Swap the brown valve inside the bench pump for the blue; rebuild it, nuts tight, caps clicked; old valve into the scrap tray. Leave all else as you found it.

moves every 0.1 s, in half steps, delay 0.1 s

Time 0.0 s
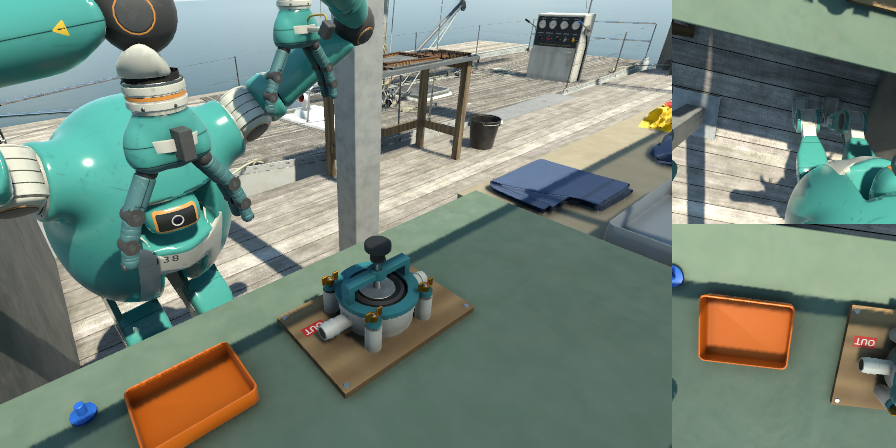C530 R455564355501600499569500572126t500425646i512574647m488574647e385521334 L484546442499600499431499427126t500575645i512426647m488426647e511521504

hold
B503503500
B509510500
B515517500
B519521501
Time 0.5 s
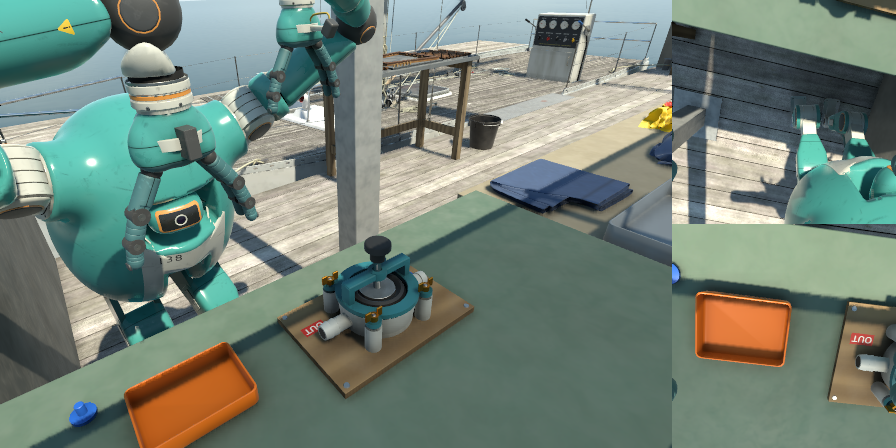C530 R460564355501600499569500572126t500425646i512574647m488574647e390521334 L488546442500600499431499427126t500575645i512426647m488426647e516521504

B517519501
B510511500
hold
hold
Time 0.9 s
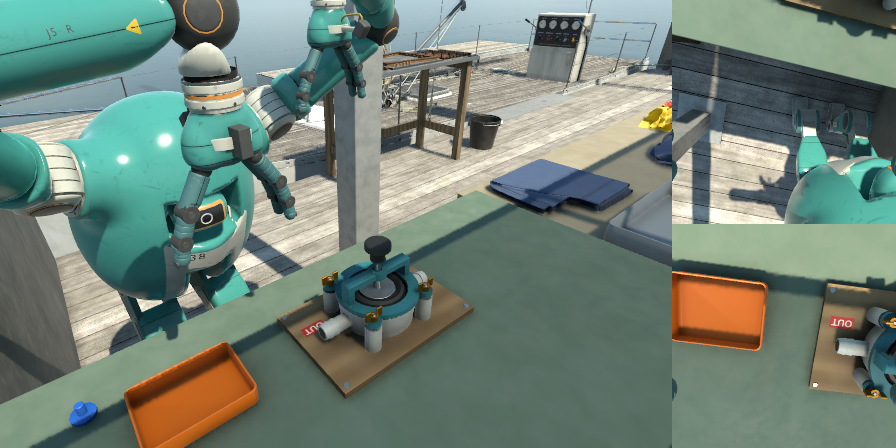C530 R468564356501600499569500572126t500425646i512574647m488574647e398521335 L497546443499600499431499427126t500575645i512426647m488426647e524521505

hold
hold
hold
hold
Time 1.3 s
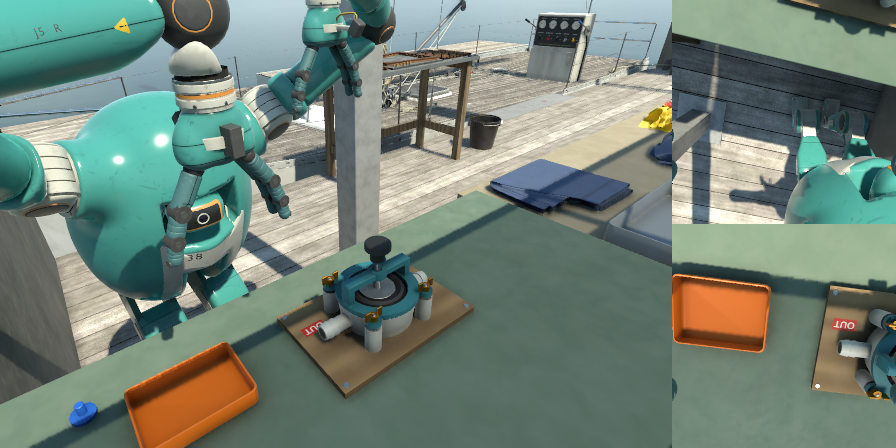C530 R467564356501600499569500572126t500425646i512574647m488574647e397521334 L496546443499600499431499427126t500575645i512426647m488426647e523521505

hold
hold
hold
R518500482496502488500t500504500i500496500m500496500 L506500490500502500500t500496500i500504500m500504500
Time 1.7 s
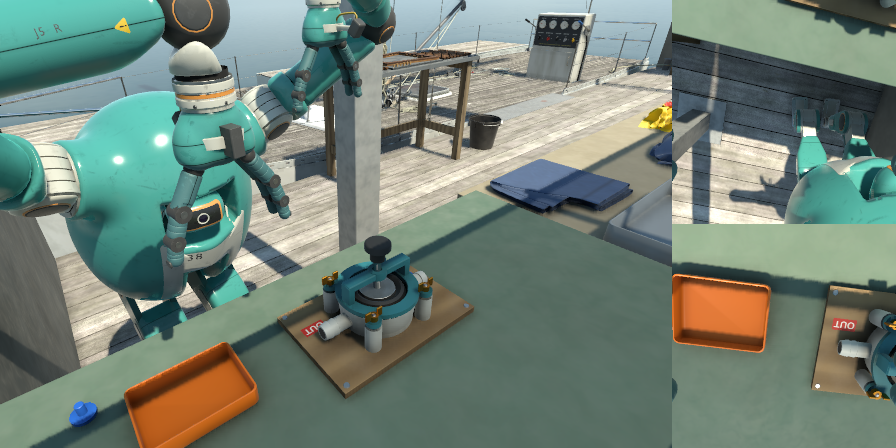C530 R467564356501600499569500572126t500425646i512574647m488574647e397521335 L496546443499600499431499427126t500575645i512426647m488426647e523521505

R537500461494506476500t500512500i500488500m500488500 L514504478t500488500i500512500m500512500e510504480
R555500439491510462500 L521526462500504500500t500488500i500512500m500512500e517514470
R571498423487512452500t500510499i500490499m500490499 L529552447500506500500t500490500i500511500m500511500e517516470
R576488411483510444500t500507499i500490499m500490499 L533570437500508500500t500493500i500511500m500511500
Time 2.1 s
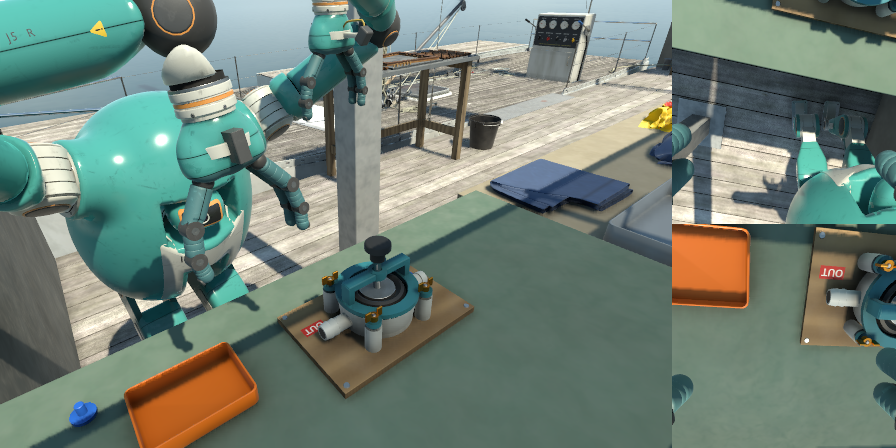C530 R479564343527596492572486568107t500437646i512561647m488561647e393524332 L501552435499600500429499429107t500562646i512439647m488439647e526523499

R578474405479508440500t500506500i500489500m500489500 L537580431500508500500t500494500i500511500m500511500
R574458403473504438500t500506500i500488500m500488500e468518485 L539588427500510500500t500495500i500511500m500511500
R568444405469500439500t500506500i500487500m500487500e468514489 L541588427500510500500t500494500i500511500m500511500
R563428415465496441500t500507500i500488500m500488500 L541586429498508498500t500493500i500511500m500511500
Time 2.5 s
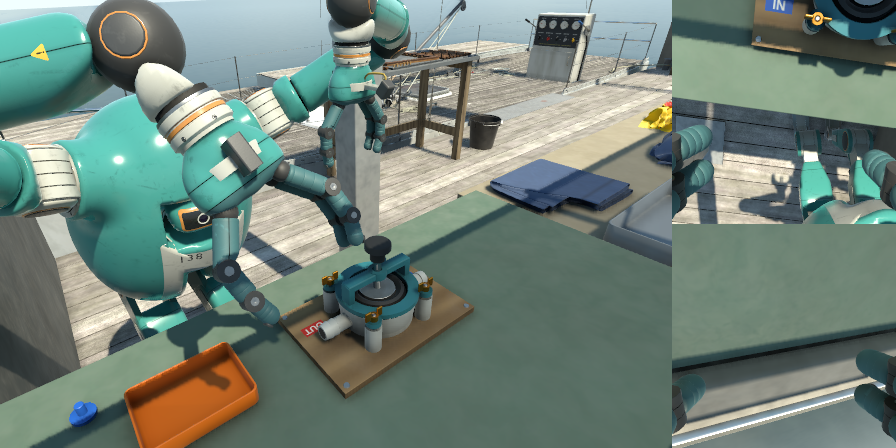C530 R497554322564572474564468570085t500445645i512547647m488547647e387528328 L509571419499600501424500435087t500556646i512452647m488452647e531528489

R557416423459492441500t500508500i500488500m500488500 L541586429498508498500t500492500i500511500m500511500
R551400437453486439500t500509500i500488500m500488500 L539584431498508500500t500491500i500512500m500512500e513528446
R545394457447480441500t500509500i500488500m500488500 L535580437498508500500t500491500i500512500m500512500e509526450
R536396485443474447500t500509500i500489500m500489500 L525568454498506498500t500491500i500512500m500512500
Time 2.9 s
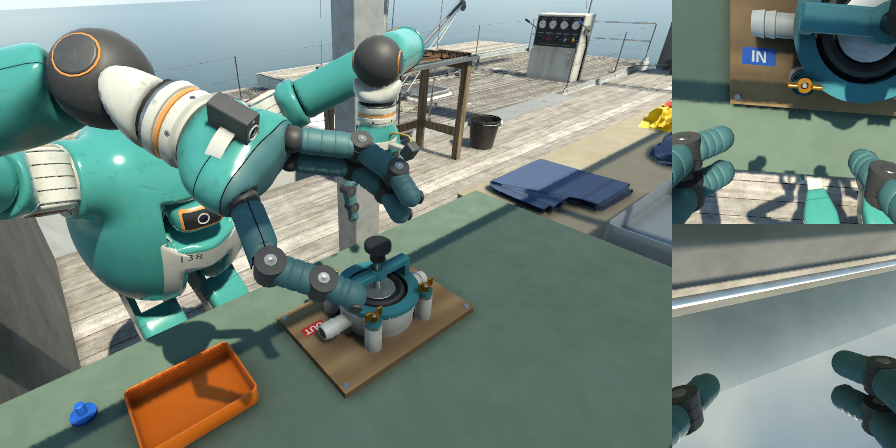C530 R508532308590526465542472586061t500455646i512533647m488533647e383533326 L518589404499600500420500439063t500545646i512466647m488466647e534535477

R528408512443468455500t500509500i500495500m500495500 L516554472t500491500i500506500m500506500
R523424532445468465500t500512500i500496500m500496500 L508528488t500489500i500505500m500505500
R519446544450470473500t500512500 L502508498500500500500t500488500
R515462554454470479500t500504499i500496499m500496499 Lt500496499i500505499m500505499
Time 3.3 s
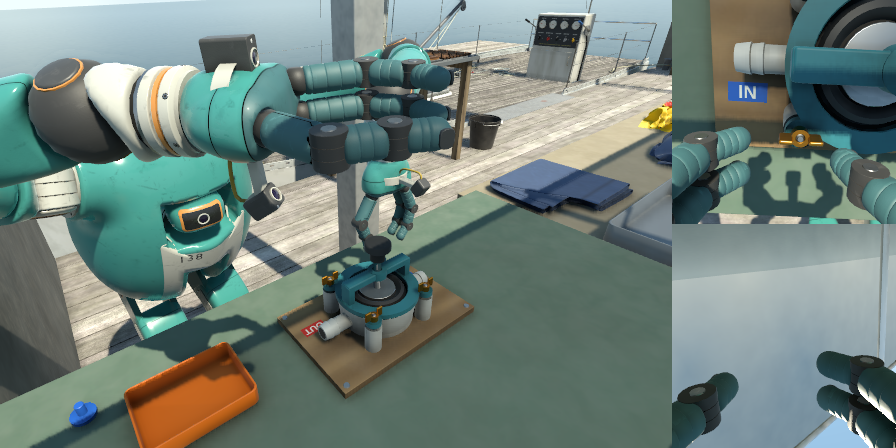C530 R514515314598490484516503599042t500467646i512527647m488527647e384538323 L520597401500600500420500440043t500533646i512473647m488473647e535538474

R513476556458470485500t500516495i500486496m500486496 Lt500484495i500514496m500514496
R511488558460470489500t500503500i500498500m500498500 Lt500495499i500503499m500503499
R511498562460472493500t500513497i500492498m500492498 Lt500486497i500507498m500507498
R509510564460472495500t500496502i500507502m500507502 Lt500504502i500493502m500493502
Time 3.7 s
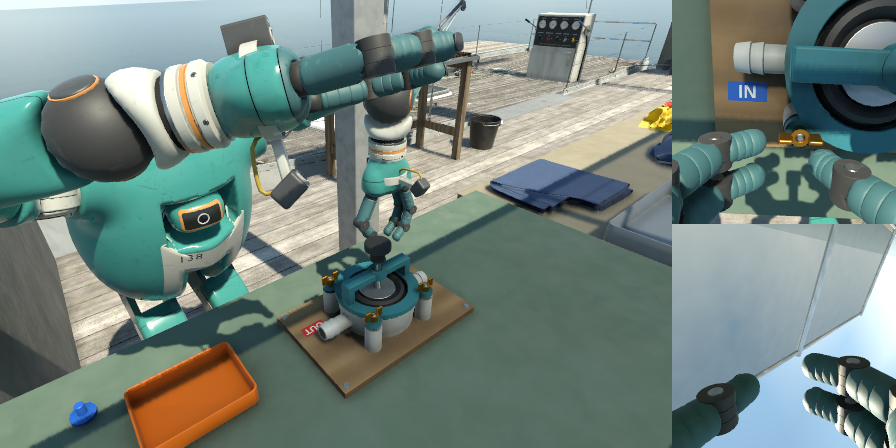C530 R516512327598481511496534594026t500477644i512520645m488520645e387539323 L520597401500600500420500440025t500523644i512481645m488481645e535538474

R509520566460470499500
R507530566460470501500
R507540570458468503500
R505556570456468507500
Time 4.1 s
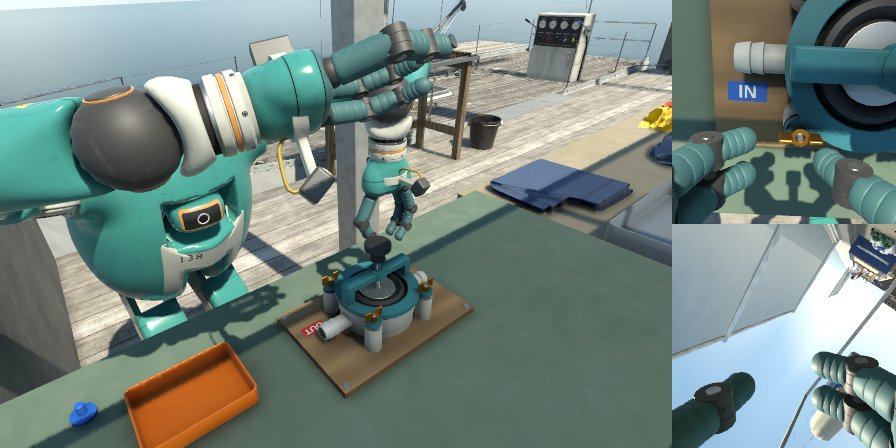C530 R518517341593487535479558579034t500473645i512525646m488525646e390537324 L520597401500600500420500440034t500527645i512475647m488475647e535538474

R503568570452466511500 Li500499500m500499500
R501584568448462515500
R501598566444462521500
R497610556442462525500e551468531
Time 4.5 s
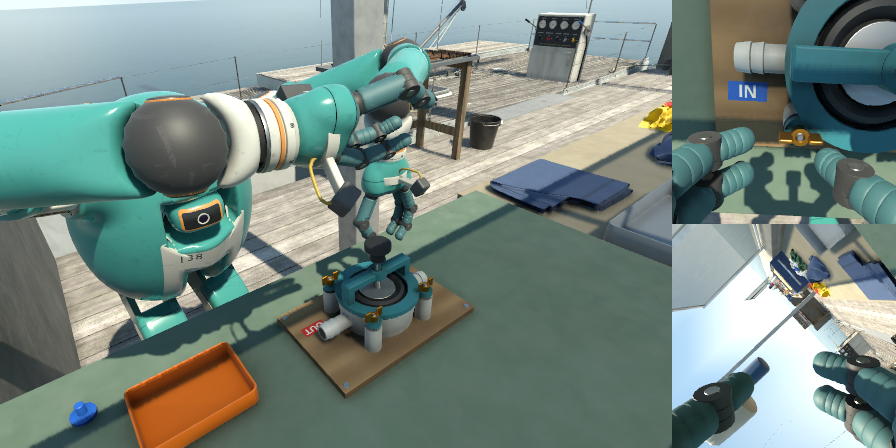C530 R519538359578519560452579537035t500473645i512525646m488526646e399532328 L520597401500600500420500440036t500527645i512474647m488474647e535538474

R493618546440462529500
R489620530439464533500
R486622516435466539500
R484622500429468545500e579464569
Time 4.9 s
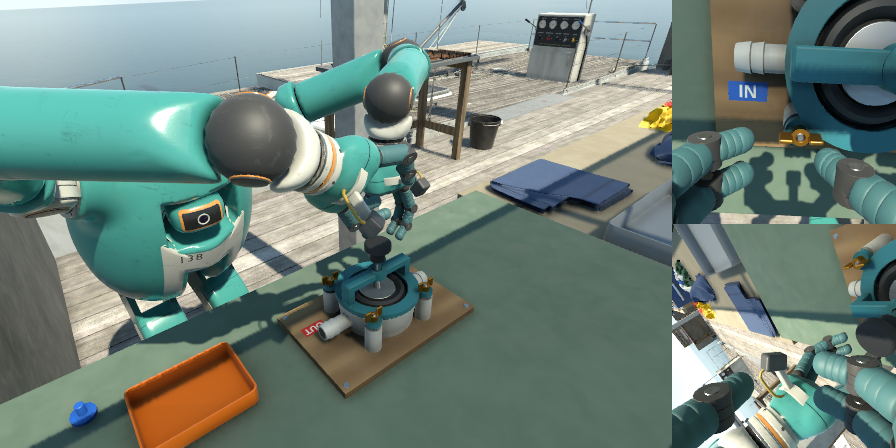C530 R516566366549564559429569484035t500473645i512526646m488526646e413526337 L520597401500600500420500440036t500527645i512474647m488474647e535538474

R482612488425472549500
R480584480427478547500
R482562474435484543500e571498569
R488540478449490533500e549512545
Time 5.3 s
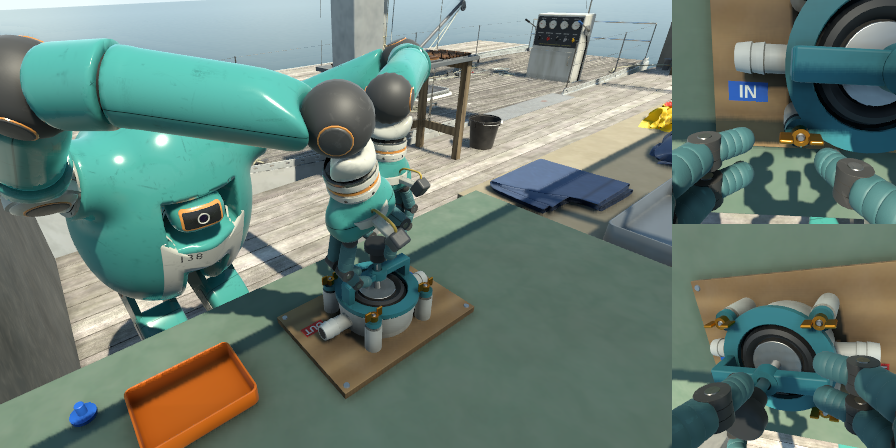C530 R511586361512597519419521445036t500473645i512526646m488526646e430522354 L520597401500600500420500440036t500527645i512474647m488474647e535538474

R492532484462494523500e537512533
R494538492478496512500
R498546498490498506500
R500532500
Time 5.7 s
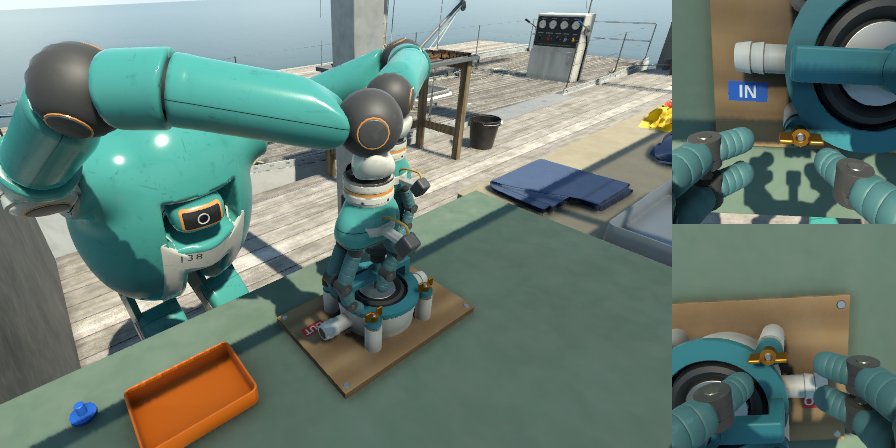C530 R509595358500600500420500440036t500473645i512526646m488526646e436525358 L520597401500600500420500440036t500527645i512474647m488474647e535538474

R500512500
hold
hold
R500504482 L500504518
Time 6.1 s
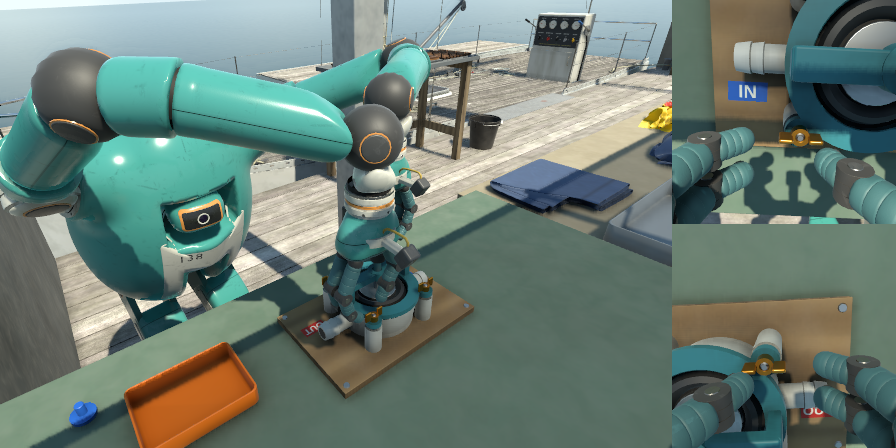C530 R509596358500600500420500441036t500473645i512526646m488526646e436525358 L520597401500600500420500440036t500527645i512474647m488474647e535538474

R501510468 L503512534
R502524476 L502528528
R502536492 L500540510
R504528506 L496528494
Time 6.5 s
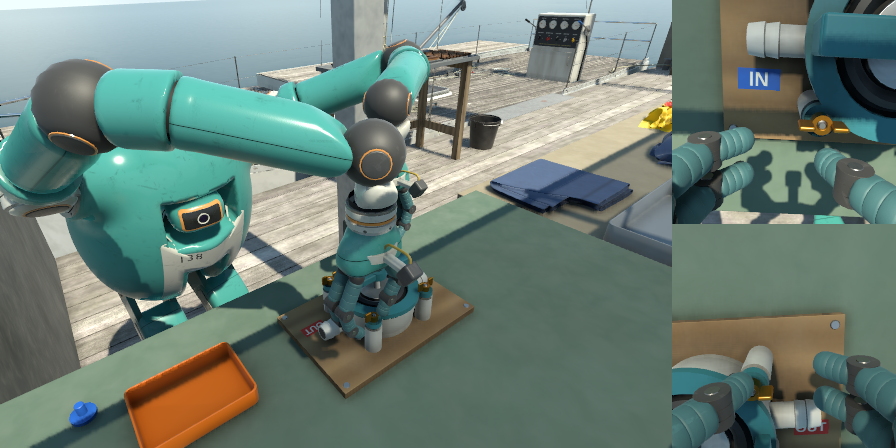C530 R509601353500600500420500441036t500473645i512526646m488526646e437529355 L520602406500600500420500440036t500527645i512474647m488474647e536540479

R506508516 L492510482
R504498522 L494500478
R498498522 L500498478
R492500522 L508500478
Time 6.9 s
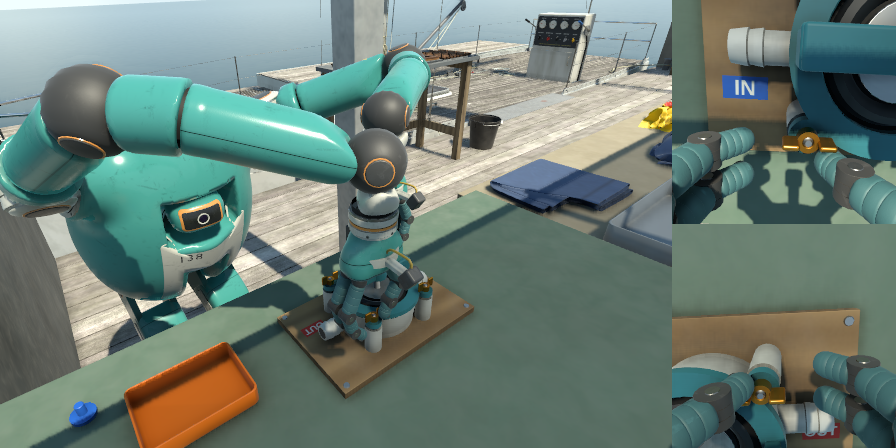C530 R510602357500600500419500441035t500474645i512526646m488526646e437528357 L519603402500600501420500440036t500527645i512474647m488474647e536541474

R486500520500500500500 L516500480
R478500516t500499501 L522498486498500500500
R470500509 L528498492e500500500
R468500497 L530500501e500496510
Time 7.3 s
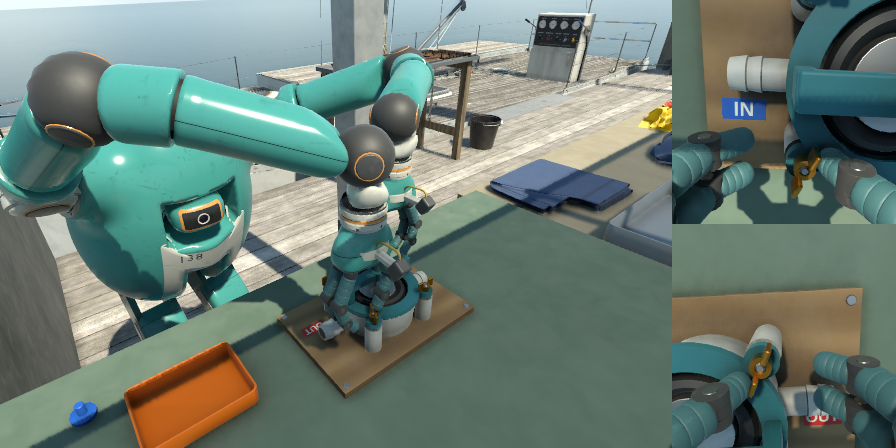C530 R506602361500600500419500441038t500470646i512526646m488526646e434525356 L523603398500600500419500441038t500529646i512474647m488474647e536541472

R472500484t500503499e476496474 L528500514t500497500
R480500476t500504499e478504472 L520500524
R489500468t500505499 L511500530
R503500468t500505499 L499500532t500495499
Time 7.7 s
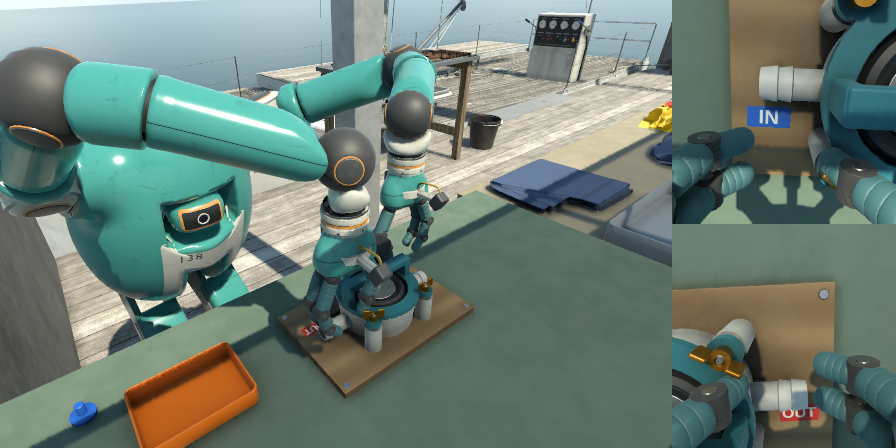C530 R502602356500600500420500441038t500471646i512526646m488526646e430524351 L528603402500600499420500440038t500529646i512474647m488474647e536541477

R516500472t500505499 L487500530
R526500480 L476500522t500496499
R532500489 L470500511
R532500503t500499500 L468500499t500501500
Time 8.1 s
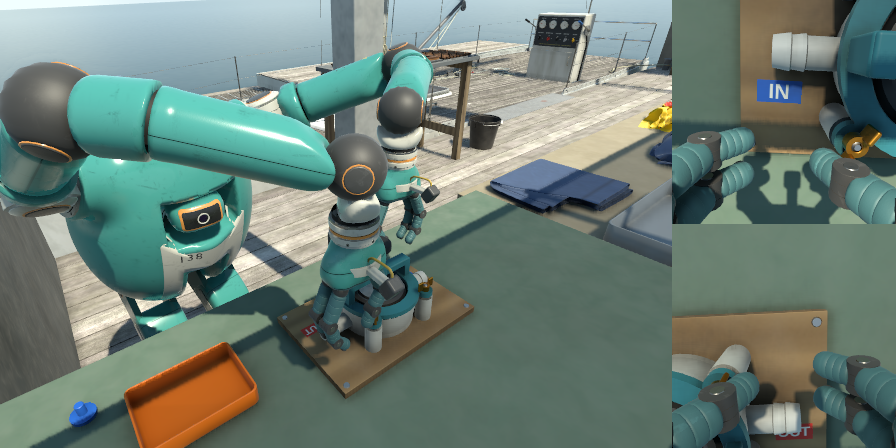C530 R506602351500600500420500441031t500477645i512526646m488526646e433529352 L524603407500600500420500440032t500523645i512474647m488474647e537541481

R528500518t500497501 L470500487
R518500526t500496501 L478500478t500504501
R509500532t500495501 L488500472t500505501
R497500534t500494501 L499500468t500506501
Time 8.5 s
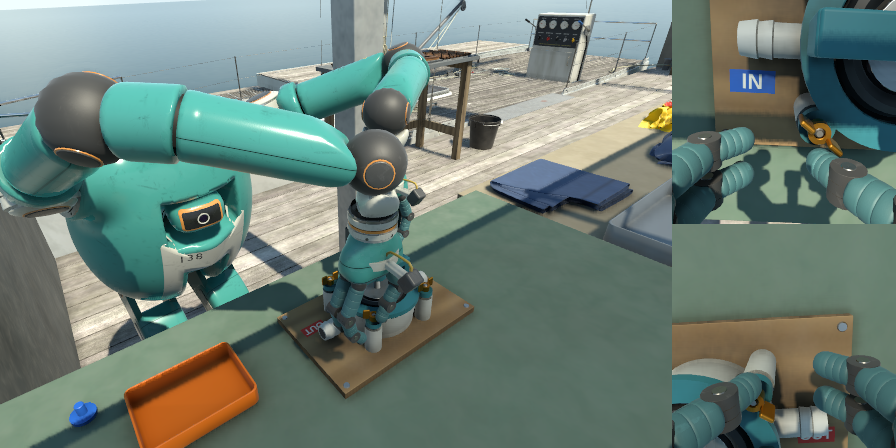C530 R510602356500600500419500441031t500477645i512526646m488526646e437530355 L519603403500600500420500441032t500523645i512474647m488474647e536540476

R487500532t500493501 L511500470t500507501
R474500522t500494501 L524500478
R466500511t500497501 L530500485
R468500497 L532500497
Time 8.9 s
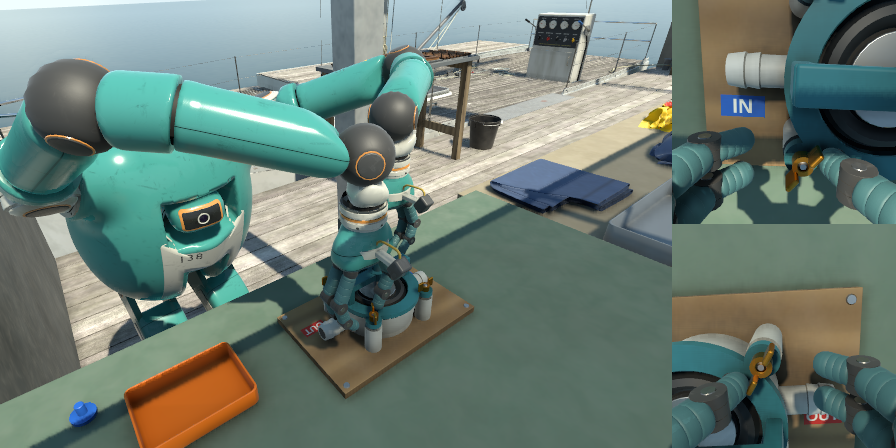C530 R506602361500600500419500441040t500468646i512526646m488526646e434526354 L523603398500600500419500441040t500531646i512474647m488474647e536541472

R472500484t500503500 L530500509
R480500474e482492488 L524500522t500497500e502494524
R489500470t500506499 L514500528t500495500
R503500468t500507499 L503500532t500494499
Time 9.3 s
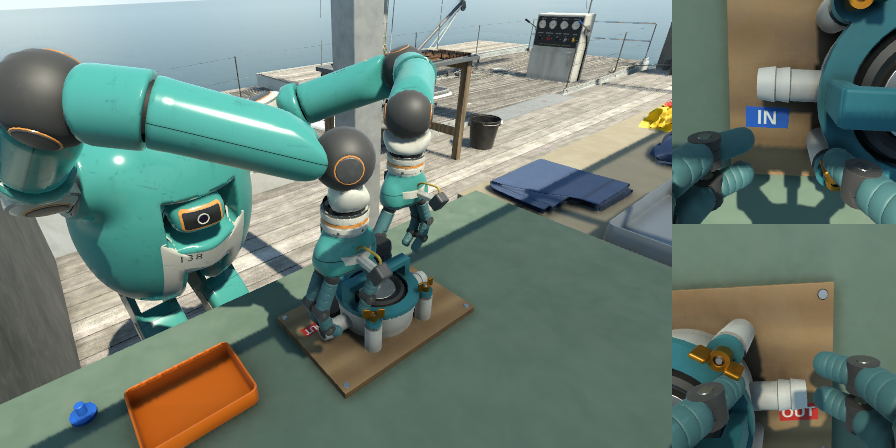C530 R501602356500600500420500440040t500468646i512526646m488526646e430524351 L528603402500600499420500440041t500532646i512474647m488474647e536541477

R515500468t500507499 L493502532t500493499
R526500480t500505499 L478502526t500494499
R532500491 L470500517
R532500503 L468500503
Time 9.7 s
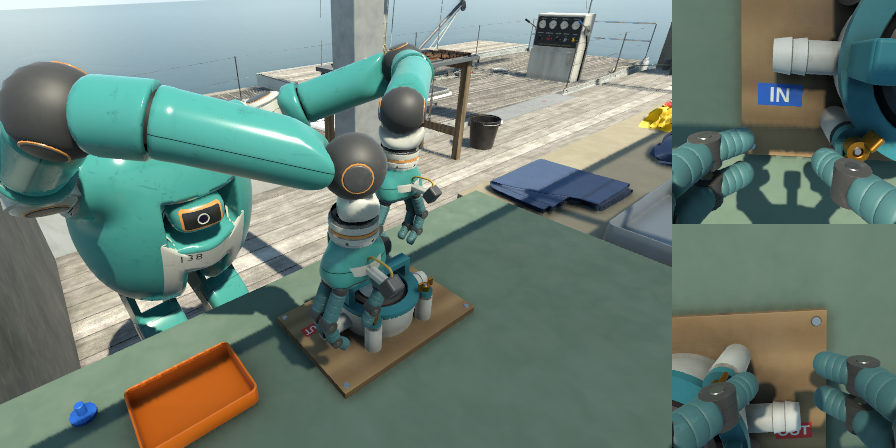C530 R506602352500600500420500441032t500477645i512526646m488526646e433528352 L524603407500600499420500440033t500524645i512474647m488474647e537541481

R530500515t500498500 L470500491t500501500
R520500526t500496500 L474500480t500503501
R509500532t500495501 L484500474t500505501
R497500534t500494501 L495500470t500506501
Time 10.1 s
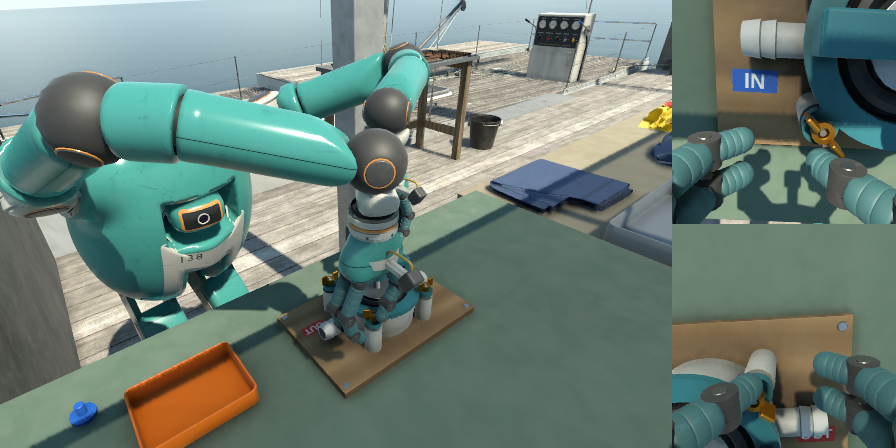C530 R510602356500600500419500441031t500477644i512526646m488526646e437530355 L519603404500600500420500441031t500523645i512474647m488474647e536540477

R485500530t500494502 L507500470t500506501
R474500522t500494501 L518500474t500505501
R468500511t500497501 L528500482t500504501
R468500497 L532500493
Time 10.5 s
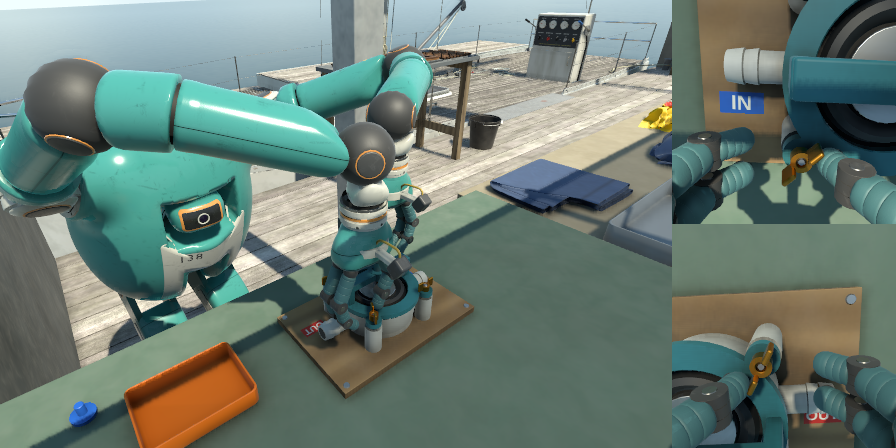C530 R507602361500600500419500441039t500469646i512526646m488526646e435527355 L521603399500600500419500441038t500529646i512474647m488474647e536541473

R472500484t500502500e476484486 L532500505
R480500474t500504499 L526500518t500497499
R489500470t500505499 L518500526t500496499
R503502468t500506499 L507500530t500494499
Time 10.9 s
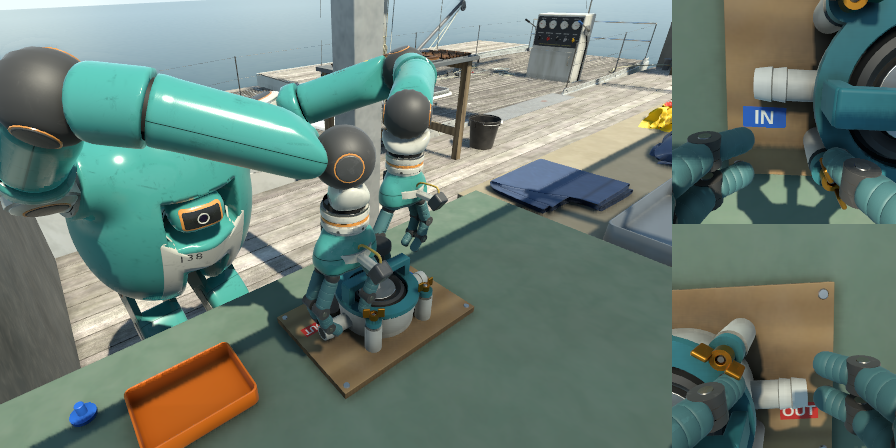C530 R501602356500600500420500440040t500469646i512526646m488526646e430524351 L527603401500600499420499440041t500532646i512474647m488474647e537542476

R515500468t500506499 L497500532t500493499
R526500478t500505499 L485502530e498492524
R532500491 L474502520t500496499e496488512
R532500505 L468500509e498494502
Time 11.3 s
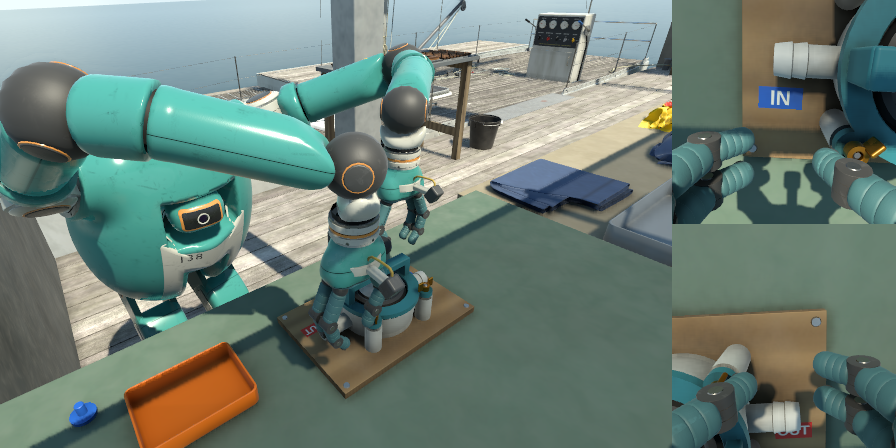C530 R506602352500600500420500441032t500476645i512526646m488526646e433528352 L525603407500600499420500440033t500524645i512474647m488474647e536540481

R530500515 L468500497e498496490
R520500524t500497501 L472502486t500502501
R509500532t500495501 L480500476t500504501
R497500534t500494502 L491498470t500505501
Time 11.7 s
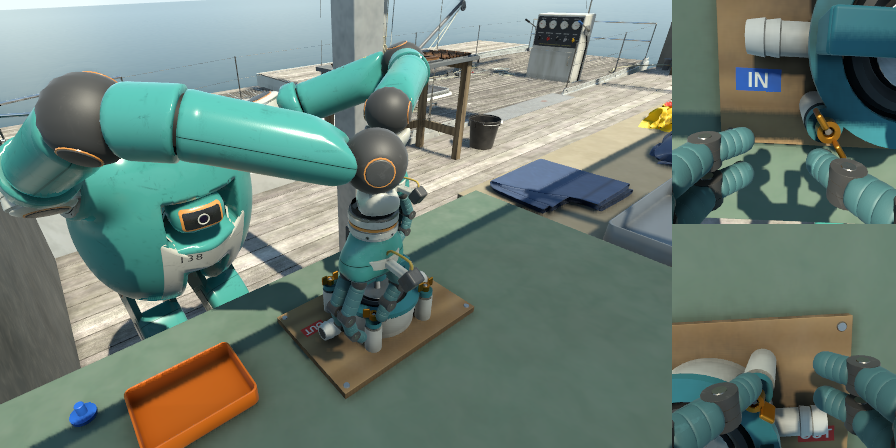C530 R510602356500600500419500441031t500477644i512526646m488526646e437530355 L519603404500600500420500440031t500522644i512474647m488474647e536540478

R489500532t500494502 L501498468t500506501
R496500520t500496501 L513500470t500506501
R510502510t500499500 L524500478t500503501
R516504508t500501499 L530500489t500500501
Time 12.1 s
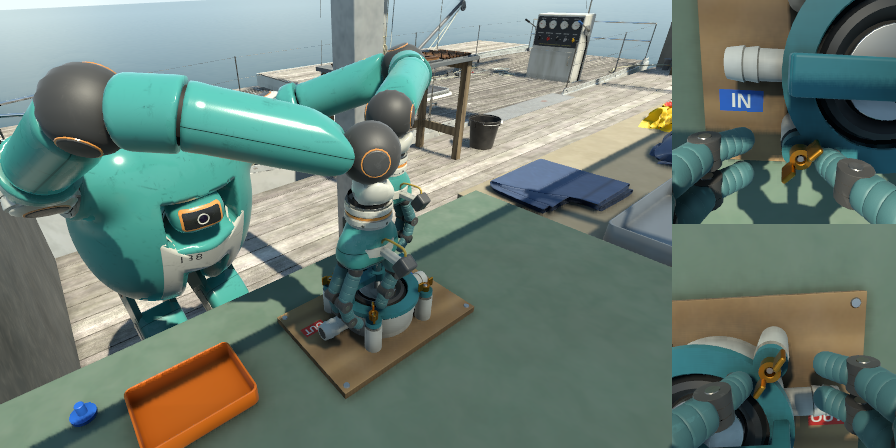C530 R510602361500600500419500441037t500472646i512526646m488526646e437529356 L522603398500600500420500441037t500528645i512474647m488474647e536541472

R516502508 L530500499t500499500
R508500506 L518500504
L504500502
L482500500
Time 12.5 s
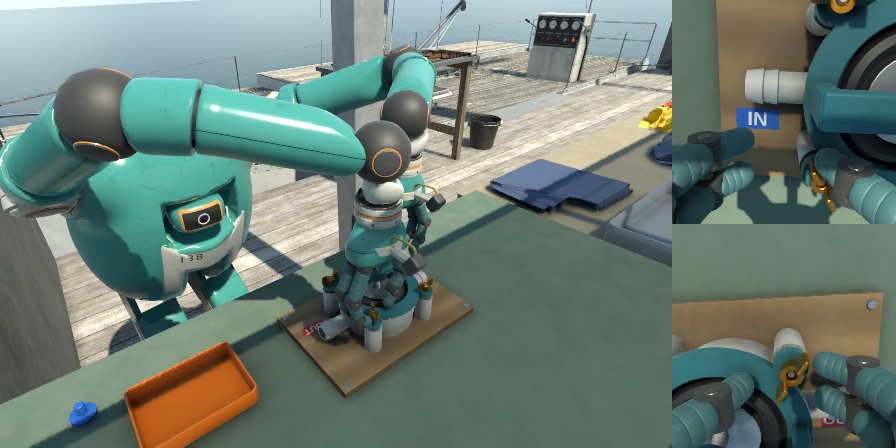C530 R512602362500600500420500441035t500473645i512526646m488526646e439530358 L526603399500600500420500441036t500527646i512474647m488474647e536541473

L464500499
L458500499
L460502501
L474502500
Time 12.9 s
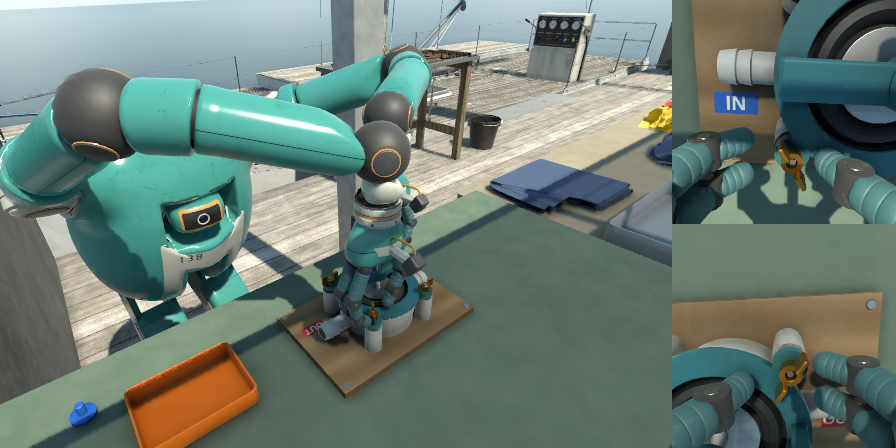C530 R512602362500600500419500441035t500473645i512526646m488526646e439530358 L517603398500600500420500441036t500527646i512474647m488474647e535540471

hold
hold
hold
Rt500520499i500494500m500482499
Rm500481498
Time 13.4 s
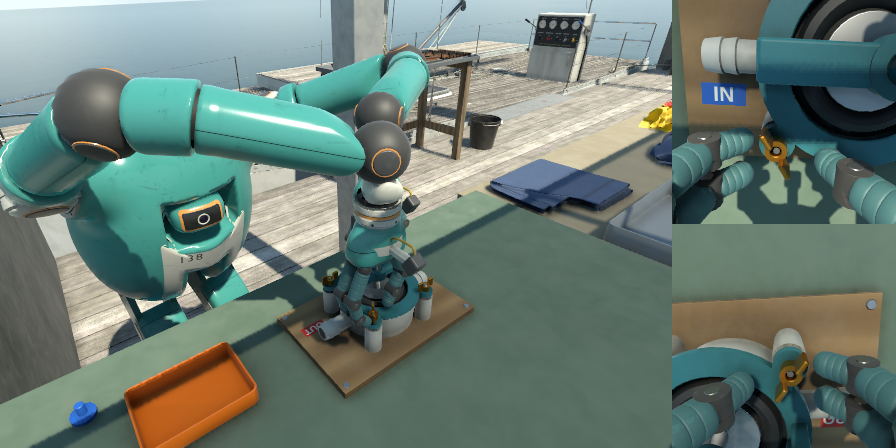C530 R512602362500600500419500441030t500477645i512525647m488523647e439530358 L516603398500600500420500441036t500527646i512474647m488474647e535540471

Rm500481497
Rm500490498
Rt500502500
Rt500503500m500496499
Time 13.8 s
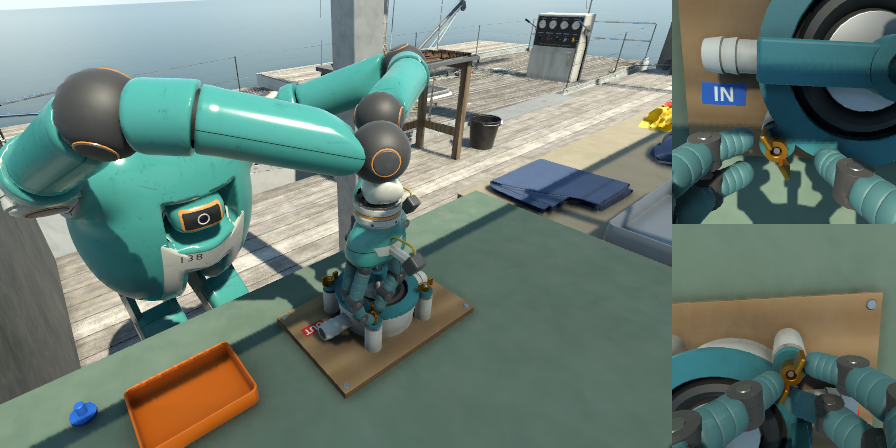C530 R512602362500600500419500441005t500491645i512520646m488506645e439530358 L516603398500600500420500441036t500527646i512474647m488474647e535540471

R500500500t500504500m500495499
Rt500505499m500493498
Rt500506498m500492497
Rt500506497i500499500m500492496
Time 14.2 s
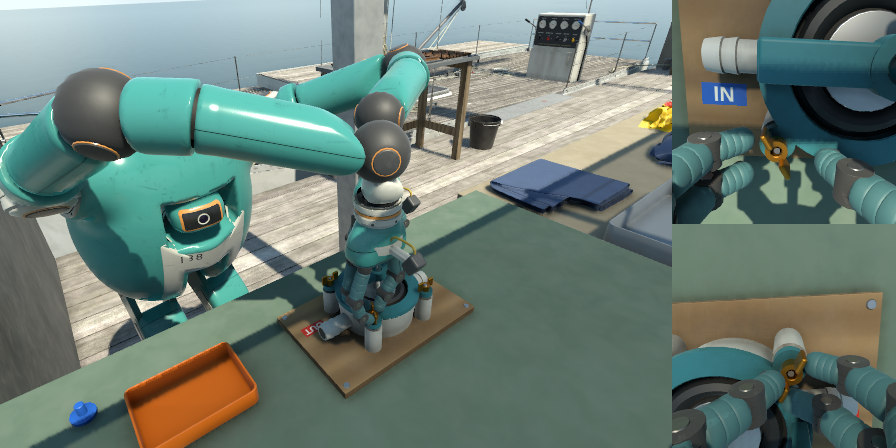C530 R512602362500600500419500441003t500492646i512520647m488505645e439530358 L516603398500600500420500441036t500527646i512474647m488474647e535540471

Rt500507496i500498500m500491495
hold
Lt500491500i500506500m500510500
Lt500480499m500519498
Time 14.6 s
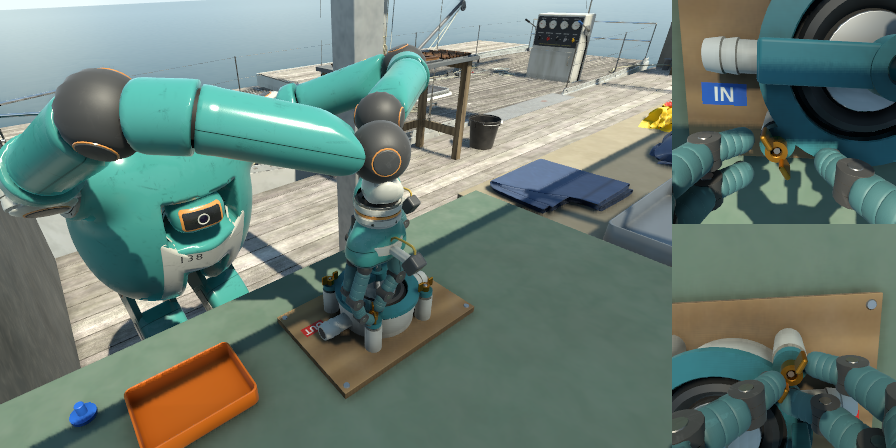C530 R512602362500600500419500441003t500492645i512520647m488504645e439530358 L516603398500600500420500441033t500526646i512475647m488476647e535540471

Lm500520498
hold
hold
Lt500498500m500503499
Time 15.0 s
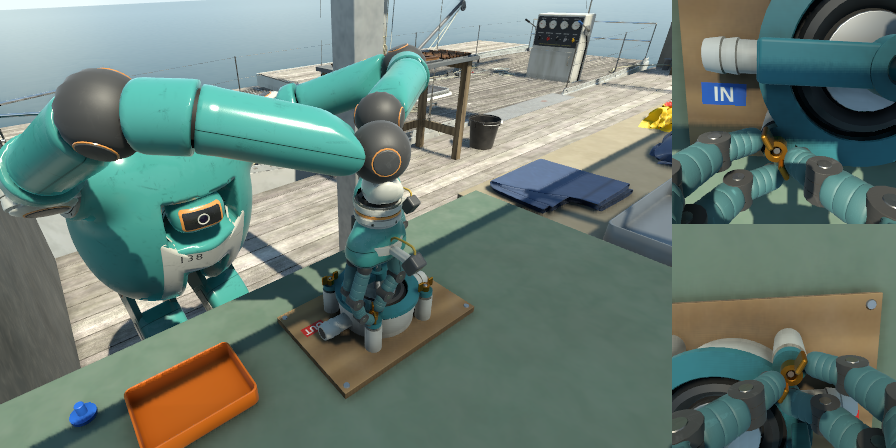C530 R512602362500600500419500441003t500492645i512520647m488504645e439530358 L516603398500600500420500441005t500509645i512480647m488494645e535540471

Lt500496499m500504498
Lt500495499m500506497
Lt500494498i500501500m500508496
Lt500494497i500502499m500509495
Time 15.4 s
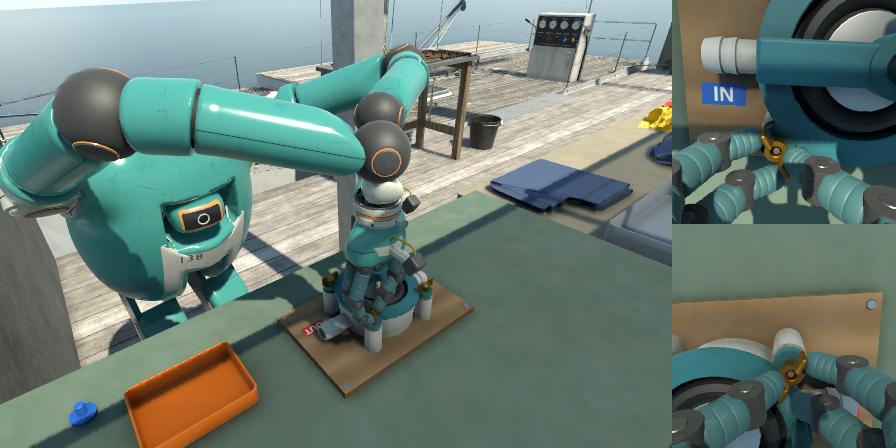C530 R512602362500600500419500441003t500492645i512520647m488504645e439530358 L516603398500600500420500441004t500508645i512479647m488495645e535540471

Li500503499
Lt500494496i500504499m500510495
hold
R500498500 L500498500
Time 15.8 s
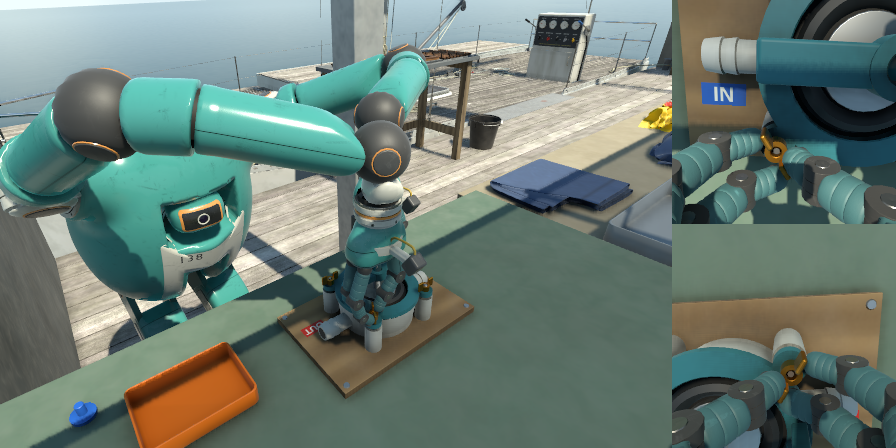C530 R512602362500600500419500441003t500492645i512520647m488504645e439530358 L516603398500600500420500441003t500508645i512480646m488496644e535540471

R500490500 L500490500
R500480500 L500482500500502500500
R498476494500506500500 L502478504500504500500
R496482488500512500500 L504482510500508500500
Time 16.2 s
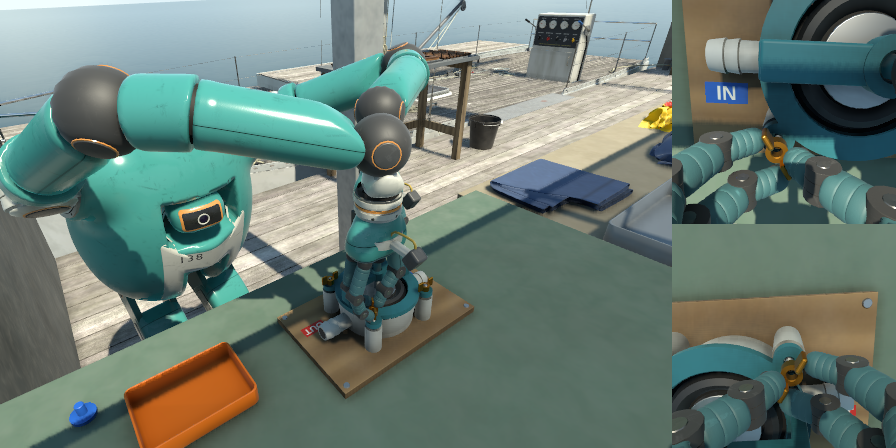C530 R512599361500600500418500442003t500492645i512520647m488504644e439529358 L516600399500600500419500442003t500508644i512481646m488496644e535539471

R492506474500522500500e492494494 L508504522500518500500
R487530460500532500500 L515530532500528500500
R483548454498538500500 L519550542500536500500e511520542
R483556456498538500500 L521558546500538500500e509520544
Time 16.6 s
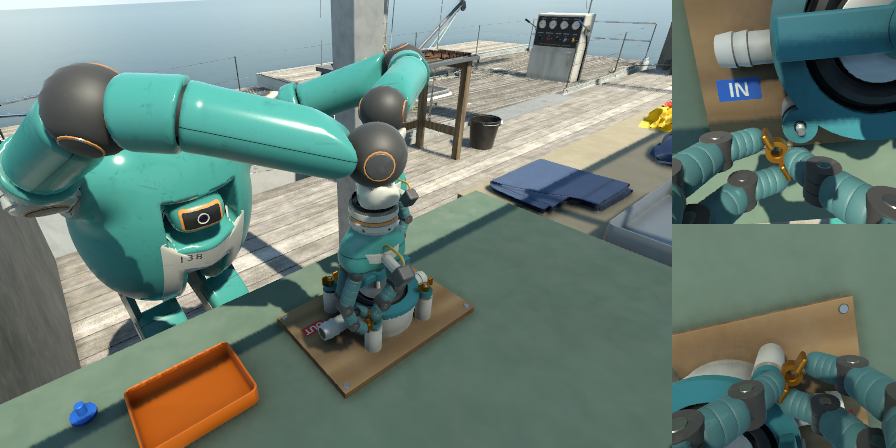C530 R509604354500600500408500462003t500492645i512520647m488504644e437529355 L519605405500600500409500459003t500508644i512481646m488496644e537542478

R490556472500524500500 L515558534500528500500
R496556490500508500500 L506554518500514500500
R498544498 L502540506
R500526500500500500500 L502524500
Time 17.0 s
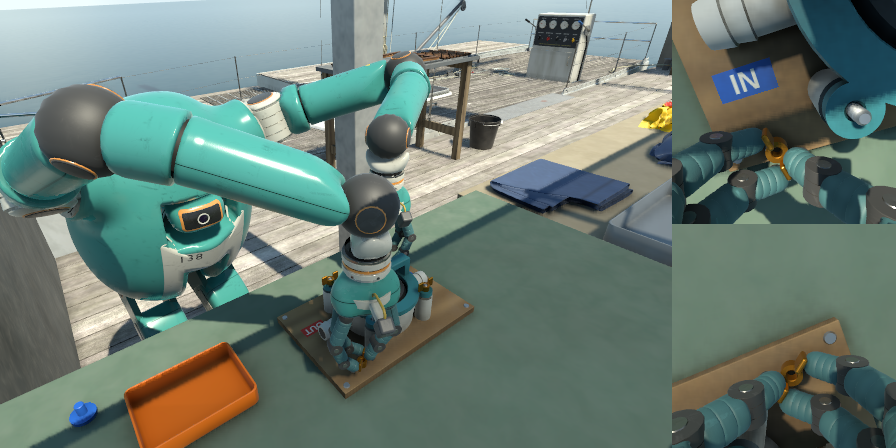C530 R508615350500600500404500472003t500492645i512520647m488504644e437534352 L522616410500600500404500472003t500508644i512481646m488496644e538546483

R500510500 L500512500
R500504500
hold
hold
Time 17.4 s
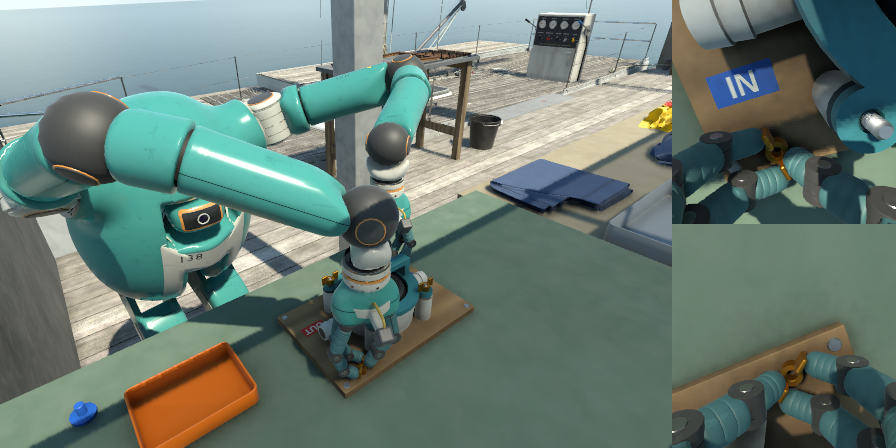C530 R508617350500600500404500472003t500492645i512520647m488504644e438535352 L522618410500600500404500472003t500508644i512481646m488496644e538547482

Rt500501500i500499500m500500499 Lt500499500i500499500m500500501
Rt500499500i500499500m500499500 Lt500500501i500501500m500501500
Rt500498500i500502500m500501500 Lt500501500i500499500m500499500
R500496500t500497500i500503500m500502500 L500496500t500502499i500497500m500498499
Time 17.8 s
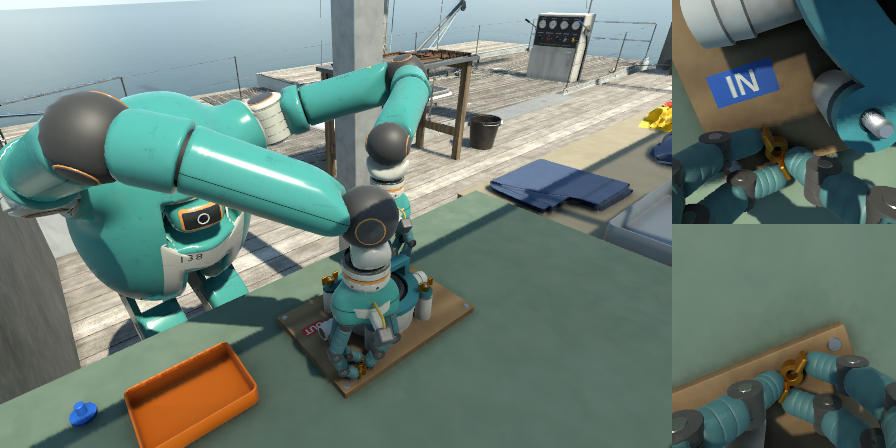C530 R508617350500600500404500472005t500491645i512520647m488506645e438534352 L522618410500600500404500472005t500509645i512480647m488495645e538547482

R500476500t500496500i500505500m500503500 L500476500t500504499i500495500m500496499
R500450500t500489500i500508500m500511501 L500448500t500512500i500492500m500488501
R500420500t500485500i500511499m500517501 L500418500t500515501i500490500m500483502
R500402502t500487500i500507499m500516501 L500400498t500513501i500494500m500485502e486458502
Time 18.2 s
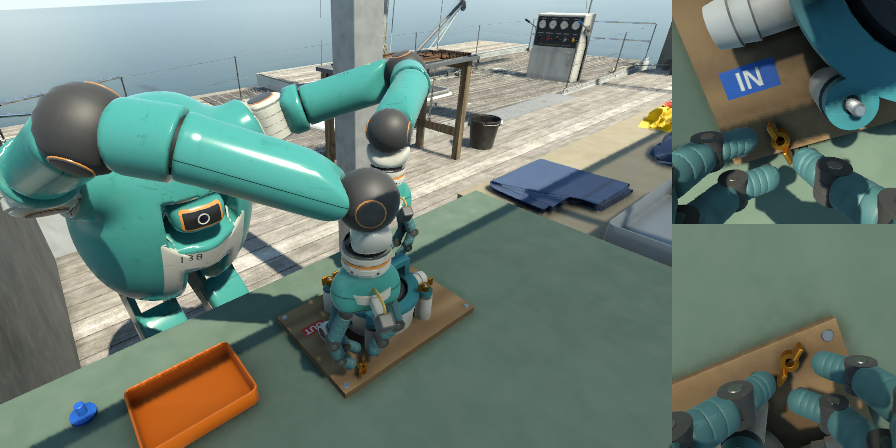C530 R508606350500600500404500472023t500481645i512528647m488515646e436530353 L522607410500600499404500471024t500520645i512473647m488485645e537543484

R496404510500496500500i500501500 L504406488500498500500i500499500m500490501
R490420522500492500500i500496500m500505501e484458518 L512422476502494500500i500504500m500495501
R479446542500486502500i500495500e478460512 L523448454502486500500
R469468565500480502500e472468500 L533468429500478500500m500498500
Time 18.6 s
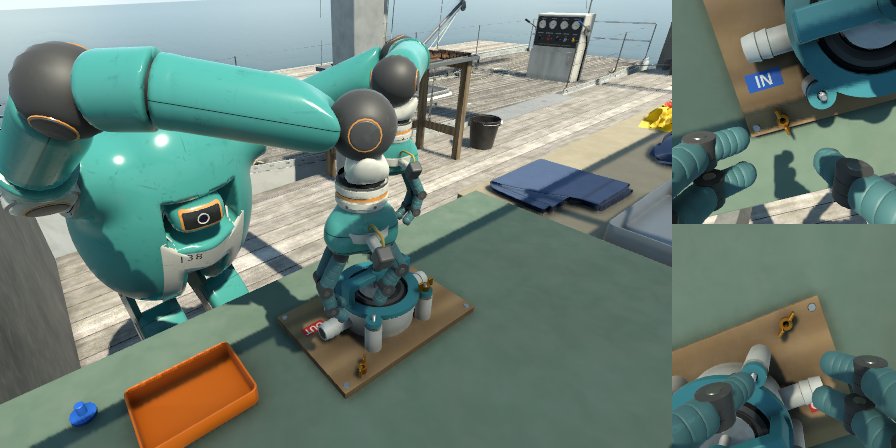C530 R505589355500600500406500466036t500473645i512528647m488525647e432521356 L524589405500600500406500466036t500527646i512473647m488475647e535536479

R459486583500472500500m500501500e468470495 L542488409500472500500m500499500
R454498593502468500500 L546500399500468500500
R457514585502472500500e482488494 L542514411500472498500
R465528569500478500500e494502492 L535528429500478498500
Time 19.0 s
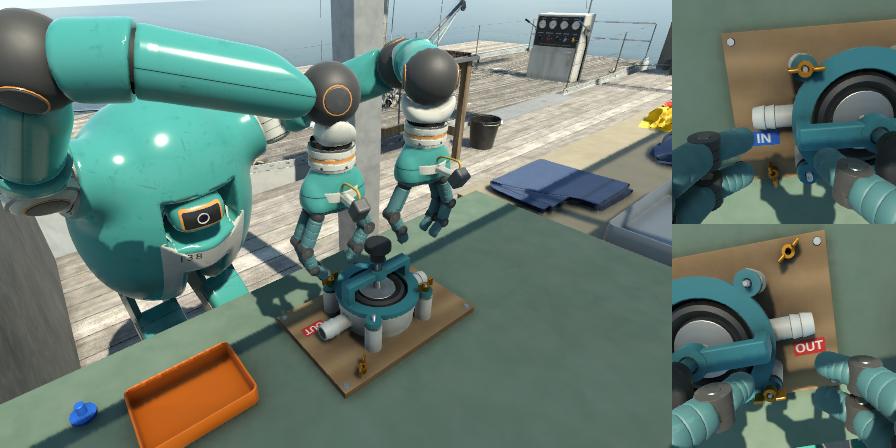C530 R496588374501600500416500446036t500473645i512526646m488526647e426516355 L533589385499600501415500447036t500527646i512474647m488474646e531538459

R479540540500486502500 L521542456498486498500
R492544520 L510546478498492498500
R498530508502498500500 L504532494
R500510502
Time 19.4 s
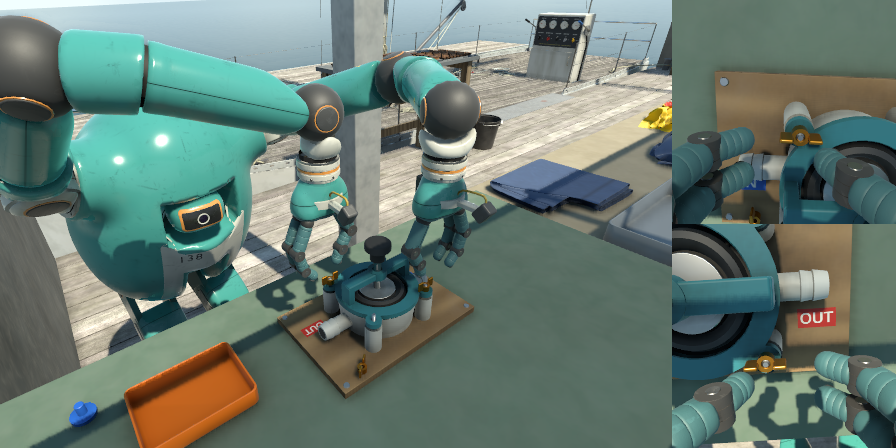C530 R493596380500600500419500441036t500473645i512526646m488526647e427518354 L537597378500600500420500441036t500527646i512474647m488474646e531542453

L500500500
hold
R500500496 L500500502
R500504480 L498504520
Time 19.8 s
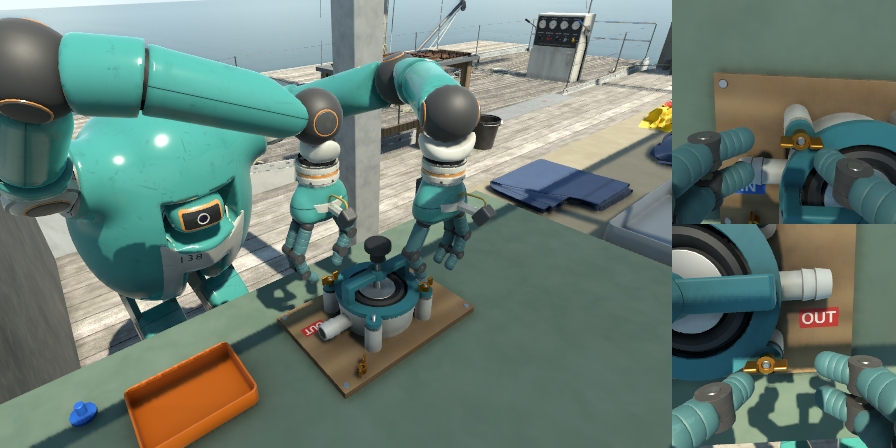C530 R493596380500600500419500441036t500473645i512526646m488526647e427518354 L537597379500600500419500441036t500527646i512474647m488474646e531542453

R499510466500500502500 L499510534
R500526474 L498526526
R502538490 L498538510
R506528506 L496528494
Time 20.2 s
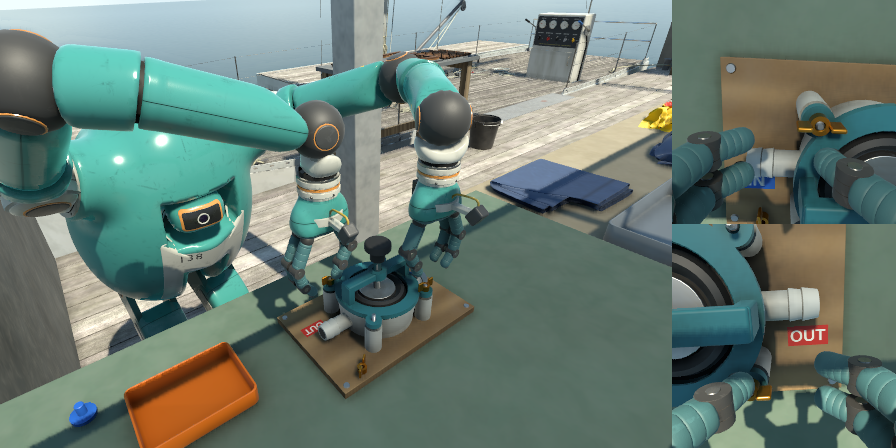C530 R493601375499600500419500441036t500473645i512526646m488526647e427521351 L536602384500600500420500441036t500527646i512474647m488474646e533544459

R508510516 L494510484
R504500522 L494500478
R498498524 L500500478
R492498522 L508500480
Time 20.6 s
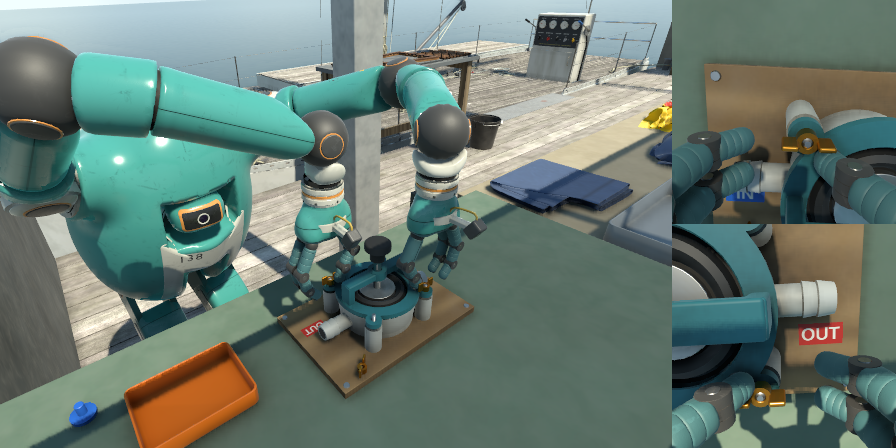C530 R494603379500600500419499441035t500474645i512526646m488526647e429522353 L535604380500600500419500441035t500526645i512474647m488474646e532545454

R486500520 L516500480
R476500516t500499500 L524498484t500501500
R468500511e482482498 L530498491
R466500499t500501500 L530500501
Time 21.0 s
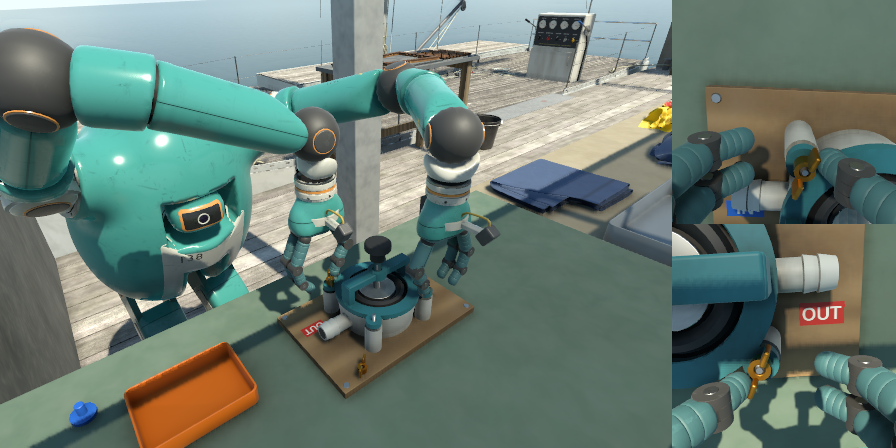C530 R490603383500600500419500441038t500471646i512526646m488526647e427519353 L540603376500600500419500441038t500529646i512474647m488474646e531546451

R472498486 L528500514
R480500474t500503500 L520500524t500497499
R489500468t500504500 L511500530t500496499
R503500468t500505499 L499500532t500495499
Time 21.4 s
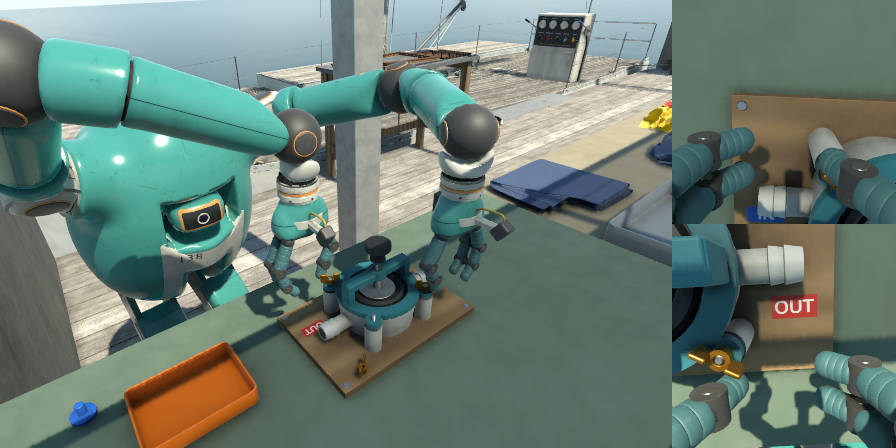C530 R485602378500600500420500441039t500471646i512526646m488526647e422518350 L544603381500600500420500441038t500530646i512474647m488474646e533546455

R515500470 L487500530e509490530
R526500480t500503499 L476500522t500496500e504488524
R532500491 L468500511e500488514
R532500505 L468502499t500501500e498494500
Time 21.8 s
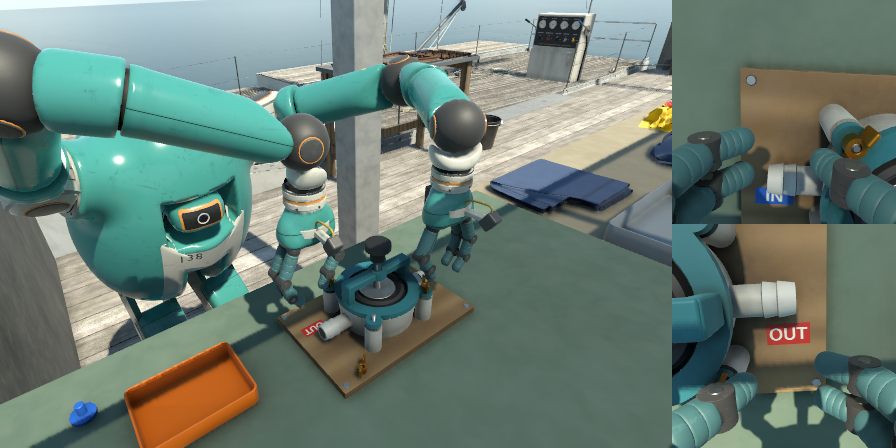C530 R490602374499600500420500441033t500476645i512526646m488526647e424521349 L540603385500600500420500440032t500523645i512474647m488474646e534544460

R528500516t500498501 L470502489
R520500526t500496501 L478502478t500504501
R511502532 L485500470t500506501
R497500532t500494501 L497500466t500507502
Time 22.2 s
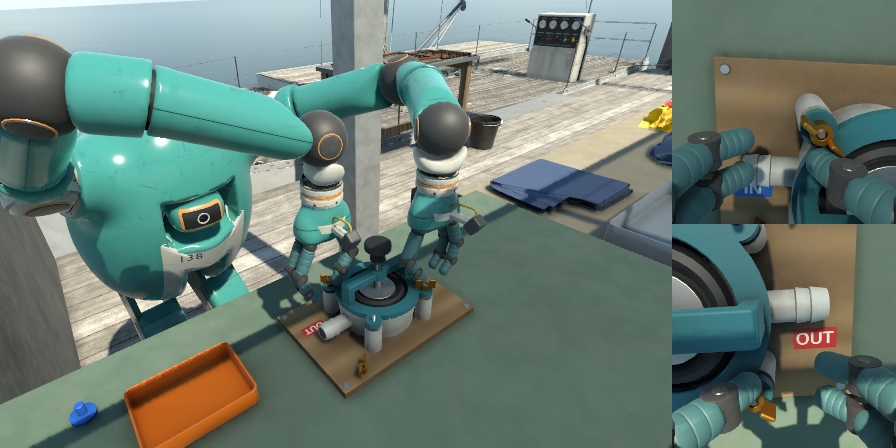C530 R494602378499600500419499441033t500477645i512526646m488526647e429522353 L535603381500600500420500441032t500523645i512474647m488474646e533544456

R485500530t500494501 L511500468
R474500522t500495501 L522500476t500505501
R468500511 L528498488
R466500497 L532498499
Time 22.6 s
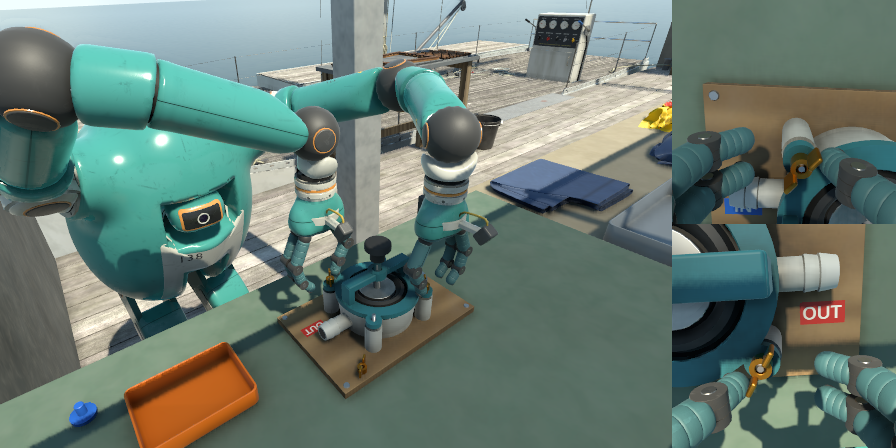C530 R490602383500600500419500441041t500469646i512526646m488526647e427519353 L539603376500600500419500441040t500531646i512474647m488474646e531545451

R470500485t500502500e476488488 L530500509t500498500
R482498474t500504500 L524500520t500496499
R491498470t500506499 L516500528t500495499
R503500468t500507499 L503500532t500493499
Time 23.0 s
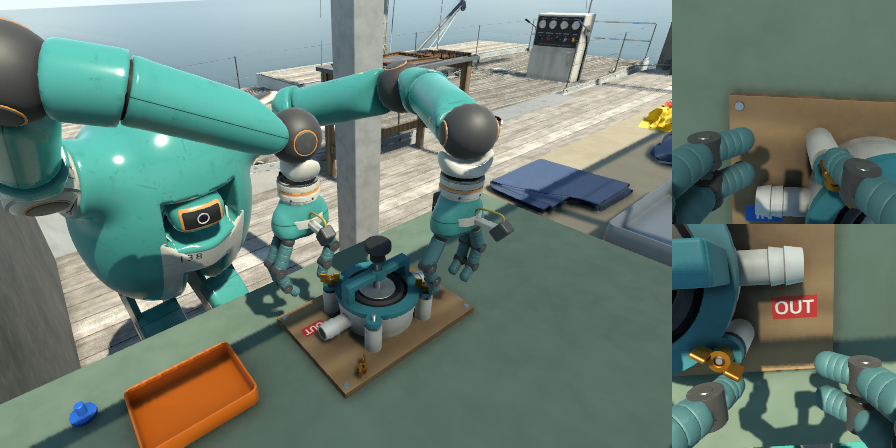C530 R486602379500600500419500441041t500468647i512526646m488526647e423518351 L544603379500600500419500441041t500532646i512474647m488474646e532546452

R515500470t500507499 L491500530t500493499
R526500478t500505499 L480500524t500494499
R532500489 L470500517
R532502503 L466502505
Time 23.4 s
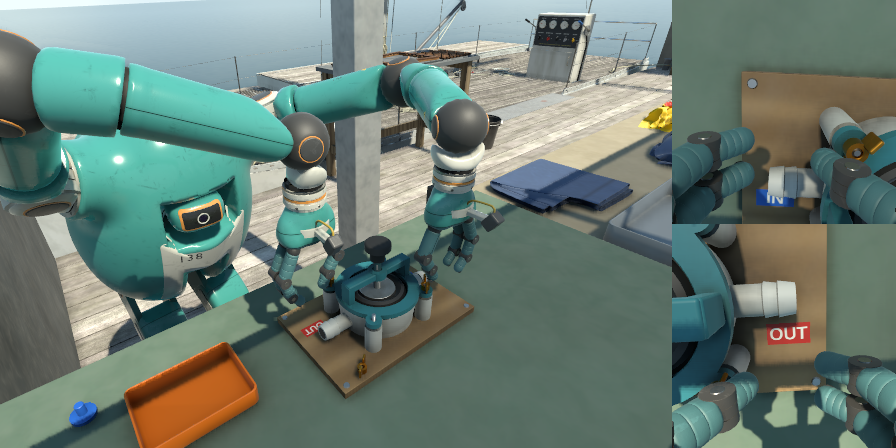C530 R490602374499600500420500441032t500477645i512526646m488526647e424520349 L541603385500600500420500440032t500523645i512474647m488474646e534544460

R528502516t500498500 L470500493t500502500
R520500526t500496501 L476500480
R511500532t500494501 L482500472t500505501
R497500532t500493501 L493500468t500506502
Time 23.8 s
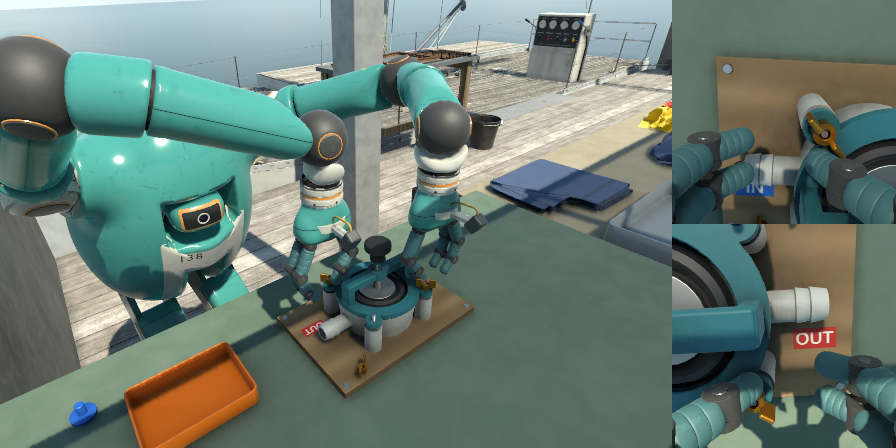C530 R494602378499600500419500441032t500477644i512526646m488526647e429522352 L535603382500600500420500441031t500522644i512474647m488474646e533544457

R485500530t500493501 L507500468t500507502
R474500522t500495501e488482506 L518500474t500506501
R468500511 L528500482
R466498497 L532498493
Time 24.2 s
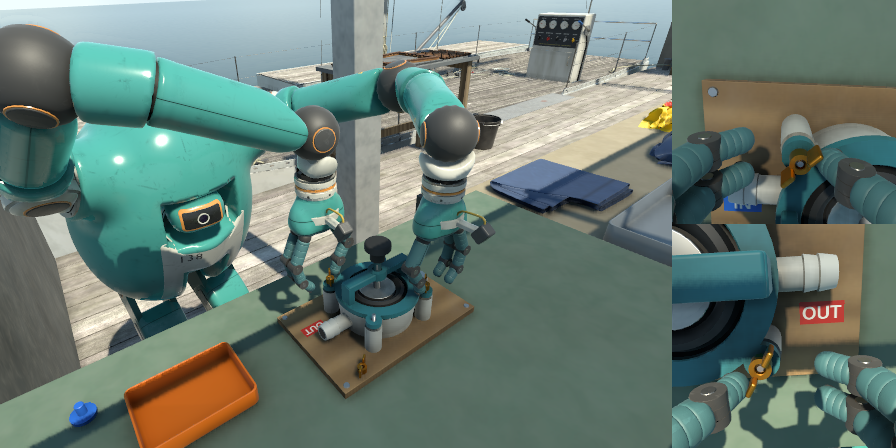C530 R490602383500600500419500441041t500469646i512526646m488526647e427518354 L538603377500600500419500441039t500530646i512474647m488474646e531546451

R470500485t500502500 L532498505e500496502
R480500474t500504500 L526500518t500497500
R491500470t500505499 L518500526t500496500
R503500468t500507499 L507502530t500494499
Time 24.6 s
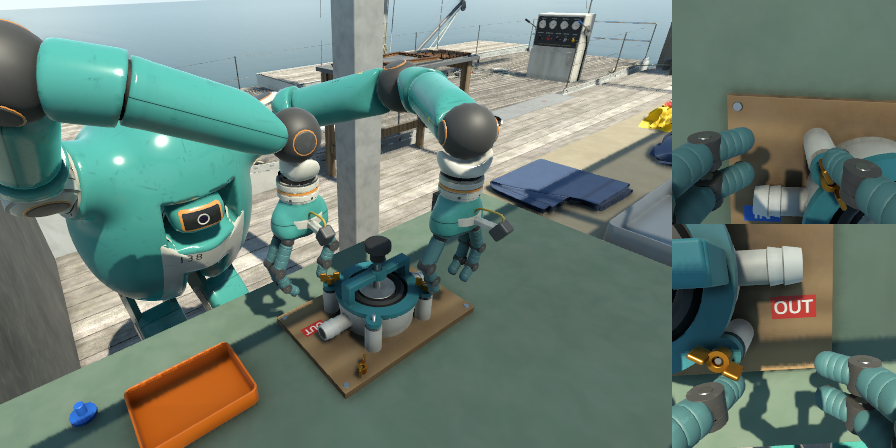C530 R485602378500600500420500441041t500469646i512526646m488526647e422518350 L544603379500600500419500441041t500532646i512474647m488474646e532545453

R515500470 L497502532t500493499
R528500480t500505499 L484502528
R534500491 L474500522t500496499
R532500505 L468500511
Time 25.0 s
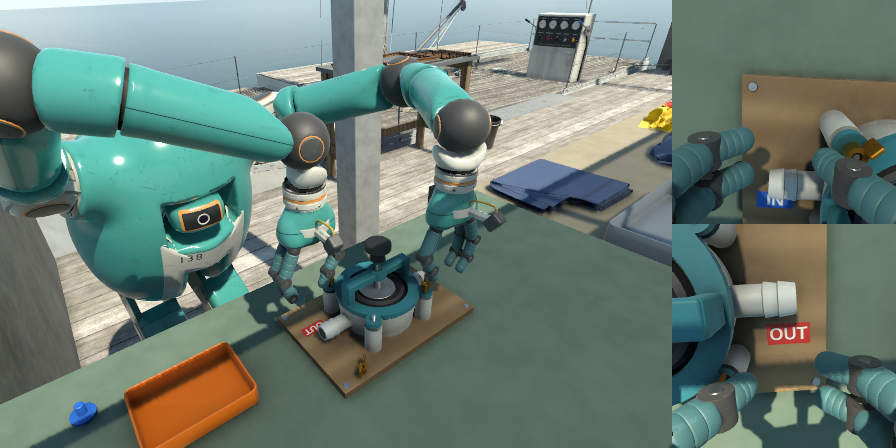C530 R490602374499600500420500441032t500477645i512526646m488526647e424521349 L541603385500600500420500440033t500524645i512474647m488474646e534544460

R528500516t500498501 L468502497
R518500524t500496501 L472502484t500502501
R509500532t500495501 L478500476t500504501
R497500532t500494502 L489500470t500505501
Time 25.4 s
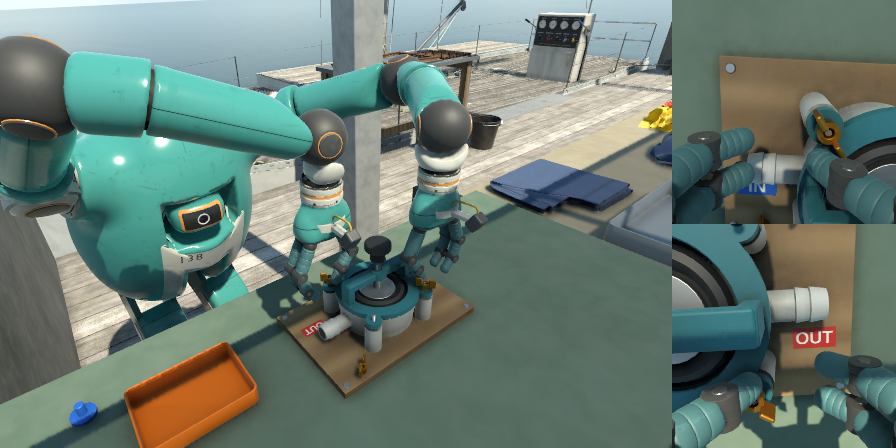C530 R494602378500600500419500441032t500477644i512526646m488526647e429521353 L536603383500600500420500441031t500522644i512474647m488474646e533544458

R489500530t500493502 L501500466t500506501
R496502520e504490514 L513500470t500506502
R510502512t500499500 L524500478t500503501
R516500508t500501499 L530500489t500501500
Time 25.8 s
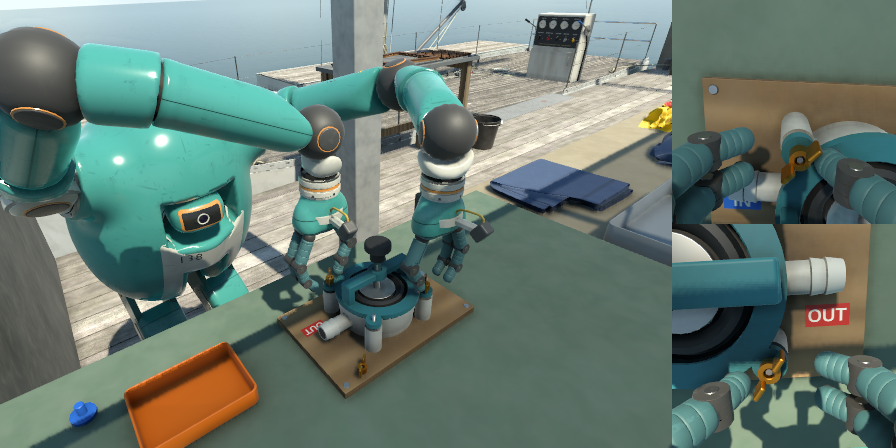C530 R494602383500600500419500441038t500471646i512526646m488526647e430520355 L538603377500600500420500441037t500528646i512474647m488474646e531545451

R514502508t500502499 L528500500t500499499
R508500506 L518500504
R502500502 L504500502t500499500
L482500500
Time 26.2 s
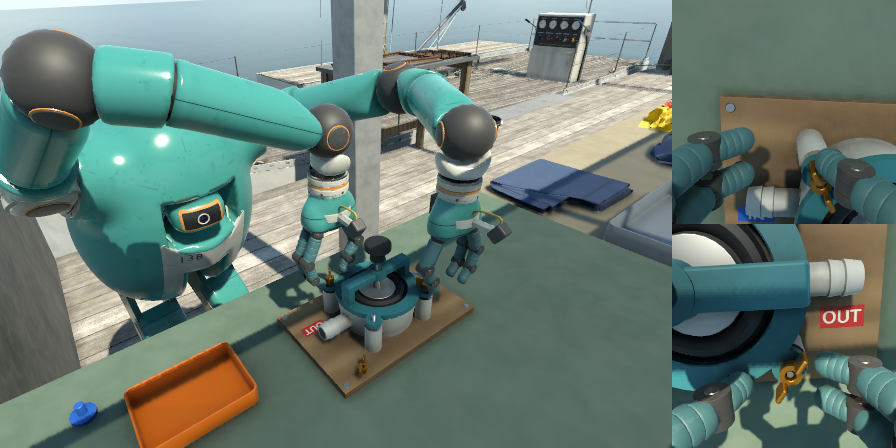C530 R496602384499600500419500441037t500473645i512526646m488526647e431521356 L542603377500600500419500441036t500528645i512474647m488474646e531546451

L464500499
L458500499
L460500499
L476502500
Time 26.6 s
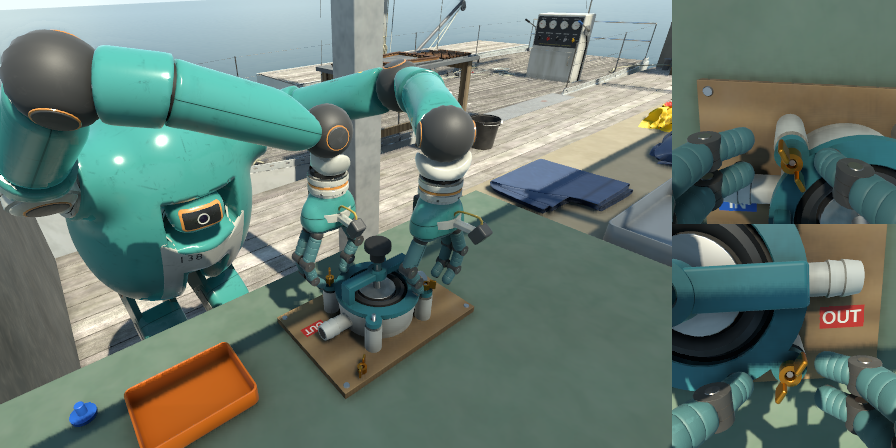C530 R496602384500600500419500441036t500473645i512526646m488526647e431521356 L534603377500600500420500441036t500527645i512474647m488474646e531545451

L492502500
hold
L500500500
Rt500509500i500493500m500490500
Rt500520499m500481498
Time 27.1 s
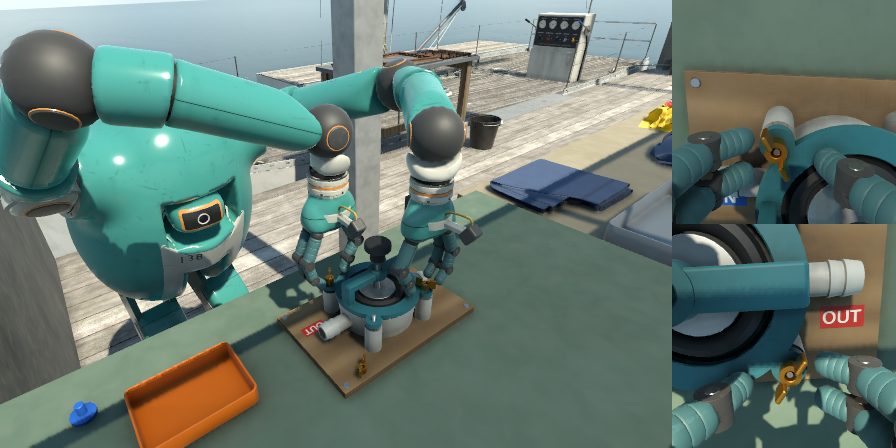C530 R496602384500600500419500441033t500474645i512525646m488525647e431521356 L532603377500600500419500441036t500527645i512474647m488474646e531545452

Rm500481498
Rm500486498
hold
Rt500504500
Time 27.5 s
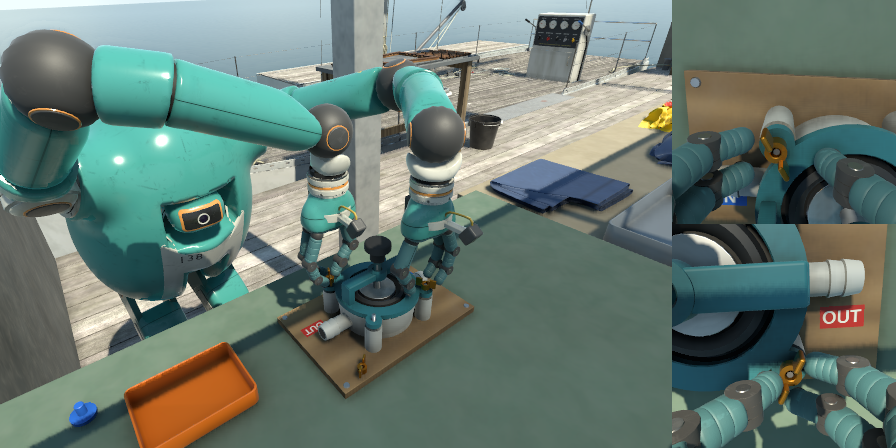C530 R496602384500600500419500441005t500491645i512520646m488506645e431521356 L533603377500600500420500441036t500527645i512474647m488474646e531545451

Rt500505499m500497499
Rt500506499m500495498
Rt500507498m500494497
Rt500507497m500492496
Rt500507495m500491495
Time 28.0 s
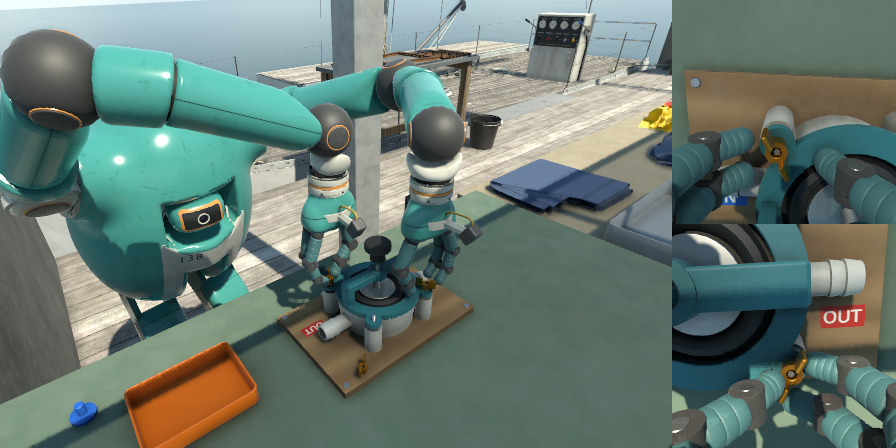C530 R496602384500600500419500441003t500492646i512520647m488506645e431521356 L533603377500600500420500441036t500527645i512474647m488474646e531545452

Rt500507494i500499500m500490495
hold
Lt500491500i500506500m500509500
R500500500 Lt500480499m500519498
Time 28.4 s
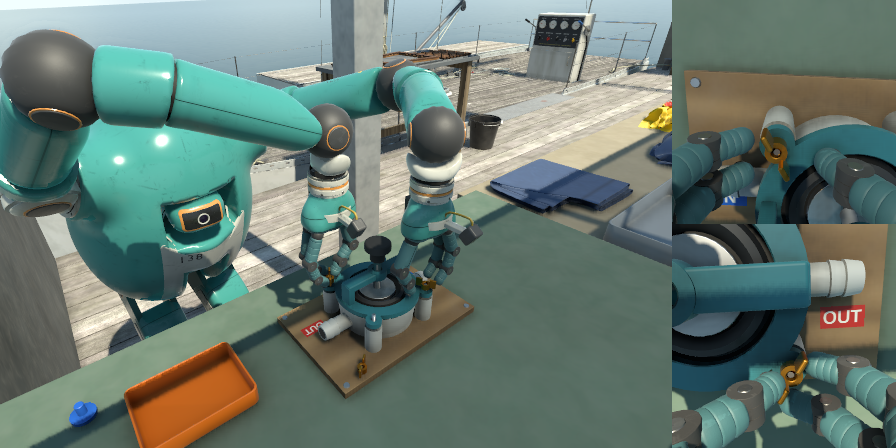C530 R496602384500600500419500441003t500492644i512520647m488504644e431521356 L532603377500600500419500441036t500527645i512474647m488474646e531545451

Lm500519498
Lm500514498
hold
Lt500498500i500501500m500504499
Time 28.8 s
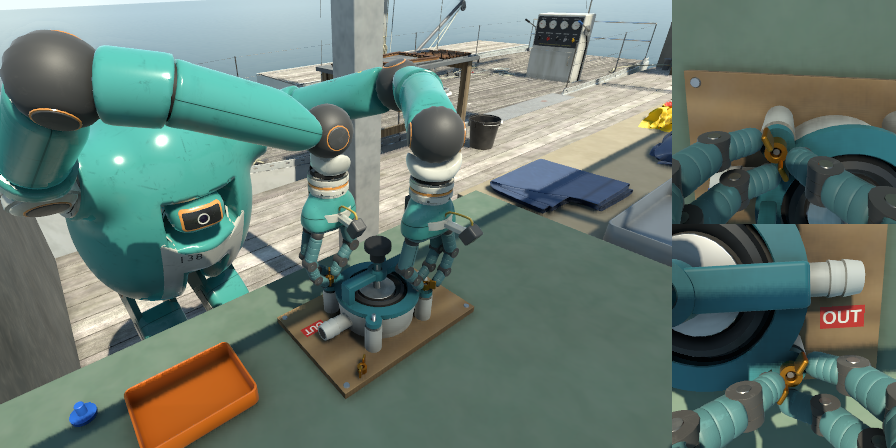C530 R496602384499600500419500441003t500492644i512520647m488504644e431521356 L532603377500600500419500441006t500509645i512480647m488493645e531545451

Lt500497499m500506498
Lt500495499i500502500m500507497
Lt500494498i500503500m500508497
Lt500493497i500504499m500509496
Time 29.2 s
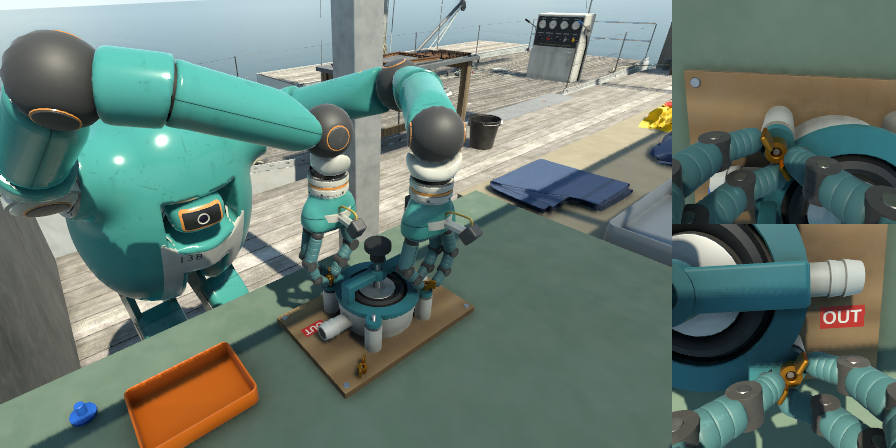C530 R496602384500600500419500441003t500492644i512520647m488504644e432521356 L532603377500600500419500441004t500509645i512480647m488495645e531545451

Lt500493497
Lt500492496i500505499m500509495
hold
R500498500 L500498500
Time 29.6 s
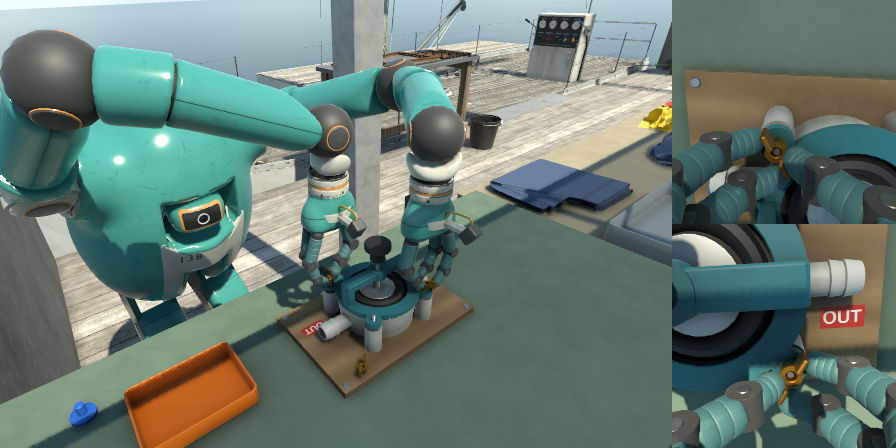C530 R496602384500600500419500441003t500492644i512520647m488504644e432521356 L532603377500600500419500441003t500508645i512480647m488496644e531545451

R500490500 L500490500
R500482500 L500482500
R496478500500496500500 L506478500500496500500
R490482498500490500500 L514482500500488500500
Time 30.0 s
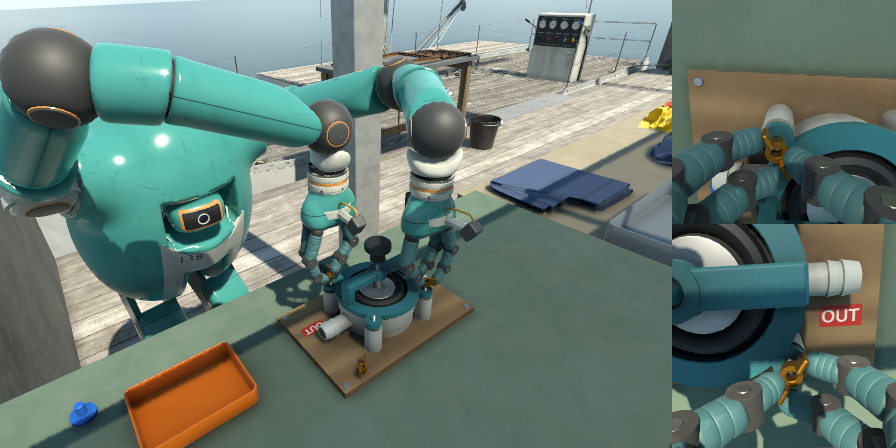C530 R496600384500600500419500441003t500492644i512520647m488504644e431520356 L532601377500600500420500441003t500508645i512481647m488496644e531544451

R478504496500482500500 L528504502500478500500e498494500
R464528495500472500500 L542530503500468500500e504510500
R454548493500464500500 L548548503500462500500e508526500
R452560493500462500500 L546558503500462500500e508530500
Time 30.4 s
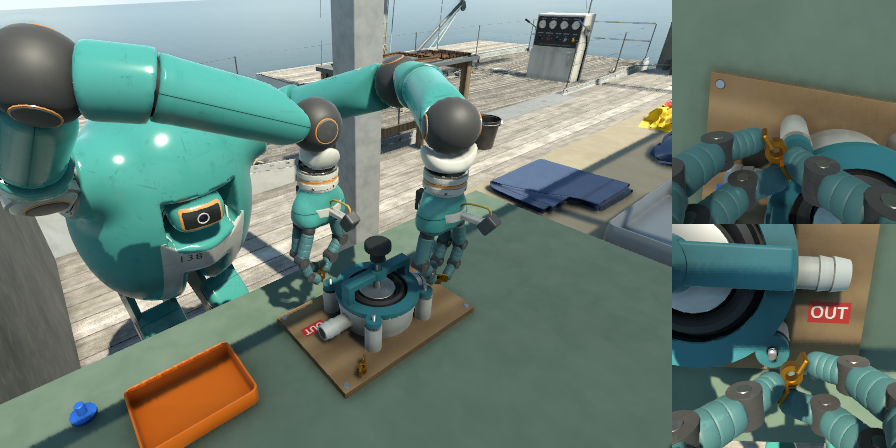C530 R490602383500600500431500428003t500492644i512520647m488504644e427520352 L540603377500600500433500426003t500508645i512481647m488496644e531545451

R464560495502472500500 L528558502500476500500e506524496
R482552498502486500500 L510552500e506522498
R492540500 L502542500
R498526500 L500528502
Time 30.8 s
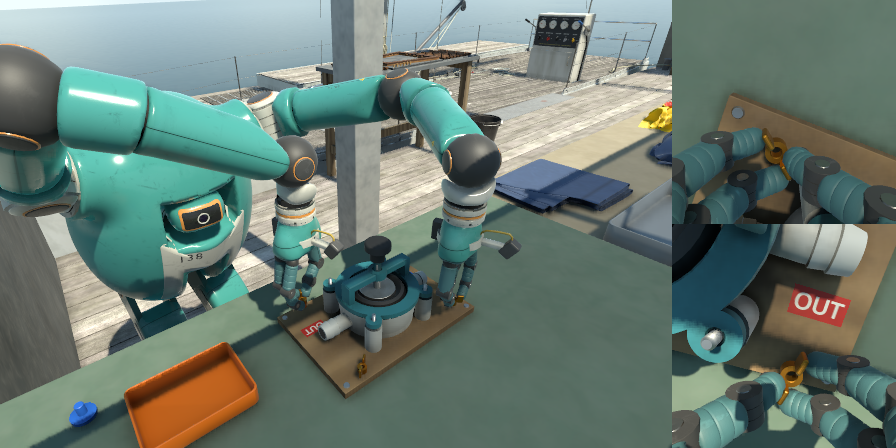C530 R483615382500600500445500417003t500492644i512520647m488504644e426525348 L545616377500600500444500417003t500508645i512481647m488496644e532551451

R502510500 L500510500
R500504500
hold
hold
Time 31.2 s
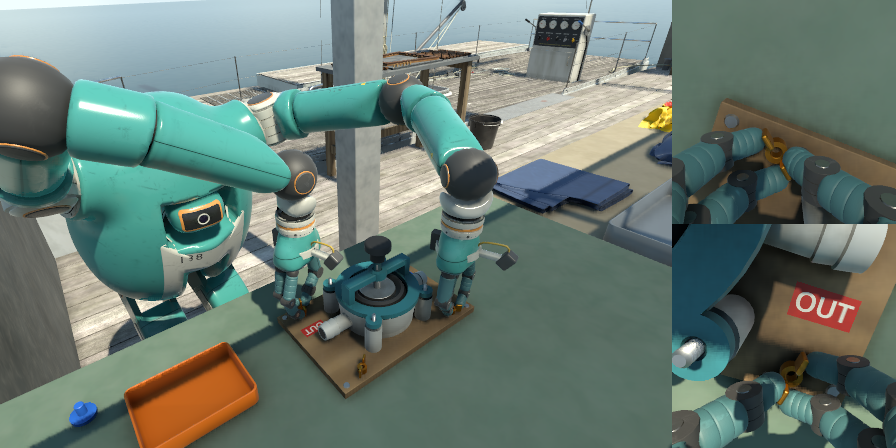C530 R483617382500600500445500417003t500492644i512520647m488504644e427525348 L545618377500600500444500417003t500508645i512481647m488496644e532551451

Rt500500501i500499500m500500501 Lt500499500i500499500m500500501
Rt500499500i500499500m500499500 Lt500501500i500501500m500501500
Rt500499500i500502500m500501500 Lt500501500i500499500m500499500
Rt500498499i500504500m500502499 Lt500502500i500497500m500498499
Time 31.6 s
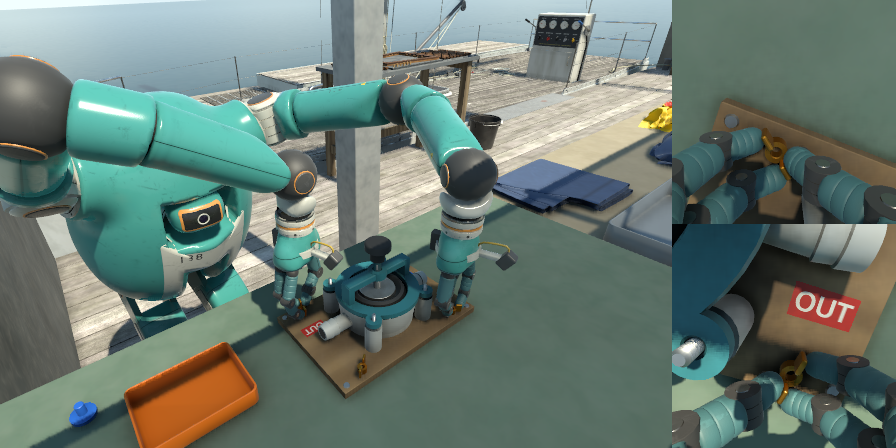C530 R483617382500600500444500417005t500490644i512520647m488505645e427525348 L545618377500600500444500417005t500509646i512480647m488495645e533551451

Rt500497500i500505500m500504500 Lt500503500i500496500m500496500
Rt500489500i500508500m500513501 Lt500511500i500492500m500489501
Rt500481501i500515500m500522502 Lt500519500i500486500m500480502
Rt500478501i500516500m500525502 Lt500523500i500481500m500475502
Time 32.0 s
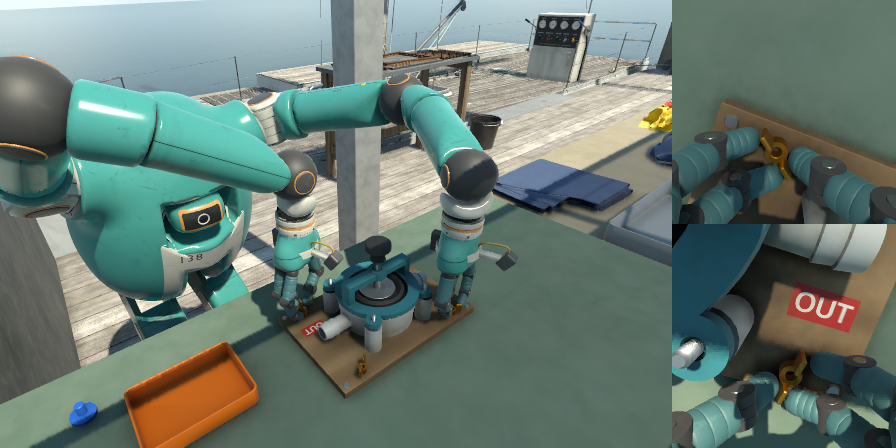C530 R484617382500600500444500417019t500484644i512527647m488512645e427525348 L545618377500600500444500417018t500516646i512475647m488488645e533551451

Rt500484501i500510500m500519501 Li500487499
Ri500502499 Li500495499m500488500
Rt500496500i500497499 Li500503500
Ri500497500 Li500504500
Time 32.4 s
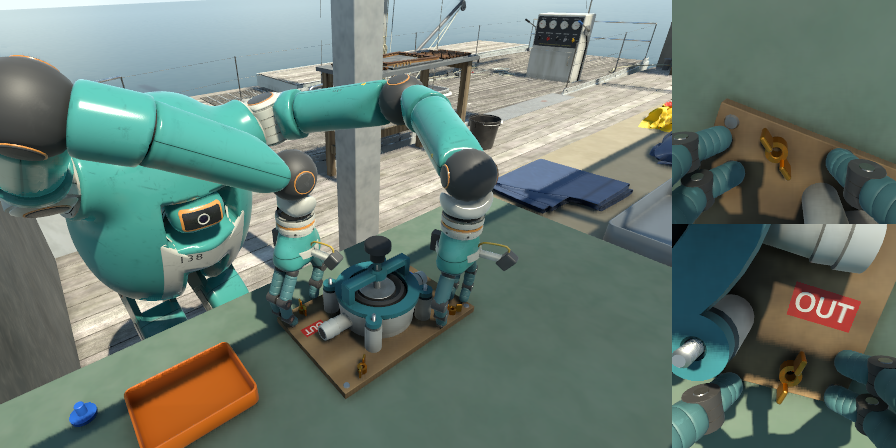C530 R484617382500600500444500417054t500465645i512538647m488534646e427525348 L545618377500600500444500417055t500536646i512461647m488466647e533551451

hold
hold
R500486496500496500500 L500488500
R500464492500488500500 L500464500
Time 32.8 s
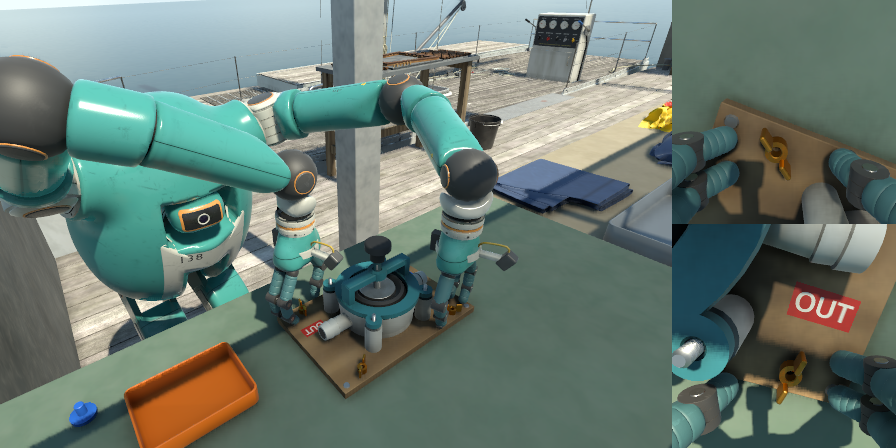C530 R483617382500600500445500417055t500463645i512536647m488535646e426525347 L545618377500600500444500417055t500536646i512464647m488465646e532551451

R500452480500472500500 L500434500
R499452466500454500500e474494482 L500408500
R497456456500438500500e470500477 L498396500500502500500
R497458448502428500500e469508471 L492394500500508500500
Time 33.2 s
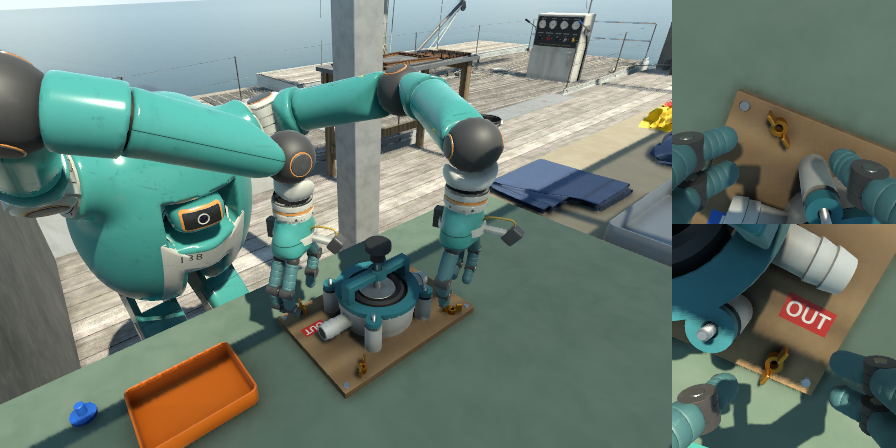C530 R483607377500600500469500405055t500463645i512535647m488535646e420524344 L545601377500600500444500417055t500536646i512464647m488465646e530543451

R499460444502424502500e471514470 L480410500500520500500
R499458444502422500500e474512474 L464436501500538500500
R497464448500426500500e476512478 L452462505502552500500
R499466452500432500500e480508484 L440470505500564500500
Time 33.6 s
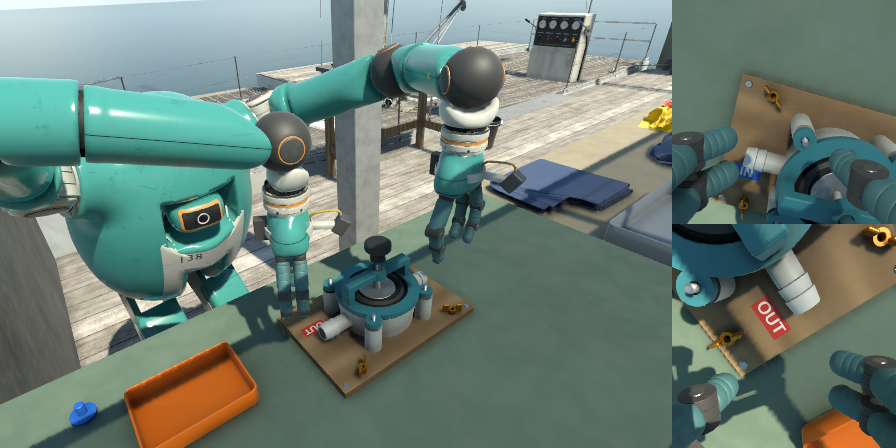C530 R483597364500600500525500403055t500463645i512535647m488535646e414526338 L539584378500600500428500431055t500536646i512464647m488465646e528536452

R499484462500446500500 L434478503500572500500
R500502474500462500500 L432476503500576500500
R500510484500478500500 L434480505502572500500
R500506494 L440484505502564500500
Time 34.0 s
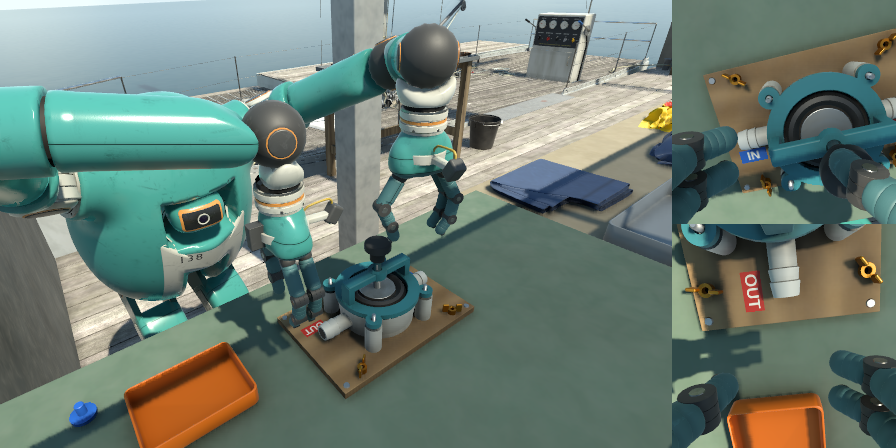C530 R482595357500600500558500419055t500463645i512535647m488535646e412529335 L525579379500600499402500479055t500536646i512464647m488465646e527534452

L452494503500552502500e496492498
L468510501500536502500
L482516502500520500500
hold
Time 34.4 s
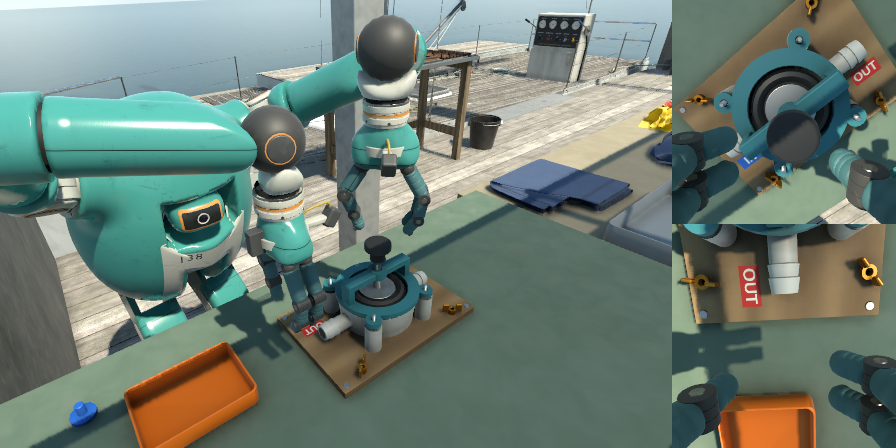C530 R482595356500600500559500419055t500463645i512535647m488535646e412529335 L515579379500600500401500514055t500536646i512464647m488465646e527534452

hold
hold
L500514498502498502500
L500530496
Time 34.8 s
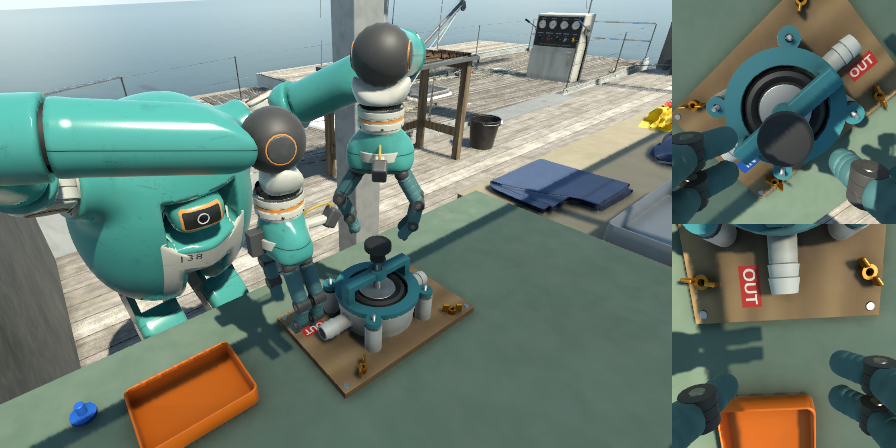C530 R482596356500600500559500419055t500463645i512535647m488535646e412529335 L515579379500600500401500515055t500536646i512464647m488465646e527534452

L500538498
L500534500
L500520500
hold
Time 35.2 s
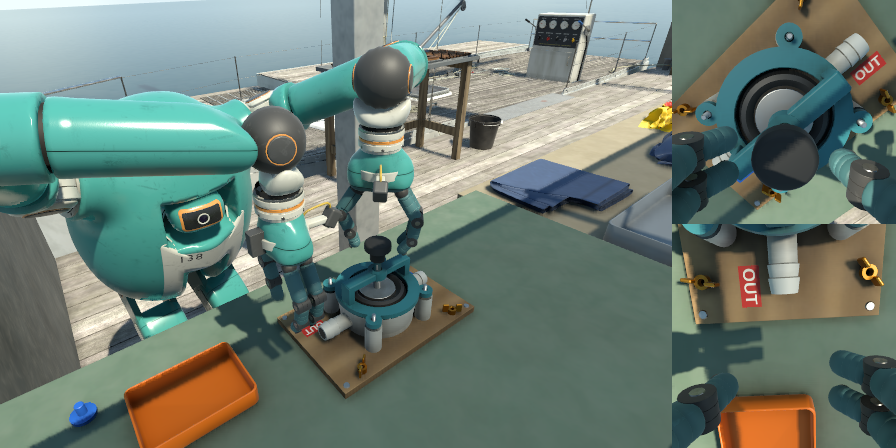C530 R483596356500600500559500419055t500463645i512535647m488535646e412529335 L515587379500600501401499514055t500536646i512464647m488465646e528537452

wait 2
Rt500498501i500502500m500503501
Rt500489503i500511502m500512503
Rt500477504i500525503m500524503
Rt500468500i500532500m500528500
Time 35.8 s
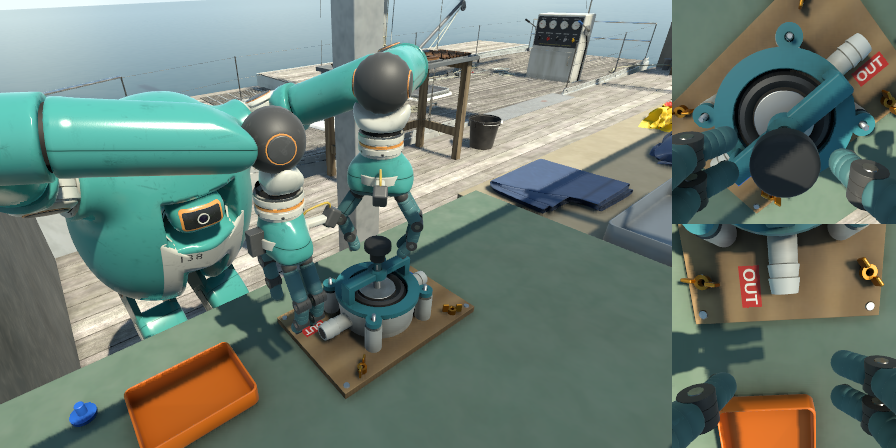C530 R483596356500600500559500419068t500457647i512542648m488542649e412529335 L515587379500600500401500514055t500536646i512464647m488465646e528537452

Rt500472497i500527498m500527498
Ri500516497m500518497
hold
Rt500498499
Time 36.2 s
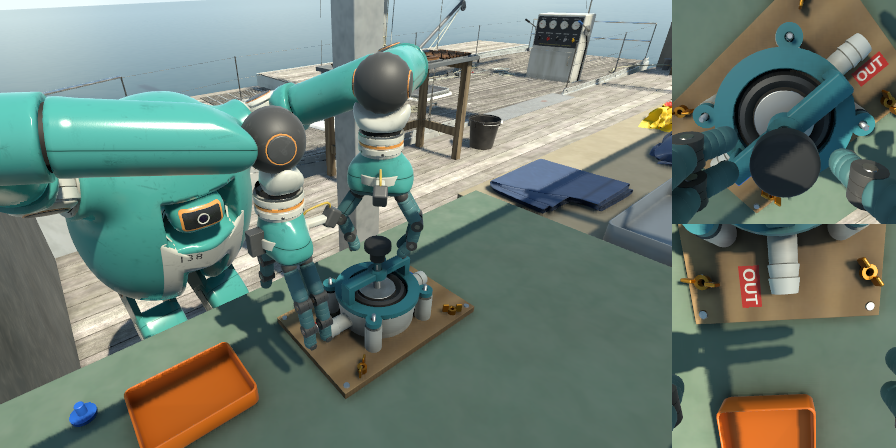C530 R482596356500600500559500419126t500426646i512572647m488572647e412529335 L515587379500600500401500514055t500536646i512464647m488465646e528537452

hold
Rt500508500i500493500m500492500 Lt500495500i500505500m500505500
Rt500512500i500489500m500488500
Rt500512500i500490500m500489500 Lt500495500i500505500m500505500
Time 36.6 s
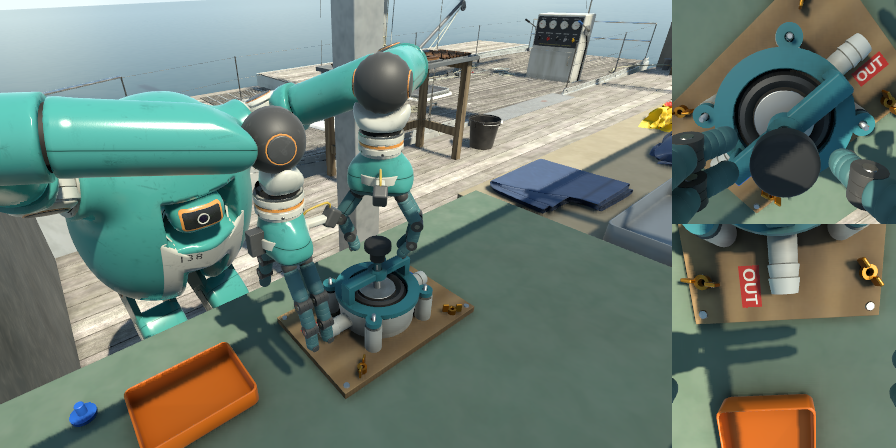C530 R482596356500600500559500419122t500430646i512569647m488569647e412529335 L515587379500600500401500514051t500534646i512466647m488467647e528537452

Rt500509499i500490499m500490499 Lt500495500i500505500m500505500
Rt500507499i500490499m500490499 Lt500495500i500505500m500505500
Rt500505500i500490500m500489500 Lt500495500i500505500m500505500
Rt500505500i500489500m500488500 Lt500499500i500505500m500505500
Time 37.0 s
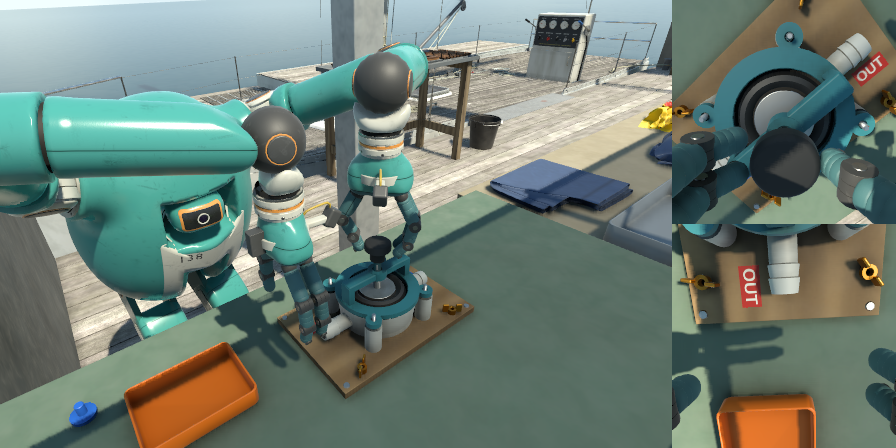C530 R482596356500600500559500419096t500442645i512555647m488555647e412529335 L515587379500600500401500514040t500529646i512472647m488472647e528537452

Rt500506500i500488497m500488496 Li500505500m500505500
Rt500508500i500489495m500488493 Li500505500m500501500
Rt500509500i500487488m500487486 Li500505500
Rt500509497i500488486m500488487 Lt500495499i500503499m500504499
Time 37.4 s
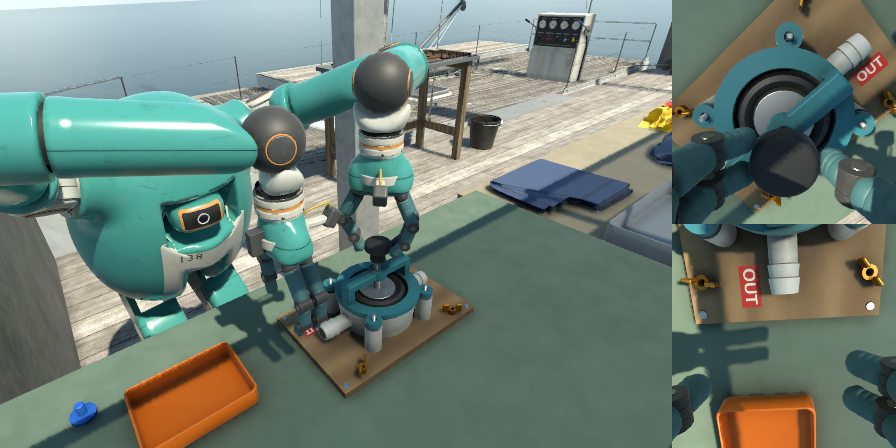C530 R483596356500600500559500419074t500449645i512541643m488539642e412529335 L515587379500600500401500514036t500529646i512476647m488475647e528537452

Rt500509494i500489489m500490491 Lt500485496i500510497m500512497
Rt500509491i500490495m500490497 Lt500479493i500514495m500516495
Rt500512487i500490498m500489499 Li500514495
Rt500511490i500488500m500489500 Lt500480493i500515495m500516495
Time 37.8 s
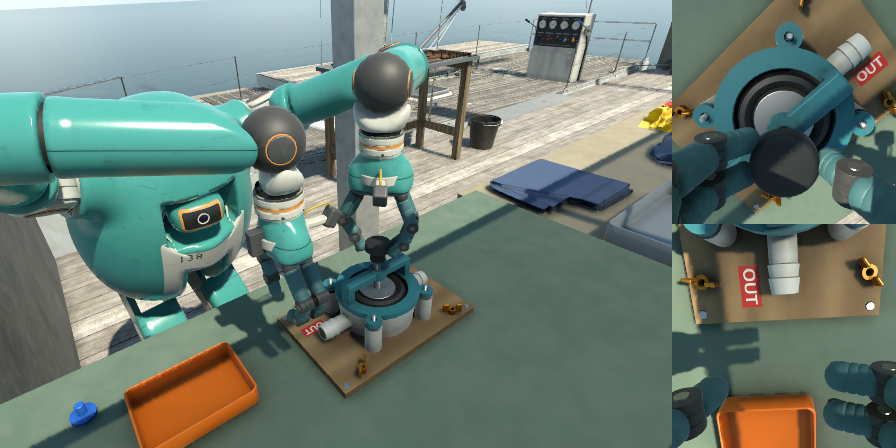C530 R482596356500600500559500419048t500462638i512527631m488526631e412529335 L515587379500600500401500514032t500526645i512478646m488476646e528537452

Rt500508494i500495500m500495500 Lt500480493
Rt500506498i500495500m500495500 Lt500479493i500515495m500517495
Rt500505499i500497500 Li500516495
Rt500505500i500497500m500498500 Lt500478492
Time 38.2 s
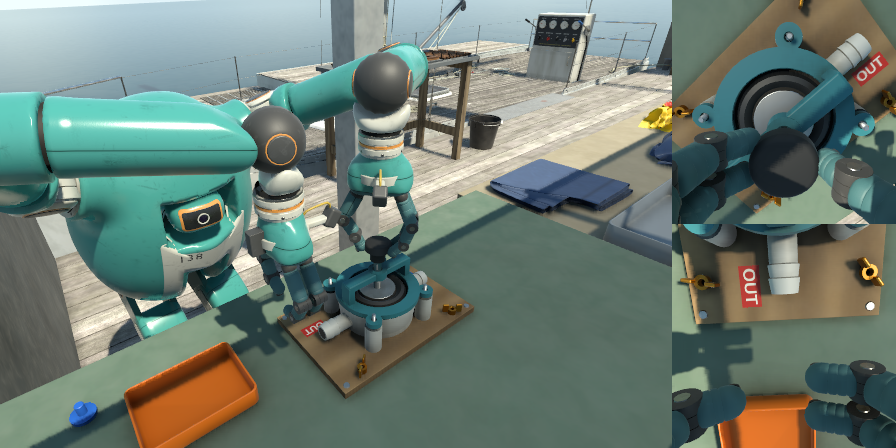C530 R482596356500600500559500419029t500472630i512519631m488517631e412529335 L515587379500600500401500514032t500526645i512478646m488476646e528537452

Rt500508500 Li500517494m500518494
hold
Rt500506500 Lt500477491m500519494
Rt500501499i500498499m500499499 Lt500476491i500518494
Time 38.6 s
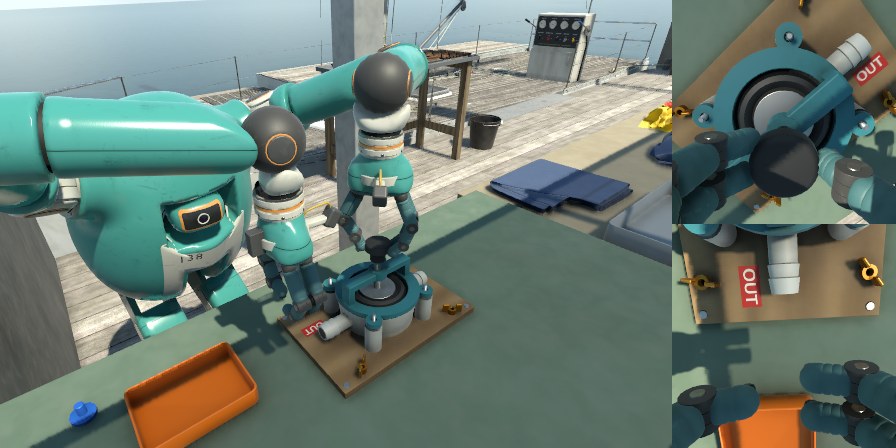C530 R482596356500600500559500419019t500480630i512516631m488516631e412529335 L515587379500600500401500514032t500526645i512478646m488476646e528537452

Rt500504497i500495498m500496498
Rt500501499i500499499m500499499 L500492500m500520493
Rt500501501i500501501m500501501 L500478500t500475490i500519493
Rm500502501 L500462500t500474489i500520492m500521492
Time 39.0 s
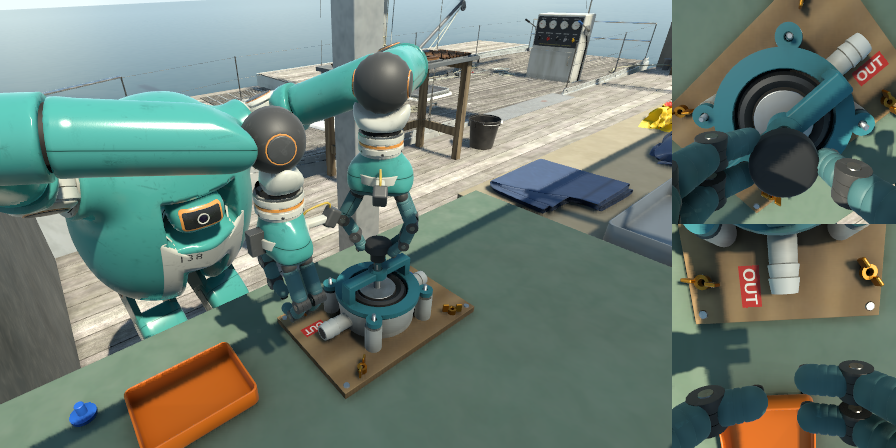C530 R483596356500600500559500419014t500483628i512514629m488514629e412529335 L515586379500600501401500514032t500526645i512478646m488477646e528537452

L500452502t500473489m500522492
Ri500501500 L504448510
L510452524
L523468546
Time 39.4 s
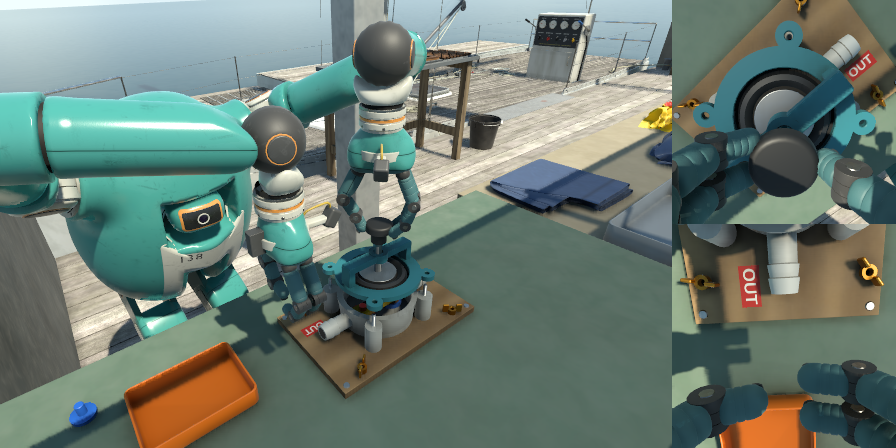C530 R482596356500600500559500419016t500483630i512516631m488516630e412529335 L516576381500600500401499514032t500526645i512478646m488477646e527533454

L535490569e523496570
L544508587e530506590
L548514599e528512602
L550516603e522516606
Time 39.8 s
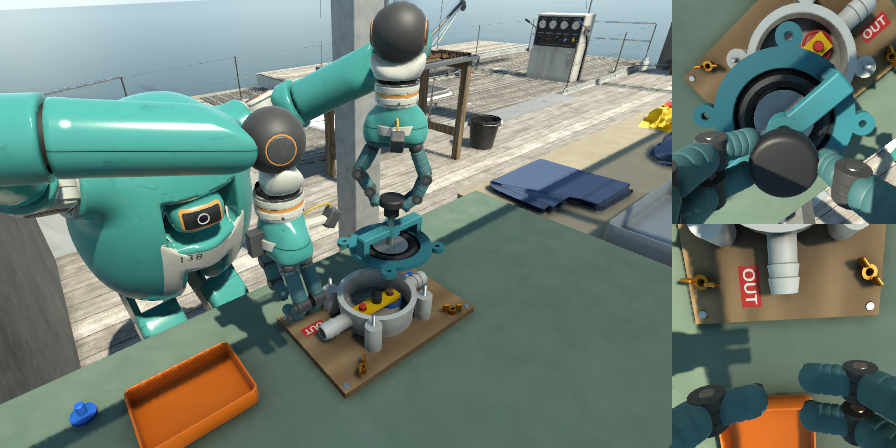C530 R483596356500600500559500419016t500483630i512516631m488516630e412529335 L524575397500600500401500514032t500526645i512478646m488477646e533534472

L552518605e514518606
R506494504 L552518605e506520606
R516486512 L552518603e496516602
R534488525 L548518595
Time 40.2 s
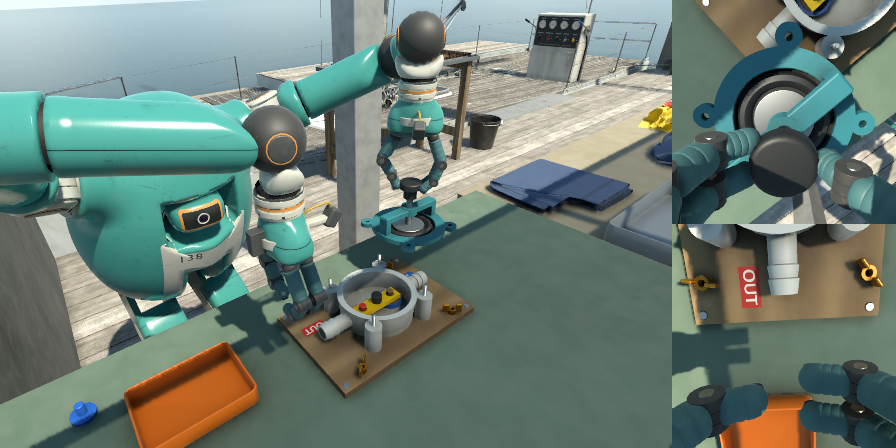C530 R484595357500600500559500419016t500483630i512516631m488516630e414528336 L535580420500600500401500514032t500526645i512478646m488477646e534538496

R555498541 L539522583
R573512555 L531540561
R583518563e585516559 L519556536
R585522565e585518569 L508562518
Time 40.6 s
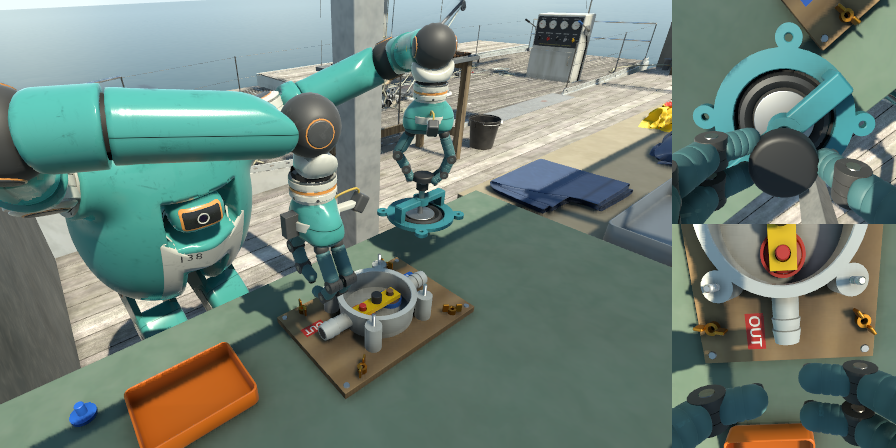C530 R497595367499600500559500419016t500483630i512516631m488516630e429531346 L544587437500600500401500514032t500526645i512478646m488477646e532542510

R581522561 L502554506
R563526549 L498540500
R541530531 L498528500
R522526516 L498516500
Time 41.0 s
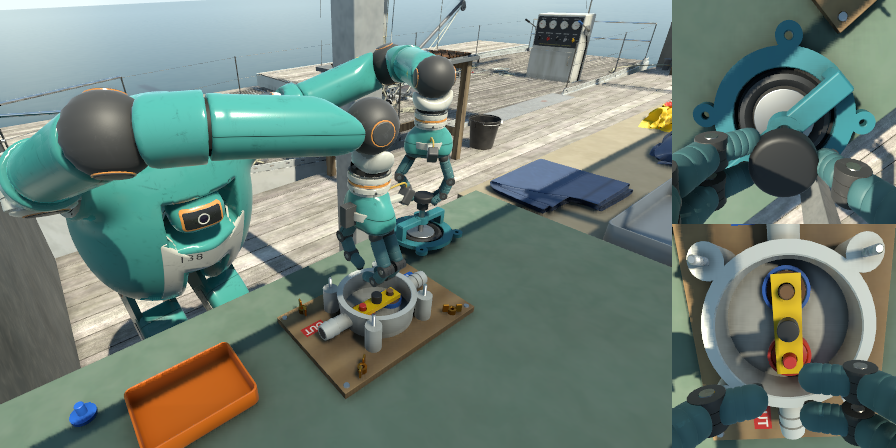C530 R513601379499600500559500419016t500483630i512516631m488516630e443537358 L544599438500600501401500514032t500526645i512478646m488477646e532545512

R508512506
hold
L500500500500500502500
hold
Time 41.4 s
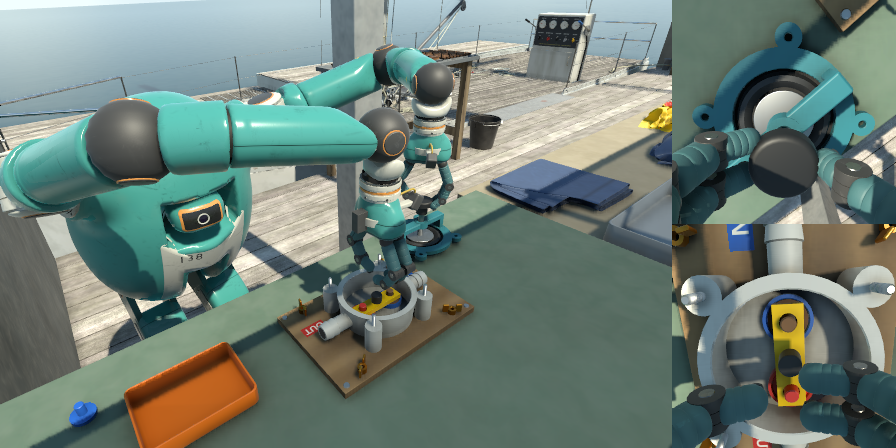C530 R515603380500600500559500419016t500483630i512516631m488516630e444538359 L544600438500600500401500514032t500526645i512478646m488477646e532545512

hold
R500522496 L500502500t500486496i500510497m500511497
R500546496500498500500 Lt500499500i500501500m500501500
R500558496 Lt500501500i500499500m500499500
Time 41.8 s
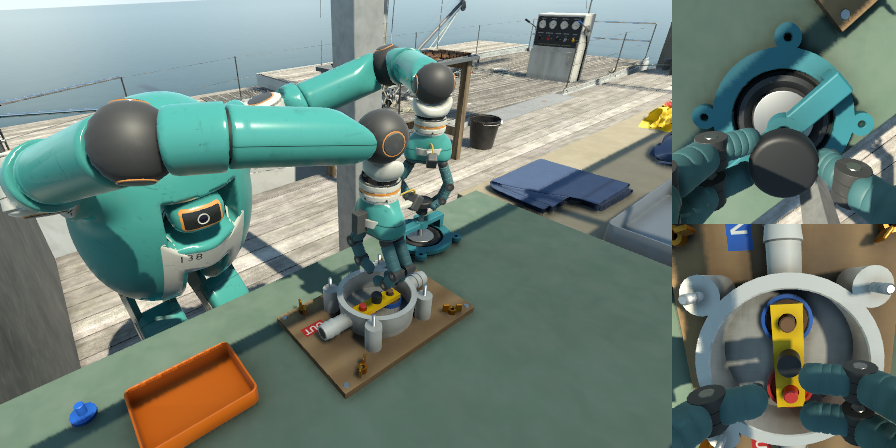C530 R515606380500600500559500419016t500483630i512516631m488516630e444541358 L544600438500600500401499514032t500526645i512478646m488476646e533545512

R500552498 Lt500503500i500498500m500497500
R500532500 Lt500503500i500497500m500496500
Lt500508500i500490500m500491500
Lt500509500i500487500m500491500
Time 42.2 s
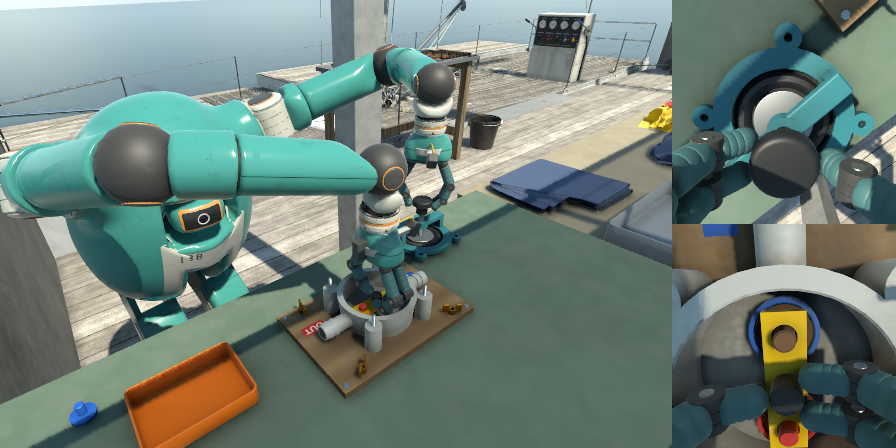C530 R515615380500600500560500420016t500483630i512516631m488516630e445544357 L544600438499600500401499514039t500530645i512475646m488473647e533545512

R500500500 Lt500505500i500491500
Lt500502500
Rt500506500i500495500m500495500
R500502500
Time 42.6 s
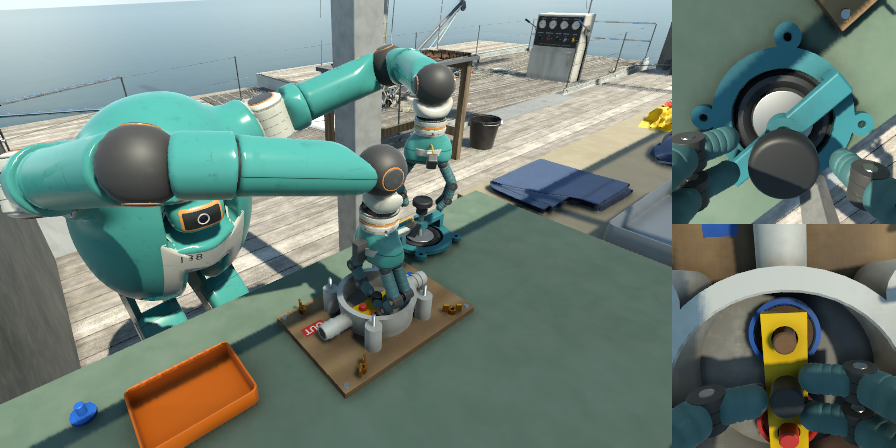C530 R515615380500600500560500420016t500483630i512516631m488516630e445544357 L544600438499600500401499514055t500537645i512465647m488465646e533545512

Ri500495500m500495500
Rt500500499i500499500m500499500
Rt500506495i500495497m500495497
Rt500513490i500489493m500490493
Rt500518487i500485491m500485491
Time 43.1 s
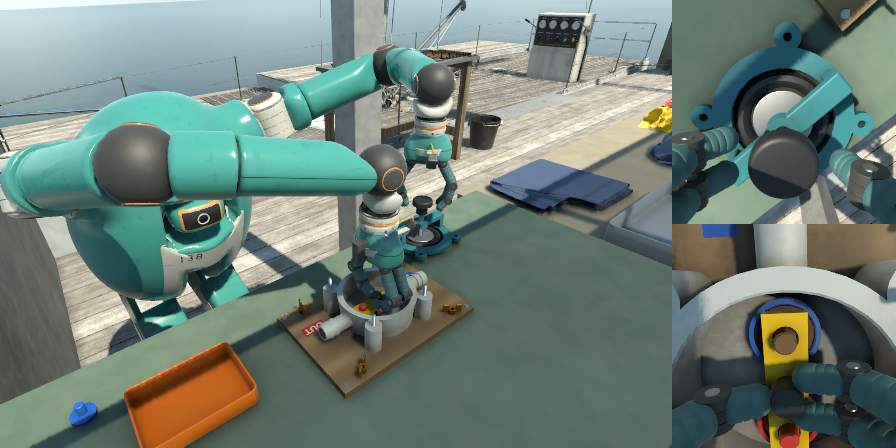C530 R515616380500600500560500420009t500486629i512512631m488512630e445544357 L544600438499600500401499514055t500537645i512465647m488465646e533545512

Ri500485491
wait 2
R500494500
R500488500
R500484500
R500478498
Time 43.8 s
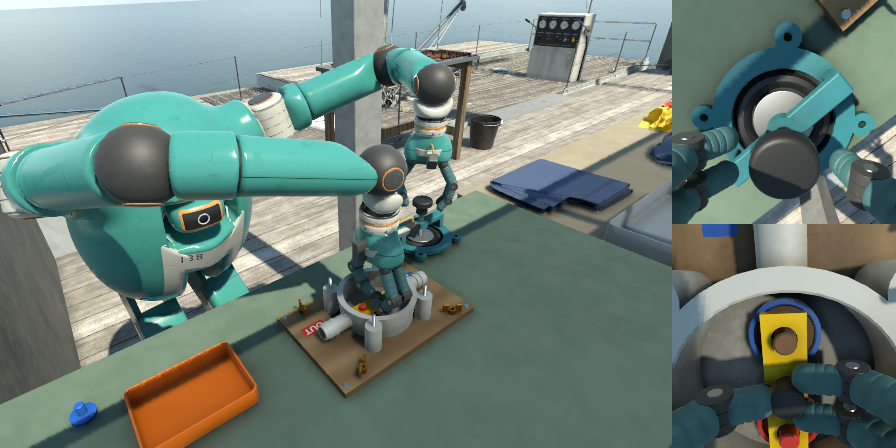C530 R515615380500600500560500420008t500487629i512512631m488512631e445544357 L544600438499600500401499514055t500537645i512465647m488465646e533545512

R500476498 L498500500
R500486500t500516489i500483490m500486491
R502484502t500515492
R500484500
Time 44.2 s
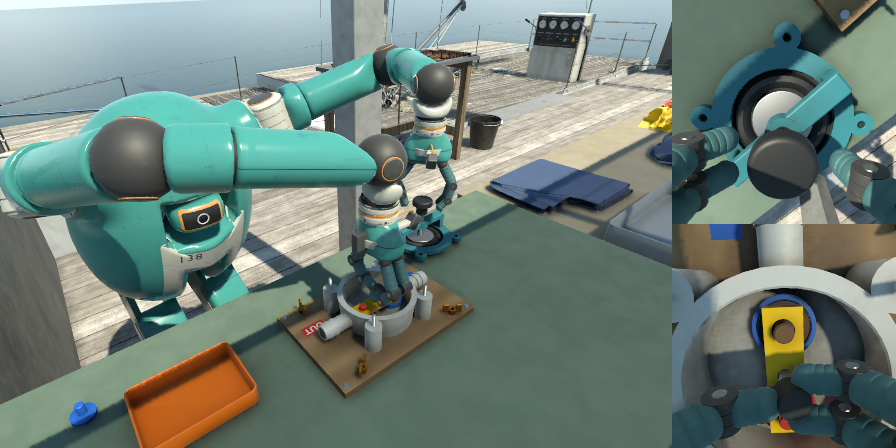C530 R515611379500600500560500420003t500490626i512512630m488509629e445542357 L544600438499600500401499514055t500537645i512465647m488465646e533545512

R500492500
R500498500
hold
hold
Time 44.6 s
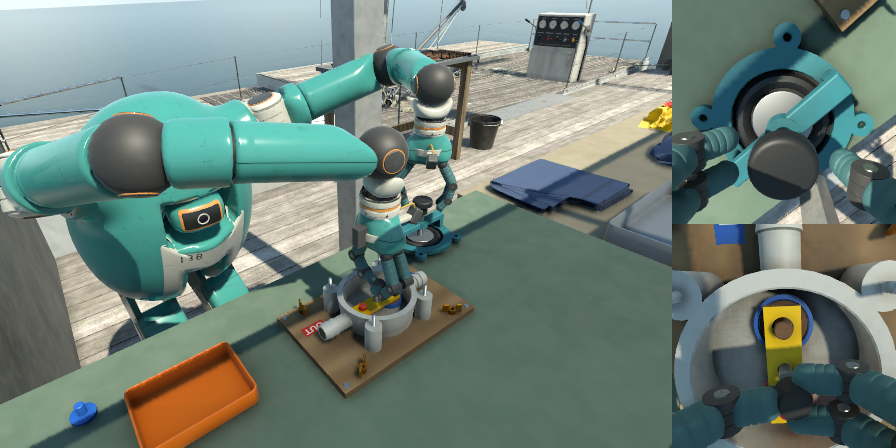C530 R515609379500600500560500420003t500491627i512512631m488508629e445541357 L544600438499600500401499514055t500537645i512465647m488465646e533545512

R494482496t500511493i500486492m500490494 Lt500492500i500508500m500508500
R486468490t500509496i500488494m500493496e484474492 L500496498t500498500i500501500m500501500
R470474479t500507497i500489495m500494497e470470477 L498478494500494500500t500494499i500504499m500504499
R451490465t500506497i500490495m500495497 L494462488500484500500t500495500i500505500m500505500
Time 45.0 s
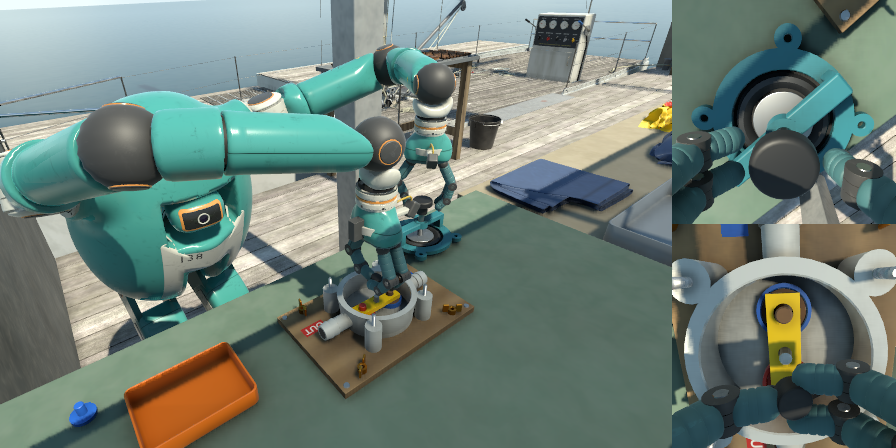C530 R513605378500600500560500420003t500490627i512513631m488509630e443539357 L544599438499600500401499514048t500533646i512468647m488468647e533545511

R429504449t500506497i500491495m500496497 L486466474500468500500i500505500m500505500
R415512439t500506497i500491496 L479476458500454498500t500496500
R407516434t500505497i500492496m500496498 L473488444500440498500t500499500i500501500m500501500e511486448
R409516434m500496498 L471496438500430500500t500494498i500504499m500504499e509482442
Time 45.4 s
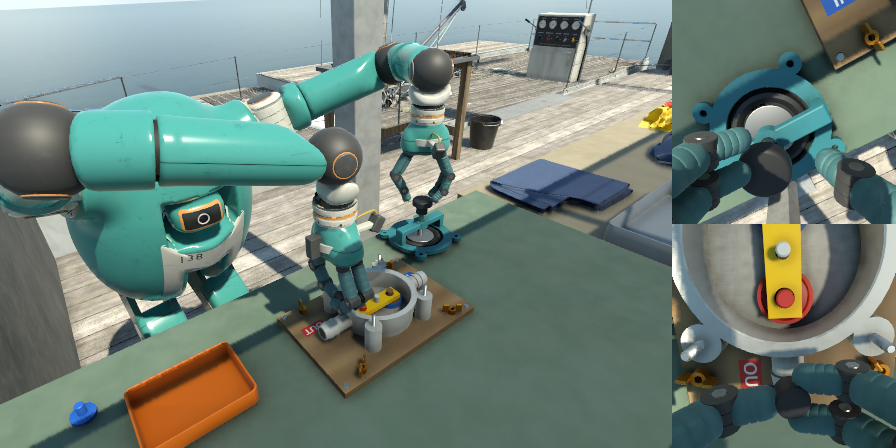C530 R494606365500600500560500420005t500489628i512512631m488509630e425534340 L540593429500600500402500479038t500527645i512473646m488473646e534542503

R417518441 L469500437500426500500t500499500i500501500m500501500
R431522455m500497498e437500465 L469500437500426500500t500495499i500504499m500504499
R455536469i500493496 L469500437500424500500t500502501i500501501m500501501
R476550482 L469500437500424500500t500498500i500502500m500502500
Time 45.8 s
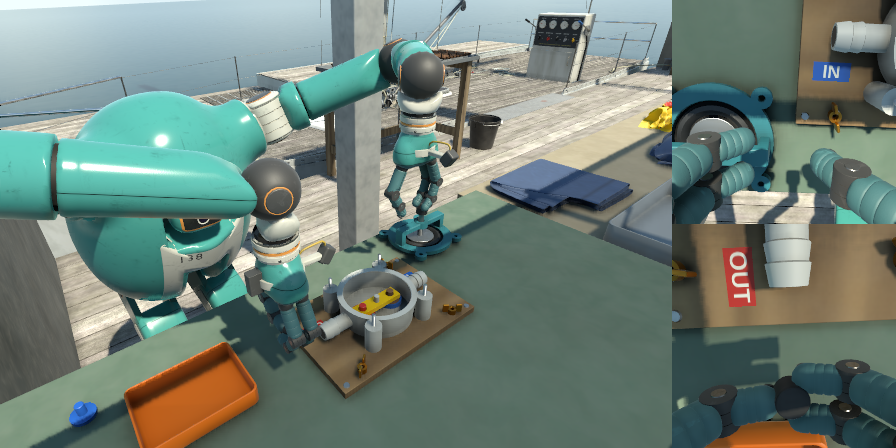C530 R479612354500600500560500420005t500489628i512512631m488509630e411535331 L532592415499600500429500430031t500524645i512476646m488476646e536539489

R488556490 L469500437500426500500t500502501i500499501m500499501
R498550498 L469500437500424498500e493486432
R500538502 L469500437500424498500e489484434
R500524500 L469500437500426500500e485482436
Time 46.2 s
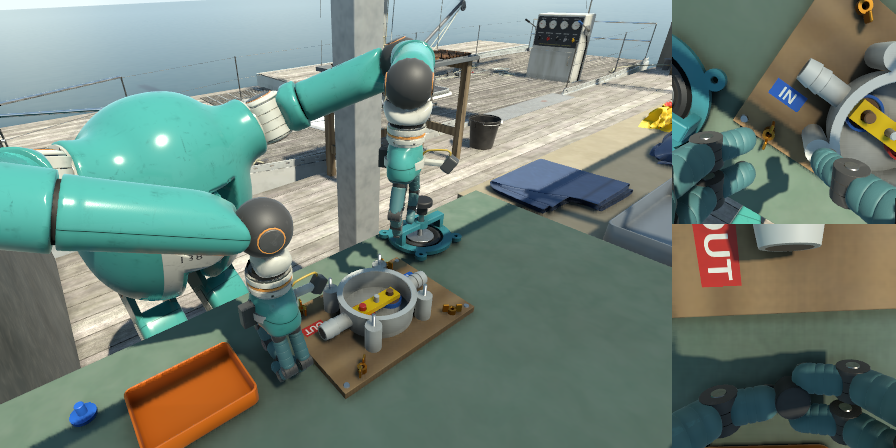C530 R477623353500600500560500420005t500489628i512513631m488510630e411540329 L526592400500600501478501402033t500525645i512475647m488475647e534537474

R500512500 L467500437500426500500t500501500
L469500439500426498500
L471506440500430500500
L473514446498436500500
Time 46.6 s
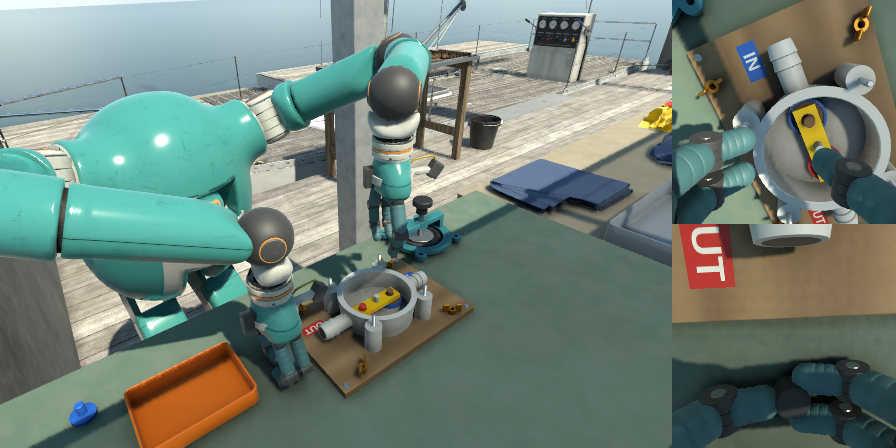C530 R477624353500600500560500420005t500489628i512513631m488510630e412541329 L519593387499600501533501406034t500526646i512475647m488475647e530534460

L477536456498448498500
L483556468500462500500
L492562482500478500500
L498554494
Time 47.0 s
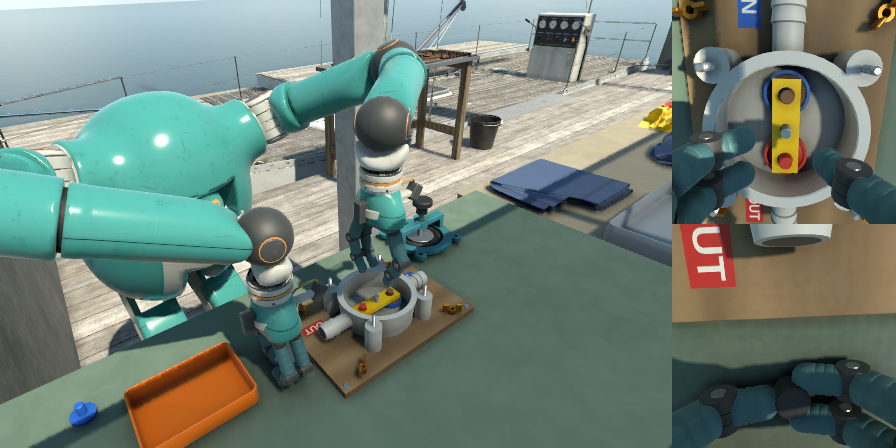C530 R477624353500600500560500420005t500489628i512513631m488510630e412541329 L515604379499600501560501420034t500526646i512475647m488475647e529538452

L500532500
hold
L500500500
hold
Rt500504498i500495498m500498499 L500502500
Rt500501499i500498499m500499499 L500514502
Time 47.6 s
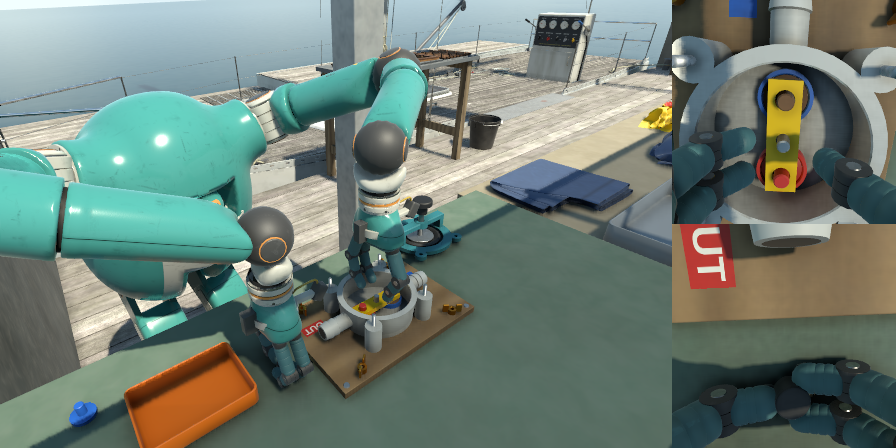C530 R477624353500600500560500420005t500489628i512513631m488510630e412540329 L515608379500600500560500420034t500526646i512475647m488475647e529540452

Rt500499500i500501500m500501500 L498528502e502506500
Rt500498500i500502500m500502500 L498536502e502508498
Rt500497500i500503500m500504500 L498534500
R500494500t500496500i500504499m500505500 L500522500
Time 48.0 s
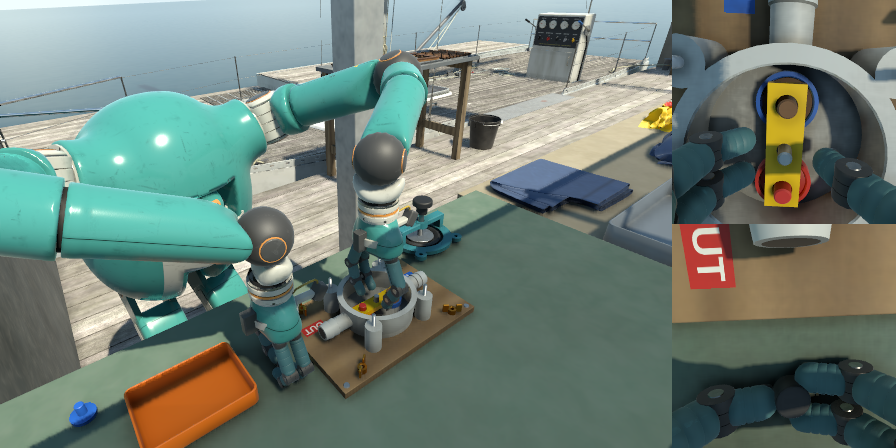C530 R477624353500600500560500420009t500487628i512515632m488511630e412540329 L514614379500600500560500420034t500526646i512475647m488475647e530542451

R500488500t500490501i500510499m500514500
R500480500t500491501i500509498m500515500
R500472500i500508499m500514501
R500456500
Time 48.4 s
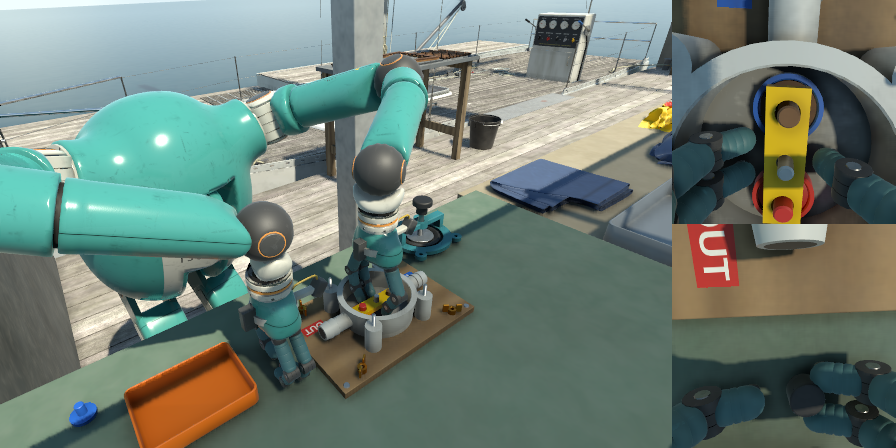C530 R477621353500600500560500420029t500478629i512525630m488523630e411539330 L515616379500600500560500420034t500526646i512475647m488475647e530542451

R502444500i500499500m500500501e490472508
R502446500t500499500i500497500m500496500e490472508
R500456500i500496500e492480506
R500474500
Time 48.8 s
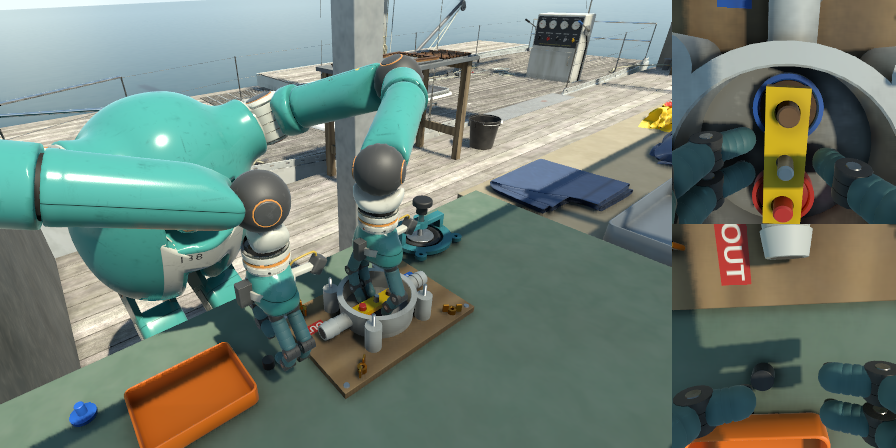C530 R477610353500600500560500420032t500476629i512525630m488525631e409533331 L515615379500600500560500420034t500526646i512475647m488475647e530542451

hold
hold
hold
Rt500498503i500502503m500501502
Rt500489511i500513511m500512511
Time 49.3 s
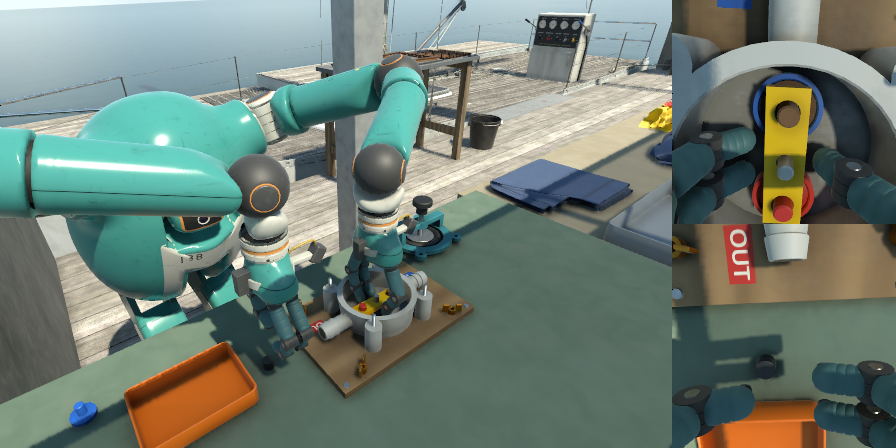C530 R477608353500600500560500420031t500475630i512523631m488524631e408533331 L515616379500600500560500420034t500526646i512475647m488475647e530542451

Rt500470517i500531517m500531517
Rt500460514i500539514m500539514
Rt500464506i500533506m500533506
Rt500476499i500519500m500520500
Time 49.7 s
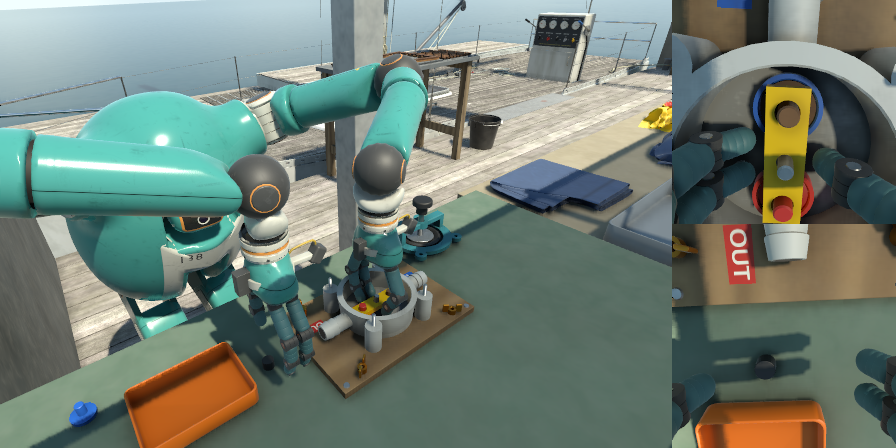C530 R477608353500600500560500420109t500436648i512563648m488563648e408533331 L515616379500600500560500420034t500526646i512475647m488475647e530542451

Ri500511498m500511498
hold
Ri500504499m500503499
Rt500509500i500492500m500492500 Lt500495500i500505500m500505500
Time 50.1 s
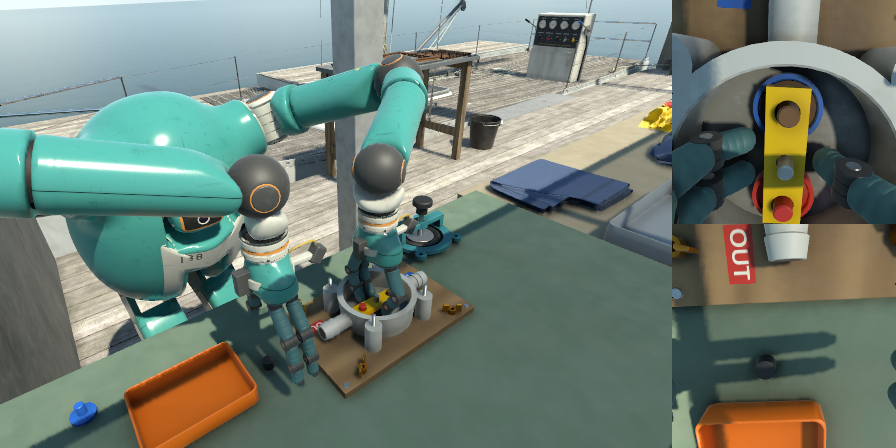C530 R477608353500600500560500420126t500425645i512573647m488573647e408533331 L515616379500600500560500420034t500526646i512475647m488475647e530542451

Rt500513500i500488500m500488500
Ri500489500m500489500 Lt500495500i500506500m500505500
Rt500509499i500490499m500490499 Lt500495500i500506500m500505500
Rt500506500i500489500m500489500 Lt500495500i500506500m500505500
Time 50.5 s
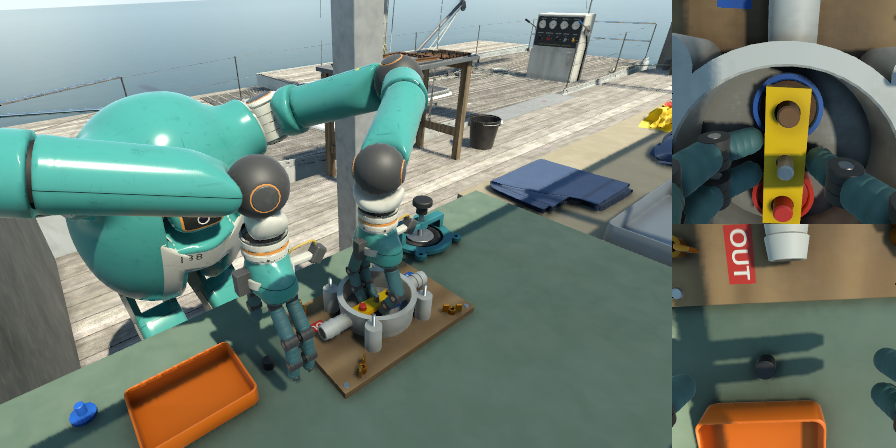C530 R477608353500600500560500420104t500439646i512560647m488560647e408533331 L515616379500600500560500420023t500521646i512481647m488480647e530542451

Rt500506500i500489500m500489500 Lt500498500i500506500m500505500
Rt500506500i500488500m500488500 Lt500497499i500503499m500503499
Rt500507500i500488500m500489500 Lt500490496i500507497m500507497
Rt500508500i500488500m500488500 Lt500484493i500511495m500511495
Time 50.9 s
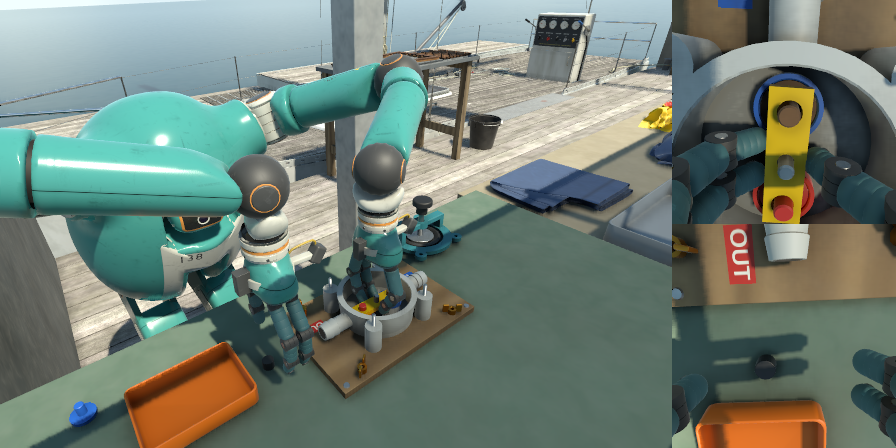C530 R477608353500600500560500420085t500445646i512547647m488547647e408533331 L515615379500600500560500420021t500520646i512483647m488482647e530542451

Rt500508500i500488500m500488500 Lt500483493i500512495m500512496
Rt500509500i500488500m500488500 Li500513495m500512496
Rt500509500i500488500m500488500
Rt500509500i500488500m500488500
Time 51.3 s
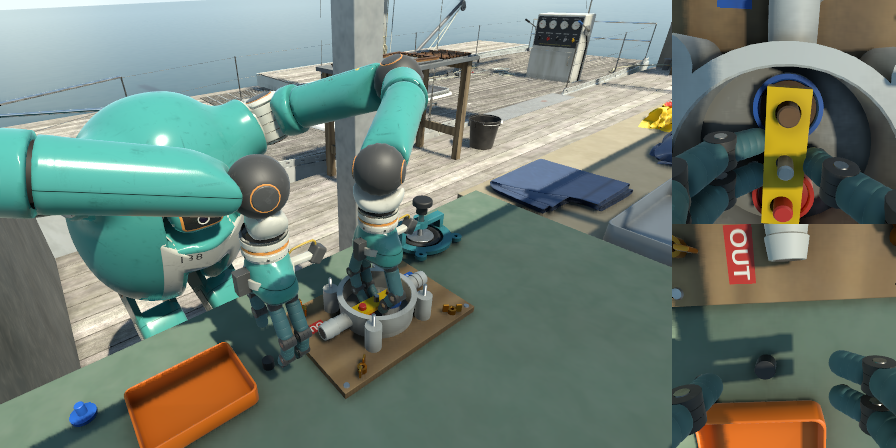C530 R477608353500600500560500420058t500457646i512532647m488532647e408533331 L515616379500600500560500420019t500519645i512483647m488483646e530542451

Rt500511500i500488500m500487500
Rt500512500i500488500m500488500
Rt500512500i500494500m500494500
Rt500512500i500495500m500495500
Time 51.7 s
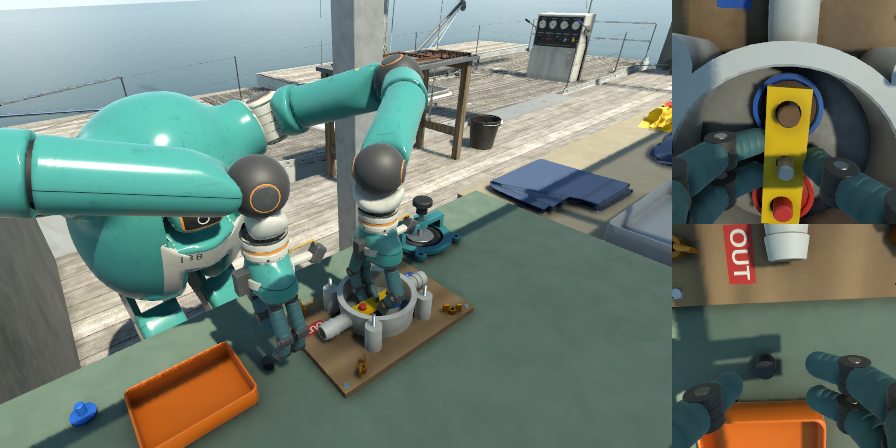C530 R477608353500600500560500420032t500470646i512519647m488519647e408533331 L515616379500600500560500420019t500519645i512483647m488483646e530542451

Rt500513500
Rt500503499i500496499m500496499
Rt500506498i500493498m500493498
Rt500503499i500498499m500498499
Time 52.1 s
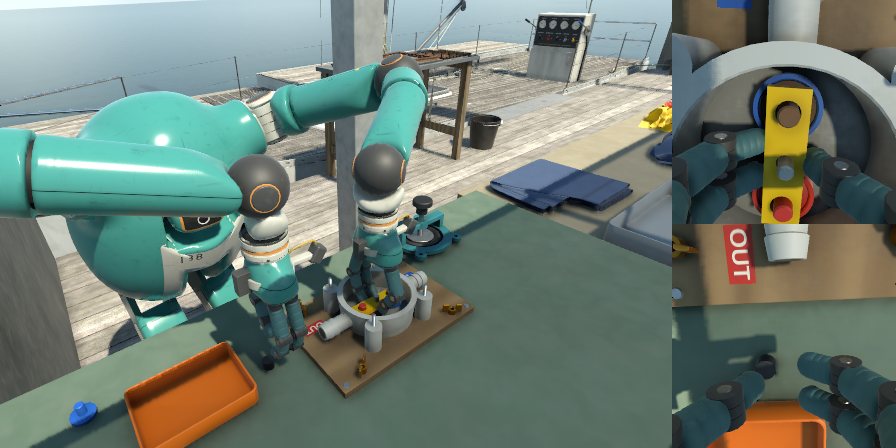C530 R477608353500600500560500420018t500479645i512514646m488514646e408533331 L515616379500600500560500420019t500519645i512483647m488483646e530542451

Rt500509498i500496499m500496499
Rt500512496i500493497m500493497
Rt500499501i500502501m500502501
Rt500496503i500505502m500505502 L500494500
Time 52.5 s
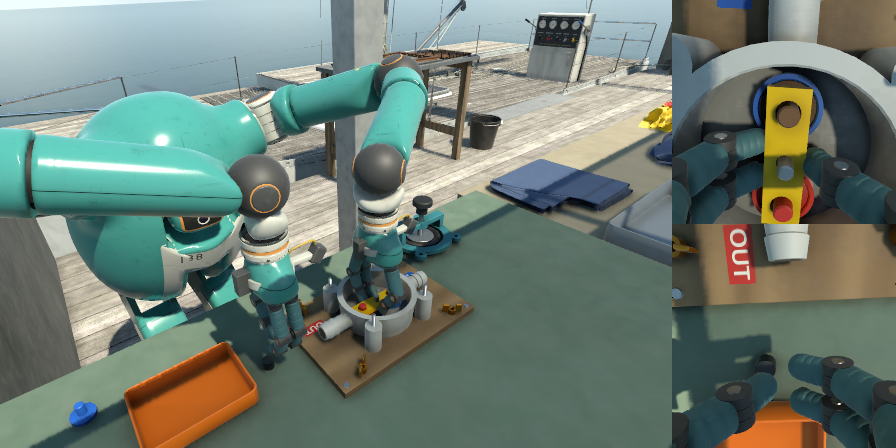C530 R477608353500600500560500420003t500489643i512509644m488509644e408533331 L515616379500600500560500420019t500519645i512483647m488483646e530542451

Rt500494503 L500484500
L500472500
L500464500
Ri500501500m500501500 L502456502
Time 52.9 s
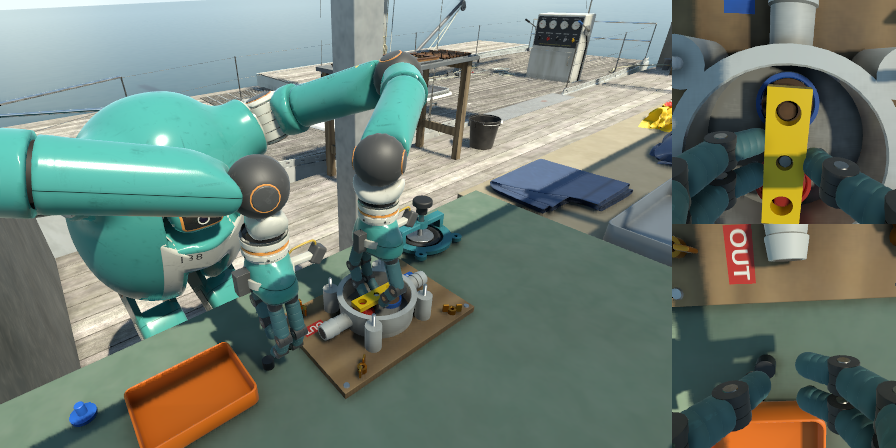C530 R477608353500600500560500420015t500483646i512515647m488515647e408533331 L515610379500600500560500420019t500519645i512483647m488483646e530540452

L504446508
R506494504 L514452524
R516482512500502500500 L527470544
R536476525500504500500 L539484565
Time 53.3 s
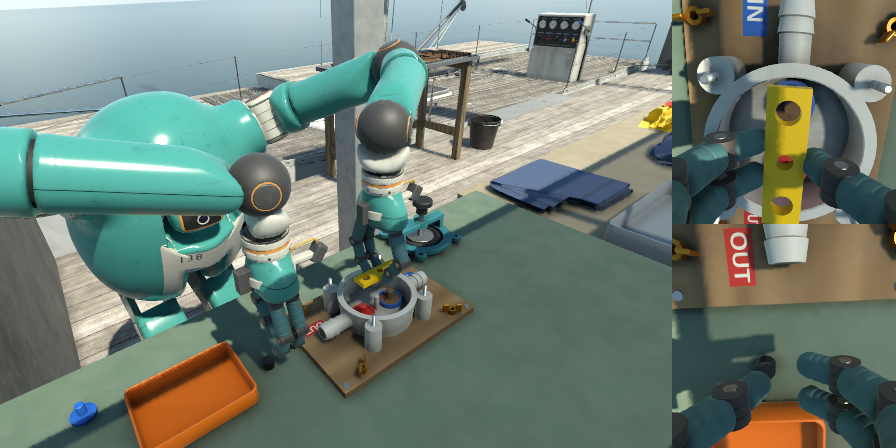C530 R479606354500600500559500420016t500483646i512516647m488516647e410532332 L518600385500600500560500420019t500519645i512483647m488483646e531536458

R559480541500508500500 L551492585e522494590
R575486555500510500500 L558494595e518494602
R585490561498510500500 L556494595
R591492564500510500500 L547496581
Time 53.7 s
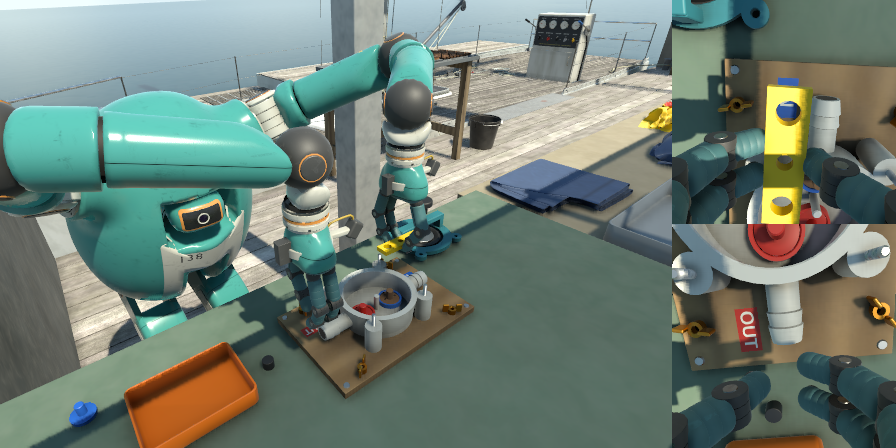C530 R494602365499600500554500416016t500483646i512516647m488516647e425532342 L530599405500600500560500420019t500519645i512483647m488483646e535536479

R593494564500510498500e583512573 L537496563
R587496561500510498500e579514579 L525496540
R579496557500510498500 L510498516
R561506543500508500500
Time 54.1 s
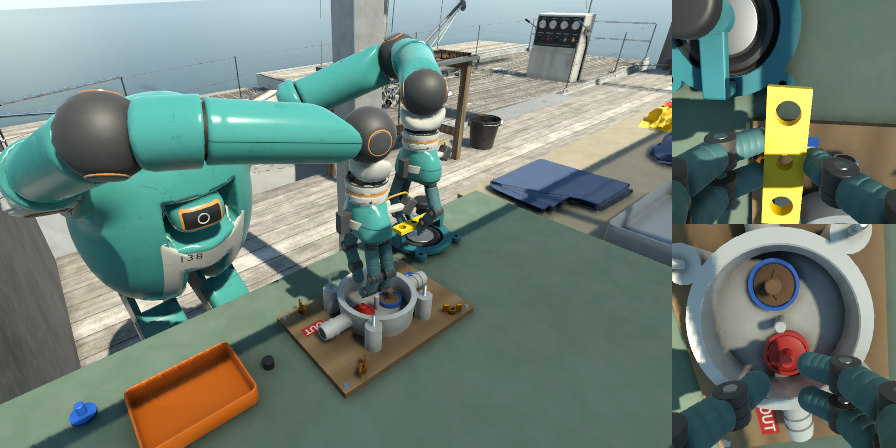C530 R514601379499600500547500412016t500483646i512516647m488516647e443536358 L535598414500600500560500420019t500519645i512483647m488483646e535537489

R542516527
R522518516500502498500
R508508506
R502502500 L498500500
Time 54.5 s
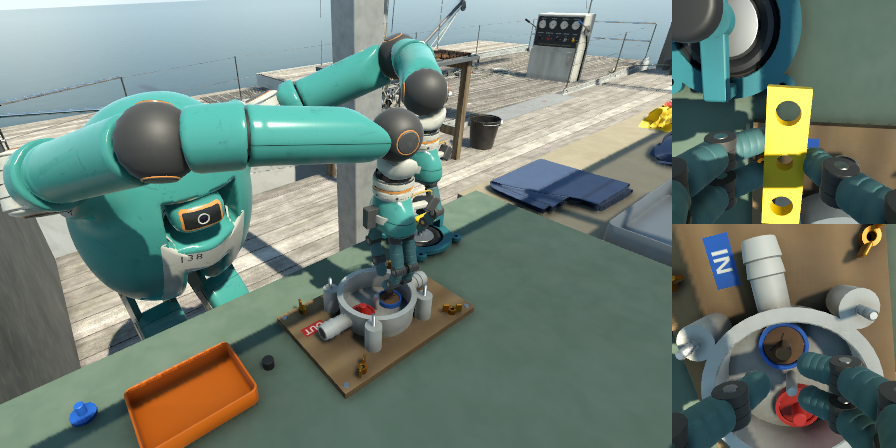C530 R520604383500600500545500411016t500483646i512516647m488516647e448540364 L535598414500600500560500420019t500519645i512483647m488483646e535537489

hold
hold
R500518500
R498534500
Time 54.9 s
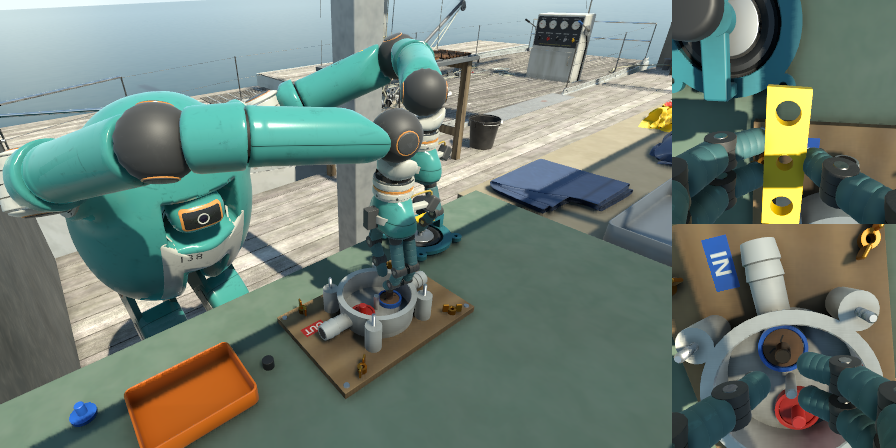C530 R520606383500600500545500411016t500483646i512516647m488516647e448541364 L535598414500600500560500420019t500519645i512483647m488483646e535537489

R498542500500502500500
R500538500
R500524500
hold
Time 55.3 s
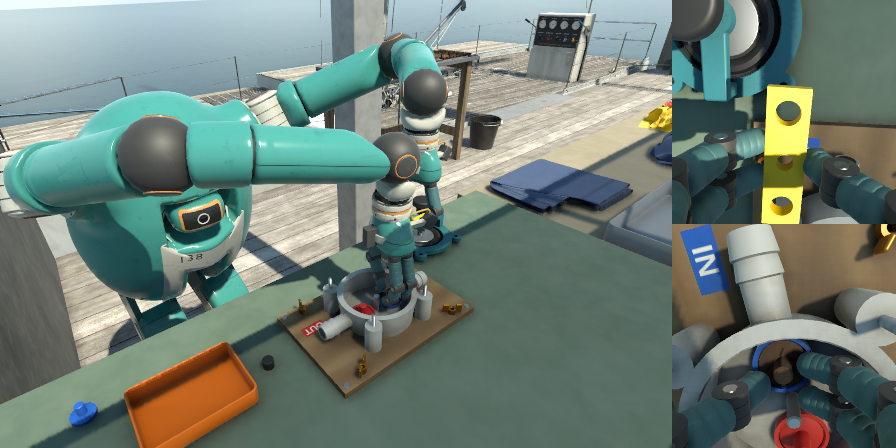C530 R520613383500600500544500410016t500483646i512516647m488516647e449544363 L535598414500600500560500420019t500519645i512483647m488483646e535537489

hold
Rt500504500i500496500m500496500
Rt500505500i500495500m500495500
Rt500505500i500495500m500495500
Rt500505500i500495500m500495500
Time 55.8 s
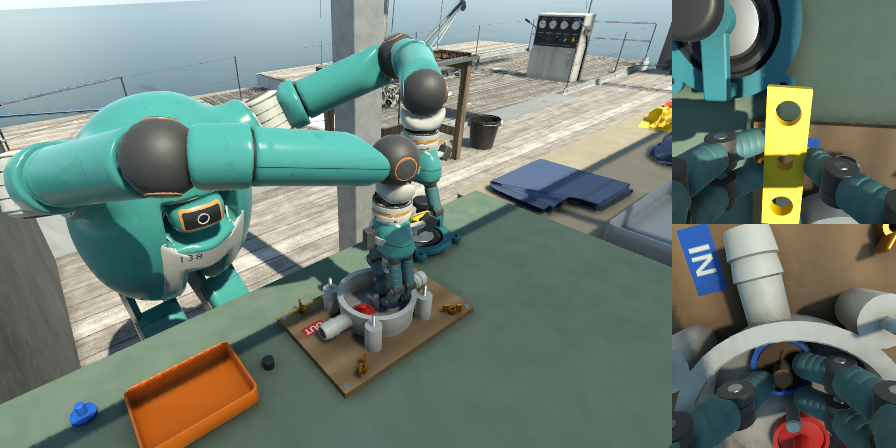C530 R520613383500600500544500410008t500487646i512512647m488512647e449544363 L535598414500600500560500420019t500519645i512483647m488483646e535537489

Rt500501500i500499500m500495500
Rm500495500
Rt500502499i500498499m500497500
Rt500505498i500495498m500498499
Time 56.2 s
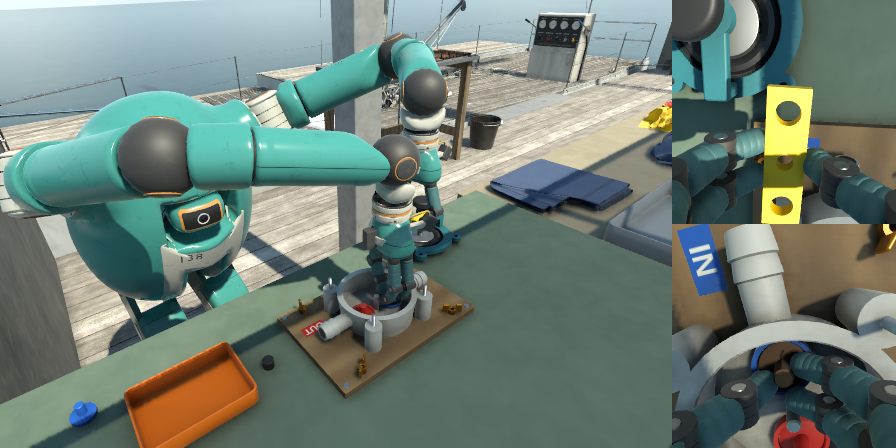C530 R520613383500600500544500410005t500488646i512512647m488507647e449544363 L535598414500600500560500420019t500519645i512483647m488483646e535537489

Rt500509497i500493498m500497498
Rt500510496i500491497m500495497
R500498500
R500488500
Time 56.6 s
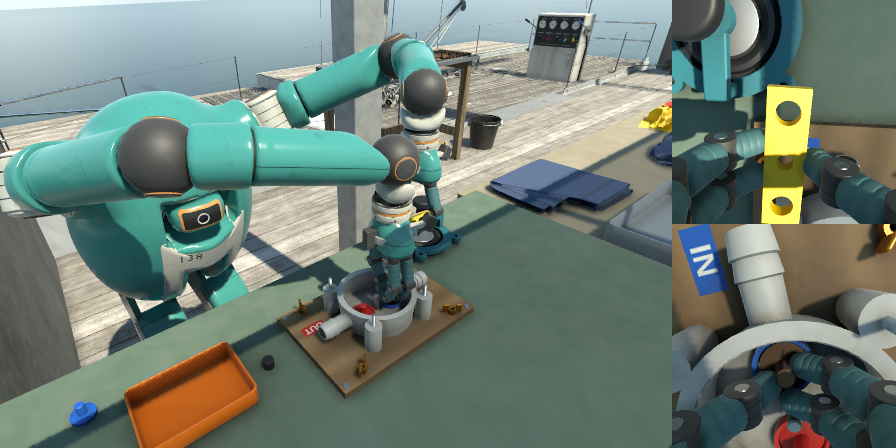C530 R520613383500600500544500410000t500490645i512512647m488503644e449544363 L535598414500600500560500420019t500519645i512483647m488483646e535537489

R500476498i500490496
R498458498i500489496
R492448496t500507497
R476456484
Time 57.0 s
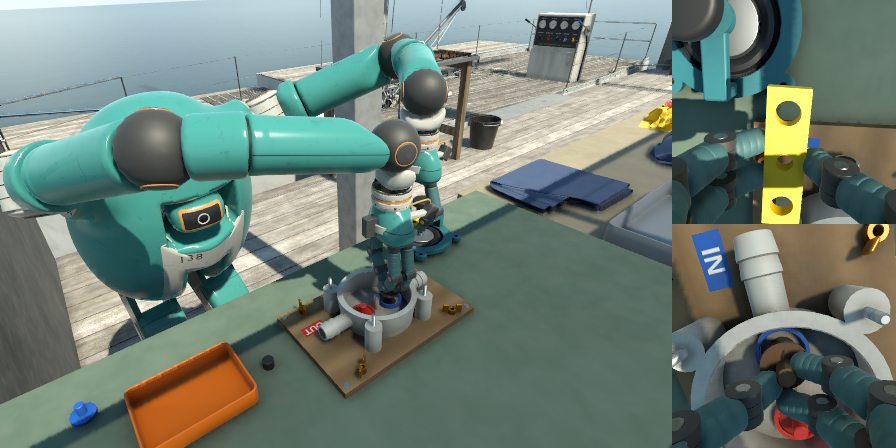C530 R519605382500600500544500410000t500491645i512512647m488502644e447540363 L535598414500600500560500420019t500519645i512483647m488483646e535537489

R455472471500502500500e457462459
R429486455500504500500e439458439
R411494446500504500500 L500500500
R401498438500504502500
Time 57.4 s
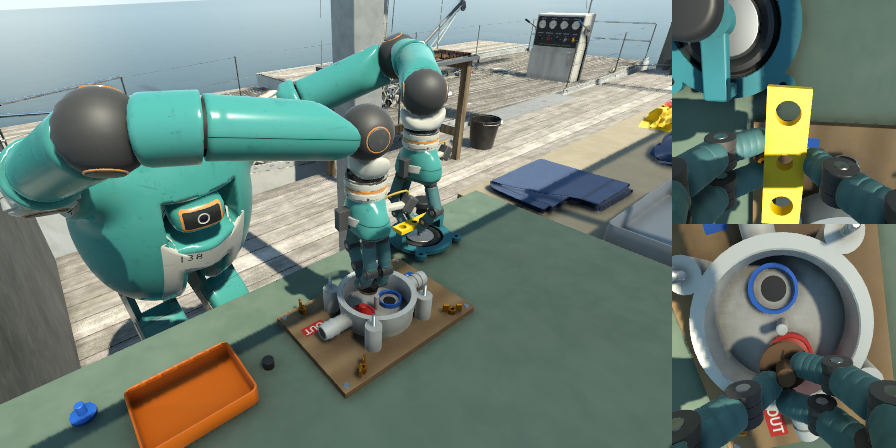C530 R504601373501600500542499409000t500491645i512512647m488502644e434532350 L535598414500600500560500420019t500519645i512483647m488483646e535537489

R397500436500504502500
R393500436500506502500e399482436
R395500436e397484446
R395500436500504502500e393492452
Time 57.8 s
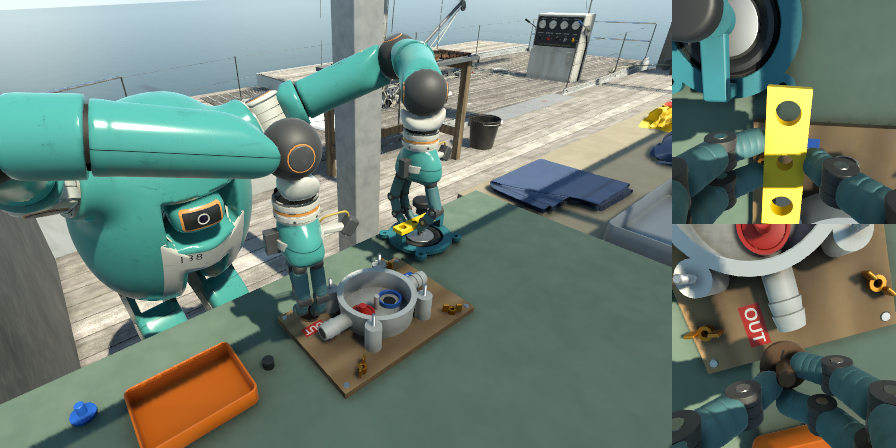C530 R481601359500600500539500408000t500491645i512512647m488502644e412528335 L535598414500600500560500420019t500519645i512483647m488483646e535537489

R395498436500506502500e391500458
R395500436e387508464
R399500438500504500500e388510474
R411504446e400516482
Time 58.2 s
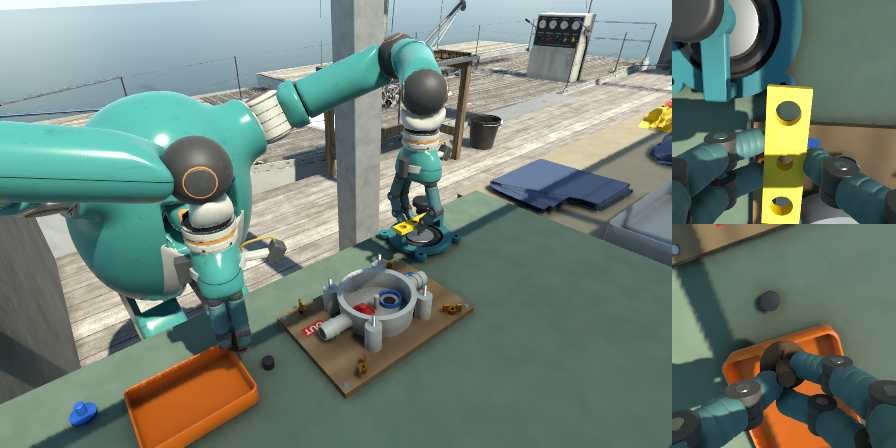C530 R458601345501600500536499407000t500491645i512512647m488502644e387529327 L535598414500600500560500420019t500519645i512483647m488483646e535537489

R427508455500504502500e422516489
R453524471
R478536484
R492526494
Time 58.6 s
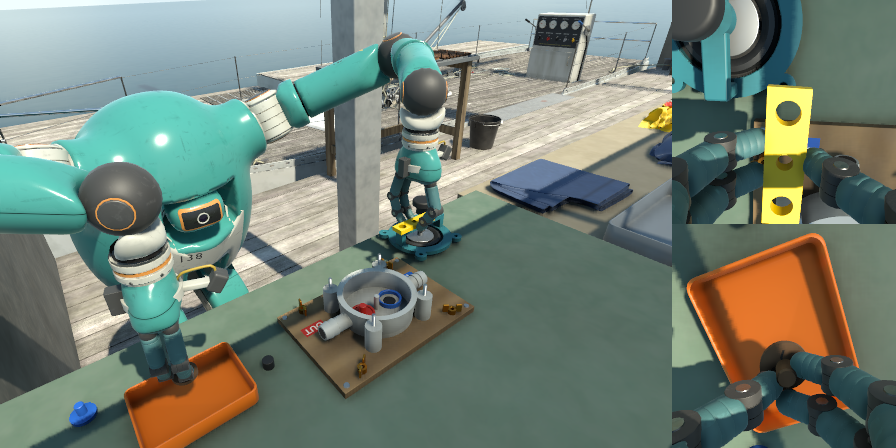C530 R447605338500600500534500406000t500491645i512512647m488502644e375532326 L535598414500600500560500420019t500519645i512483647m488483646e535537489

hold
hold
hold
R504516504500498500500
R506532508
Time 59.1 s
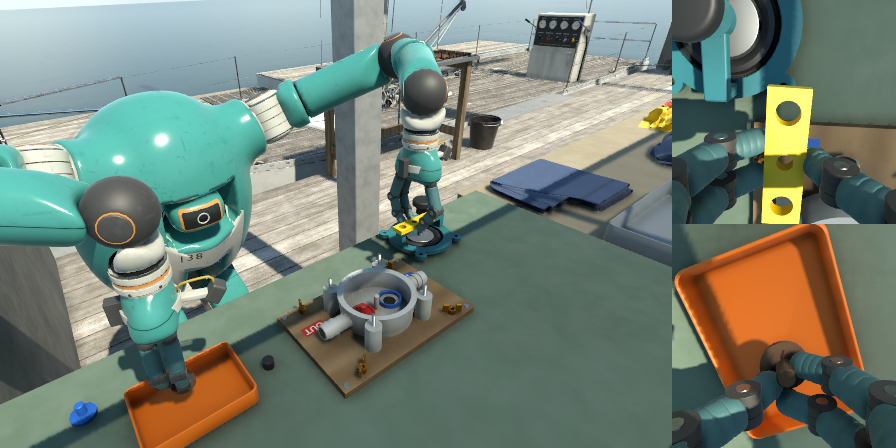C530 R446607338500600500534500406000t500491645i512512647m488502644e375534325 L535598414500600500560500420019t500519645i512483647m488483646e535537489

R504540506
R500540502
R500532500
R500520500
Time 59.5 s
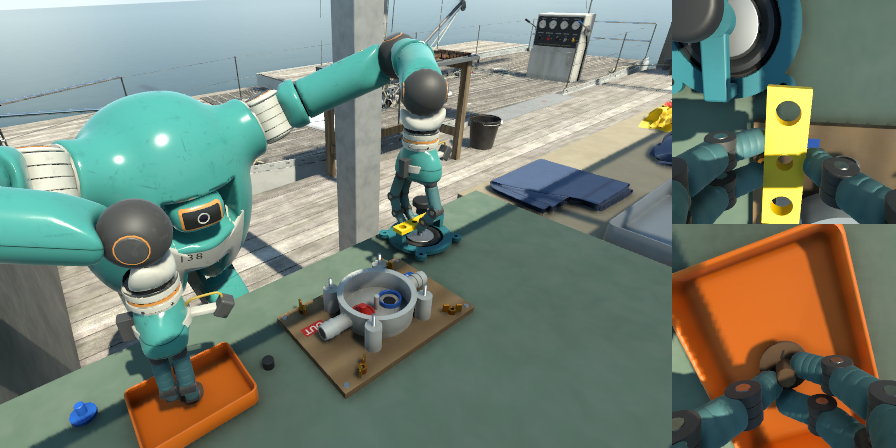C530 R447616339500600500535500406000t500491645i512512647m488502644e378537324 L535598414500600500560500420019t500519645i512483647m488483646e535537489

R500510500t500506498i500488495
hold
hold
Rt500505498i500492497
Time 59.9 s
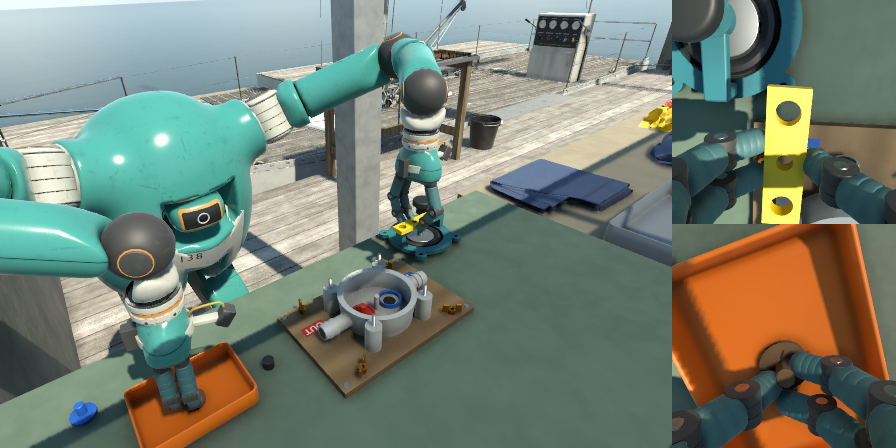C530 R447617339500600500535500406000t500490645i512511647m488502644e378537324 L535598414500600500560500420019t500519645i512483647m488483646e535537489

Rt500502499i500497499
Rt500499500i500501500m500501500
Rt500498500i500502500m500503500
Rt500497500i500503500m500504501
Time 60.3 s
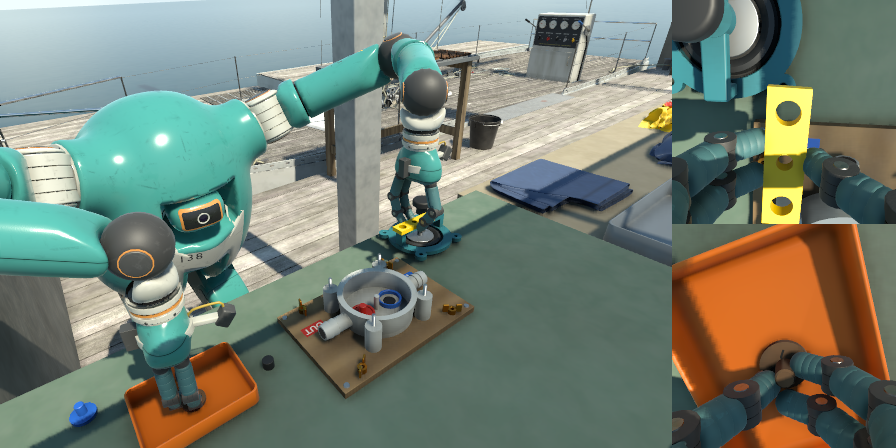C530 R447617339500600500535500406002t500489646i512513647m488502644e378537324 L535598414500600500560500420019t500519645i512483647m488483646e535537489

Rt500496500i500504500m500505501
Rt500495500i500505500m500509502
Rt500497500i500502500m500509502
Rm500507501
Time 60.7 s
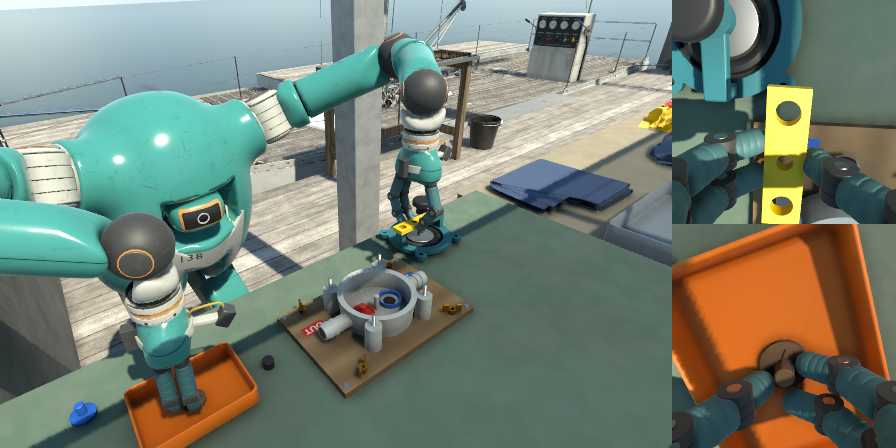C530 R447617339500600500535500406012t500484646i512517647m488509645e378537324 L535598414500600500560500420019t500519645i512483647m488483646e535537489

Rm500505501
Ri500499499
hold
R498496500
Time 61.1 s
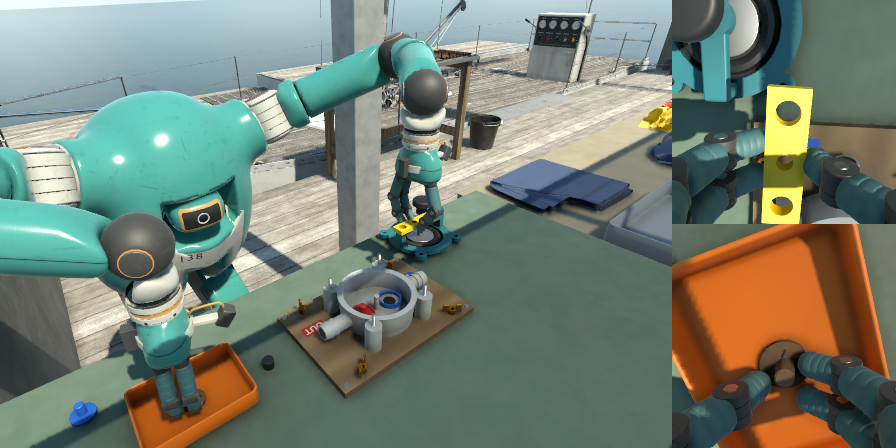C530 R447617339500600500535500406015t500483646i512516646m488515647e378537324 L535598414500600500560500420019t500519645i512483647m488483646e535537489

R492482498500502500500e486490504
R478466498500506500500e466486507
R448464495500516500500e436492509
R420472491500526500500
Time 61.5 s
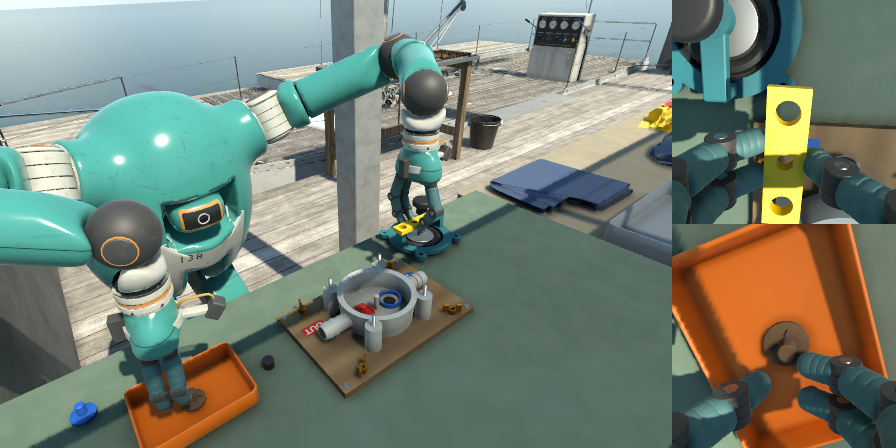C530 R441612338500600500529499404015t500483646i512516646m488516647e370535325 L535598414500600500560500420019t500519645i512483647m488483646e535537489

R398480488500532500500
R390486486500534500500
R396490488500534500500
R410496490502530502500
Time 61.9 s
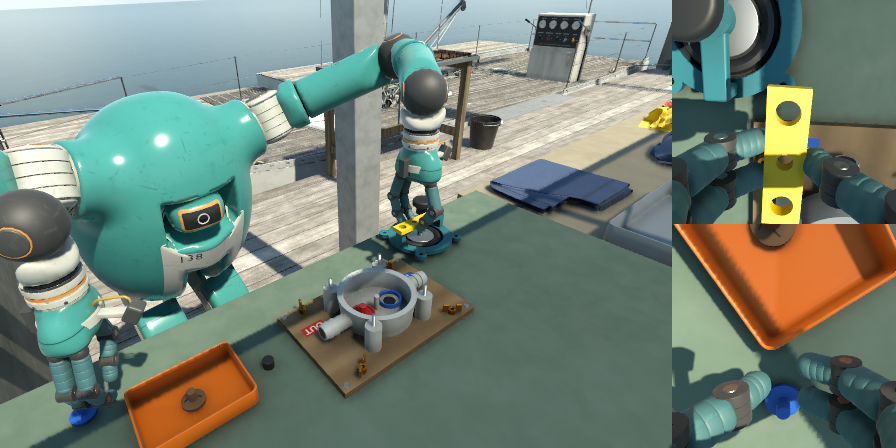C530 R418608336501600500504500400015t500483646i512516646m488516647e344542331 L535598414500600500560500420019t500519645i512483647m488483646e535537489

R432508493500522502500
R458518495500512502500
R482514498
hold
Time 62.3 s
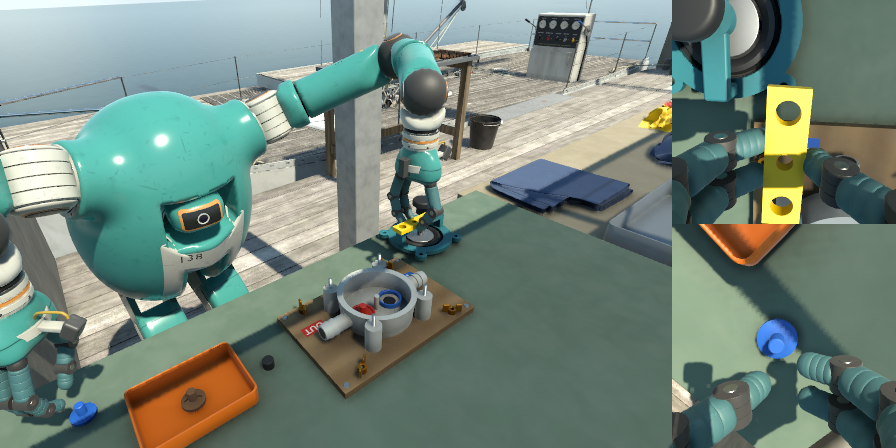C530 R408611335501600500493500400015t500483646i512516646m488516647e333548335 L535598414500600500560500420019t500519645i512483647m488483646e535537489

hold
hold
R510512502
R518524506
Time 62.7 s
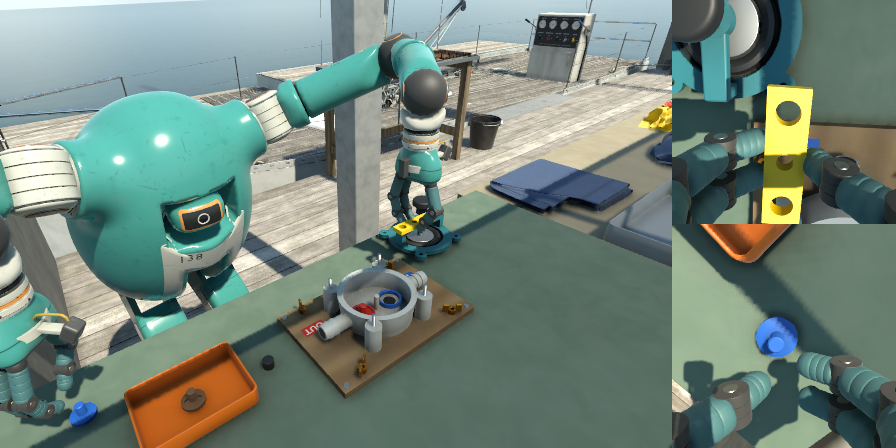C530 R409612335500600500493500400015t500483646i512516646m488516647e335547335 L535598414500600500560500420019t500519645i512483647m488483646e535537489

R512532506
R506536504
R500524500
hold
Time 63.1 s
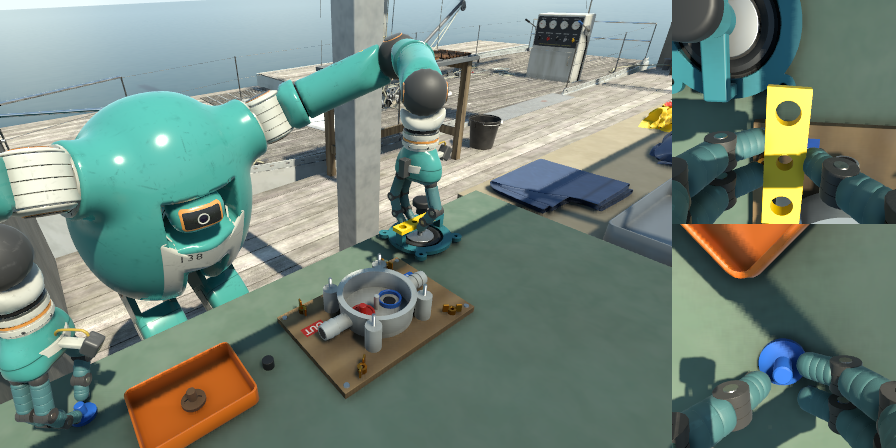C530 R411618336500600500493500400015t500483646i512516646m488516647e337547333 L535598414500600500560500420019t500519645i512483647m488483646e535537489

R500500500
hold
Rt500505500i500497500m500496500
Rt500506500i500496500m500495500
Rt500506500m500495500
Rt500506500i500496501m500495500
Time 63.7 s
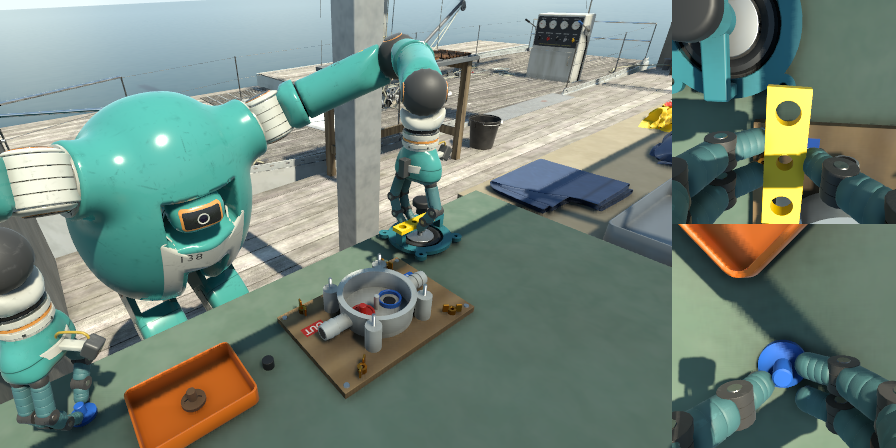C530 R411618336500600500493500400008t500488646i512513646m488512647e337547333 L535598414500600500560500420019t500519645i512483647m488483646e535537489

Rt500501500i500501500m500495500
Rm500495500
Rt500503499i500497499m500499500
Rt500507498i500494499m500498499
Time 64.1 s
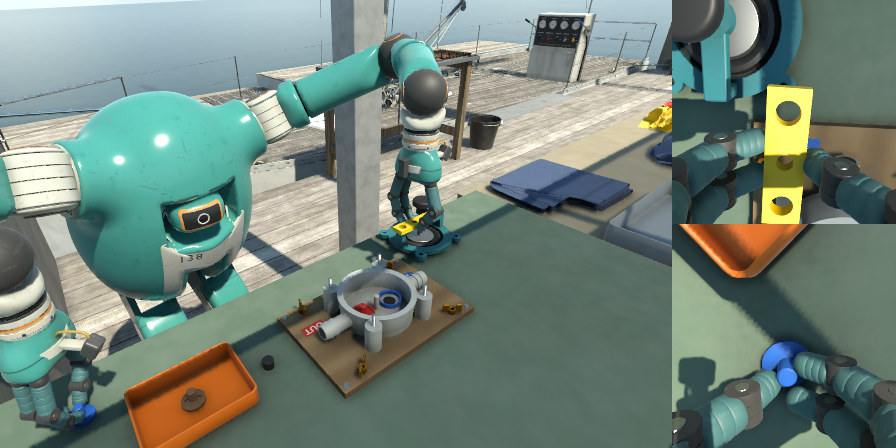C530 R411618336500600500493500400005t500489646i512514647m488507647e337547333 L535598414500600500560500420019t500519645i512483647m488483646e535537489

Rt500510496i500492498m500496498
Rt500510496i500491497m500495497
R500496500t500508496i500490496
R504476502i500489496
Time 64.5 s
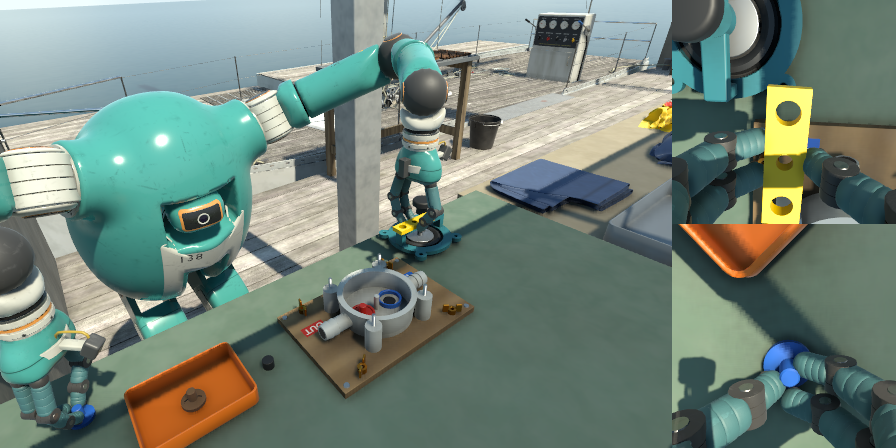C530 R411618336500600500493500400000t500493645i512514647m488504645e337547333 L535598414500600500560500420019t500519645i512483647m488483646e535537489

R514456506
R536448515500496502500
R560450525500492502500
R587464537500488500500e596446474
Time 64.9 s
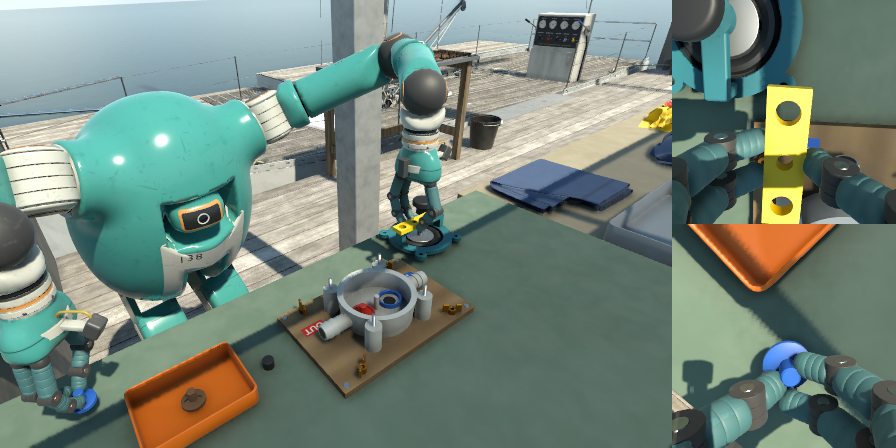C530 R416609338500600500495500400000t500493645i512514647m488503644e345542330 L535598414500600500560500420019t500519645i512483647m488483646e535537489

R603480544500486500500
R609490546500486500500
R609496548500484500500
R609496548500484498500e628468506
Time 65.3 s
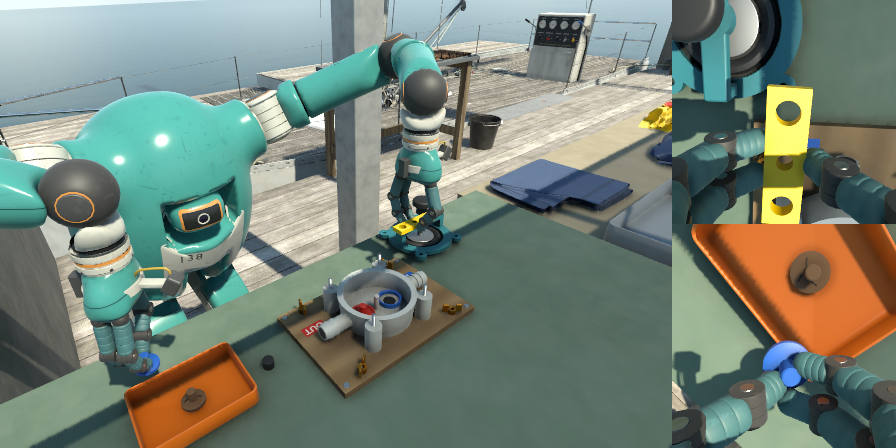C530 R439604348499600500506500400000t500493645i512514647m488503644e373531326 L535598414500600500560500420019t500519645i512483647m488483646e535537489

R611496548500484498500e624474516
R611494548500484498500e620484522
R611496548500484498500e616494528
R611496546500486498500e611498536
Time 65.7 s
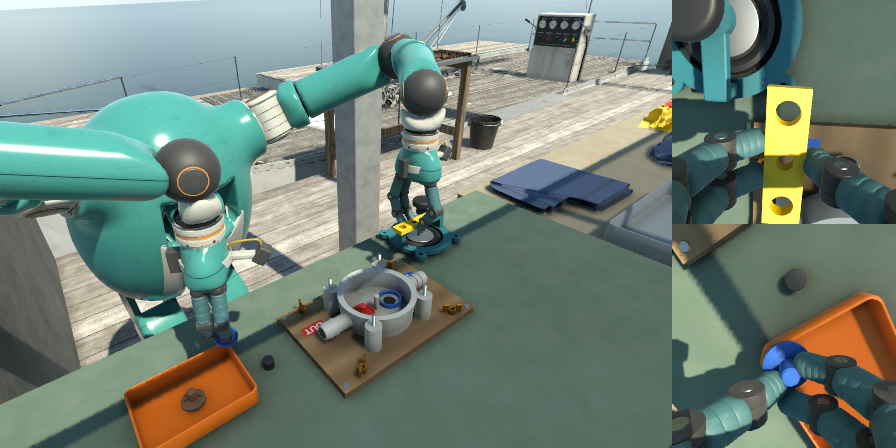C530 R464603358499600499519500402000t500493645i512514647m488503644e401527331 L535598414500600500560500420019t500519645i512483647m488483646e535537489

R609496548502486500500e607506542
R611494548500484498500e603512548
R611496548500484498500e599516556
R611496548500484498500
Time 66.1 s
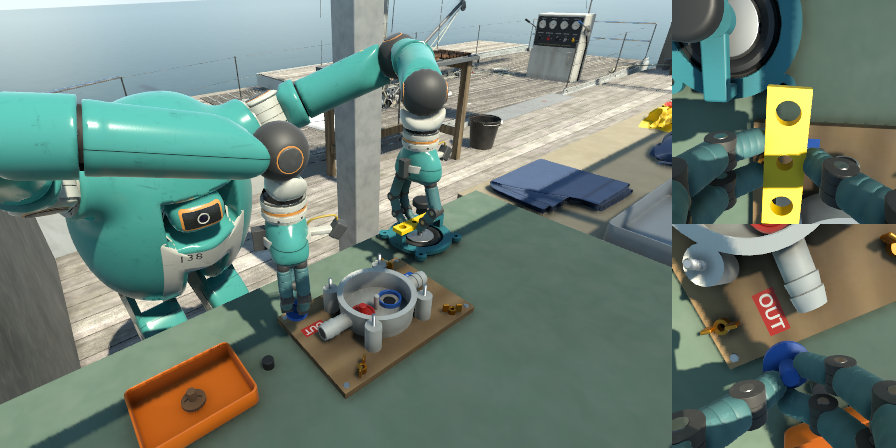C530 R488602369499600500530500405000t500493645i512514647m488503644e424530342 L535598414500600500560500420019t500519645i512483647m488483646e535537489

R609496548500484498500
R603498544500486498500
R593504538500488498500
R569512529500490498500t500506498i500488496
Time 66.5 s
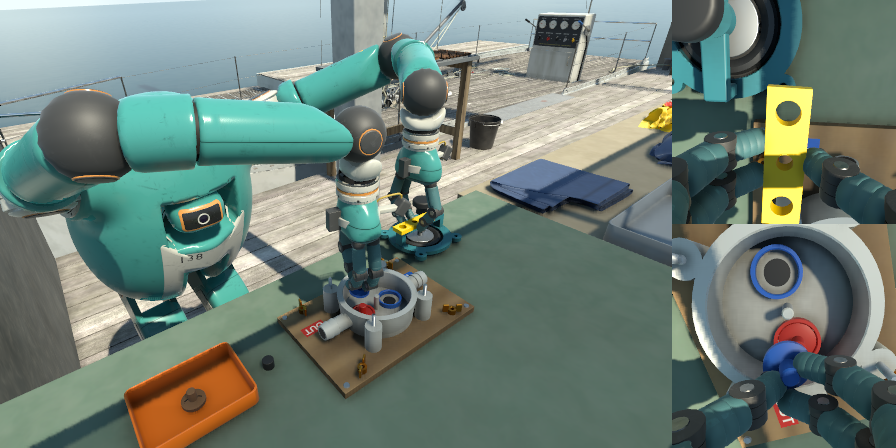C530 R512602379499600500541501409000t500493645i512514647m488503644e444538358 L535598414500600500560500420019t500519645i512483647m488483646e535537489

R542518517500494498500
R520512506
R506504500
hold
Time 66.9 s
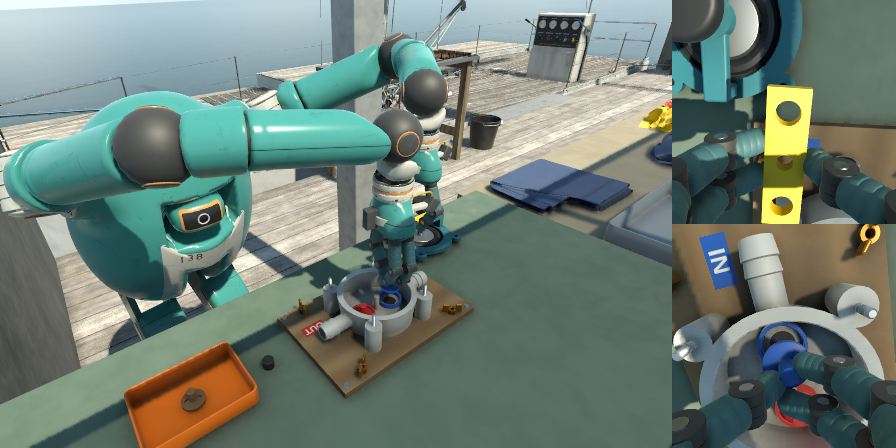C530 R520604382500600500544500410000t500492646i512513647m488503644e448542364 L535598414500600500560500420019t500519645i512483647m488483646e535537489

R500500500
R500502502
R500518504
R500534508
R500532506
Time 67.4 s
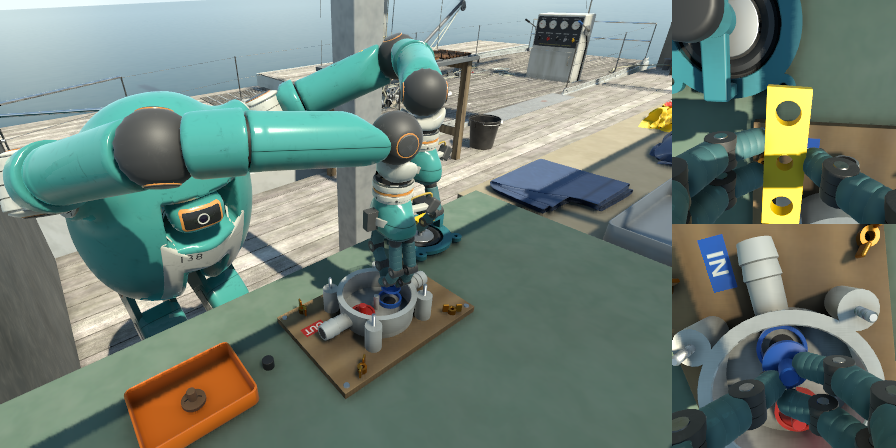C530 R520607383500600500544500410000t500492646i512513647m488503644e449543363 L535598414500600500560500420019t500519645i512483647m488483646e535537489

R498524502
R500518500e502502502
R500514498
hold
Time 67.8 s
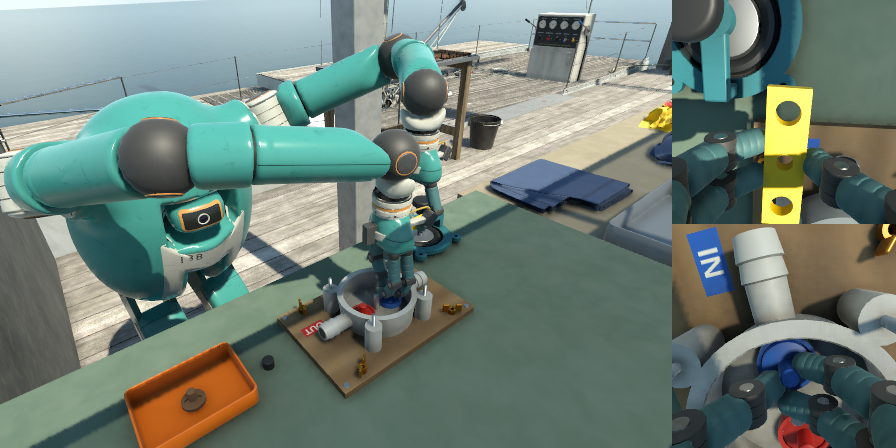C530 R520612384500600500544500410000t500492646i512513647m488503644e449544363 L535598414500600500560500420019t500519645i512483647m488483646e535537489

R500504500
hold
hold
Rt500505498i500491497m500499500
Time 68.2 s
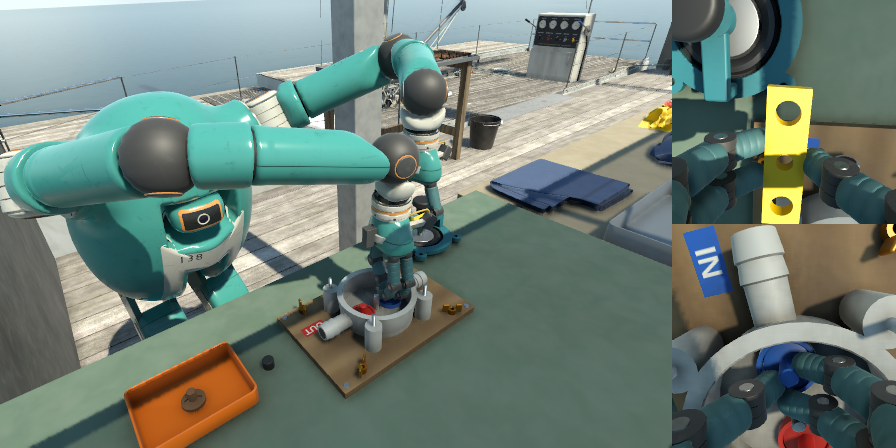C530 R520613384500600500544500410000t500492646i512513647m488503644e449544363 L535598414500600500560500420019t500519645i512483647m488483646e535537489

Rt500502499i500497499
Rt500499500i500501500m500501500
Rt500498500i500502500m500503500
Rt500497500i500504500m500504500
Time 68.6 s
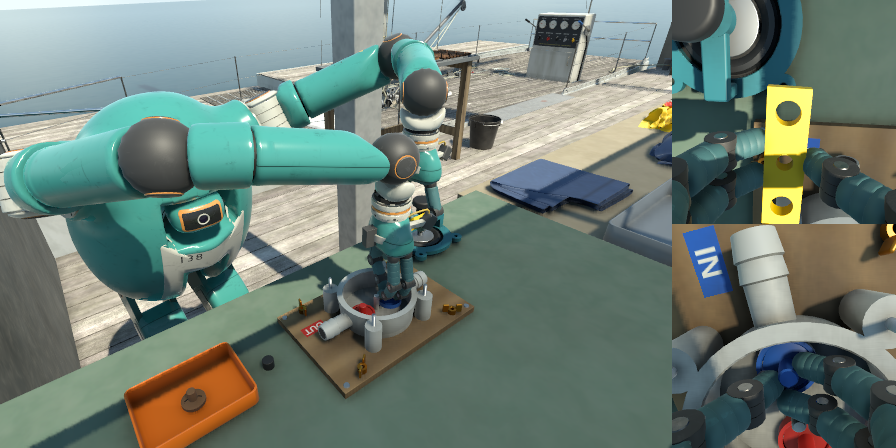C530 R520613384500600500544500410001t500490646i512514647m488503644e449544363 L535598414500600500560500420019t500519645i512483647m488483646e535537489

Rt500496500i500504500m500505500
Rt500486499i500511499m500514501
Rt500486499i500508499m500515502
Rt500490500i500508500m500513502
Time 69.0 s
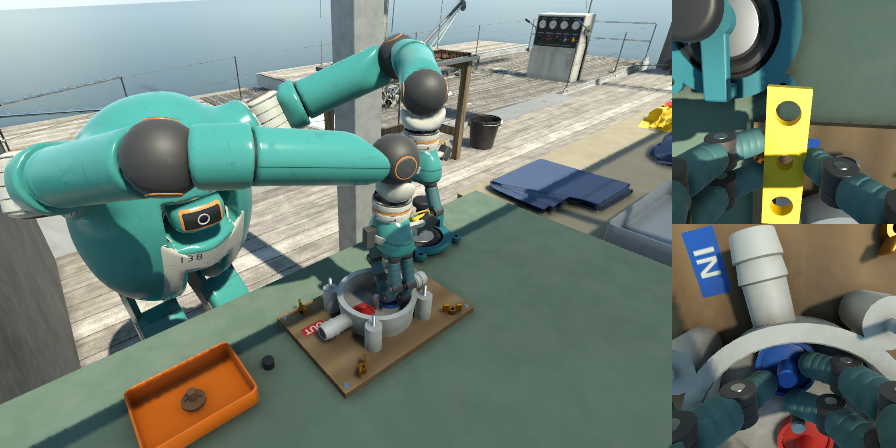C530 R520613384500600500544500410017t500482646i512520647m488512645e449545363 L535598414500600500560500420019t500519645i512483647m488483646e535537489

Rt500497500i500502500
Ri500502500
Rt500499500m500502500
R502496500
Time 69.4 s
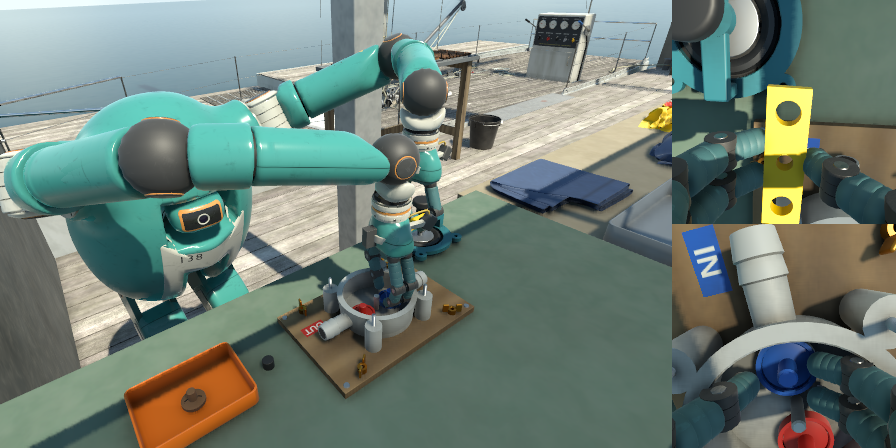C530 R520613384500600500544500410028t500476645i512522646m488522646e449545363 L535598414500600500560500420019t500519645i512483647m488483646e535537489

R500478500i500503500
R498460498i500503501
R486456490500498500500i500501500
R472464480500496500500i500499500
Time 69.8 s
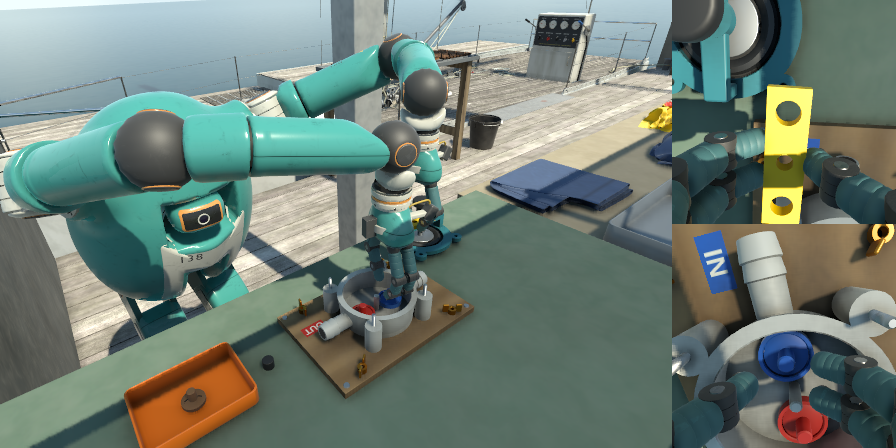C530 R518606383500600500544500410031t500476645i512525647m488523646e447541362 L535598414500600500560500420019t500519645i512483647m488483646e535537489

R453478465500494500500
R435492453500492500500 L498500496
R421498443500490500500 L488502480
R411500438500490502500e423474431 L475504458
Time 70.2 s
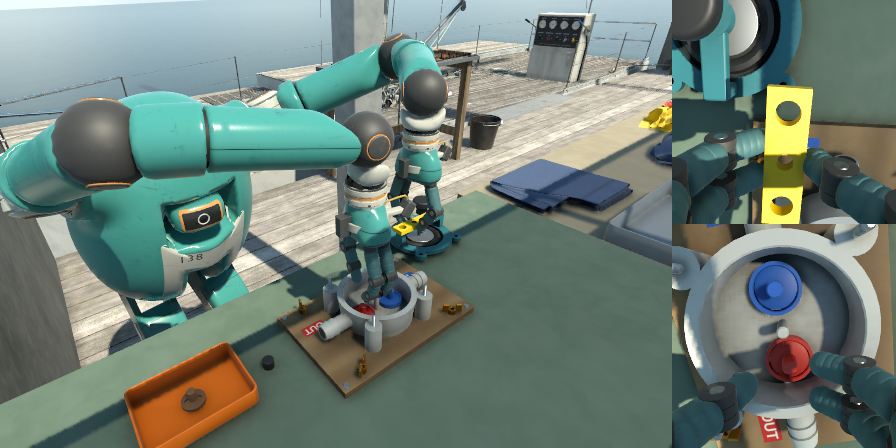C530 R505603373501600500550499413030t500476645i512523646m488523646e435535349 L534598412500600500560500420019t500519645i512483647m488483646e535537487

R409500434500490502500 L463506435
R413500437500488500500 L453506419
R419502441500490502500 L446508409e484490408
R429504449500492502500 L444508405498498500500
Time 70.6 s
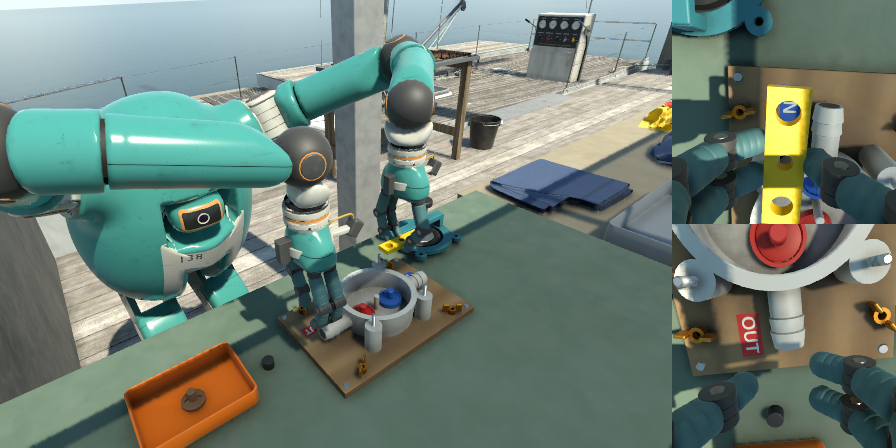C530 R486603359501600499557499418030t500476645i512523646m488523646e416532335 L524600395500600501560501420019t500519645i512483647m488483646e533536469

R447516465500494502500 L451516417
R466532477500496500500 L459528433
R484544486500498500500 L475536456
R496544496 L488538478
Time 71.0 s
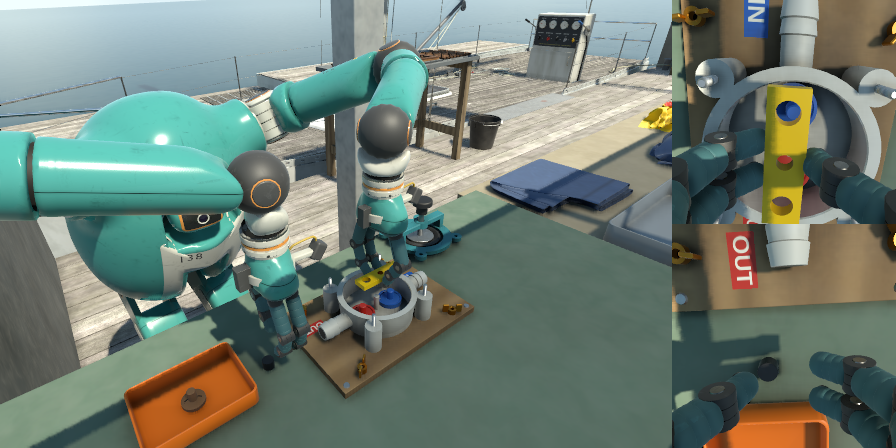C530 R477610353501600500559499419030t500476645i512523646m488523646e408535330 L515605380500600500560500420019t500519645i512483647m488483646e529538453

R500528502 L496526494
L500508500
R500500500
hold
L500502500
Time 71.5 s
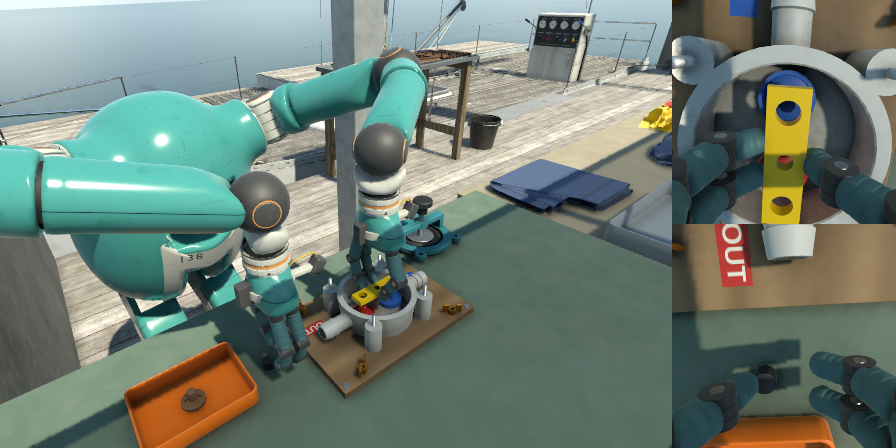C530 R477613354501600499559499420030t500476645i512523646m488523646e409537330 L515609379500600500560500420019t500519645i512483647m488483646e529539452

L500506500
L500512500
L498514500
L498510500
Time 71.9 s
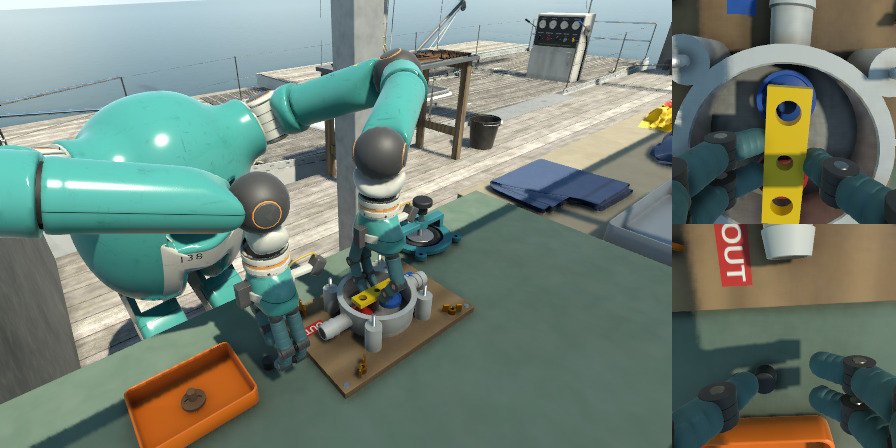C530 R477613354501600499559499419030t500476645i512523646m488523646e409537330 L515611379500600500560500420019t500519645i512483647m488483646e530540452

L500506500
hold
L500500500
hold
L500500500
L500508500
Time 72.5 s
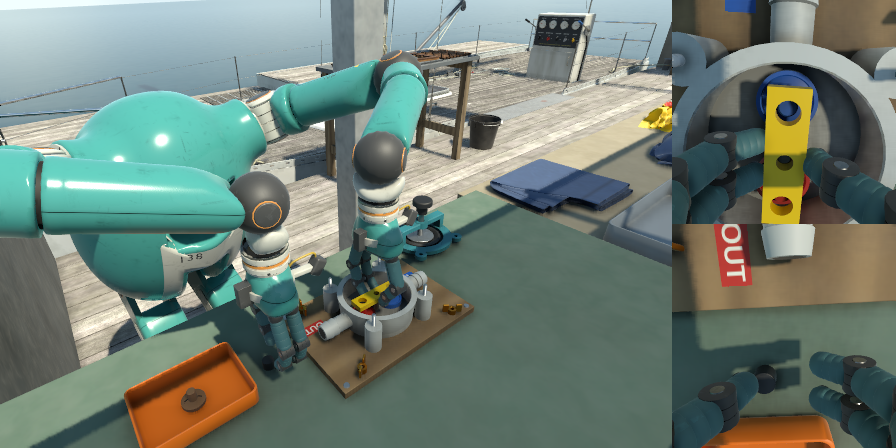C530 R477613354501600499559499419030t500476645i512523646m488523646e409537330 L515611379500600500560500420019t500519645i512483647m488483646e530541452

L500516500
L500520500
L500518500
L500512500
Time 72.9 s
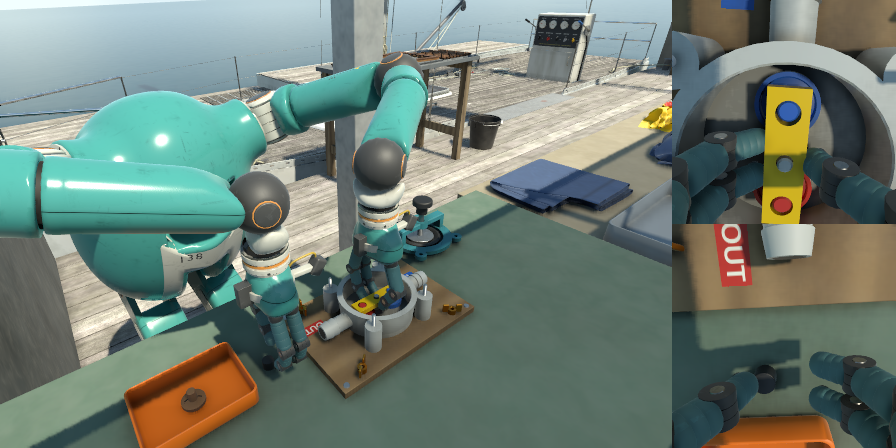C530 R477613354501600499559499419030t500476645i512523646m488523646e409537330 L515615379500600500560500420019t500519645i512483647m488483646e530543451

hold
hold
R486502504e492492500 Lt500489496i500510496m500510497
R474504506500500502500e484490498 Lt500496499i500504499m500503499
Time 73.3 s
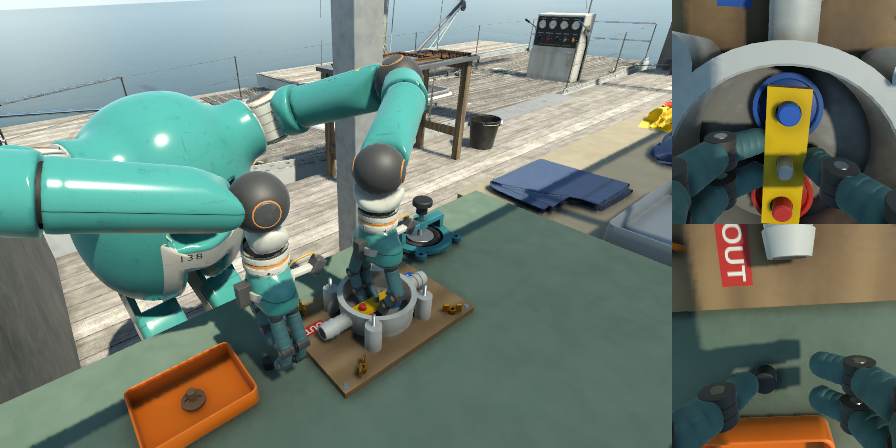C530 R477613354501600499559499420030t500476645i512523646m488523646e408536329 L515616379500600500560500420019t500519645i512483647m488483646e530543451

R474510506 Lt500501500i500499500m500499500
R482522504 Lt500502500i500498500m500498500
R492530502502500500500 Lt500503500i500496500m500497500
R498532502 Lt500504500i500496500m500496500
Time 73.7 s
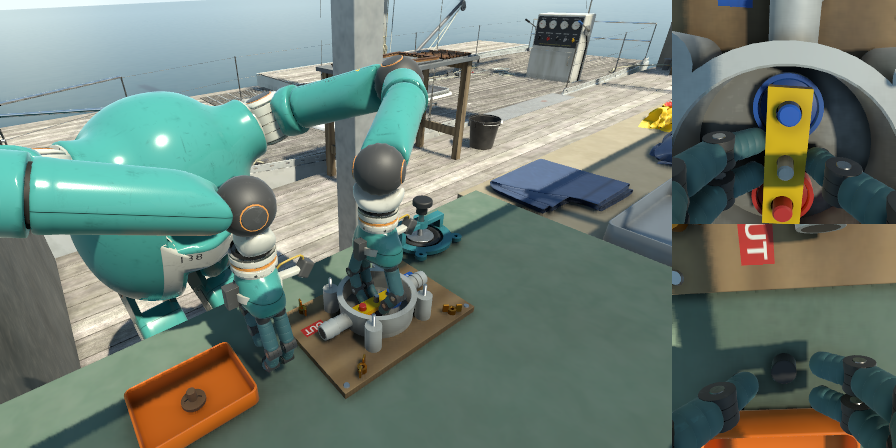C530 R472617355500600500559500419030t500476645i512523646m488523646e406537328 L515616379500600500560500420023t500521645i512481647m488481646e530543451

R500520500 Lt500505500i500494500m500494500
Lt500503500m500494500
R500500500 Lm500497500
hold
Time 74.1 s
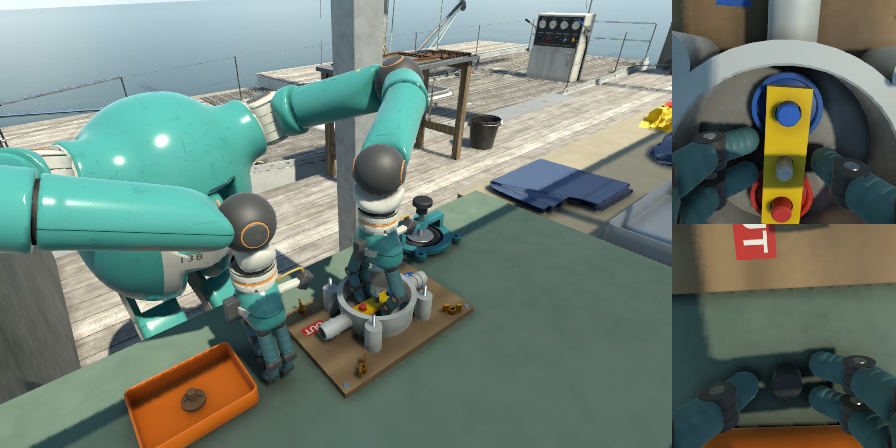C530 R472620355500600500559500420030t500476645i512523646m488523646e407539328 L515616379500600500560500420033t500525646i512476647m488476646e530543451

Rt500504500i500496500m500497500 Lt500504500i500496500m500497500
Rt500505500m500496500 Lt500511500i500489500m500490500
Rt500505500i500496500m500496500 Li500490500
Rt500505500i500495500m500496500
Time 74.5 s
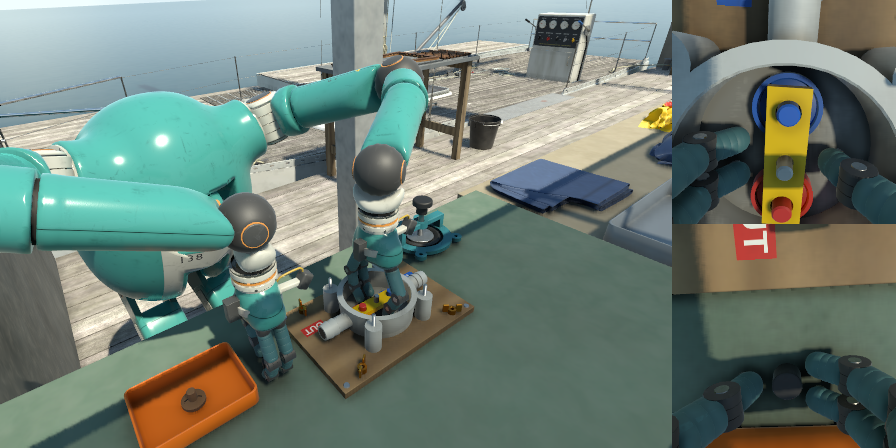C530 R472620355500600500559500420023t500480645i512520646m488520646e407539328 L515616379500600500560500420048t500534646i512469647m488469647e530543451

Rt500505500m500496500 Li500495500m500494500
Rt500505500i500496500m500496500 Li500495500m500494500
Rt500505500i500495500m500496500 Li500495500m500493500
Rt500505500m500496500 Li500494500
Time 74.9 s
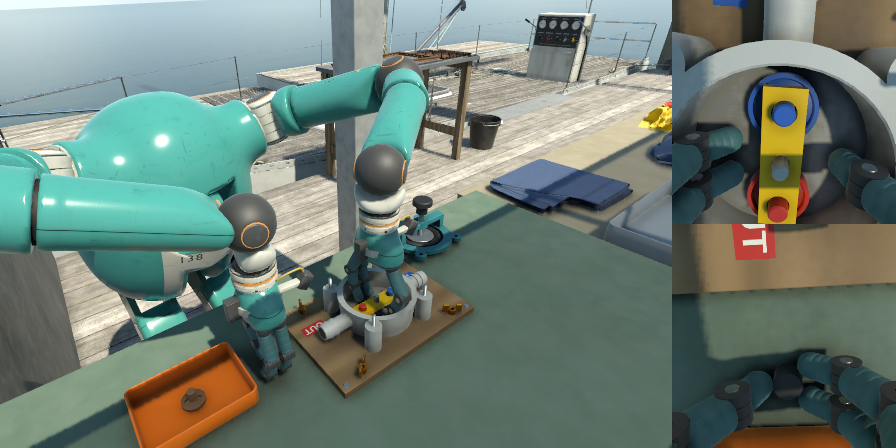C530 R472620355500600500559500420014t500485645i512516646m488516646e407539328 L515616379500600500560500420052t500536646i512467647m488468646e530543451

Rt500505500i500495500m500496500 Lt500501500m500493500
Rt500501500i500499500m500501500 Li500494499m500492500
Rt500506497i500495498m500496498 Lt500502500
Rt500511494i500491496m500492496 Li500493500m500492500
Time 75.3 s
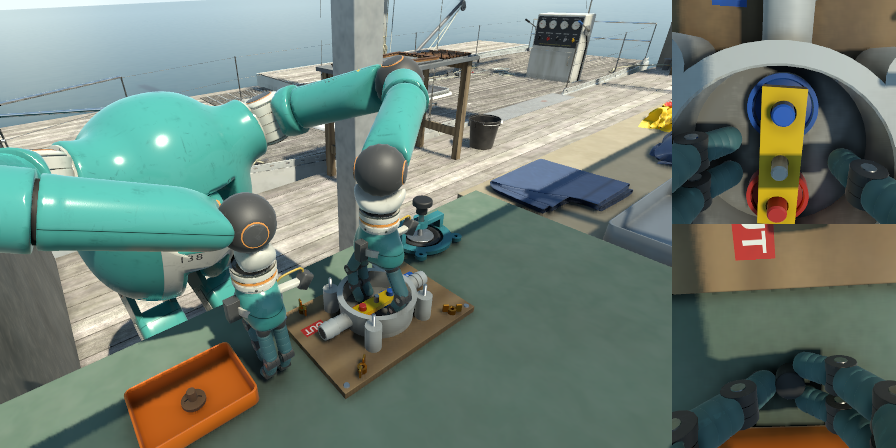C530 R472620355500600500559500420010t500487646i512514647m488514646e407539328 L515616379500600499560500420052t500535645i512467646m488467646e530543451

Rt500515493i500488495m500488496 L496496504m500491500
Rt500513494 L496474504t500503500i500492500
L496448506i500492500m500491500e492468508
Rm500490496 L500434510500506500500t500501500
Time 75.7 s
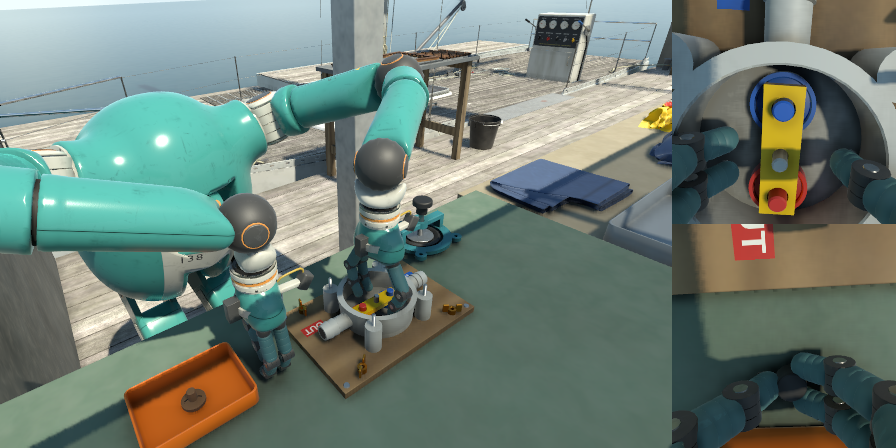C530 R472620355500600500559500420006t500490644i512512646m488512646e407539328 L515610379500600500560500420060t500538645i512461646m488461647e530540452

L506432516500516500500t500499500i500501500m500501500
L514454528500532500500i500504500m500505500
L521474540500548500500i500505500m500506500
L529484554502562500500
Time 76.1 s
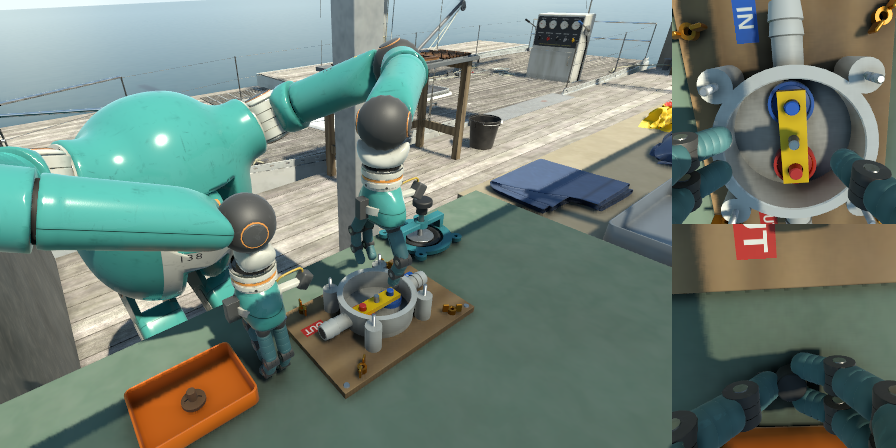C530 R472620355500600500559500420006t500490644i512512646m488512646e407539328 L517600385500600500540500408058t500537645i512462646m488462647e531536459

L533486563500572500500
L533486565500576500500
R500496500 L533486565502578500500
R502476502 L533486565502580500500e509502568
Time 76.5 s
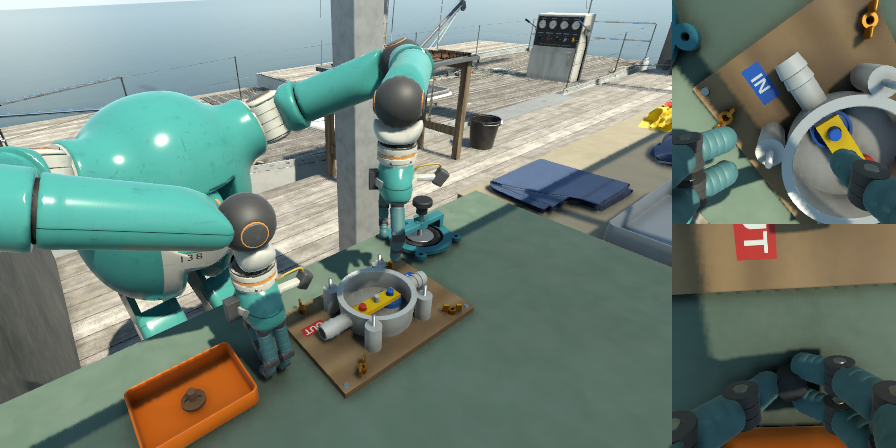C530 R472620355500600500559500420006t500490644i512512646m488512646e407538328 L525596400500600500484500401056t500537645i512464646m488464647e535538474

R510452506 L533486565500578500500e505502568
R528440516 L533486567500580500500e503506568
R546444527 L535488567502580500500e501508566
R571456541 L535486565502578502500
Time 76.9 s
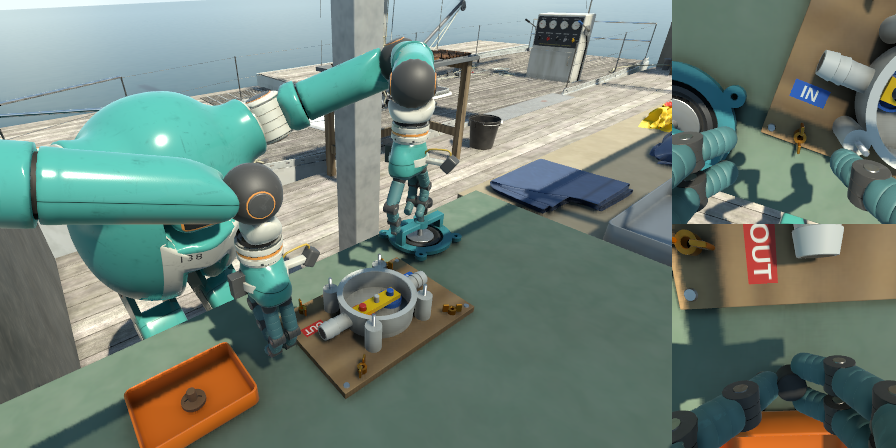C530 R478608359500600500559500420006t500490644i512512646m488512646e410534332 L532593414500600500431500427056t500537645i512464646m488464647e536539489

R591472552 L533486565500578502500
R601480558e597502564 L533486565500578500500
R601482560e593504572 L533486565500578500500
R595484556 L531488559502572500500
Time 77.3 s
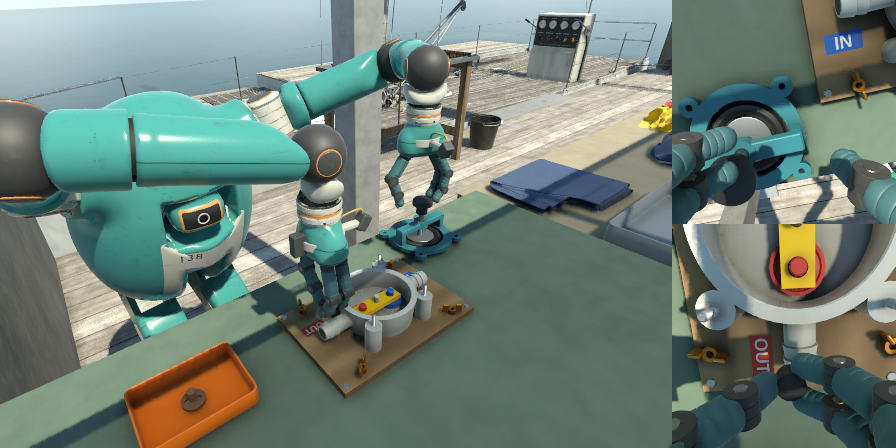C530 R499603371499600501559501420006t500490644i512512646m488512646e430534345 L540590429500600499402500478056t500537645i512464646m488464647e534541503

R587488551 L527492552502560500500
R565500537 L519506536500544500500
R542508525 L510520522500528500500
R522508512 L504516510500512500500
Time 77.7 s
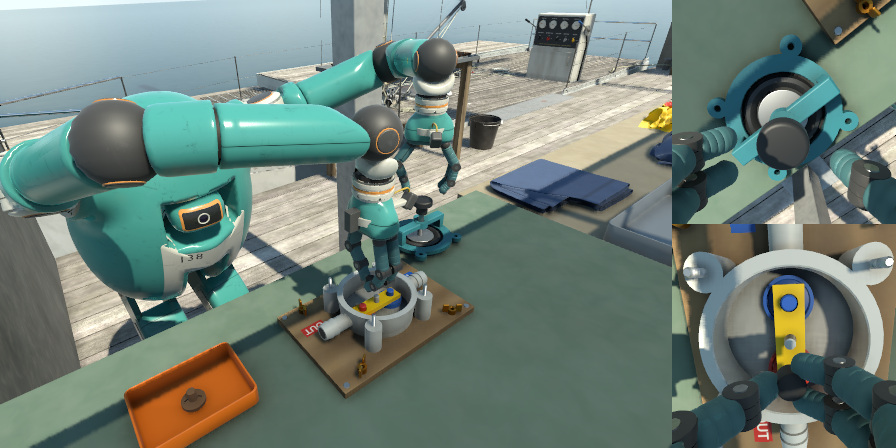C530 R514602380499600500559501420006t500490644i512512646m488512646e443538357 L544591438500600500401500513056t500537645i512464646m488464647e532543511

L500506502500504500500
hold
L500500498
R500502500
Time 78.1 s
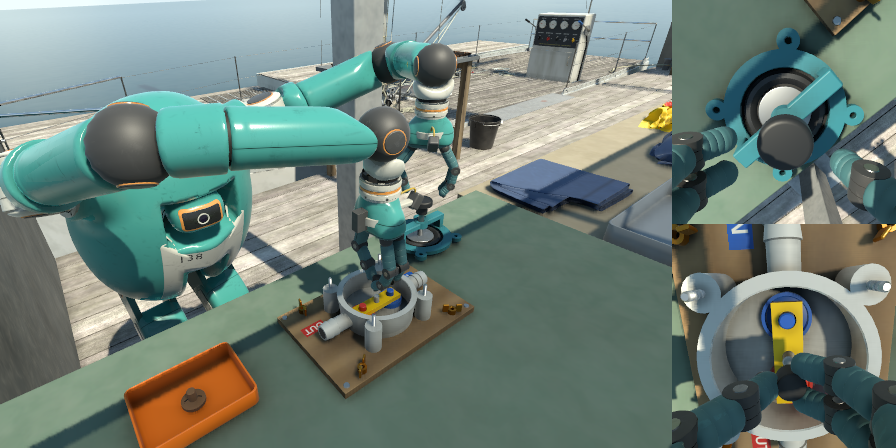C530 R515603380500600500559501420006t500490644i512512646m488512646e444539358 L544592438500600500401500515056t500537645i512464646m488464647e532543511

R498514500
R496528498
R498528498
R500520500
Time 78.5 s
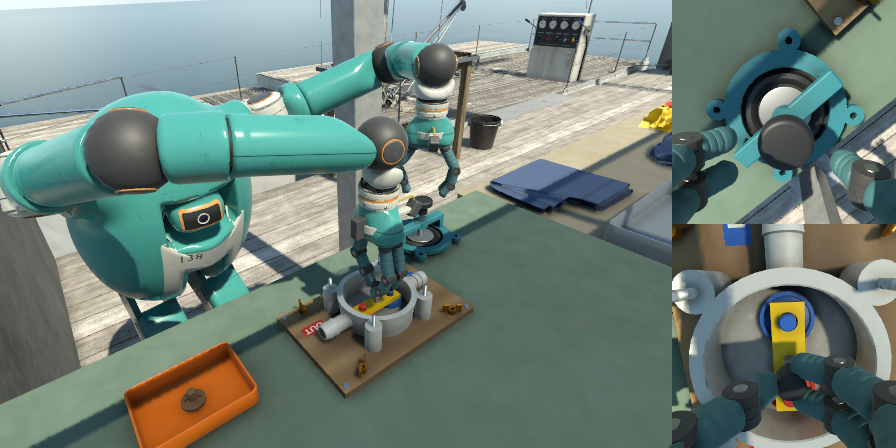C530 R514607380500600500559501420006t500490644i512512646m488512646e444541357 L544592438500600500401500515056t500537645i512464646m488464647e532543511

R500514500
R498512500
hold
hold
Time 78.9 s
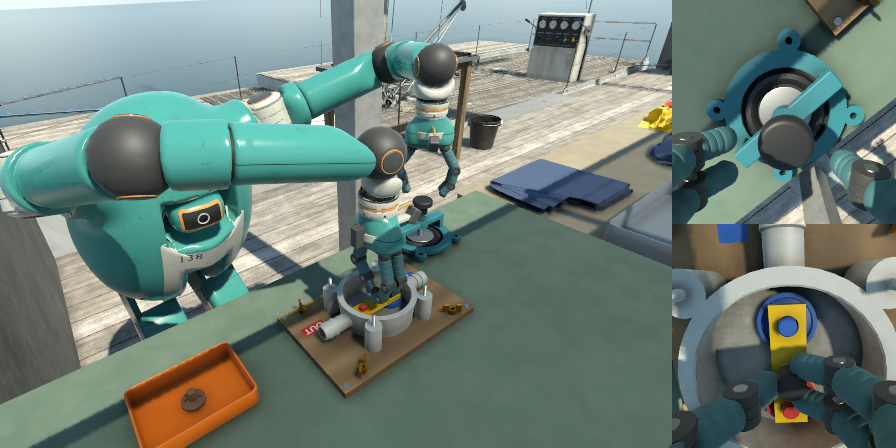C530 R514609380500600500559500420006t500490644i512512646m488512646e444542357 L544592438500600500401500515056t500537645i512464646m488464647e532543511

hold
R500498500
R500494500
hold
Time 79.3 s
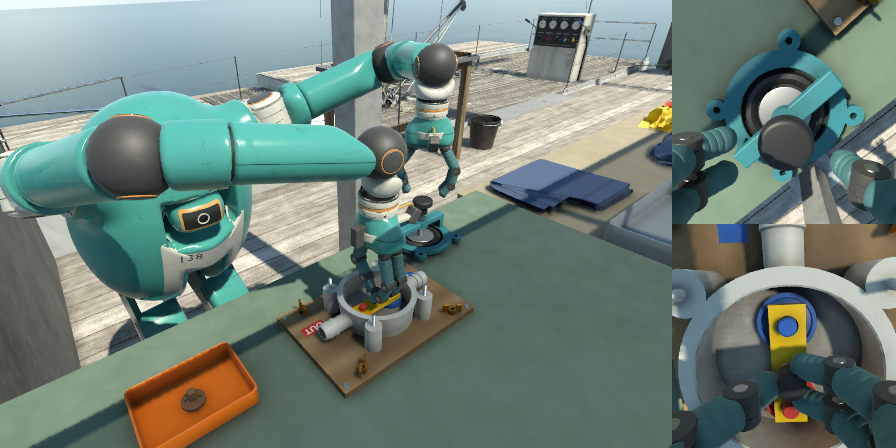C530 R514609380500600500559501420006t500490644i512512646m488512646e444542357 L544592438500600500401500515056t500537645i512464646m488464647e532543511

R502498498
R502502498
R500506500
R500506500
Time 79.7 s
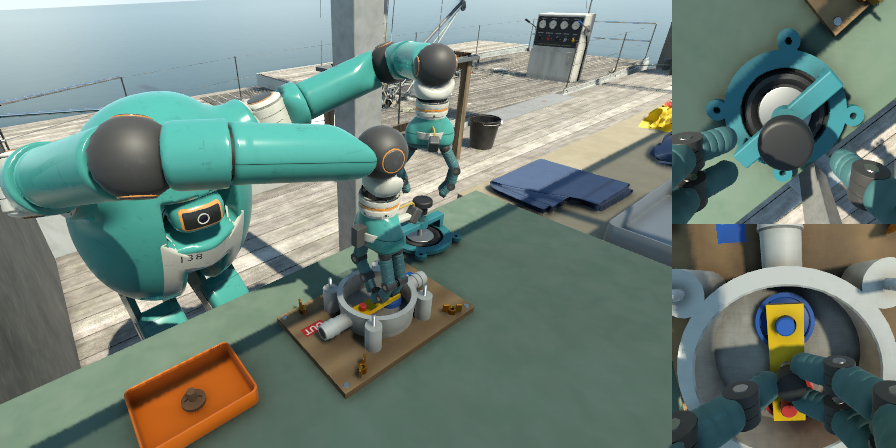C530 R514609380500600501559501420006t500490644i512512646m488512646e444542357 L544592438500600500401500515056t500537645i512464646m488464647e532543511

hold
Rt500511495m500490495
hold
hold
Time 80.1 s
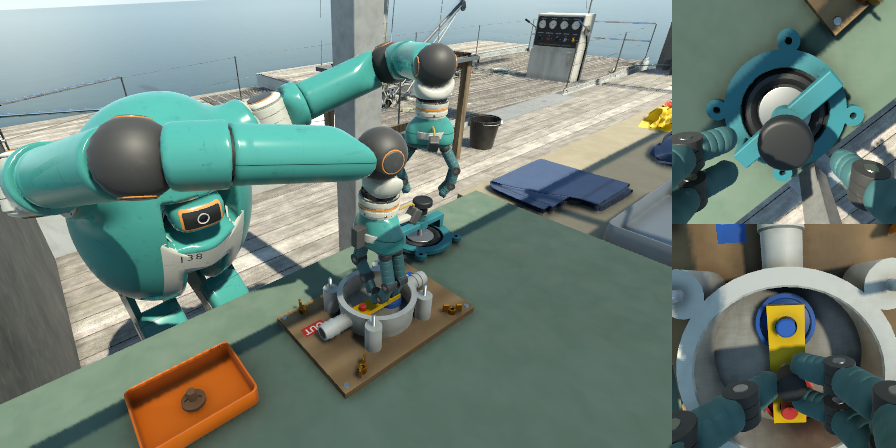C530 R514609380500600501559501420006t500489645i512512646m488512645e444542357 L544592438500600500401500515056t500537645i512464646m488464647e532543511

R500500498
R500496500
R500496502
R498498504
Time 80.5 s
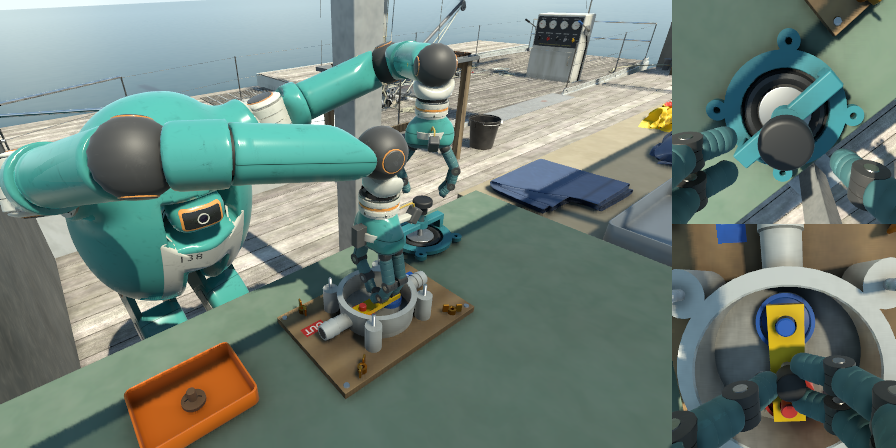C530 R514609380500600500559501419006t500489645i512512646m488512645e444542357 L544592438500600500401500515056t500537645i512464646m488464647e532543511

R498502504
R500504502
R500506500
hold
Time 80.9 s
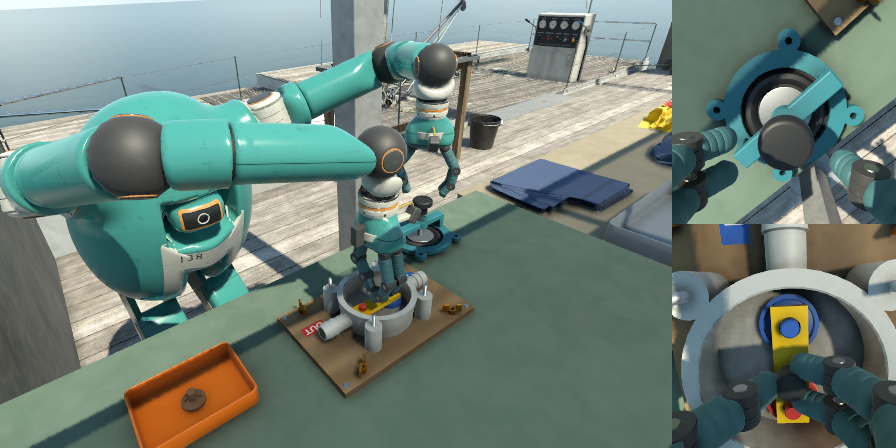C530 R514609380500600500559500419006t500489645i512512646m488512645e444542357 L544592438500600500401500515056t500537645i512464646m488464647e532543511

hold
R500506500
R500508500
R498508500
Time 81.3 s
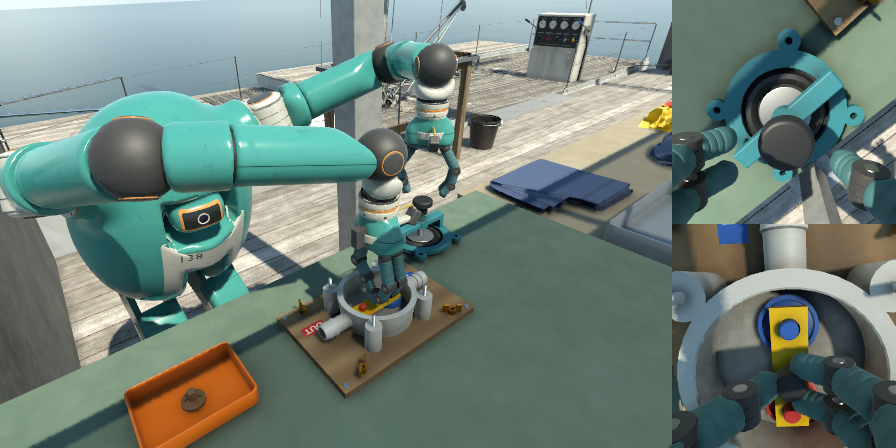C530 R514610380500600500559501420006t500489645i512512646m488512645e445543357 L544592438500600500401500515056t500537645i512464646m488464647e532543511

R498508500
hold
hold
hold
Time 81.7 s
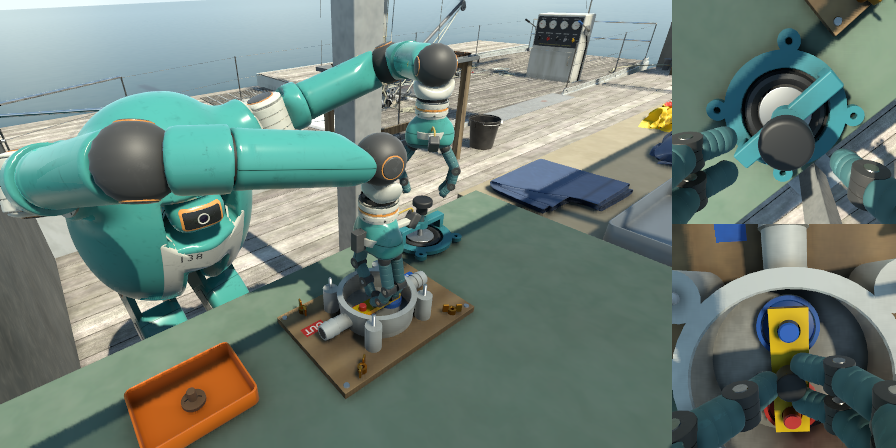C530 R514611380500600500559500419006t500489645i512512646m488512645e444543356 L544592438500600500401500515056t500537645i512464646m488464647e532543511

Rt500506498i500494498m500495499
Rt500499500i500499500m500499500
Rt500499500i500502500m500501500
Rt500498500i500503500m500503500
Rt500497500i500504500m500504500
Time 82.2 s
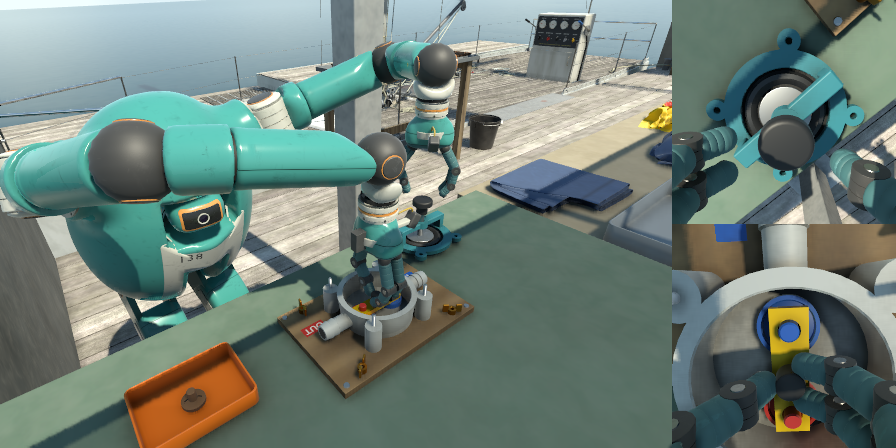C530 R514611380500600500559500420009t500487645i512514646m488514646e444543356 L544592438500600500401500515056t500537645i512464646m488464647e532543511

hold
Ri500502500
Rm500499500
R502492500i500501500
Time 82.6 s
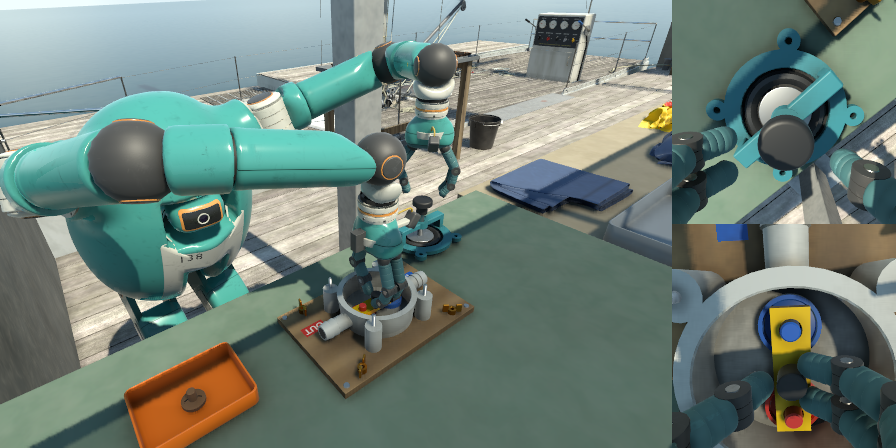C530 R514611380500600500559501420015t500485645i512517646m488517646e444543356 L544592438500600500401500515056t500537645i512464646m488464647e532543511

R502476500e498482508
R504468496t500498500
R510476486498500500500t500497500m500501500
R514490478
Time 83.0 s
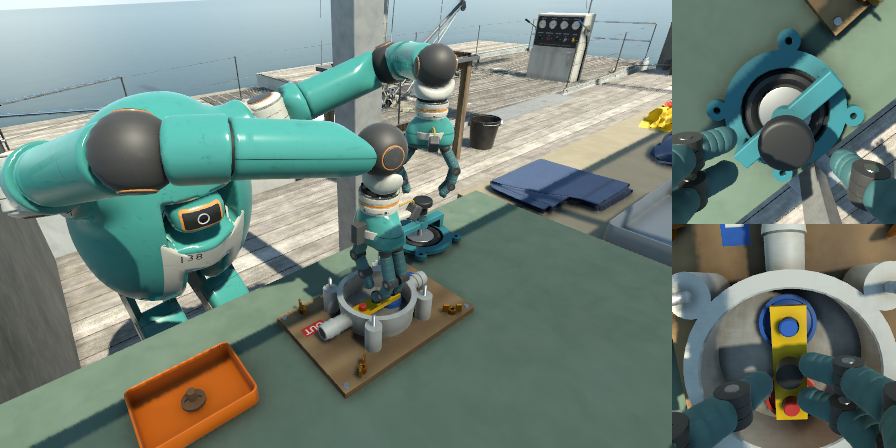C530 R515606379500600500559500419016t500484645i512517646m488515646e444540358 L544592438500600500401500515056t500537645i512464646m488464647e532543511

R518504478t500498500m500502500
R514512482500500498500m500502501
R506516492
R500516498
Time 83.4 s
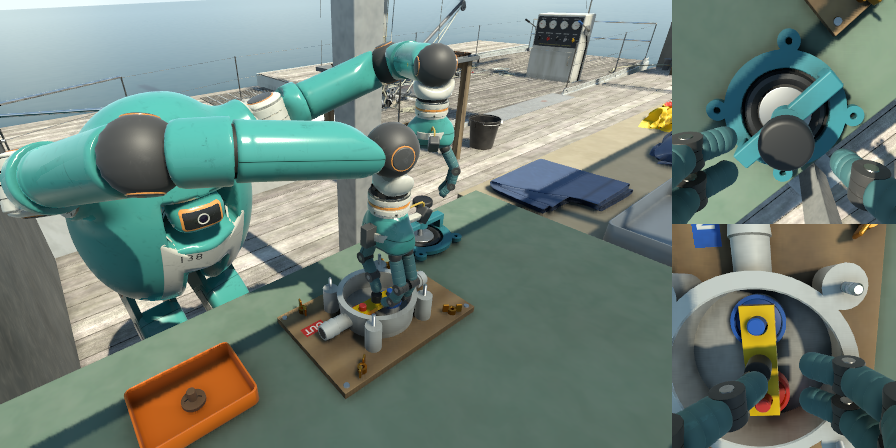C530 R518607375500600500559500420019t500481645i512517646m488517646e445543358 L544592438500600500401500515056t500537645i512464646m488464647e532543511

R500520500
R500524498
R500530498t500498502
R502532498t500497503
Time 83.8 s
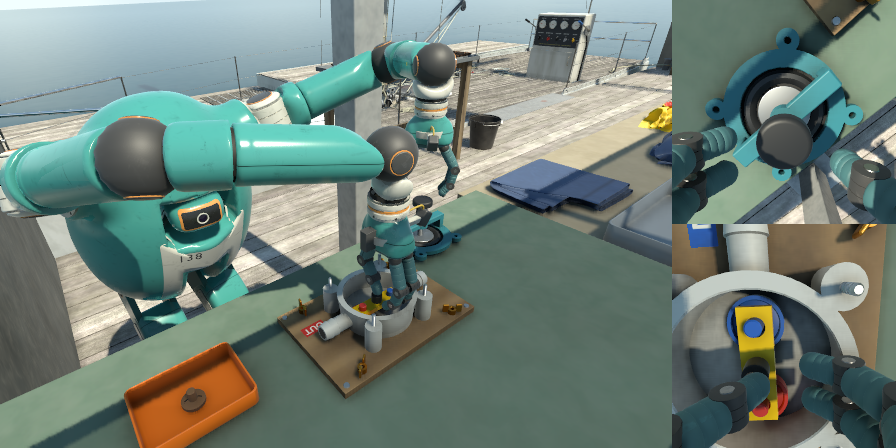C530 R518608375501600500559500420017t500484643i512517646m488518647e445543358 L544592438500600500401500515056t500537645i512464646m488464647e532543511

Rt500495504
hold
R502530496t500494504
Rt500493504
R502522496
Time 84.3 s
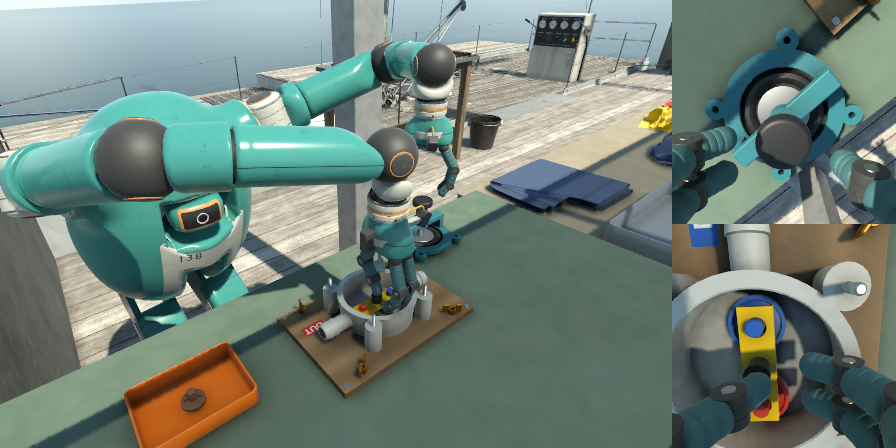C530 R517608375501600501560500420017t500484644i512517646m488518647e446543358 L544592438500600500401500515056t500537645i512464646m488464647e532543511

R502506498t500492504
R498496502
R492490510t500493503
R486490518
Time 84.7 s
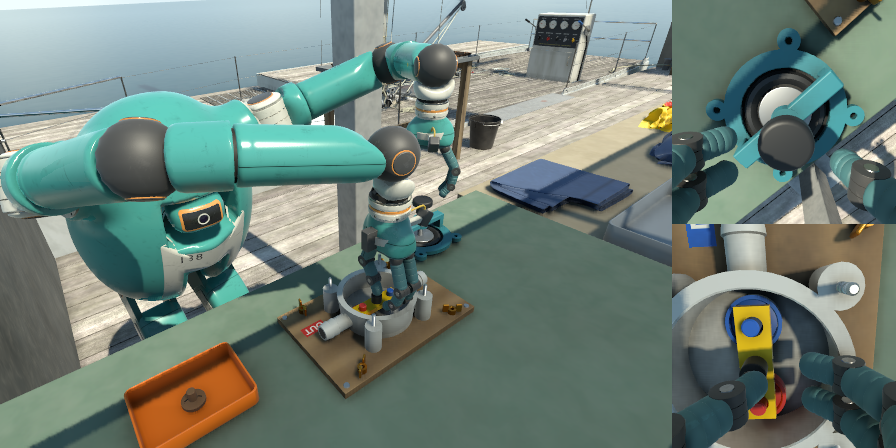C530 R517607375500600500559500420022t500478647i512517646m488518647e445542358 L545592438500600500401500515056t500537645i512464646m488464647e532543511

R484498522t500502499
R486514518t500505498
R494528508
R498528502
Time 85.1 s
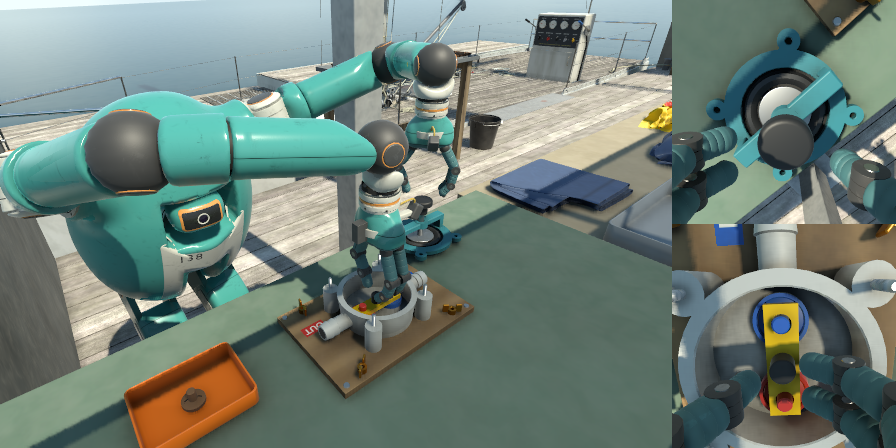C530 R514608379501600500560499420022t500479647i512517646m488518647e444542357 L544592438500600500401500515056t500537645i512464646m488464647e532543511

Rt500501499
hold
hold
Rt500506500i500496501m500495500
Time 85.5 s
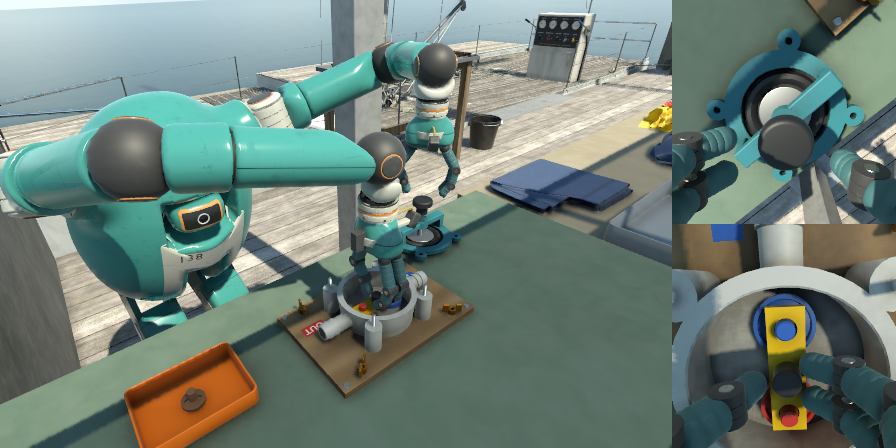C530 R514611380501600500559499420020t500481646i512517646m488518647e444542356 L544592438500600500401500515056t500537645i512464646m488464647e532543511

Rt500505500
Rt500505500i500496500m500495500
Rt500505500i500494500m500495500
Rt500501500i500494500m500495500
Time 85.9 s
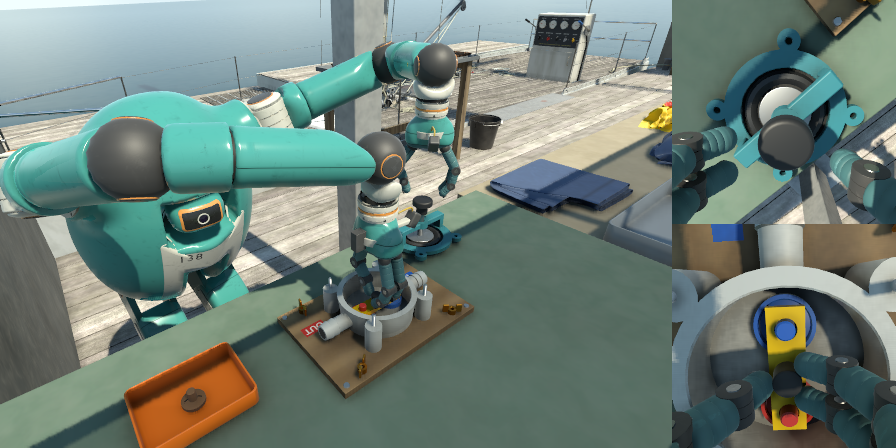C530 R514611380501600500559499420011t500486646i512514647m488513647e444542356 L544592438500600500401500515056t500537645i512464646m488464647e532543511

Ri500499500m500495500
Rt500504498i500497498m500498499
Rt500509497i500494497m500496498
Rt500513495i500491496m500494497
Rt500510497i500493498m500495498
hold
R500496498i500492497
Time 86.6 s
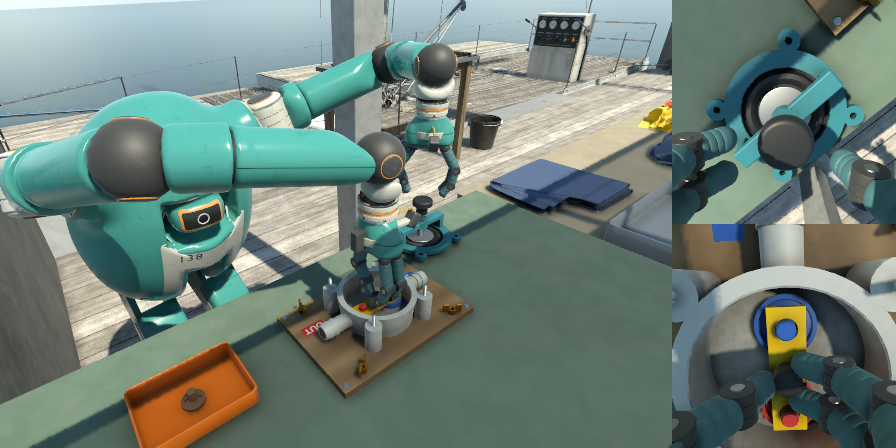C530 R514611380501600500559499420007t500487646i512513647m488510647e444542356 L544592438500600500401500515056t500537645i512464646m488464647e532543511

hold
hold
Rt500510496i500491497m500495498
Rt500511495i500491496m500494497
Rt500512494i500490496m500493497
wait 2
Rt500506498i500495498m500497499 L498516504500498500500
Rt500500501i500499500m500501500 L496530506
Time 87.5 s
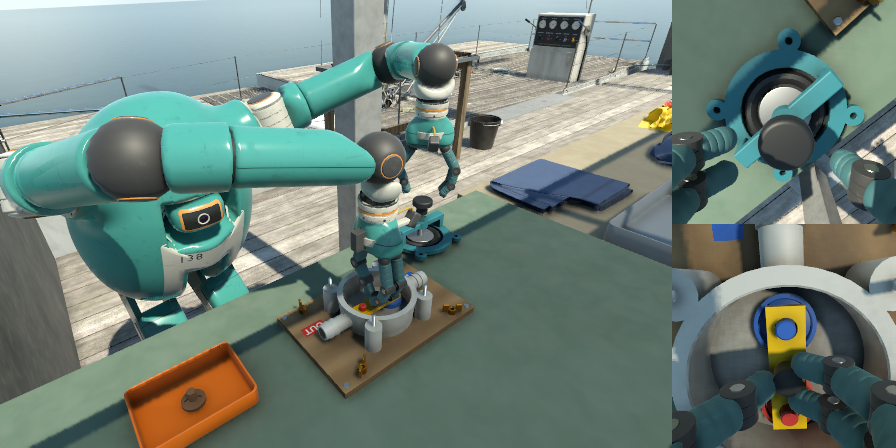C530 R514611380500600500559500420007t500487646i512513647m488510646e444542356 L544592438500600500401500515056t500537645i512464646m488464647e532544511

Rt500498500i500502500m500502500 L498536504
Rt500498500i500503500m500503500 L500534500
R500498500t500497499i500504500m500504500 L500522500
Rt500493499i500508499m500508500
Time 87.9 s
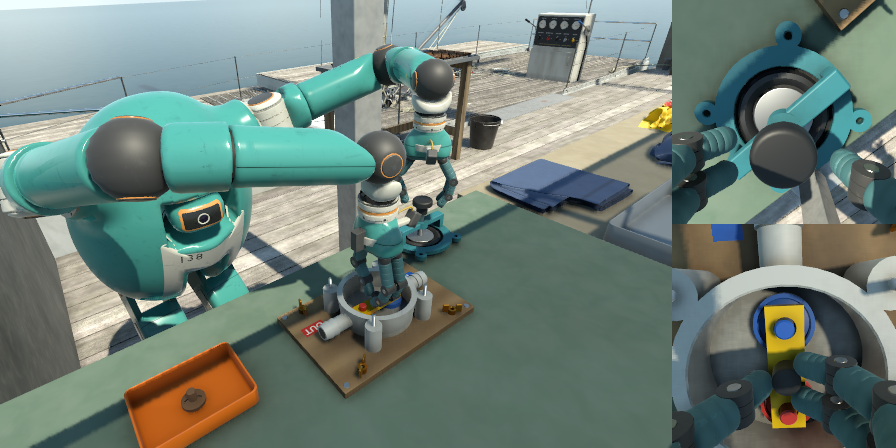C530 R514610379501600500559499420013t500484646i512515647m488512646e444542356 L544600438500600500401500514056t500537645i512464646m488464647e532545512

Rt500491499i500508499m500510500
Rt500494500
Rt500497500i500503500
hold
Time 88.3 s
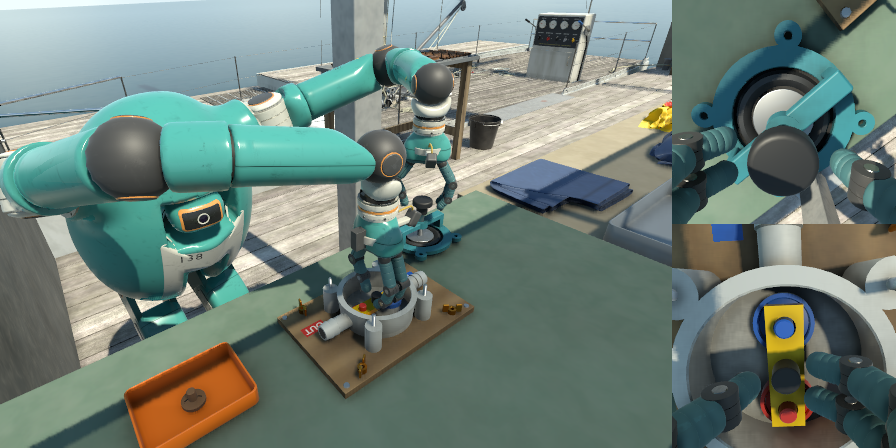C530 R514610379501600500559499420029t500476646i512523646m488522646e444542356 L544600439500600500401500514056t500537645i512464646m488464647e532545512

Rt500497500i500503500m500504500 Lt500495500i500505500m500505500
hold
Lt500495500i500505500m500505500
Lt500495500i500505500m500505500
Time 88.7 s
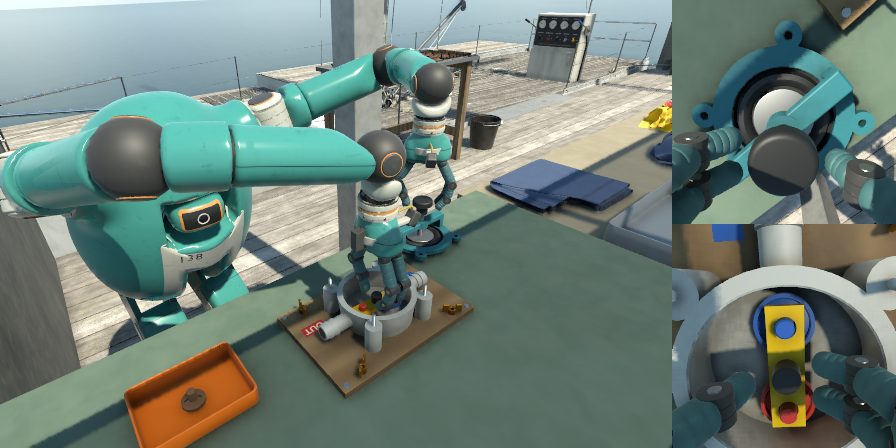C530 R514610379501600500559499420035t500473646i512526646m488526647e444542356 L544600439500600500401500514046t500532645i512469646m488469647e532545512

Lt500495500i500505500m500505500
Lt500495500i500505500m500505500
Lt500495500i500505500m500505500
Lt500499500i500505500m500505500
Lt500501500i500504500m500505500
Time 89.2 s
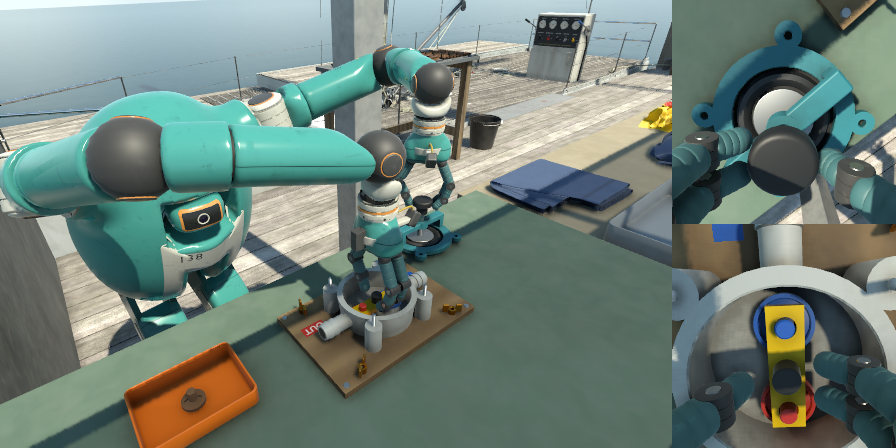C530 R514610379501600500559499420036t500473646i512526646m488526647e444542356 L544600439500600500401500514036t500528646i512475647m488475647e532545512

Lt500494498i500503499m500504499
Lt500483495i500510497m500510497
Lt500473490i500517494m500517494
R500488500 L500488500t500472489i500519494m500520493e498490498
R500466500 L500466500i500520494m500521493
R494452500500508500500 L498440498i500520493
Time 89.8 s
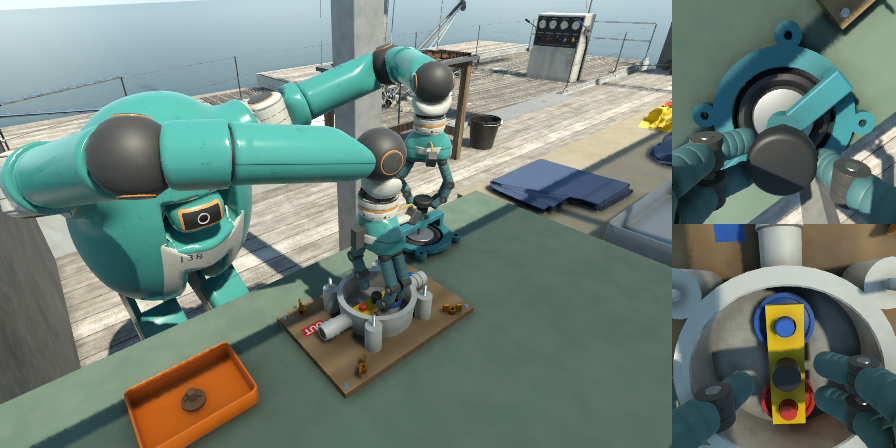C530 R515607379501600500560499420036t500473646i512526646m488526647e444540357 L544597439500600500401500514032t500525645i512476646m488476647e532544512

R482458500500520500500 L496420494
R468470501500534500500 L492420482
R454488501500550502500e468464483 L483438466502500500500
R446498501500562502500 L473460444e509478442
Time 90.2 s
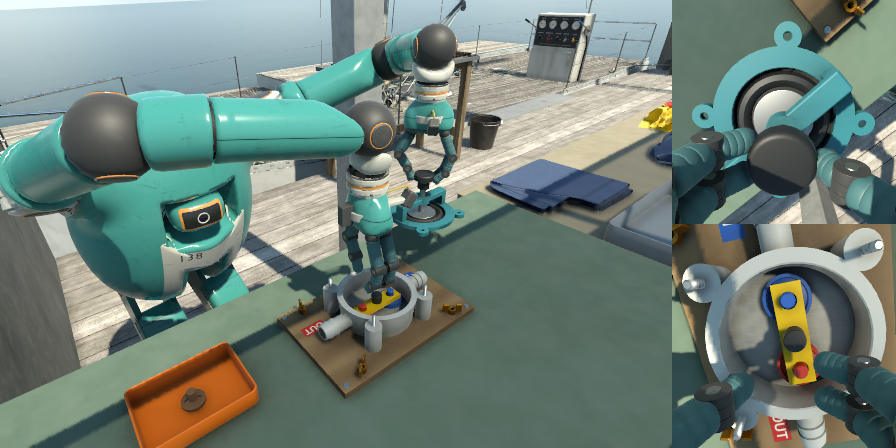C530 R508600380500600500537500407036t500473646i512526646m488526647e439533354 L542581435500600500401500514032t500525645i512476646m488476647e533540507

R438500501500568500500 L463476423
R434498501498572500500 L454484407
R434500501500574502500 L450490401
R438500501500572500500 L450490401
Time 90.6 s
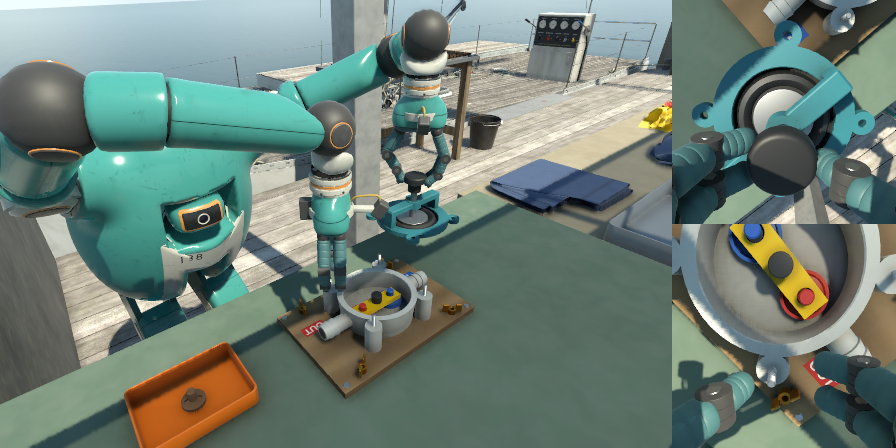C530 R494600380500600500485500401036t500473646i512526646m488526647e429525349 L533578415500600501401500514032t500525645i512476646m488476647e535536488

R440500501500568500500e458462493 L450490399e490482402
R450506501500556502500 L450490399e482482400
R462518501500542502500 L450488401e476486400
R476534500500528500500 L456494409e472492410
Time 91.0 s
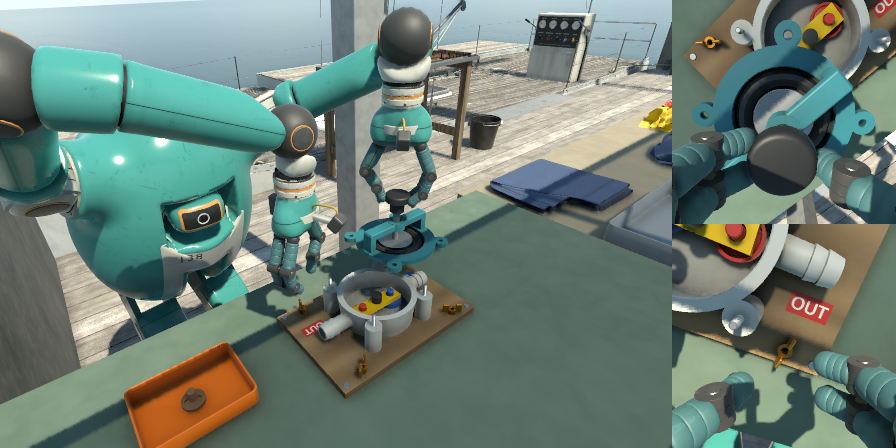C530 R483602381500600500445500417036t500473646i512526646m488526647e421519348 L521576393500600501401499514032t500525645i512476646m488476647e531533465

R490546500500514500500 L463502421e473496424
R496542502 L471514442
R500520502 L483526466
L494528486
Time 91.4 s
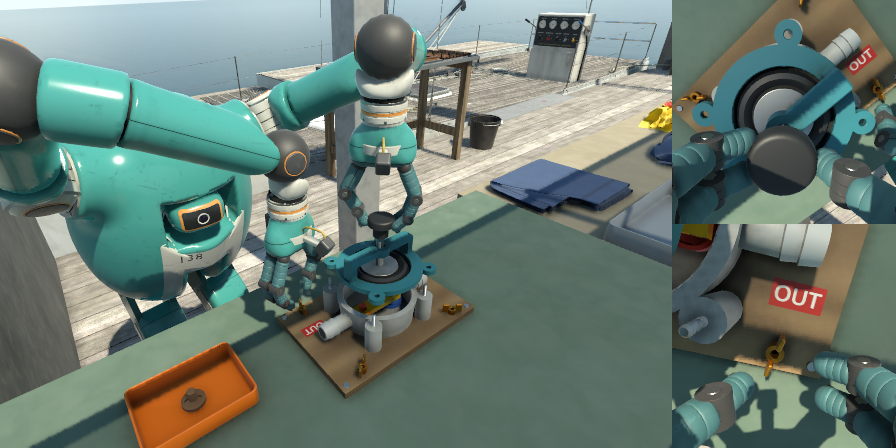C530 R481610381500600500440500420036t500473646i512526646m488526647e423521347 L515579380500600501401499514032t500525645i512476646m488476647e527534452

hold
hold
hold
hold
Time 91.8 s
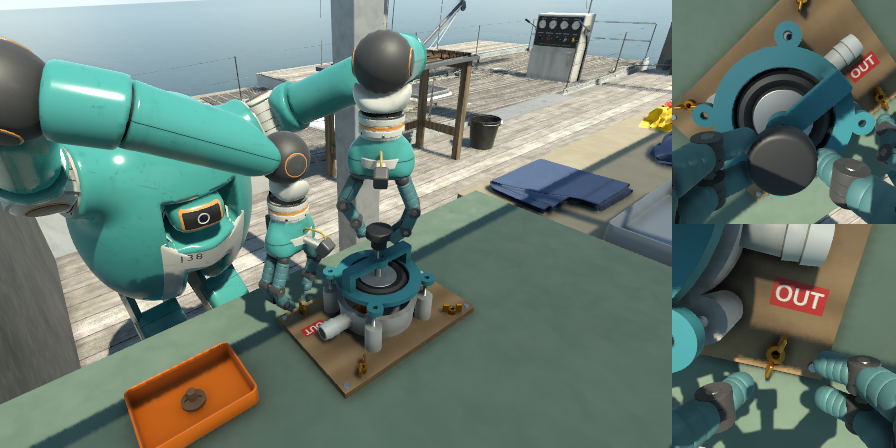C530 R481610381500600500440500420036t500473646i512526646m488526647e423521347 L515581379500600501401500514032t500525645i512476646m488476647e527535452

hold
hold
L498500500
L498504500500502500500
L498506500
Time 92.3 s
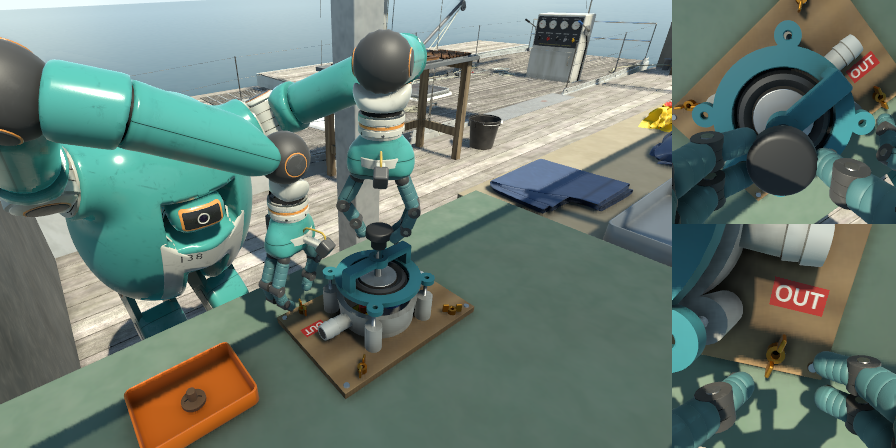C530 R482610381500600500440500420036t500473646i512526646m488526647e423521347 L515581379500600501401500514032t500525645i512476646m488476647e527535452

L500506500
L500508500
L500508502
L500508502
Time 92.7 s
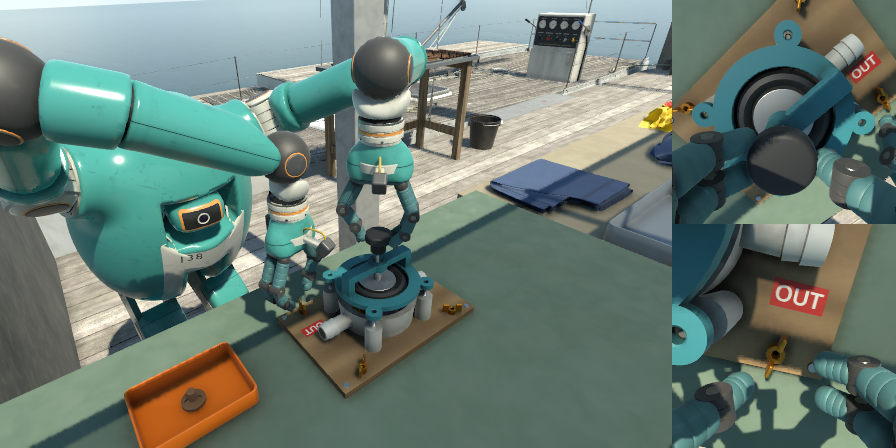C530 R482610381500600500440500420036t500473646i512526646m488526647e423521347 L515584379500600501401500515032t500525645i512476646m488476647e528536452

L500508500
L500508500
L498508500
L500508500
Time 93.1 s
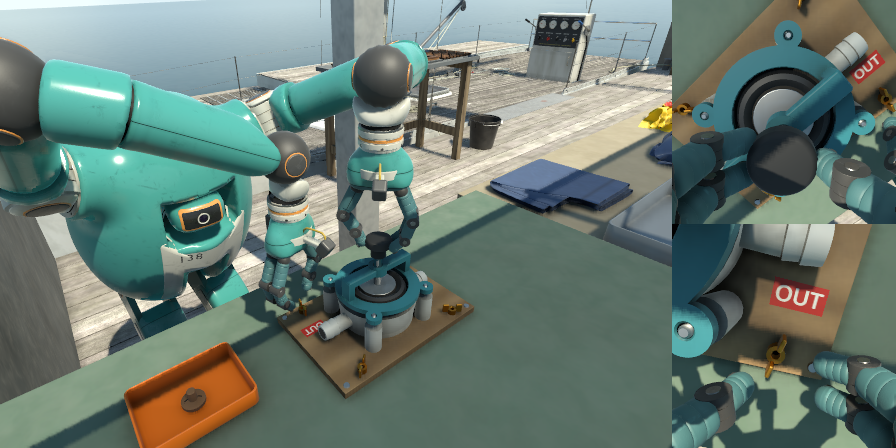C530 R482610381500600500440500420036t500473646i512526646m488526647e423521347 L515585379500600501401500515032t500525645i512476646m488476647e528537452

L500508500
L500506500
L500502500
hold
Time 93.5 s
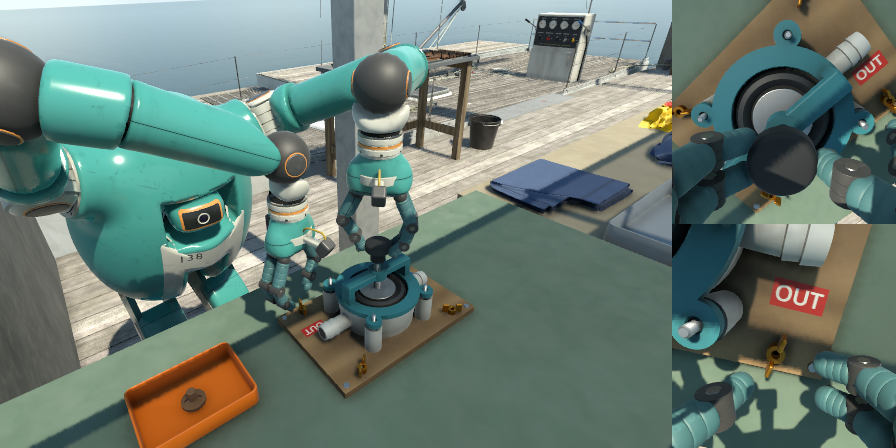C530 R481610381500600500440500420036t500473646i512526646m488526647e423521347 L515587379500600501401500515032t500525645i512476646m488476647e529538452

hold
L500498500
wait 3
L500500500t500479492i500516495m500518494
Lt500492497i500506498m500507498
Lt500501500i500499500m500499500
Lt500502500i500498500m500498500
Lt500503500i500497500m500497500
Lt500503500i500496500m500496500
Lt500504500i500495500m500495500
Li500497500
Li500498500m500498500
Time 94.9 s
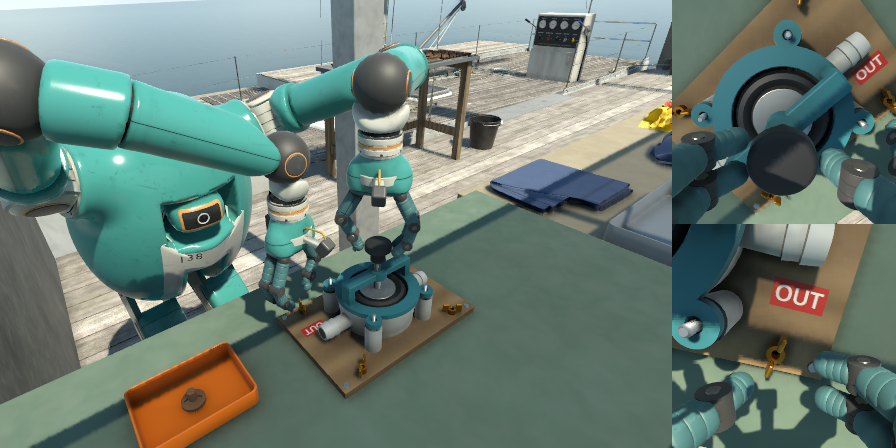C530 R481610381500600500440500420036t500473646i512526646m488526647e423521347 L515587379500600501401500515045t500532645i512470646m488469647e529538452

hold
R500498500
R500486500
R502472502 L500498500
R506480504 L502482500500498500500
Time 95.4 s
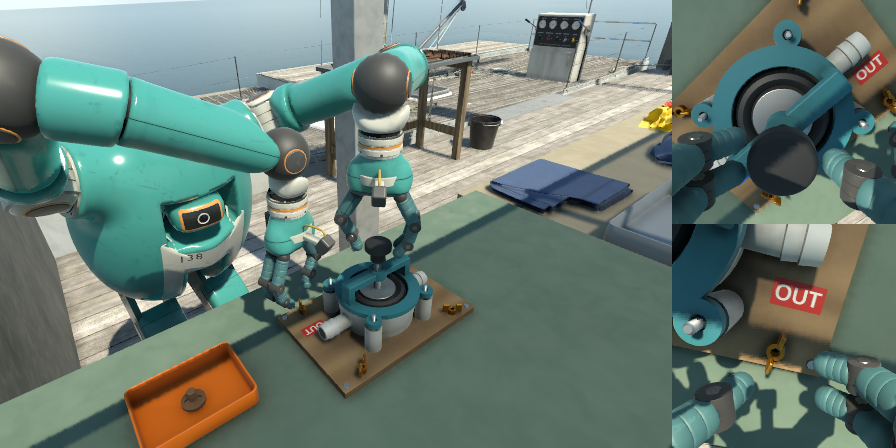C530 R482607381500600500440500420036t500473646i512526646m488526647e422520347 L515587379500600501401500515046t500532645i512469646m488469647e529538452

R510498506 L508464500500492500500
R508520506 L520464498498478498500
R506532504 L534474497500464498500
R502524502 L548484497500448500500
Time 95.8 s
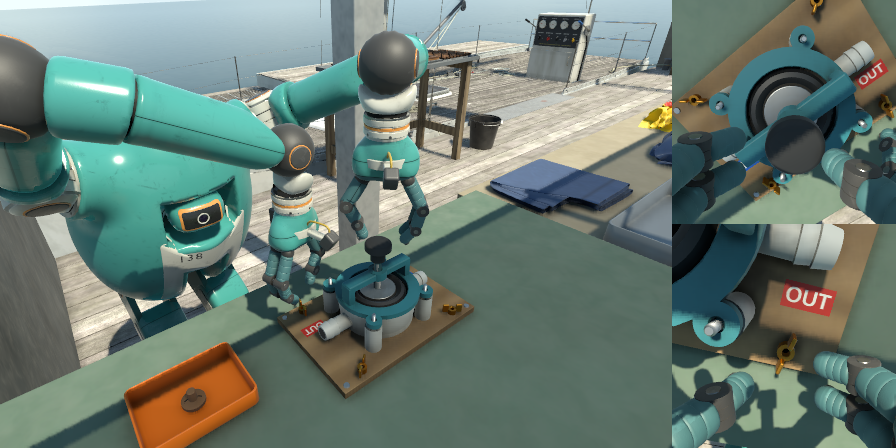C530 R483610382500600500440500420036t500473646i512526646m488526647e424522348 L519580379500600500400500499046t500532645i512469646m488469647e527535452

L556494497500438500500
L562500497500432500500
R500500500 L562502495498430498500
L562500495498432498500
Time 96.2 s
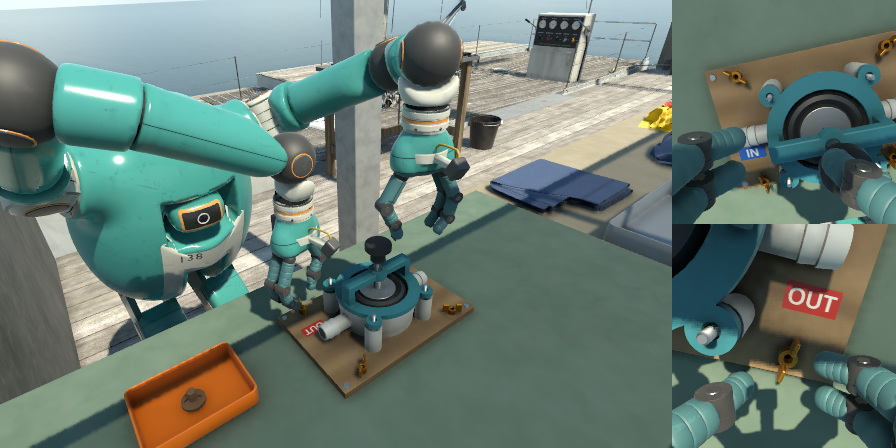C530 R483611382500600500440500420036t500473646i512526646m488526647e425522348 L532579378500600500413500450046t500532645i512469646m488469647e527535451

L560502497500436500500e494498490
L548516497500446500500
L538532497500458498500
L524562498500474498500
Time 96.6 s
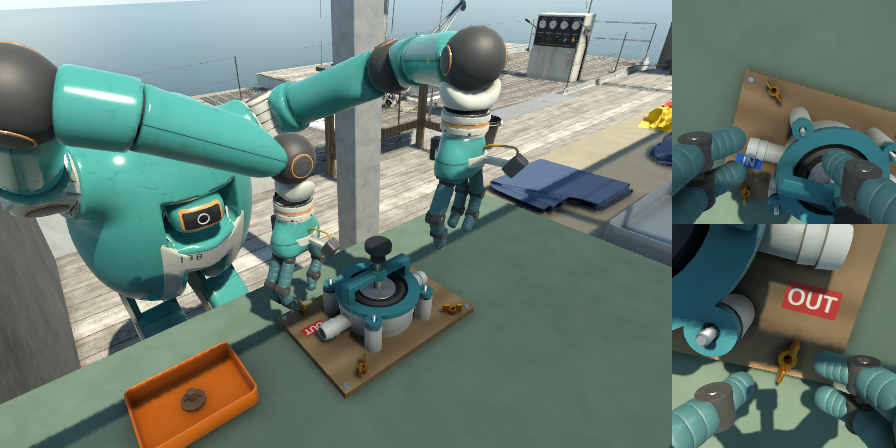C530 R483611382500600500440500420036t500473646i512526646m488526647e425522348 L543583378500600500441500419046t500532645i512469646m488469647e527537450

L512586498498488500500
L504600500498496500500
L502598500
L500580500
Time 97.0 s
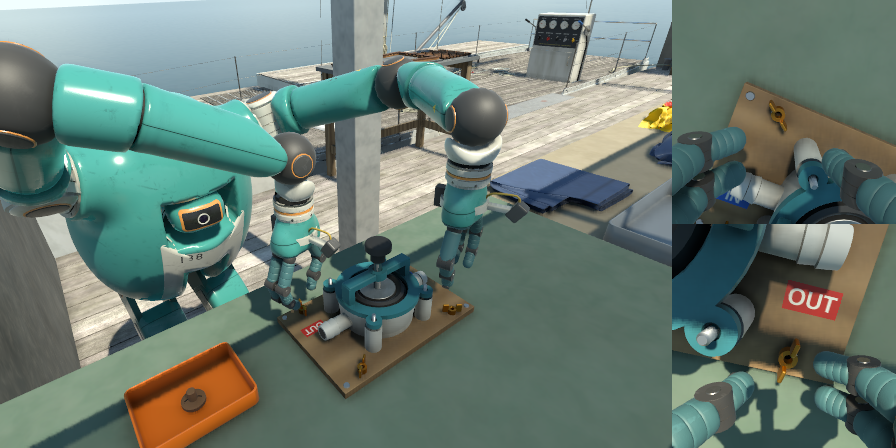C530 R483611382500600500440500420036t500473646i512526646m488526647e425522348 L545601377500600499446500416046t500532645i512469646m488469647e530543451

L498560500500500500500
L500532500
hold
hold
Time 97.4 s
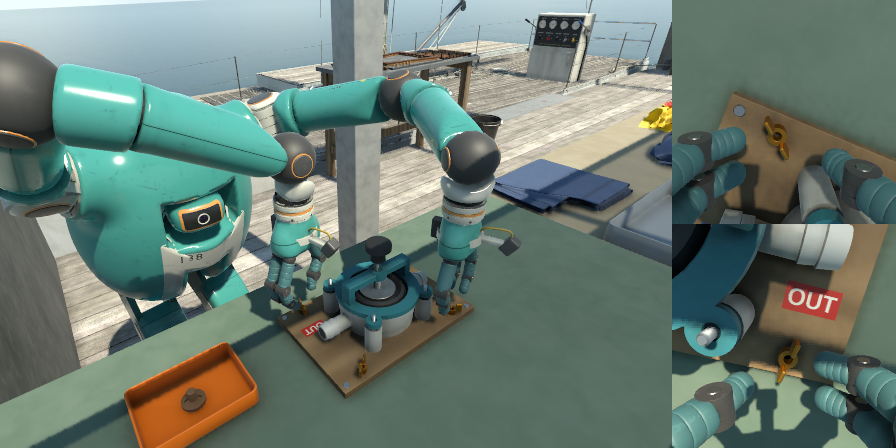C530 R483611382500600500440500420036t500473646i512526646m488526647e425522348 L545612377500600500446500416046t500532645i512469646m488469647e532550451

R502512502 L500512500500496500500t500497500i500503500m500504500
R502524502 L500524500500492500500t500495500i500505500m500505500
R502528500 L500528500502494502500t500499500i500501500m500501500
R500524500 L500524500t500490498i500507499m500508498
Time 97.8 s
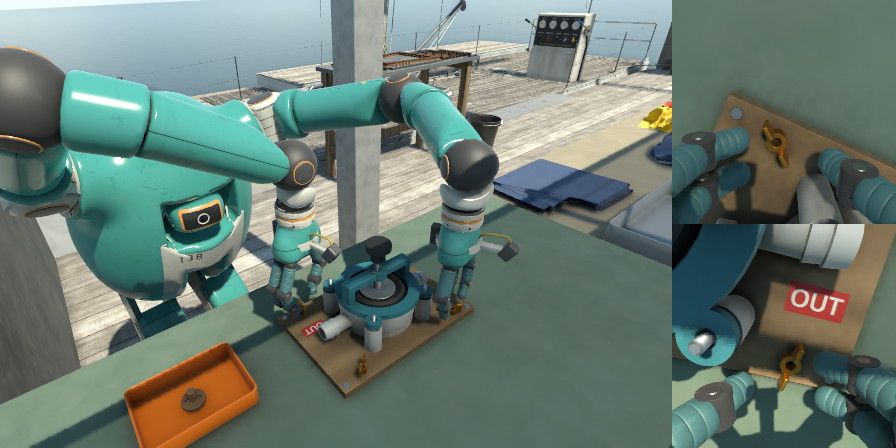C530 R484615382500600500440500420036t500473646i512526646m488526647e426524348 L545616377500600500449500414039t500529645i512472646m488472647e533552451

R500516500 L500514500t500499500i500502500m500502500
Lt500492498i500506499m500507498
R500500500 L500500500t500503501i500499501m500498501
hold
Rt500510500i500494500m500490500
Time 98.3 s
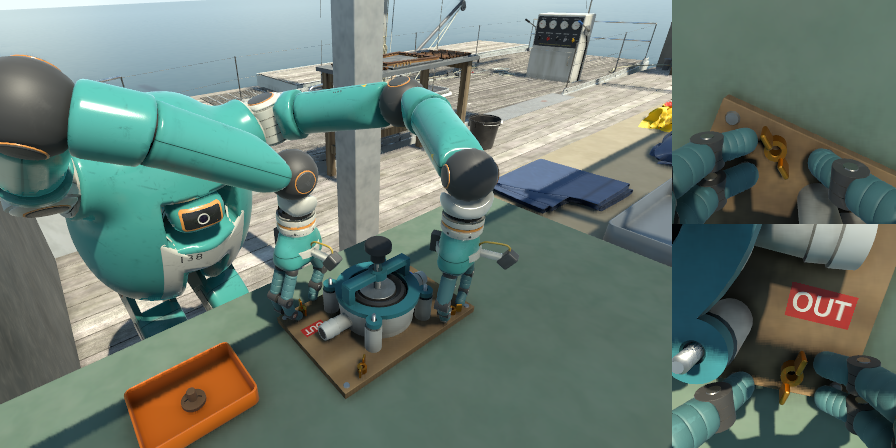C530 R484617382500600500440500420036t500473646i512526646m488526647e427525348 L545618377500600500449500414029t500523644i512476646m488477646e533552451

Rt500520499m500481498 Li500499500
Rt500518499m500481498
Rm500486498
hold
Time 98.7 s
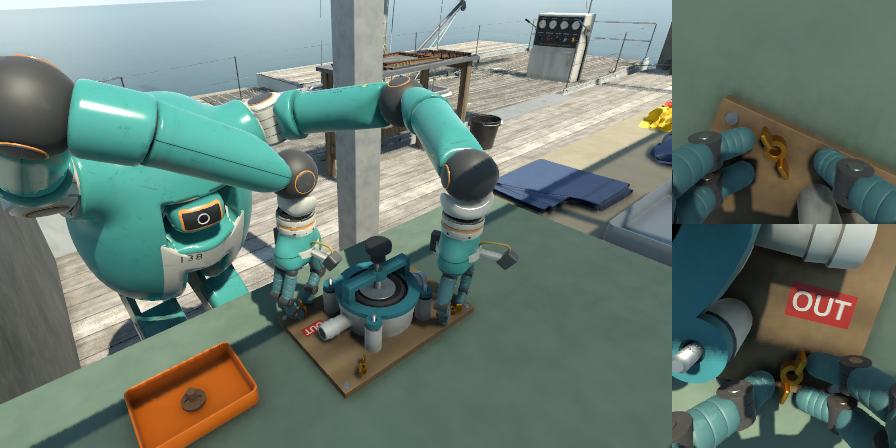C530 R484617382500600500440500420007t500490645i512520646m488509645e427525348 L545618377500600500449500414036t500527645i512474647m488474647e533552451

Rm500496499
Rt500503499m500494498
Rt500504498m500493497
Rt500505497i500499500m500492496
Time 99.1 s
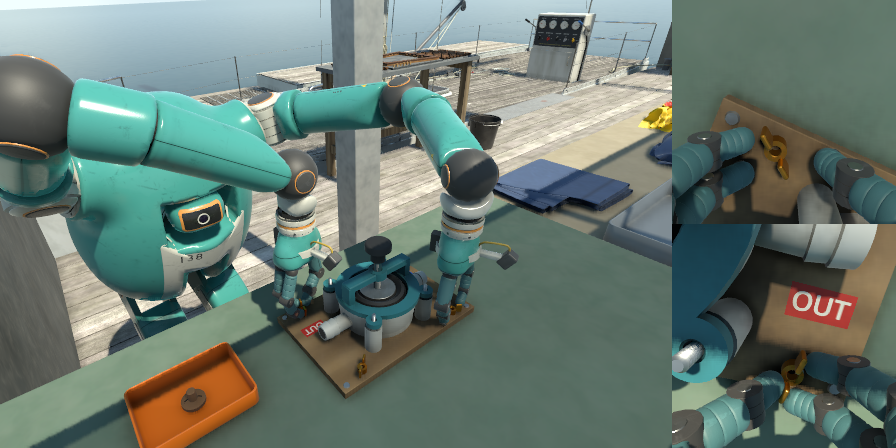C530 R484617382500600500440500420004t500492645i512520646m488505645e427525348 L545618377500600500449500414036t500527645i512474647m488474647e533552451

Rt500506497i500498500m500491496
Rt500506497m500491496
Rt500507497i500497500
hold
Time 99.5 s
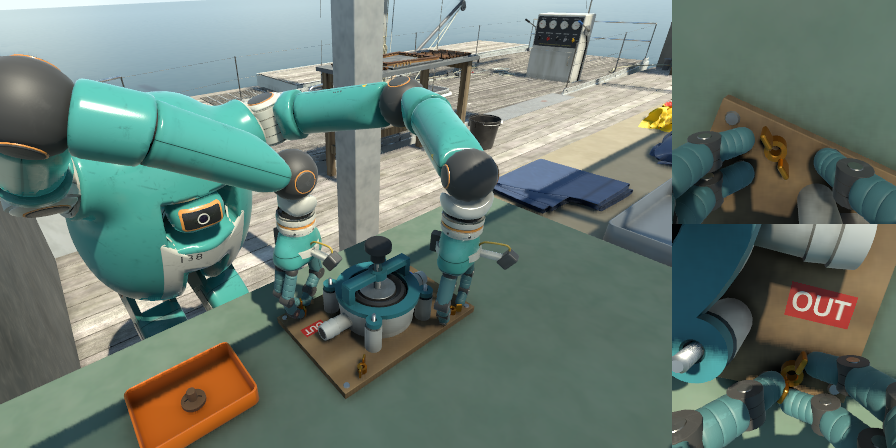C530 R484617382500600500440500420003t500492645i512520647m488504644e427525348 L545618377500600500449500414036t500527645i512474647m488474647e533552451

Lt500491500i500506500m500510500
Lt500480499m500520498
Lm500520497
hold
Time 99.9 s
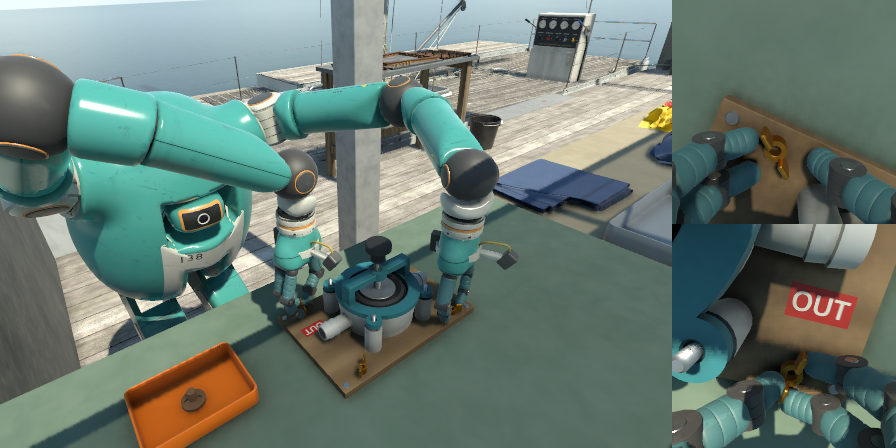C530 R484617382500600500440500420003t500492645i512520647m488504644e427525348 L545618377500600500449500414015t500515645i512479647m488486646e533552451

hold
Lm500504499
Lt500497500m500505499
Lt500496499m500507498
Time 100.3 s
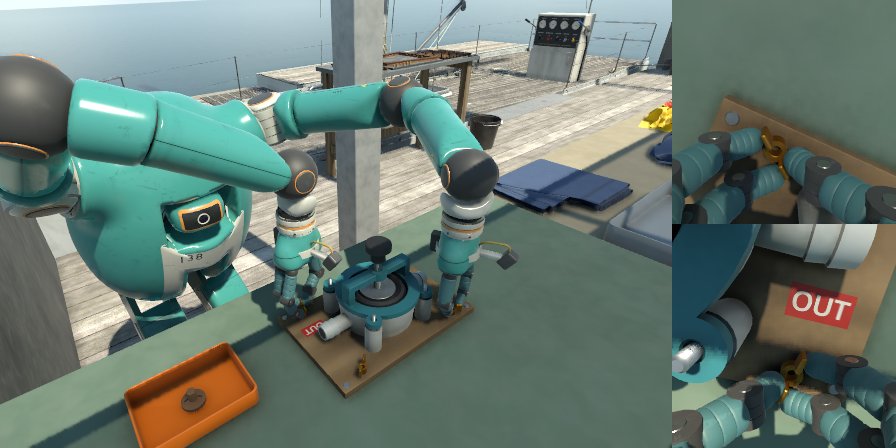C530 R484617382500600500440500420003t500492645i512520647m488504644e427525348 L545618377500600500449500414005t500509645i512480647m488494645e533552451

Lt500495499i500501500m500508497
Lt500494498i500502500m500509496
Lt500494497
Lt500493496i500503499m500509495
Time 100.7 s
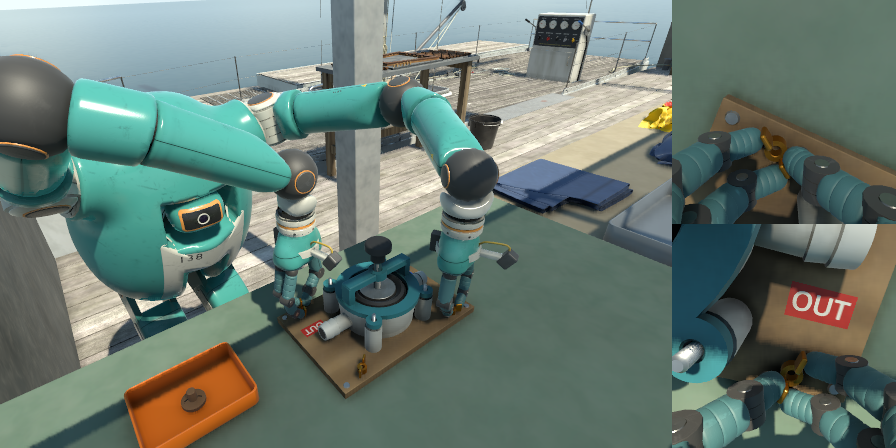C530 R484617382500600500440500420003t500492645i512520647m488504644e427525348 L545618377500600500449500414003t500508645i512480647m488495645e533552451

hold
R500496500 L500498500
R502480500e494484506 L500480500e496482502
R506458500 L496456500500502500500
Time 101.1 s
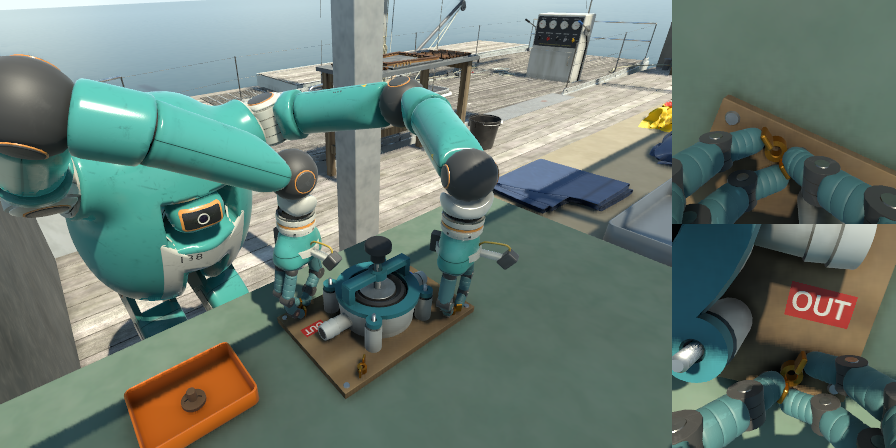C530 R484616382500600500440500420003t500492645i512520647m488504644e427524348 L545617377499600500449500414003t500508645i512480647m488496644e532551451

R518440502500502500500 L480438498500508500500
R534430505500506500500 L464430497500516500500
R542432507500508500500 L458430495500520500500
R544440507500508500500 L456440497500520500500
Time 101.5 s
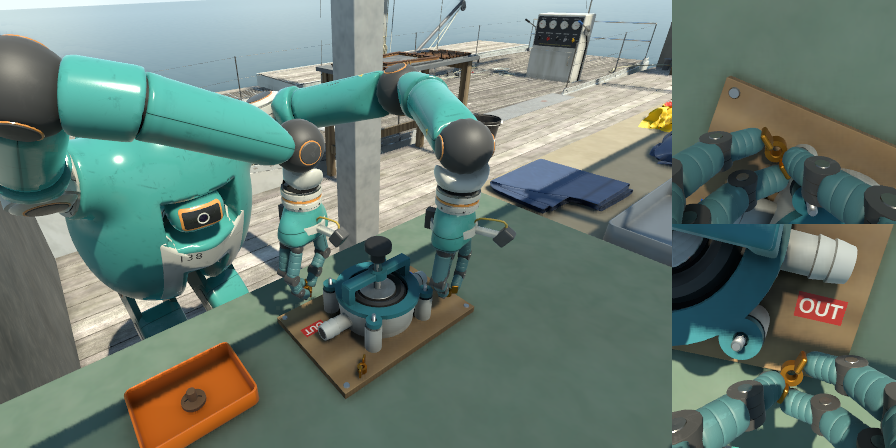C530 R488605383500600500438500421003t500492645i512520647m488504644e426521350 L541605377500600500444500417003t500508645i512480647m488496644e531546451

R536460505500508500500 L464462497500516500500
R524480504500506500500 L474480498500512500500
R514492500 L486492498
hold
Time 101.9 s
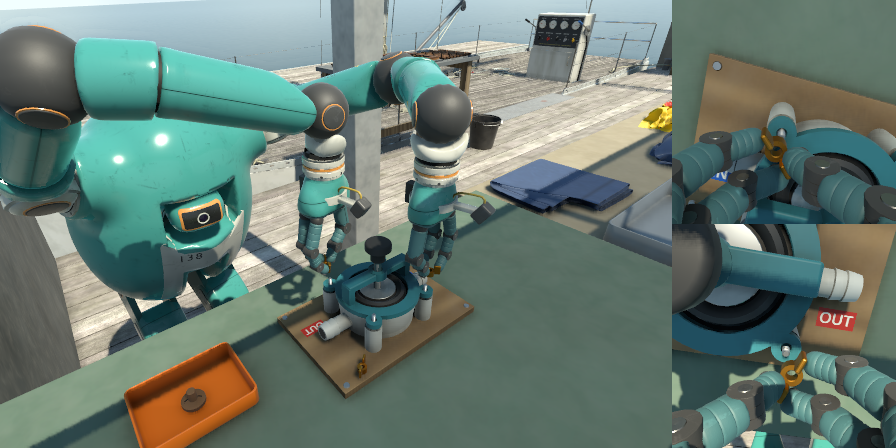C530 R496595384500600500434500425003t500492645i512520647m488504644e430520355 L532596376500600500434500425003t500508645i512480647m488496644e529541451

hold
hold
R500516500 L500518500
R502532500 L500532500
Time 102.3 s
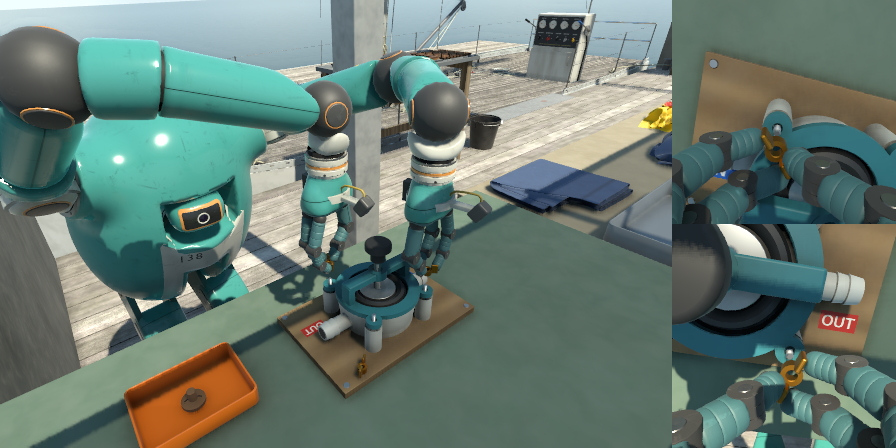C530 R496596384500600500434500425003t500492645i512520647m488504644e430520355 L532597376500600500434500425003t500508645i512480647m488496644e530541451

R502530500 L500530500
R500518500e504500504 L500520500
R498514500 L500516500
R500512500 L500514500
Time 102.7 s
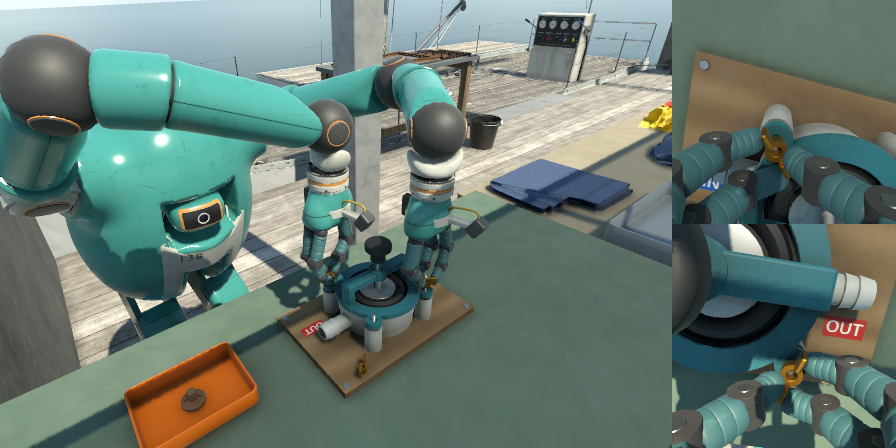C530 R496601384500600500434500425003t500492645i512520647m488504644e431522355 L532602376500600500434500425003t500508645i512480647m488496644e530543451

hold
R500502500 Lt500499500i500501500m500501500
Rt500501500i500500499m500500499
hold
Rt500502500i500500498 L500504500t500499500i500502500m500503499
Rt500503499i500498498m500497498 Li500503500m500504498
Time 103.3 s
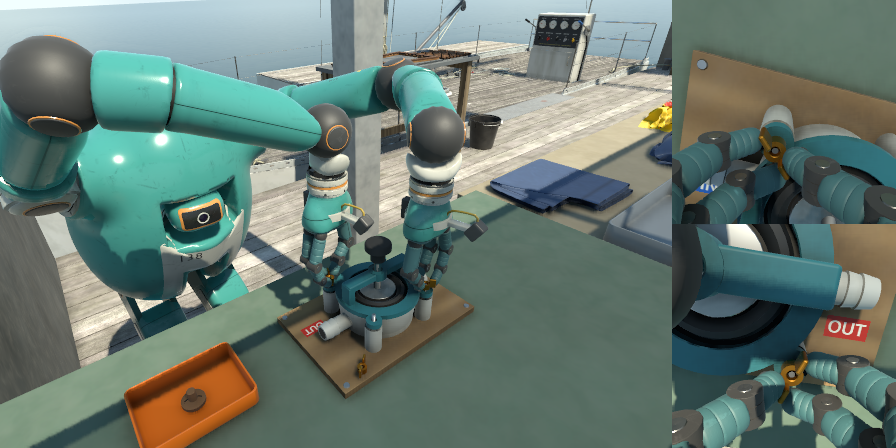C530 R496602384500600500434500425004t500492645i512521646m488506644e431522355 L532603376500600500434500425004t500508645i512480647m488495645e531544451

R502500498t500504499m500496498 Lt500498499i500504499m500505497
Rt500505498i500496500m500494498
R502502498
hold
Rt500500499i500499501m500498500
Rm500498499
Ri500499500m500499499 Lt500499500i500500499m500501500
Rt500501500i500499499m500500499 Lt500500501i500500501m500500501
Rt500499500i500501499m500501500 Lt500502500i500499500m500499500
Rt500498500i500503499m500503500 Lt500503500i500498500m500497500
Rt500496500i500504500m500504500 Lt500504499i500496499m500496499
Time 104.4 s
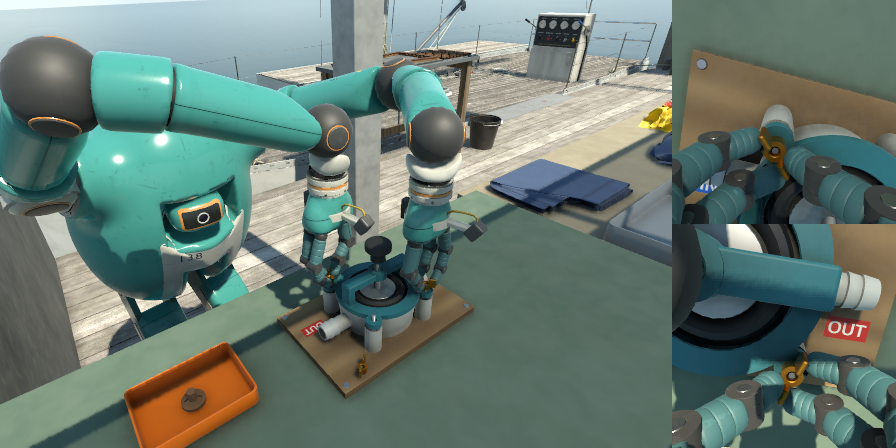C530 R496602384500600500434500425006t500491645i512521647m488507645e432522355 L532603376500600500434500425006t500509645i512479647m488494645e531544451

Rt500488500i500509500m500511501 Lt500511500i500492500m500489501
Rt500484500i500512500m500520501 Lt500515500i500489500m500484501
Ri500507500m500517501 Lt500513501i500493500m500485502
Rt500492500i500501500m500510501 Lt500508500i500499500
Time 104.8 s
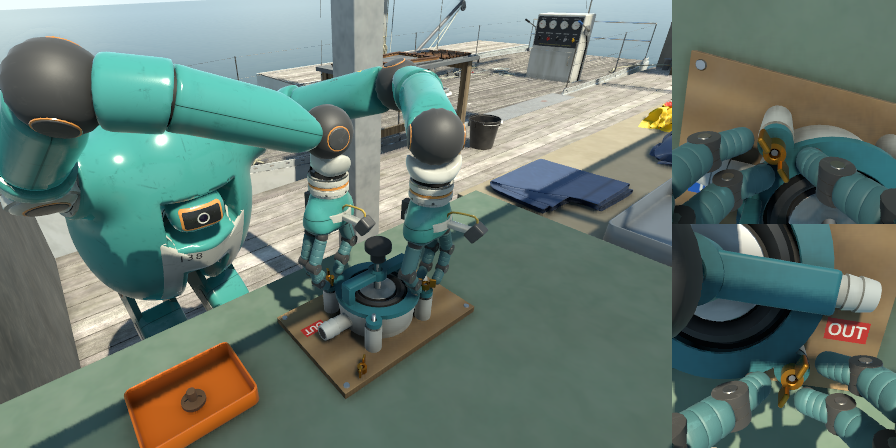C530 R496602384500600500434500425031t500478645i512531646m488520645e432522355 L532604376500600500434500425029t500522645i512471647m488482645e531544451

R498500502i500496500m500503501 Li500504500m500495501
Ri500494500 Li500505500
hold
Lm500499500
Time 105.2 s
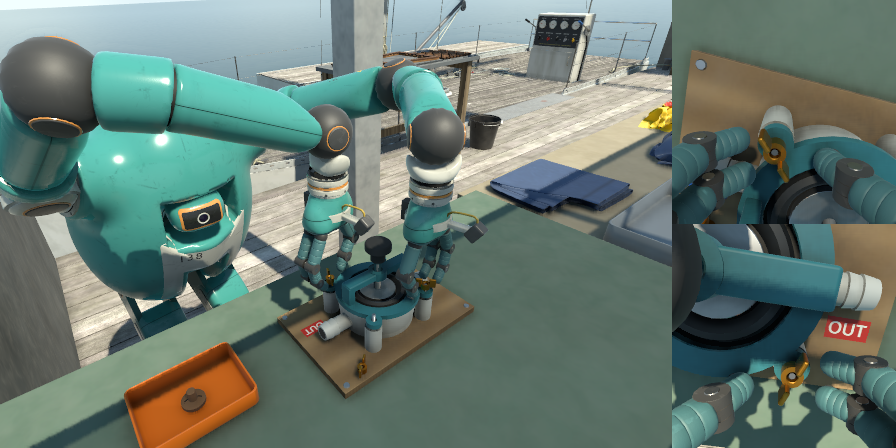C530 R496602384500600500434500425037t500473645i512528646m488526646e432522355 L532604376500600500434500425036t500527645i512473647m488475647e531544451

hold
R500500498498502500500 L502500500500502500500
R496498492498512500500 L508498504500512500500
R494496486500522500500 L514498508500522500500
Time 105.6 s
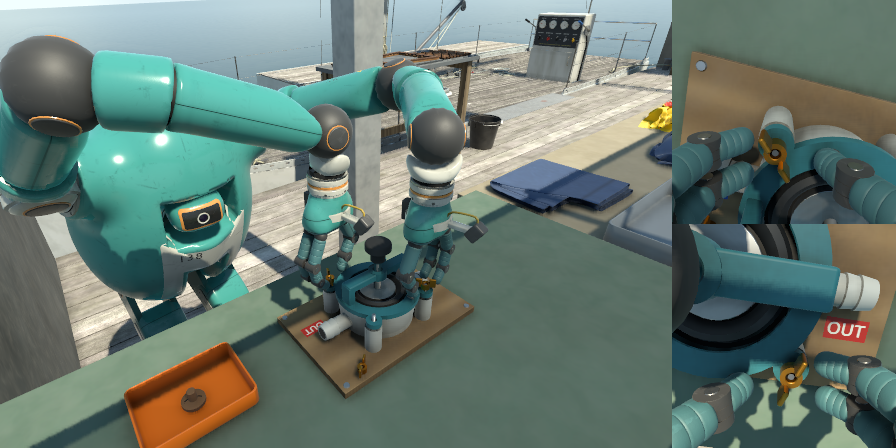C530 R496602383500600499431499428036t500473645i512526646m488526646e431522355 L533603377500600500431500428036t500527645i512474647m488474647e531544451

R492494484500526500500 L516496508500526500500
R494496482500526500500 L514496510500526500500
R498498476500516500500 L504498518500516500500
R499500470 L498500526
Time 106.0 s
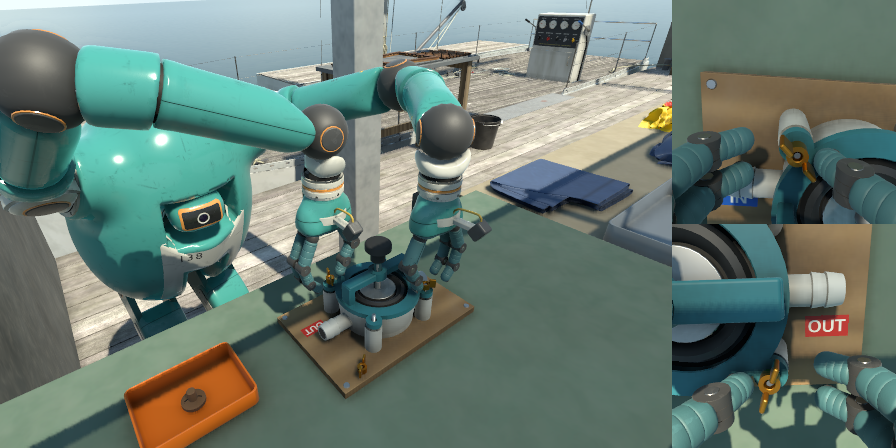C530 R495601379500600500420500440036t500473645i512526646m488526646e429521353 L535603379500600500420500441036t500527645i512474647m488474647e532545454

R491500470 L503500530
R482500476 L513500530t500499500
R474500486 L522500522t500498500
R470500495t500502500 L530502513t500497500
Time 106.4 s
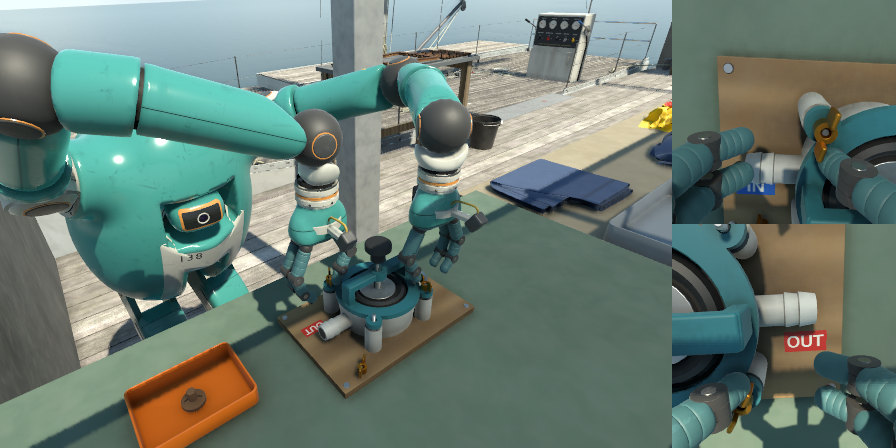C530 R492601374500600500420500441039t500470645i512526646m488526646e426521350 L537603384500600500419500441039t500530646i512474647m488474647e534544459

R470500505t500504500 L532502499t500496499
R472500516500500500500 L530500487t500495499
R482500526t500504500e494484510 L522500478e490498472
R495500532 L511500470t500497500
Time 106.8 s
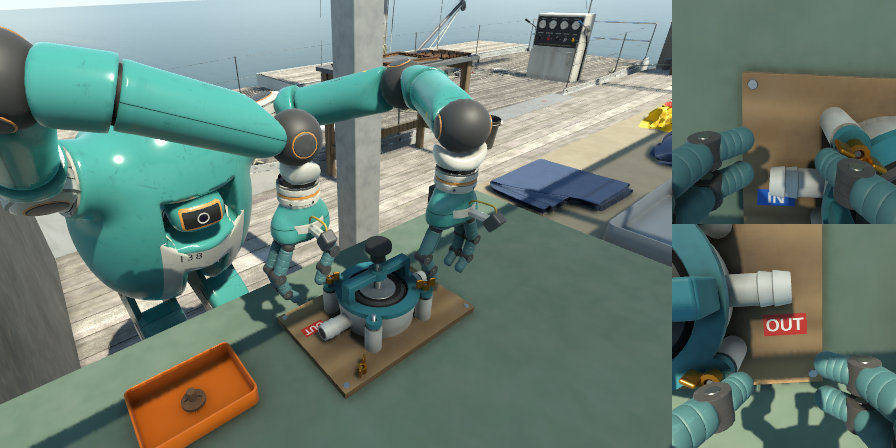C530 R486601377500600500419500441035t500474645i512526646m488526646e422518349 L544603383500600500419500441035t500526645i512474647m488474647e533545457

R507502532 L501500468
R518502528t500499500 L489500470
R528502518t500497500 L478502476t500503501
R530502505t500496501 L472502486
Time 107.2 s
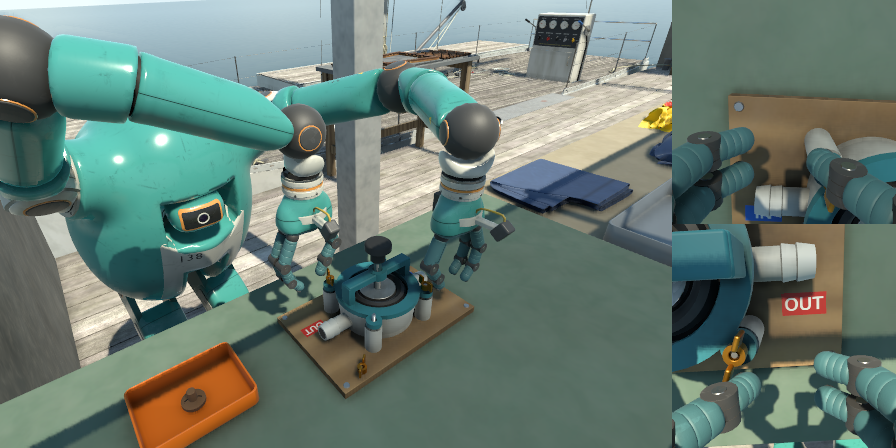C530 R489602382500600500420500441031t500478645i512526646m488526646e426518353 L542603377500600500420500441031t500522645i512474647m488474647e531546451

R530500493t500494501 L468500499t500505501
R530500483t500493501 L468500511t500506501
R522500474t500494501 L476500520t500506501
R509500466t500496501 L484502528t500505500
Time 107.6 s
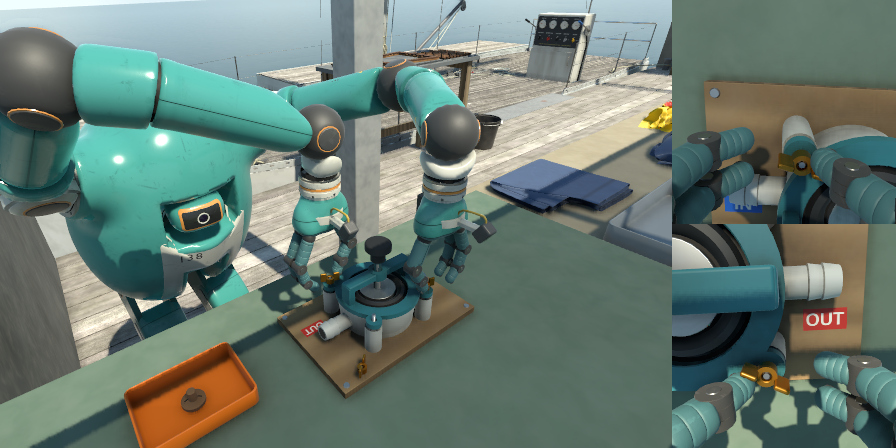C530 R494602380500600500420500440038t500471646i512526646m488526646e429521353 L536603378500600500420500441036t500527646i512474647m488474647e532545453

R493500466 L499500532
R483500470t500501500 L511500532
R474500482t500503499 L520500524t500498500
R468500493t500505499 L528500516t500496500
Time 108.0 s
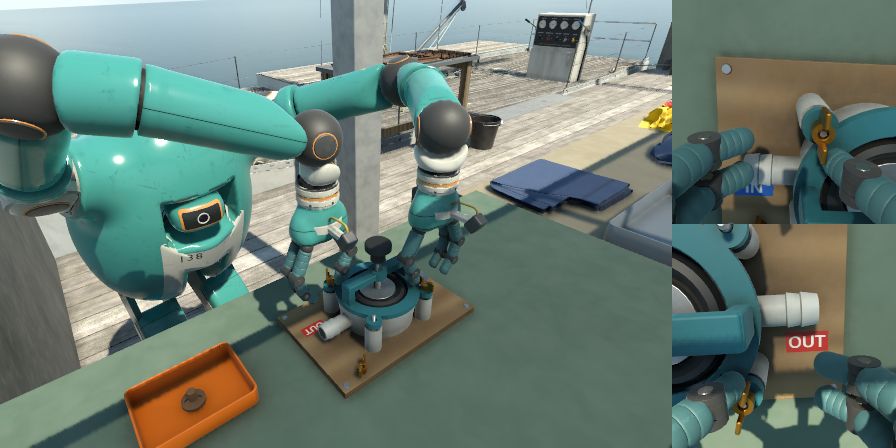C530 R491602374500600500420500441041t500468646i512526646m488526646e425521350 L537603384500600500420500441041t500532646i512474647m488474647e534544459

R470500505t500506499 L530500503t500495499
R472500516t500507499e486484504 L532502493t500493499
R480500526t500506499 L526502480t500493499
R493500530 L517500470t500494499
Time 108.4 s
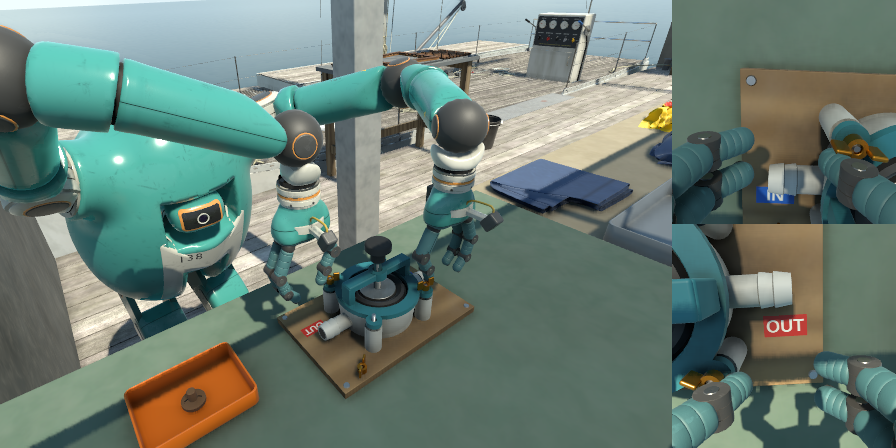C530 R486602377500600500419500441035t500474645i512526646m488526646e422518350 L543603384500600500419500441036t500527645i512474647m488474647e534546458

R507502530 L505500466
R516502528 L491502468
R524502520t500497501 L482502476t500502501
R530502509t500496501 L474500484t500504501
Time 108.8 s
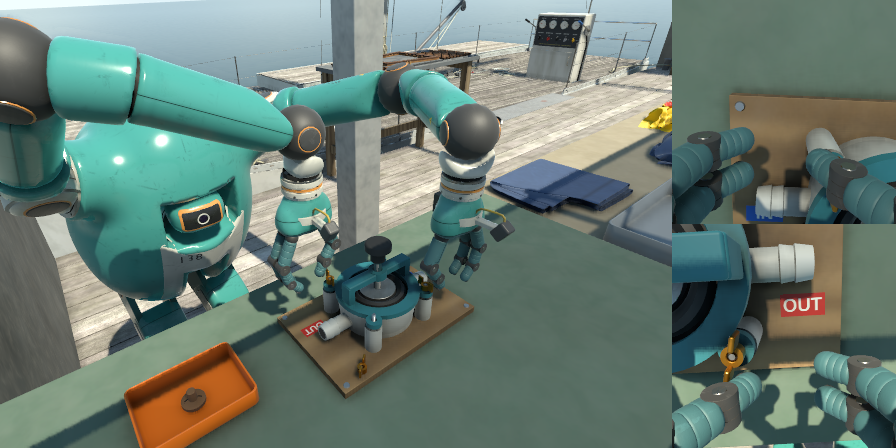C530 R488602382500600500420500441031t500478644i512526646m488526646e425518353 L542603377500600500420500441031t500522644i512474647m488474647e532546451

R532502497t500494501 L468502495t500505501
R530500483t500493501 L468502505t500506502e500488508
R522500474t500493501 L474500516t500507502
R511500466t500495501 L480500526t500506501
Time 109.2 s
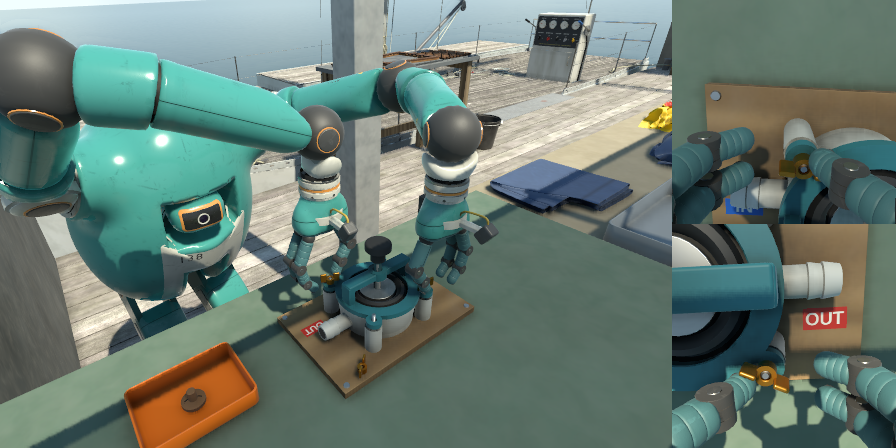C530 R494602381500600500420500440036t500473645i512526646m488526646e429520354 L537603377500600500420500441034t500525645i512474647m488474647e531545452

R497500466 L493502534t500504500
R485500470t500501500 L505500534
R474500480t500503500 L518500526t500499500
R468500491t500505500 L526500518t500497500
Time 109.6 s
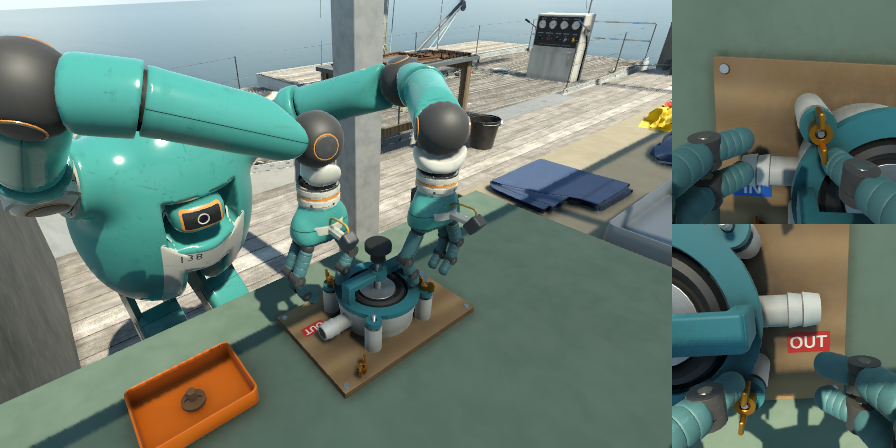C530 R492602374500600500420500441042t500467646i512526646m488526646e425521350 L537603384500600500420500441042t500533646i512474647m488474647e534544459

R470500503t500506499e478482496 L530500505t500495500
R472500514t500507499 L532500495t500494499
R480500526t500506499 L528500484t500493499
R491502532t500504499 L522502472t500494499
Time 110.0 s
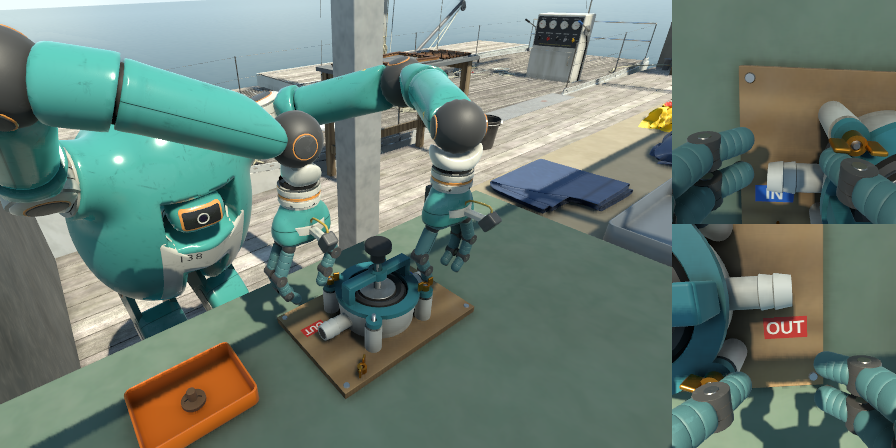C530 R486602376500600500419500441035t500474646i512526646m488526646e422518349 L543603384500600500419500441037t500528646i512474647m488474647e534545458

R503502532 L507502466t500496499
R514500528500500500500 L495500466
R524500520t500498500 L484500472t500501500
R532500511t500496501 L476500480t500503501
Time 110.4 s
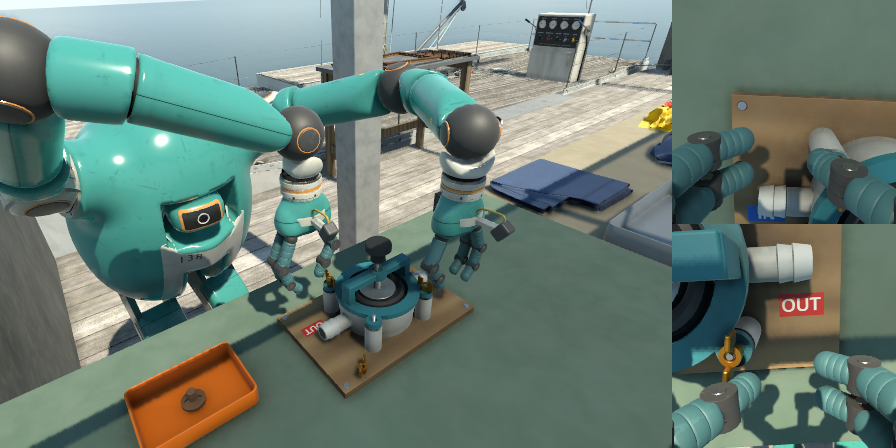C530 R488602382500600499419500441031t500478644i512526646m488526646e425518353 L543603378500600500420500441031t500522644i512474647m488474647e531546452

R532502497t500495501 L470500493t500504501
R530502485t500493502 L468502503t500505501
R522500476t500493502 L472502514t500506501
R511500466 L478500524t500506501
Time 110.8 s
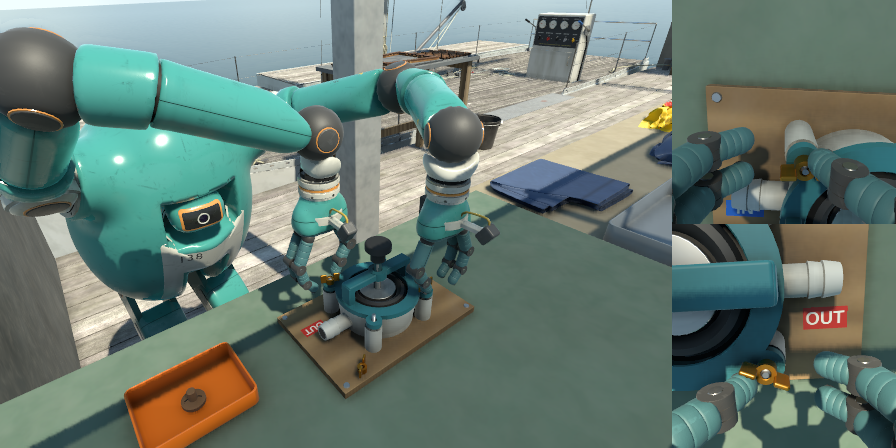C530 R494602380500600500420500441037t500472646i512526646m488526646e429521353 L537604378500600500420500440034t500525645i512474647m488474647e532545453

R497500464 L488500526t500505501
R489500470 L498500522
R490500484t500502499 L506500518
R496500494t500504499 L508500518t500498500
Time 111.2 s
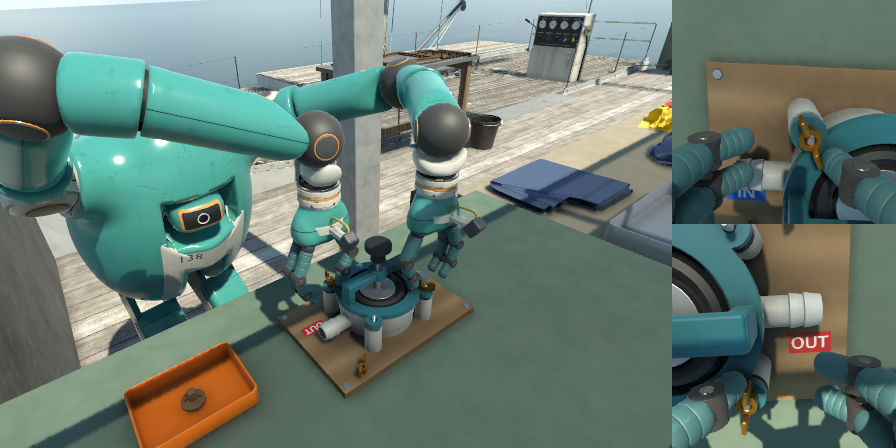C530 R493602374500600500419500441041t500468647i512526646m488526646e426521350 L536603382500600500420500441041t500532646i512474647m488474647e533545457

Rt500505499 L512500516t500496499
Rt500506499 L514502514t500494499
Rt500506499 L518502510t500493499
Rt500506499 L520500508t500492499
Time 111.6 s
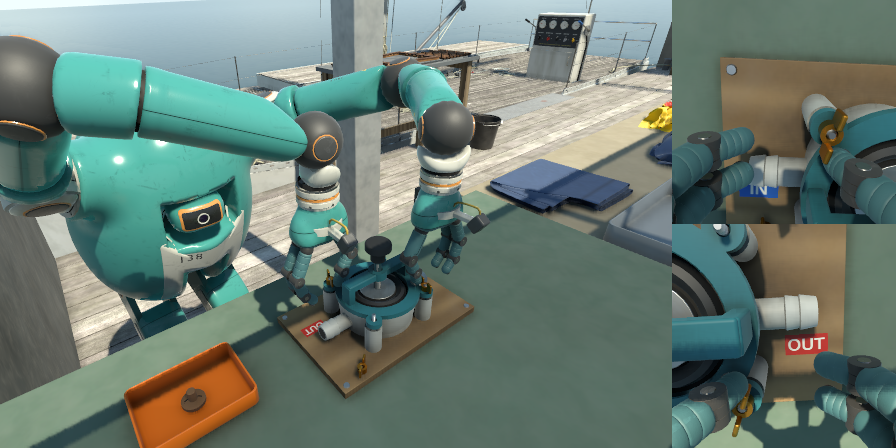C530 R493602374500600500419500441039t500470646i512526646m488526646e426521350 L538603384500600500419499441042t500533646i512474647m488474647e534545459

Rt500506498 Lt500491498
Rt500506498 Lt500489498
Rt500506498 L510502504t500488498
Rt500506499 Lt500486497
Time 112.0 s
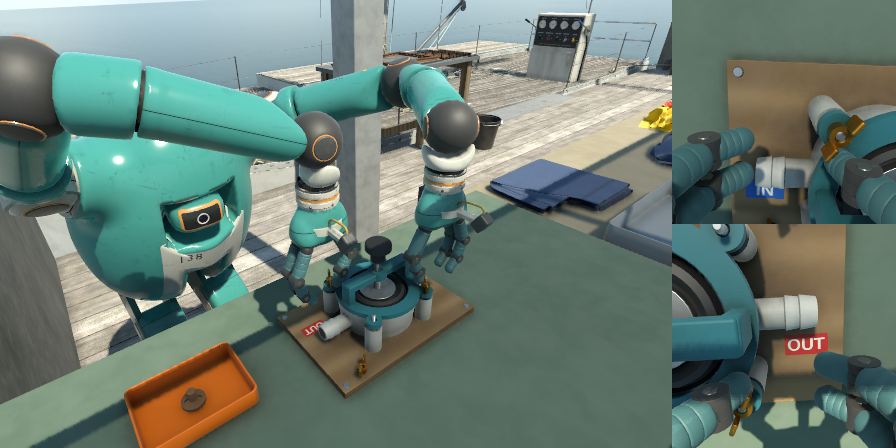C530 R493602374500600500419500441037t500472645i512526646m488526646e426521350 L539603385499600500419499441042t500533647i512474647m488474647e534545460

Lt500485497
L506502502t500485497
Rt500505499 L500500500t500484496
R496500500 L498500500t500485496
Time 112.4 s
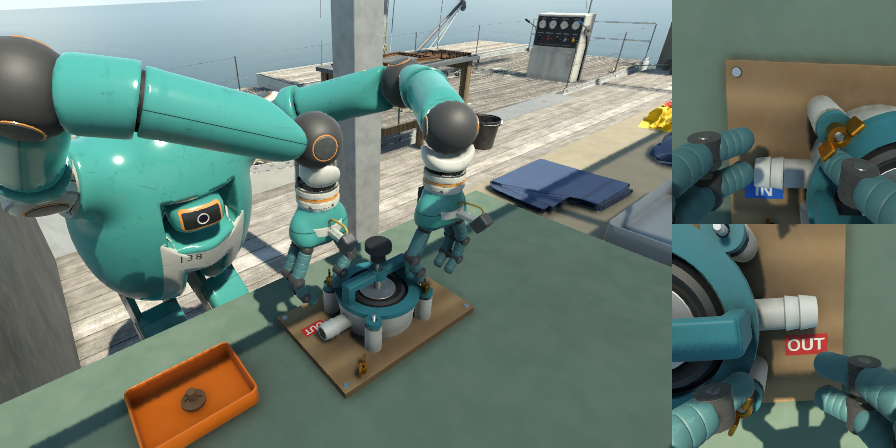C530 R493602374500600500419500441036t500473645i512526646m488526646e426521350 L538603384499600500419499441038t500529646i512474647m488474647e534545459

R488500500 Lt500486496
R482500498 L504500502
R480500500
R480500502e486488498 Lt500490497
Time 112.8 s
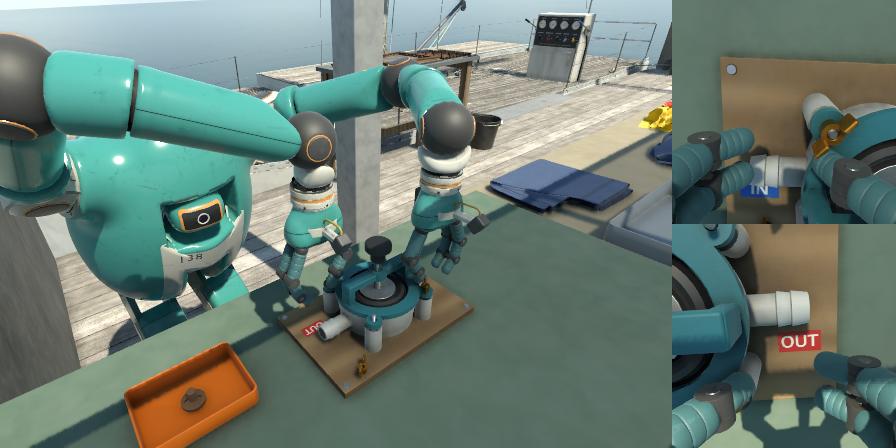C530 R490602374501600500419500441036t500473645i512526646m488526646e424520349 L537604384499600500419500441034t500525645i512474647m488474647e534545459

R480500506
R482500508 Lt500491497
hold
Lt500492498
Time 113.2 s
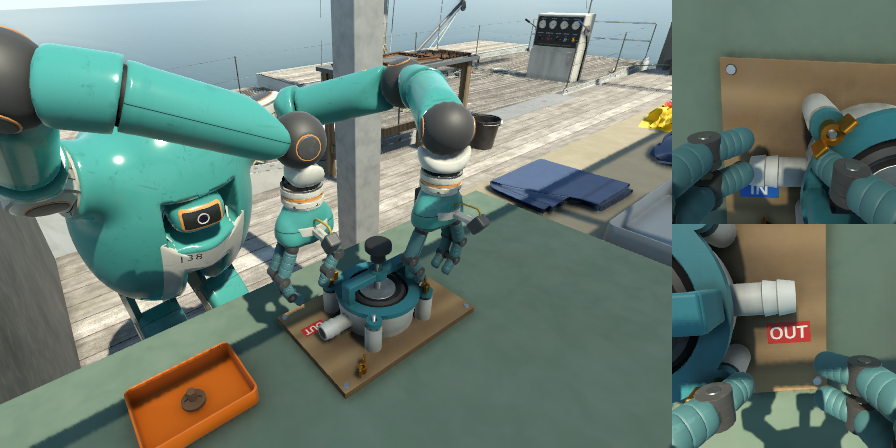C530 R488602374501600499419500441035t500474645i512526646m488526646e422519349 L537604384499600500419500441034t500525645i512474647m488474647e534545459

hold
Rt500501500 Lt500493498
R494500506t500498501 L504500502
R484500508t500496501 L498500500t500494498
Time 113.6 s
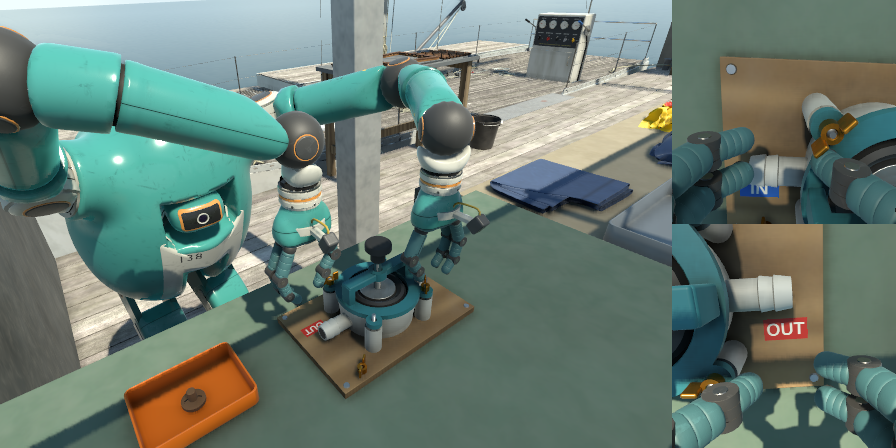C530 R487602375500600500419500441031t500479644i512526646m488526646e422518349 L537604384500600500419500441034t500525645i512474647m488474647e534545459

R482500516t500495501 L496498500e496488496
R492500528t500496501 Lt500496499e498494498
R509502534 Lt500498500
R524502528 Lt500499500
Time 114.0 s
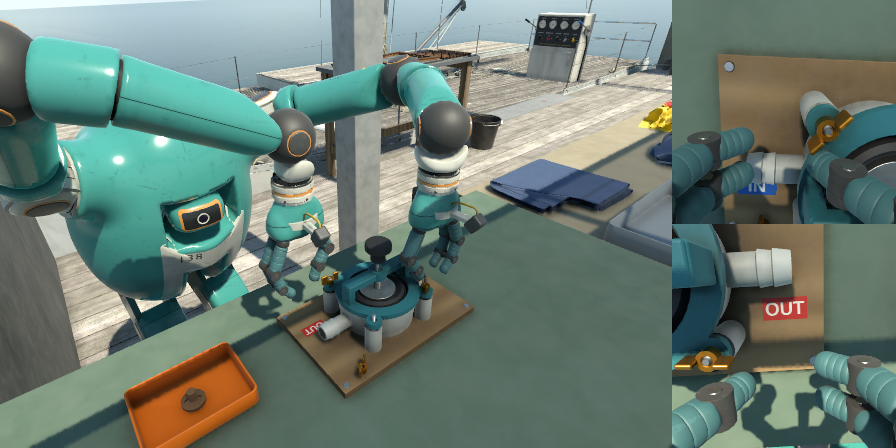C530 R485602380500600500420500441035t500474646i512526646m488526646e423517351 L536603384500600500419500441031t500522644i512474647m488474647e534544459

R530500515 L502500500t500501500
R526500506 Lt500501500
R520500500 Lt500501500
R516500498 Lt500502501
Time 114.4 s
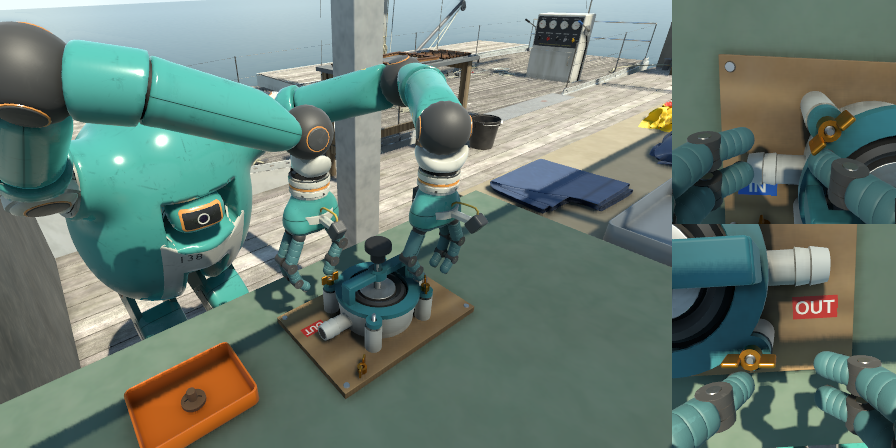C530 R491602382500600500419500441036t500473646i512526646m488526646e427519353 L537603384500600500420500441033t500524645i512474647m488474647e534544459

R512500496 Lt500502501
R512500494 Lt500502501
R510500492 Lt500502500
R508500492t500498500
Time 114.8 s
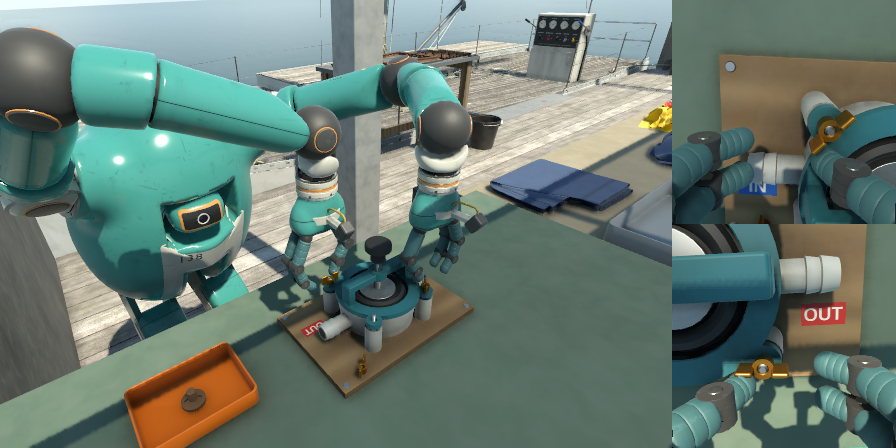C530 R492602382500600500420500440034t500475645i512526646m488526646e428520354 L537603384500600500420500441035t500526646i512474647m488474647e534544459

hold
Rt500497500
hold
Rt500496500
hold
Rt500496501 L502502498
Rt500495501
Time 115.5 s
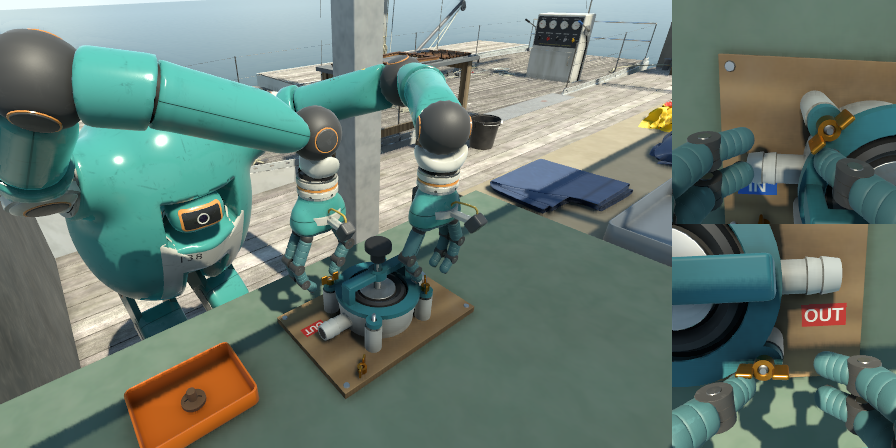C530 R492602382500600500420500440035t500474645i512526646m488526646e428520353 L537603384500600500420500441036t500527645i512474647m488474647e534544459

L502502498
hold
Rt500495501
L502498500
R502498498 L502480500
R494496502t500495501 L500460498
R494480502e488482504 L498452502500502500500
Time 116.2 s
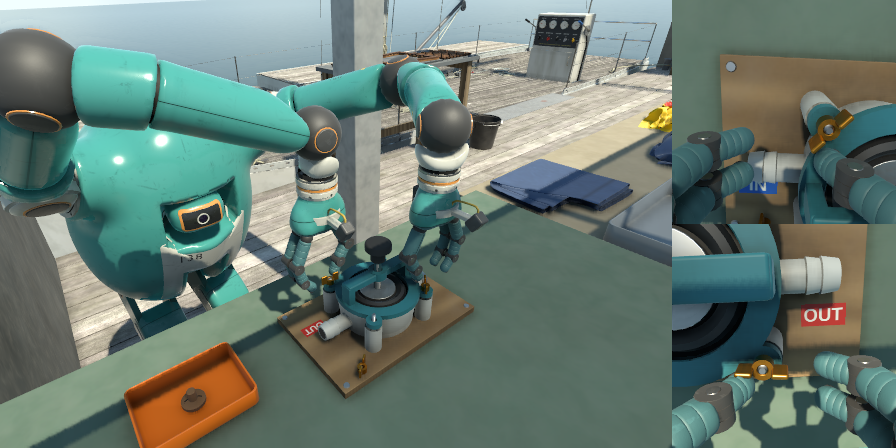C530 R492602382500600500420500440037t500472646i512526646m488526646e428520353 L537600384500600500420500441036t500527645i512474647m488474647e533543459

R498458500e486478508 L494452512500504500500
R500444498t500502500 L485466530500510500500
R502444494500502500500t500503499 L473486548502518500500
R512458480500508500500 L461496567500524500500
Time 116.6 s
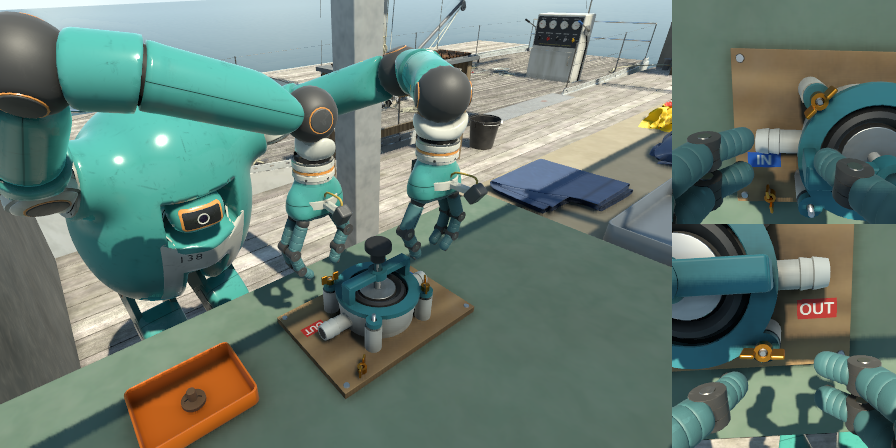C530 R492593382500600500419500441039t500470646i512526646m488526646e425515355 L534592389500600500416500446036t500527645i512474647m488474647e534539465

R521478462500514500500t500502500 L453500581500528500500e509486580
R531492439500520500500 L455502579500528502500
R539498421500526500500 L463504565502524502500
R544502411500530500500 L475520542502516500500
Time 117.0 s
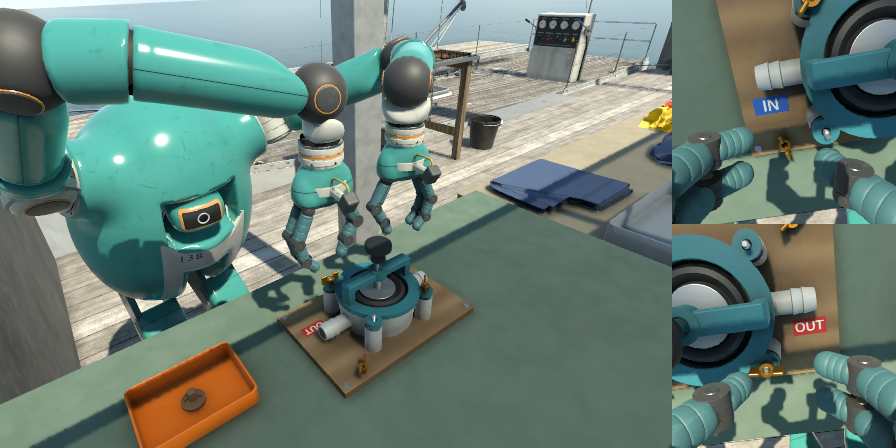C530 R497588372500600500413500452037t500472646i512526646m488526646e426518353 L525592405500600499407500464036t500527645i512474647m488474647e535538481

R546502409498530500500 L486534524502510500500
R539504425498526500500e530528505 L494556512
R529508443500520500500e524524506 L498574504500500502500
R519524466500512500500 L500572500
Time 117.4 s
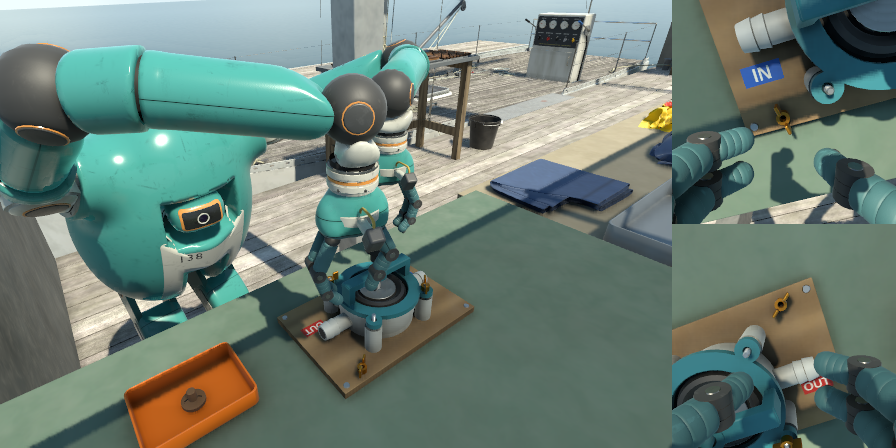C530 R506589354500600500404500471036t500473646i512526646m488526646e432525353 L522601410501600500405501470036t500527645i512474647m488474647e537542483

R510546482498506500500 L500558500
R504568492 L500532500
R500580498 L500510500
R500574500500500498500
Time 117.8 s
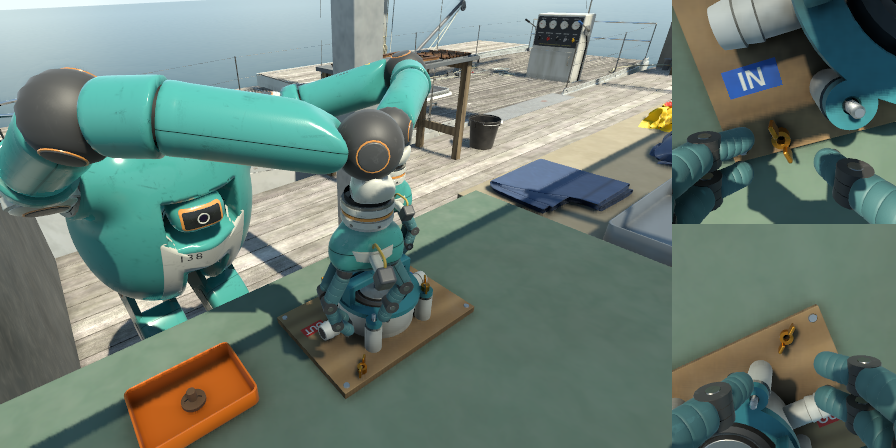C530 R508600350499600499403499475036t500473646i512526646m488526646e435532351 L522612410500600500405500470036t500527645i512474647m488474647e538545483

R500558500
R498532500
hold
R500500500
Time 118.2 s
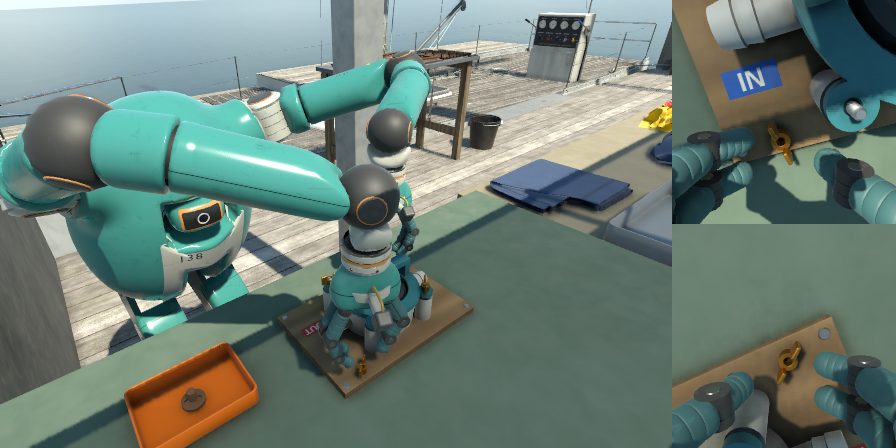C530 R508611350500600500403500475036t500473646i512526646m488526646e435535349 L522612410500600500405500470036t500527645i512474647m488474647e538545483

hold
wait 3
L500498500
hold
hold
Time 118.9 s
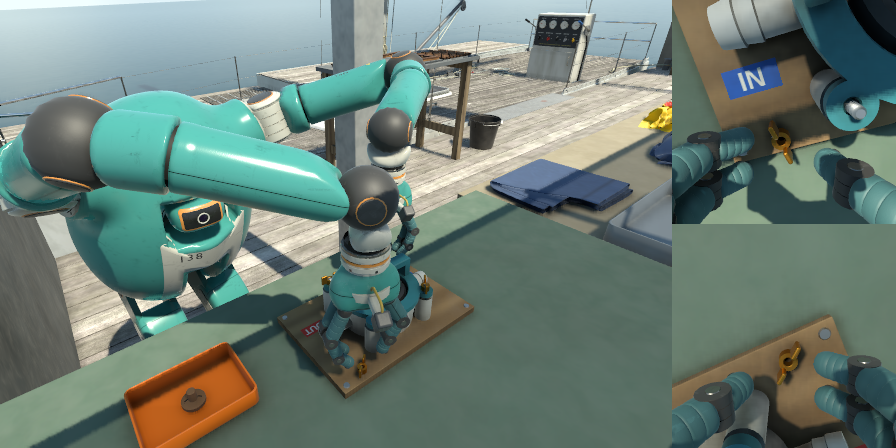C530 R508611350500600500403500475036t500473646i512526646m488526646e435535349 L522612410500600500405500470036t500527645i512474647m488474647e538545483

hold
R500512502500502500500 L496512504500498500500
R502524502500504502500 L492524506500494500500
R502528502 L496528502
R500524500 L498526500
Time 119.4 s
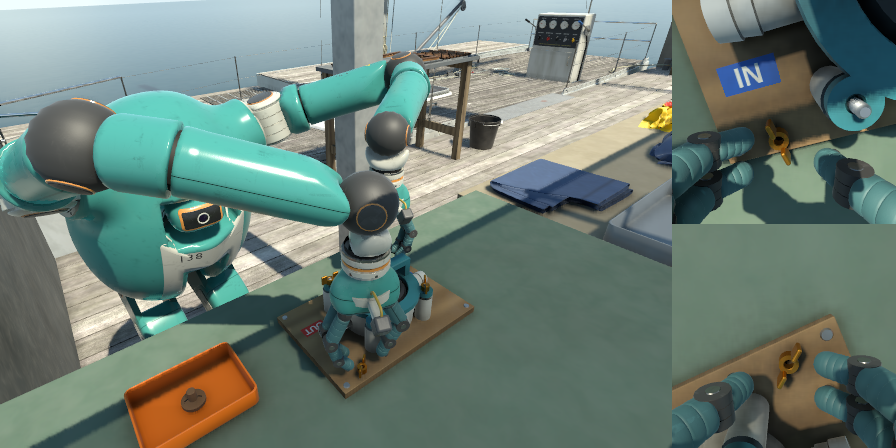C530 R508614350499600500403499477036t500473646i512526646m488526646e437537349 L521615411500600500406500467036t500527645i512474647m488474647e538547483

R500516500 L500516500
L500504500
L500500500
hold
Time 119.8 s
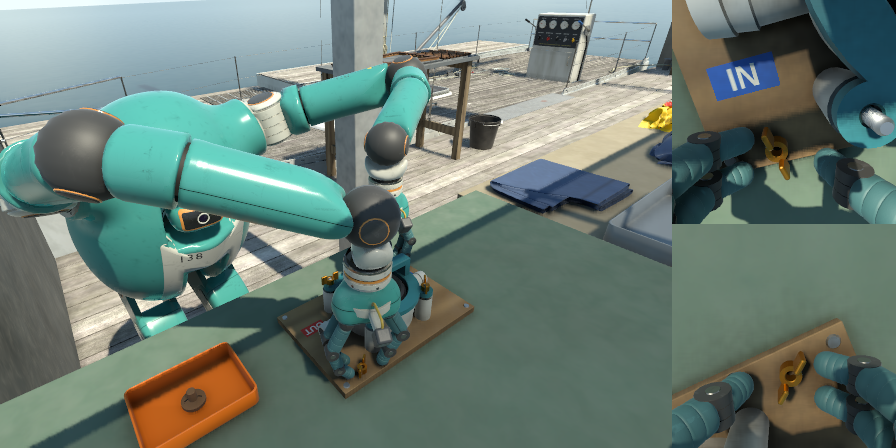C530 R508617350499600500403499477036t500473646i512526646m488526646e437538349 L521618411500600500406500467036t500527645i512474647m488474647e539548482

Rt500509500i500494500m500490500
Rt500520499m500481498
Rm500481498
Rm500486498
hold
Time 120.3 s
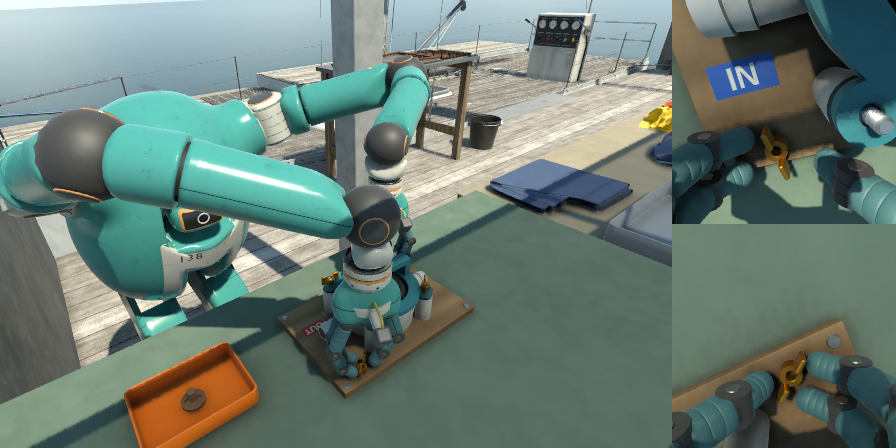C530 R508617350499600500403499477008t500490645i512521646m488509645e437538349 L521618411500600500406500467036t500527645i512474647m488474647e539548483

Ri500499500
Rt500503499m500495498
Rt500504498m500493497
Rt500505498m500492497
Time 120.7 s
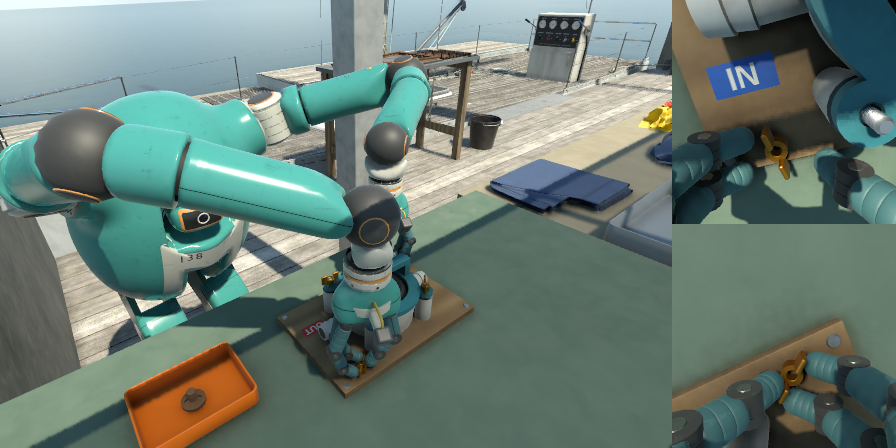C530 R508617350499600500403499477004t500491645i512520646m488506645e437538349 L521618411500600500406500467036t500527645i512474647m488474647e539548483

Rt500506497m500491496
Rt500507497i500498500
hold
hold
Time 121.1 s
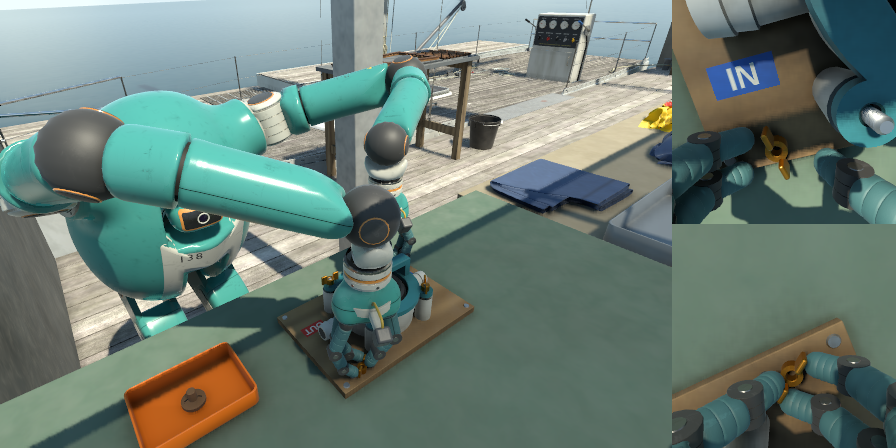C530 R508617350499600500403499477003t500492645i512520647m488504645e437538349 L521618411500600500406500467036t500527645i512474647m488474647e539548483

Lt500480499i500506500m500518499
Lm500519498
Lt500484499m500519498
Lm500510498
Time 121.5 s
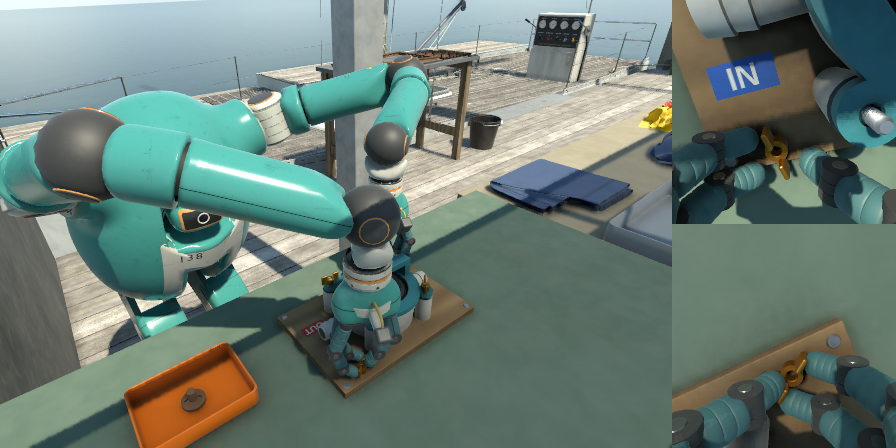C530 R508617350499600500403499477003t500492645i512520647m488504645e437538349 L521618411500600500406500467010t500511645i512479647m488489646e539548483

hold
Lt500498500i500501500m500505499
Lt500497500m500506498
Lt500496499m500508497
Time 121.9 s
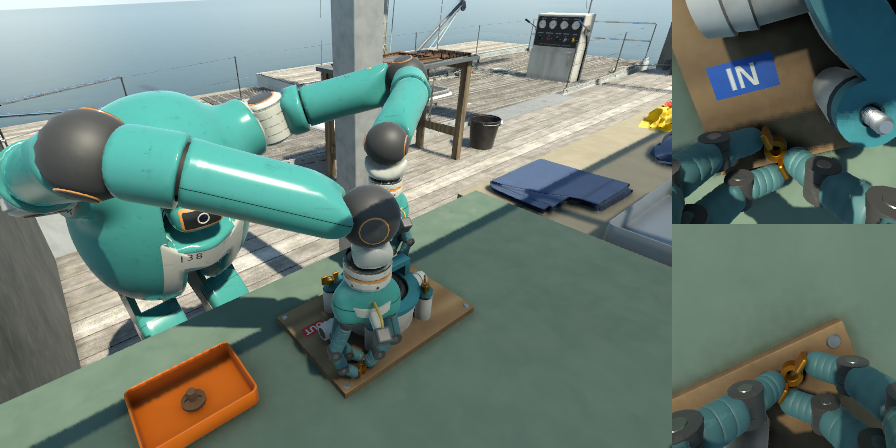C530 R508617350499600500403499477003t500492645i512520647m488504645e437538349 L521618411500600500406500467005t500508645i512480647m488494645e539548483

Lt500495499i500501500m500508496
Lt500494498i500502500m500509495
Lt500494497
hold
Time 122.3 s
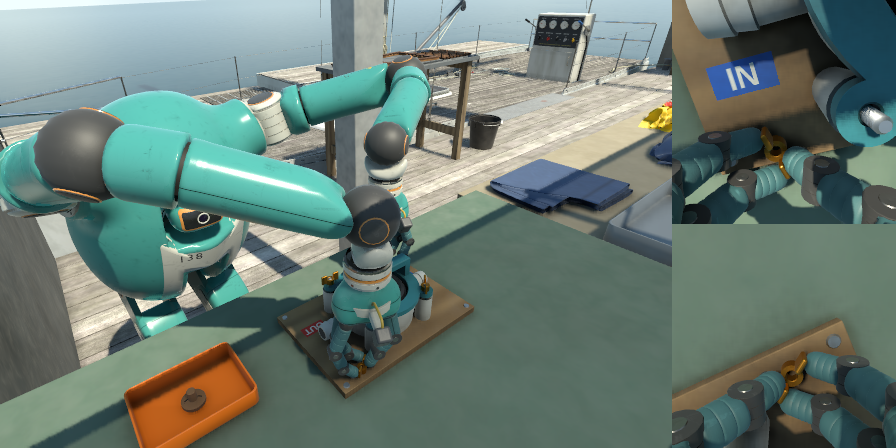C530 R508617350499600500403499477003t500492645i512520647m488504645e437538349 L521618411500600500406500467003t500508646i512480647m488496645e539548483

R500496500 L500498500
R500478500 L500478498500498500500
R500458500502498500500e494476506 L498454494500494500500e492478500
R502444508502488500500 L494438480500476500500e490466484
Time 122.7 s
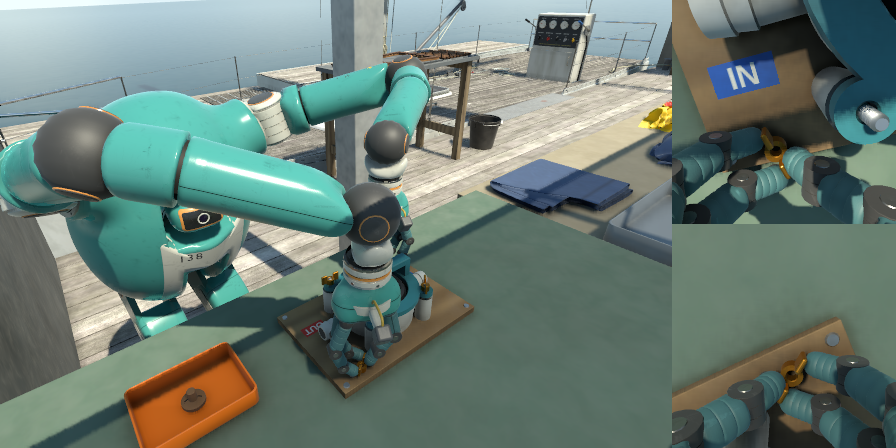C530 R508614350499600500403499477003t500492645i512520647m488504645e436536350 L521614410500600500406500466003t500508645i512480647m488496644e538545483

R506440518500476500500 L487432464500458500500
R510444526500460500500 L483432456500450500500
R513452532500448500500 L485440456500450500500
R515456536500446500500 L487462464500458500500
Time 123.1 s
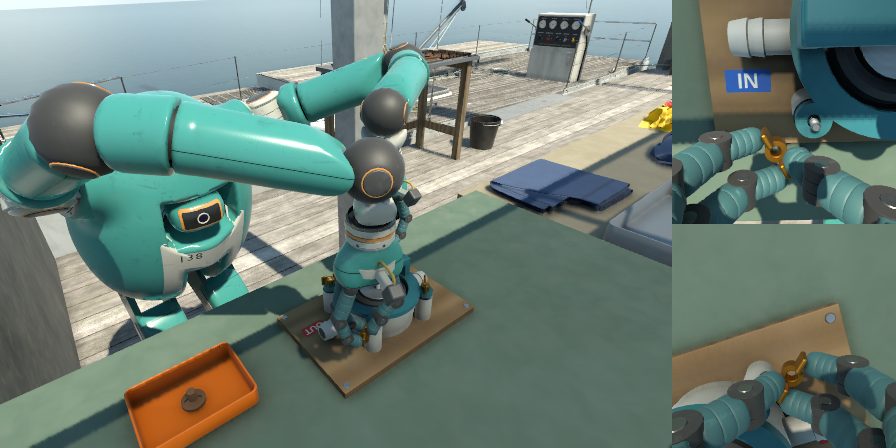C530 R509602354500600500409500459003t500492645i512520647m488504645e436532352 L518601404500600500418500443003t500508645i512480647m488496644e536540477

R515460534500450500500 L492484474500472500500
R510476528502462500500 L496496488500486500500
R506494518502474500500
R502502508500486500500 L500500500
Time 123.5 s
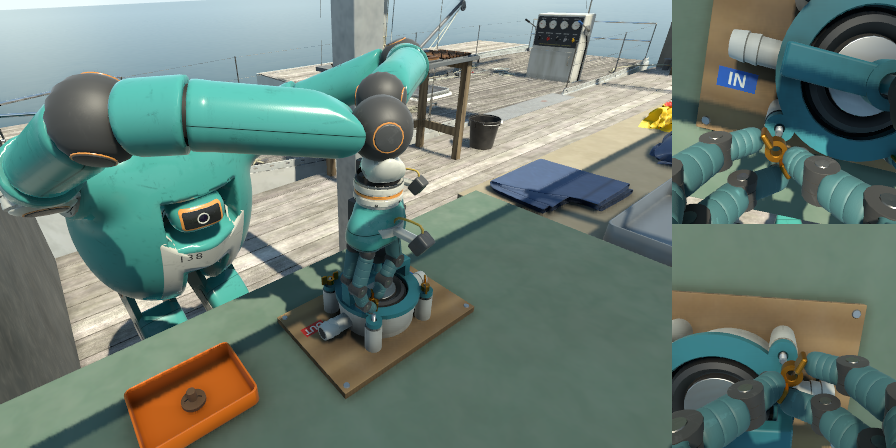C530 R512594361500600500431500428003t500492645i512520647m488504645e439531356 L516596398500600500434500425003t500508645i512480647m488496644e534537471

hold
R500500500
hold
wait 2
R500518500 L498516500
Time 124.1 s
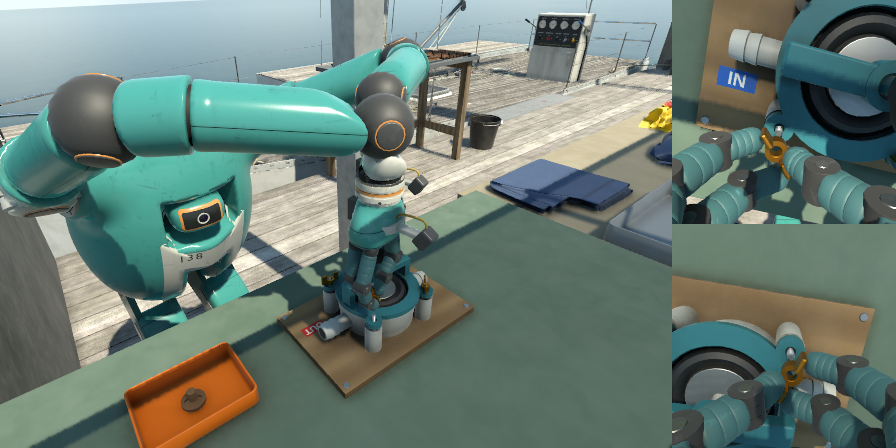C530 R512594362500600500434500425003t500492645i512520647m488504645e439531356 L516596398500600500433500425003t500508645i512480647m488496644e534537471

R498534500 L498530498
R498532500 L500530498
R500520500 L500520500
R500516500 L498514500
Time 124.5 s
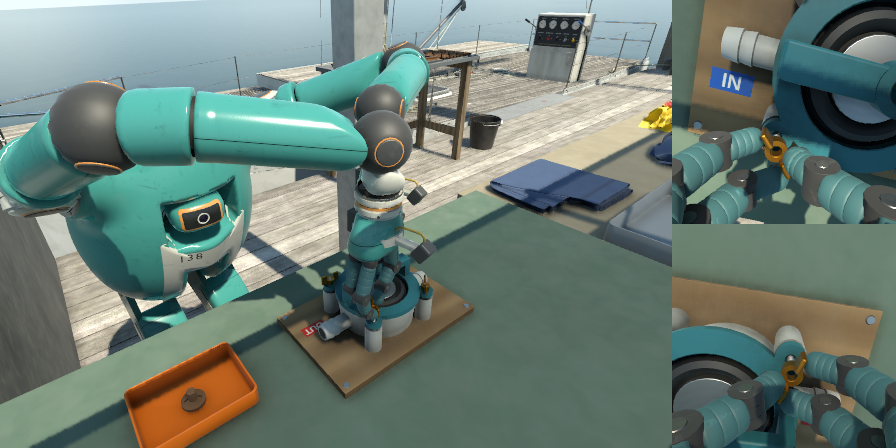C530 R512600362500600500434500425003t500492645i512520647m488504645e439533355 L516601398500600500433500425003t500508645i512480647m488496644e535540470

R500514500 L500512500
R500508500 L500508500
hold
hold
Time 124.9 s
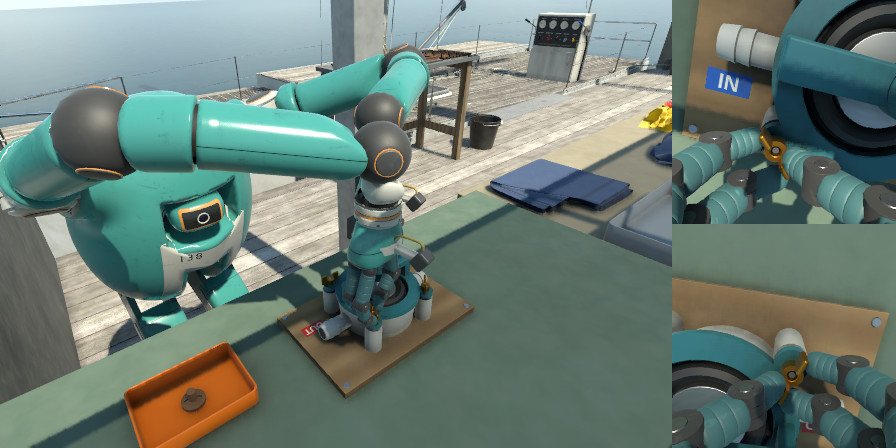C530 R512602362500600500434500425004t500492645i512520647m488505645e439534354 L516603398500600500433500425004t500508645i512480647m488495645e535540470

Rt500501500i500499500m500499500 Lt500500499i500501500m500501500
Rt500499500i500499500m500499500 Lt500501500i500501500m500501500
Rt500498500i500502500m500501500 Lt500501500i500498500m500499500
Rt500497500i500503500m500502500 Lt500502500i500497500m500498500
Rt500496500i500504500m500504500 Lt500504500i500496500m500496500
Rt500489500i500508500m500512500 Lt500512500i500493499m500489500
Rt500485501i500511500m500518501 Lt500516501i500489500m500481501
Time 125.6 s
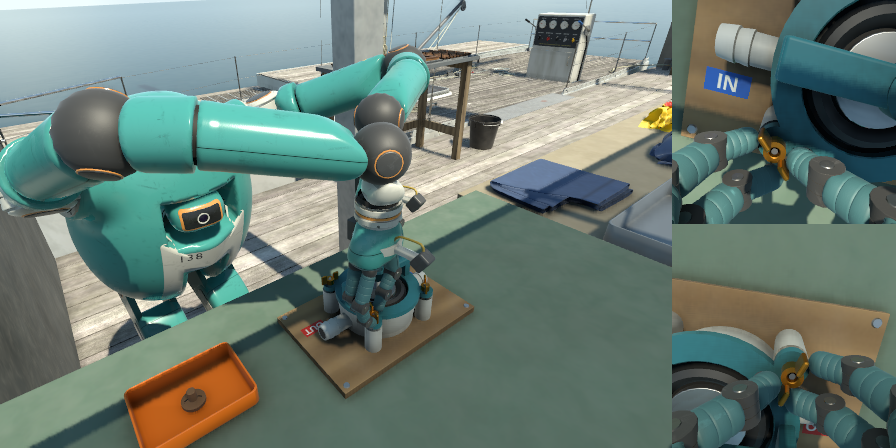C530 R512602362500600500434500425014t500486645i512525647m488510645e439534354 L516603398500600500433500425013t500513645i512475647m488490645e535540470

Rt500487500i500507499 Lt500514501i500493500m500484502
Rt500492500i500501499 Li500499500
Ri500496500 Li500504500
R498500496500508500500i500495500 L506500502500506500500i500505500
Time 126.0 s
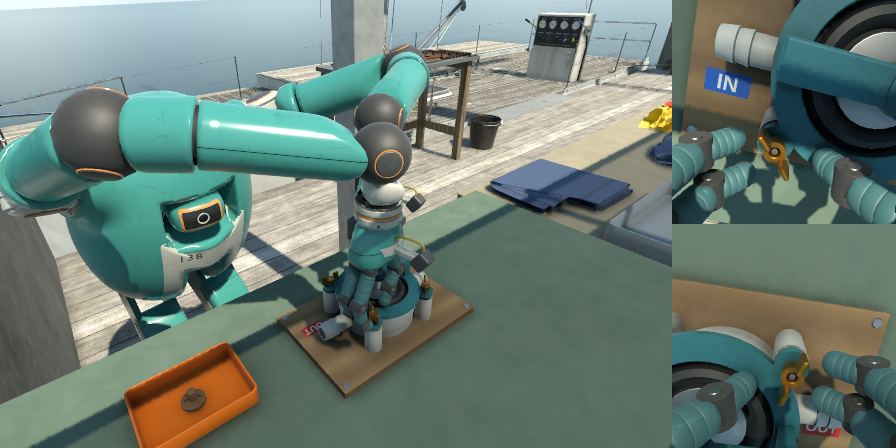C530 R512602362500600500434500425037t500474645i512530646m488525646e439534354 L516603398500600500433500425037t500527646i512470647m488475647e535540470

R494498488500518500500m500501500 L512498506500518500500e500496510
R492498484500524500500e488488496 L514498510500526498500
R492498484500528500500 L514498510500528498500
R496498480500522500500 L510498516500520500500
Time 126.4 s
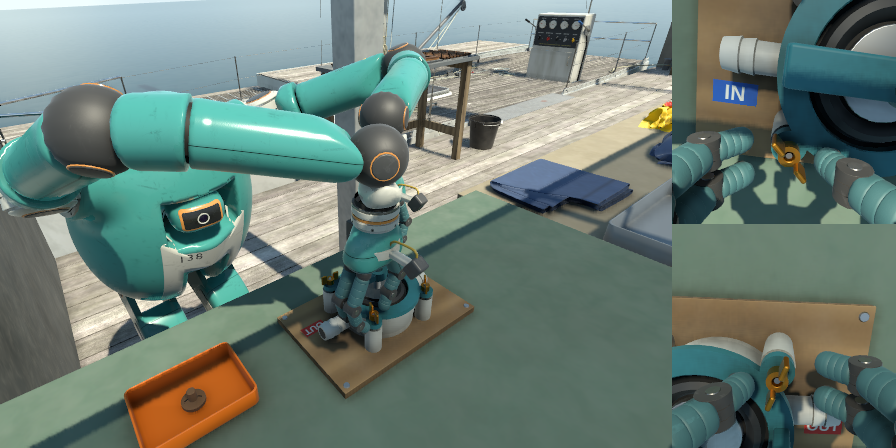C530 R511602359500600500422500438036t500473645i512526647m488526646e438532354 L519603400501600500422500438036t500527646i512474647m488475647e536540473

R500500472 L502500524
R495500470 L500500528
R486500472 L507500530
R478500480 L516500526t500498499
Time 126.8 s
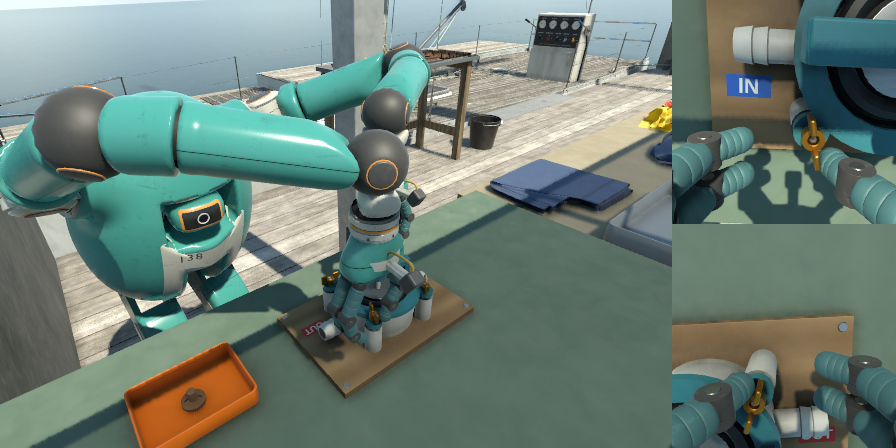C530 R509602353500600500419500441037t500472646i512526647m488526646e436533351 L520603405500600500420500440038t500530646i512474647m488475647e536540478

R470500491 L526500518t500497499
R468500501 L532500503t500496499
R470502513t500503500 L532500491t500495499
R480500524t500503500 L524500482t500495499
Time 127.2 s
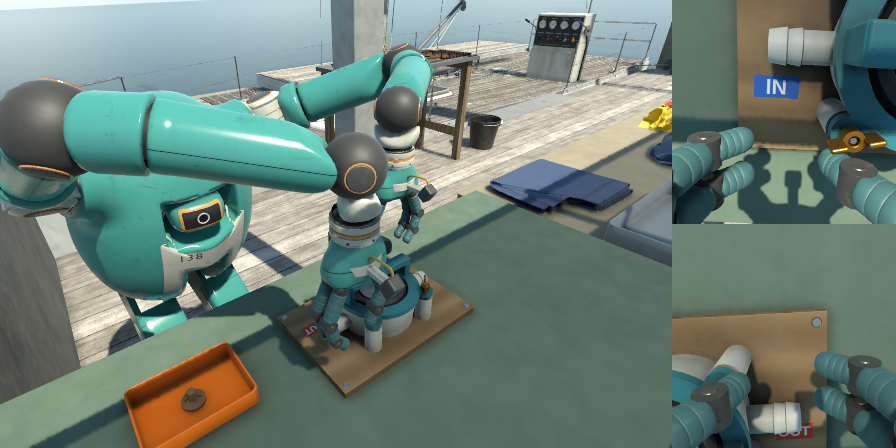C530 R503602353500600500419500441037t500472646i512526647m488526646e430530347 L526603407500600500420500441037t500528646i512474647m488475647e537542481

R491500532t500503500 L516500472
R501500532 L505500468
R513502530 L493502468
R524502522t500498500 L482502474t500502501
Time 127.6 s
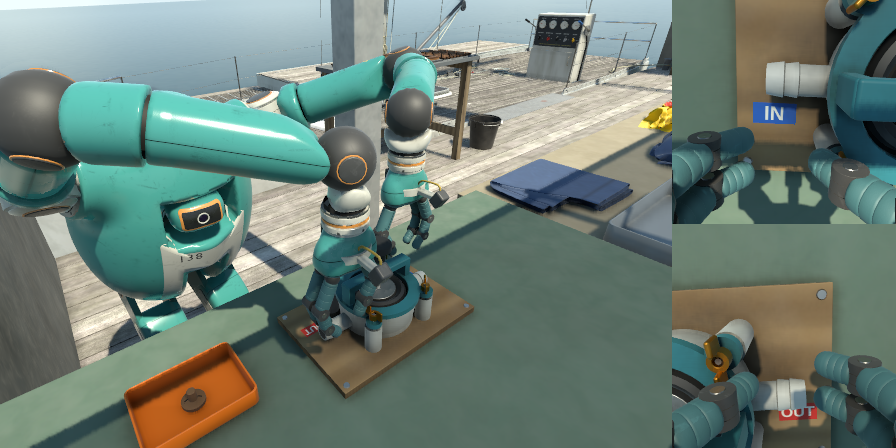C530 R503602359500600500419500441032t500477645i512526647m488526646e431529349 L527603400500600500420500441032t500523644i512474647m488475647e537542475

R530502511t500496500 L474500484t500503501
R532500499 L470500495t500505501e496492490
R530500487t500494501 L468502507t500506501e496488500
R524500478t500495501 L472502518t500506501
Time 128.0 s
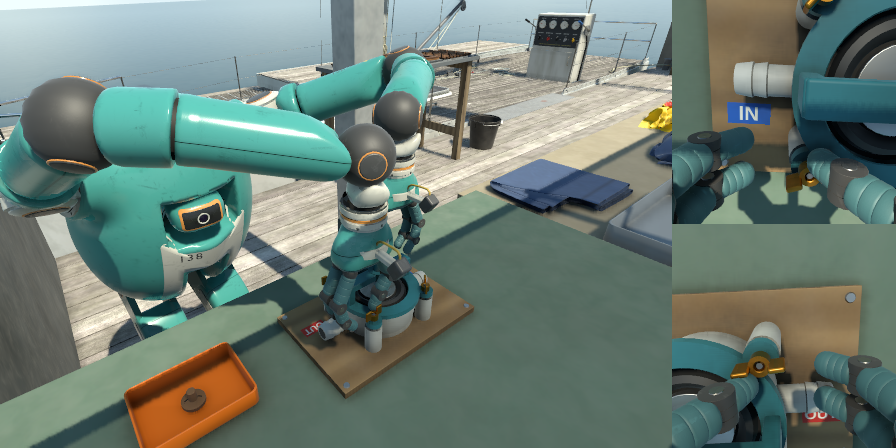C530 R509602360499600501420500440035t500474645i512526647m488526646e436532352 L522603399501600500420500440033t500524645i512474647m488475647e536541472

R513500468t500496501 L480500526t500506501
R499502466 L493500532
R487500468 L505500532
R478500476t500502500 L516502528t500499500
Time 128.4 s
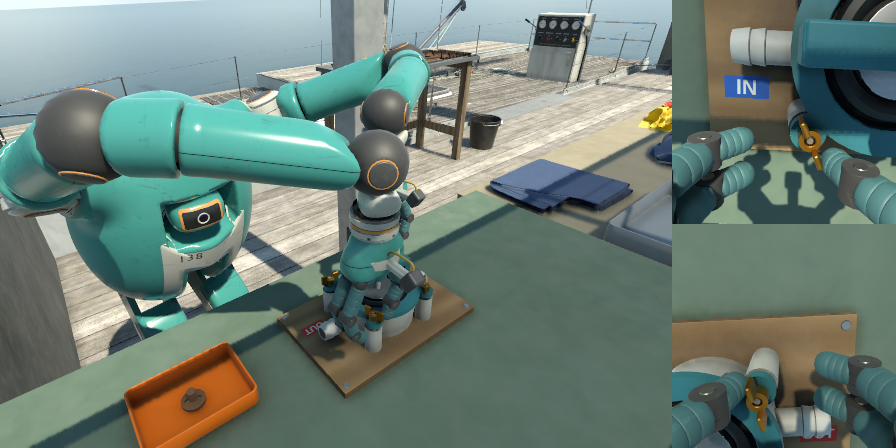C530 R509602353500600500420500441041t500468646i512526647m488526646e436534351 L520603405500600499420500440041t500532646i512474647m488475647e536540478

R470500489t500504499e474480484 L524502520t500497500
R468500499 L530500507t500495500
R470500513t500506499 L532500497t500494499
R478500522t500506499 L528500486t500493499
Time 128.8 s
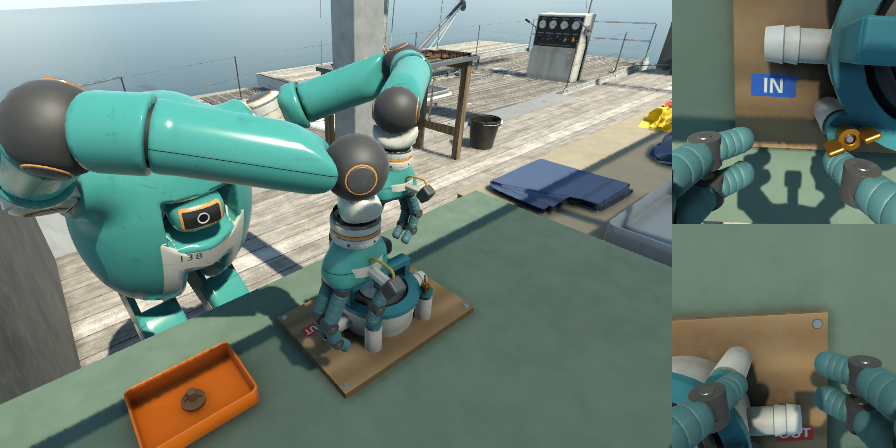C530 R504602352500600500419500441039t500470646i512526647m488526646e432531348 L525603407500600500420500441040t500532646i512474647m488475647e537541481

R489500530 L522500474t500494499
R501500534t500502500 L509500468t500496499
R513500532 L497502466
R520502526t500498501 L486500472
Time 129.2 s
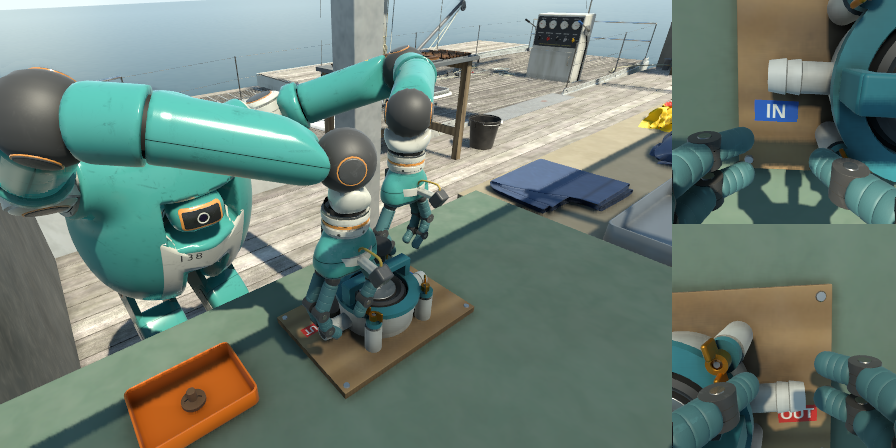C530 R503602359500600500419500441032t500477645i512526647m488526646e431528349 L528603401500600500420500441032t500523644i512474647m488475647e537542475

R528502514 L476500480t500503501
R532502501t500495501 L472500490t500504501
R532500489t500494501 L468502501t500506502
R524500478t500494501 L470502513
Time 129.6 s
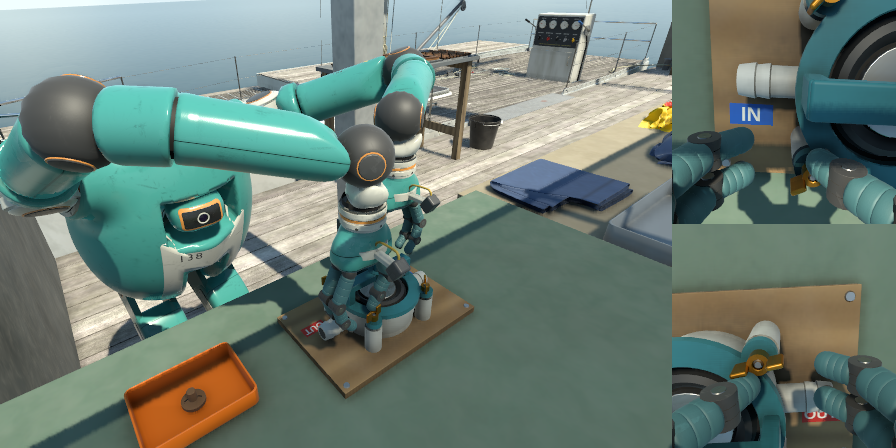C530 R509602360499600500420500440034t500475645i512526647m488526646e436532352 L522603399500600500420500440032t500523645i512474647m488475647e536542472

R513500468t500495501 L478502524t500506502e498490518
R501500466 L489500532t500505501
R489500468 L499500534t500502500
R480500474t500502499 L513500530t500500499
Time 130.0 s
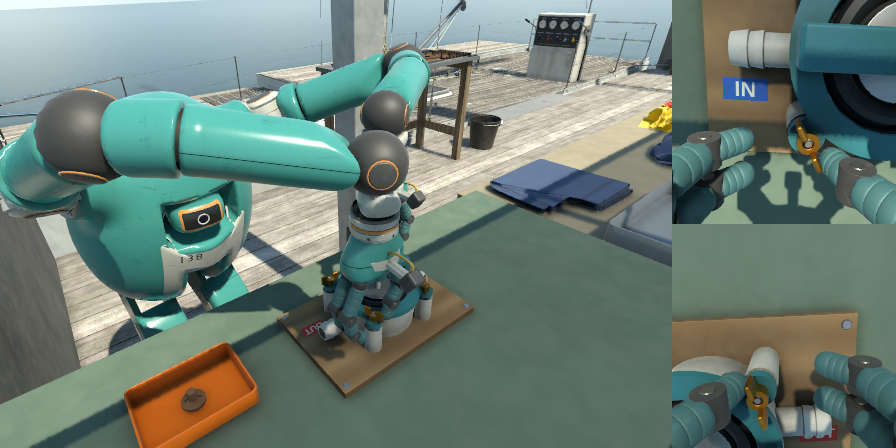C530 R510602353500600500420500441041t500468646i512526647m488526646e436534351 L519603404500600499420500440040t500531647i512474647m488475647e536540477

R472502486t500504499 L524502522t500497499
R470500499t500505499e474478486 L530502509t500496499
R470500511t500506499 L532500499t500494499
R476500522t500506499 L528500488t500493499
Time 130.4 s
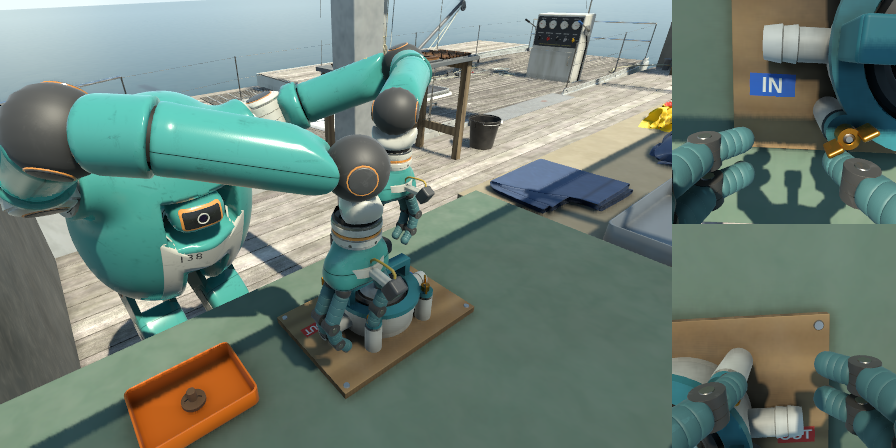C530 R504602352500600500419500441039t500470646i512526647m488526646e431530348 L525603407500600500420500441040t500531646i512474647m488475647e537541481

R485502530t500505499 L522500476t500494499
R497500534 L511500470t500496499
R511500532 L501500468t500498499
R522500526 L489500470
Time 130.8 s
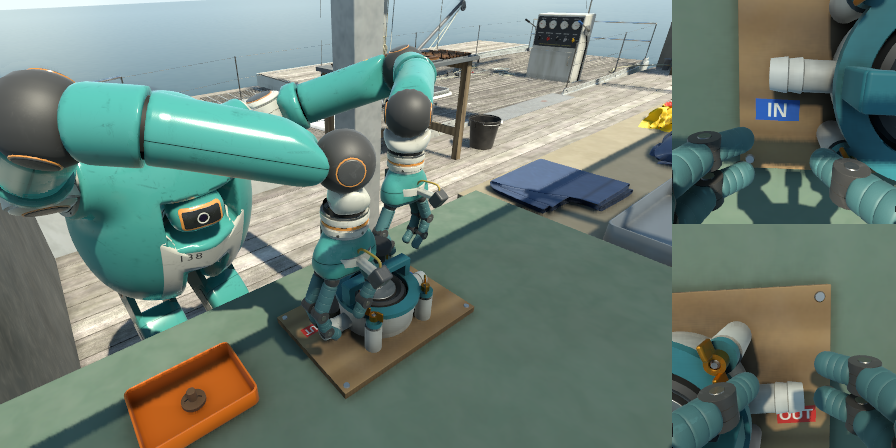C530 R503602359500600500419500441032t500477644i512526647m488526646e431528349 L528603402500600500420500441032t500523644i512474647m488475647e537542476

R528502516t500497501 L478502476t500502501
R530502503t500495501 L472502486t500504501
R532502491t500494502 L468502499t500506502
R526500480t500494502 L470502511t500507502
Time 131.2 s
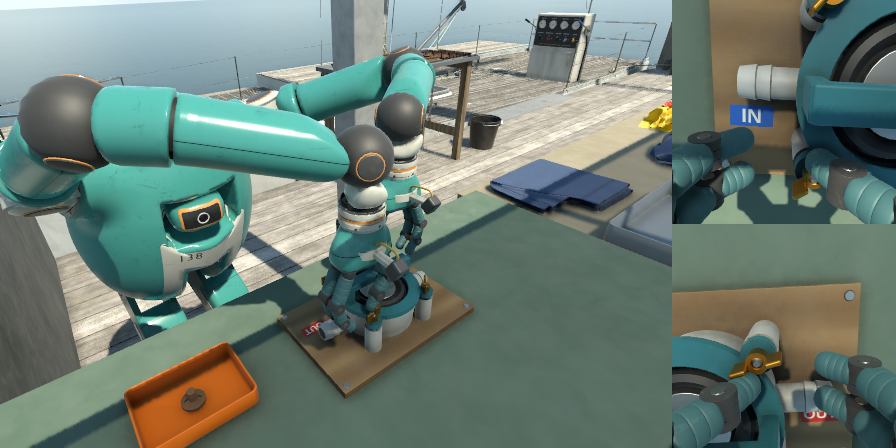C530 R509603360500600501420500440033t500476645i512526647m488526646e436532352 L522603399500600500420500440032t500523644i512474647m488475647e536541472

R515500470t500495501 L476500522t500507502
R503500466 L484500526t500505501
R491500466t500499500 L494500524
R488500476t500501500 L502500520
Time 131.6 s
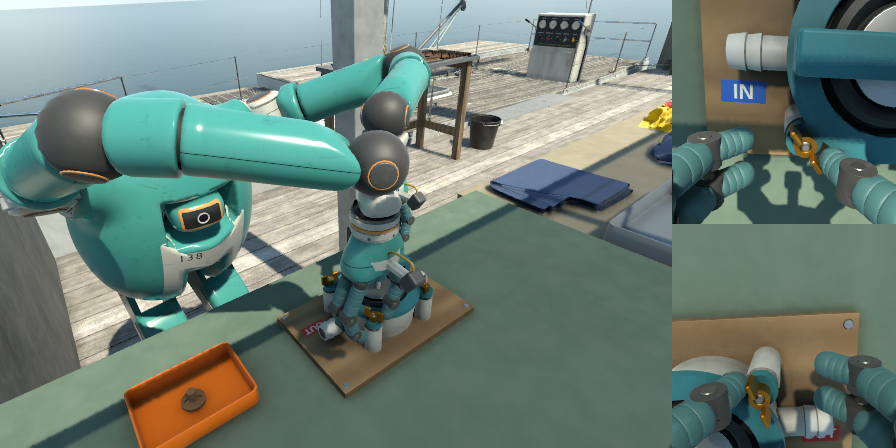C530 R510603355500600500420500440040t500469646i512526647m488526646e437534352 L519603402500600500420500440039t500531646i512474647m488475647e536541475

Rt500503499 L506500518t500498500
R498500498t500504499 L510500516t500497499
Rt500505499 L514500514t500496499
Rt500505499 L516500510t500495499
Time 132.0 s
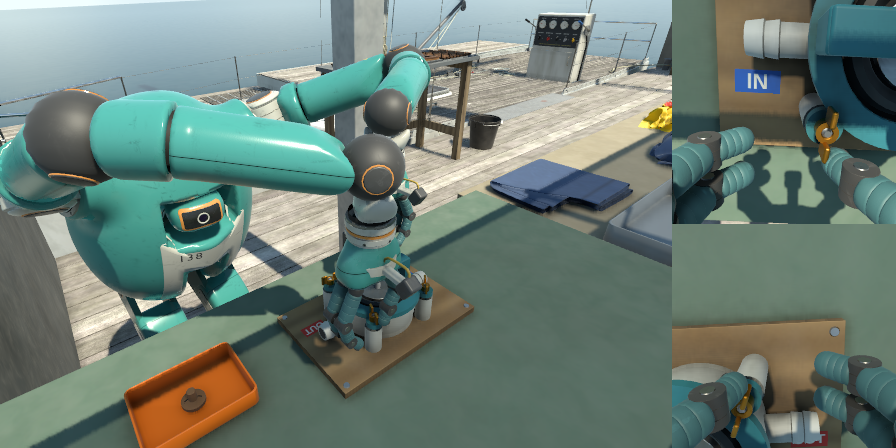C530 R509603352500600500420500441040t500469646i512526647m488526646e436534350 L521603406500600500420500440041t500532646i512474647m488475647e537541479

Rt500506499 L518500506t500494499
Rt500506499 L516500504t500492499
Lt500491498
Rt500505499 Lt500490498
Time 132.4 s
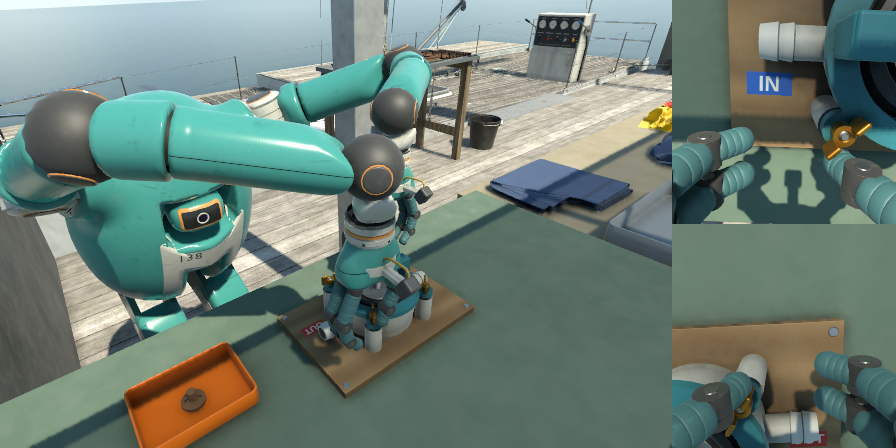C530 R509603352500600500419500441037t500472646i512526647m488526646e436534350 L523603407500600500419500441042t500533646i512474647m488475647e537542481

Lt500488498
Lt500488497
Lt500487497
L500500500t500486497
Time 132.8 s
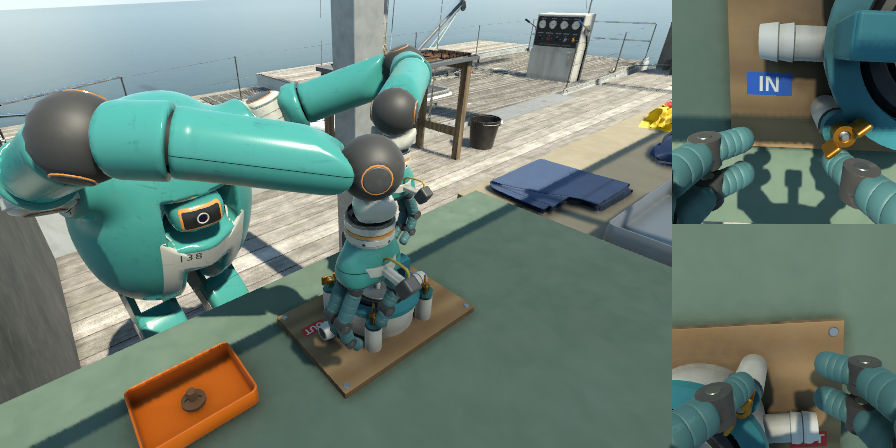C530 R509603352500600500419500441036t500473646i512526647m488526646e436534350 L523603407500600500419500441040t500531646i512474647m488475647e537542481

L494500498t500486497
R494500500 Lt500487497
R486500498 L502500498
R482500498
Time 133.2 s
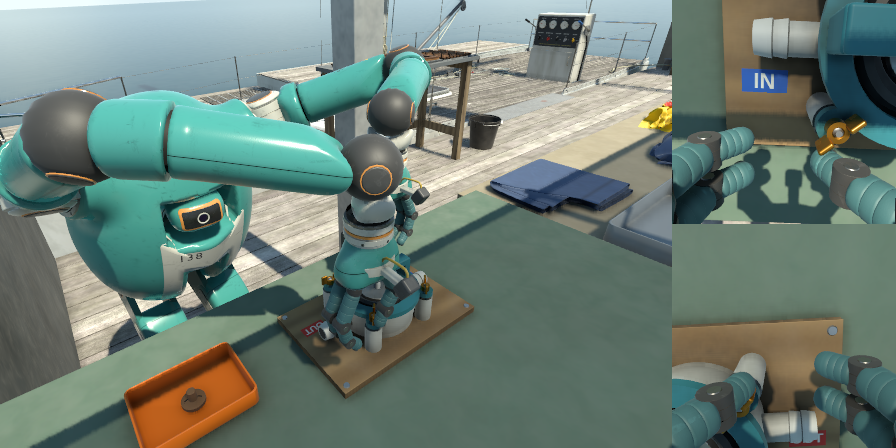C530 R508603352500600500420500441035t500474645i512526647m488526646e434533349 L521604407500600500419500441033t500524645i512474647m488475647e537542480

R480500500t500502499 Lt500494498
R480500504
R482502508e486484498 Lt500495498
Lt500496498e498494502
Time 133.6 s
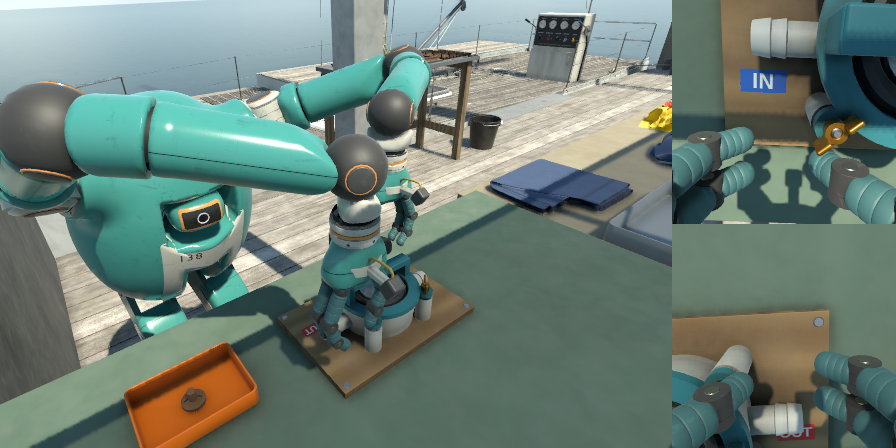C530 R504603352500600500419500441037t500472645i512526647m488526646e431530348 L521604406500600500419500441033t500524645i512474647m488475647e537542480

hold
Lt500497499
hold
Rt500498500i500505500m500505500 L502498500t500501500i500496500m500496500
R502500502t500488500i500513500m500514500 L498498500t500511500i500488500m500487500
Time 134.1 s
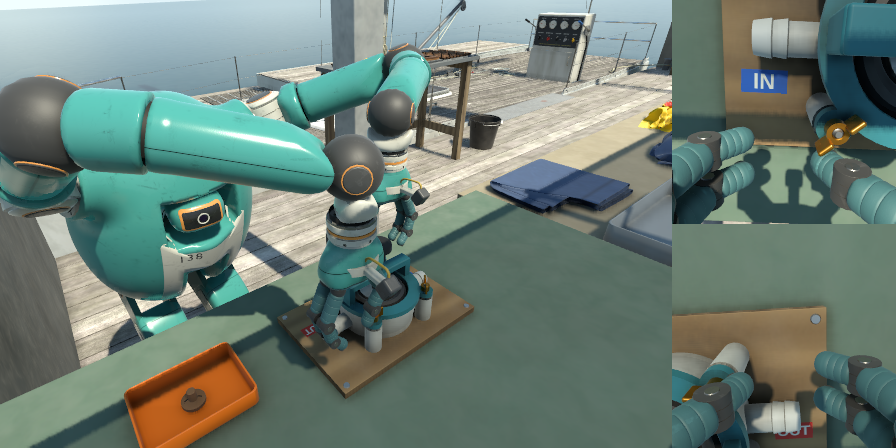C530 R504603352500600500419500441037t500472645i512527647m488526646e431530348 L522604407500600500419500441035t500525645i512473647m488474647e537541480

R506496498t500476500i500521500m500521500 L494494500t500523500i500480500m500480500
R506474498t500468499i500522500m500523500 L496474500t500530500i500477500m500476500
R500450498t500468498 L502450504t500520500i500483499
R482430490t500478498 L522432516
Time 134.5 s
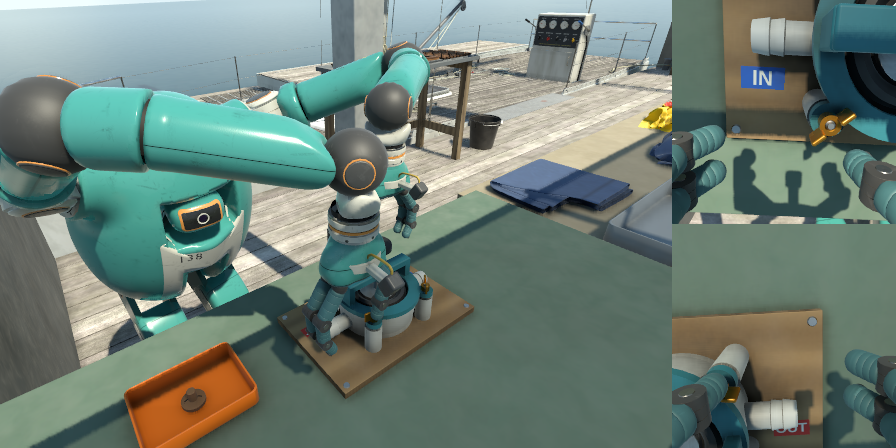C530 R504599352500600500419500441081t500449646i512548647m488548647e431530348 L521600407500600500420500441080t500550645i512453647m488453647e536540480

R460422475t500499500 L543422529t500502500
R443416465t500508501 L555416537e491478538
R437414459i500501500 L561414541e489476536
R445426465t500505501 L555426537
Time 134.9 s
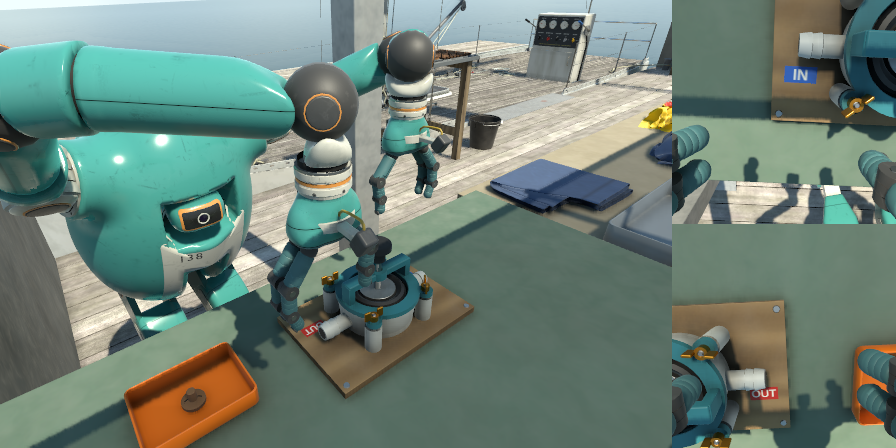C530 R493579344500600500420500441092t500444645i512552647m488553646e418520345 L532580415500600499420500440090t500554645i512447646m488447647e534534489

R458444473 L545444529
R472474480 L532476519
R482500486 L518502512
L508508506
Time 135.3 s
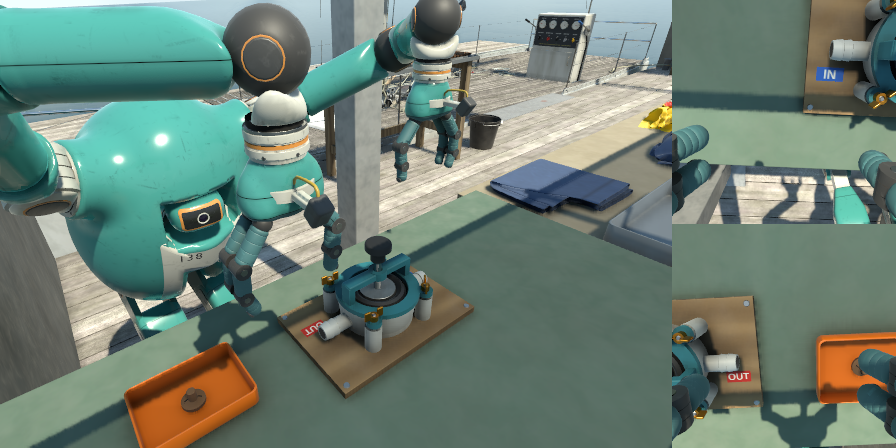C530 R485572340500600500420500441090t500446646i512553647m488553646e411518342 L540573420500600500420500440090t500554645i512447646m488447647e533534492

R498504498
hold
hold
hold
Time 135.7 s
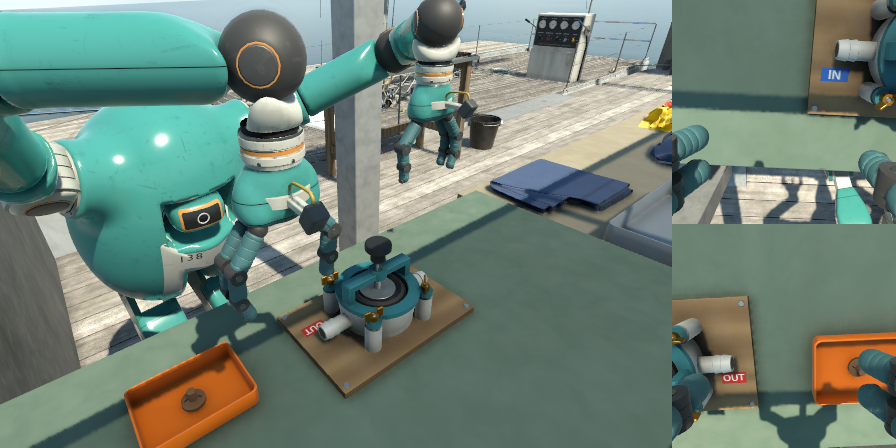C530 R485573340500600500420500441090t500446646i512553647m488553646e411518342 L540573420500600500420500440090t500554645i512447646m488447647e533534492

hold
hold
hold
hold
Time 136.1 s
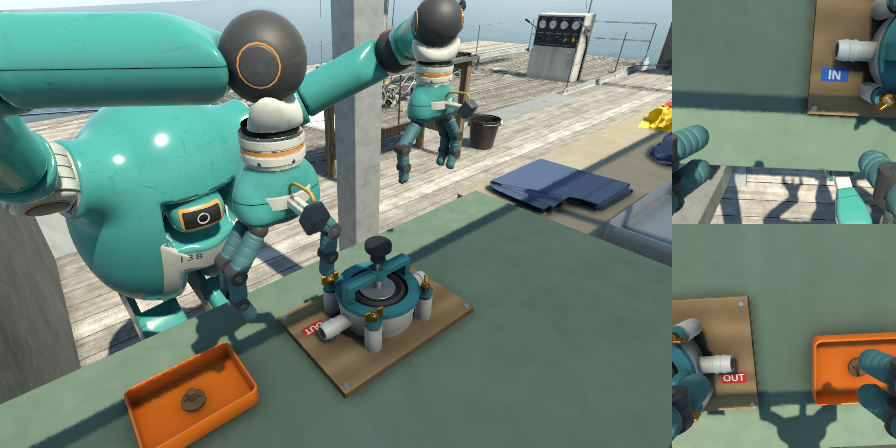C530 R485573340500600500420500441090t500446646i512553647m488553646e411518342 L540573420500600500420500440090t500554645i512447646m488447647e533534492

done
